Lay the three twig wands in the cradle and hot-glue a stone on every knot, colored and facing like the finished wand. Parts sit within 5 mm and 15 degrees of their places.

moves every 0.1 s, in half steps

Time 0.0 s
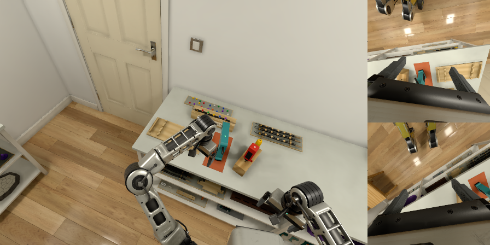C550 R597685302500600500428500569110e618645235 L532691364500600500428500569110e477655322

hold
B500500505
B500500519
L498500500 B500500537
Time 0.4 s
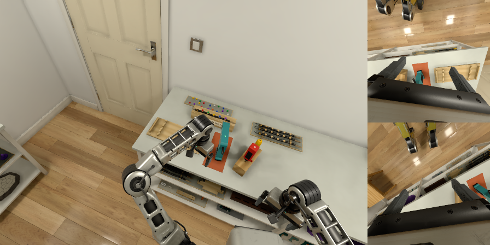C550 R595685303500600500426500567110e618645236 L530691364500600500426500567110e475655320

R498500502 B500500552
B500500562
L498500500 B500500565
B500500562
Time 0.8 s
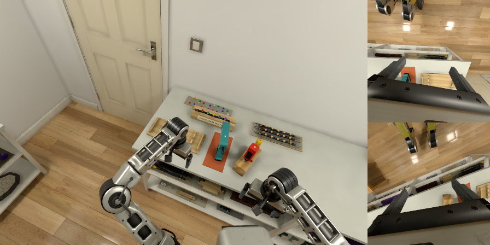C550 R581685312500600500414500552110e616645249 L504691359500600500415500552110e462655308

B500500553
B500500539
L502500500 B500500521
B501500508
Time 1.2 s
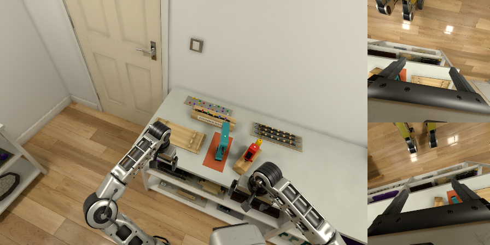C550 R573685316500600500410500543110e614645258 L492691354500600500410500543110e453655297

R502500498 L504500502 B504500508
B509500518
L500500502 B514500530
L498500500 B519501541
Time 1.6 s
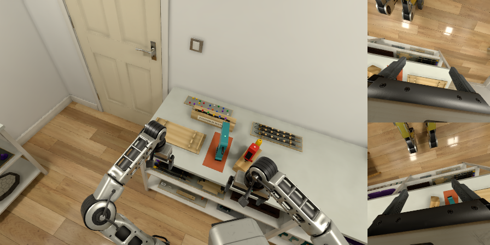C550 R570685321500600500407500537110e615645264 L487691355500600500407500537110e452655296

R498500502 B522501550
L498502500 B526501557
B529502564
B531502570
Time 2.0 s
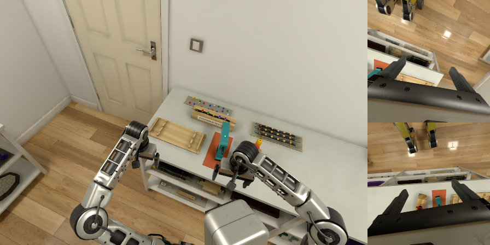C550 R558685335500600500402500520110e613645286 L471691354500600500402500521110e447655290

L498500500 B533502575
B535502578
B537503581
B537503582
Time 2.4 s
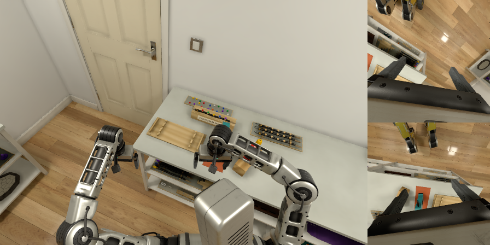C550 R540685351500600500400500497110e604645315 L450691348500600500400500497110e442655280

B537503582
B536503580
B535503578
B533502574
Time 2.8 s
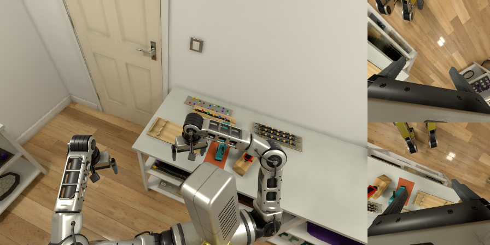C550 R518685361500600500404500474110e589645342 L431691338500600500404500474110e439655270

B530502569
B528502562
L500500500 B525501554
B521501546
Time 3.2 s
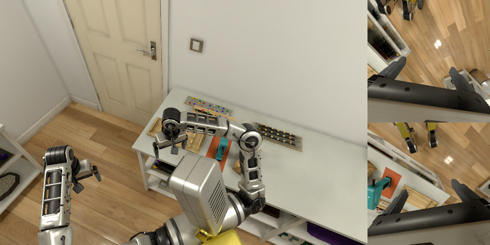C550 R500685366500600500410500457110e572645360 L419691327500600500410500457110e439655261

B516501537
L500500500 B512500528
B508500518
B504500508
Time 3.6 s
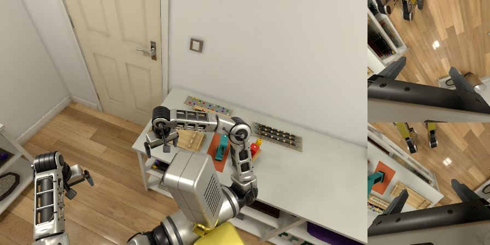C550 R492685366500600500413500450110e563645367 L414691322500600500413500450110e439655257

R502500500 L502500502
hold
hold
hold
hold
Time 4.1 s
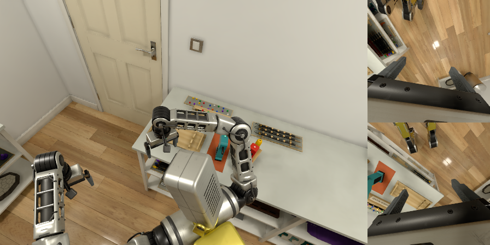C550 R493685366500600500413500450110e563645367 L415691323500600500413500451110e439655258

L500500502
L498500504504502502500
L493500509507506507500
L488502513511508509500
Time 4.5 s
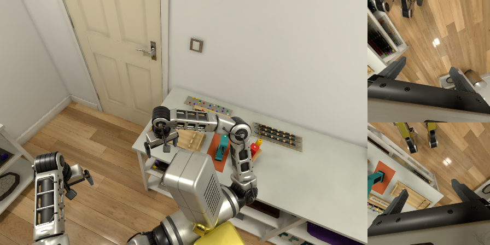C550 R493685366500600500413500450110e563645367 L414691324497600503412499453110e439656257

L485500520513512512500
L483498524516514516500
L480494530522518519500
L477490537525522523500
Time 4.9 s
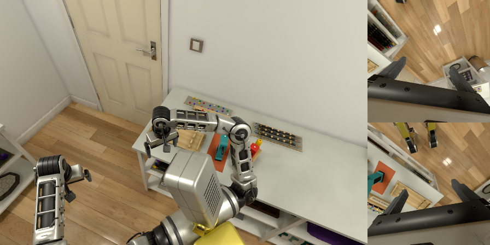C550 R493685366500600500413500450110e563645367 L410690330486597518407494463110e438658254

L476484543529524528500e484526480
L478474550532526532500e483532478
L479462554538530537500
L485450557541534541500
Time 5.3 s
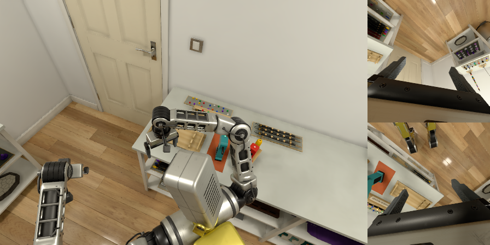C550 R493685366500600500413500450110e563645367 L405685339472587541405480477110e435664250

L495434558542536548500
L503418555546536552500
L512402550549536559500
L519390539553534563500
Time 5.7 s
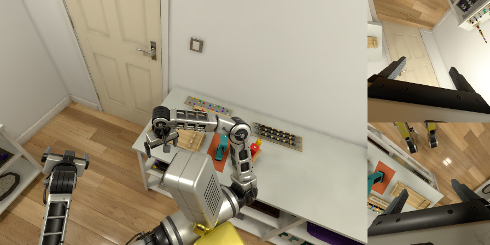C550 R493685366500600500413500450110e563645367 L406669351460553575414450490110e432672245

L521386527553530563500
L516396514551522559500
L503420506546512552500e483546488
L490450503539506543500e489538489
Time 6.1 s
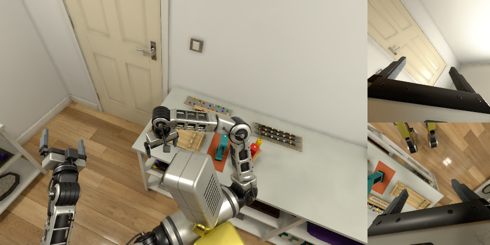C550 R493685366500600500413500450110e563645367 L409646354461500592444421476110e428682242

L485474504530506538500e493532489
L493492507524510535500e495530491
L507502511520514535500e493530493
L519512510518518536500e491536495
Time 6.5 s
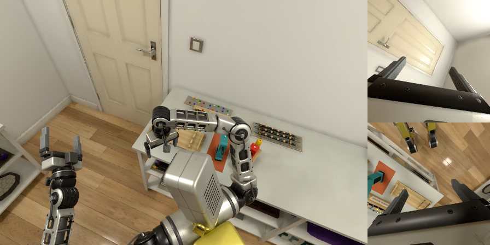C550 R493685366500600500413500450110e563645367 L408644356472475593463414465110e426688240

L529518510513520538500e488540499
L539524511511520540500e486546502
L547526512509520541500
L557530515507522543500
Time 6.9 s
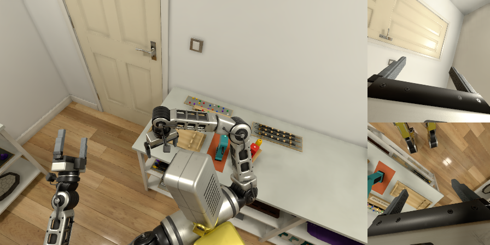C550 R493685366500600500413500450110e563645367 L417650359496463593484409463110e423698241

L564534518506524545500
L574544523504524547500e478548532
L579552528500526546500e479548538
Re502496502 L585562531496526548500e481540542
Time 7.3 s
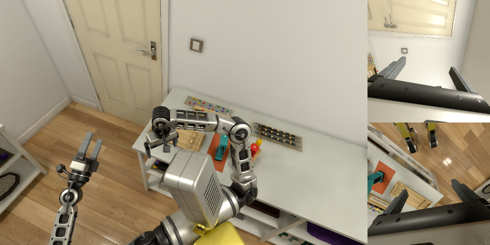C550 R493685366500600500413500450110e563645367 L433659364526465590508408462110e419708248

L589568531496524550500
L591574530494524552500
L587580529492524551500
L583584529489522553500
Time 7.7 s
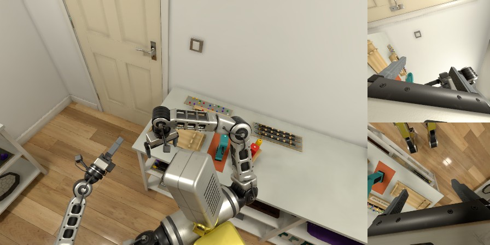C550 R493685366500600500413500450110e563645368 L452676370552484584535414462110e415714257

L577588528489520553500
L569586525489518553500
L560586524489516553500
L550584522489514553500
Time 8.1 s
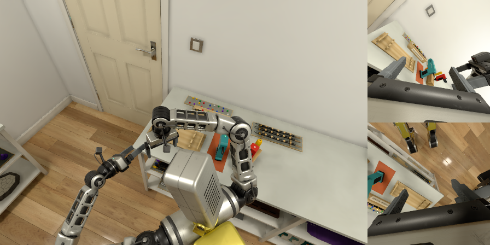C550 R493685366500600500413500450110e563645368 L467694376563513577561431462110e413715269

L540580521492512551500
L530574520492508549500
L522566521494506548500
L514560520494504546500
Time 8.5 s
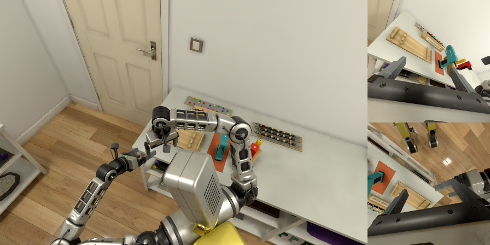C550 R493685366500600500413500450110e563645368 L473709380558539572580454461110e412715279

L508552517495502544500
L504544517497502540500e501482536
L500538516498502536500e502480532
L496532516498500534500e501482526
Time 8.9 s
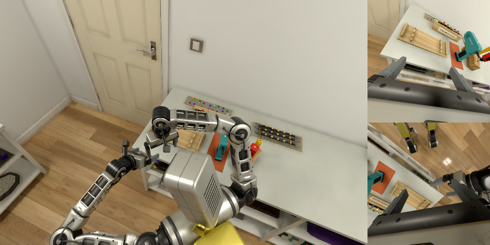C550 R493685366500600500413500450110e563645367 L473719384545556570589478460110e412712287

L494524513500498530500
L495520511501498526500
L493516509501498520500
L493512507500498516500
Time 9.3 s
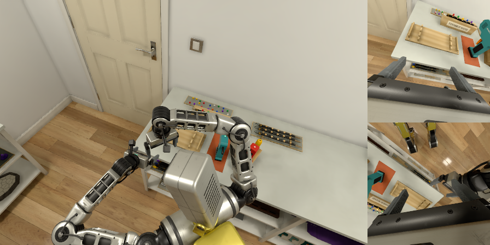C550 R493685366500600500413500450110e563645367 L472723386534562571592493462110e413709291

L495508507500500514500
L497504506501500510500
hold
hold
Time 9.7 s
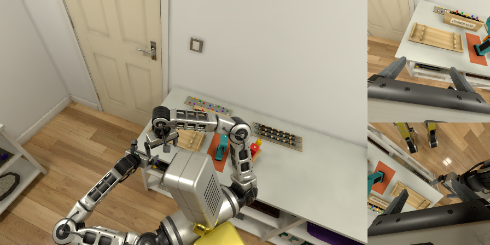C550 R493685366500600500413500450110e563645367 L471724387529564571592500462110e413709293

R506502503500502500460
R515504506500502500460
R538508517500506500460
R563512528502512500480
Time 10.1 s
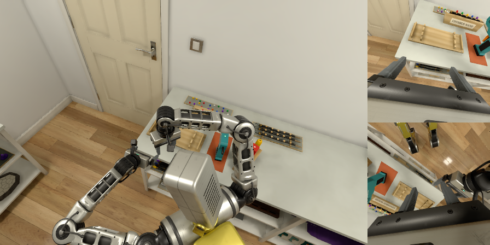C550 R498687369500600500412500453050e567645369 L471724387529564571592500462110e413709293

R590518541502518500500e594496520
R609524550502522500500e611502518
R618526555502524500500e619524533
R620528559502526500500
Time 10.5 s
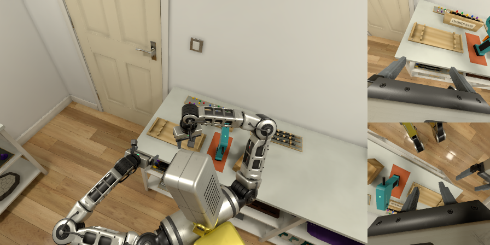C550 R521692379499600502405500468050e590647374 L471724387529564571592500462110e413709293

R619528561500528500500e612554538
R619526561500530500500e609562530
R619526563500532500500e605566517
R617526565502532500500e597574512
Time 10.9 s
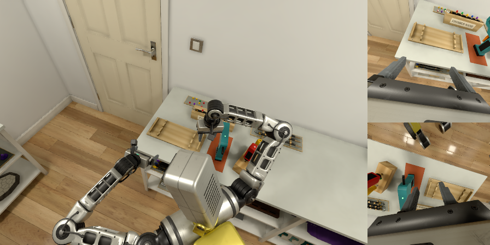C550 R546697393498600502400499490050e614659380 L471724387529564571592500462110e413709293

R615528567500536500500e587582511
R614528571500540502500e578582502
R612528574498544502500e569580497
R609526578498548504500e555580499
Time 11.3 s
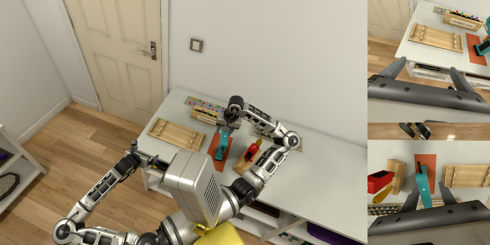C550 R570704407496600502402496520050e631677381 L471723387529564571592500462110e413709293

R602526583496554503500
R598526587494560503500
R598528583494564503500
R601532579495566505500e522532487
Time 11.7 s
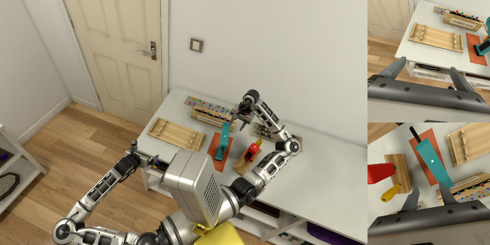C550 R591710425493600499420495560050e638690380 L471724387529564571592500462110e413709293

R608536572496568503500e520528484
R613538563496566500500e518530486
R621544551496564498500e518532486
R624546544498564498500
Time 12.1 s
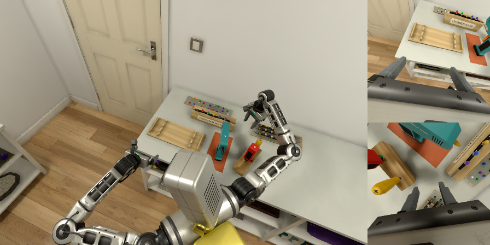C550 R612718436491600500451496587050e642696377 L471724387529564571592500462110e413709293

R626548538499562496500
R629548532497560494500
R630548526497558494500
R630550522499556494500
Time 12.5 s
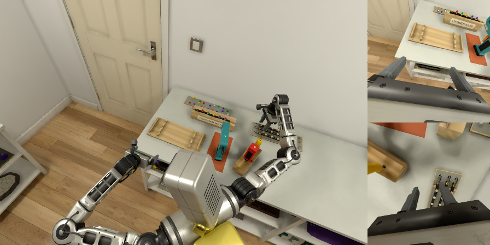C550 R642730443494600501498499600050e644703376 L471724387529564571592500462110e413709293

R629550518499554492500e497504506
R623548513497552492500e490496517 Le498494500
R605540511497544492500e481486524
R590534509499536494500e475480525
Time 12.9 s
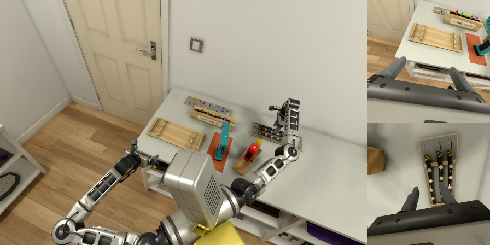C550 R665740445498600499531501595050e642702379 L471724387529564571592500462110e413708293

R558522505500522496500e481484522
R528506503500510496500
R510500503
hold
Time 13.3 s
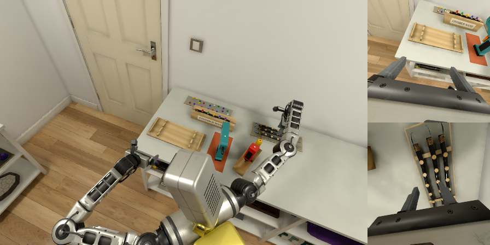C550 R671742446500600500538501592050e639700382 L471724387529564571592500462110e413708293

hold
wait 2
R502504498500500500476
R505510495
R512528487
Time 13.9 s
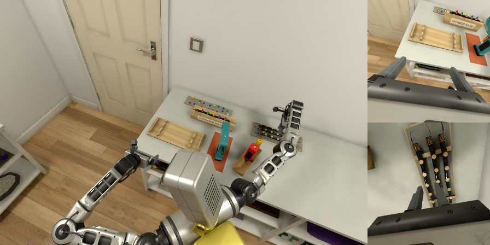C550 R671742445500600500538500593026e640700381 L471724387529564571592500462110e413708293

R516546482
R519564480
R516568482
R510560487
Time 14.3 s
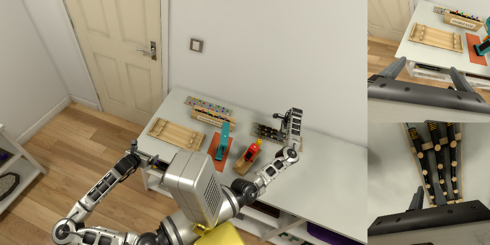C550 R674754441500600500538500593026e644707376 L471724387529564571592500462110e413708293

R505544495
R500526498
R500514500
R500506502502500500500
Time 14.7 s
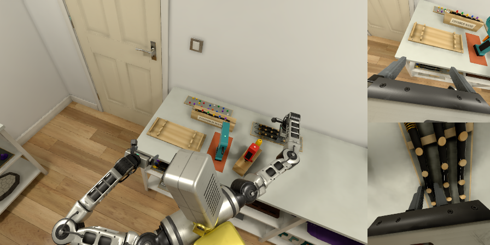C550 R675761441500600500538500593026e645709375 L471724387529564571592500462110e413708293

hold
hold
R500500498500500500474
hold
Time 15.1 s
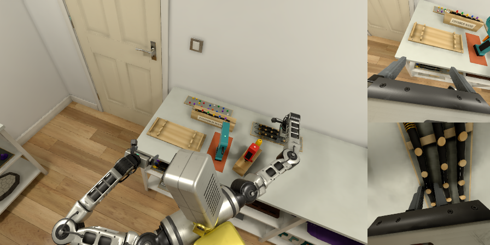C550 R675761441500600500538500593024e646709375 L471724387529564571592500462110e413708293

R500500500
hold
R500498500
R500494500
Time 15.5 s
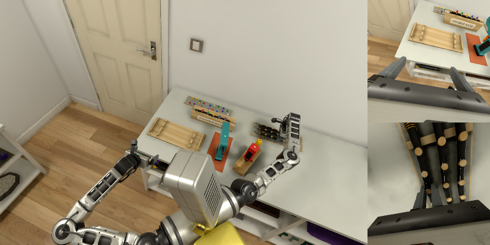C550 R675761441500600500538500592013e646709375 L471724387529564571592500462110e413708293

R500486500
R498462500
R492438501
R467418504
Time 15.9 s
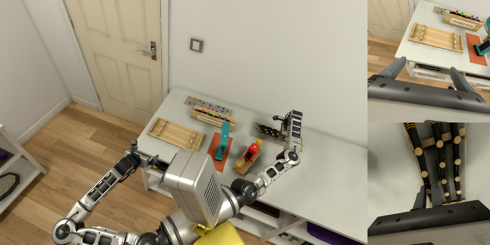C550 R674754441500600501538499592013e645708375 L471724387529564571592500462110e413708293

R439408504
R415408505
R403416506
R412436507
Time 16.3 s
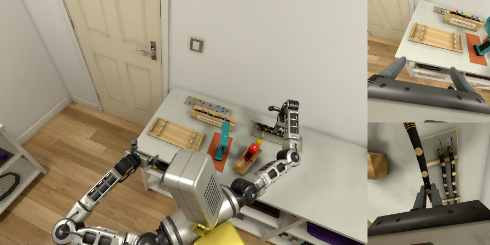C550 R658735442501600501538499592013e645706375 L471724387529564571592500462110e413708293

R429456505
R439466504
R431464505e489476511
R406456506e487454508
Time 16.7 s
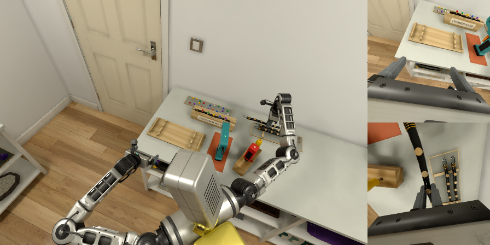C550 R643726443500600500538500592013e643702378 L471724387529564571592500462110e413708293

R388452508500502500500e480450514
R374454508
R370464510
R372476510
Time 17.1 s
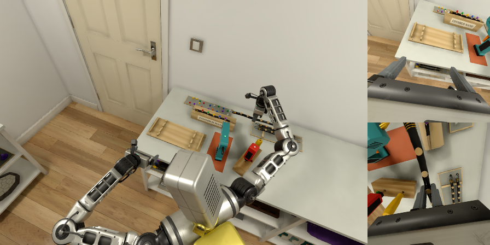C550 R618717445501600500539499592013e637691382 L471724387529564571592500462110e413708293

R370484510
R368492512
R368496512
R368500512e434462532
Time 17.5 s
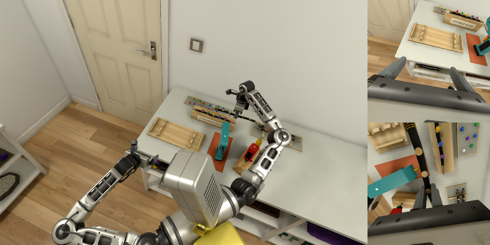C550 R591714447501600500539500592013e626683389 L471724387529564571592500462110e413708293

R368502512e423462533
R368502512500502502500
R368502512
R368508510
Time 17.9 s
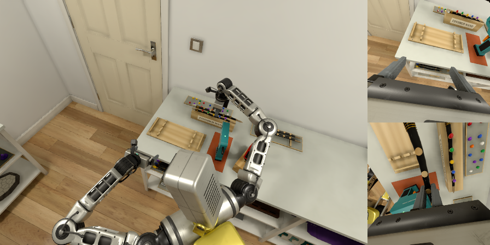C550 R566715449501600500540500592013e608676396 L471724387529564571592500462110e413708293

R370520510
R374534510
R382548509
R394562509
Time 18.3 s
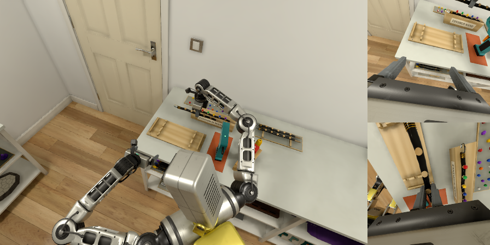C550 R539720451501600499540500592013e586678402 L471724387529564571592500462110e413708293

R410570509
R435568506
R457554505e466520502
R477532503 L500500500
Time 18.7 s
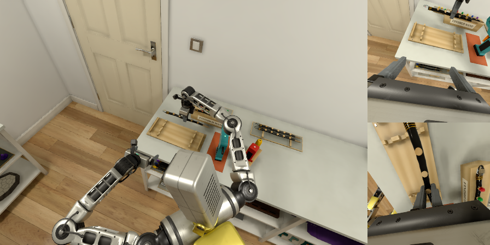C550 R521735453500600500540500592013e573684404 L471724387529564571592500462110e413708293

R492514501
R498504500
hold
hold
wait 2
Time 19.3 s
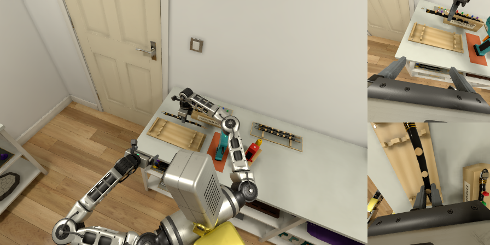C550 R519737453500600500540500592013e572684404 L471724387529564571592500462110e413708293

R500504502
R496514503
R487536504
R481558508502500498500
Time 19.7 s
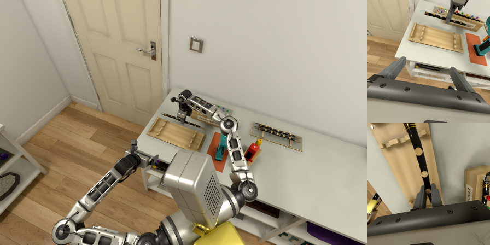C550 R518741453500600500540500592013e571686404 L471724387529564571592500462110e413708293

R476578511
R476586511
R485572506
R494550503
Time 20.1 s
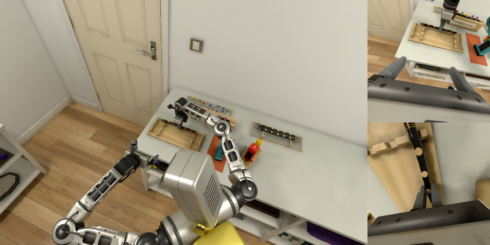C550 R514757455501600500540499592013e566695405 L471724387529564571592500462110e413708293

R500528502
R500514500
R500504500
hold
hold
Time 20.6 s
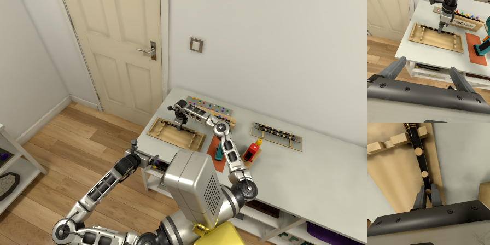C550 R514761455501600501540499592013e566697406 L471724387529564571592500462110e413708293

R500500500500500500511
hold
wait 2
R500498500
R500492500
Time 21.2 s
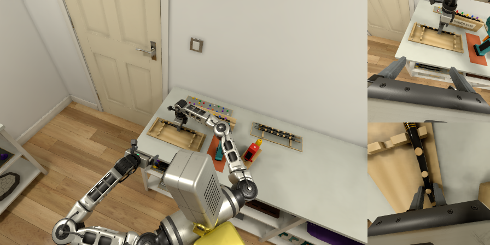C550 R514761455501600501540499592024e566697406 L471724387529564571592500462110e413708293

R502474500
R508452499
R526428499502500498526
R554412501
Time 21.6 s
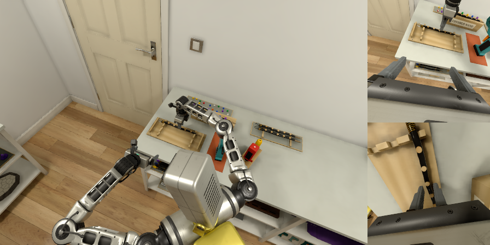C550 R516751455501600502540498592036e569692405 L471724387529564571592500462110e413708293

R580404502504500497500
R597406500506500497500e588440487
R601410499506500497500
R603414501506500499500
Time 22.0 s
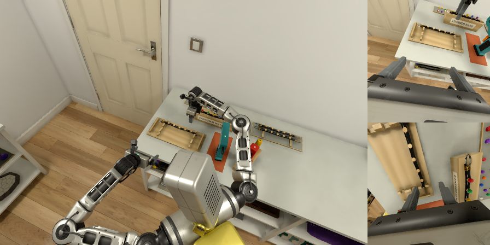C550 R535731455503600506540493592050e586680403 L471724387529564571592500462110e413708293

R607420501506500497500
R613428500504500497500
R617438501504498497500
R623450501506498497500
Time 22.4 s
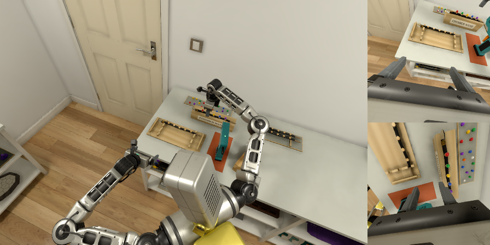C550 R559716456504599511539489591050e604676397 L471724387529564571592500462110e413708293

R627460502507500495500e579500466
R631470502507500495500e575506465
R631480502506500497500
R633492501506500497500
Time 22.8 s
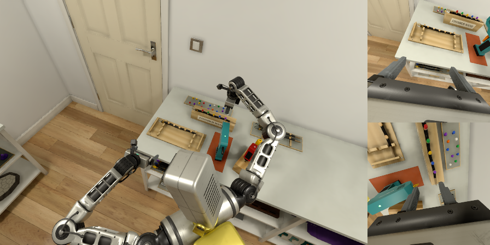C550 R583709456506599515538483591050e621678390 L471724387529564571592500462110e413708293

R633502501506500497500
R633510501506500497500
R631520502506500497500
R629530502506500497500
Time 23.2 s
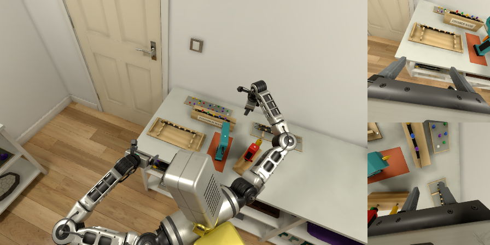C550 R611710456508598520538478590050e635687383 L471724387529564571592500462110e413708293

R627540502507500495500
R625548502507500495500
R621556501506500497500
R617562502506500497500
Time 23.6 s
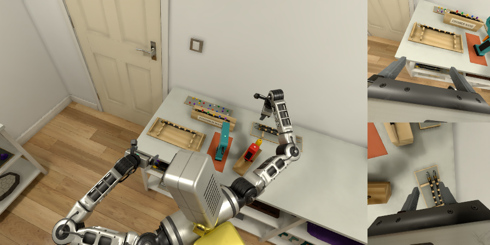C550 R641721456510596525537473589050e643700378 L471724387529564571592500462110e413708293

R613568502506500497500
R609570502507500495500
R596564502506500497500
R578552502506500497500
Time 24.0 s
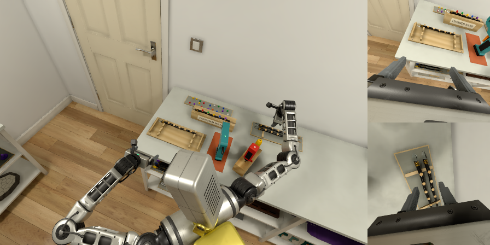C550 R662734456512595529536469588050e646709374 L471724387529564571592500462110e413708293

R554536501
R530520502502500498500
R512508501
hold
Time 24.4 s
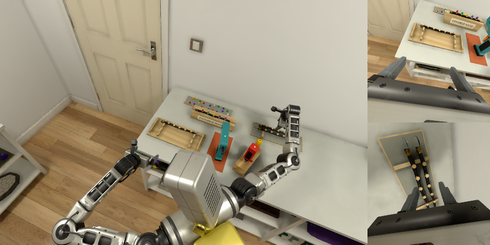C550 R672741456513594531535466587050e647711373 L471724387529564571592500462110e413708293

hold
hold
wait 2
R502504500500500500476
R506510499
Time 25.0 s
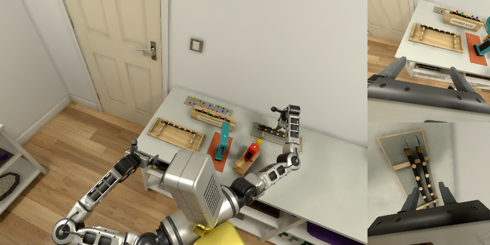C550 R672741456513594532535466587041e647711373 L471724387529564571592500462110e413708293

R518526498
R528544500
R534562500
R534568504
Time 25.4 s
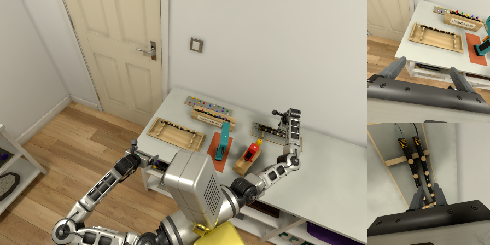C550 R677750456513594531536466587026e647712372 L471724387529564571592500462110e413708293

R523558509
R511542511
R505536507
R504540500
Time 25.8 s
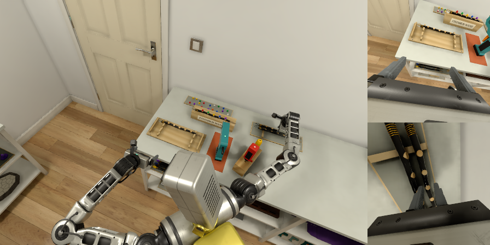C550 R681758458513594531535466587026e646710374 L471724387529564571592500462110e413708293

hold
hold
hold
hold
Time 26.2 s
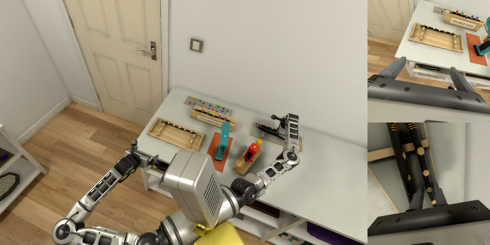C550 R681760458513594531535466587026e646710374 L471724387529564571592500462110e413708293

hold
R500500500500500500474
hold
hold
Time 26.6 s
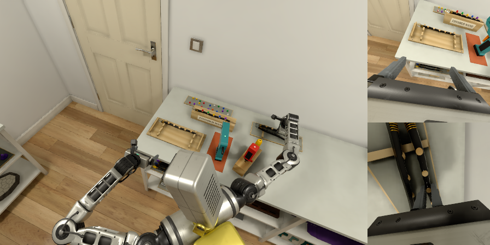C550 R681760458513594532536466587013e646710374 L471724387529564571592500462110e413708293

hold
R500498500
R500492500
R500474500
R500448500
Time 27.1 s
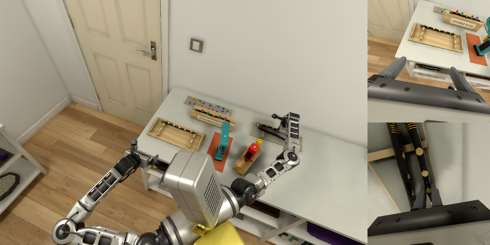C550 R681756458513594531535466587013e646710374 L471724387529564571592500462110e413708293

R496420501
R490394501
R480380500498500500500
R470374496496500501500
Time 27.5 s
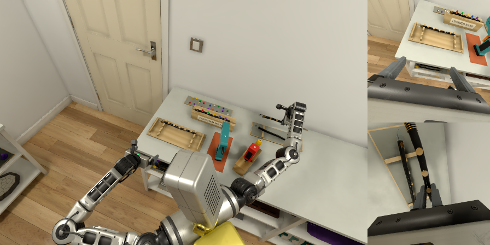C550 R678734458512594531536467587013e644704377 L471724387529564571592500462110e413708293

R450386494494502501500
R422406492494502501500
R398430493494500501500
R380454491494500503500
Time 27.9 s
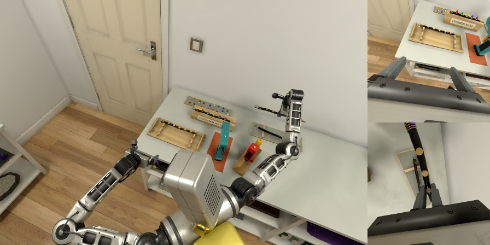C550 R664716457512595528536470588013e641697379 L471724387529564571592500462110e413708293

R370474490
R366490489496500503500
R364500489494500503500
R364502489494500503500
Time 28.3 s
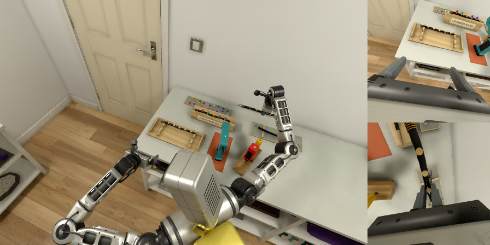C550 R636712454511596524537473589013e640696380 L471724387529564571592500462110e413708293

R366504489496500503500
R366504489495500505500e475470519
R364504491495500505500
R364502491496500503500
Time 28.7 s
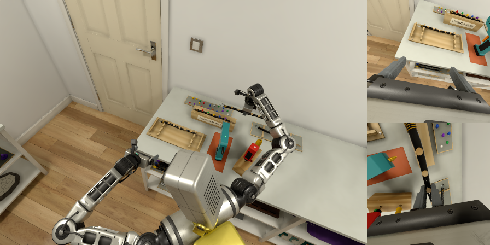C550 R604712452509597521538477590013e635691384 L471724387529564571592500462110e413708293

R364504489494500503500
R364504489
R366504489496500503500
R368502490496500503500e425462533
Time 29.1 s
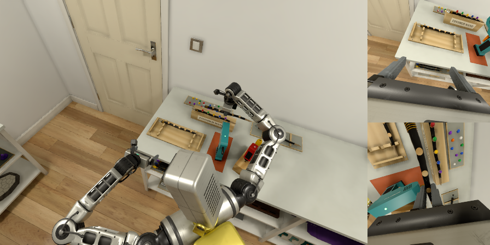C550 R580713450509598518538480590013e623684392 L471724387529564571592500462110e413708293

R368502492496500503500e418462530
R366502491496500503500e410468529
R368510490496500503500
R372522490496500503500
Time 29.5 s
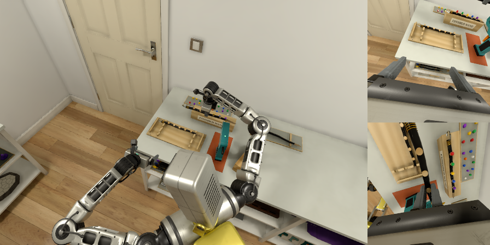C550 R548714448507599514539485591013e604677398 L471724387529564571592500462110e413708293

R380542491496500503500
R390564492496500501500
R406584494496500501500
R424598495496500503500
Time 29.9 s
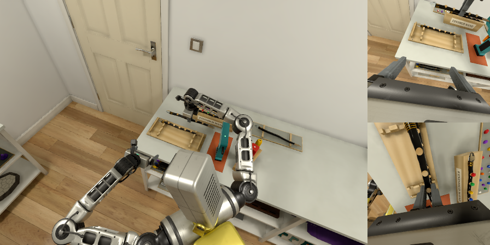C550 R526729446506599510539489591013e586680403 L471724387529564571592500462110e413708293

R448598496
R468586496498502502500
R482562498498500502500
R492534499
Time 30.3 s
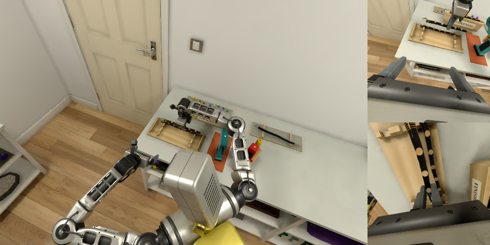C550 R519745445504600508540491591013e580688406 L471724387529564571592500462110e413708293

R498514500
hold
hold
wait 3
R498502500
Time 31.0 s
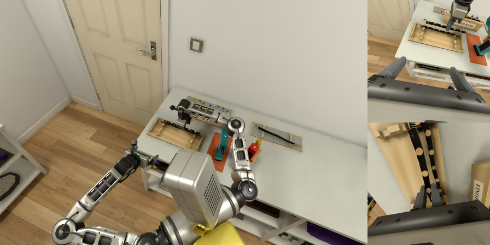C550 R519746445504600508539491591013e580689406 L471724387529564571592500462110e413708293

R492506501
R478518499
R464530498
R460542497
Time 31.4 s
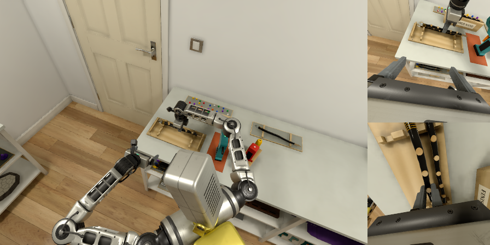C550 R514751445504600508539491591013e576691406 L471724387529564571592500462110e413708293

R464548498
R478544499500500502500
R490534499
R498522500
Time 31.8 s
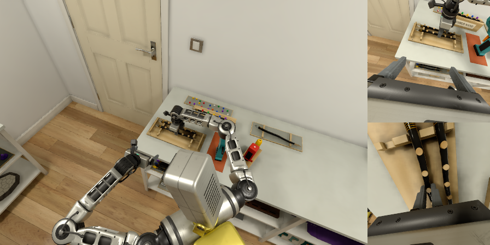C550 R509759445503600508539491592013e571696407 L471724387529564571592500462110e413708293

R500512500
hold
hold
hold
R502504500500500500511
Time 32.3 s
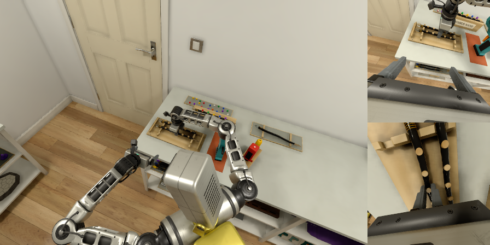C550 R509760445503600508539491591016e571696407 L471724387529564571592500462110e413708293

hold
hold
hold
R498496500
R498490500
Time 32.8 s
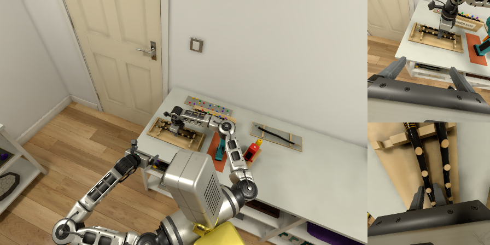C550 R510760445503600508539491591024e571696407 L471724387529564571592500462110e413708293

R500476498
R502454496
R515430496500500502526
R532408498499498506500
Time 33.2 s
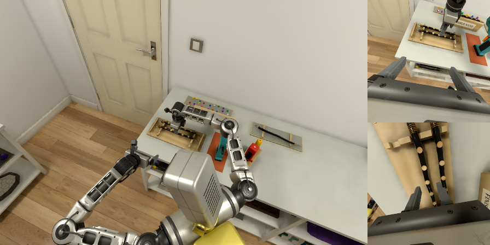C550 R512749444502600508539492592050e573692406 L471724387529564571592500462110e413708293

R550394500500496512500
R562388502500496514500
R568390501500496514500
R572394501500494514500
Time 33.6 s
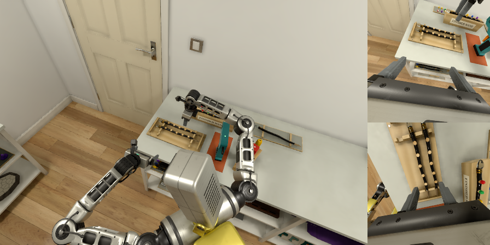C550 R525725444492599509537495593050e589684404 L471724387529564571592500462110e413708293

R576400503502494514500e573472477
R580402504502494516500e572476475
R584408504504494517500
R590414505506492517500
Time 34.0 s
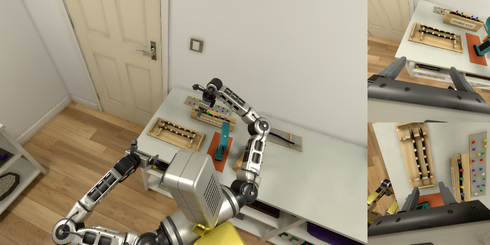C550 R542705445479597511533496594050e605679399 L471724387529564571592500462110e413708293

R596422504508490519500
R602430505512490520500
R610446506516490520500
R614464506518488520500
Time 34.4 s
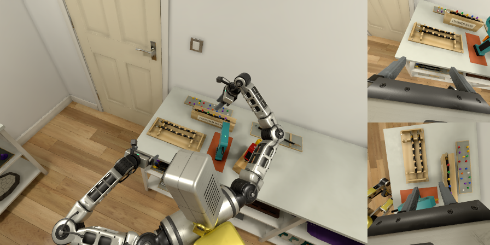C550 R562692446466592517527493596050e621682393 L471724387529564571592500462110e413708293

R618486507522488521500
R618508507524488521500
R616530508526488519500
R610550508528488518500
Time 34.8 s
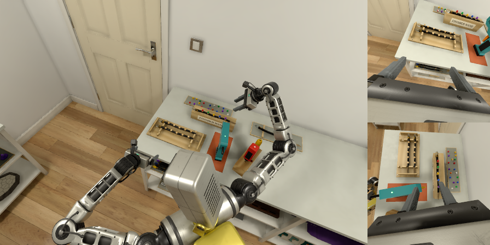C550 R590694448448580530520478595050e638695383 L471724387529564571592500462110e413708293

R606562505526490515500
R604568505523494511500
R606568503516498504500
R611568502510504497500e522548456
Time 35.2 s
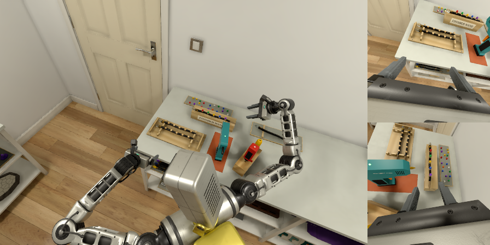C550 R610707448442572538518466592050e648710370 L471724387529564571592500462110e413708293

R613566502505510493500e514542466
R615566500498514486500e509528477
R619566499491518479500e506512483
R621566497485524474500e503506490
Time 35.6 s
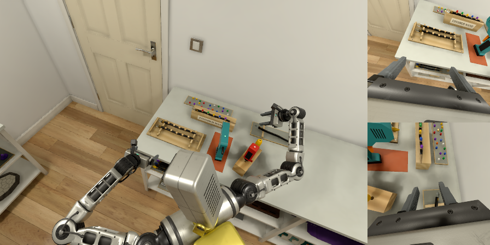C550 R638723448456579543524465590050e651716364 L471724387529564571592500462110e413708293

R624564495480530469500
R624558493474534465500
R618552491470536462500
R610548492471536460500
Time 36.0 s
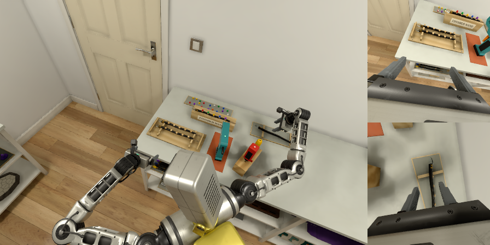C550 R663735446486593533539474589050e651714365 L471724387529564571592500462110e413708293

R592538491472532464500
R571526493477526471500
R547514496484520480500
R525508497492512487500
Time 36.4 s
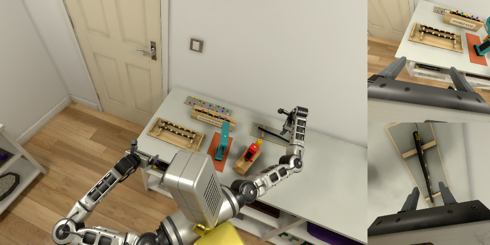C550 R677740445508598519549479584050e648710370 L471724387529564571592500462110e413708293

R510504499495504493500
hold
hold
hold
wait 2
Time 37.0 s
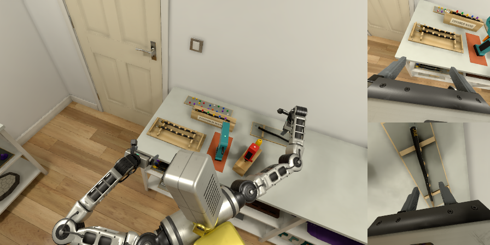C550 R678741445510598518549479584050e648709371 L471724387529564571592500462110e413708293

R502502498500500500476
R506510497
R515528492496500501500
R524546487493500505500
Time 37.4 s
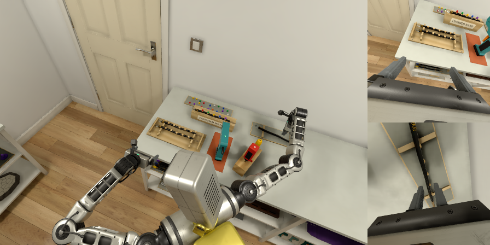C550 R680745443510598516550482585026e648710370 L471724387529564571592500462110e413708293

R528562487493500505500
R526568489494500503500
R519560494496500501500
R508544501
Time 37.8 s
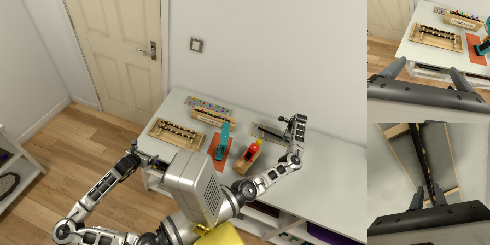C550 R684758442507599512550486585026e648710371 L471724387529564571592500462110e413708293

R502526502
R500514502
hold
hold
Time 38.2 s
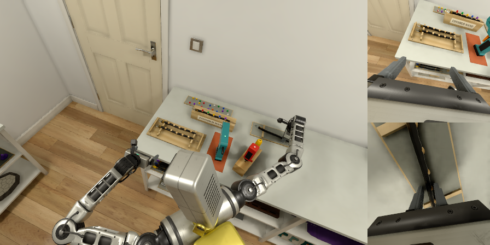C550 R685760442507599512550486585026e648710371 L471724387529564571592500462110e413708293

hold
R500500500500500500474
hold
hold
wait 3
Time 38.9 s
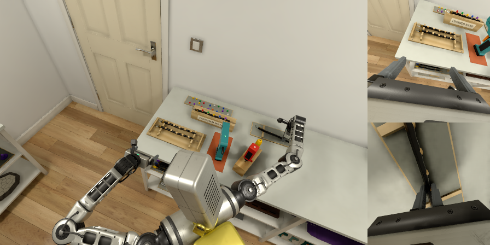C550 R685760442507599512550486585014e648710371 L471724387529564571592500462110e413708293

R500496500
R500492500
R500476502
R500456500
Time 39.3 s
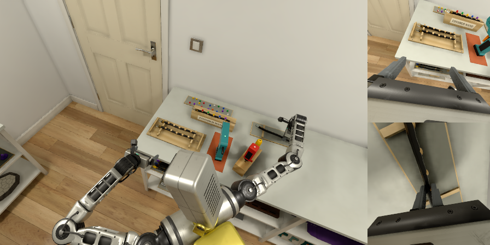C550 R685758442507599512550486585014e647710372 L471724387529564571592500462110e413708293

R492434503502496500500
R479414507506488497500
R455406519513476492500
R428406529522460489500
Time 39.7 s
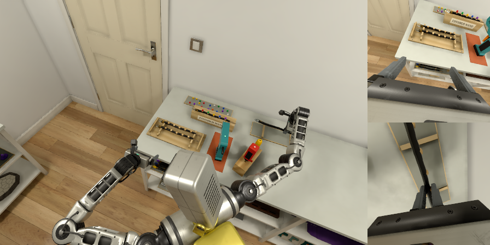C550 R678739445509597520538478590014e648709371 L471724387529564571592500462110e413708293

R407412535526450485500
R397416533528446485500
R394418529530446488500
R390418525529446492500
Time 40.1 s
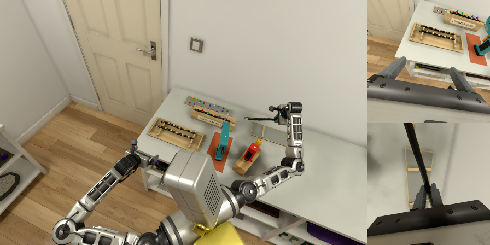C550 R656721451507590544499456590014e650710367 L471724387529564571592500462110e413708293

R389418518527448493500
R386416512525450493500
R387416504525452495500 L502498500500500500460
R388416496522454499500 L506494501500500500460
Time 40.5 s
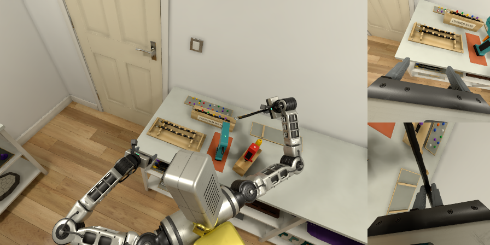C550 R635705453494581558469443576014e649709369 L471724387529564571592500462092e413708293

R386418490520456500500 L520484502498502498460
R385418482520458502500 L540468505499502496470
R388420476518460504500 L564450508497504494500
R389420470518460504500e481472526 L583434510495504491500
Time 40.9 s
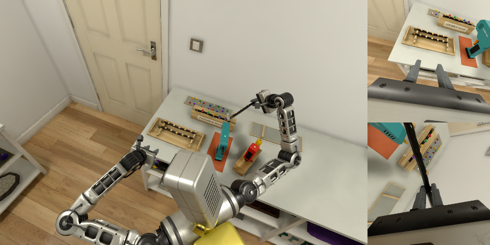C550 R608685449471571565448432551014e646705374 L482715388533565569592496460040e415705300

R386426464520458504500 L595422512495506489500
R385432455524456503500e487476510 L601416513495506489500
R383440449528454501500e494480503 L603416513494506487500
R384446443534452500500 L603416513496506487500
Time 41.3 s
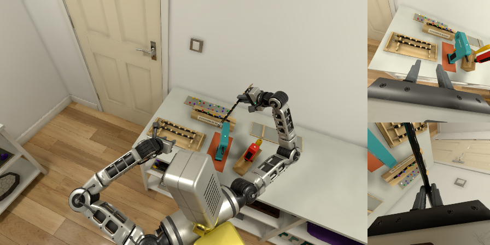C550 R583671439450558564436425518014e643699378 L503698391541564564589486457040e424693317

R387460439536450499500 L603416511495506489500
R393472436540450499500 L603416511495506489500
R399482435542452499500 L603416513496506487500
R407490434543454497500 L599418512496506487500
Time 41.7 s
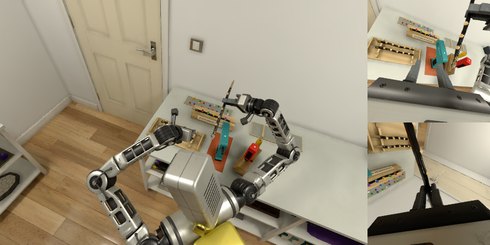C550 R561665425429541557436428473014e642699378 L525680394549563560586477453040e439681330

R423498442541458497500 L589428511497506490500
R441502452534466498500 L571440509497504492500
R460506467524476499500 L550458506499502494500
R478504481512486500500 L528476503500502496500
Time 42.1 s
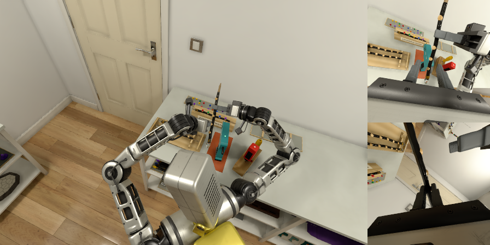C550 R549666416418531548444438444014e643701377 L539669395554562557583472452040e454673336

R491502493506494501500 L512490501
hold
R500500500
hold
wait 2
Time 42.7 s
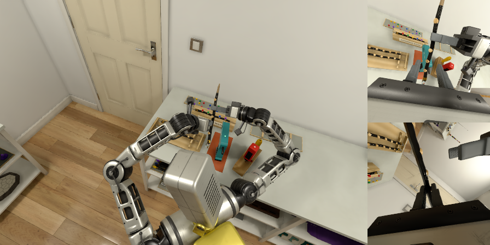C550 R549666415417529548445439443014e643701377 L540668395555561557583472451040e455672336

L500502502498502498490
L502506502499504494500
L503514506500512486500
L507522509499522478500
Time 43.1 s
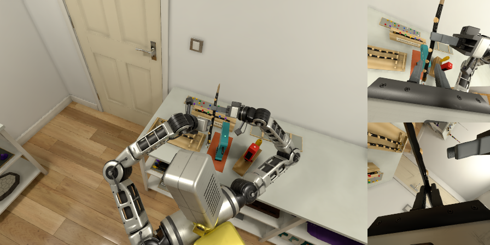C550 R549666415417529548445439443014e643701377 L540669396558560556580469450030e453676337

L508532513496532469500
L512536516497538463500
L516536518496534465500
L522532517497526473500
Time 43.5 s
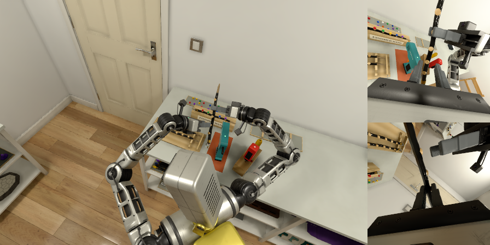C550 R549666416417530548445439443014e643701377 L542676399581544538557451434030e451695343

L531526514498516486500
L535520510499508494500
L527512507
L515506506
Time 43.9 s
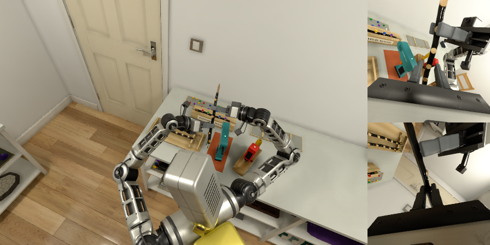C550 R549666416417529548445439443014e643701377 L549681401589537528545445429030e455702347

L506502503
L502502500500500500470
hold
hold
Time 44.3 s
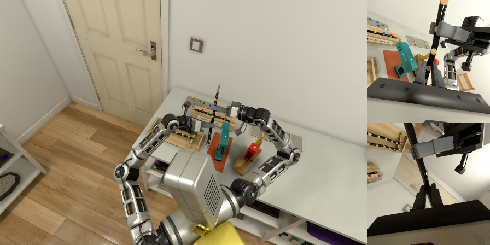C550 R549666416417530548445439443014e643701377 L550681402589537528545446429014e456702347

L498500502500498500500
hold
hold
hold
hold
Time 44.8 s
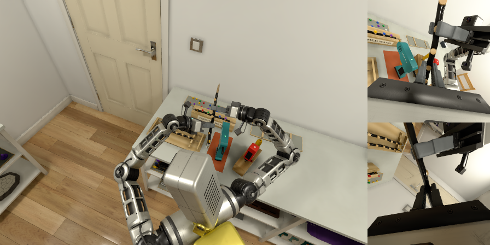C550 R549666416417530547446439443014e643701377 L550681402589536528545446429013e456702347

R502500500500500500520
hold
hold
hold
hold
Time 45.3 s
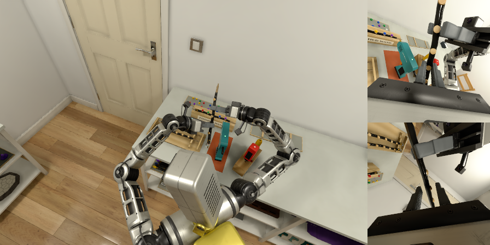C550 R549666416417529547446439443034e644701377 L550681402588537529546446430013e456702347

hold
R502498498
R504498497
R518492488
R537486478
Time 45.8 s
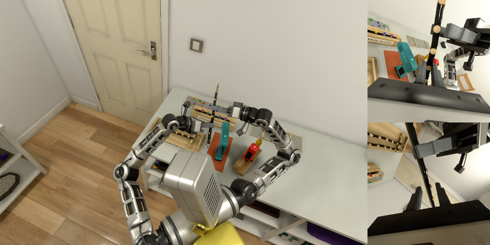C550 R551665414417529547445439443034e644702376 L550681402589537529545446429013e456702347

R550466474500500500540
R553442476500500500540
R544412483500500500540 L498502502
R531390494500500500536e466432528 L496504501502502502500
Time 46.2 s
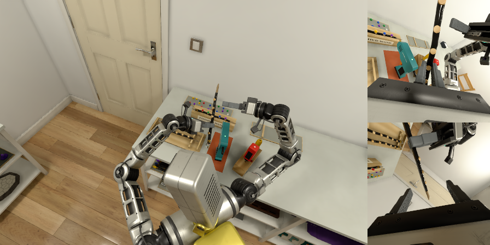C550 R561653410417529548446439443086e643699377 L550681402589537529545446429013e456702347

R518380502e456412527 L485516508507504511500
R511382505 L472532515516508520500
R505398509 L457552523524514531500
R503418508 L444568531529518542500
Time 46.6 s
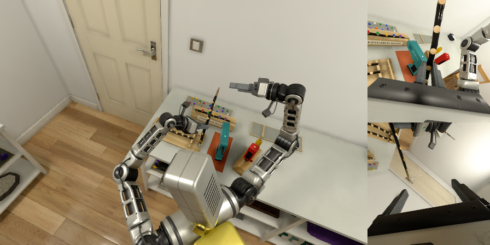C550 R564627411417530547446439443110e633681382 L543690406583548528547464420013e455702347

R503444506 L433576538532522548500
R501470504 L429578539536524551500
R500486504 L428580541534526551500
L426580541532528550500
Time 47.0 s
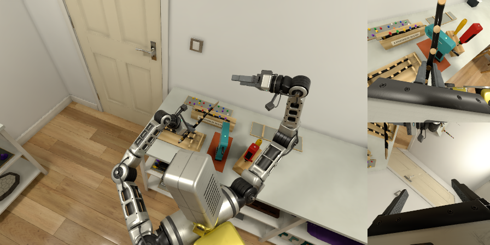C550 R564621411417530547446439443110e629674382 L527707414567569528538502407013e454702346

L427580539530530552500
L427580539528532552500
L427578539524534551500
L427578539522536551500
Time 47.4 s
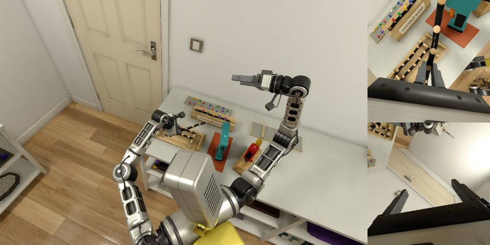C550 R564621411417529547446439443110e629674382 L512724423545584530508529405013e455702346

L429576539520538551500
L429574537518538551500
L435564534514534546500
L446552530511528540500
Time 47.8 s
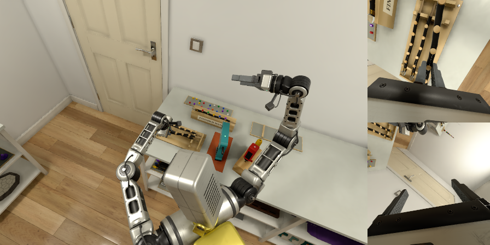C550 R564621412417529547446439443110e629674382 L499737430524592531476537410013e458703348

L463536522509520527500
L480520512504512515500
L489508505501504506500
hold
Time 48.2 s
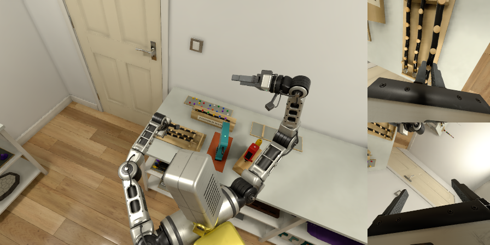C550 R564621412417529547446439443110e629674382 L493742433514594533462535415013e459703349

L500500500
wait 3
L502504502
L501510504
L506526513498502502500
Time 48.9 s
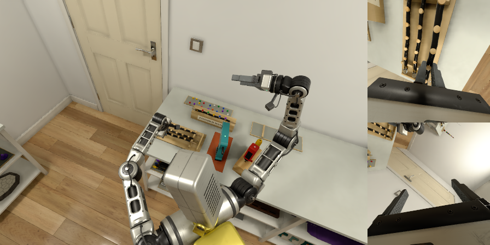C550 R564621412417529547446439443110e629674382 L493743433514593533462535415013e460704349

L509542521494502503500
L513556524
L509562521496500501500
L504552515
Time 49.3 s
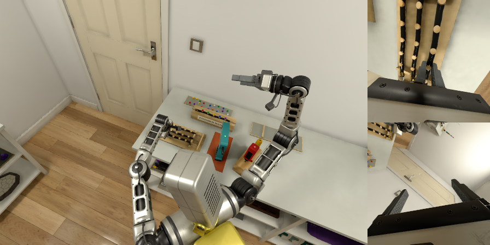C550 R564621412417529547446439443110e629674382 L495754438513595529460532414013e470708352

L503538506
L500522502500500500500
L498514498
hold
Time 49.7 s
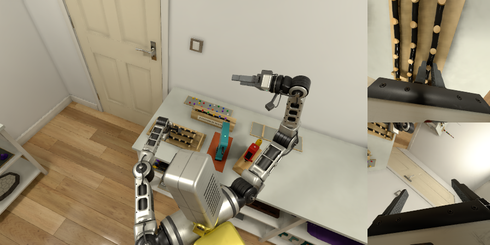C550 R564621411417529547446439443110e629674382 L496759439513595529460531414013e473710353

L498504498498498500510
L498504498498498500508
hold
hold
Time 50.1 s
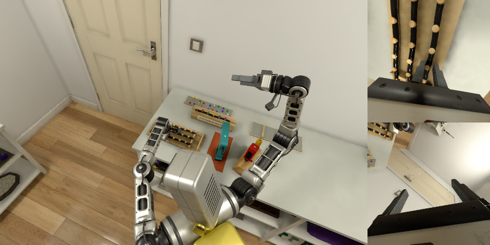C550 R564621412417529547446439443110e629675382 L495760438513595528460531414021e472711353

hold
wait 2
L500494498
L499486496
L495468489
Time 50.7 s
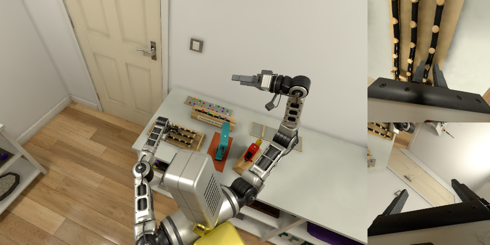C550 R564621412417529547446439443110e629674382 L495759438512595528460531414021e471710352

L492446483500496496500
L487422472503482488500
L483406462504466482500
L479404455505454474500
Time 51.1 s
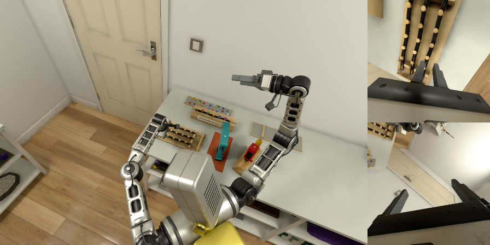C550 R564621412417529547446439443110e629674382 L493746434515594531470534411021e459704348

L479410455508448471500
L478422453506446467500
L478432449506448467500
L475444444504448464500
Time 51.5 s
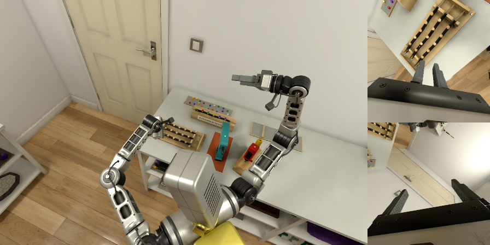C550 R564621412417529547446439443110e629674382 L488726422521587544518541411021e442700338

L471456440504450464500
L468470434503452462500
L467480429503452460500
L463490423503452458500
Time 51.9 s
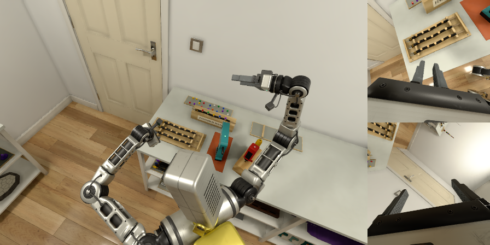C550 R564621412417529547446439443110e629674382 L481719408526579556559533426021e427703324

L462500419503454458500
L463510423501456458500
L468516432501460460500
L476520449500468466500
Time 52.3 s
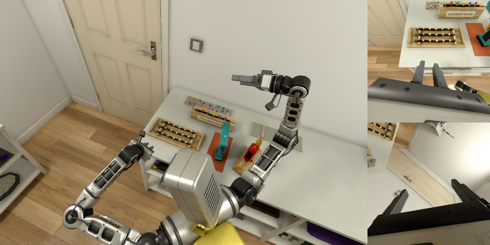C550 R564621411417529547446439443110e629674382 L474720394528570566584515448021e416710304

L482522464501476474500
L490518481500486484500
L495512491499494492500
hold
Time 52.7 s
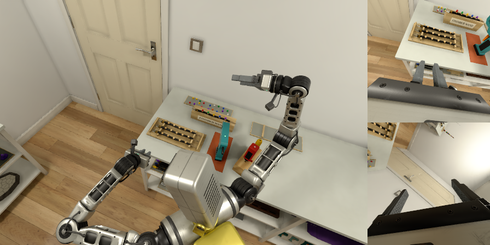C550 R564621411417529547446439443110e629674382 L471724387529564571592500462021e414713295

hold
L500500500500500500500
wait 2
B500500507
B500500520
B500500534
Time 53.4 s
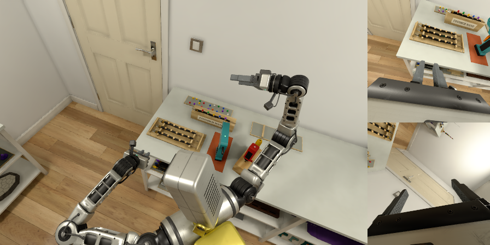C550 R562621412416529545447439441110e627674384 L469724385528564571593500464021e414714291

L498500498 B500500547
R498500500 L498500498500498500500 B500500558
B500500567
R498500500 B500500572
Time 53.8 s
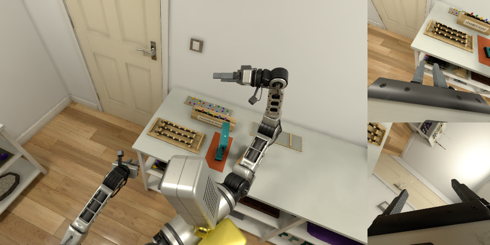C550 R545621414410529533456439435110e611674397 L457724374517564575598500478021e416714270

B500500575
B500500575
B500500573
R500500500 B500500567
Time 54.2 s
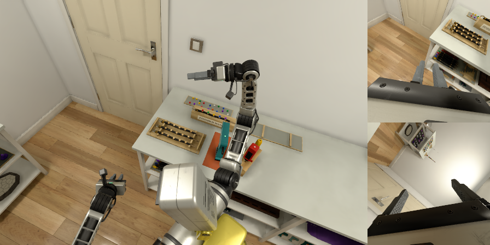C550 R516621411405529510473439426110e587674410 L441724351498564577600500503021e425714244

L500500500 B500500558
B500500547
R502500500 B500500535
B500500521
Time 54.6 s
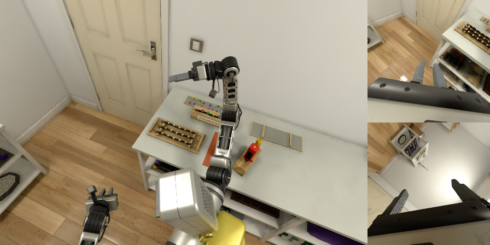C550 R500621407404529497483439423110e570674415 L434724337488564576599500516021e434714227

L502500502 B501500510
R504500502 B507500510
L500500502 B517500521
R496502501500500498500 B529501536
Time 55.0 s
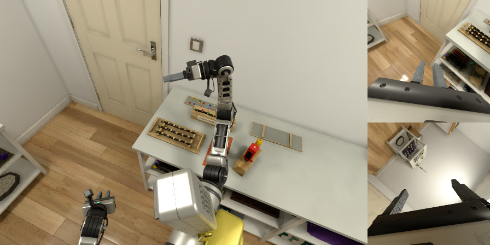C550 R493621406405529492488439422110e562675418 L430723333483564575598500521021e434714224

R492502499 L496502500 B539502550
B547503561
L498502498 B553503569
B556504573
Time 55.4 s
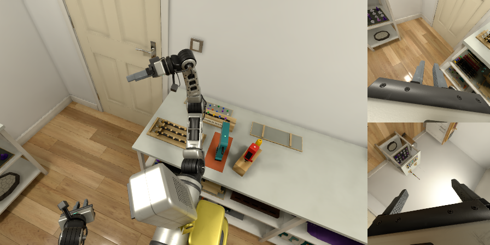C550 R457621403408530476501439421110e523674427 L407724321471564571593500538021e430714214

B557504575
B557504574
B554503570
B548503563
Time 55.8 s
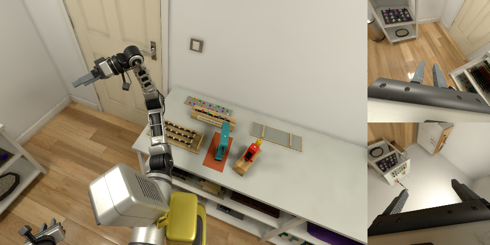C550 R417621393414530459516439422110e473674429 L385724302458564564584500555021e428714201

B540502553
B532502542
B522501529
L502498502 B511500514
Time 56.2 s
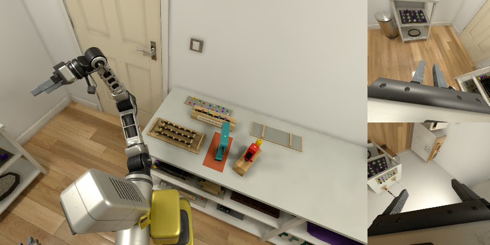C550 R387621379421530446528439426110e443674425 L370724285449564557574500567021e428714193

R506498503 L501498504 B504500501
B504500493
B509500487
B515500481
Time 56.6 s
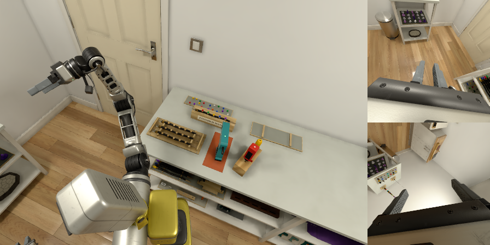C550 R387621381421530447527439425110e442674425 L367724286449564557575500566021e424714194

B520499475
L500500500500502500500 B525499470
R500502502 B530499465
B534499459
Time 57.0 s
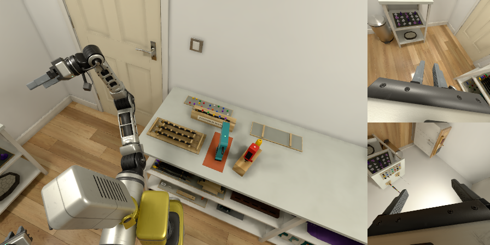C550 R383621388416530454520439423110e442674428 L356724296455564562581500559021e404714199

B538498453
R500500502 L500500502 B542498448
R500500502 B546498444
B549498439
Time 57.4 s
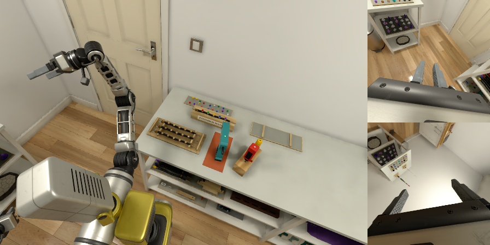C550 R379621402410530467508439421110e443674432 L338724315465564568589500546021e371714212

B553497435
L500500502 B556496431
B559496428
B561496424
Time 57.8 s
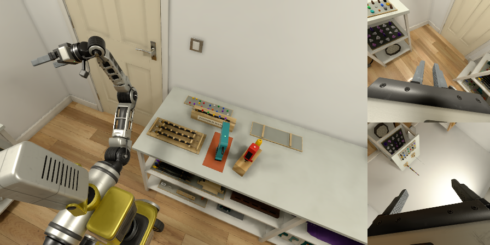C550 R376621422406530486492439421110e445674438 L318724345479564574596500527021e330714237

B564495421
B566495419
B567495417
R502500500500502500500 B568495415
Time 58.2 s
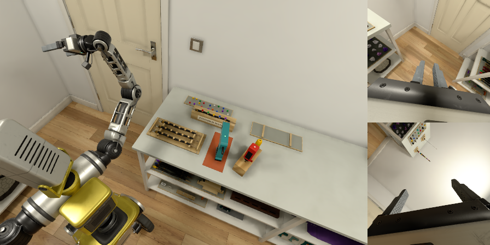C550 R379621445405530509474439425110e449674445 L304724384497564576600500503021e289714276

B570494414
B571494413
B571494412
B570494412
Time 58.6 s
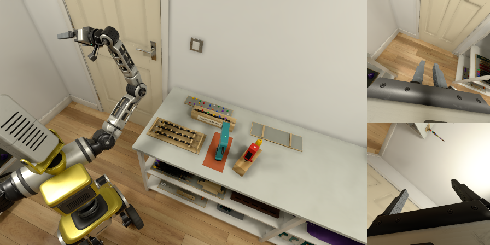C550 R387621468411530534455439435110e455674450 L299724429517564575597500478021e258714329

B570494413
B570495414
B569495415
B567495417
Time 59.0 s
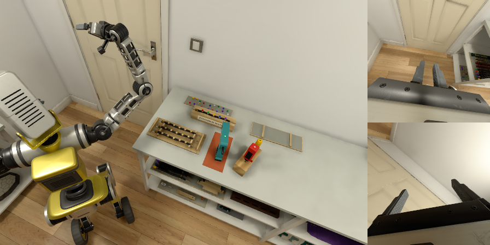C550 R401621489422530555440439449110e463674454 L306724473536564568589500454021e240714387

B566495419
B564495421
B562496423
B559496427
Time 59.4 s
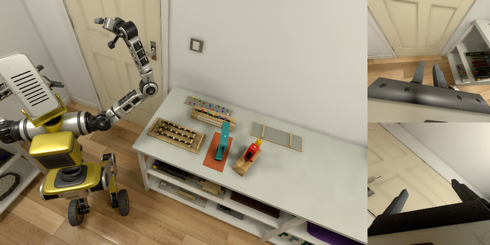C550 R419621504437530572429439464110e470674455 L323724511550564557575500434021e238714442

R500500500 B556496431
B553497434
B550497438
B546498443
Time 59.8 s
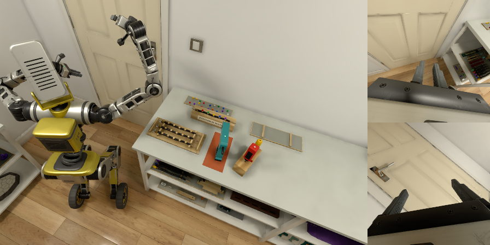C550 R435621513453530583424439479110e476674455 L343724539561564546561500420021e246714488

B542498448
B538498453
B534499458
R500500500 L498500500 B530499463
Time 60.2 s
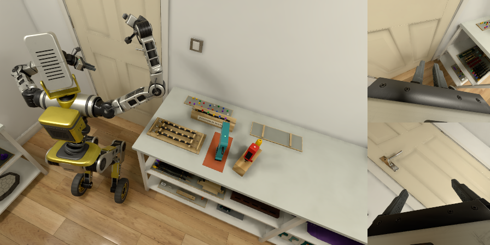C550 R447621517464530588422439489110e481674455 L359724555566564538550500413021e258714520

B525499469
R500500500500498500500 B520499475
R500500500 B516500481
B511500486
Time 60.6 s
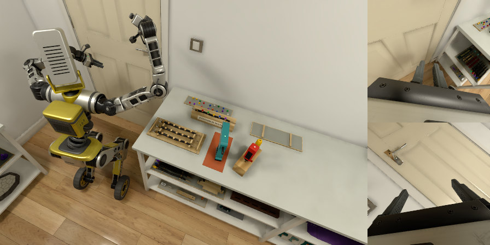C550 R456621519471530591421439495110e483674454 L371724565570564532542500409021e266714537

R498500502 L498500500 B506500492
B502500495
B500500491
B500500479
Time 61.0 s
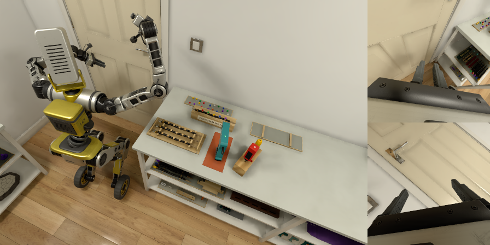C550 R458621519473530592421439497110e483674453 L373724566570564531540500408021e268714540

R502500498 B500500466
L502500500 B500500454
L502500500 B500500445
R500500496 L502500498 B500500437
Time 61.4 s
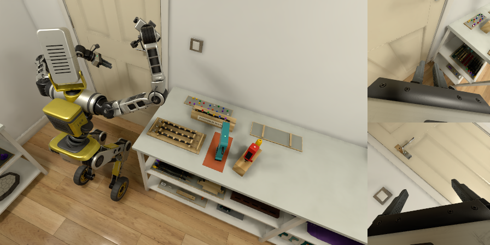C550 R466621506486530594421439507110e482674437 L388724563574564521528500404021e280714551

B500500430
B500500424
B500500421
R500500500500502500500 L502500500 B500500421
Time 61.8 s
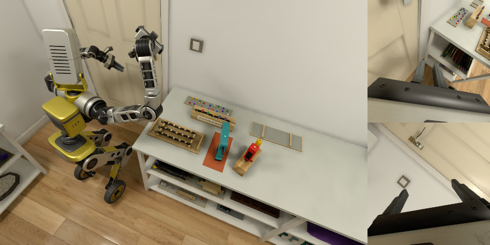C550 R475621481506530595425439524110e476674411 L412724554576564504506500400021e304714566

B499500423
B499500425
B500500430
B500501437
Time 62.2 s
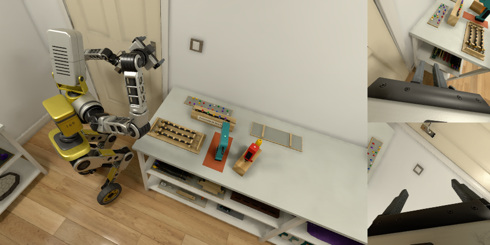C550 R478621455528530591432439541110e464674386 L433724540575564488484500401021e331714576

L498500502 B500500446
R500498502 B500500455
B500500466
B500500479
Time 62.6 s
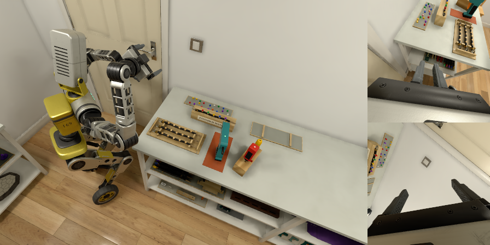C550 R478621439541530586439439550110e454674372 L445724529573564477470500405021e348714579

R498500502500498500500 B500500491
R500500504 L500500502
R502500502
hold
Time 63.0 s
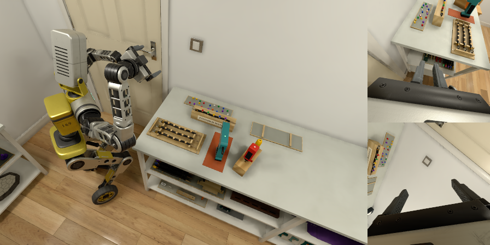C550 R477621437541530586439439550110e453674371 L446724528573564476469500405021e350714579

hold
hold
hold
R504500500502500502500
R512500501506500503500
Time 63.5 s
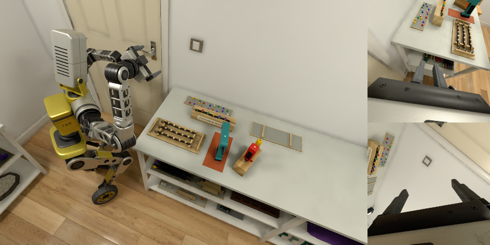C550 R477621437541530586439439550110e453674371 L446724528573564476469500405021e350714579

R530498506515502510500
R551498510526504515500
R575498513537504523500
R595498514545506528500
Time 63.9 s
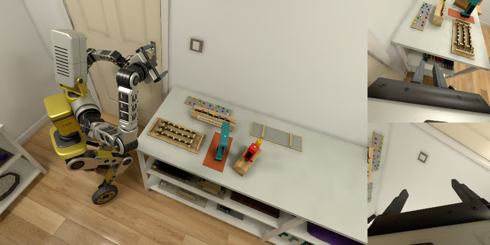C550 R488621439540518590448424539110e455679370 L446724528573564476469500405021e350714579

R607498513551508531500
R614502510553510531500
R618508505555512529500
R623516499553514527500e509534495
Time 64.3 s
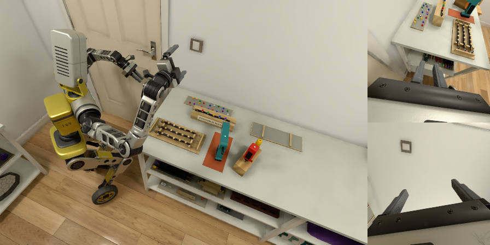C550 R508621441544497590466407513110e459687370 L446724528573564476469500405021e350714579

R623526497552516523500
R622536495552520521500
R617550499552520517500
R608562503551520512500
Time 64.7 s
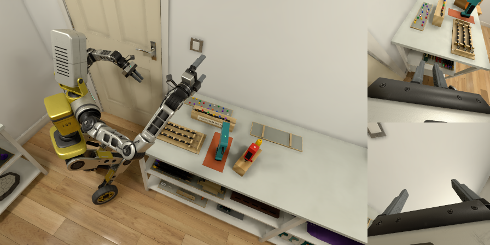C550 R537629441558470576483405475110e461695371 L446724528573564476469500405021e350714579

R593580512553518515500
R576592518553514515500
R559604513554510519500
R550614504553510525500
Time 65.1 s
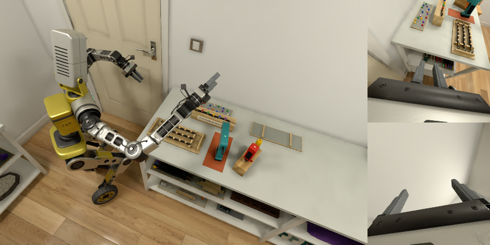C550 R554648444569453554490419442110e463700372 L446724528573564476469500405021e350714579

R541622491551514531500
R535624480546514532500
R528624469542516532500
R521624462538518531500
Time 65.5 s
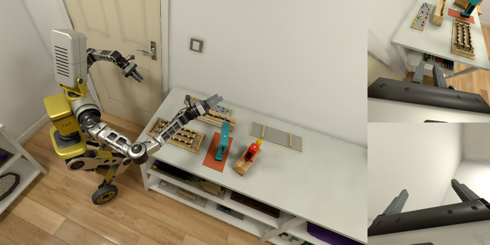C550 R562675441584455530499443418110e465705373 L446724528573564476469500405021e350714579

R512624455534522533500
R504626448532524532500
R499628445530526532500e499516496
R495626443530528532500e498512498
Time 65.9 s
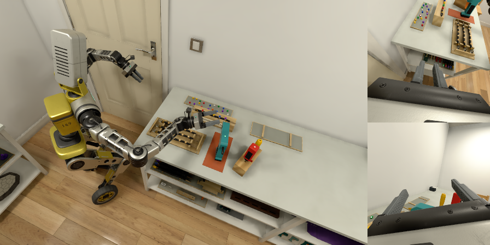C550 R563702430596472505495464407110e464710372 L446724528573564476469500405021e350714579

R493622445529528530500
R491616446525526529500
R491598457519520525500
R492572465516516518500
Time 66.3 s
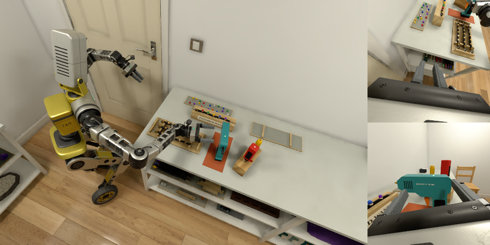C550 R561726419599494485483479404110e464713372 L446724528573564476469500405021e350714579

R497546479511510511500
R497522490505506507500
R499506496
hold
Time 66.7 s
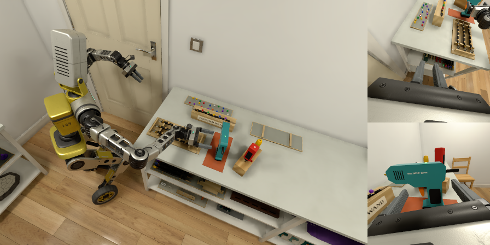C550 R561733416598500479479483404110e464714373 L446724528573564476469500405021e350714579

hold
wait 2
R504502500 L498496502500500500519
R510508499 L491488507
R525518493 L478468515
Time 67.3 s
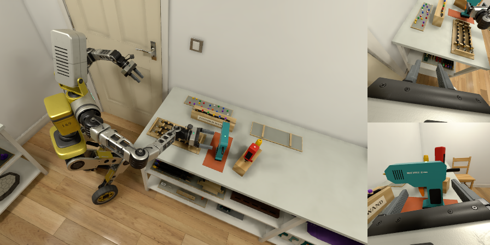C550 R562733416598500479479483404110e464715373 L445723529573564476469500405040e349713579

R542526487 L463446526
R563526482 L447424538
R577520483 L436410546
R570510485 L429402550
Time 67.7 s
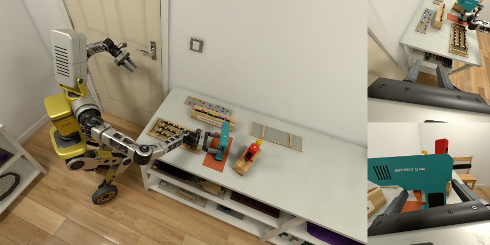C550 R574738413598500479479483404110e468717380 L434708536573564476469500405040e339708580

R554502489 L427398549
R533498492 L427396551
R517500496 L427396551
R506500499 L427398551
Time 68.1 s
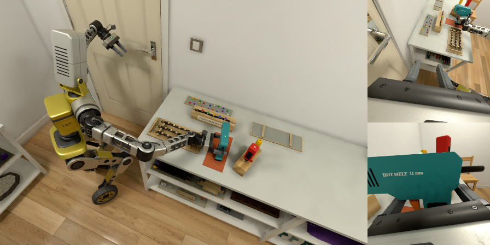C550 R582739411598500479479483404110e470718385 L417683549573564476469500405040e331702579

R502500500500500500469 L429398552
L429398552
L429398552e509448491
Re502494502 L429398552e512442487
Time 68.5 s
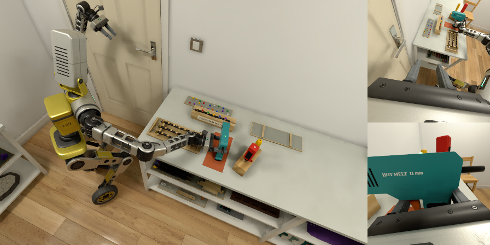C550 R582739411598500479479483404081e470719385 L403664558573564476468500405040e331693578

L434402548e506434483
R500494500 L444418541e497434479
R500486500 L456436533e493442479
R498464502 L473460523e492460483
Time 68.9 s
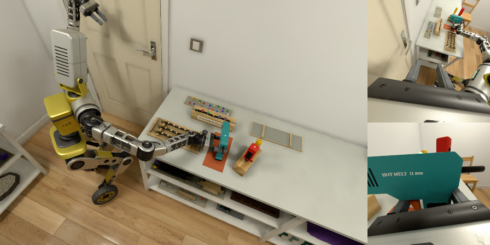C550 R582738411598500479480483404081e470717385 L391646567573564475468500405040e331680574

R491446509498498498500 L486480512e491478489
R470432529493492495500
R447430552487484492500 L500498502
R426434575483478492500
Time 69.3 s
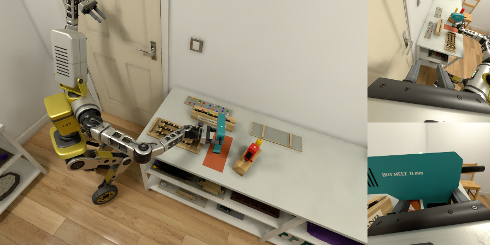C550 R574724419599496487487477404081e468713379 L389644568573564476469500405040e330677572

R414444588479474489500
R410452592477474487500
R412456590479474487500
R412458590479472489500
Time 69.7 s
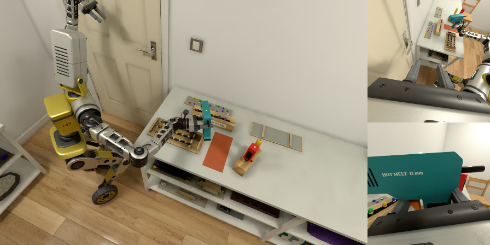C550 R558715435599488505500464407081e464711373 L389644568573564476469500405040e330677572

R410458592477472489500e495488489
R408458593477474487500e500488498
R408458593479474487500e503490504 L498500500
R408460593479472489500e503488508
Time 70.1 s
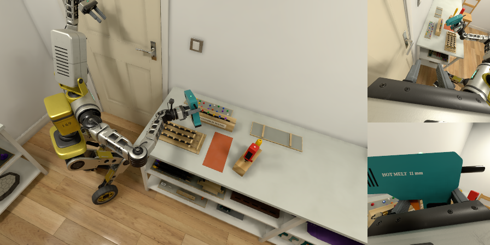C550 R539707455595483526514449415081e464709372 L389644568573564476469500405040e330677572

R408460591477472489500e508486515
R406462593477472489500e512484520
R406460593479472489500e515480526
R406460589479472487500e516480532
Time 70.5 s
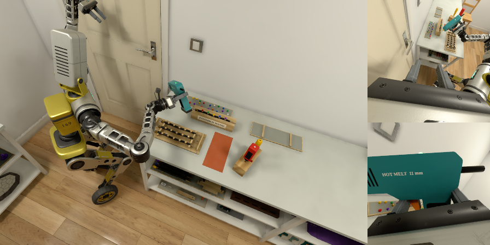C550 R516697476585482550527433431080e466705376 L389644568573564476469500405040e330677572

R406462589477472487500e517474540
R406462589479472489500
R406462591479472489500
R406462589479474489500
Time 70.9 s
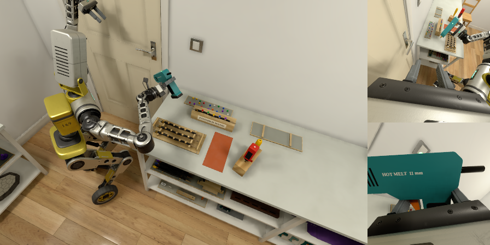C550 R496690496571485569532420449080e470699385 L389644568573564476469500405040e330677572

R406462589477474489500
R404462587477474489500
R405464585479472489500e498436566
R407466583479472489500e492436565
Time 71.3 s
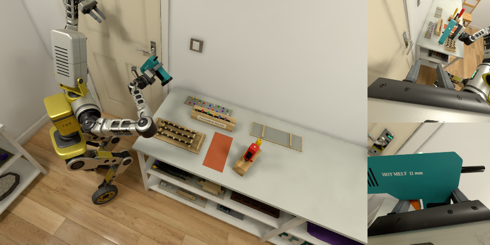C550 R476682514555492583534411470080e472688399 L389644568573564476469500405040e330677572

R413466580481476490500
R427472565485480492500
R443478549489484495500
R466486528492490497500
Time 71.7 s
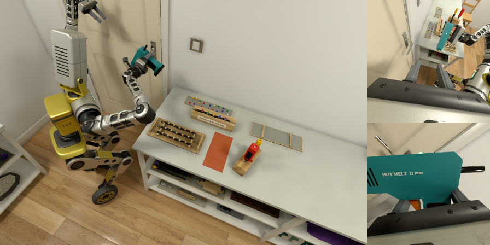C550 R462677527543499590532407484080e469677412 L389644568573564476469500405040e330677572

R484492514496494498500
hold
hold
hold
B500500496
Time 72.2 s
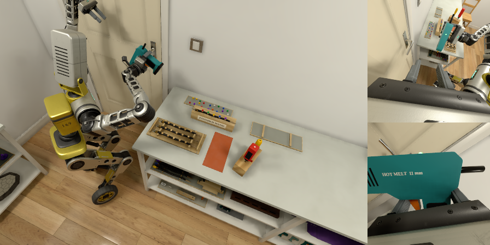C550 R461676528542500591531406486080e468676413 L389644568573564476469500405040e330677572

B500500485
B500500469
L502500498 B500500454
L504500499 B501500442
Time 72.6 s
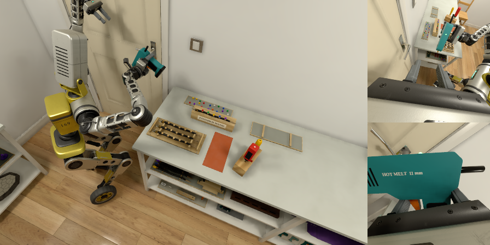C550 R467676520549500587530406483080e465676404 L398644566571564470461500408040e340677574

R500498496 B501500433
L502500498 B501500429
B500500429
B500500434
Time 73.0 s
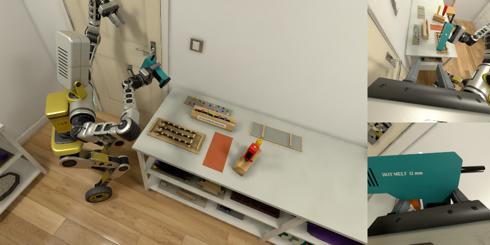C550 R479676496566500575526406477080e453676384 L421644555563564456443500418040e366677576

B500500443
R500500502 B501500456
L498500502 B501500471
B500500486
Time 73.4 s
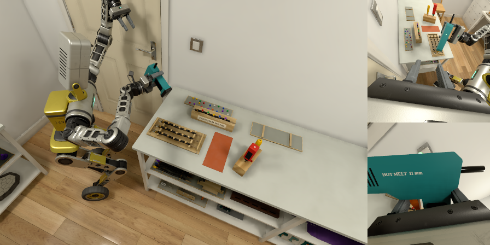C550 R484677480575500566523406474080e443676372 L435644546556564448432500426040e383677574

R498498504 L496500503 B502500490
B506500479
R502498498 L502500500 B510500461
B514499445
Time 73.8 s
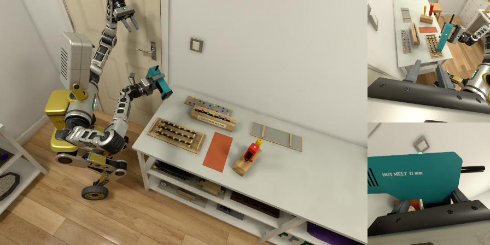C550 R486676475578500562521406473080e440676367 L440644544554564446429500429040e393678573

L502500496 B517499435
R500500498 B518499431
B517499433
B515499439
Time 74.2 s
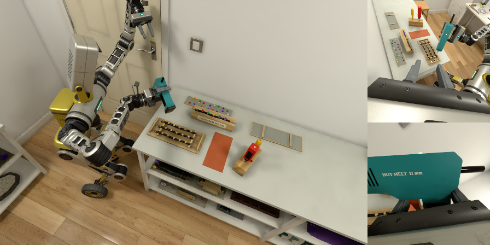C550 R496677447590500544515406469080e429676353 L466644524541564435416500446040e423678565

L498498500 B512499450
R500498502 B509500465
B505500483
R500498504 L498500504
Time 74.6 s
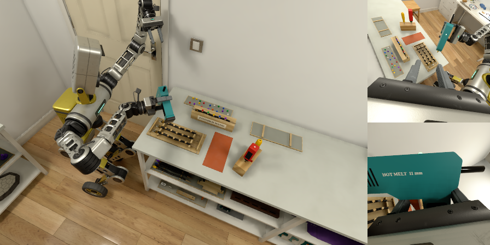C550 R499677433594500534512406467080e421676347 L477644512534564431410500456040e439677557

hold
R498498502
hold
hold
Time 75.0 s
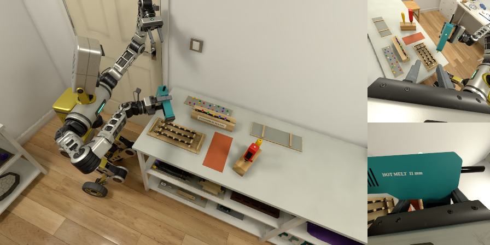C550 R499677434594500534512406467080e422676347 L477644513534564431410500456040e439677558

R502504500 L502504498500498500500
R504516500 L509510495500494500500e493506509
R512542503 L526528487502484500500e488514517
R521568507 L541546479502474500500
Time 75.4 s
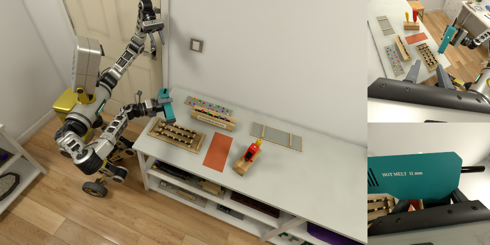C550 R500683434594500534512406467080e424678347 L481648511539565435414500449040e438679559

R531598510 L560570469504462502500
R537618509 L573584463506452503500
R537628511 L580592460506448503500
R535624508 L579596462506446503500
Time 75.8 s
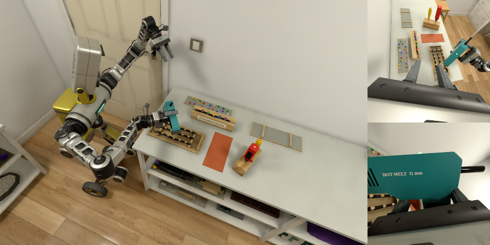C550 R508708436594500534512406467080e432693350 L496666503557568455437501422040e438686562

R531606510 L581598466508444503500
R525582507 L578598469507442505500
R514550504 L578600475509442507500e538494467
R506524503 L577602483511442509500e546492455
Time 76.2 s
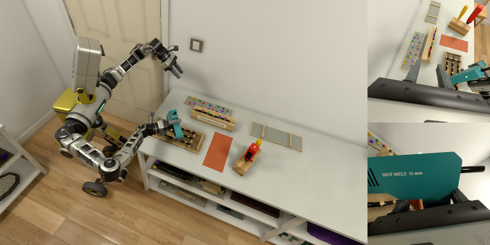C550 R513723437594500534511406467080e436706353 L513688497567573486474505404040e445687558

R502508500 L564600500511444511500e544496455
L554602519508444513500
R500498500 L540610533505446507500
L527620540500450500500
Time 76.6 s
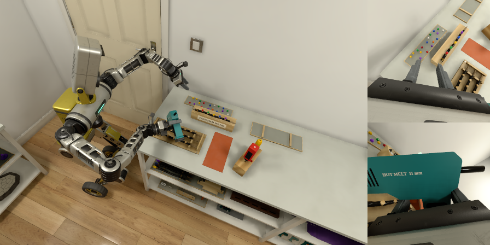C550 R513724437594500534512406467080e437707353 L524711501561577516514510401040e453689550

L519624545497454494500
L513622544497456490500
L509620543496458487500
L507614541496460487500e503540504
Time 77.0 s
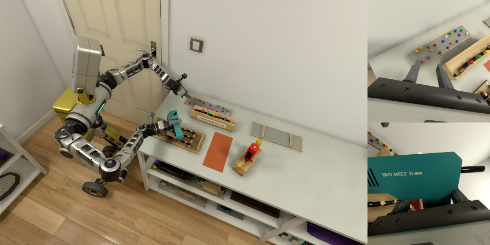C550 R513724437594500534512406467080e437707353 L527737510559574533544505411040e454699552

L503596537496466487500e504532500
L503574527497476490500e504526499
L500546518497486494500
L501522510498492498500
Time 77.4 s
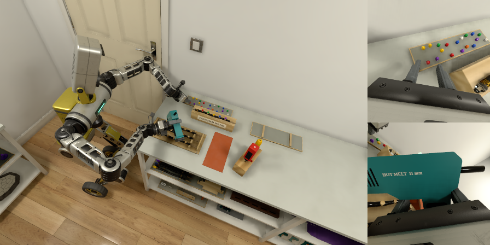C550 R513724437594500534512406467080e437707353 L528750515558571541558500418040e455705552

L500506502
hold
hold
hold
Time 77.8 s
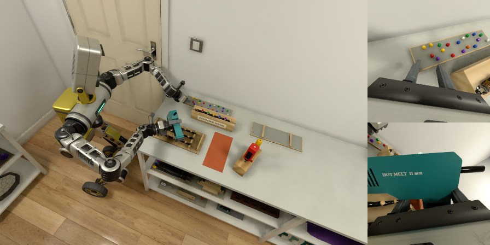C550 R513724437594500534512406467080e437707353 L528751516557571542559500419040e455705552

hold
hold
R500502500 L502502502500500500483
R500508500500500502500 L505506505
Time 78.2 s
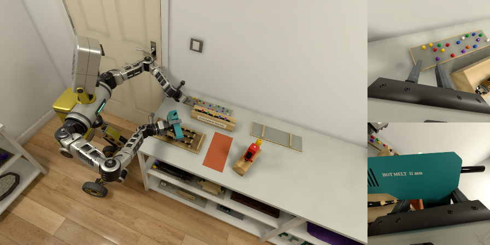C550 R513724437594500534512406467080e437707353 L528751516557571542559500419035e455705552

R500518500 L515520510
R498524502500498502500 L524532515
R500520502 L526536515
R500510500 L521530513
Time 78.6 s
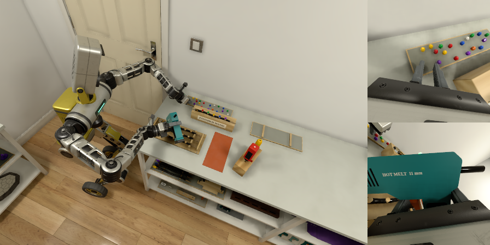C550 R513729438594501535513406468080e437709353 L533757519557571542559500419023e456707551

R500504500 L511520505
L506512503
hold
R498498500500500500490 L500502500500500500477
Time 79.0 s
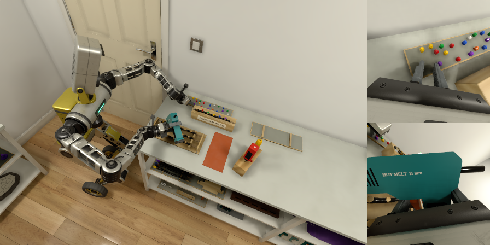C550 R513729438594501535513406468080e437710353 L534760519557571542559500419018e456709550

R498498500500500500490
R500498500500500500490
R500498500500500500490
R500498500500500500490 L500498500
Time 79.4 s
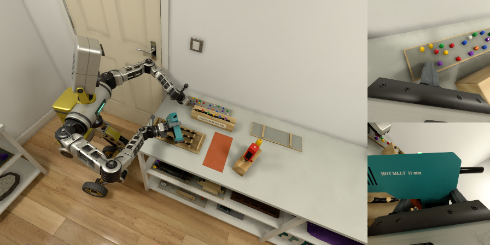C550 R513729438594501535513406468076e437710353 L534760519557571542559500419000e456709550

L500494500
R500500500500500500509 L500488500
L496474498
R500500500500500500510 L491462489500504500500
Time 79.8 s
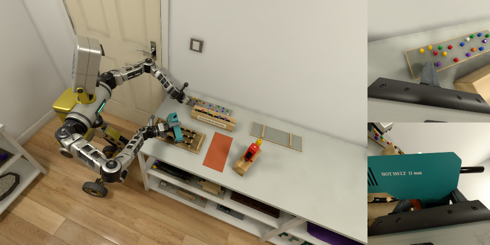C550 R513729438594501535513406468077e437710353 L533757519557571542559500419000e456708551

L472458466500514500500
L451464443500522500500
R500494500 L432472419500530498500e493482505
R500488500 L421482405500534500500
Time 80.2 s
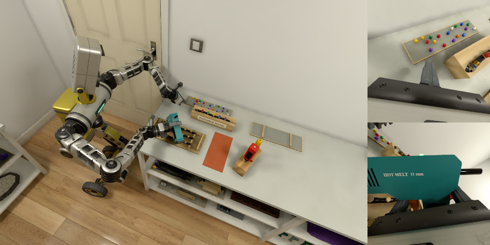C550 R513729438594502535513406468087e437710353 L524750508563570533546500411000e454705553

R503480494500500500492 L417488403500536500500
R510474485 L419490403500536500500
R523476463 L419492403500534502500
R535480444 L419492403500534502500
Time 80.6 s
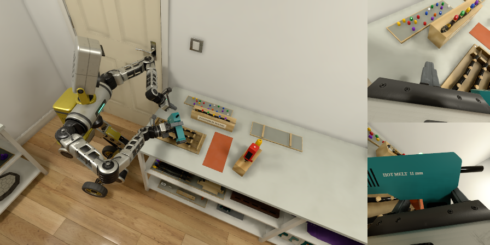C550 R516724432594502535513406468080e435707351 L505747485570571513519500402000e456703550

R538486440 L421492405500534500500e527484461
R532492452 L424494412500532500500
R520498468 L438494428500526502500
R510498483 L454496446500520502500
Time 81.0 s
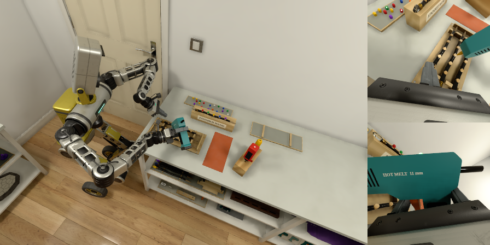C550 R522723424594502535513406468080e431706346 L491745469571570499499500400000e462701541

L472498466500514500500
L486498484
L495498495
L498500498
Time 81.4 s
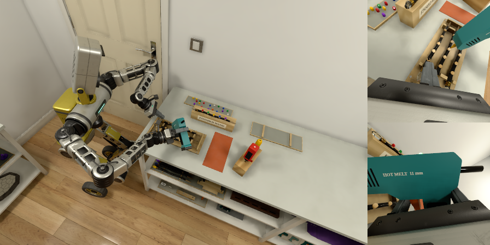C550 R522723423594502535513406468080e431706346 L487745464571570495493500400000e464701537

hold
hold
hold
R498498504 L503500506500498500540
R492500513 L510500513500494500500
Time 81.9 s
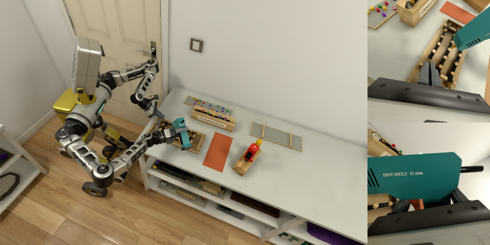C550 R522723423594502535513406468080e431706346 L488745465571570496494500400019e464701538

R480500532 L528502532500486500500
R468502548 L548506552500476500500
R461502558 L569508577500466500500
R463502554 L583508593500460500500e475504541
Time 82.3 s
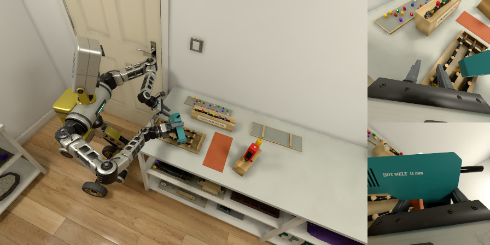C550 R515724433594502535513406468080e434706350 L499746478570571510514500401040e461702543

R475502539 L588510600500460500500e475500539
R487500521 L590510600500464500500
R495498507 L592510600500470500500
R498500502 L592510600500476500500
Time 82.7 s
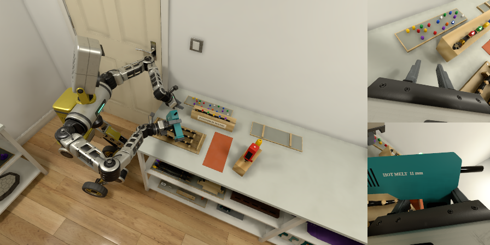C550 R513724438594502535513406468080e436706353 L519749499565571527538500407040e456704550

L591508598500482498500
L587508592500488498500
L573508578500492498500
L557506560e498496502
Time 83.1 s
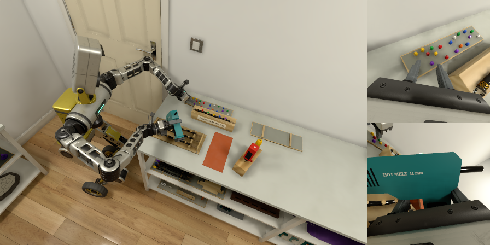C550 R513724438594502535513406468080e436706353 L536751518563571533546500411040e453706553

L536502535e500496500
L518498516
L507500505
L502500500500500500500
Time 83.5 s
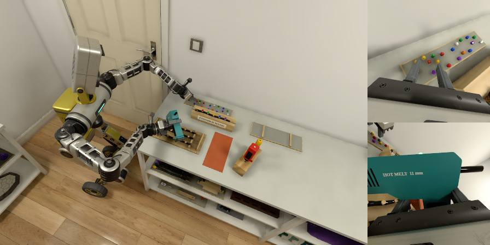C550 R513724437594502535513406468080e436706353 L540751521563571532546500411040e453705554

hold
hold
hold
R500502502 L504500499500504500484
R500508502 L512502498500508500500
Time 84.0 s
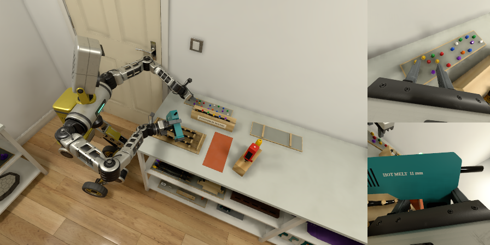C550 R513724438594502535513406468080e436706353 L540751521563571532545500411038e453705553

R498518500500500498500 L531504496500520500500
R498524498 L551508492500534500500
R500520498 L572512491500544500500
R500510500500502498500 L580520488500548500500
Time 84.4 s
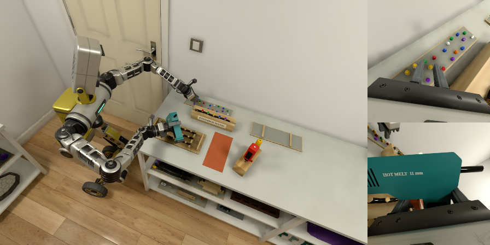C550 R513728437594501535513406468080e437710353 L548752520568571520529500404024e454707552

R500504502 L565530492500534500500
L543534497500516498500
L520526499
L508516501
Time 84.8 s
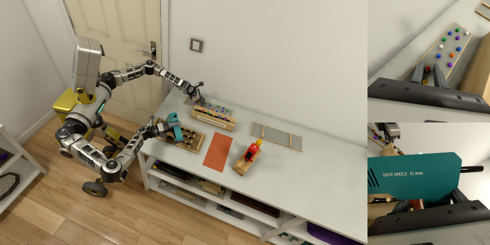C550 R513729438594500534512406468080e437710353 L560759519570571507509501400024e458710548

hold
R500498500500500500490 L500502500498500500476
R500498500500500500490
R500498500500500500490
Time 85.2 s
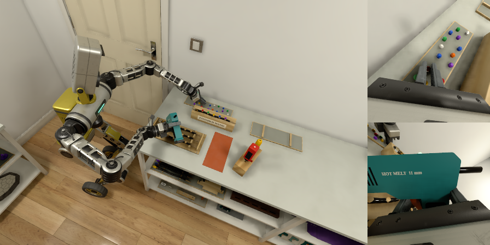C550 R513729438594500534512406468076e437710353 L560760519571571506509500400011e458710548

hold
hold
L500494500
R500500500502500500509 L498486500
L494464497
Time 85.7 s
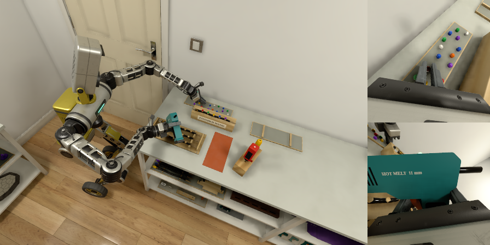C550 R513729438594500534512406467077e437710353 L560758519571571506509500400011e458710548

R498500500500500500510 L483446488e495472507
L454434464
R500498500 L425436442502502500500
R500494500 L408448432502504500500
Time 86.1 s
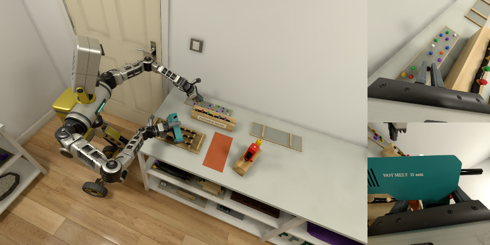C550 R512729438594500534512406467087e437710354 L554748514571570506509500400011e455704552

R500488498 L402462427500504502500
R503480492500500500492 L397474423
R510476485 L395482420500502502500e498484500
R523476465 L395490420500504500500e505484491
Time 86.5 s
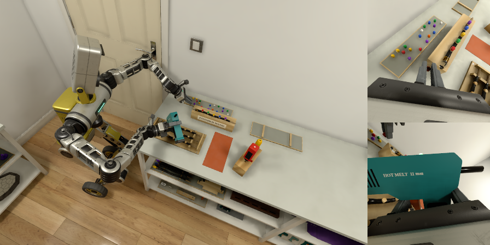C550 R514726436594500534512406467081e436708352 L530739496571571504506500400011e452701554

R535482446 L393496420e515488480
R540486440 L392500416500504502500e524488469
R532490452 L392504416e534488456
R520494468 L393512418500504502500e539488442
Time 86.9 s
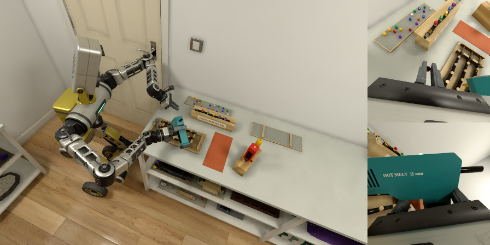C550 R521723425594500534512406468081e432706347 L507739479571571502503500400011e456699549

R510498483 L399518423
L417524437500502500500
L439526454500502500500
L463520473
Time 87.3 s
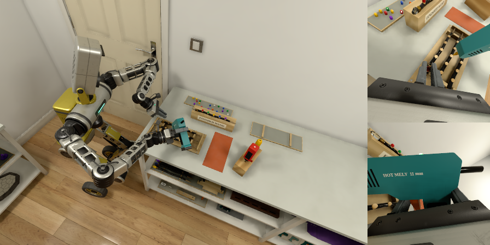C550 R522723423594500534512406467081e431707346 L491743466571570501502500400011e464698535

L482512486
hold
hold
hold
hold
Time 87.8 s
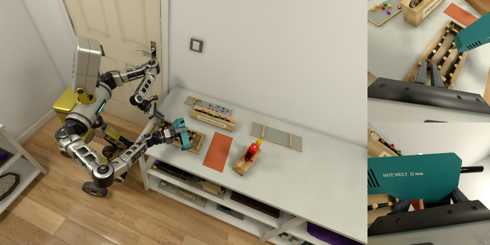C550 R522723423594500534512406468081e431707346 L487745464571571501501500400011e466699533

hold
R500498502 L504504500
R497500508 L512508501
R496500520500504500500 L530520500
R492502531500506500500 L546530500
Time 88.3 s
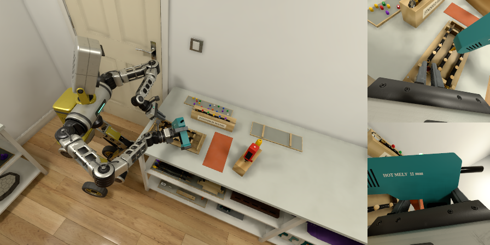C550 R522723424594500534512406467081e432707347 L489746464571571501501500400011e466700533

R491504539500506500500 L544536501
R492504535500506500500 L532532502
R495502526 L516522500
R498500514 L506512499
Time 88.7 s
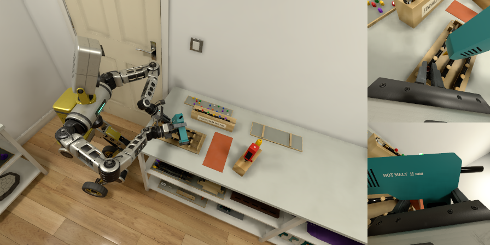C550 R520724432596500529510406467081e436707353 L498754464571571501501500400011e466704534

L500506498
R500498502 L500506500500500500513
hold
L500502500
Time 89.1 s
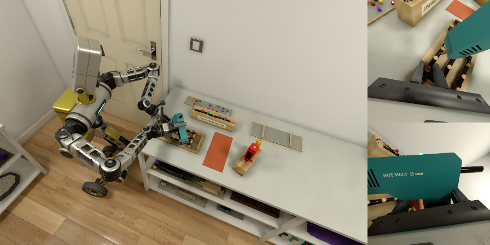C550 R520724433596500529510406467081e437707353 L498755464571570501501500400024e466705534

hold
hold
L498494500
L498486502e498486502
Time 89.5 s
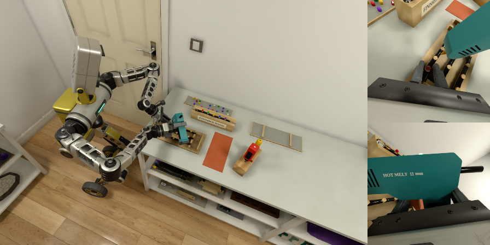C550 R520724433596500529510406467081e437707353 L497754464571571501501500400024e466705534

L499474506
L504468515500498502500
L526470537500492500500
L550480565500484500500
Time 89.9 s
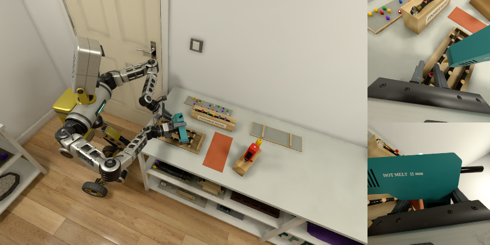C550 R520724433596500529510406467081e437707353 L500748468571571503504500400024e464701538

L572492588500480500500
L585502597500478500500e467500552
L586508601500476500500
L584506599500476500500
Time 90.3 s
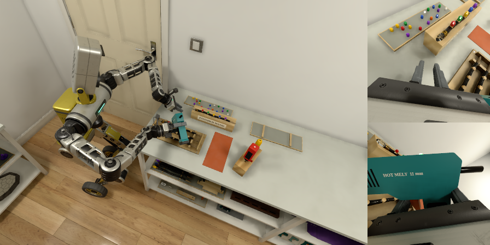C550 R520724433596500529510406467081e437707353 L516748487569571514520500402024e457702548

L584508599500478500500
L587508598500478498500
L583508597500478498500e498504504
L577508592500478500500e505500495
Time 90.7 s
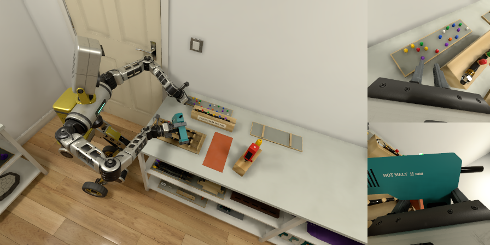C550 R520724433596500529510406467081e437707353 L537750511565571526538500407024e455704552

L565504577500482500500
L551504557500488500500
L532502534500492498500
L516500516
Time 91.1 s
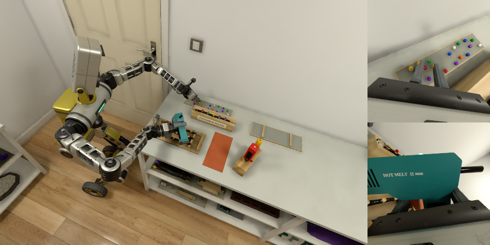C550 R520724433596500529510406467081e437707353 L546751522563571532546500411024e456704550

hold
hold
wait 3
R500502500 L502502500
R500508500 L508508503
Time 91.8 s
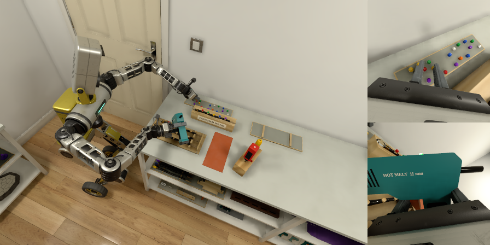C550 R520724433596500529510406467081e437707353 L546751522563571532546500411024e456705550

R500518500 L519520506
R500524500500500498500 L529530510
R500522500 L531534510
R500512502 L525530507
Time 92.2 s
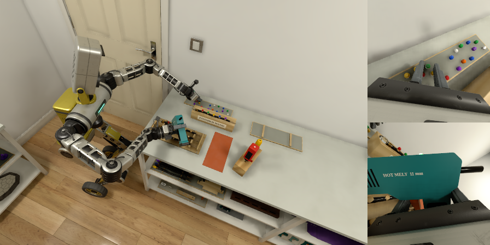C550 R520729433596499529510406467081e437710354 L552756524563571532546500411024e458707547

L514522504
R500500500 L506512503
hold
R500498500500500500490 L500502500500500500476
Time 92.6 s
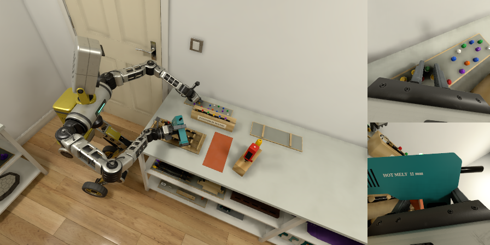C550 R520729433596499529510406467081e437711354 L554760525563571532545500411024e459709546

R498498500500500500490 L500500500
R498498500500500500490
R500498500500500500490
R500498500500500500490
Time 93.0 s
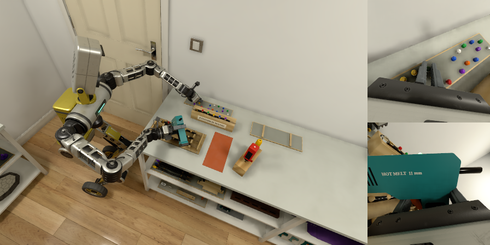C550 R520729433596499529510406467076e437711354 L554760524563571532545500411011e459709546

L500492500
L498484500
R500498500 L495462495500502500500
R500500500500500500510 L488442484500506500500
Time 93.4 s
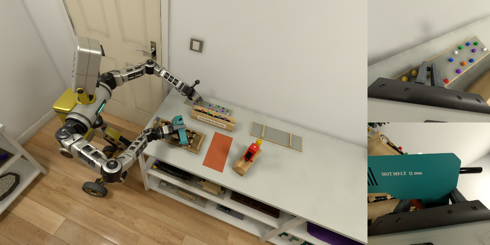C550 R520729433596500529510406467076e437711354 L553756524563571532545500411011e459707546

R500500500500500500503 L467422460500516502500
R500498500 L446416435500526502500e481462522
R500494500 L432418419500532500500e474462527
R500488500 L423432410500534502500
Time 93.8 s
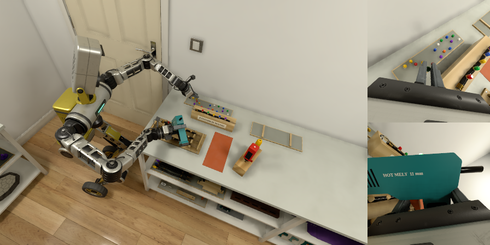C550 R520729433596500529510406467080e437711354 L541737510568571519527500404011e455700551

R503480494 L417452403500536502500
R508476485 L416470401500534500500
R523476463 L412486398500528498500
R537480444 L410498396500522500500e515486478
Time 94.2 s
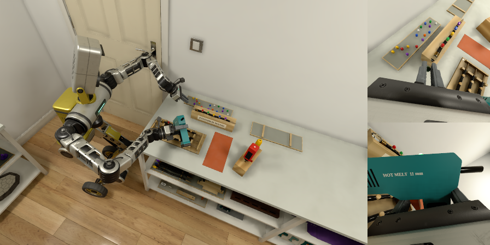C550 R523725429596500530510406467080e436708352 L525731492571571505507500400011e453697553

R540486440 L415514405e524486467
R532492452 L422528416e532490458
R520496468 L424542418
R510498483 L424550416500502500500
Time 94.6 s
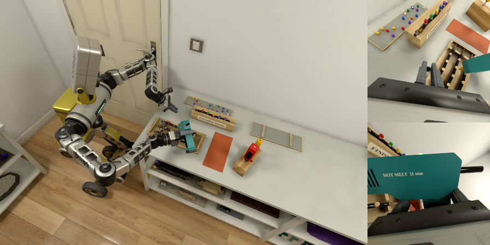C550 R530723419595500530510406467080e433707348 L506738470571571501501500400011e460696543

L435550427
L448540445
L468524466
L484512482
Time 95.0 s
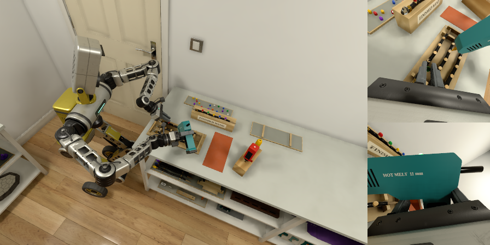C550 R530723418596500529510406467080e432707348 L497745460571571501501500400011e466698531

L495504493
hold
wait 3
R500498504 L504502500
R497498508502502500500 L512506501
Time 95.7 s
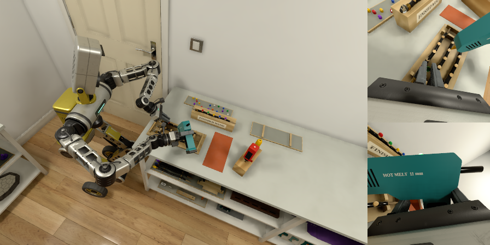C550 R530723418596500529510406467080e433707348 L497745459571571501501500400011e467699530

R494500519502504500500 L532520502
R492502531500506500500 L546532500e502514502
R491504537 L544536501e502514500
R492502535500504500500 L530530500e502514500
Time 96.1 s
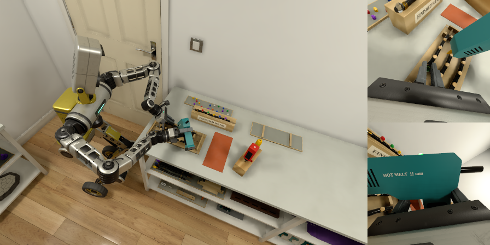C550 R529724424596500526509406466080e436707352 L505751460571571501501500400011e467701531

R493502525500504500500 L516522500e500508498
R496500516 L506514499e500504496
Le500502496
L498504500500500500513
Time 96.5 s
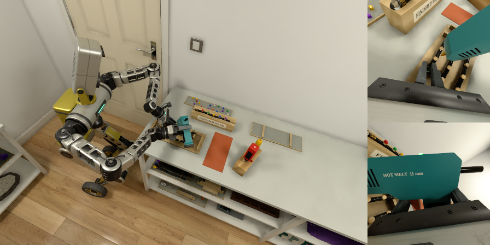C550 R527724428597500525508406466080e437708354 L507754460571570501501500400011e467702530

hold
hold
hold
hold
L498494500
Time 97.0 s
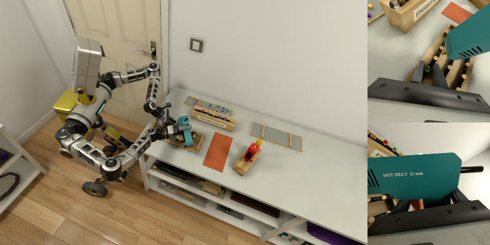C550 R528724427597500525508406466080e437708354 L507754460571571501501500400024e467703530

L498488502
L497476506500498500500
L498468514500496500500
L511470542500488500500
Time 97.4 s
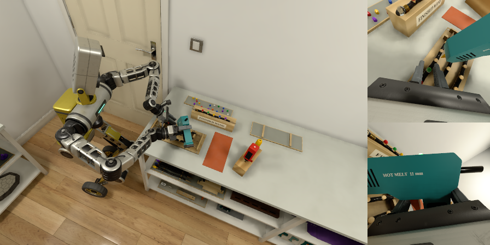C550 R528724427597500525508406466080e437708354 L507749462571570502503500400024e466701531

L525478574500478500500
L539490604500470500500
L550500619500464500500e471504555
L551506621500464500500e469500553
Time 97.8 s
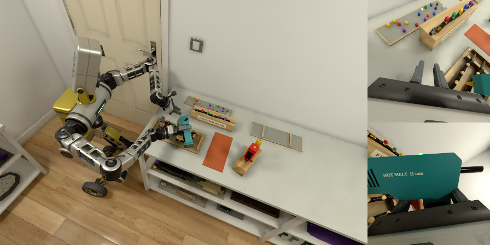C550 R528724427597500525508406466080e437707354 L516748484568571518526500403024e461701542

L550508617500464500500
L548508617500464500500
L548508619500466500500
L546506615502466500500
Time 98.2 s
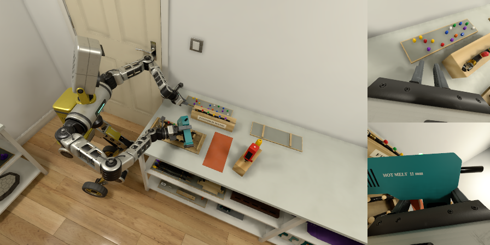C550 R528724427597500525508406466080e437707354 L525749506563571533546500411024e455702551

L543506608502468500500
L537504587500474500500e491500511
L528504566500480498500e495498505
L515502540500488498500
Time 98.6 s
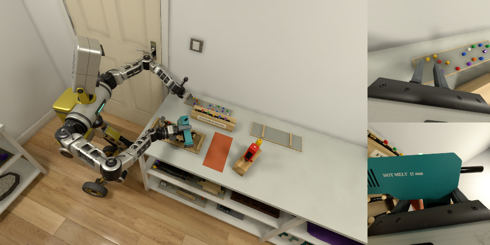C550 R528724427597500525508406466080e437707354 L533751526554571545564500423024e454703553

R500500500 L508502519500494500500
L503500506
hold
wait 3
R500502500 L502502500
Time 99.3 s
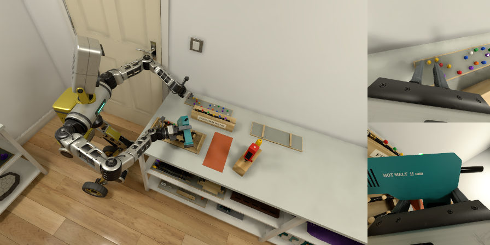C550 R528724427597500525508406466080e437707354 L534751528554571546565500424024e453703553

R500508500 L505506505
R500518500 L517518510
R500524502 L526530517
R500520502 L528534518
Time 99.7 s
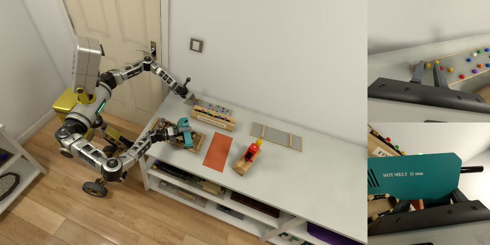C550 R528728428597500525508406466080e438710355 L538755531553571546565500424024e454705552

R500512500 L523530513
L513522508
R500500500500502500500 L505512505
L500506502
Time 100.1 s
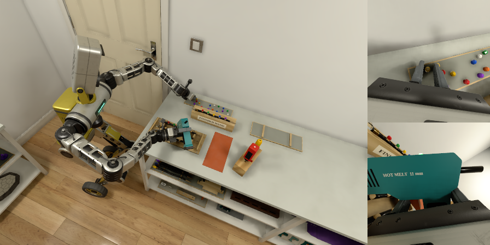C550 R528729428597500524508406466080e438711355 L540759532554571546565500424024e455707551

R500498502500500500490 L500502500500498500476
R500498500500500500490
R500498498500500500490 L500498500500500500500
R500498500500500500490
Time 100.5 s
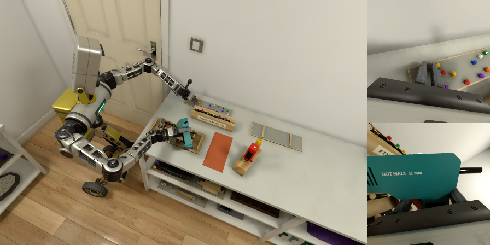C550 R528729428597500524508406466076e438711355 L540760532553571546565500424011e456707551

R500498500500500500490
L500494500
L498486498
L495470491500502500500
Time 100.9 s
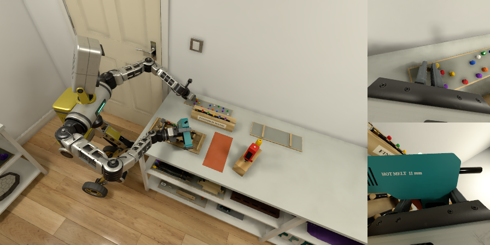C550 R528729428597500524508406466076e438711355 L540758532553571546565500424011e455707551

R500500500500500498510 L490458481500506500500
R498500500500500498504 L476458449500518500500
R498500500500500500500 L462466415500530500500e493478505
R500494500 L449478389500538500500
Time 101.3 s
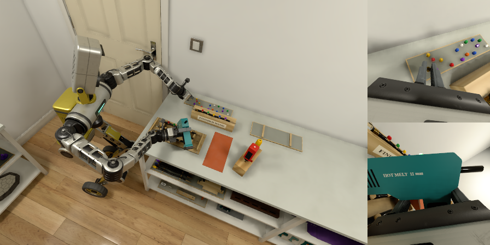C550 R528730428597499524508406466081e438711355 L534749519560571537552500415011e454703552

R500488498500500500497 L445486376500542500500
R505480495 L443492372500542500500
R510474485 L441492372500542500500
R523474465 L441494374500542502500e522488468
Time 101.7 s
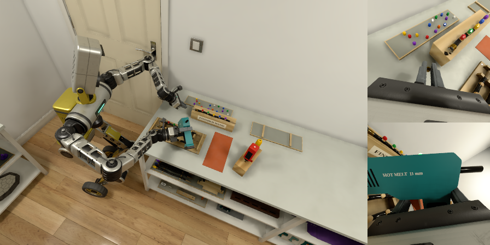C550 R529726426597499524507406466080e437709354 L523748495568570520528500404011e456702549

R535480446 L441492374500542502500e525486465
R538486440 L443492376500542500500e525486461
R531492449500500500496 L444494382498540500500
R520496468500500500509 L452494399498534500500
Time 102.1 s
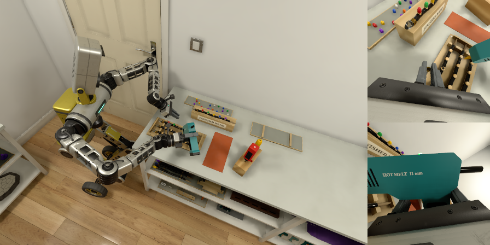C550 R536723414597499524508406466078e435708350 L510746466571571496494500400011e462699541

R510496485500500500510 L462494421500528500500
R503500494 L478498453500518500500
R500500498500500500490 L489500476
R500500500 L497500492500502500500
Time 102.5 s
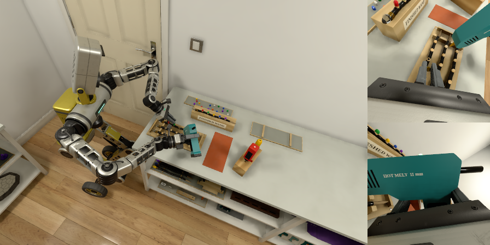C550 R537723413597499524508406466081e434708350 L505746457570571488484500401011e465699535

hold
R500500500500500500497
hold
R500498500
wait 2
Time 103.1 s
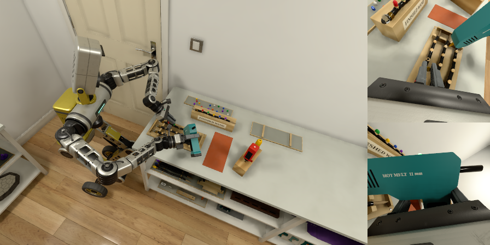C550 R537723413597499524508406466080e434708350 L506746457570571489483500401011e465699535

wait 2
R498496502
hold
R500498500
hold
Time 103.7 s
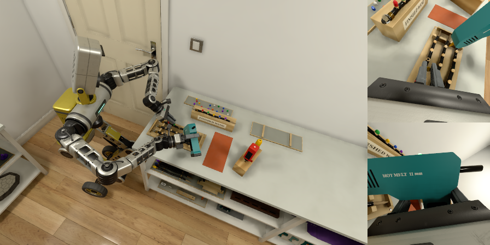C550 R537723413597499524508406466080e434708350 L506745457570571489483500401011e465699535

hold
R500498504 L504502500
R499500510500502500500 L512506498
R495500522500504500500 L531520494
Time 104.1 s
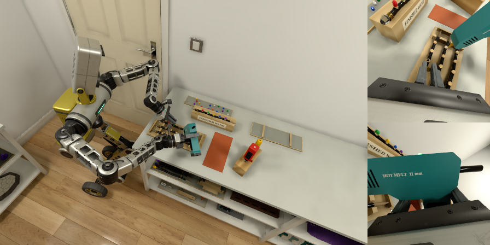C550 R537723414597499523508406466080e435708350 L507746456570571489483500401011e465699535

R494502535500504500500 L545530492e507512489
R495502542500504500500 L543534493e508514487
R495504540500504500500 L531530496e505512495
R495502528 L516524498
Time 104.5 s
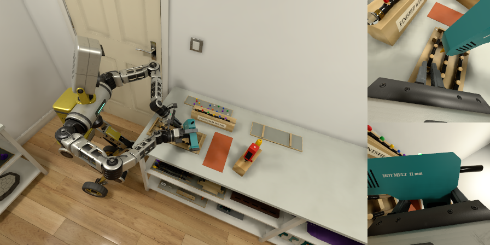C550 R536724423598499520507406466080e438708356 L516753455570571489483500401011e466702532

R496500516500502500500 L506514499
hold
L500504500500500502513
hold
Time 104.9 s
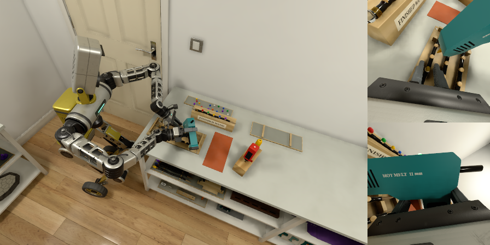C550 R536724424598500520506406466080e439708357 L516755455570571488483500401024e467703531

L500502500
R500498500
hold
L498494502
L498486502
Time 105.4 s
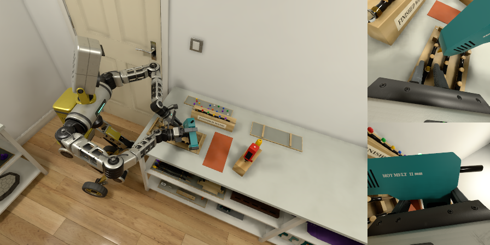C550 R536724424598499520506406466080e439708357 L516754455570571488483500401024e467703532

L497468506
L500452514
L520436537
L543432560500502500500
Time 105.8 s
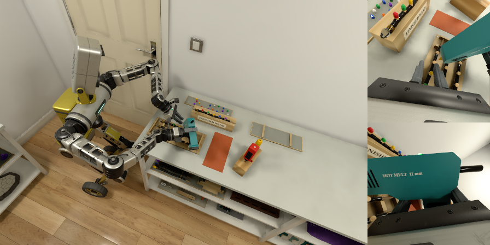C550 R536724424598499520506406466080e439708357 L517745459570571488483500401024e465699535

L563438578e467478554
L570450585500502500500
L575462590
L579476595500502500500
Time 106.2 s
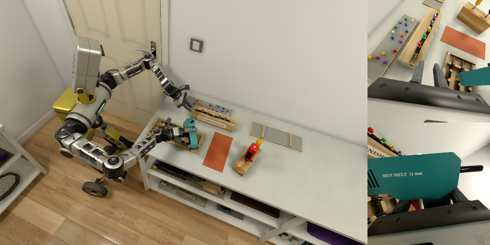C550 R536724424598499520506406466080e439708357 L531734476569571487482500402024e458697546

L579492595
L575510592
L573528590500502498500e492516513
L572544588e497516506
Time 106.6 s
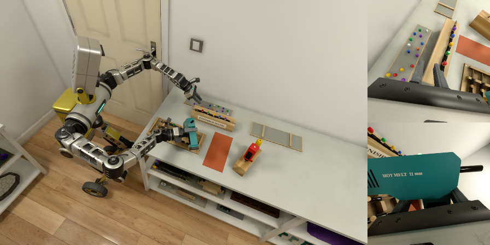C550 R536724424598499520506406466080e439708357 L550737498569571486481500402024e455700550

L568554583500502500500
L563558574500502500500
L551550561
L537540545
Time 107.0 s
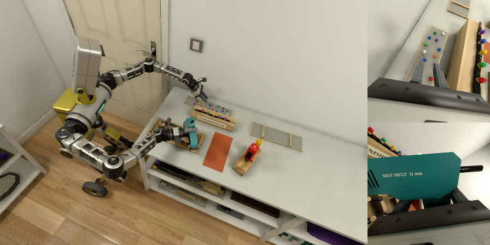C550 R536724424598500520506406466080e439708357 L561747512569571486480500402024e457705549

L521524525
L511512511
L503506504
hold
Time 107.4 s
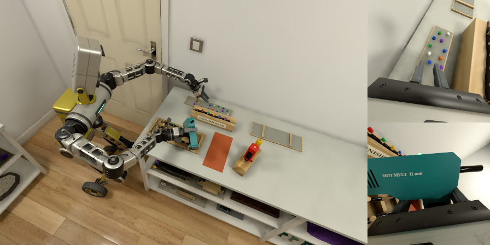C550 R536724424598499520506406466080e439708357 L564751516569571486480500402024e458707547

hold
L498498500
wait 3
R500502500 L502502498
R500508500 L506506497
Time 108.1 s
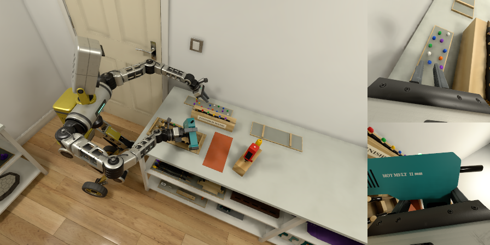C550 R536724424598499520506406466080e439708357 L564751516569571486480500402024e458707547

R500518500502500500500 L519520492
R500524500 L530530488
R502520500502500500500 L530536486
R500512500 L524530489
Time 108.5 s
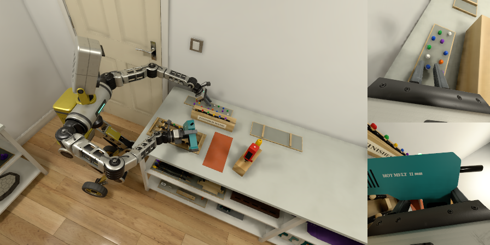C550 R536729424598499520507407465080e439711357 L570757513569571486480500402024e462710541

L513520496
R500500500 L506512499
hold
R500498500500500500490 L500502500500502500476
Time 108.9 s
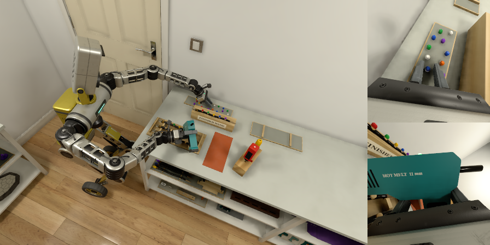C550 R536730424598499520507407465080e439712357 L572759513569571486480500402021e464712538

hold
L500500502500500500500
hold
hold
R500498500500500500490 L500494500
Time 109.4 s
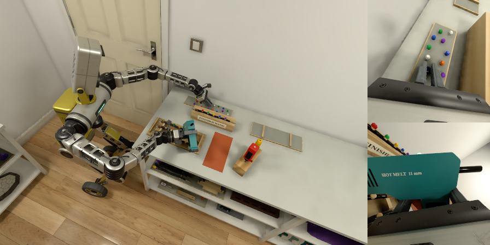C550 R536729424598499520507407465076e439712357 L571759513569571485479500402011e464712538

R500498500500500500508 L498486498
R500498500500500500490 L497464496
L489444489
R498500500500500500504 L470426468500498500500
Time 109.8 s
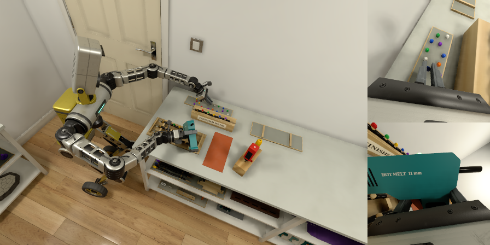C550 R536729424598500520507407465076e439712357 L571754512569571485479500402011e463709540

R498498502 L446418445500496500500
R498494500500500500497 L432422429500494500500
R500488500 L425434422500494500500
R505482495 L420452415500494502500e491460505
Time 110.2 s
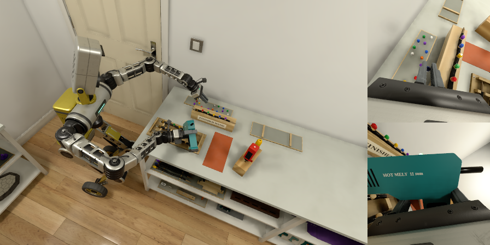C550 R536729424598500520507407465080e439711357 L560738500570570488482500402011e459700545

R510474485 L414466411500496502500e499468496
R523474463 L413484406500496502500e503478488
R535480444 L413500406500494500500
R538488440 L415518407500494500500
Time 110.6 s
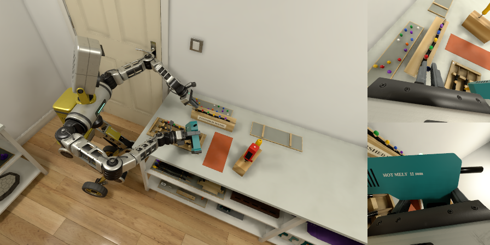C550 R539724419598500520507407465080e438708355 L542732481570571490486500401011e459695543

R533492450 L415530409500496500500
R520496470 L418542413500496502500
R510498483 L424546418500494502500e527500447
L436542434
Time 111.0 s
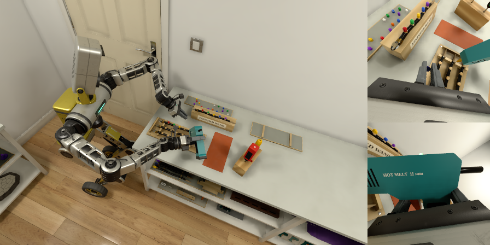C550 R545723409598500520507407465080e437709353 L522740460570571493490500400011e465695533

L452532450500496500500
L471522470
R500498500 L486512484
hold
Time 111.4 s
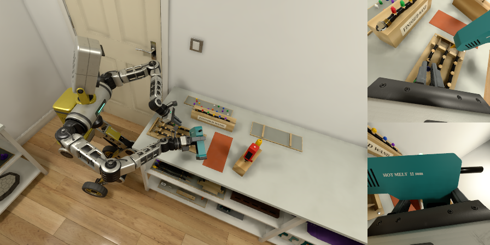C550 R546723409598500520507407465080e437709353 L515745453570571495492500400011e468696527

hold
hold
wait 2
R500498504 L504502500
R499498510 L512508500
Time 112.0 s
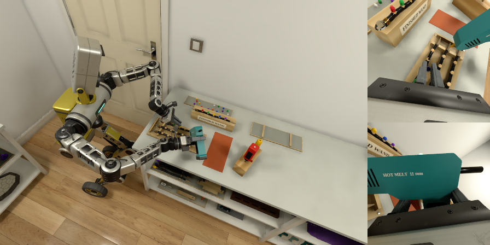C550 R546723409598500520507407465080e437709354 L515746453570571495492500400011e468696527

R497500524502502500500 L531520498
R494502535502504500500 L547530496
R493504543500504500500 L545534498
R495502540500504500500 L532532498
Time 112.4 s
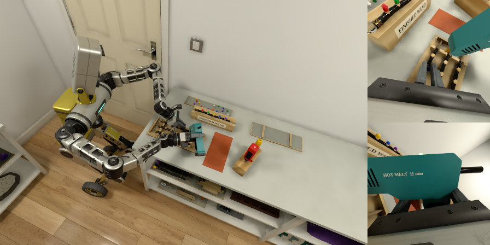C550 R545724416598500518506407464080e439709357 L523751452570571495492500400011e469700524

R497500528500504500500 L516522498
R498500514 L506514499
hold
L498506500500500500513
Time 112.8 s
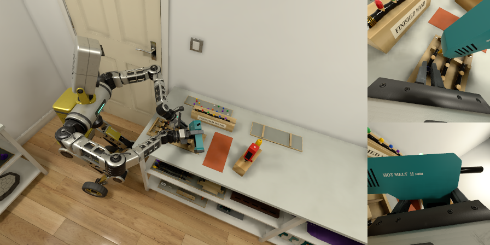C550 R544724420599500516505407464080e441709360 L525754452571571494492500400011e469702524

hold
L500502500
hold
hold
L500494500
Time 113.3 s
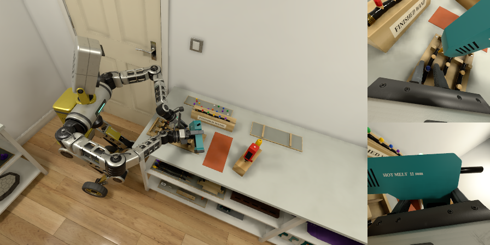C550 R544724420599500516506407464080e441709360 L525755452570571494492500400024e469702524

L498486502
L493468505e495476509
L492448515500498500500
L499432544500492500500
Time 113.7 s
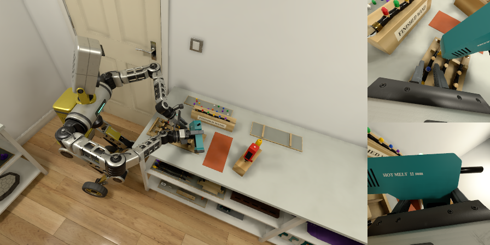C550 R544724420599500516506407464080e441708360 L524748453571571495493500400024e468698525

L509426576500486502500
L516436601500482502500
L520450611500480502500
L523470622500480500500e461492568
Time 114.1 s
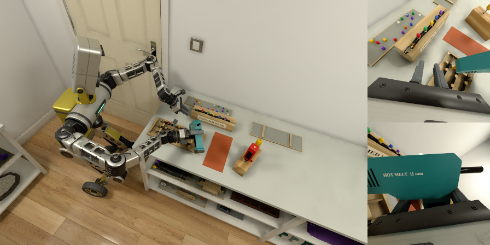C550 R544724420599500516506407464080e441709360 L527735473570571503505500400024e462694538

L525482626500480500500
L522500628502480500500
L523518622502478500500
L521546607500478500500
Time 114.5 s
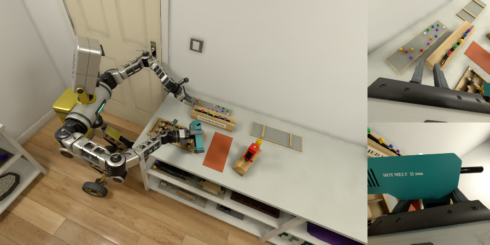C550 R544724420599500516506407464080e441708360 L532734496569571512517500402024e454696551

L517564589500480498500
L510568564500482498500e490522515
L505560539500486498500e495514507
L502540518
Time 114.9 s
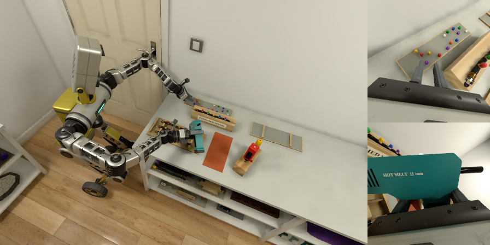C550 R544724420599500516506407464080e441709360 L535748514567571522532500405024e451701556

L501522508500496500500
hold
hold
hold
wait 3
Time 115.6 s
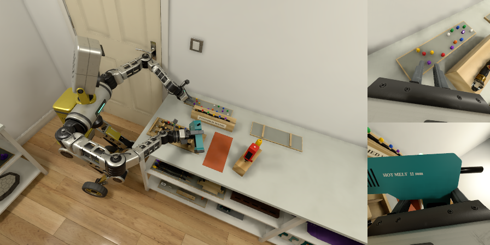C550 R544724420599500516506407464080e441709360 L535751515567571524534500406024e451702555

hold
R500500500
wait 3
R500502500 L502502500
R500508502498500498500 L506508501
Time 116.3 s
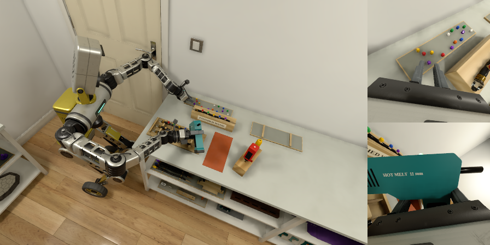C550 R544724420599500516506407464080e441709360 L535751515567571524534500406024e451702555

R500518502 L518520504
R500524502498500500500 L530532506
R500522500 L532534506
R500512502498498500500 L524530505
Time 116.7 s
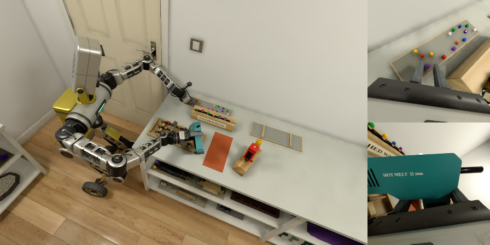C550 R544729420599499516505406466080e441712361 L540756516566571524534500406024e454704553

R500504502 L514520504
R500500500 L506514501
hold
R500498500500500500490 L500500500500500500476
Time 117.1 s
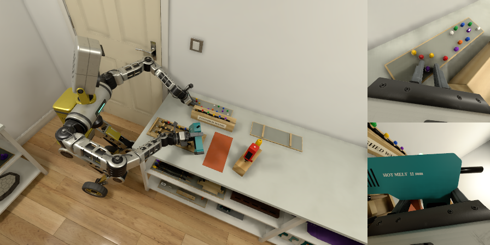C550 R544730420599499517505406466080e441712361 L542760516567571524534500406024e455705552

hold
hold
hold
hold
R500498500500500500490 L500494500
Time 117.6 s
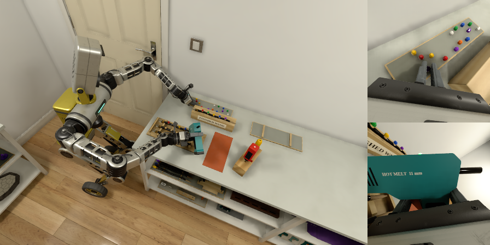C550 R544730420599499517505406466076e441712361 L542759516567571524534500406011e455705552

R500498500500500500508 L500486500
L499464496500502500500
R498500500500500500510 L496442485
R498500500500500500503 L487422456500504500500
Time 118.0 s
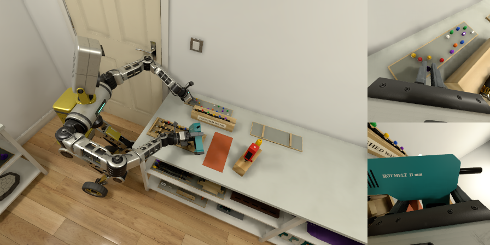C550 R544730420599499517505406466087e441712361 L542754515567571523533500406011e454703552

L481412427500508500500e513460477
R500494500 L476418404502510500500e523456461
R500488498500500500497 L471432394502512502500e526464455
R505480495 L468456383500512502500e531472443
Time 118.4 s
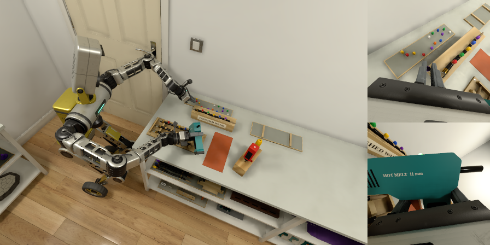C550 R544729420599500517505406466080e441711361 L537736496568571519526501403011e458695545

R510474485 L467474377500512500500e532476436
R523474465 L468500373500512500500e535488426
R535480444 L467520377500512500500e534500424
R538488440 L468540383498512500500e530506425
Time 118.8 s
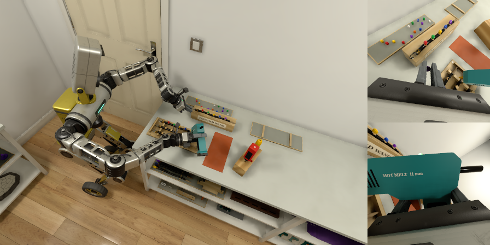C550 R548725415599499517505406467080e440709359 L531734473569571514519501402011e466692530

R531492449 L469550391498512500500e528518423
R520496468 L475548410500510500500e520518436
R510498483 L482540431500508500500
L489524458
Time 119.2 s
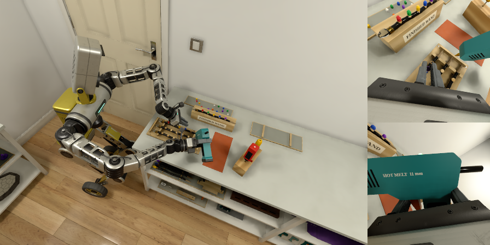C550 R554724406599500517505406467080e440710358 L525743452570571508511501401011e470695516

L495512479
hold
R500498500
hold
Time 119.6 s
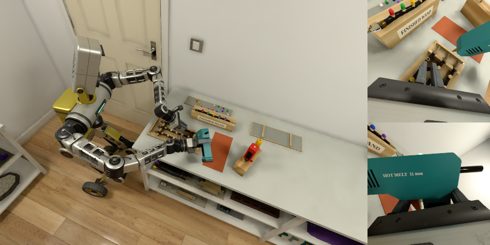C550 R554723405599500517505406467080e440710358 L524746448570571507510500400011e471696513

hold
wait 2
L504502500
L512508501
L530520504
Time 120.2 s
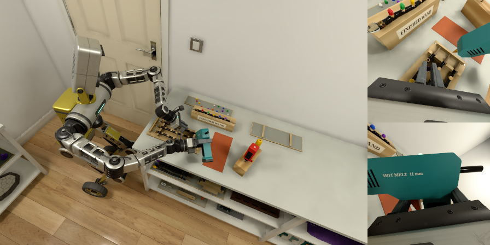C550 R554723405599499517505406467080e440710358 L525746448570571507510500401011e471697513

L546530506
L544534505
L532530504
L516522500
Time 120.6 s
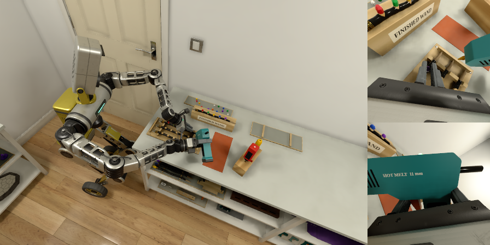C550 R554723405599500517505406467080e440710358 L534754449570571507510500401011e471701512

L506514501
L500506500
L500506502500500500513
hold
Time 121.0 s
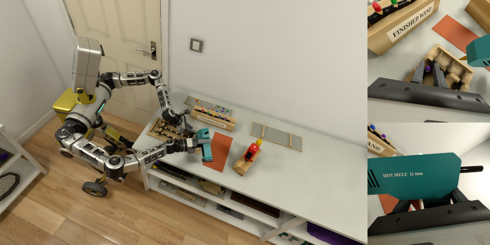C550 R554723405599499517505406467080e440710358 L534755449570571507510500400023e471702512

hold
hold
hold
L498494500
L496484500
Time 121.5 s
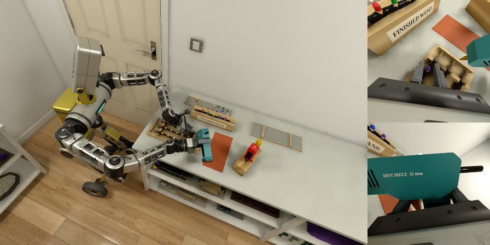C550 R554723405599500517505406467080e440710358 L534755449570571507510500400024e472702512

R496498501 L493462507
R489498507 L493442521500500500497
R470498514500498500500 L499426556
R451498520500496500500 L505422591
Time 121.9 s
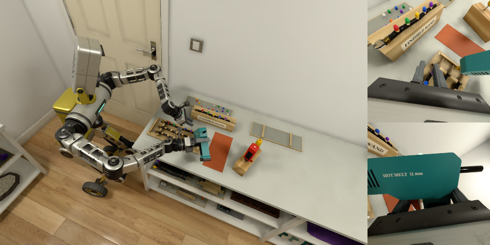C550 R550724407598500518506406466080e439709357 L534742457570571507510500400021e470697518

R428498531500494500500 L510432610e468470593
R408498541500492500500 L512450612e463478590
R395500547500492500500 L513474621500492500500e461492584
R391500551500492498500 L514494629500482500500
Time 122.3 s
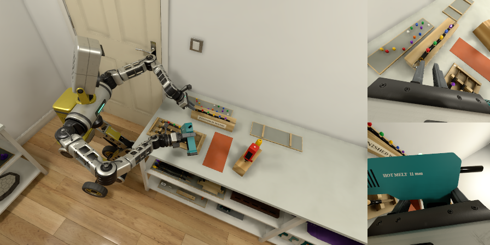C550 R530724416597500523507406467080e434707349 L536733482570571509514500401021e462693537

R393500551500490498500 L513514625500472502500
R400500546500490500500 L510530616500466502500
R417498536500492500500e489492489 L510550612500462500500
R438498529 L510564612502460498500
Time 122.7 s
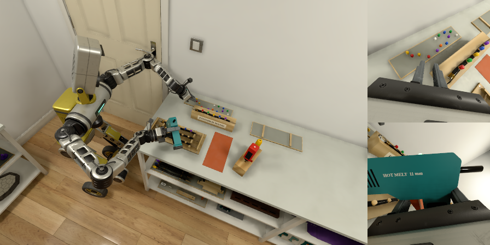C550 R512724424596499528509406467080e430706345 L538739504566571524534499406021e457697547

R464498518500496500500 L508564596502466498500
R483500510 L505552571500474500500
R494498503 L503532543500484500500
L501516522500492500500
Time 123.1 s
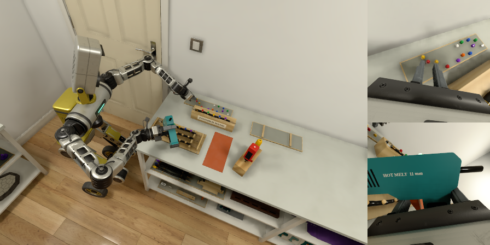C550 R507724427595499530510406468080e430706344 L540750521560571537553500415021e456702550

L499506506e502494496
R500500500
hold
hold
hold
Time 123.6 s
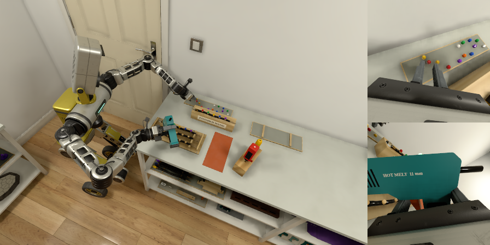C550 R507724427595499530510406468080e430706344 L540751521560571537553500415021e456701550

R500502500 L502502502
R500508500 L508506503500498500500
R500518500502500500500 L519520508502496500500
R502524500 L529532512
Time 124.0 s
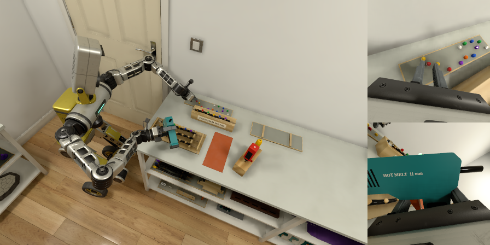C550 R506726427595499530510406467080e430708345 L542752522559571538554500416021e457702549

R502520502502500500500 L529536512500498500500
R500512502 L523530509
L513520506500498498500
R500502500 L506512503
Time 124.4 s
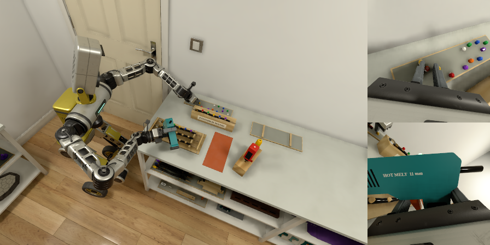C550 R507729427595499530510406466080e430710345 L547759524559570540556500417021e459705546

hold
R500500500500500500490 L500506502500500502479
hold
hold
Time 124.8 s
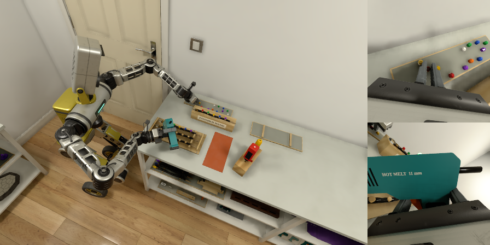C550 R507729427595499530510406466076e430710345 L547759524559571539556500417011e459705546

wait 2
L498500502
R502498502500500500508 L498492500
L495472495500502500500
R500498500500500500510 L486456484500508500500
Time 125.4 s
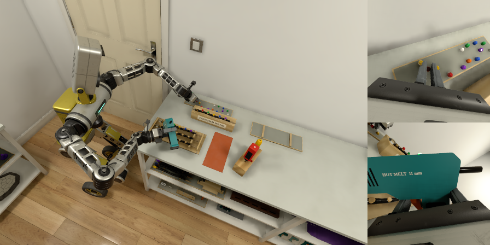C550 R507729427595499530510406466087e430710345 L546755523559571539555500416011e459704546

R498500500500500500503 L463456457500518500500
R498498500 L438466428500530500500
R500494500 L421478407500538500500e476486527
R500488498500500500497 L412486400500542500500e481486520
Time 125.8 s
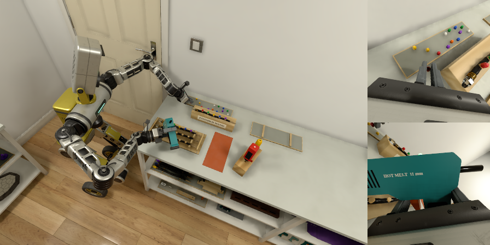C550 R507729427595499530510406466081e430710345 L535749510566570527538500407011e455701552

R503482494 L408492396500540500500
R510476485 L408494396500536502500
R525476465 L406496396500530502500
R535480444 L406496398500526502500e522484470
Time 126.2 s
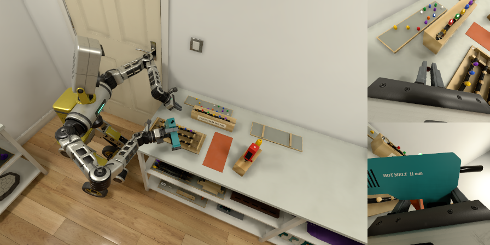C550 R510724422595499530510406466080e428707343 L513747486570571507510500400011e455699551

R538488440 L408494400500520500500
R533492450 L407494402500514500500
R520496468 L409494402500510502500
R510498483 L413494408500506502500e546484405
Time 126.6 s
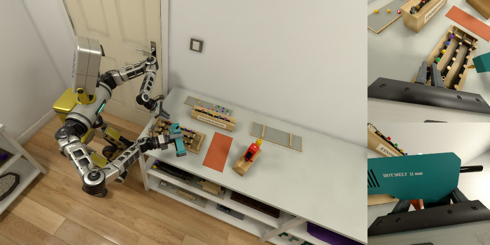C550 R516723412595499530510406466080e424706339 L493746465571571500500500400011e463696538

L427496424e536484406
L443496440e526490421
L466498464e514494449
L484498482
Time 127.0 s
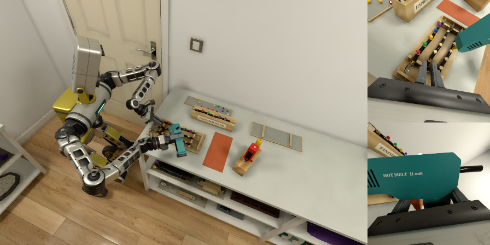C550 R516723412595499530510406466080e423706338 L483745454570571500500500400011e469694521

L495500495
R500498500
hold
L500500500
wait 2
R504500502500502500500 L504502499
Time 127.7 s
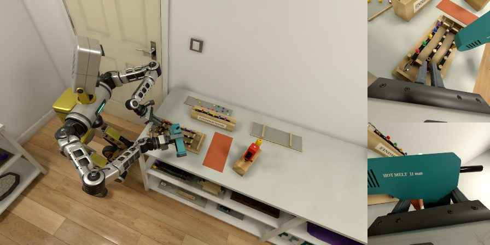C550 R516723412595499530510406466080e423706338 L483745454570571500500500400011e469694520

R507500507500506500500 L512508500
R516502516500512500500 L532520500
R524504521500516500500 L548530500
R522504519500512500500 L544534500
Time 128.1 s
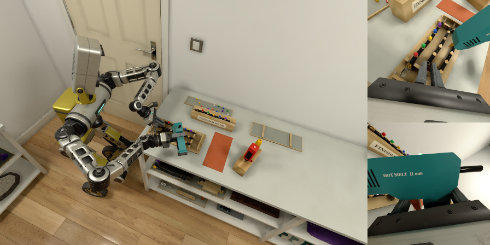C550 R519723414597499524508406466080e429706343 L487748453570571500500500400011e469696522

R513500512500508500500 L531530498498502498500
R506498503 L516522498
L506514499
hold
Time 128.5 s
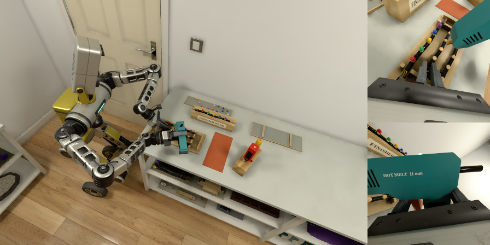C550 R521724416598499519506406466080e431707346 L493753453572570499499500400011e469699522

L502512502502500502513
hold
hold
L500500500
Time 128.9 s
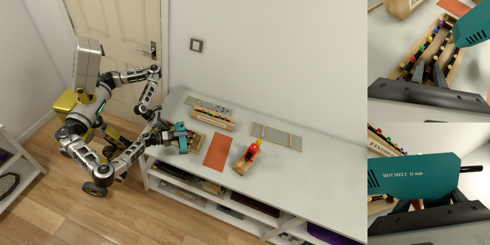C550 R522724416598500519506406466080e431707346 L493755453571571500499500400024e469700522

L498496500
L498494500
L496488500
L498476504
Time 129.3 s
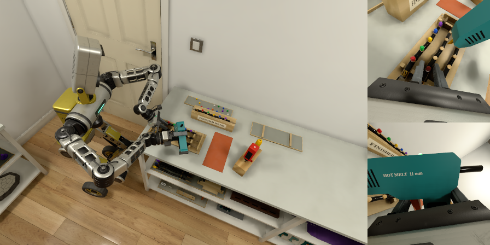C550 R522724416598500519506406466080e431707346 L493754453571571500499500400024e469699522

L500466514500498500500
L519468541500492500500e485480538
L540478567500486500500e477484558
L559490594500480500500
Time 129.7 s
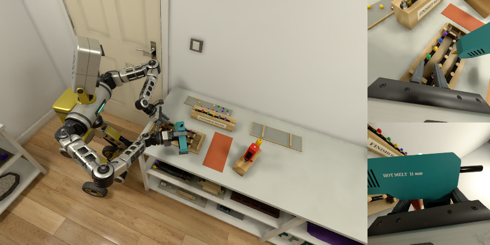C550 R522724416598500519506406466080e431707346 L497747461571571503504500400024e466695530

L567498607500478500500
L571504610500478500500
L571508608500478500500e464510562
L569508605500478500500e468508548
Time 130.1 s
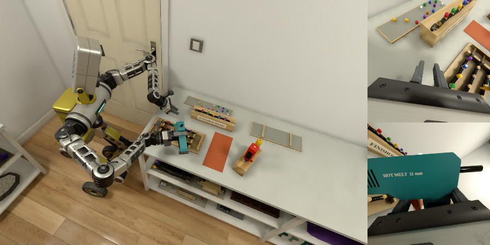C550 R522724416598500519506406466080e431707346 L512748484569571515520500402024e459698546

L569504605500478498500e471510541
L569506607500478500500e473512535
L571506608500478500500e478510528
L567506605500478500500e486510518
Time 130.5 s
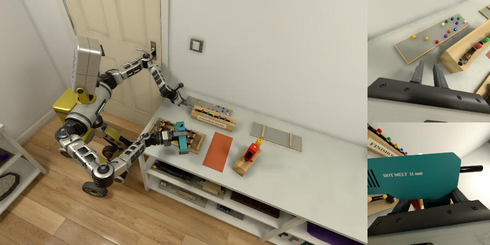C550 R522724416598500519506406466080e431707346 L525749504566571524534500406024e453700553

L562506598500480498500e493508509
L552504581500484498500e498506504
L541502560500488498500e502504498
L524500535500492500500
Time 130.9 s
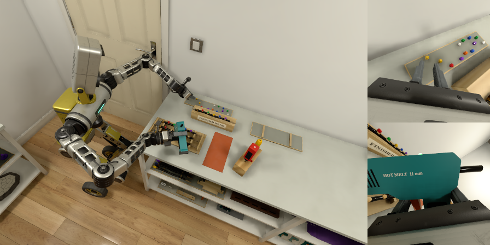C550 R522724416598500519506406466080e431707346 L538750523562571533547500411024e452701555

L512500518500496500500
hold
hold
hold
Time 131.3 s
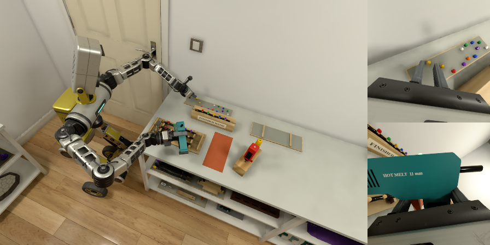C550 R522724416598500519506406466080e431707346 L540750527562571535549500413024e452702555

hold
hold
R500502500 L502504500
R500508500 L506508503500504500500
R502518502 L519520508500510500500
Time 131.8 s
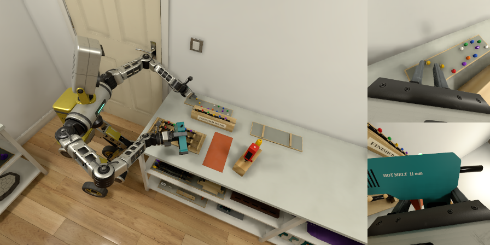C550 R522725416598500519506406466080e431707346 L541752527562571533547500412024e452702555

R502524502 L529530512500516500500
R502522500502500500500 L529534512500516500500
R502512500 L523530509500512500500
R500504502 L513522506
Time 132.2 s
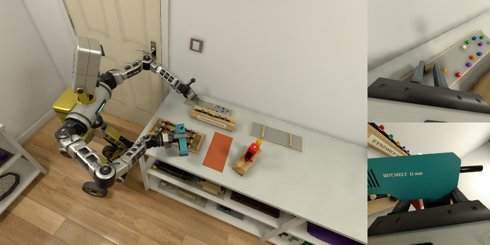C550 R522729417598499519506407465080e432710347 L547758529565571527538500408024e452705554

L506514501
hold
R500498500500500500490 L500500500500500500476
hold
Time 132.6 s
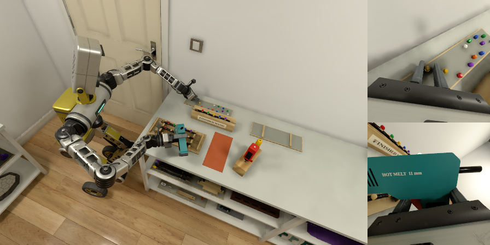C550 R522729417598499519506407465076e432710347 L547760529565571527538500408012e453705554

hold
hold
L500498500
R500498500500500500490 L500494500
R500500500500500500508 L500486500
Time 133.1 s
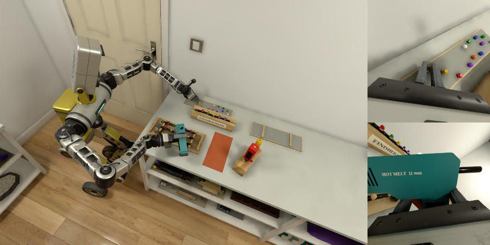C550 R522729417598499519506407465076e432710347 L547759529565571527538500408011e453705554

R500500500500500500490 L497466496
R498500500500500500503 L492444487
R498498500 L477428461e498468498
L464420435
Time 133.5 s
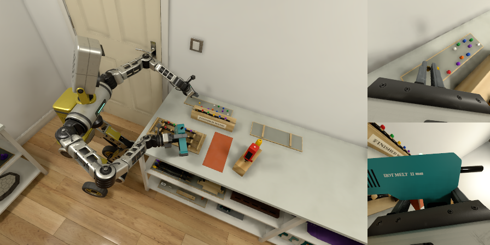C550 R522730417598500519506407465081e432710347 L544746524565571527538500408011e452701555

R500494500500500500497 L450420415
R500488500 L445428408
R503480494500500500490 L445446408
R510476485 L449466411500504500500
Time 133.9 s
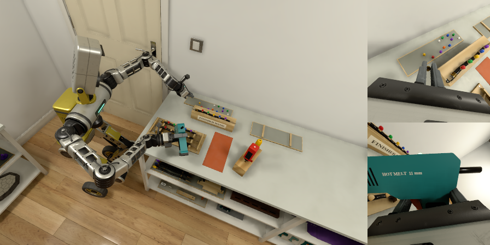C550 R523727416598500519507407465076e432709346 L532733505565571527538500407011e455695550

R525476463500500498503 L444484400500520502500e513478475
R535480444 L439496390499538506500
R538486440 L441506388499552508500
R532492452 L446516397499558506500
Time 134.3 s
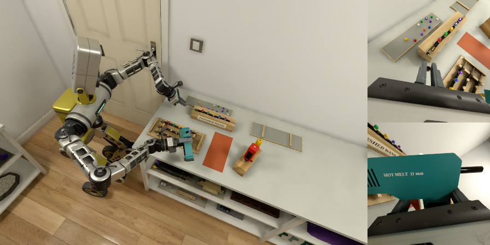C550 R530723405598499519506407465081e429707343 L520732482568573507509501400011e457692546

R520494468 L446526399498562502500
R510496483 L446534399498562500500e504510499
R503498494 L446538401498562498500e506510497
L449540407497560496500
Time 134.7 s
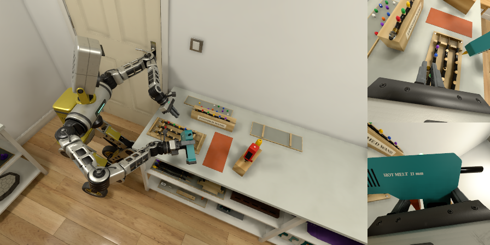C550 R532723402598499519506407465081e428707342 L509740461565573476465500406011e458694545

L455538424497550496500
L467530441498538498500
L480518463498524498500
L490508483
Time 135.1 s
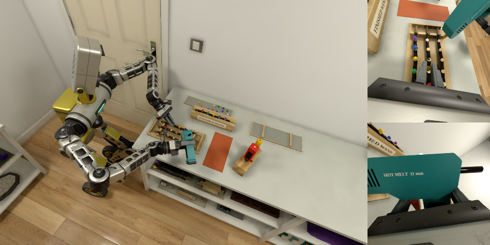C550 R532723402598499519506407465081e427707342 L503745450558571460444500417011e460698543

L497502496500504500500
hold
L500500500500500500500
L500500502
hold
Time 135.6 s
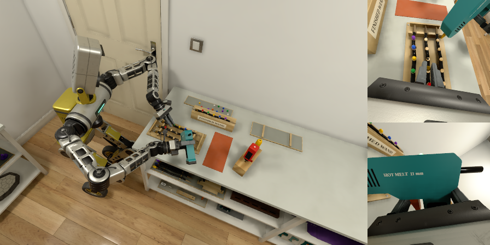C550 R532723402598499519506407465081e428707342 L502745450558571459443500418011e460699543

hold
hold
R497498506 L500494500
R492498513 L500486500
R478500530 L500468500
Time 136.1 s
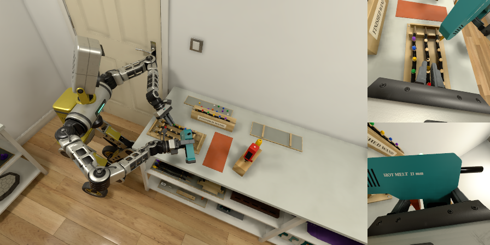C550 R531723404598499519506407465081e428707342 L502744450558571459443500418011e460698543

R466500546 L500452500e494470499
R461502558 L500442500
R463500554 L500444500
R473502537 L500460500
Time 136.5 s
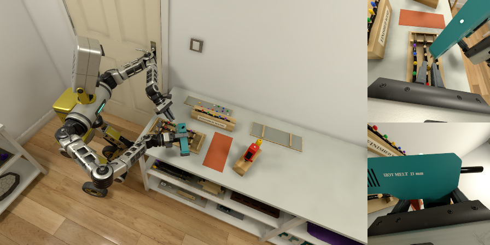C550 R523724415598499519506407465081e430707345 L503732450558571459443500418011e459692543

R485500520 L498478500
hold
L500498500
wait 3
R500502500
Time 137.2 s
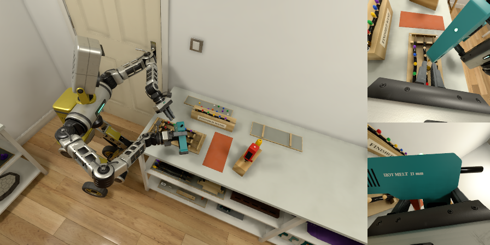C550 R522724416598499519506407465081e431707346 L502730450558571459443500418011e459691543

R500508500
R502518502498500500500
R502524502e505508505
R502520502e505504505
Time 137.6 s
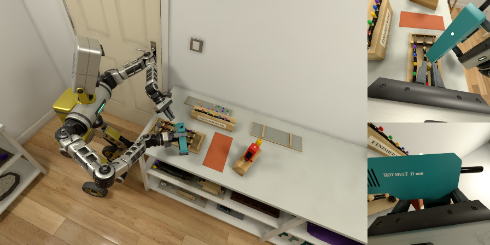C550 R522728417598499519506406466081e432709347 L502730450558571459443500418011e459691543

R502512500
hold
hold
hold
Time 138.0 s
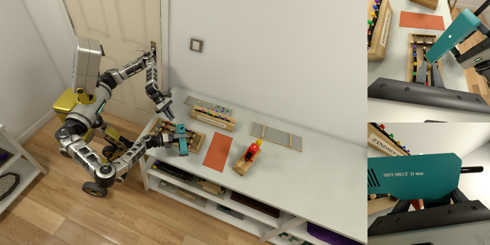C550 R522729416598499519506406466081e432709347 L502730450558571459443500418011e459691543

R498498502500500500490
R498498502500500500490
R500498500500500500490
R500498500500500500490
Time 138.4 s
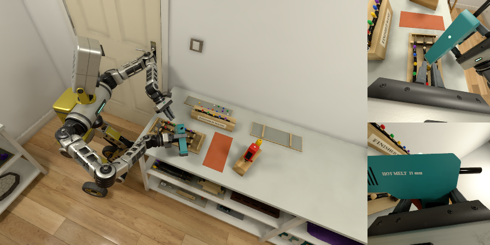C550 R522729417598499519506406466076e432709347 L502730450558571459443500418011e459691543

R500498500500500500490
hold
L500502500
L500506500
L500522500
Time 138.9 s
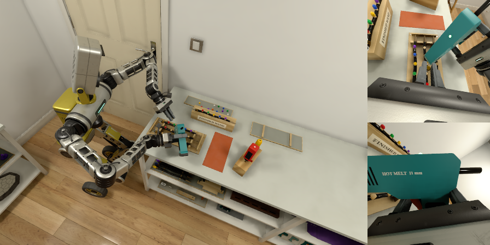C550 R522729417598499519506406466076e432709347 L503731450558571459443500418011e459692543

L498542500
R500498500500500500509 L500554500
L500558500e506522499
R500500500500500500510 L498548500
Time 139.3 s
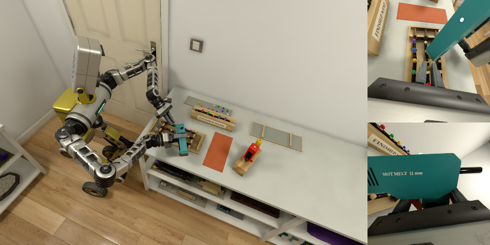C550 R522729417598499519506406466086e432709347 L503743450558571460443500418011e460696543

L498530500
R500498500 L500512500
R500492500 L500504502
R500484496
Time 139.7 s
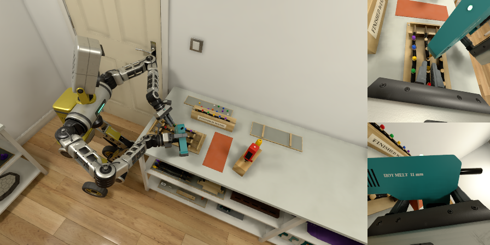C550 R522729417598499519506406466086e432709347 L502745450558571459443500418011e460698543

R505476491500500500494 L500500500
R515474476
R530478453
R538486440500500500497
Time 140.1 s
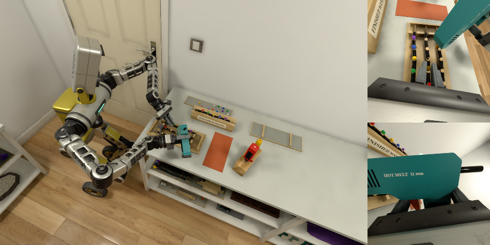C550 R527724409598499519506406466080e430706345 L502746450558571459443500418011e460698543

R537490444
R527494459
R515496478
R505498491
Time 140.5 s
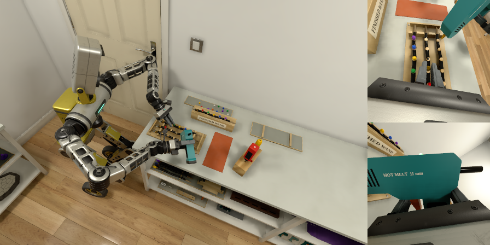C550 R532723402598500519506406466080e428706342 L502745450558571459443500418011e460698543

R500498496
hold
hold
hold
R505500505500502500500 L504502499
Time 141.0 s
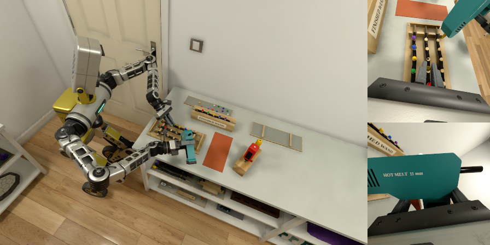C550 R532723402598500519506406466080e428706342 L502745450558571459443500418011e460698543

R511500511500504500500 L511508493
R521504525502508500500 L525520481
R530504532502512500500 L538530472
R527504528502510500500 L535534474
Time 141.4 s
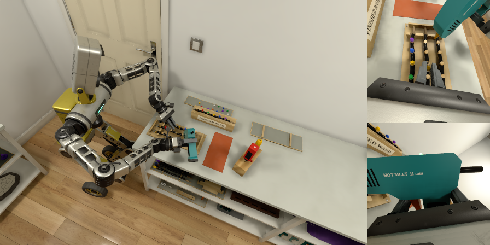C550 R536724406599500514505406465080e433707348 L507749446558571460443500418011e463700539

R516500516500506500500 L524530483
R505498507 L513522490
L504514497
L500506500
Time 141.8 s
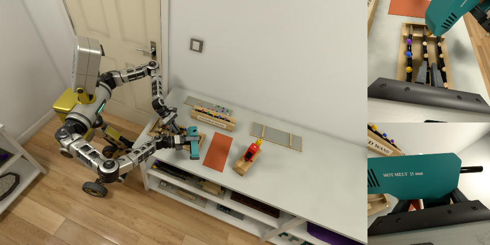C550 R538724409599500511504406465080e436707352 L511754443558571459443500418011e465703536

L500506502500500500513
hold
hold
L498498500
hold
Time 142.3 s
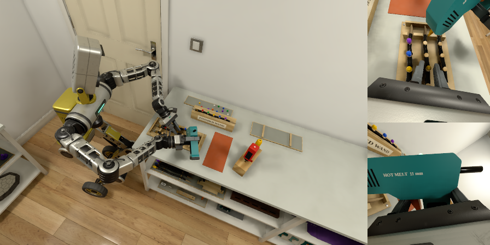C550 R538724409599500511504406465080e435707351 L511755444558571459443500418024e465703536

L498492500
L498484502e498484500
L499466510
L505448523
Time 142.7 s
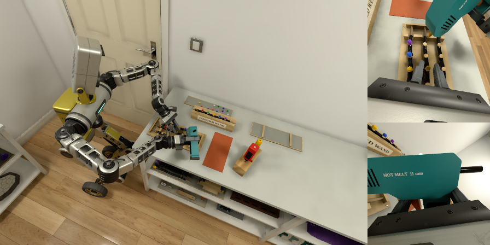C550 R538724408599500511504406465080e435707351 L511753444558571459443500418024e464701536

L528434548
L552430571500502500500
L568440587500504500500
L575454592500504500500e468492542
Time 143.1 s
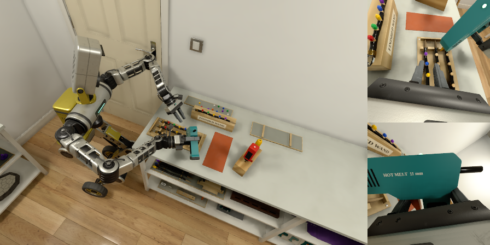C550 R538724408599500511504406465080e435707351 L520738458557571459442500419024e458697546

L579470597500504500500e476496531
L582478599500504500500
L582488601500504500500
L582498601
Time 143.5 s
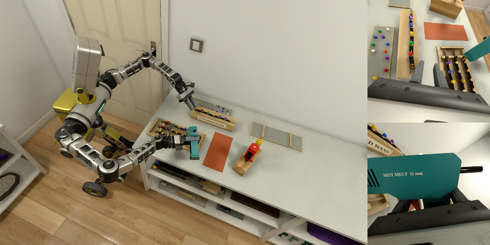C550 R538724408599500511504406465080e435707351 L535733476556571457440499420024e454697552

L582508601502504498500
L580522599502504498500
L573544590500504498500
L563560576500504498500
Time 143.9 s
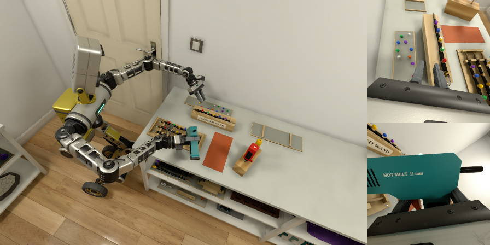C550 R538724408599500511504406465080e435707351 L552736497555571456438500422024e457703549

L547566558
L532560538502502500500
L516542520
L507522509
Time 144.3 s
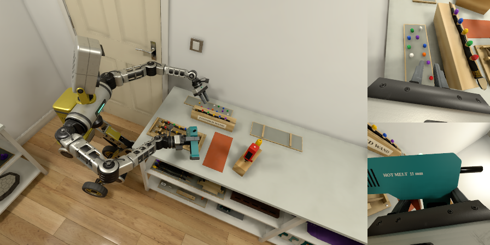C550 R538724408599500511504406465080e435707351 L562750508554571455436500423024e461710544

L502506502500500498500
hold
hold
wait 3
R500502500 L502502498
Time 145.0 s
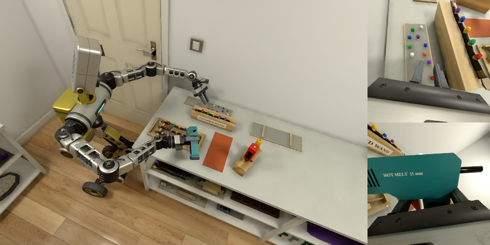C550 R538724409599500511504406465080e435707351 L562750509554571455436500423024e461710544

R500508500 L505506495
R502518502 L514520484
R502524502 L521530474
R502522502498500500500 L522536472
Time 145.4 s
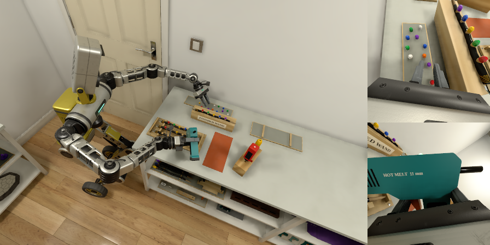C550 R538728409599500511504406465080e436709352 L565754506554571455436500423024e463712539

R500512500 L517532480
R500504502 L509520489
L505512495
L502504498
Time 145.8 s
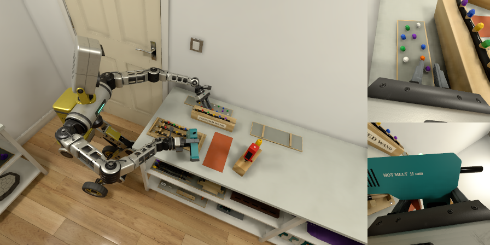C550 R539730409599500511503406466080e436710352 L567759503554571455436500423024e465715534

R498498500500500500490 L500502500500500500476
hold
hold
L500500500
hold
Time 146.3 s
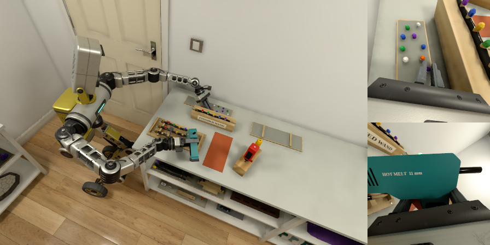C550 R538730409599500511504406466076e436710352 L567759503554571455436500423011e466715534

R500498500500500498490 L500494500
R500500500500500498508 L500486500
R500500500 L498464500
R500498500500500500510 L497442496
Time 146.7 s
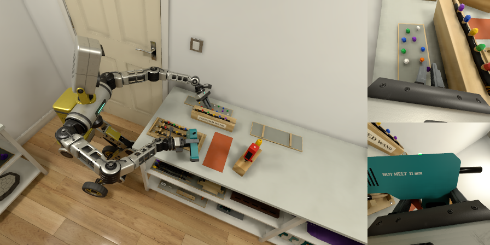C550 R539730409599499511503406466087e436711352 L567754503554571455436500423011e465713535

R500498500500500500503 L490416487
R500498500 L481402475500502500500
R500494502 L464412453500504500500
R500488500500500500497 L446434431e478456533
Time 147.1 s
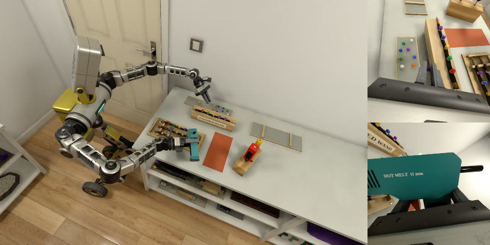C550 R539729409599499511503406466080e436710352 L561736495554571454435500424011e463704539

R503480494 L431460411500504500500e476462533
R508474483 L422478400
R523476463 L420496395500504502500
R535482444 L424508398
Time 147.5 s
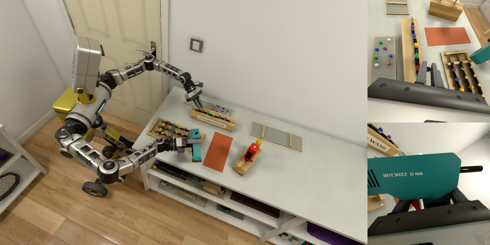C550 R542725403599499511503406466080e435708351 L545732474553571453433501426011e459698544

R537488442 L426520402
R532490452 L426528402498504500500
R520496468 L427536406
R510498483 L432544413e516496472
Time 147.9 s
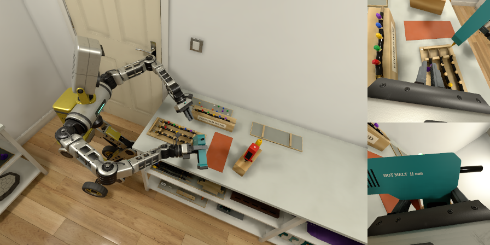C550 R548724395599499511503406466080e434708350 L530739454552570452432500427011e461696541

L446542431500502502500e516496470
L460534449
L476522469
L488512484
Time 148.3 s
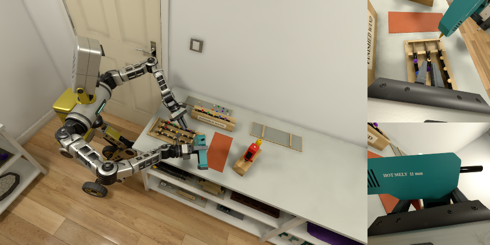C550 R548723394599499511503406466080e434708350 L523745444551571451431500428011e464696536

hold
hold
L498500500
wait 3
L504502497
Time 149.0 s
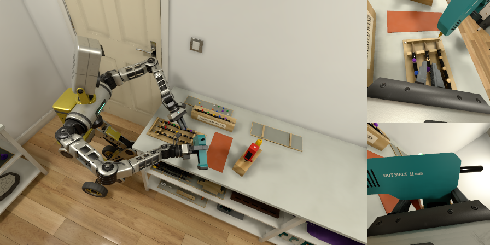C550 R548723394599499511503406466080e434708350 L522746444551571451431500428011e464696535

L509506491
L523520477
L534530468
R500500498 L532534470
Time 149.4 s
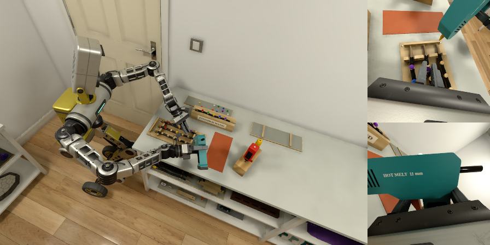C550 R548723394599499511503406466080e434708350 L528751439551571451431500428011e467699530

L521530478
L512522487
L505514495
R496498501
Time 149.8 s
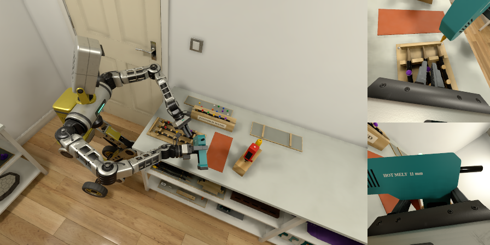C550 R548723394599499511503406466080e434708350 L530754436551571451431500428011e469701526

R489498505 L498508500500502500513
R470500512500498500500
R449500522500496500500 L500502502
R426498531500494500500 L500492502
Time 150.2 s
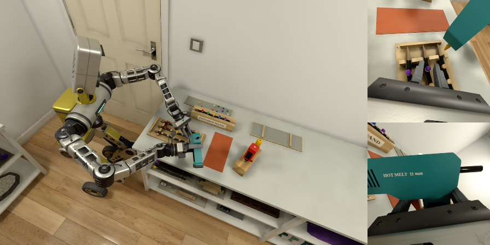C550 R540724397599499513503406466080e432708347 L530755436551571451430500428024e469702526

R406498539500492500500 L498484504
R394498545500492500500 L495468509
R389498549500492500500 L498452520e490472519
R391500547500492500500 L508436549
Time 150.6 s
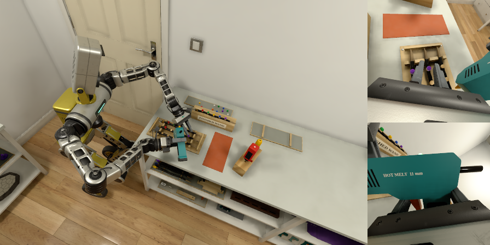C550 R518724407598499518506406466080e425706340 L529747440551570451430500428024e467699528

R398500544500492500500 L518430579500502500500
R415498538500492500500 L526436600500504500500
R436500528e493496495 L531450607
R464500518500496500500 L534464611500504500500
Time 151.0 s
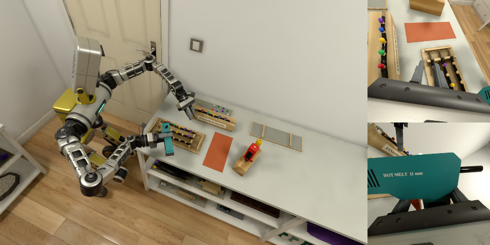C550 R502724413597500522507406466080e421706337 L534736458550571450429500429024e461696541

R483498510 L536478617
R494498503 L533494619500504500500e472514545
L534510615
L534528611502504500500
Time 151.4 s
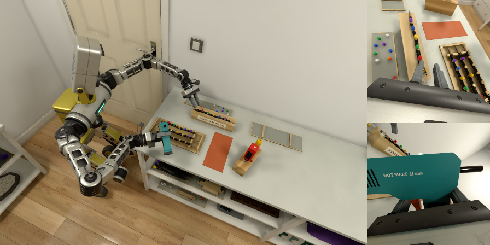C550 R500724414597499523508406467080e421706336 L542734486549570448427500431024e455700551

L533544609502504500500
L531552605
L528556596500502498500
L523550577
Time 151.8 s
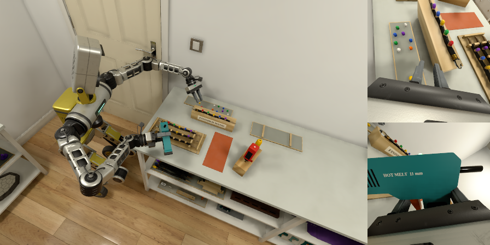C550 R500724414597500524508406466080e421706336 L549746507548570447426500433024e453707554

L517540557500502500500
L510524533
L506512515
L501504506
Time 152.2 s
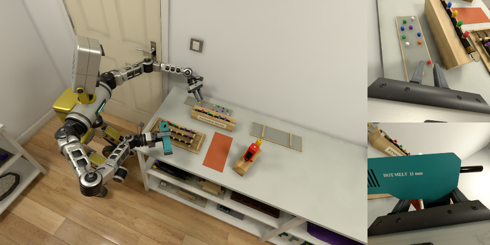C550 R500724414597499523508406466080e421706336 L551750513547571447425500433024e453710553

hold
L500500500
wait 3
R500502500 L500502498
R500508500 L503506492
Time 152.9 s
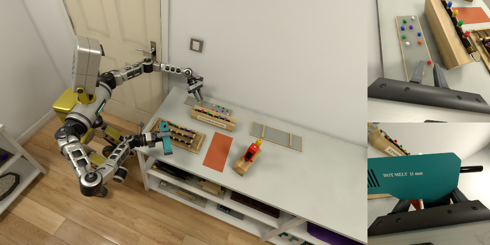C550 R500724414597499524508406466080e421706336 L551751513547571447425500433024e454710553

R502518502 L510520481
R501524504502500500500 L517532474500502500500
R502522502 L518536472
R502514500 L513532477
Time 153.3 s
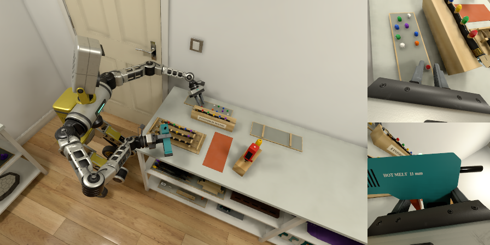C550 R500728415597499523508406466080e422709337 L554756509546571447425500434024e457712549

L508520487
L505512495
R498498502
R498498502500500500490 L500502500500500500476
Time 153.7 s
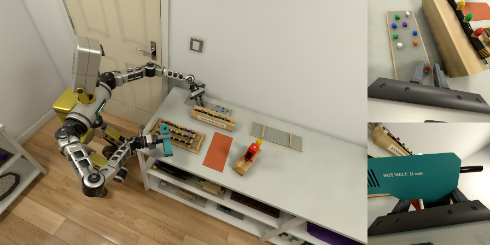C550 R500729415597499523508406466078e422709337 L555759507547571447425500434021e458714547

hold
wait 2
L500500500
R500498500500500498490 L500496500
R500498500500500500508 L500486500
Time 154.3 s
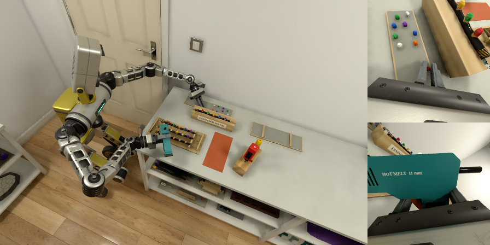C550 R500729415597499524507406466076e422709337 L555759507547571447425500434011e458714547

R500500500500500500500 L499464494
R500500500500500500510 L496442481500502500500
R500500498500500500503 L490426448502508500500
R500498500 L484418417502514500500e512458481
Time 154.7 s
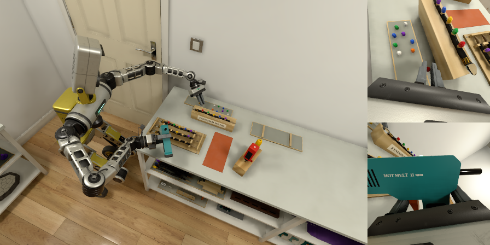C550 R500729415597499524508406466087e422709337 L554748502545571446423500436011e459709547

R500494500 L477422396502516500500e511454477
R500488500500500500497 L467434393500516500500
R503480494 L449450393500518502500
R510474485 L434460397500518502500
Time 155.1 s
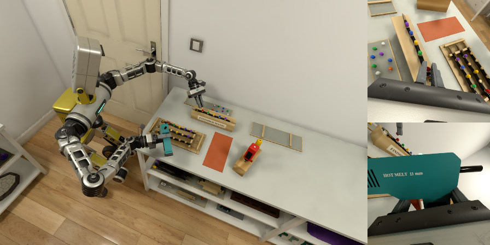C550 R501727414597499524508406466080e422708337 L547734480538572442416500445011e461701543

R523476463 L418474399500518500500
R535482444 L405486407500518500500
R538488440 L395500420500518500500
R532492452 L387512434498518500500
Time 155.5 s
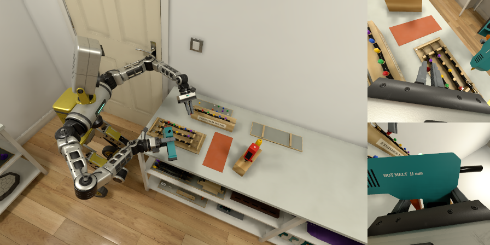C550 R506724406597499524508406466080e416706333 L530731462532572438411501455011e459698545

R520496468 L381524449498518502500e480498528
R510498485 L378534463500520502500e478500530
R503498494 L378542477500520500500e476508533
L385546486498518500500e476512531
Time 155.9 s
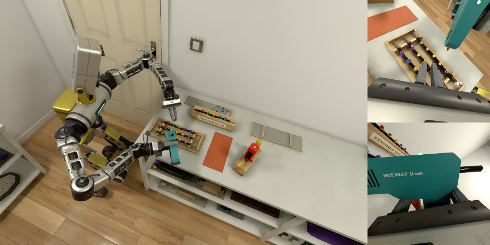C550 R510723400597499524508406466080e414706332 L502738451522571434405501469011e455699551

L402542494498514500500
L424536499500510502500
L454522500500508502500
L478510501
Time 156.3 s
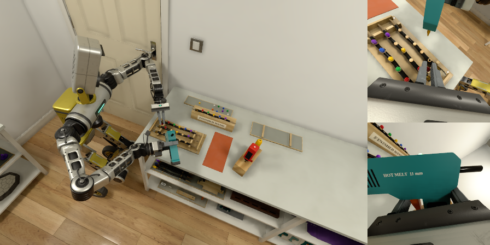C550 R510723400597499524508406466080e414706332 L486745451516571431403500477011e451701556

hold
L498500500
L500500500
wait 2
R503500504500502500500 L503502494
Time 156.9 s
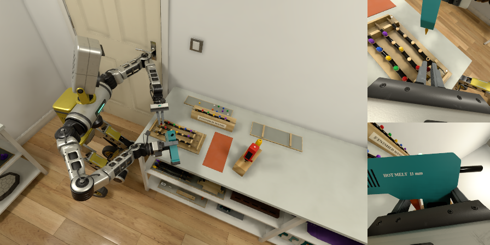C550 R510723400597499523508406466080e414706332 L485745451516571431403500477011e451701556

R509500509500506500500 L504508486
R518504516500512500500 L508520469
R524504519500516500500 L510530455
R520504517500512500500 L510534455
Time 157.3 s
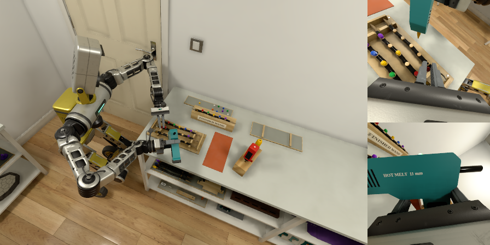C550 R512724403598499518506406466080e420706336 L486748446516571431403500478011e455702551

R513500510500508500500 L508530469
R505500505 L504524484
L501514494
hold
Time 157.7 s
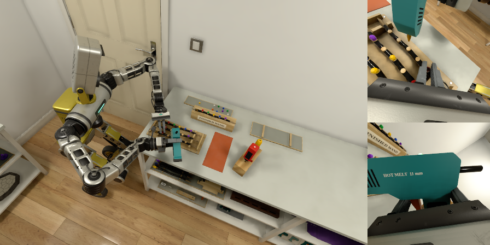C550 R515724405599499512504406465080e424706339 L487753440516570431403500477011e459703547

L498510500502500500513
hold
hold
hold
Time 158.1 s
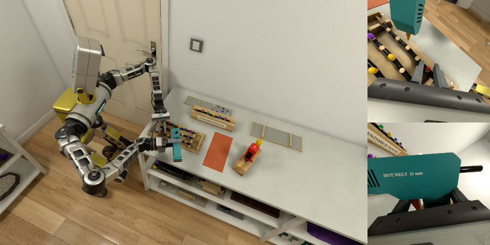C550 R515724405599500512504406465080e423706339 L487755440516571432403500477024e459704546

L500496502
L500492502
L501486504
L504470513500496500500
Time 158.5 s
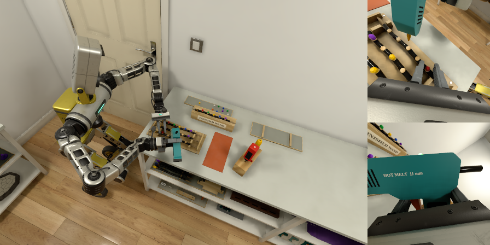C550 R515724405599500513504406465080e423706338 L487753440516571432403500477024e459703547

L511456528504490500500
L533460555512476500500e479468520
L558478582522462499500e477466521
R500498500 L576490602528450500500e480472518
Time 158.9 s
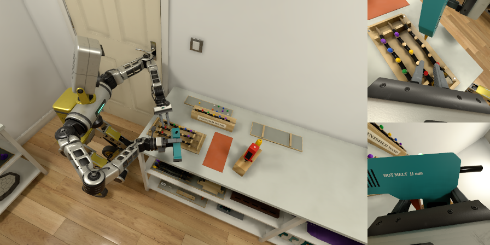C550 R515724405599499513504406465080e423706338 L494746451527576441408503462024e454697551

L581494613528444501500e482478514
L580496621530442504500e487480508
L577496625530442506500e491482505
L573498622523444507500e496486501
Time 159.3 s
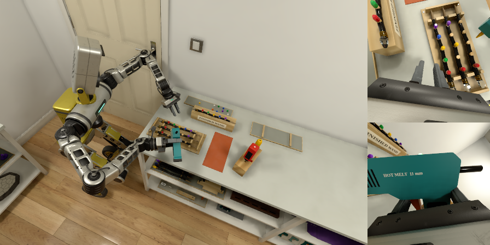C550 R515724405599500513504406465080e423706338 L511745476543586473430513429024e451693553

L572502620517444506500
L574506614506444501500
L581512609495444495500
L586518603485446490500
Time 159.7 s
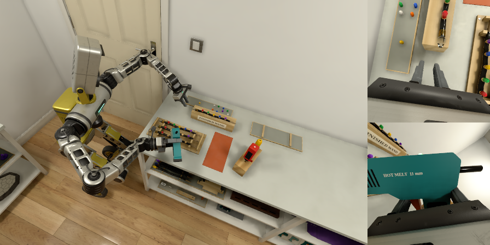C550 R515724405599500513504406465080e423706338 L527746501547588496464515408024e451694554

L587522594479448487500
L575520574480458485500e504512499
L560516554482468486500e504512499
L536508531489480491500e502508498
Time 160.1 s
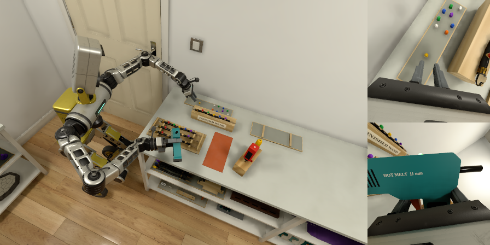C550 R515724405599500513504406465080e423706338 L543750517556583500496503400024e451698555

L518506516495490495500
L507500505
hold
hold
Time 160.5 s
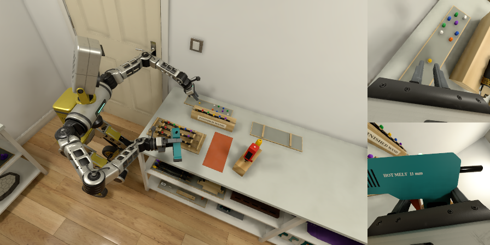C550 R515724405599500513504406465080e423706338 L545751520557582500500500400024e451698555

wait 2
R500502500 L502502498
R500508500 L506508499
R502518502 L519520496
R502526502502500500500 L531530496
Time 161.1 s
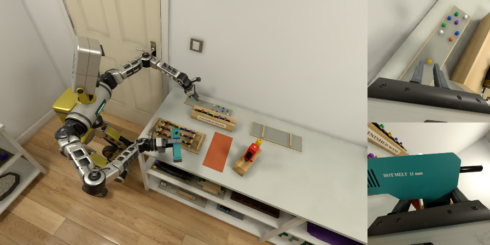C550 R515726405599499513504406465080e424707339 L547753519557582501500501400024e453699553

R502522502 L531534496
R500512500 L525530497
R500504500 L514522498
L506512499
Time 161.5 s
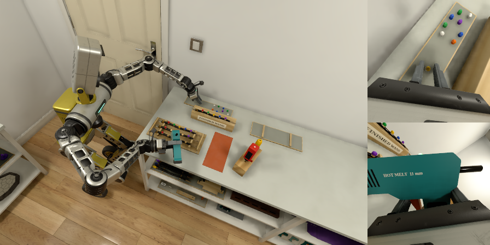C550 R515729405599499513504407465080e424710339 L552759519557582501500500400024e457702549

L502504500
R500498502500500500490 L500500500500498500476
L500500500
hold
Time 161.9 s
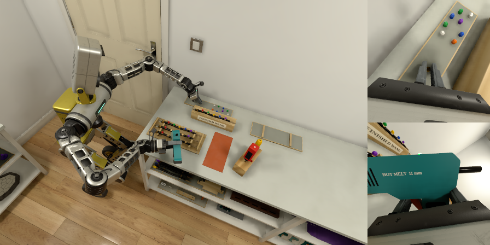C550 R515730405599500513504407465076e424710339 L553760518557582501501500400011e457702548

hold
hold
R498498498500500500490 L500494500
R498498500500500500508 L498486500
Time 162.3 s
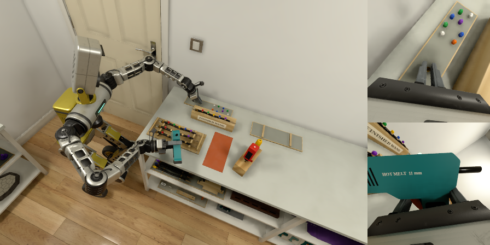C550 R515730405599500513504407465076e424710339 L553759518557582501501500400011e457702548

R500498500 L497466496
R500498500500500500510 L492446487
R500498500500500500503 L476428463
L459418438
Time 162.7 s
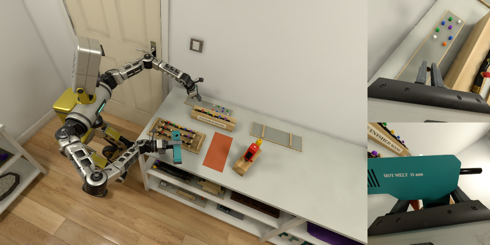C550 R515730405599500513504406465081e424709339 L549747513557582501501500400011e456698549

R500494500 L445418421e492458497
R500488498500500500497 L440426412e495454489
R503480494 L440440412
R510476485 L442456414500502500500
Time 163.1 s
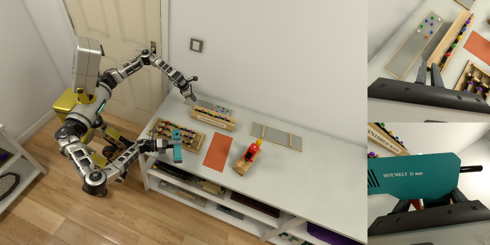C550 R516728404599500513504406465080e424708339 L538733497558582501501501400011e455689547

R525476465 L441476408500512502500
R535480446 L438492402500522502500
R538486440 L433506395500536504500
R531492449 L429510390500546504500e511492479
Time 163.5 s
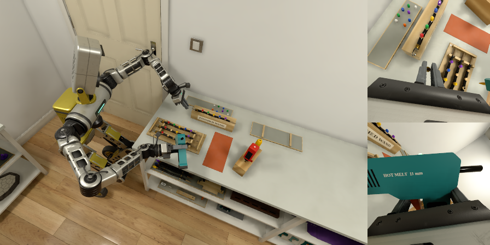C550 R522724395599500513504406465080e421706336 L525731476556582492486501401011e457686543

R520496468 L427522388500552504500e513496477
R510498485 L427532388500554502500e517504474
L431542395498554500500e520514472
R500498498 L436544401496550498500e520514470
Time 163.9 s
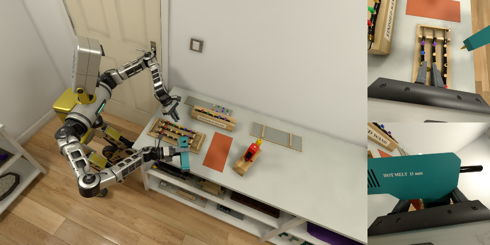C550 R525723390599500513504406465080e419706335 L508738450547583470445500416011e461687537

L446540419498542498500e520518472
L457532438498532498500e517518474
L474518463498520500500e510510485
L486510482498510500500
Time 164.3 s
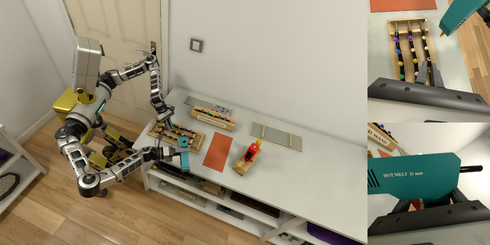C550 R525723390599500513504406465080e419706335 L500744439541582460429500429011e464690531

hold
hold
hold
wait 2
R500494502 L504504497
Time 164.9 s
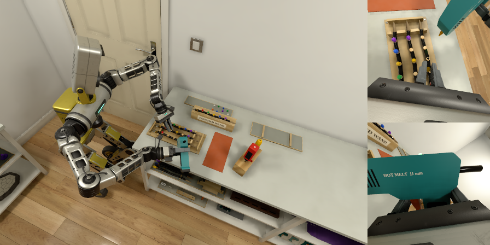C550 R525723390599500513504406465080e419706335 L500744439540582459429500430011e464690531

R501484506 L509510493
R504462517 L519526480
R507438527 L528538471
R507412539500498498500 L528540473
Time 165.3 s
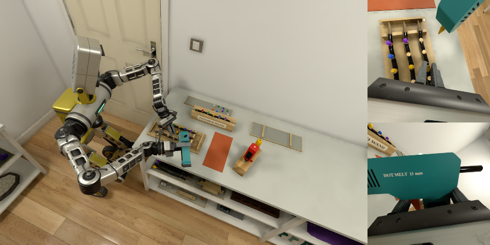C550 R526714394599500513504407465080e421702337 L505751434540582459429500430011e467693527

R508392545e515424528 L520534482
R510380552500498500500e514414536 L511524491
R511378554500498500500 L504514497
R509378558500496500500 L500508500
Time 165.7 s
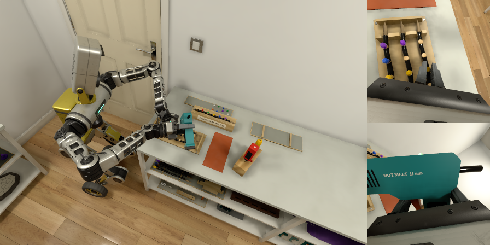C550 R528689406599499515504407465080e424686344 L507754432541582459429500430011e468696524

R506378561500494500500 L500508500502500500513
R499384570500492500500e499416558
R488394581500492500500e490414565
R472412595500488500500e488426563
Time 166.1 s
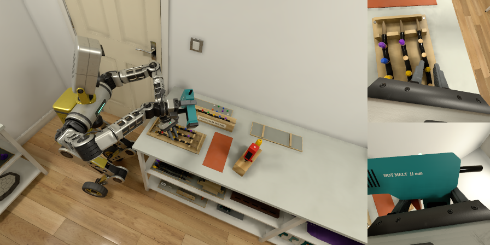C550 R527666422598500520507406465080e424668356 L507755432540582460429500430024e469696523

R457434605500484498500e480434560
R442464610500480498500e482450546
R426484612500476500500
R411494602500474500500 L498494502
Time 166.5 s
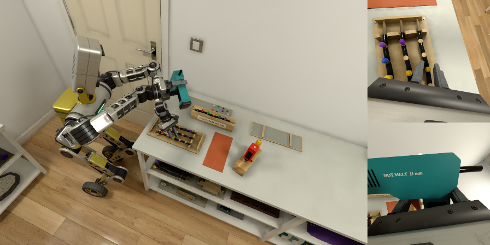C550 R513659445593499535512407467080e420657366 L507755432541582460429500430024e468696523

R398498588500476500500 L498488504
R388500575500476500500 L497472512500498500500
R385500562500476500500 L499458526500496502516
R400498544500480500500 L505450559500490502500
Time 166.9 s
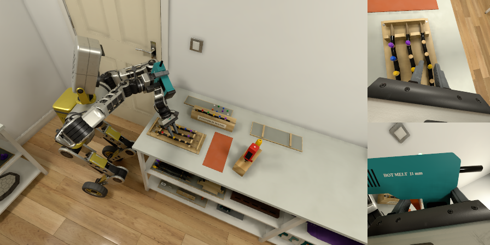C550 R493659459587499549517406469080e416653366 L506750435541582460430500429026e467694526

R422498529500484500500 L513450592502482502500e467476566
R452498516500490500500 L520456615501478504500e458480579
R477498507 L525462624503476504500e454490579
R492498503 L525466626503474504500e453498573
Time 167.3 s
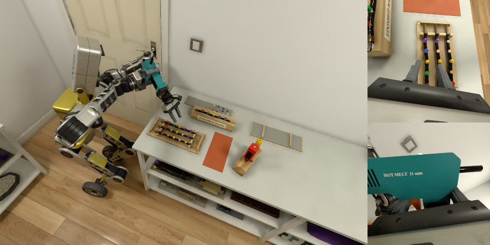C550 R481659463583500556519406471080e412652365 L511739461545584469443500418040e459690542

R498500502 L522468618503476504500e454502565
L518474599501480504500e462502548
L515480574502484502500
L510488546
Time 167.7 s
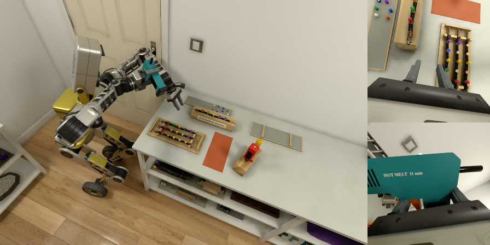C550 R481659463583500556519406471080e412652365 L514734480547585476455499411040e450691554

L505492523502496500500
hold
hold
L500500500
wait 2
B500500499
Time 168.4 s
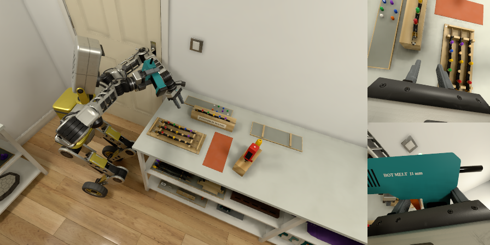C550 R481659463583500556519406471080e412652365 L515733482547585477456500410040e449691555

B500500497
B500500494
B500500491
B500500489
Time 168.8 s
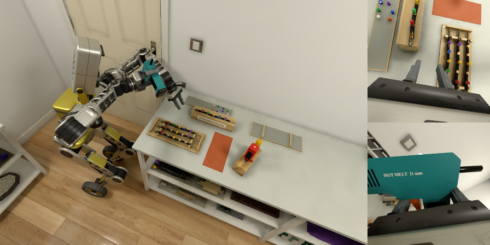C550 R481659461584500554519406470080e411652364 L515733479546585476454500411040e451691554

B499500487
B499500486
B500500485
B500500484
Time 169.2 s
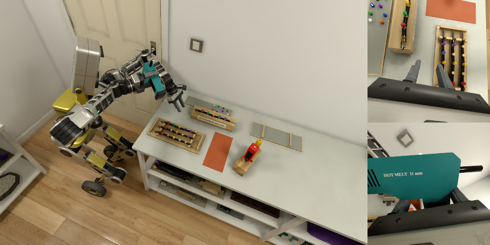C550 R481659457586500551517406469080e407652363 L516733473545585474450500413040e455691550

B500500483
B500500483
B500500483
B500500483
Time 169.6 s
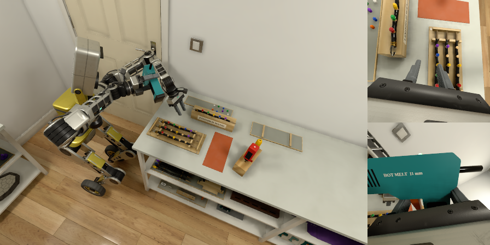C550 R481659451589500546516406469080e402652361 L517733466544585472446500416040e460691546

B500500484
B499500486
B499500488
B500500490
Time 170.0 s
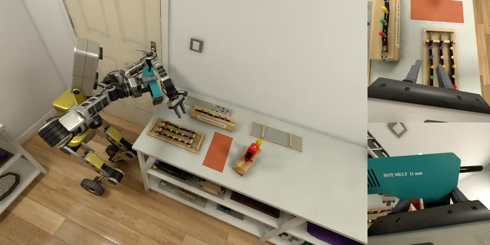C550 R481659447590500543515406468080e398652360 L517733460543585470443500418040e463691542

B500500492
B500500495
B500500497
hold
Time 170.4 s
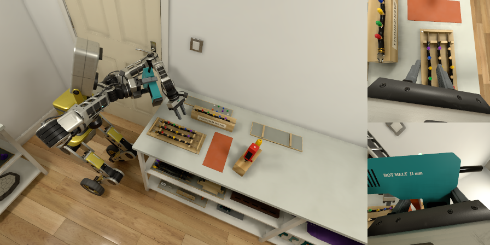C550 R481659446591500541514406468080e396652360 L517733458542585469442500419040e465691541

B500500498
B500500496
B500500493
B500500490
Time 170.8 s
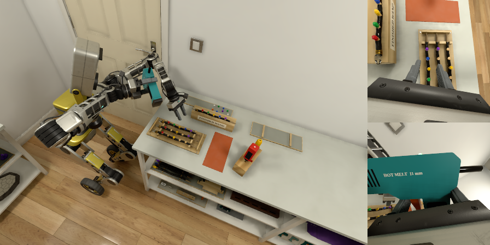C550 R481659444592500540514406468080e395652359 L518733456542585469440500420040e466691540

B500500488
B500500486
B500500485
B499500484
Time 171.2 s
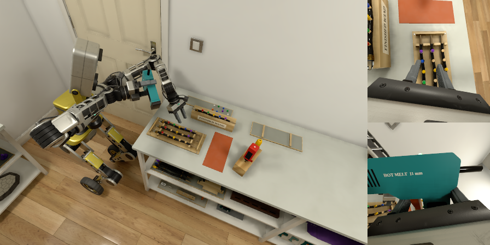C550 R480659439593500536512406467080e392652359 L518733450540585467437500422040e469691536

B499500483
B500500483
B500500483
B500500483
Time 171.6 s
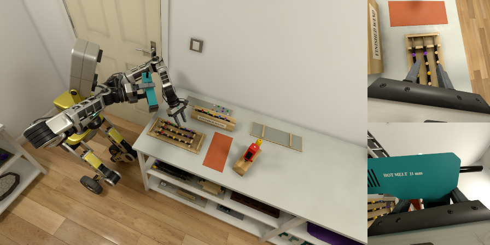C550 R479659435595500532511406467080e387652358 L517733444539585465434500425040e473691531

B500500484
B500500485
B500500487
B500500489
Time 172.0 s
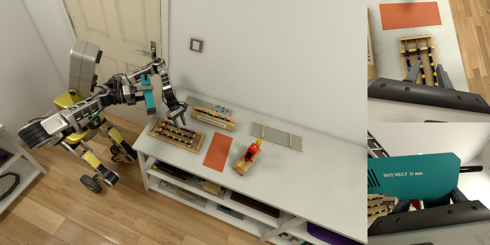C550 R478659430596500527509406466080e383652357 L517733437537585463430500429040e477691527

B500500491
B499500493
B499500495
hold
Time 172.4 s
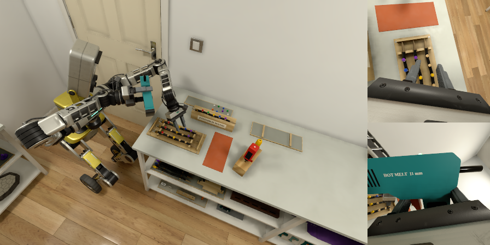C550 R477659428597500525508406466080e380652357 L516733434536585463429500430040e478691525

B500500498
B500500496
B500500493
B500500490
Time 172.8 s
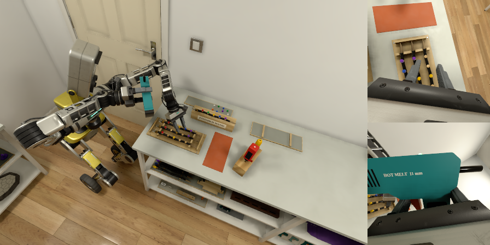C550 R477659426597500524508406466080e379652357 L516733432536585462428500431040e479691523

B500500487
B500500485
B500500484
B500500484
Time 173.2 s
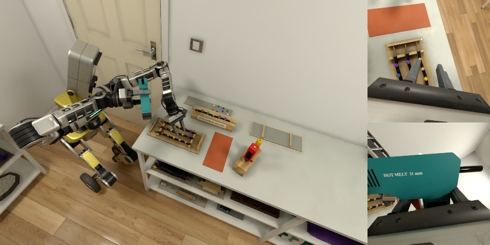C550 R476659422598500520507406465080e375652357 L515733426534585461425500434040e482691519

B500500484
B500500484
B500500486
B500500488
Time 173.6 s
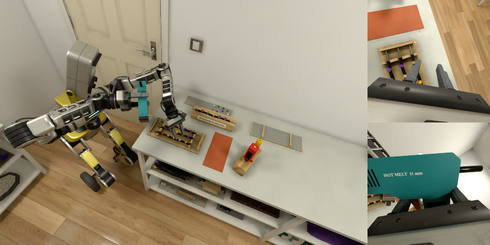C550 R474659417599500515505406465080e371652357 L513733419532585459422500438040e485691514

B500500491
B500500493
hold
hold
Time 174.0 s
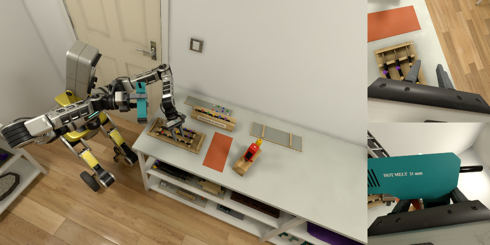C550 R474659416599500514504406465080e369652357 L513733417532585459421500439040e486691511

hold
R502502498500498502500 L503500504498500500484
R506508497501494504500 L508500513496498498500
R517520490503488508500 L520502535492496497500
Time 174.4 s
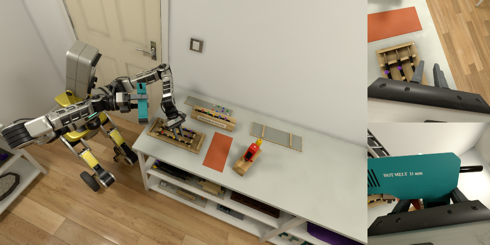C550 R474660415599501516506407465080e369652357 L514733418533585458421499438024e486691513

R531536482504480515500 L535502557489494495500
R549558476504472515500 L552502581485488492500
R562576471505470509500 L564502599485484490500
R570592472506472499500e567596450 L573500610487478490500
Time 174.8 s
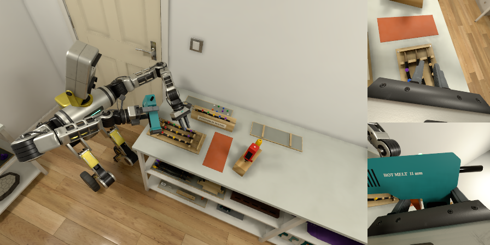C550 R484672411594509533521409465080e375661349 L524734434540578453426497433024e479699529

R571596479503478490500e574622453 L579496613489474493500
R568600490502488486500e579642466 L583492613495468495500
R563600500500498484500 L585488613502460498500
R555602513500510488500 L587482610512452501500
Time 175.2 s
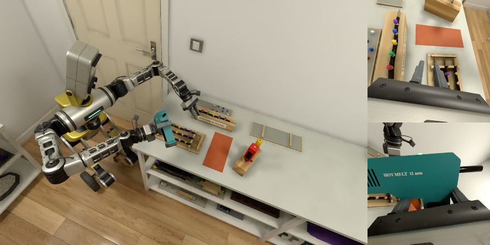C550 R499693408590500543517408465080e391690342 L541732458554575460444497417024e472704539

R549604524499520492500 L588480606517446506500
R542602537497526496500 L586494605517446508500e522480472
R533598542496530500500 L583512607513448508500e519482474
R523580539498528502500 L581532607507454507500e517492478
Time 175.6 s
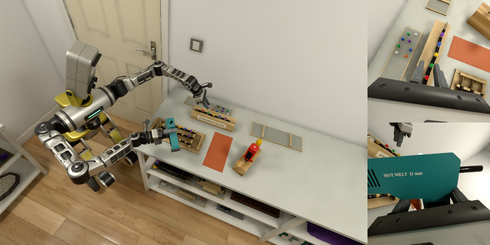C550 R509717416597498524507407465080e404710350 L561732484559581493483505402024e475701535

R516560532498524504500 L576548604503458504500e515496480
R510536519498516502500 L568560597498464502500
R505518511500506502500 L563562589494470499500
L551560575494478499500
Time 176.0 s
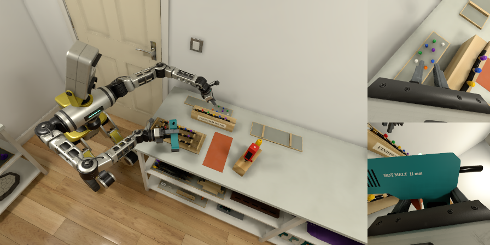C550 R511724419599500514505406465080e409715357 L576745505557582506507502400024e478702531

R500500502500500500500 L539548555496484500500
L522530533
L510516515498496498500
L503506504
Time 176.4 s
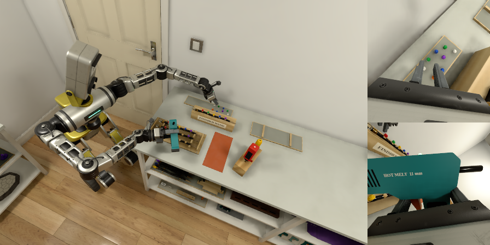C550 R511724419599499514504406465080e409715358 L580751511557582508513500401024e480704529

hold
hold
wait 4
L500498498
hold
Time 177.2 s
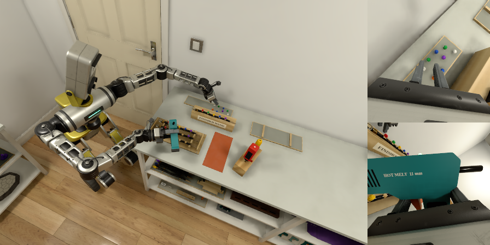C550 R511724419599499514504406465080e409715358 L580751511557582508513500401024e480704529

hold
hold
R500504500 L504502500
R500508502 L508506501
R500518502500500502500 L520520502
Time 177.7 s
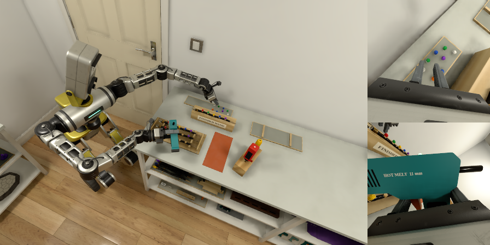C550 R511725419599499514504406465080e409716358 L581751511557582508513500401024e480704528

R501524504 L530530504
R502522502 L532534502
R500512502 L526530501500498500500
L516522502
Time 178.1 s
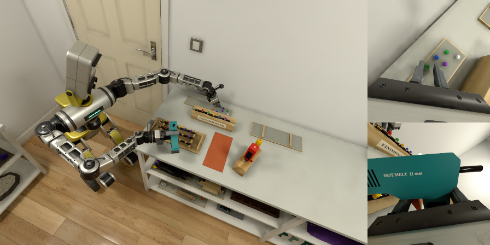C550 R511729420599500514505406465080e410718358 L587758512557582508513500401024e485706520

R500500500 L508514501
hold
R500498500500498500490 L500500500500500500476
hold
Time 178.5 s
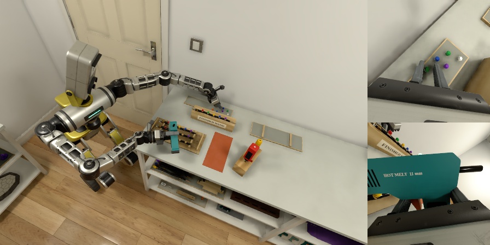C550 R511730420599500515505406465077e410718358 L588760512557582508514500401022e486707518

hold
hold
hold
R500498500500500500490 L500494500
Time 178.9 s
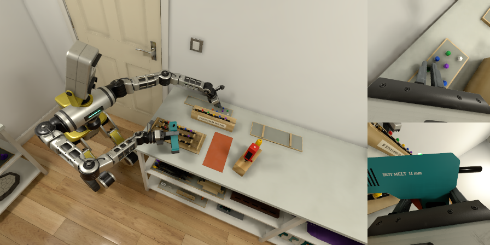C550 R511729420599500515506406465076e410718358 L588760512557582508514500401011e486707518

R500498500500500500508 L500484500500502500500
L497462492500506502500
R500498500502500500510 L493444479500514502500
L484430452501534506500
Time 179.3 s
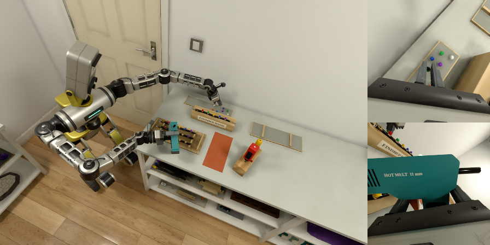C550 R511729420599500515506406465088e410718358 L587752510556582505509500400011e485704519

L473428428501554508500
R498496500 L467434413501564510500
R498490500 L463444413501566510500
R501480492500500500492 L459450412501566508500
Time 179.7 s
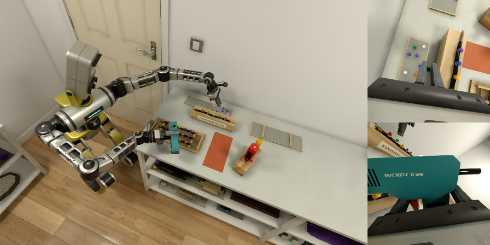C550 R511728420599501515506407465085e409718358 L580737491546586481461500408011e485700519

R502474482 L452456417501566506500
R505476458 L443464420500566504500
R508482436 L437470426496566501500e493492509
R509486429 L424480430492566497500e486498529
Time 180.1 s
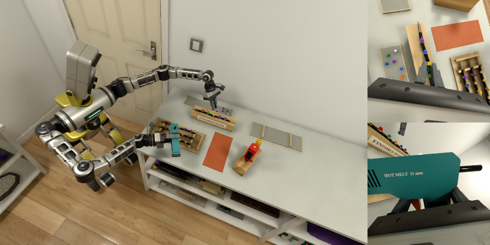C550 R512724410599501515506407465081e406714354 L567730474531587461422499437011e484698519

R507490440 L411488435491564495500
R505496462 L399496435491560495500
R502498480 L390500432491554495500
L387504435492538497500
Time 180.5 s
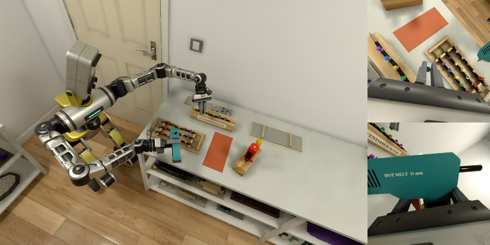C550 R513723402599501515506407465081e403713350 L546729460515583446403500474011e480700528

L390508446496520500500
L384522463
L377536481
L375548497
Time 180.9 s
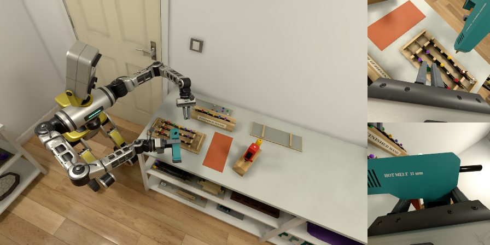C550 R513723402599500515506407465081e403714350 L521734453512582444402501480011e473705538

L380550505
L398546509
L420536508
L451524506
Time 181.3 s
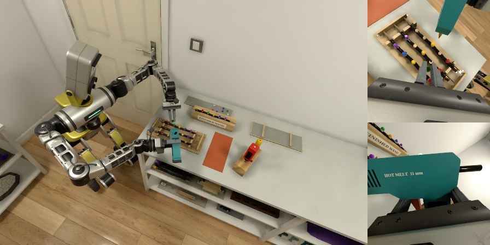C550 R513723403599501515506407465081e403714350 L501743454512582444402500479011e462710548

L477512503
L492506501
hold
hold
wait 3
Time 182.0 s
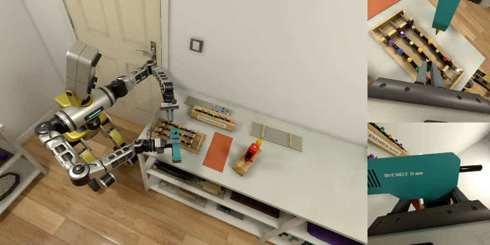C550 R513723402599501515506407465081e403714350 L499744455512582444402500479011e461710549

R504498502500502500500 L502502496
R511500507 L503508490
R530502520500504500500 L505524476
R545504530500506500500e540512549 L507540463
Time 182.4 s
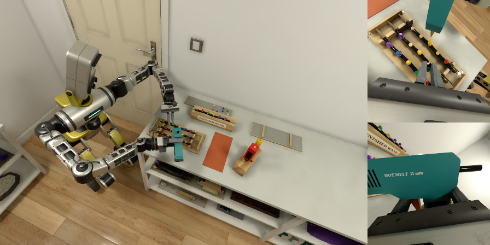C550 R518723405599501513505407465081e406714353 L500747451512582444402500479011e463710548

R552504537500508500500 L508544467
R550504534500508500500 L507536477
R535500525498506500500 L503524488498498498500
R519500512 L501514494
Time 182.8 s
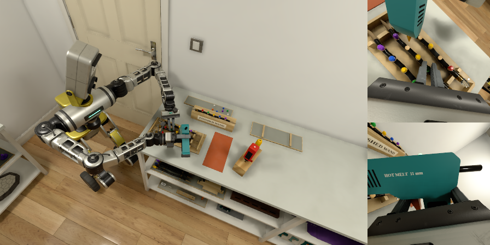C550 R526724411600501508504406465081e414715364 L501754447512582444402500479011e467709544

hold
R502500502 L498506500502500502513
R500500502
hold
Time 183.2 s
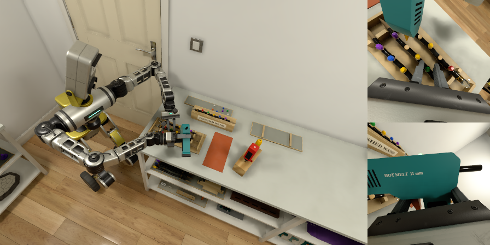C550 R527725412600501508504406465081e414715365 L501755447512582444402500478024e467709544

hold
hold
L500492502
L500484504
L505464511
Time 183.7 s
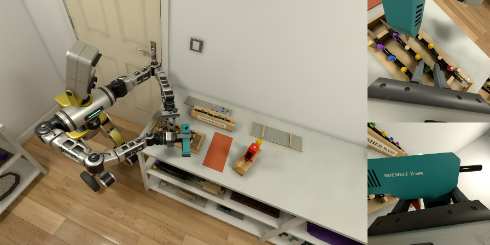C550 R527724412600501508503406465081e414715365 L501754447512582444402500478024e467709544

L514444520
L538424537
L562414552
L579414560
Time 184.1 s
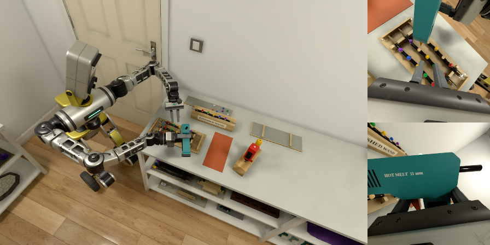C550 R527724412600501508503406465081e414715365 L509738454512582444402500478024e465708546

L585420563
L587436563
L587456563500498498500
L598476569498490498500
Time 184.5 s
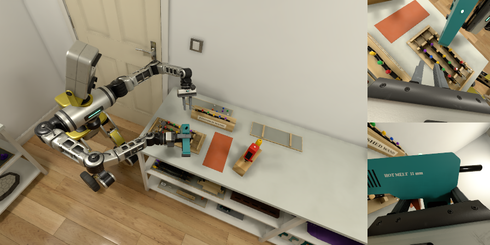C550 R527724412600501508503406465081e414715365 L527725468512582444402500478024e469706542

L607494576498478498500
L609512576497466496500
L604526571495458493500e503496494
L600548569493452493500e498502500
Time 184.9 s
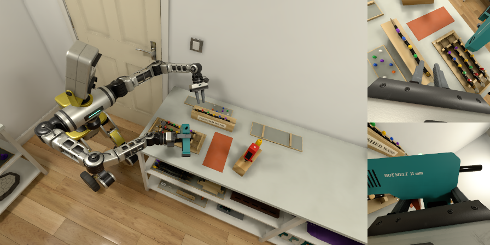C550 R527724412600501508503406465081e414715365 L549726483526580445409501458024e472705540

L598568567491450491500e498508500
L595584566491452491500e502510498
L587584561489454491500
L570574551491460493500
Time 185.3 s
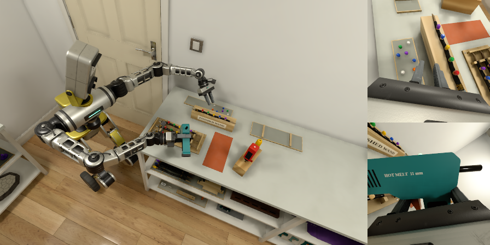C550 R527724412600501508503406465081e414715365 L569741497547574452428501430024e473706539

L554560539493470495500
L533536522497480496500
L517520512498490498500
hold
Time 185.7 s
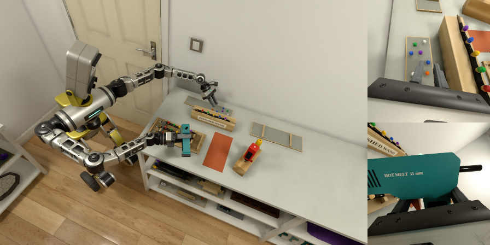C550 R527724412600501508503406465081e414715365 L577750502556571457440500420024e475708536

hold
hold
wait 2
R500502500 L502502498
R500508500502500498500 L505508495
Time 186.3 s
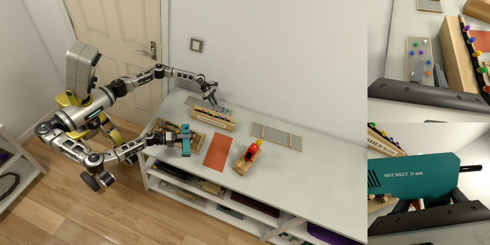C550 R527725412600501508503406465081e414715365 L577750503556571458440500420024e475708536

R500518502 L514520486
R500524502502502498500 L521532478
R500520500 L523536477
R500514500 L518532482500498498500
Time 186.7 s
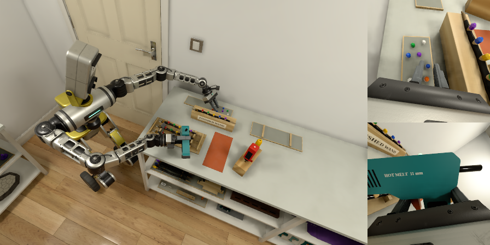C550 R527729412600500507502407464081e414720366 L581756499556571457440500420024e479709531

L511520489
L504512497
hold
R500498500500500500490 L500502500500500500476
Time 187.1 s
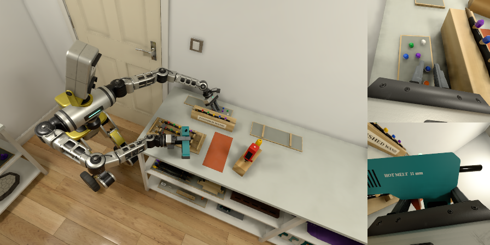C550 R527730412600500507502407464081e414720367 L582759497557571458441500420024e480710529

R500498500500500500490
R500498500500500500490
R500498500500500500490
R500498500500500500490 L500498500
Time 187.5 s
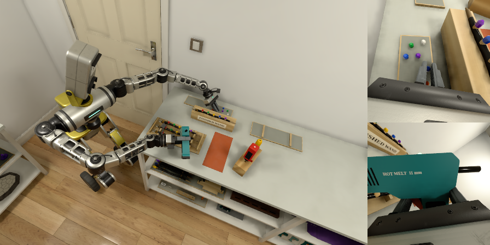C550 R527730412600500507502407464076e414720367 L582759497557571458441500420011e480710529

L500494500
L500486498
L498468498
R500500500500500500510 L496446498
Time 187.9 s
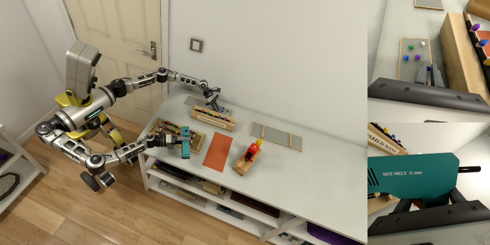C550 R527730412600500507502407464076e414720367 L582756497557571458441500420011e480709529

R500500500500500500504 L487420492500502500500
L474406483500504500500
R498494502 L452414466500506500500
R498488500 L432432451500508502500
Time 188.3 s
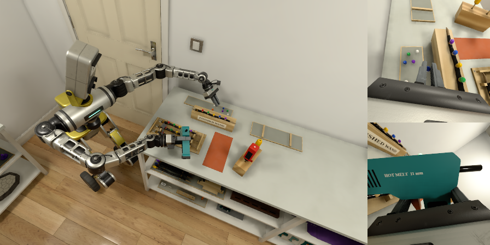C550 R527730412600500507502407464081e414720367 L577739493556571457439500421011e476705534

R501480492 L415456439500508502500
R502474480 L404474432500508500500
R505474456 L396488427500508500500
R508480436 L395498424500508502500
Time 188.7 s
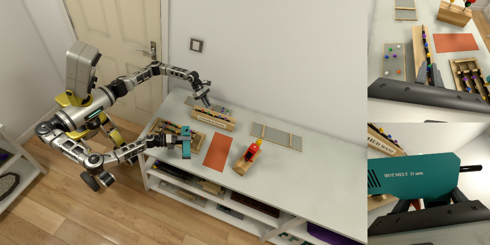C550 R528726409600500507502407464081e413717364 L560732481554571454435501424011e468707543

R509488429 L397510425500508502500
R507492442 L399518425500508502500
R505496462 L398526427498508502500
R502496480 L400532429498508500500
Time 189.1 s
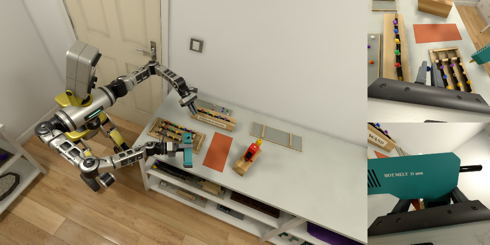C550 R529723395600500507502407464081e411716359 L536735464551571451431500428011e464708547

L405538434500506500500
L413540437500506502500
R498500500 L428538447500506502500
L446530463
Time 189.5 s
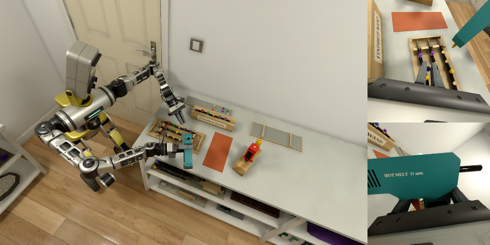C550 R529723395600500507502407464081e410716359 L518743451549571449428500431011e465709546

L468520478500502500500
R500498500 L485510490500502500500
L494504497
L498500500
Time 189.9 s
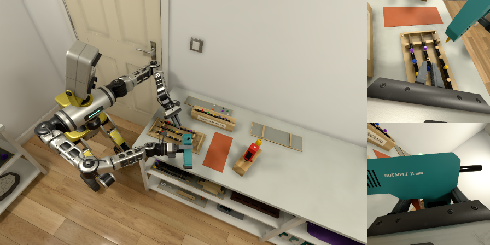C550 R529724395600500507502407464081e410716359 L513746448549571448427500432011e466709545

hold
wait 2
L504502497
L509508491
L521520476
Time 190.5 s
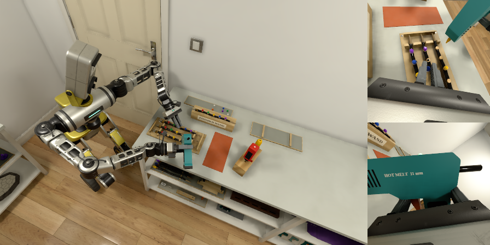C550 R529723395600500507502407464081e410716359 L514746447549571448427500432011e467708544

L531530466
R496500501 L528534467
R487500506 L521532478
R469498518 L511522489
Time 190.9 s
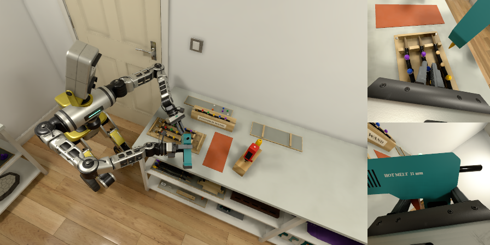C550 R528724395600500507502407464081e410716358 L520753440548571449427500432011e473709538

R450498528500498498500 L505514495
R426500541
R414504546500498500500 L498506500500500502513
R422502545
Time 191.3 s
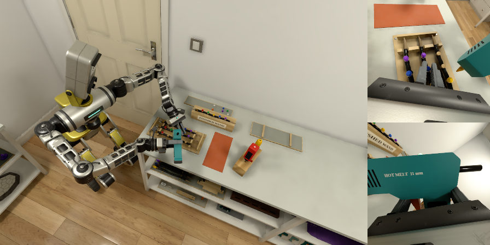C550 R514724403600499508502407464081e405715352 L520754440549570448427500432017e474709537

R439500537
R461500523 L500494502
R480500512 L500486504
R494500503 L501466510500498498500
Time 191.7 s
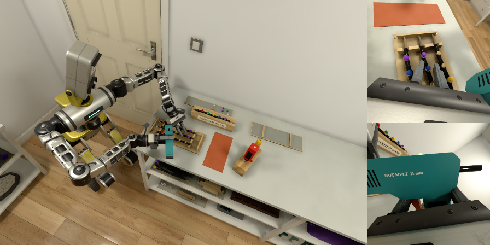C550 R505724408600499508502407464081e403715350 L520754440548571448427500432024e473709538

L509448521500492498500
L541436543498480498500
R500498500 L572434565499468496500
L591440578499462494500
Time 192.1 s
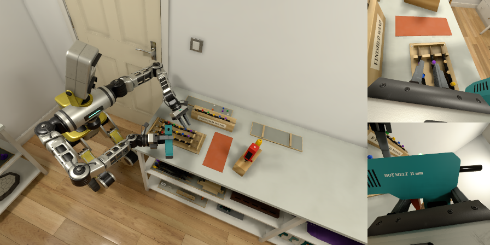C550 R504724409600499508502407464081e403715350 L528741449556569455437501422024e471708541

L597448581497458492500
L600462583497458492500
L600474583495460491500
L604484586495462489500
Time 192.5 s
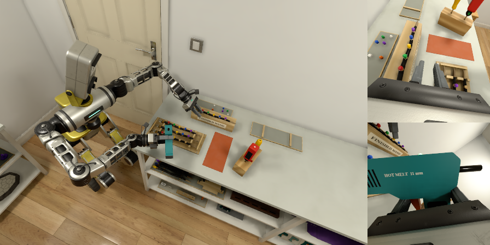C550 R504724409600499508502407464081e403715350 L549733466571565472463501407024e471707541

L604494588495464489500
L593502578497476494500
L580508566499488496500
Re500500498 L579524562e512496487
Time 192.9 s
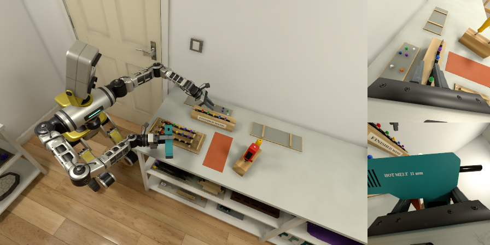C550 R504724409600499508502407464081e403715350 L567732481578561484480500402024e473708539

L583546565
L584558567
L580564566
L569556557
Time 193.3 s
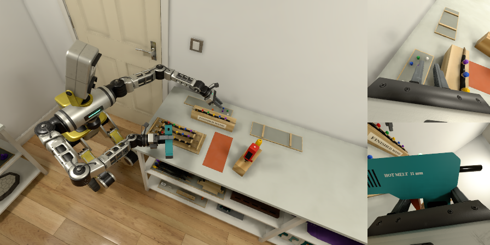C550 R504724409600499508502407464081e403715350 L587744497578561485481500402024e477708533

L553544543
L533526524
L517512510
L506504503
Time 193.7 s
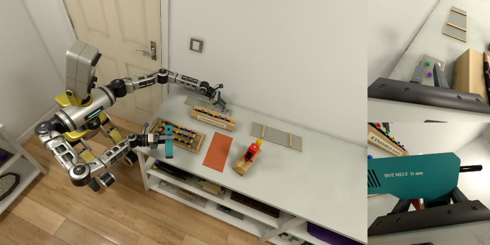C550 R504724409600499508502407464081e403715350 L595750504578560485481500402024e481711527

L500502500
hold
hold
hold
R500502500 L502502500
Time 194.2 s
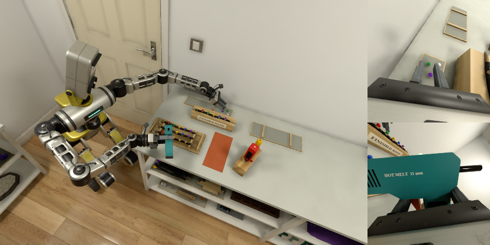C550 R504724409600499508502407464081e403715350 L595750504578560485481500402024e481711527

R500508502 L506506499
R502518502 L519520492
R501524504 L530532488
R501522504498500498500 L530534490
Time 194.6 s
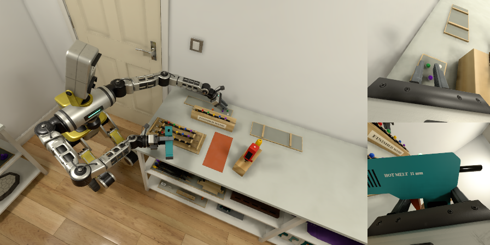C550 R505728409600499508502407464081e403717350 L599754502578560485480500402024e485713521

R500512502 L523530493
L514522498
L506514497
R500498500 L502504500
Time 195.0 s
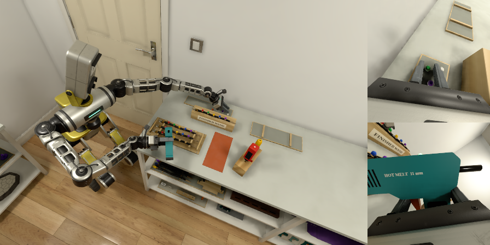C550 R505730409600498508501407465081e403719351 L602759501578560485480500402024e487716513

R500498500500500500490 L502500500498498500476
R500498500500500500490
R500498502500500500490 L500500500500500500500
R500498502500500500490
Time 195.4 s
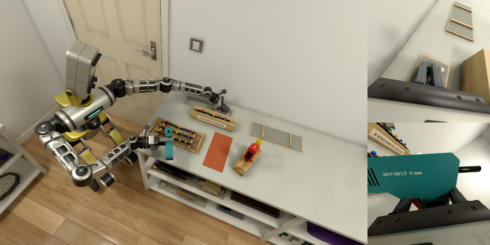C550 R505730409600498508502407465077e403719351 L602759501578560485481500402011e488717512

R500498500500500500490
L500494500
L498486500
L494468497500504500500
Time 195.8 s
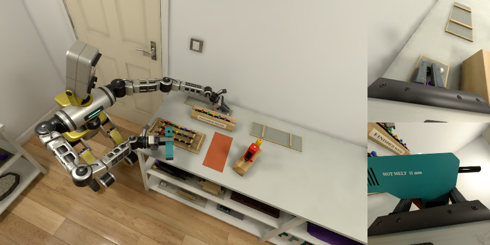C550 R505730409600499508502406465076e403719351 L602758501578560485481500402011e487716513

R500500500500500500510 L485452492500510500500
R500500500500500500504 L460440479501526504500
L432436463503544506500
R498494502500500500497 L411440451503556506500
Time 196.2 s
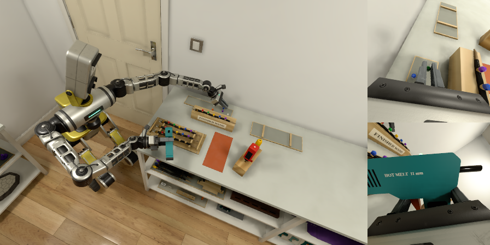C550 R505730409600499508502406465081e403719351 L594747497573562472464501407011e483711524

R498488500 L404448446503562506500
R501480492 L400456445503564506500
R502476482 L398460447501564506500
R505476458 L398468447500564504500
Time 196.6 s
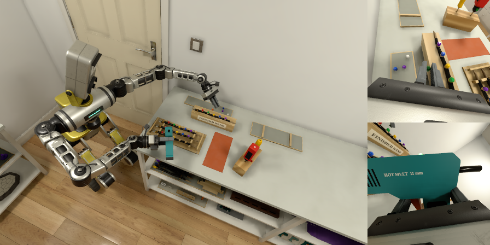C550 R505726408600499508502406465080e403716350 L574737486552566446427500431011e476709535

R508478435 L396474447496564501500
R509486429 L392484446494564499500
R507492442 L386490445490562497500
R505496462 L380496443490556497500
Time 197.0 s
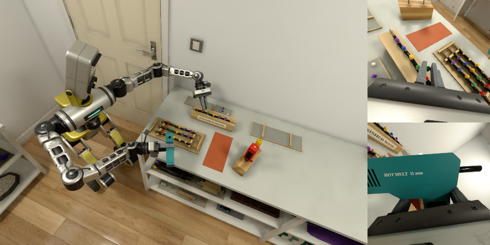C550 R506723396600499508502406465080e397714344 L554733476527564428406500465011e471708540

R502498480 L378498442490544497500
L384506445494526499500
L390516448e457498539
L392528448e457500535
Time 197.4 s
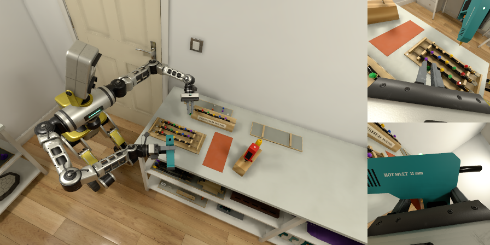C550 R507723392600499508502406465080e396714343 L527735463508560421401500490011e463707548

L392536448500502500500e460500531
L393538450e467498524
L399540453
L416534461
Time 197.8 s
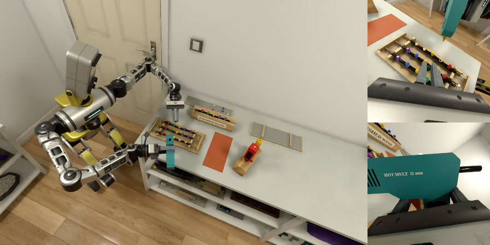C550 R507723392600499508502406465080e396714343 L505742453508560421400501490011e455707553

L437528470
L464516483
L481508492
hold
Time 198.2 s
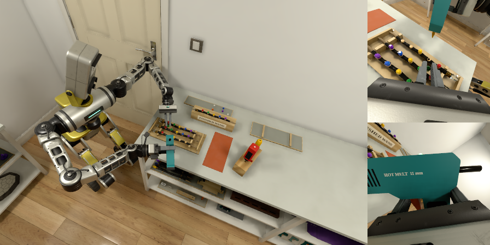C550 R507723392600499508502406465080e396714343 L495746448508560421400500491011e454706554

hold
hold
L500500500
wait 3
R500498498
R498498498 L500500502
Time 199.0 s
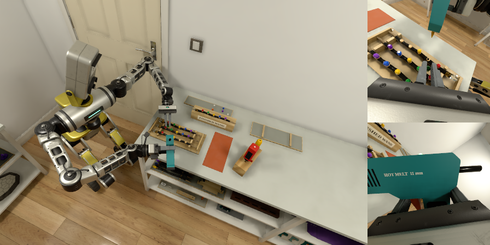C550 R507723392600499508502406465080e396714343 L495747448507560421400500491011e454706554

hold
hold
hold
R506498503 L501502494
R511500507 L502506486
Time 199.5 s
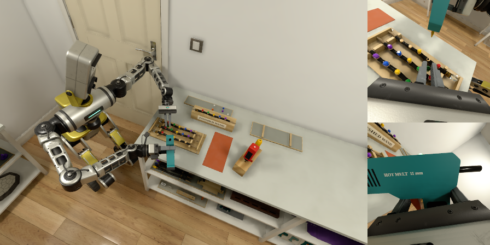C550 R508723392600499508502406465080e396714343 L495747448507560421400500491011e454706553

R528502518500504500500 L502514466
R545502530500506500500 L504522448
R554502535500508500500 L504528450
R550502533502508500500 L502526464
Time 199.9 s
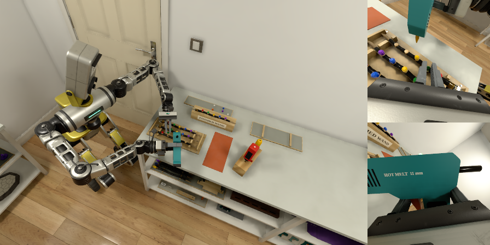C550 R517724398600499504500406465080e404714351 L496752438507560421400500491011e462708548

R535502523500506500500 L502520482
R519500512 L501514494
L500506498
L498506500500500500513
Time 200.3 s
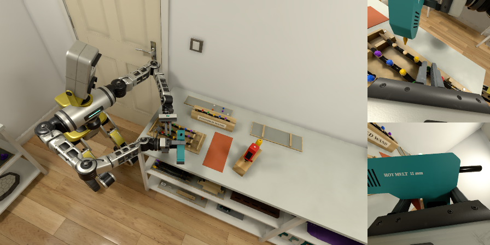C550 R521724401600499502500406465080e409715357 L496754437508560420400500491011e465709546

hold
L500502500
hold
R500498500
L500494502
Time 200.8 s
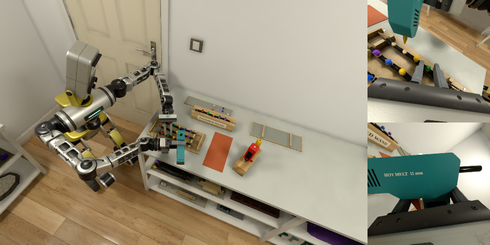C550 R521724400600499502500406465080e409715356 L496754437508560420400500491024e465709546

L501486504
L505470511502498502500
L516454520504492502500
L547444542507478505500
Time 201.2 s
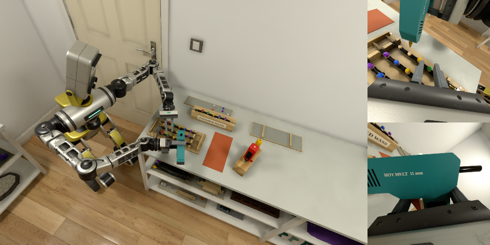C550 R521724400600499502500406465080e409715356 L499747440510562422401499486024e463708548

L579440562513464510500
L594448570515456512500
L596460568513454510500
L602472573513452508500
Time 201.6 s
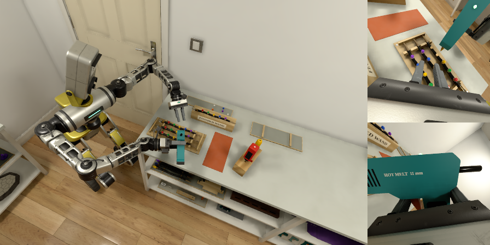C550 R521724400600499502500406465080e409715356 L519737455528570434411495456024e461707549

L607478576511450507500
L609484578509448505500
L609490580508448503500
L609494580506448501500
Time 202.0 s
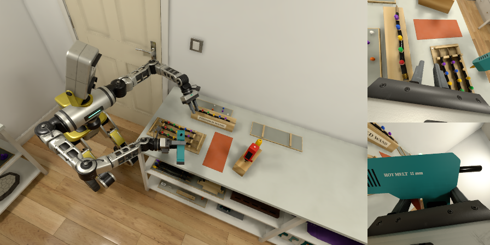C550 R521724400600499502500406465080e409715356 L542734472547575453434495425024e464707546

L611498580506448501500
L611502582506448499500
Re500500498 L609508582506446497500e534500466
L607518582505444495500e535500462
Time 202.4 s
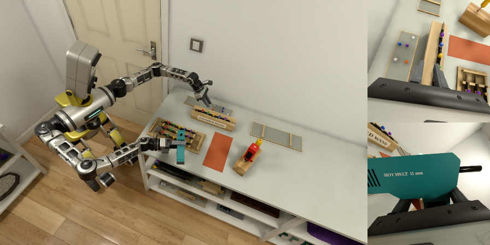C550 R521724400600499502500406465080e409715356 L562734487559577474462497407024e471708540

L603528579503444494500e540504455
L595546574503444492500e538512452
L585556565503446490500e536512450
L563558548503456490500
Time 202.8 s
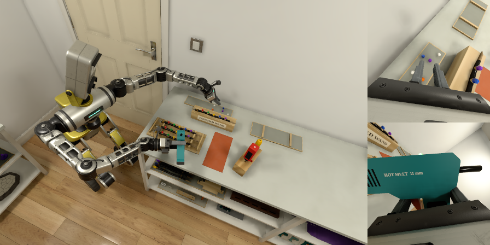C550 R521724400600499502500406465080e409715356 L584744504568573504507500400024e479710530

L542552533503468490500
L522536517501480494500
L509520507500490496500
hold
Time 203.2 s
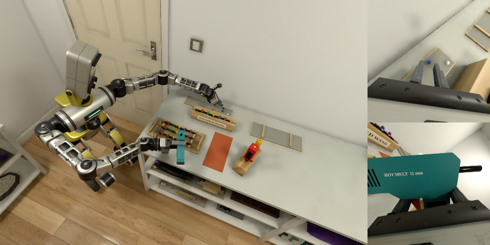C550 R521724400600499502500406465080e409715356 L588751508569571514520500402024e482712525

L500502500
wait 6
L500498498
hold
L500500500
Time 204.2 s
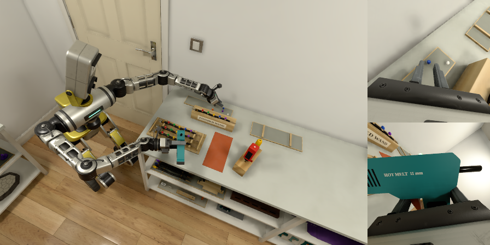C550 R521724400600499502500406465080e409715356 L588751507569571514519500402024e482712525

hold
hold
R500502500 L504502500
R500508500 L508506501
R502518500 L520518500
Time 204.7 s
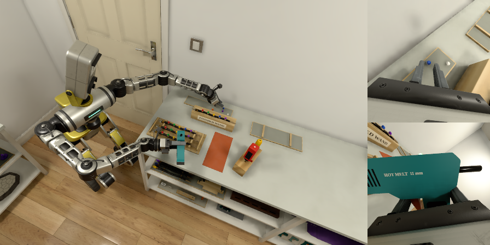C550 R521726400600499502499406465080e409715357 L589752508569571513519500402024e483712524

R502524502 L532530502
R502522502 L532536502
R502512500 L524532501
R500504500 L514520502
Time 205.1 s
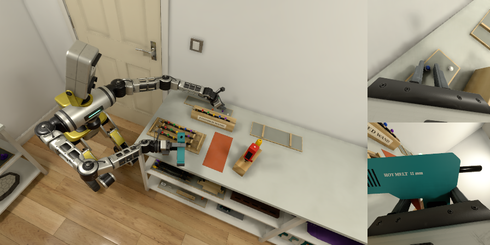C550 R521729400600499502500406465080e409718357 L595758508569571514519500402024e487715516

L508512501
hold
R500498500500500502490 L500502500500500500476
hold
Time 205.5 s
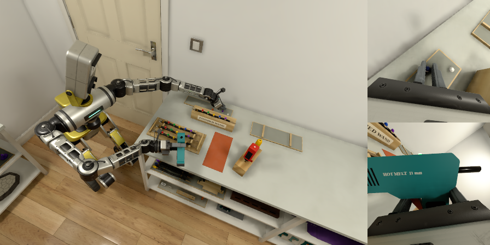C550 R521730400600500502500406465076e409718357 L596760508569571513519500402012e487716514

R500498500500500500500
L500500500
L500498500
R500498500500500500490 L500494500
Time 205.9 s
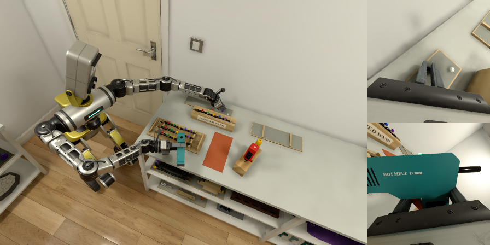C550 R521730400600500502500406465076e409718357 L596759508569571514519500402011e487716514

R500498500500500500508 L500486498
L497468496500502500500
R498500500500500500510 L489450491500504500500
L463434471500514502500
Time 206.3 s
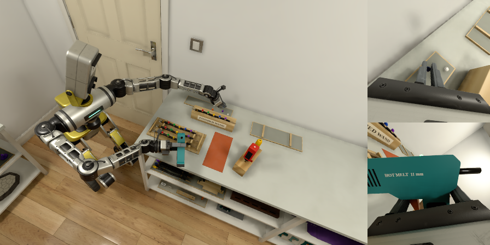C550 R521730400600500502500406465086e409718357 L594752506569571512517500401011e487714516

R500498500 L438428450499524506500
R500494500 L421432436501532506500
R500488500 L412442429501534506500
R501480494500500500494 L407452424499536506500
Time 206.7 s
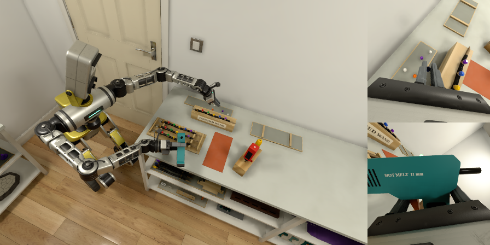C550 R521728400600500502500406465086e409718357 L577738493568573497494501400011e480709529

R502474482 L403460421499538506500
R505476456 L402472417499538506500
R506482434500500500497 L400482417500536504500
R507486430 L398492417500536504500
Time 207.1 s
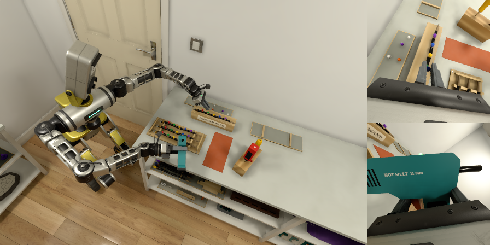C550 R522724390600500502501406465080e406714354 L557732476563575480468501405011e474708537

R507490442 L398500417498538502500
R505496462 L400510417498538500500
R502498480 L400520417498536500500
L398528417496536500500
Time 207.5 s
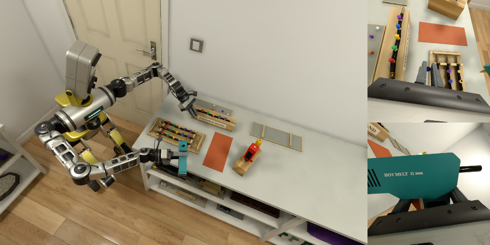C550 R523723383600500502501406465080e404714351 L535735458556574463445500417011e471708541

R500498498500502498500 L399532419496536498500
L405536424496536498500
L410538428496534498500
L425534442496528498500
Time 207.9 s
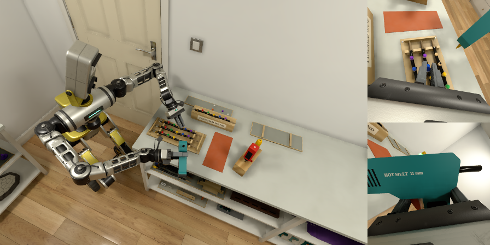C550 R523723383600499501500406465080e404715351 L515743443546572448426500433011e471709541

L443526457496522498500
L467516474498514498500
L484508486
L495502495
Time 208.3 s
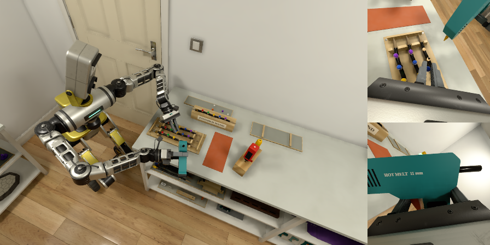C550 R523723383600499501500406465080e404715351 L509745437543571444420500439011e472710539

hold
hold
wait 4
L500500502
hold
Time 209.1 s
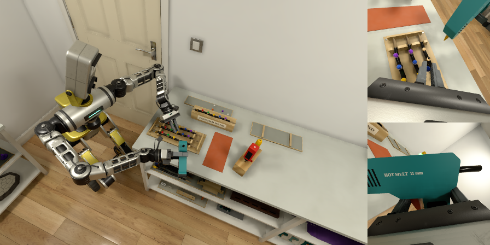C550 R523723383600499501500406465080e404714351 L509746438543571444421500439011e472710539

hold
hold
R501498504 L502502496
R505498511 L507508489
R512500530 L519520474
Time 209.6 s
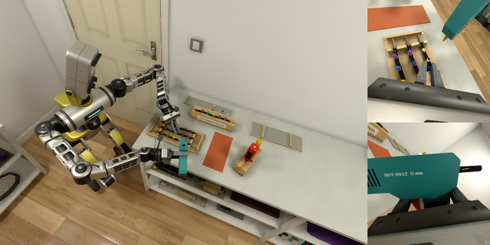C550 R524723385600499501500406465080e405714352 L510747436543571444421500439011e473711538

R521502545500502500500 L531530464
R524504553502504500500 L529534465
R522502551 L519530474
R516500536500502500500 L510522487
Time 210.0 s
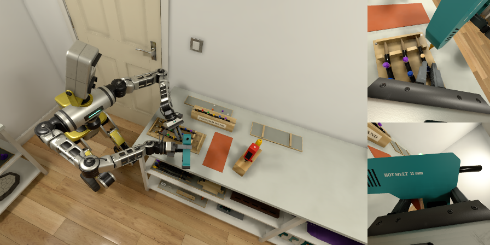C550 R529724395600499499499407464080e411715360 L515754430543571444420500439011e478714532

R508500519 L505514495
L500506498
L498506500500500500513
R500500500
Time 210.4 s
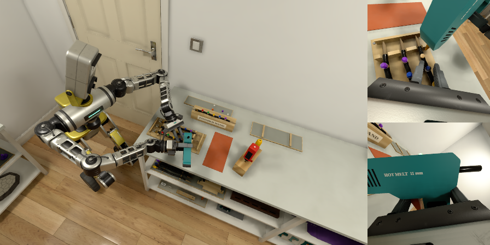C550 R529724397600499499499407464080e412715362 L516755429543571444421500439024e478715531

hold
L498492502
L500484504
L502466512
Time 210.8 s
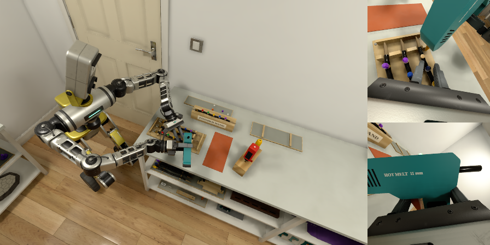C550 R529724397600499499499407464080e412715362 L516753430543571444420500439024e478715531

R500498500 L509450523500496502500
L536438549500490502500
L565436573502484502500
L582444587502480500500
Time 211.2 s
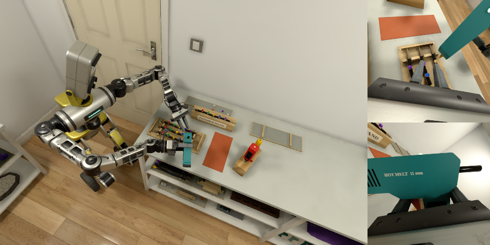C550 R529724397600499499499407464080e412715362 L525740442547571448426500433024e475711536

L586456587502478500500
L592470590502478500500
L593476592500478500500
L595484597500478500500
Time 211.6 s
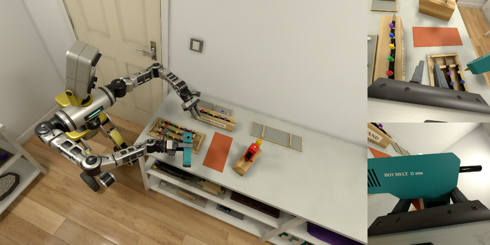C550 R529724397600499499499407464080e412715362 L545734461554572456438500422024e471709540

L595490597500478500500
L597498597500478500500
L597502597500478498500
L595514595500476498500
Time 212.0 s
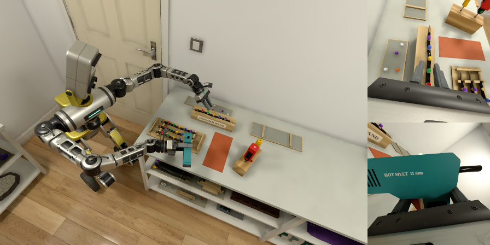C550 R529724397600499499499407464080e412715362 L565734482560572465451499413024e472709539

L591526592500476498500e521502478
L586542585500476498500
L577556576500476498500
L557566558500480498500
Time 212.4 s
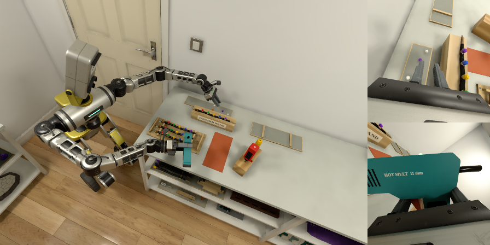C550 R529724397600499499499407465080e412715362 L581742498565572475464499407024e477711533

L537558539500484496500
L520540521500490496500
L509522507
L504508500500498500500
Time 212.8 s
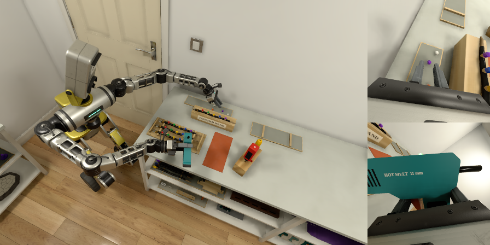C550 R529724397600499499499407464080e412715362 L586751503568570480472500404024e479714531

L500502500
hold
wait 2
R500502500 L502502498
R500508500 L506506497
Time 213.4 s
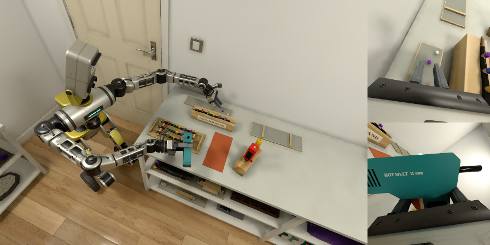C550 R529724397600499499499407464080e412715362 L587751503568571480472500404024e479714530

R500518502 L517518490
R500524502 L528530485
R502522500 L528534485
R502512500 L521530491
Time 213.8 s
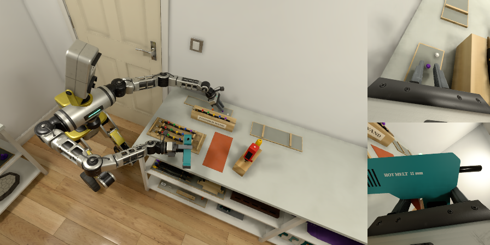C550 R530729397600499499499407465080e412718363 L592756501568571480472499404024e483716523

R500504500 L513522496
L506514497
hold
R498498500500500500490 L502500500500500500476
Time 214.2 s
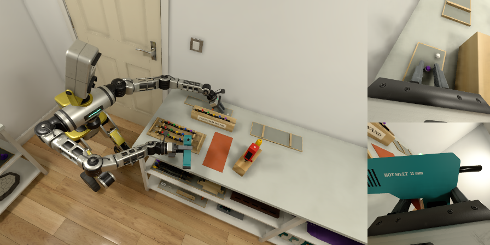C550 R530730397600499499499407464080e412719363 L593760500568571480472500404024e484718520

hold
R500498502
hold
L498498500
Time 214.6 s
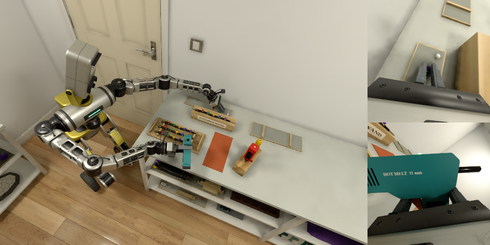C550 R530730397600499499499407464076e412718363 L594760500568571480472500404012e485718519

R500498500500500500490 L498494500
R500498500500500500508 L498484500
L495464495
R500500500500500500510 L484442486
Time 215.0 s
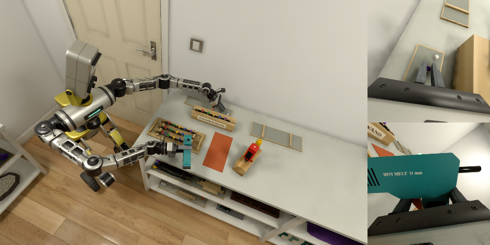C550 R530730397600499499499406465077e412718363 L593756499568571480472500404012e484716521

R498500500500500500503 L460430465
R498498500 L438426444
R500494500 L422432430
R500490500500500500497 L415440423
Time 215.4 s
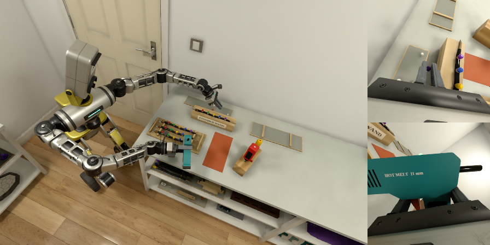C550 R530730397600500499499406465081e412718363 L584743491568571480472500404012e479711530

R500482496 L407454418500502500500
R502476486 L404462413
R505476460 L402474411
R508480436 L401486409
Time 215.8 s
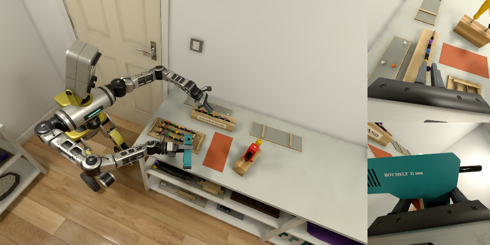C550 R530726394600500499499406465080e412715361 L561733471568570480472500404012e476710534

R507486428 L401500407e511496489
R506492438 L401512409e519496476
R505494458 L402522411
R503496478 L402530411500502502500
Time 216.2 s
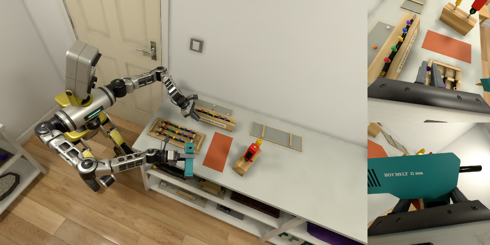C550 R532724380600500499499407465080e409715357 L540735452568570480472500404012e479710530

R501496494 L404538413
L408542416
L422540428
L438532444e523510446
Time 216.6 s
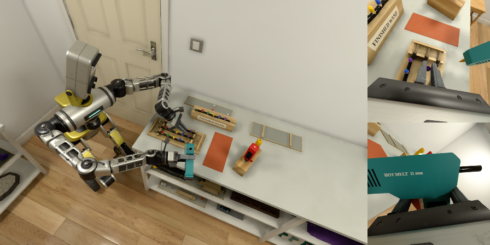C550 R532724379600500499499406465080e409715357 L521743435568570480471500404012e486714518

L460522465
L478510481
hold
L498502498
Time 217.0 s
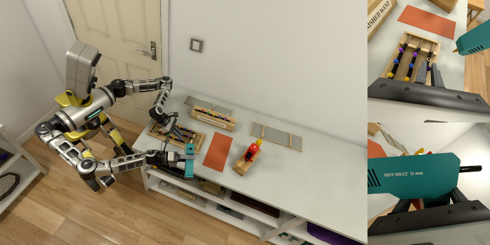C550 R532724380600500499499406465080e409715357 L516746430568571479471500404012e488714512

hold
L500500500
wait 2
R497498496502502500500 L504502499
R492494487504504499500 L512506498
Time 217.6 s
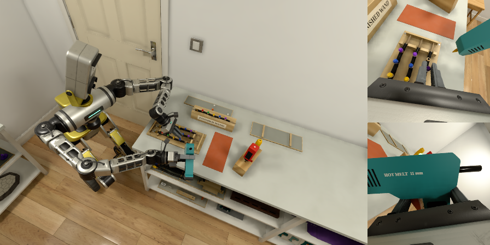C550 R532724380600500499499407464080e409715357 L516746430568571479471500404012e488715512

R480488467507508495500 L529520492
R466484447511512491500 L544530485
R451476421516520488500 L542534485
R453476424516520488500 L527526491
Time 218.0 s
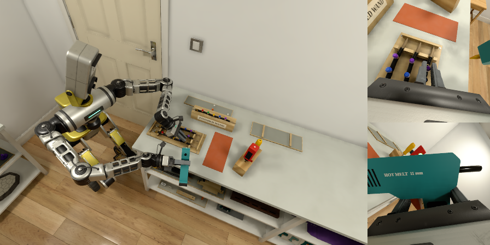C550 R525721369599495489490410457080e403716350 L524752427567571480471500404012e488717511

R473484458
R493494491502502498500
hold
hold
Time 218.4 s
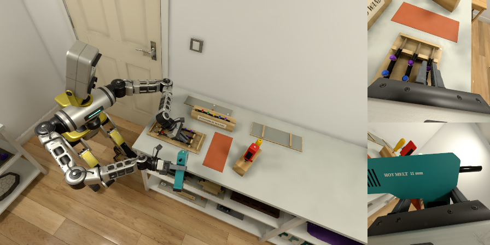C550 R521719363598492484486412454080e400717347 L525753427568571479471500404012e488717510

R498498498 L500502500
R495496493502502498500 L502504500
R488490482504504497500 L502506498
R481486473507508495500 L502508498
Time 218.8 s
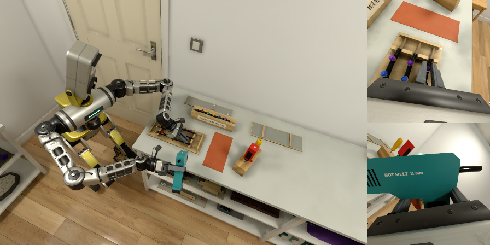C550 R520717361598491482483413453080e399717346 L525754427568571479471500404012e488718510

R473482460509510495500
R466480453511512493500 L500504500
R459472438513516490500
R454470432513518490500
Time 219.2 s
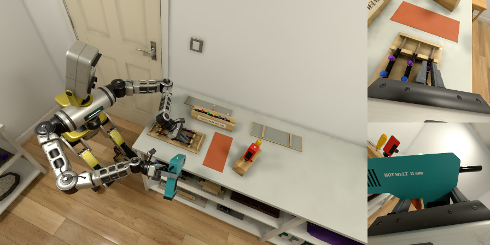C550 R512713349595488471473419448080e393718341 L526754427568570479471500404012e488718510

R449466425516520488500
R447464423518520488500 L500506500500500500512
R445466423518520488500
R445466423516520488500 L500500500
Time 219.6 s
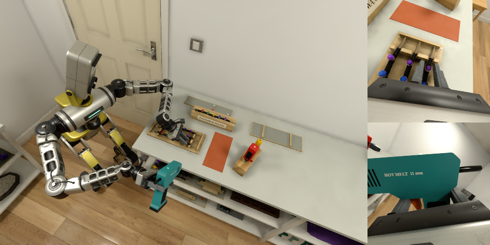C550 R500706333588484456459429443080e384717336 L526755427568570479471500404024e488718510

R445466423516520486500 L498492500
R445466423518520486500 L496486500
R445466425518520488500 L490470497500504500500
R443466424518522488500 L477456491500508500540
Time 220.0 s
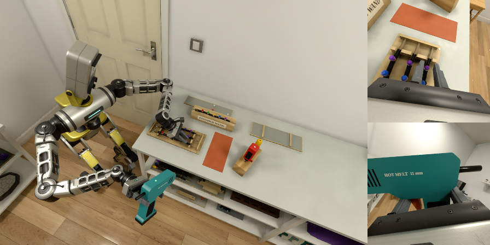C550 R488699317579483441444440442080e376717332 L524751426567570478469500405024e488717510

R443466422518522488500 L451444470500518500540
R443466422518520488500 L428440447502528500540
R443466422516520488500 L410438430500538500540
R443468424516520488500 L403442423500542500540e512474451
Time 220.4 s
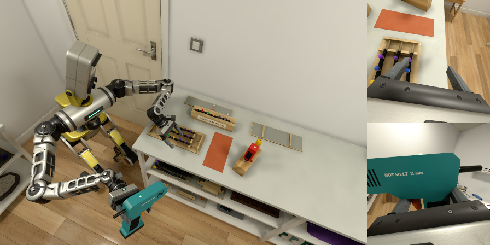C550 R476692300568485428431453445080e370715330 L508738414561571464449500414106e490714505

R445468425518520486500 L401446421500542500514
R443468424518522486500 L403448421500542500500
R443468424516522488500 L405450426500542502500
R443466426516520488500 L408452430500540502500
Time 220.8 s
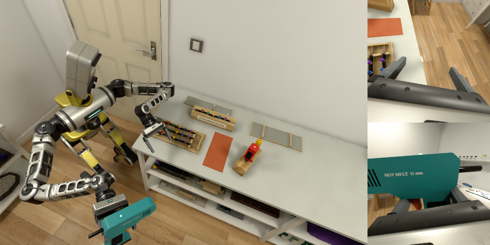C550 R466687286556489418420465450080e365713328 L490729400549571449428500431109e492709491

R445468427518520488500 L423460440500532500500
R448472431515518490500 L441470454500524500500
R453474440513516490500 L465482473500516500500
R460478451511514491500 L483490488498508500500
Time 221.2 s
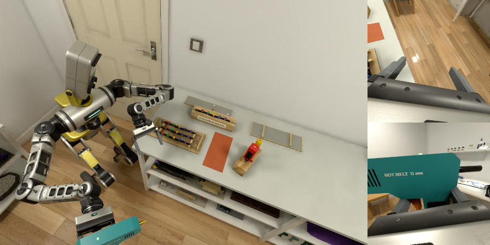C550 R454681271544495410412477458080e363710328 L477722390539571441416501446109e491705481

R468482462509512493500 L495496495
R477486471507510495500
R484490482504506497500
R491494491502502498500
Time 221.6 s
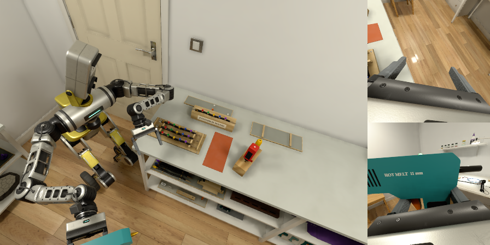C550 R449678264537498407408483464080e364708328 L476721389538571440415500447109e491705480

hold
hold
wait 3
R502498502
hold
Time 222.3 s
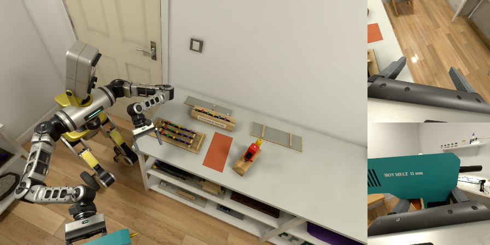C550 R449678264537498407408483464080e363708328 L476721389538571440415500447109e491705481

hold
hold
B500500502
B500500509
B499500519
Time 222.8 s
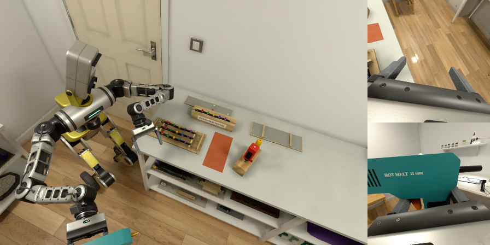C550 R450678264538498407409483463080e365708328 L476721390538571440416500446109e491705482

R502498502 L500500502 B498500530
B498500540
R504498502 B498500548
L502500502 B498500556
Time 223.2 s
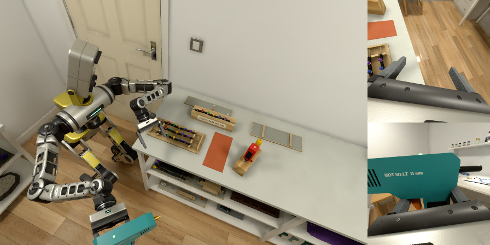C550 R471678275548498412413483453080e378708328 L482721403545571445423500437109e486705495

B497500564
R500498502500500500496 B497500570
R500498504500500500509 B497500575
B496499578
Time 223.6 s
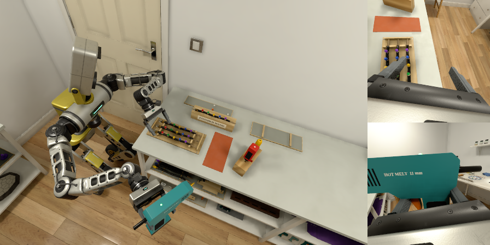C550 R504678299565499424425483436080e402708332 L489721427555570455437500422109e474705518

R500500500 B501500477
R496498498
R486504470 L496500485
hold
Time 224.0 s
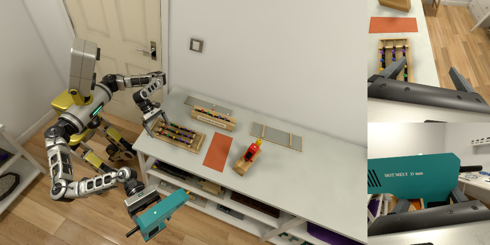C550 R495679290560499420421484441081e396708331 L488721420553571453433501426109e478705512

R511488522 L506500513
L500500500
R499500496
hold
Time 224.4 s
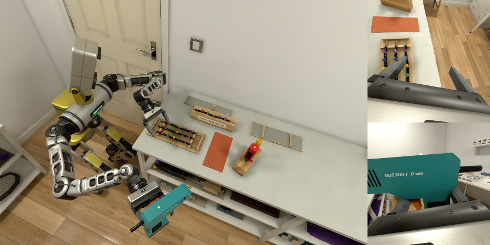C550 R498678294562499421422483439081e398708331 L488721422553571453434500425109e477705514

hold
hold
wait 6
B500500502
B500500505
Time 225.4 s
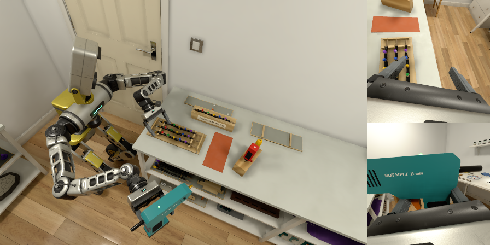C550 R498678294562499421422483439081e398708331 L488721422553571453434500425109e477705514

B500500508
B499500510
B499500512
R500498502 B499500514
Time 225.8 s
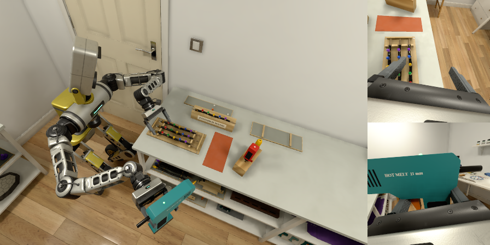C550 R502678298564499423424483437081e401708332 L489721426555570455436500423109e475705517

B500500515
B500500516
B500500517
B499500517
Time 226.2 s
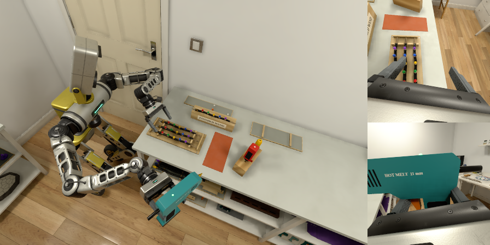C550 R509678305568499426427483433081e407708334 L490721431557571457440500420109e472705522

B499500517
B499500515
B500500514
B500500512
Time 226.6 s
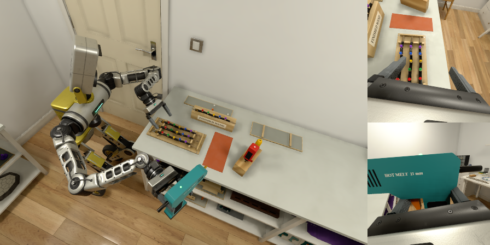C550 R516678311571499430430483430081e412708336 L491721437559570460444500417109e468705527

B500500510
B499500507
B499500505
hold
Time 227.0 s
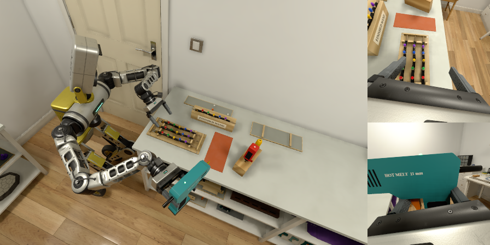C550 R519678315573499431432483429081e415708337 L491721440559571461446500416109e466705529

B500500508
B500500521
R501498504 L500500502 B499500538
B498500551
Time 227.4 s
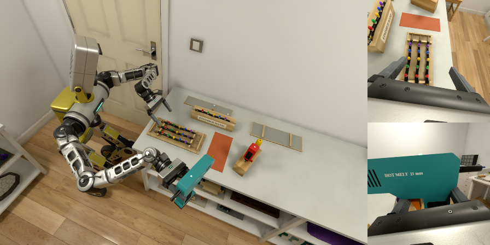C550 R527678324577499436436483425081e421708340 L491721447562571465451500413109e462705534

R501498504 L500500504 B497500562
B497500569
B498500572
R500496502 B498500572
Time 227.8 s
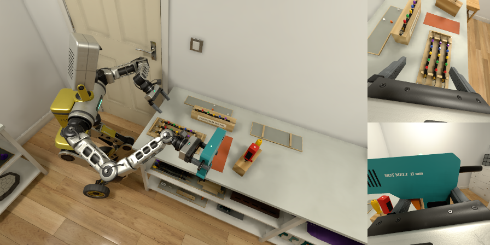C550 R548678357588499452452483414081e442708352 L489722471567570478469500405109e443706551

B497500568
B497500560
B498499549
R499500496 B499499535
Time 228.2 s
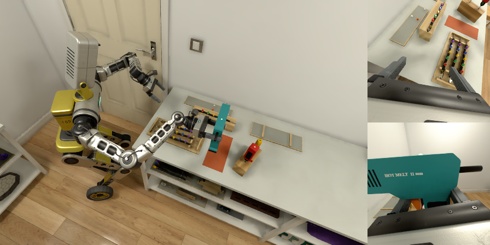C550 R561678388594499467467483407081e458708367 L484721491570570489485500401109e423706563

L500500498 B500500520
R499498496
R499498496 L500500498
R499498496 L500498498
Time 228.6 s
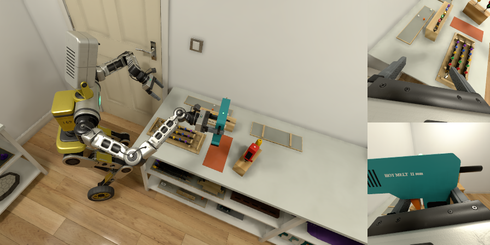C550 R564678397596499472472483406081e461708370 L482722496571571493490500401109e419706564

hold
hold
L500500500
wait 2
R502502502
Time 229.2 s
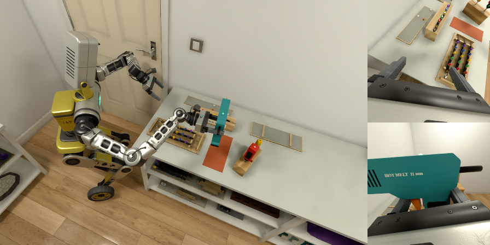C550 R564678397596499472472483405081e461708369 L482721496571571493490500401109e420705564

R504510502
R511532507500498500500
R518552514
R528578522500496498500
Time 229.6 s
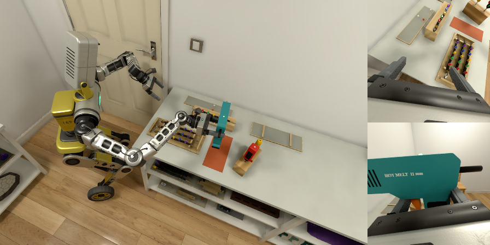C550 R567686399596498473473483405081e461710370 L482721496571571493490500401109e420705564

R533596528500496498500
R537610529500496500500
R538610531500496500500
R537616529502496498500
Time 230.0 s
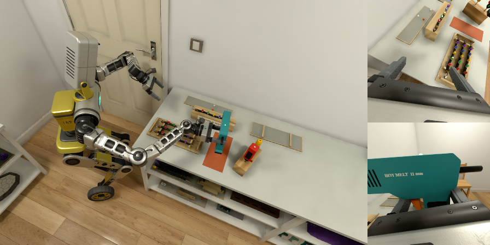C550 R575710405597498476476484404081e463720376 L482721496571571493490500401109e420705564

R535618529502494498500
R529610524
R522592517500498500500
R511572509
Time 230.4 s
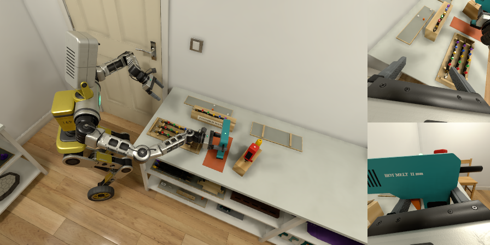C550 R581732410598497478478484404081e464729386 L482721496571571493490500401109e420705564

R502552502
R498530502
R500512500
R500502500
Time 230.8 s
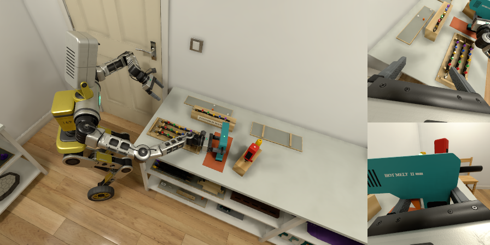C550 R581738410598497478478484404081e464732389 L482721496571570493490500401109e420705564

R500502498500500500529
hold
hold
hold
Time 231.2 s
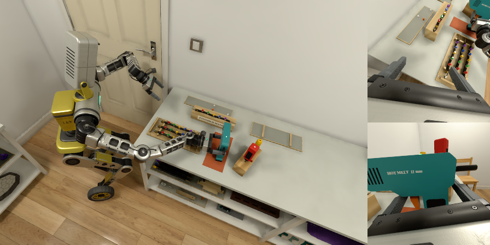C550 R581738410598497479478484404110e464732389 L482721496571570493490500401109e420705564

hold
hold
R498500500
R494500501
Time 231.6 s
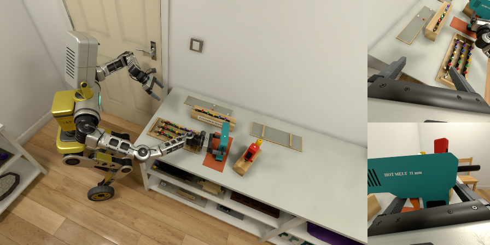C550 R581738410598497478478484404110e464732388 L482721496571570493490500401109e419705564

R485500504
R467500508
R448500512
R436500512
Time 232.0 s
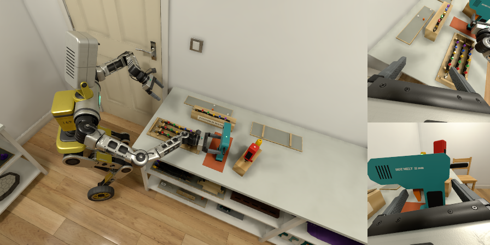C550 R572738412598497478478484404110e461734382 L482721496571570493490500401109e419705564

R430492515e482504451
R423466517
R423438519
R434426516
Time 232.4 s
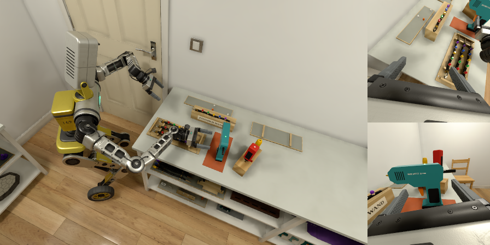C550 R556730415598497479478484404110e458733372 L482721496571570493490500401109e419706564

R448430512
R467450506
R483472504
hold
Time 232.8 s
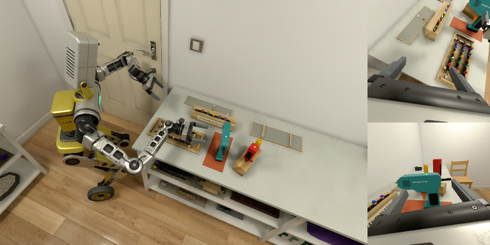C550 R550721417598497479478484404110e457730369 L482721496571570493490500401109e420705564

hold
hold
hold
hold
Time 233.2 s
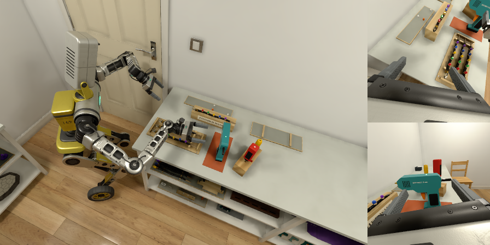C550 R550721417598497478478484404110e457730369 L482721496571570493490500401109e420705564

R500500498
hold
hold
hold
hold
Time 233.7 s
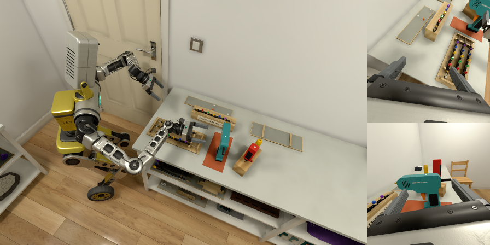C550 R550721417598497478478484404110e457730369 L482721496571570493490500401109e420705564

hold
hold
hold
hold
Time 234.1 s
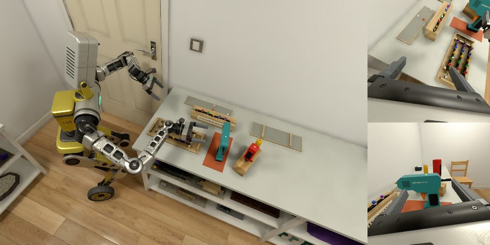C550 R550721416598497478478484404110e457730369 L482721496571570493490500401109e420705564

done
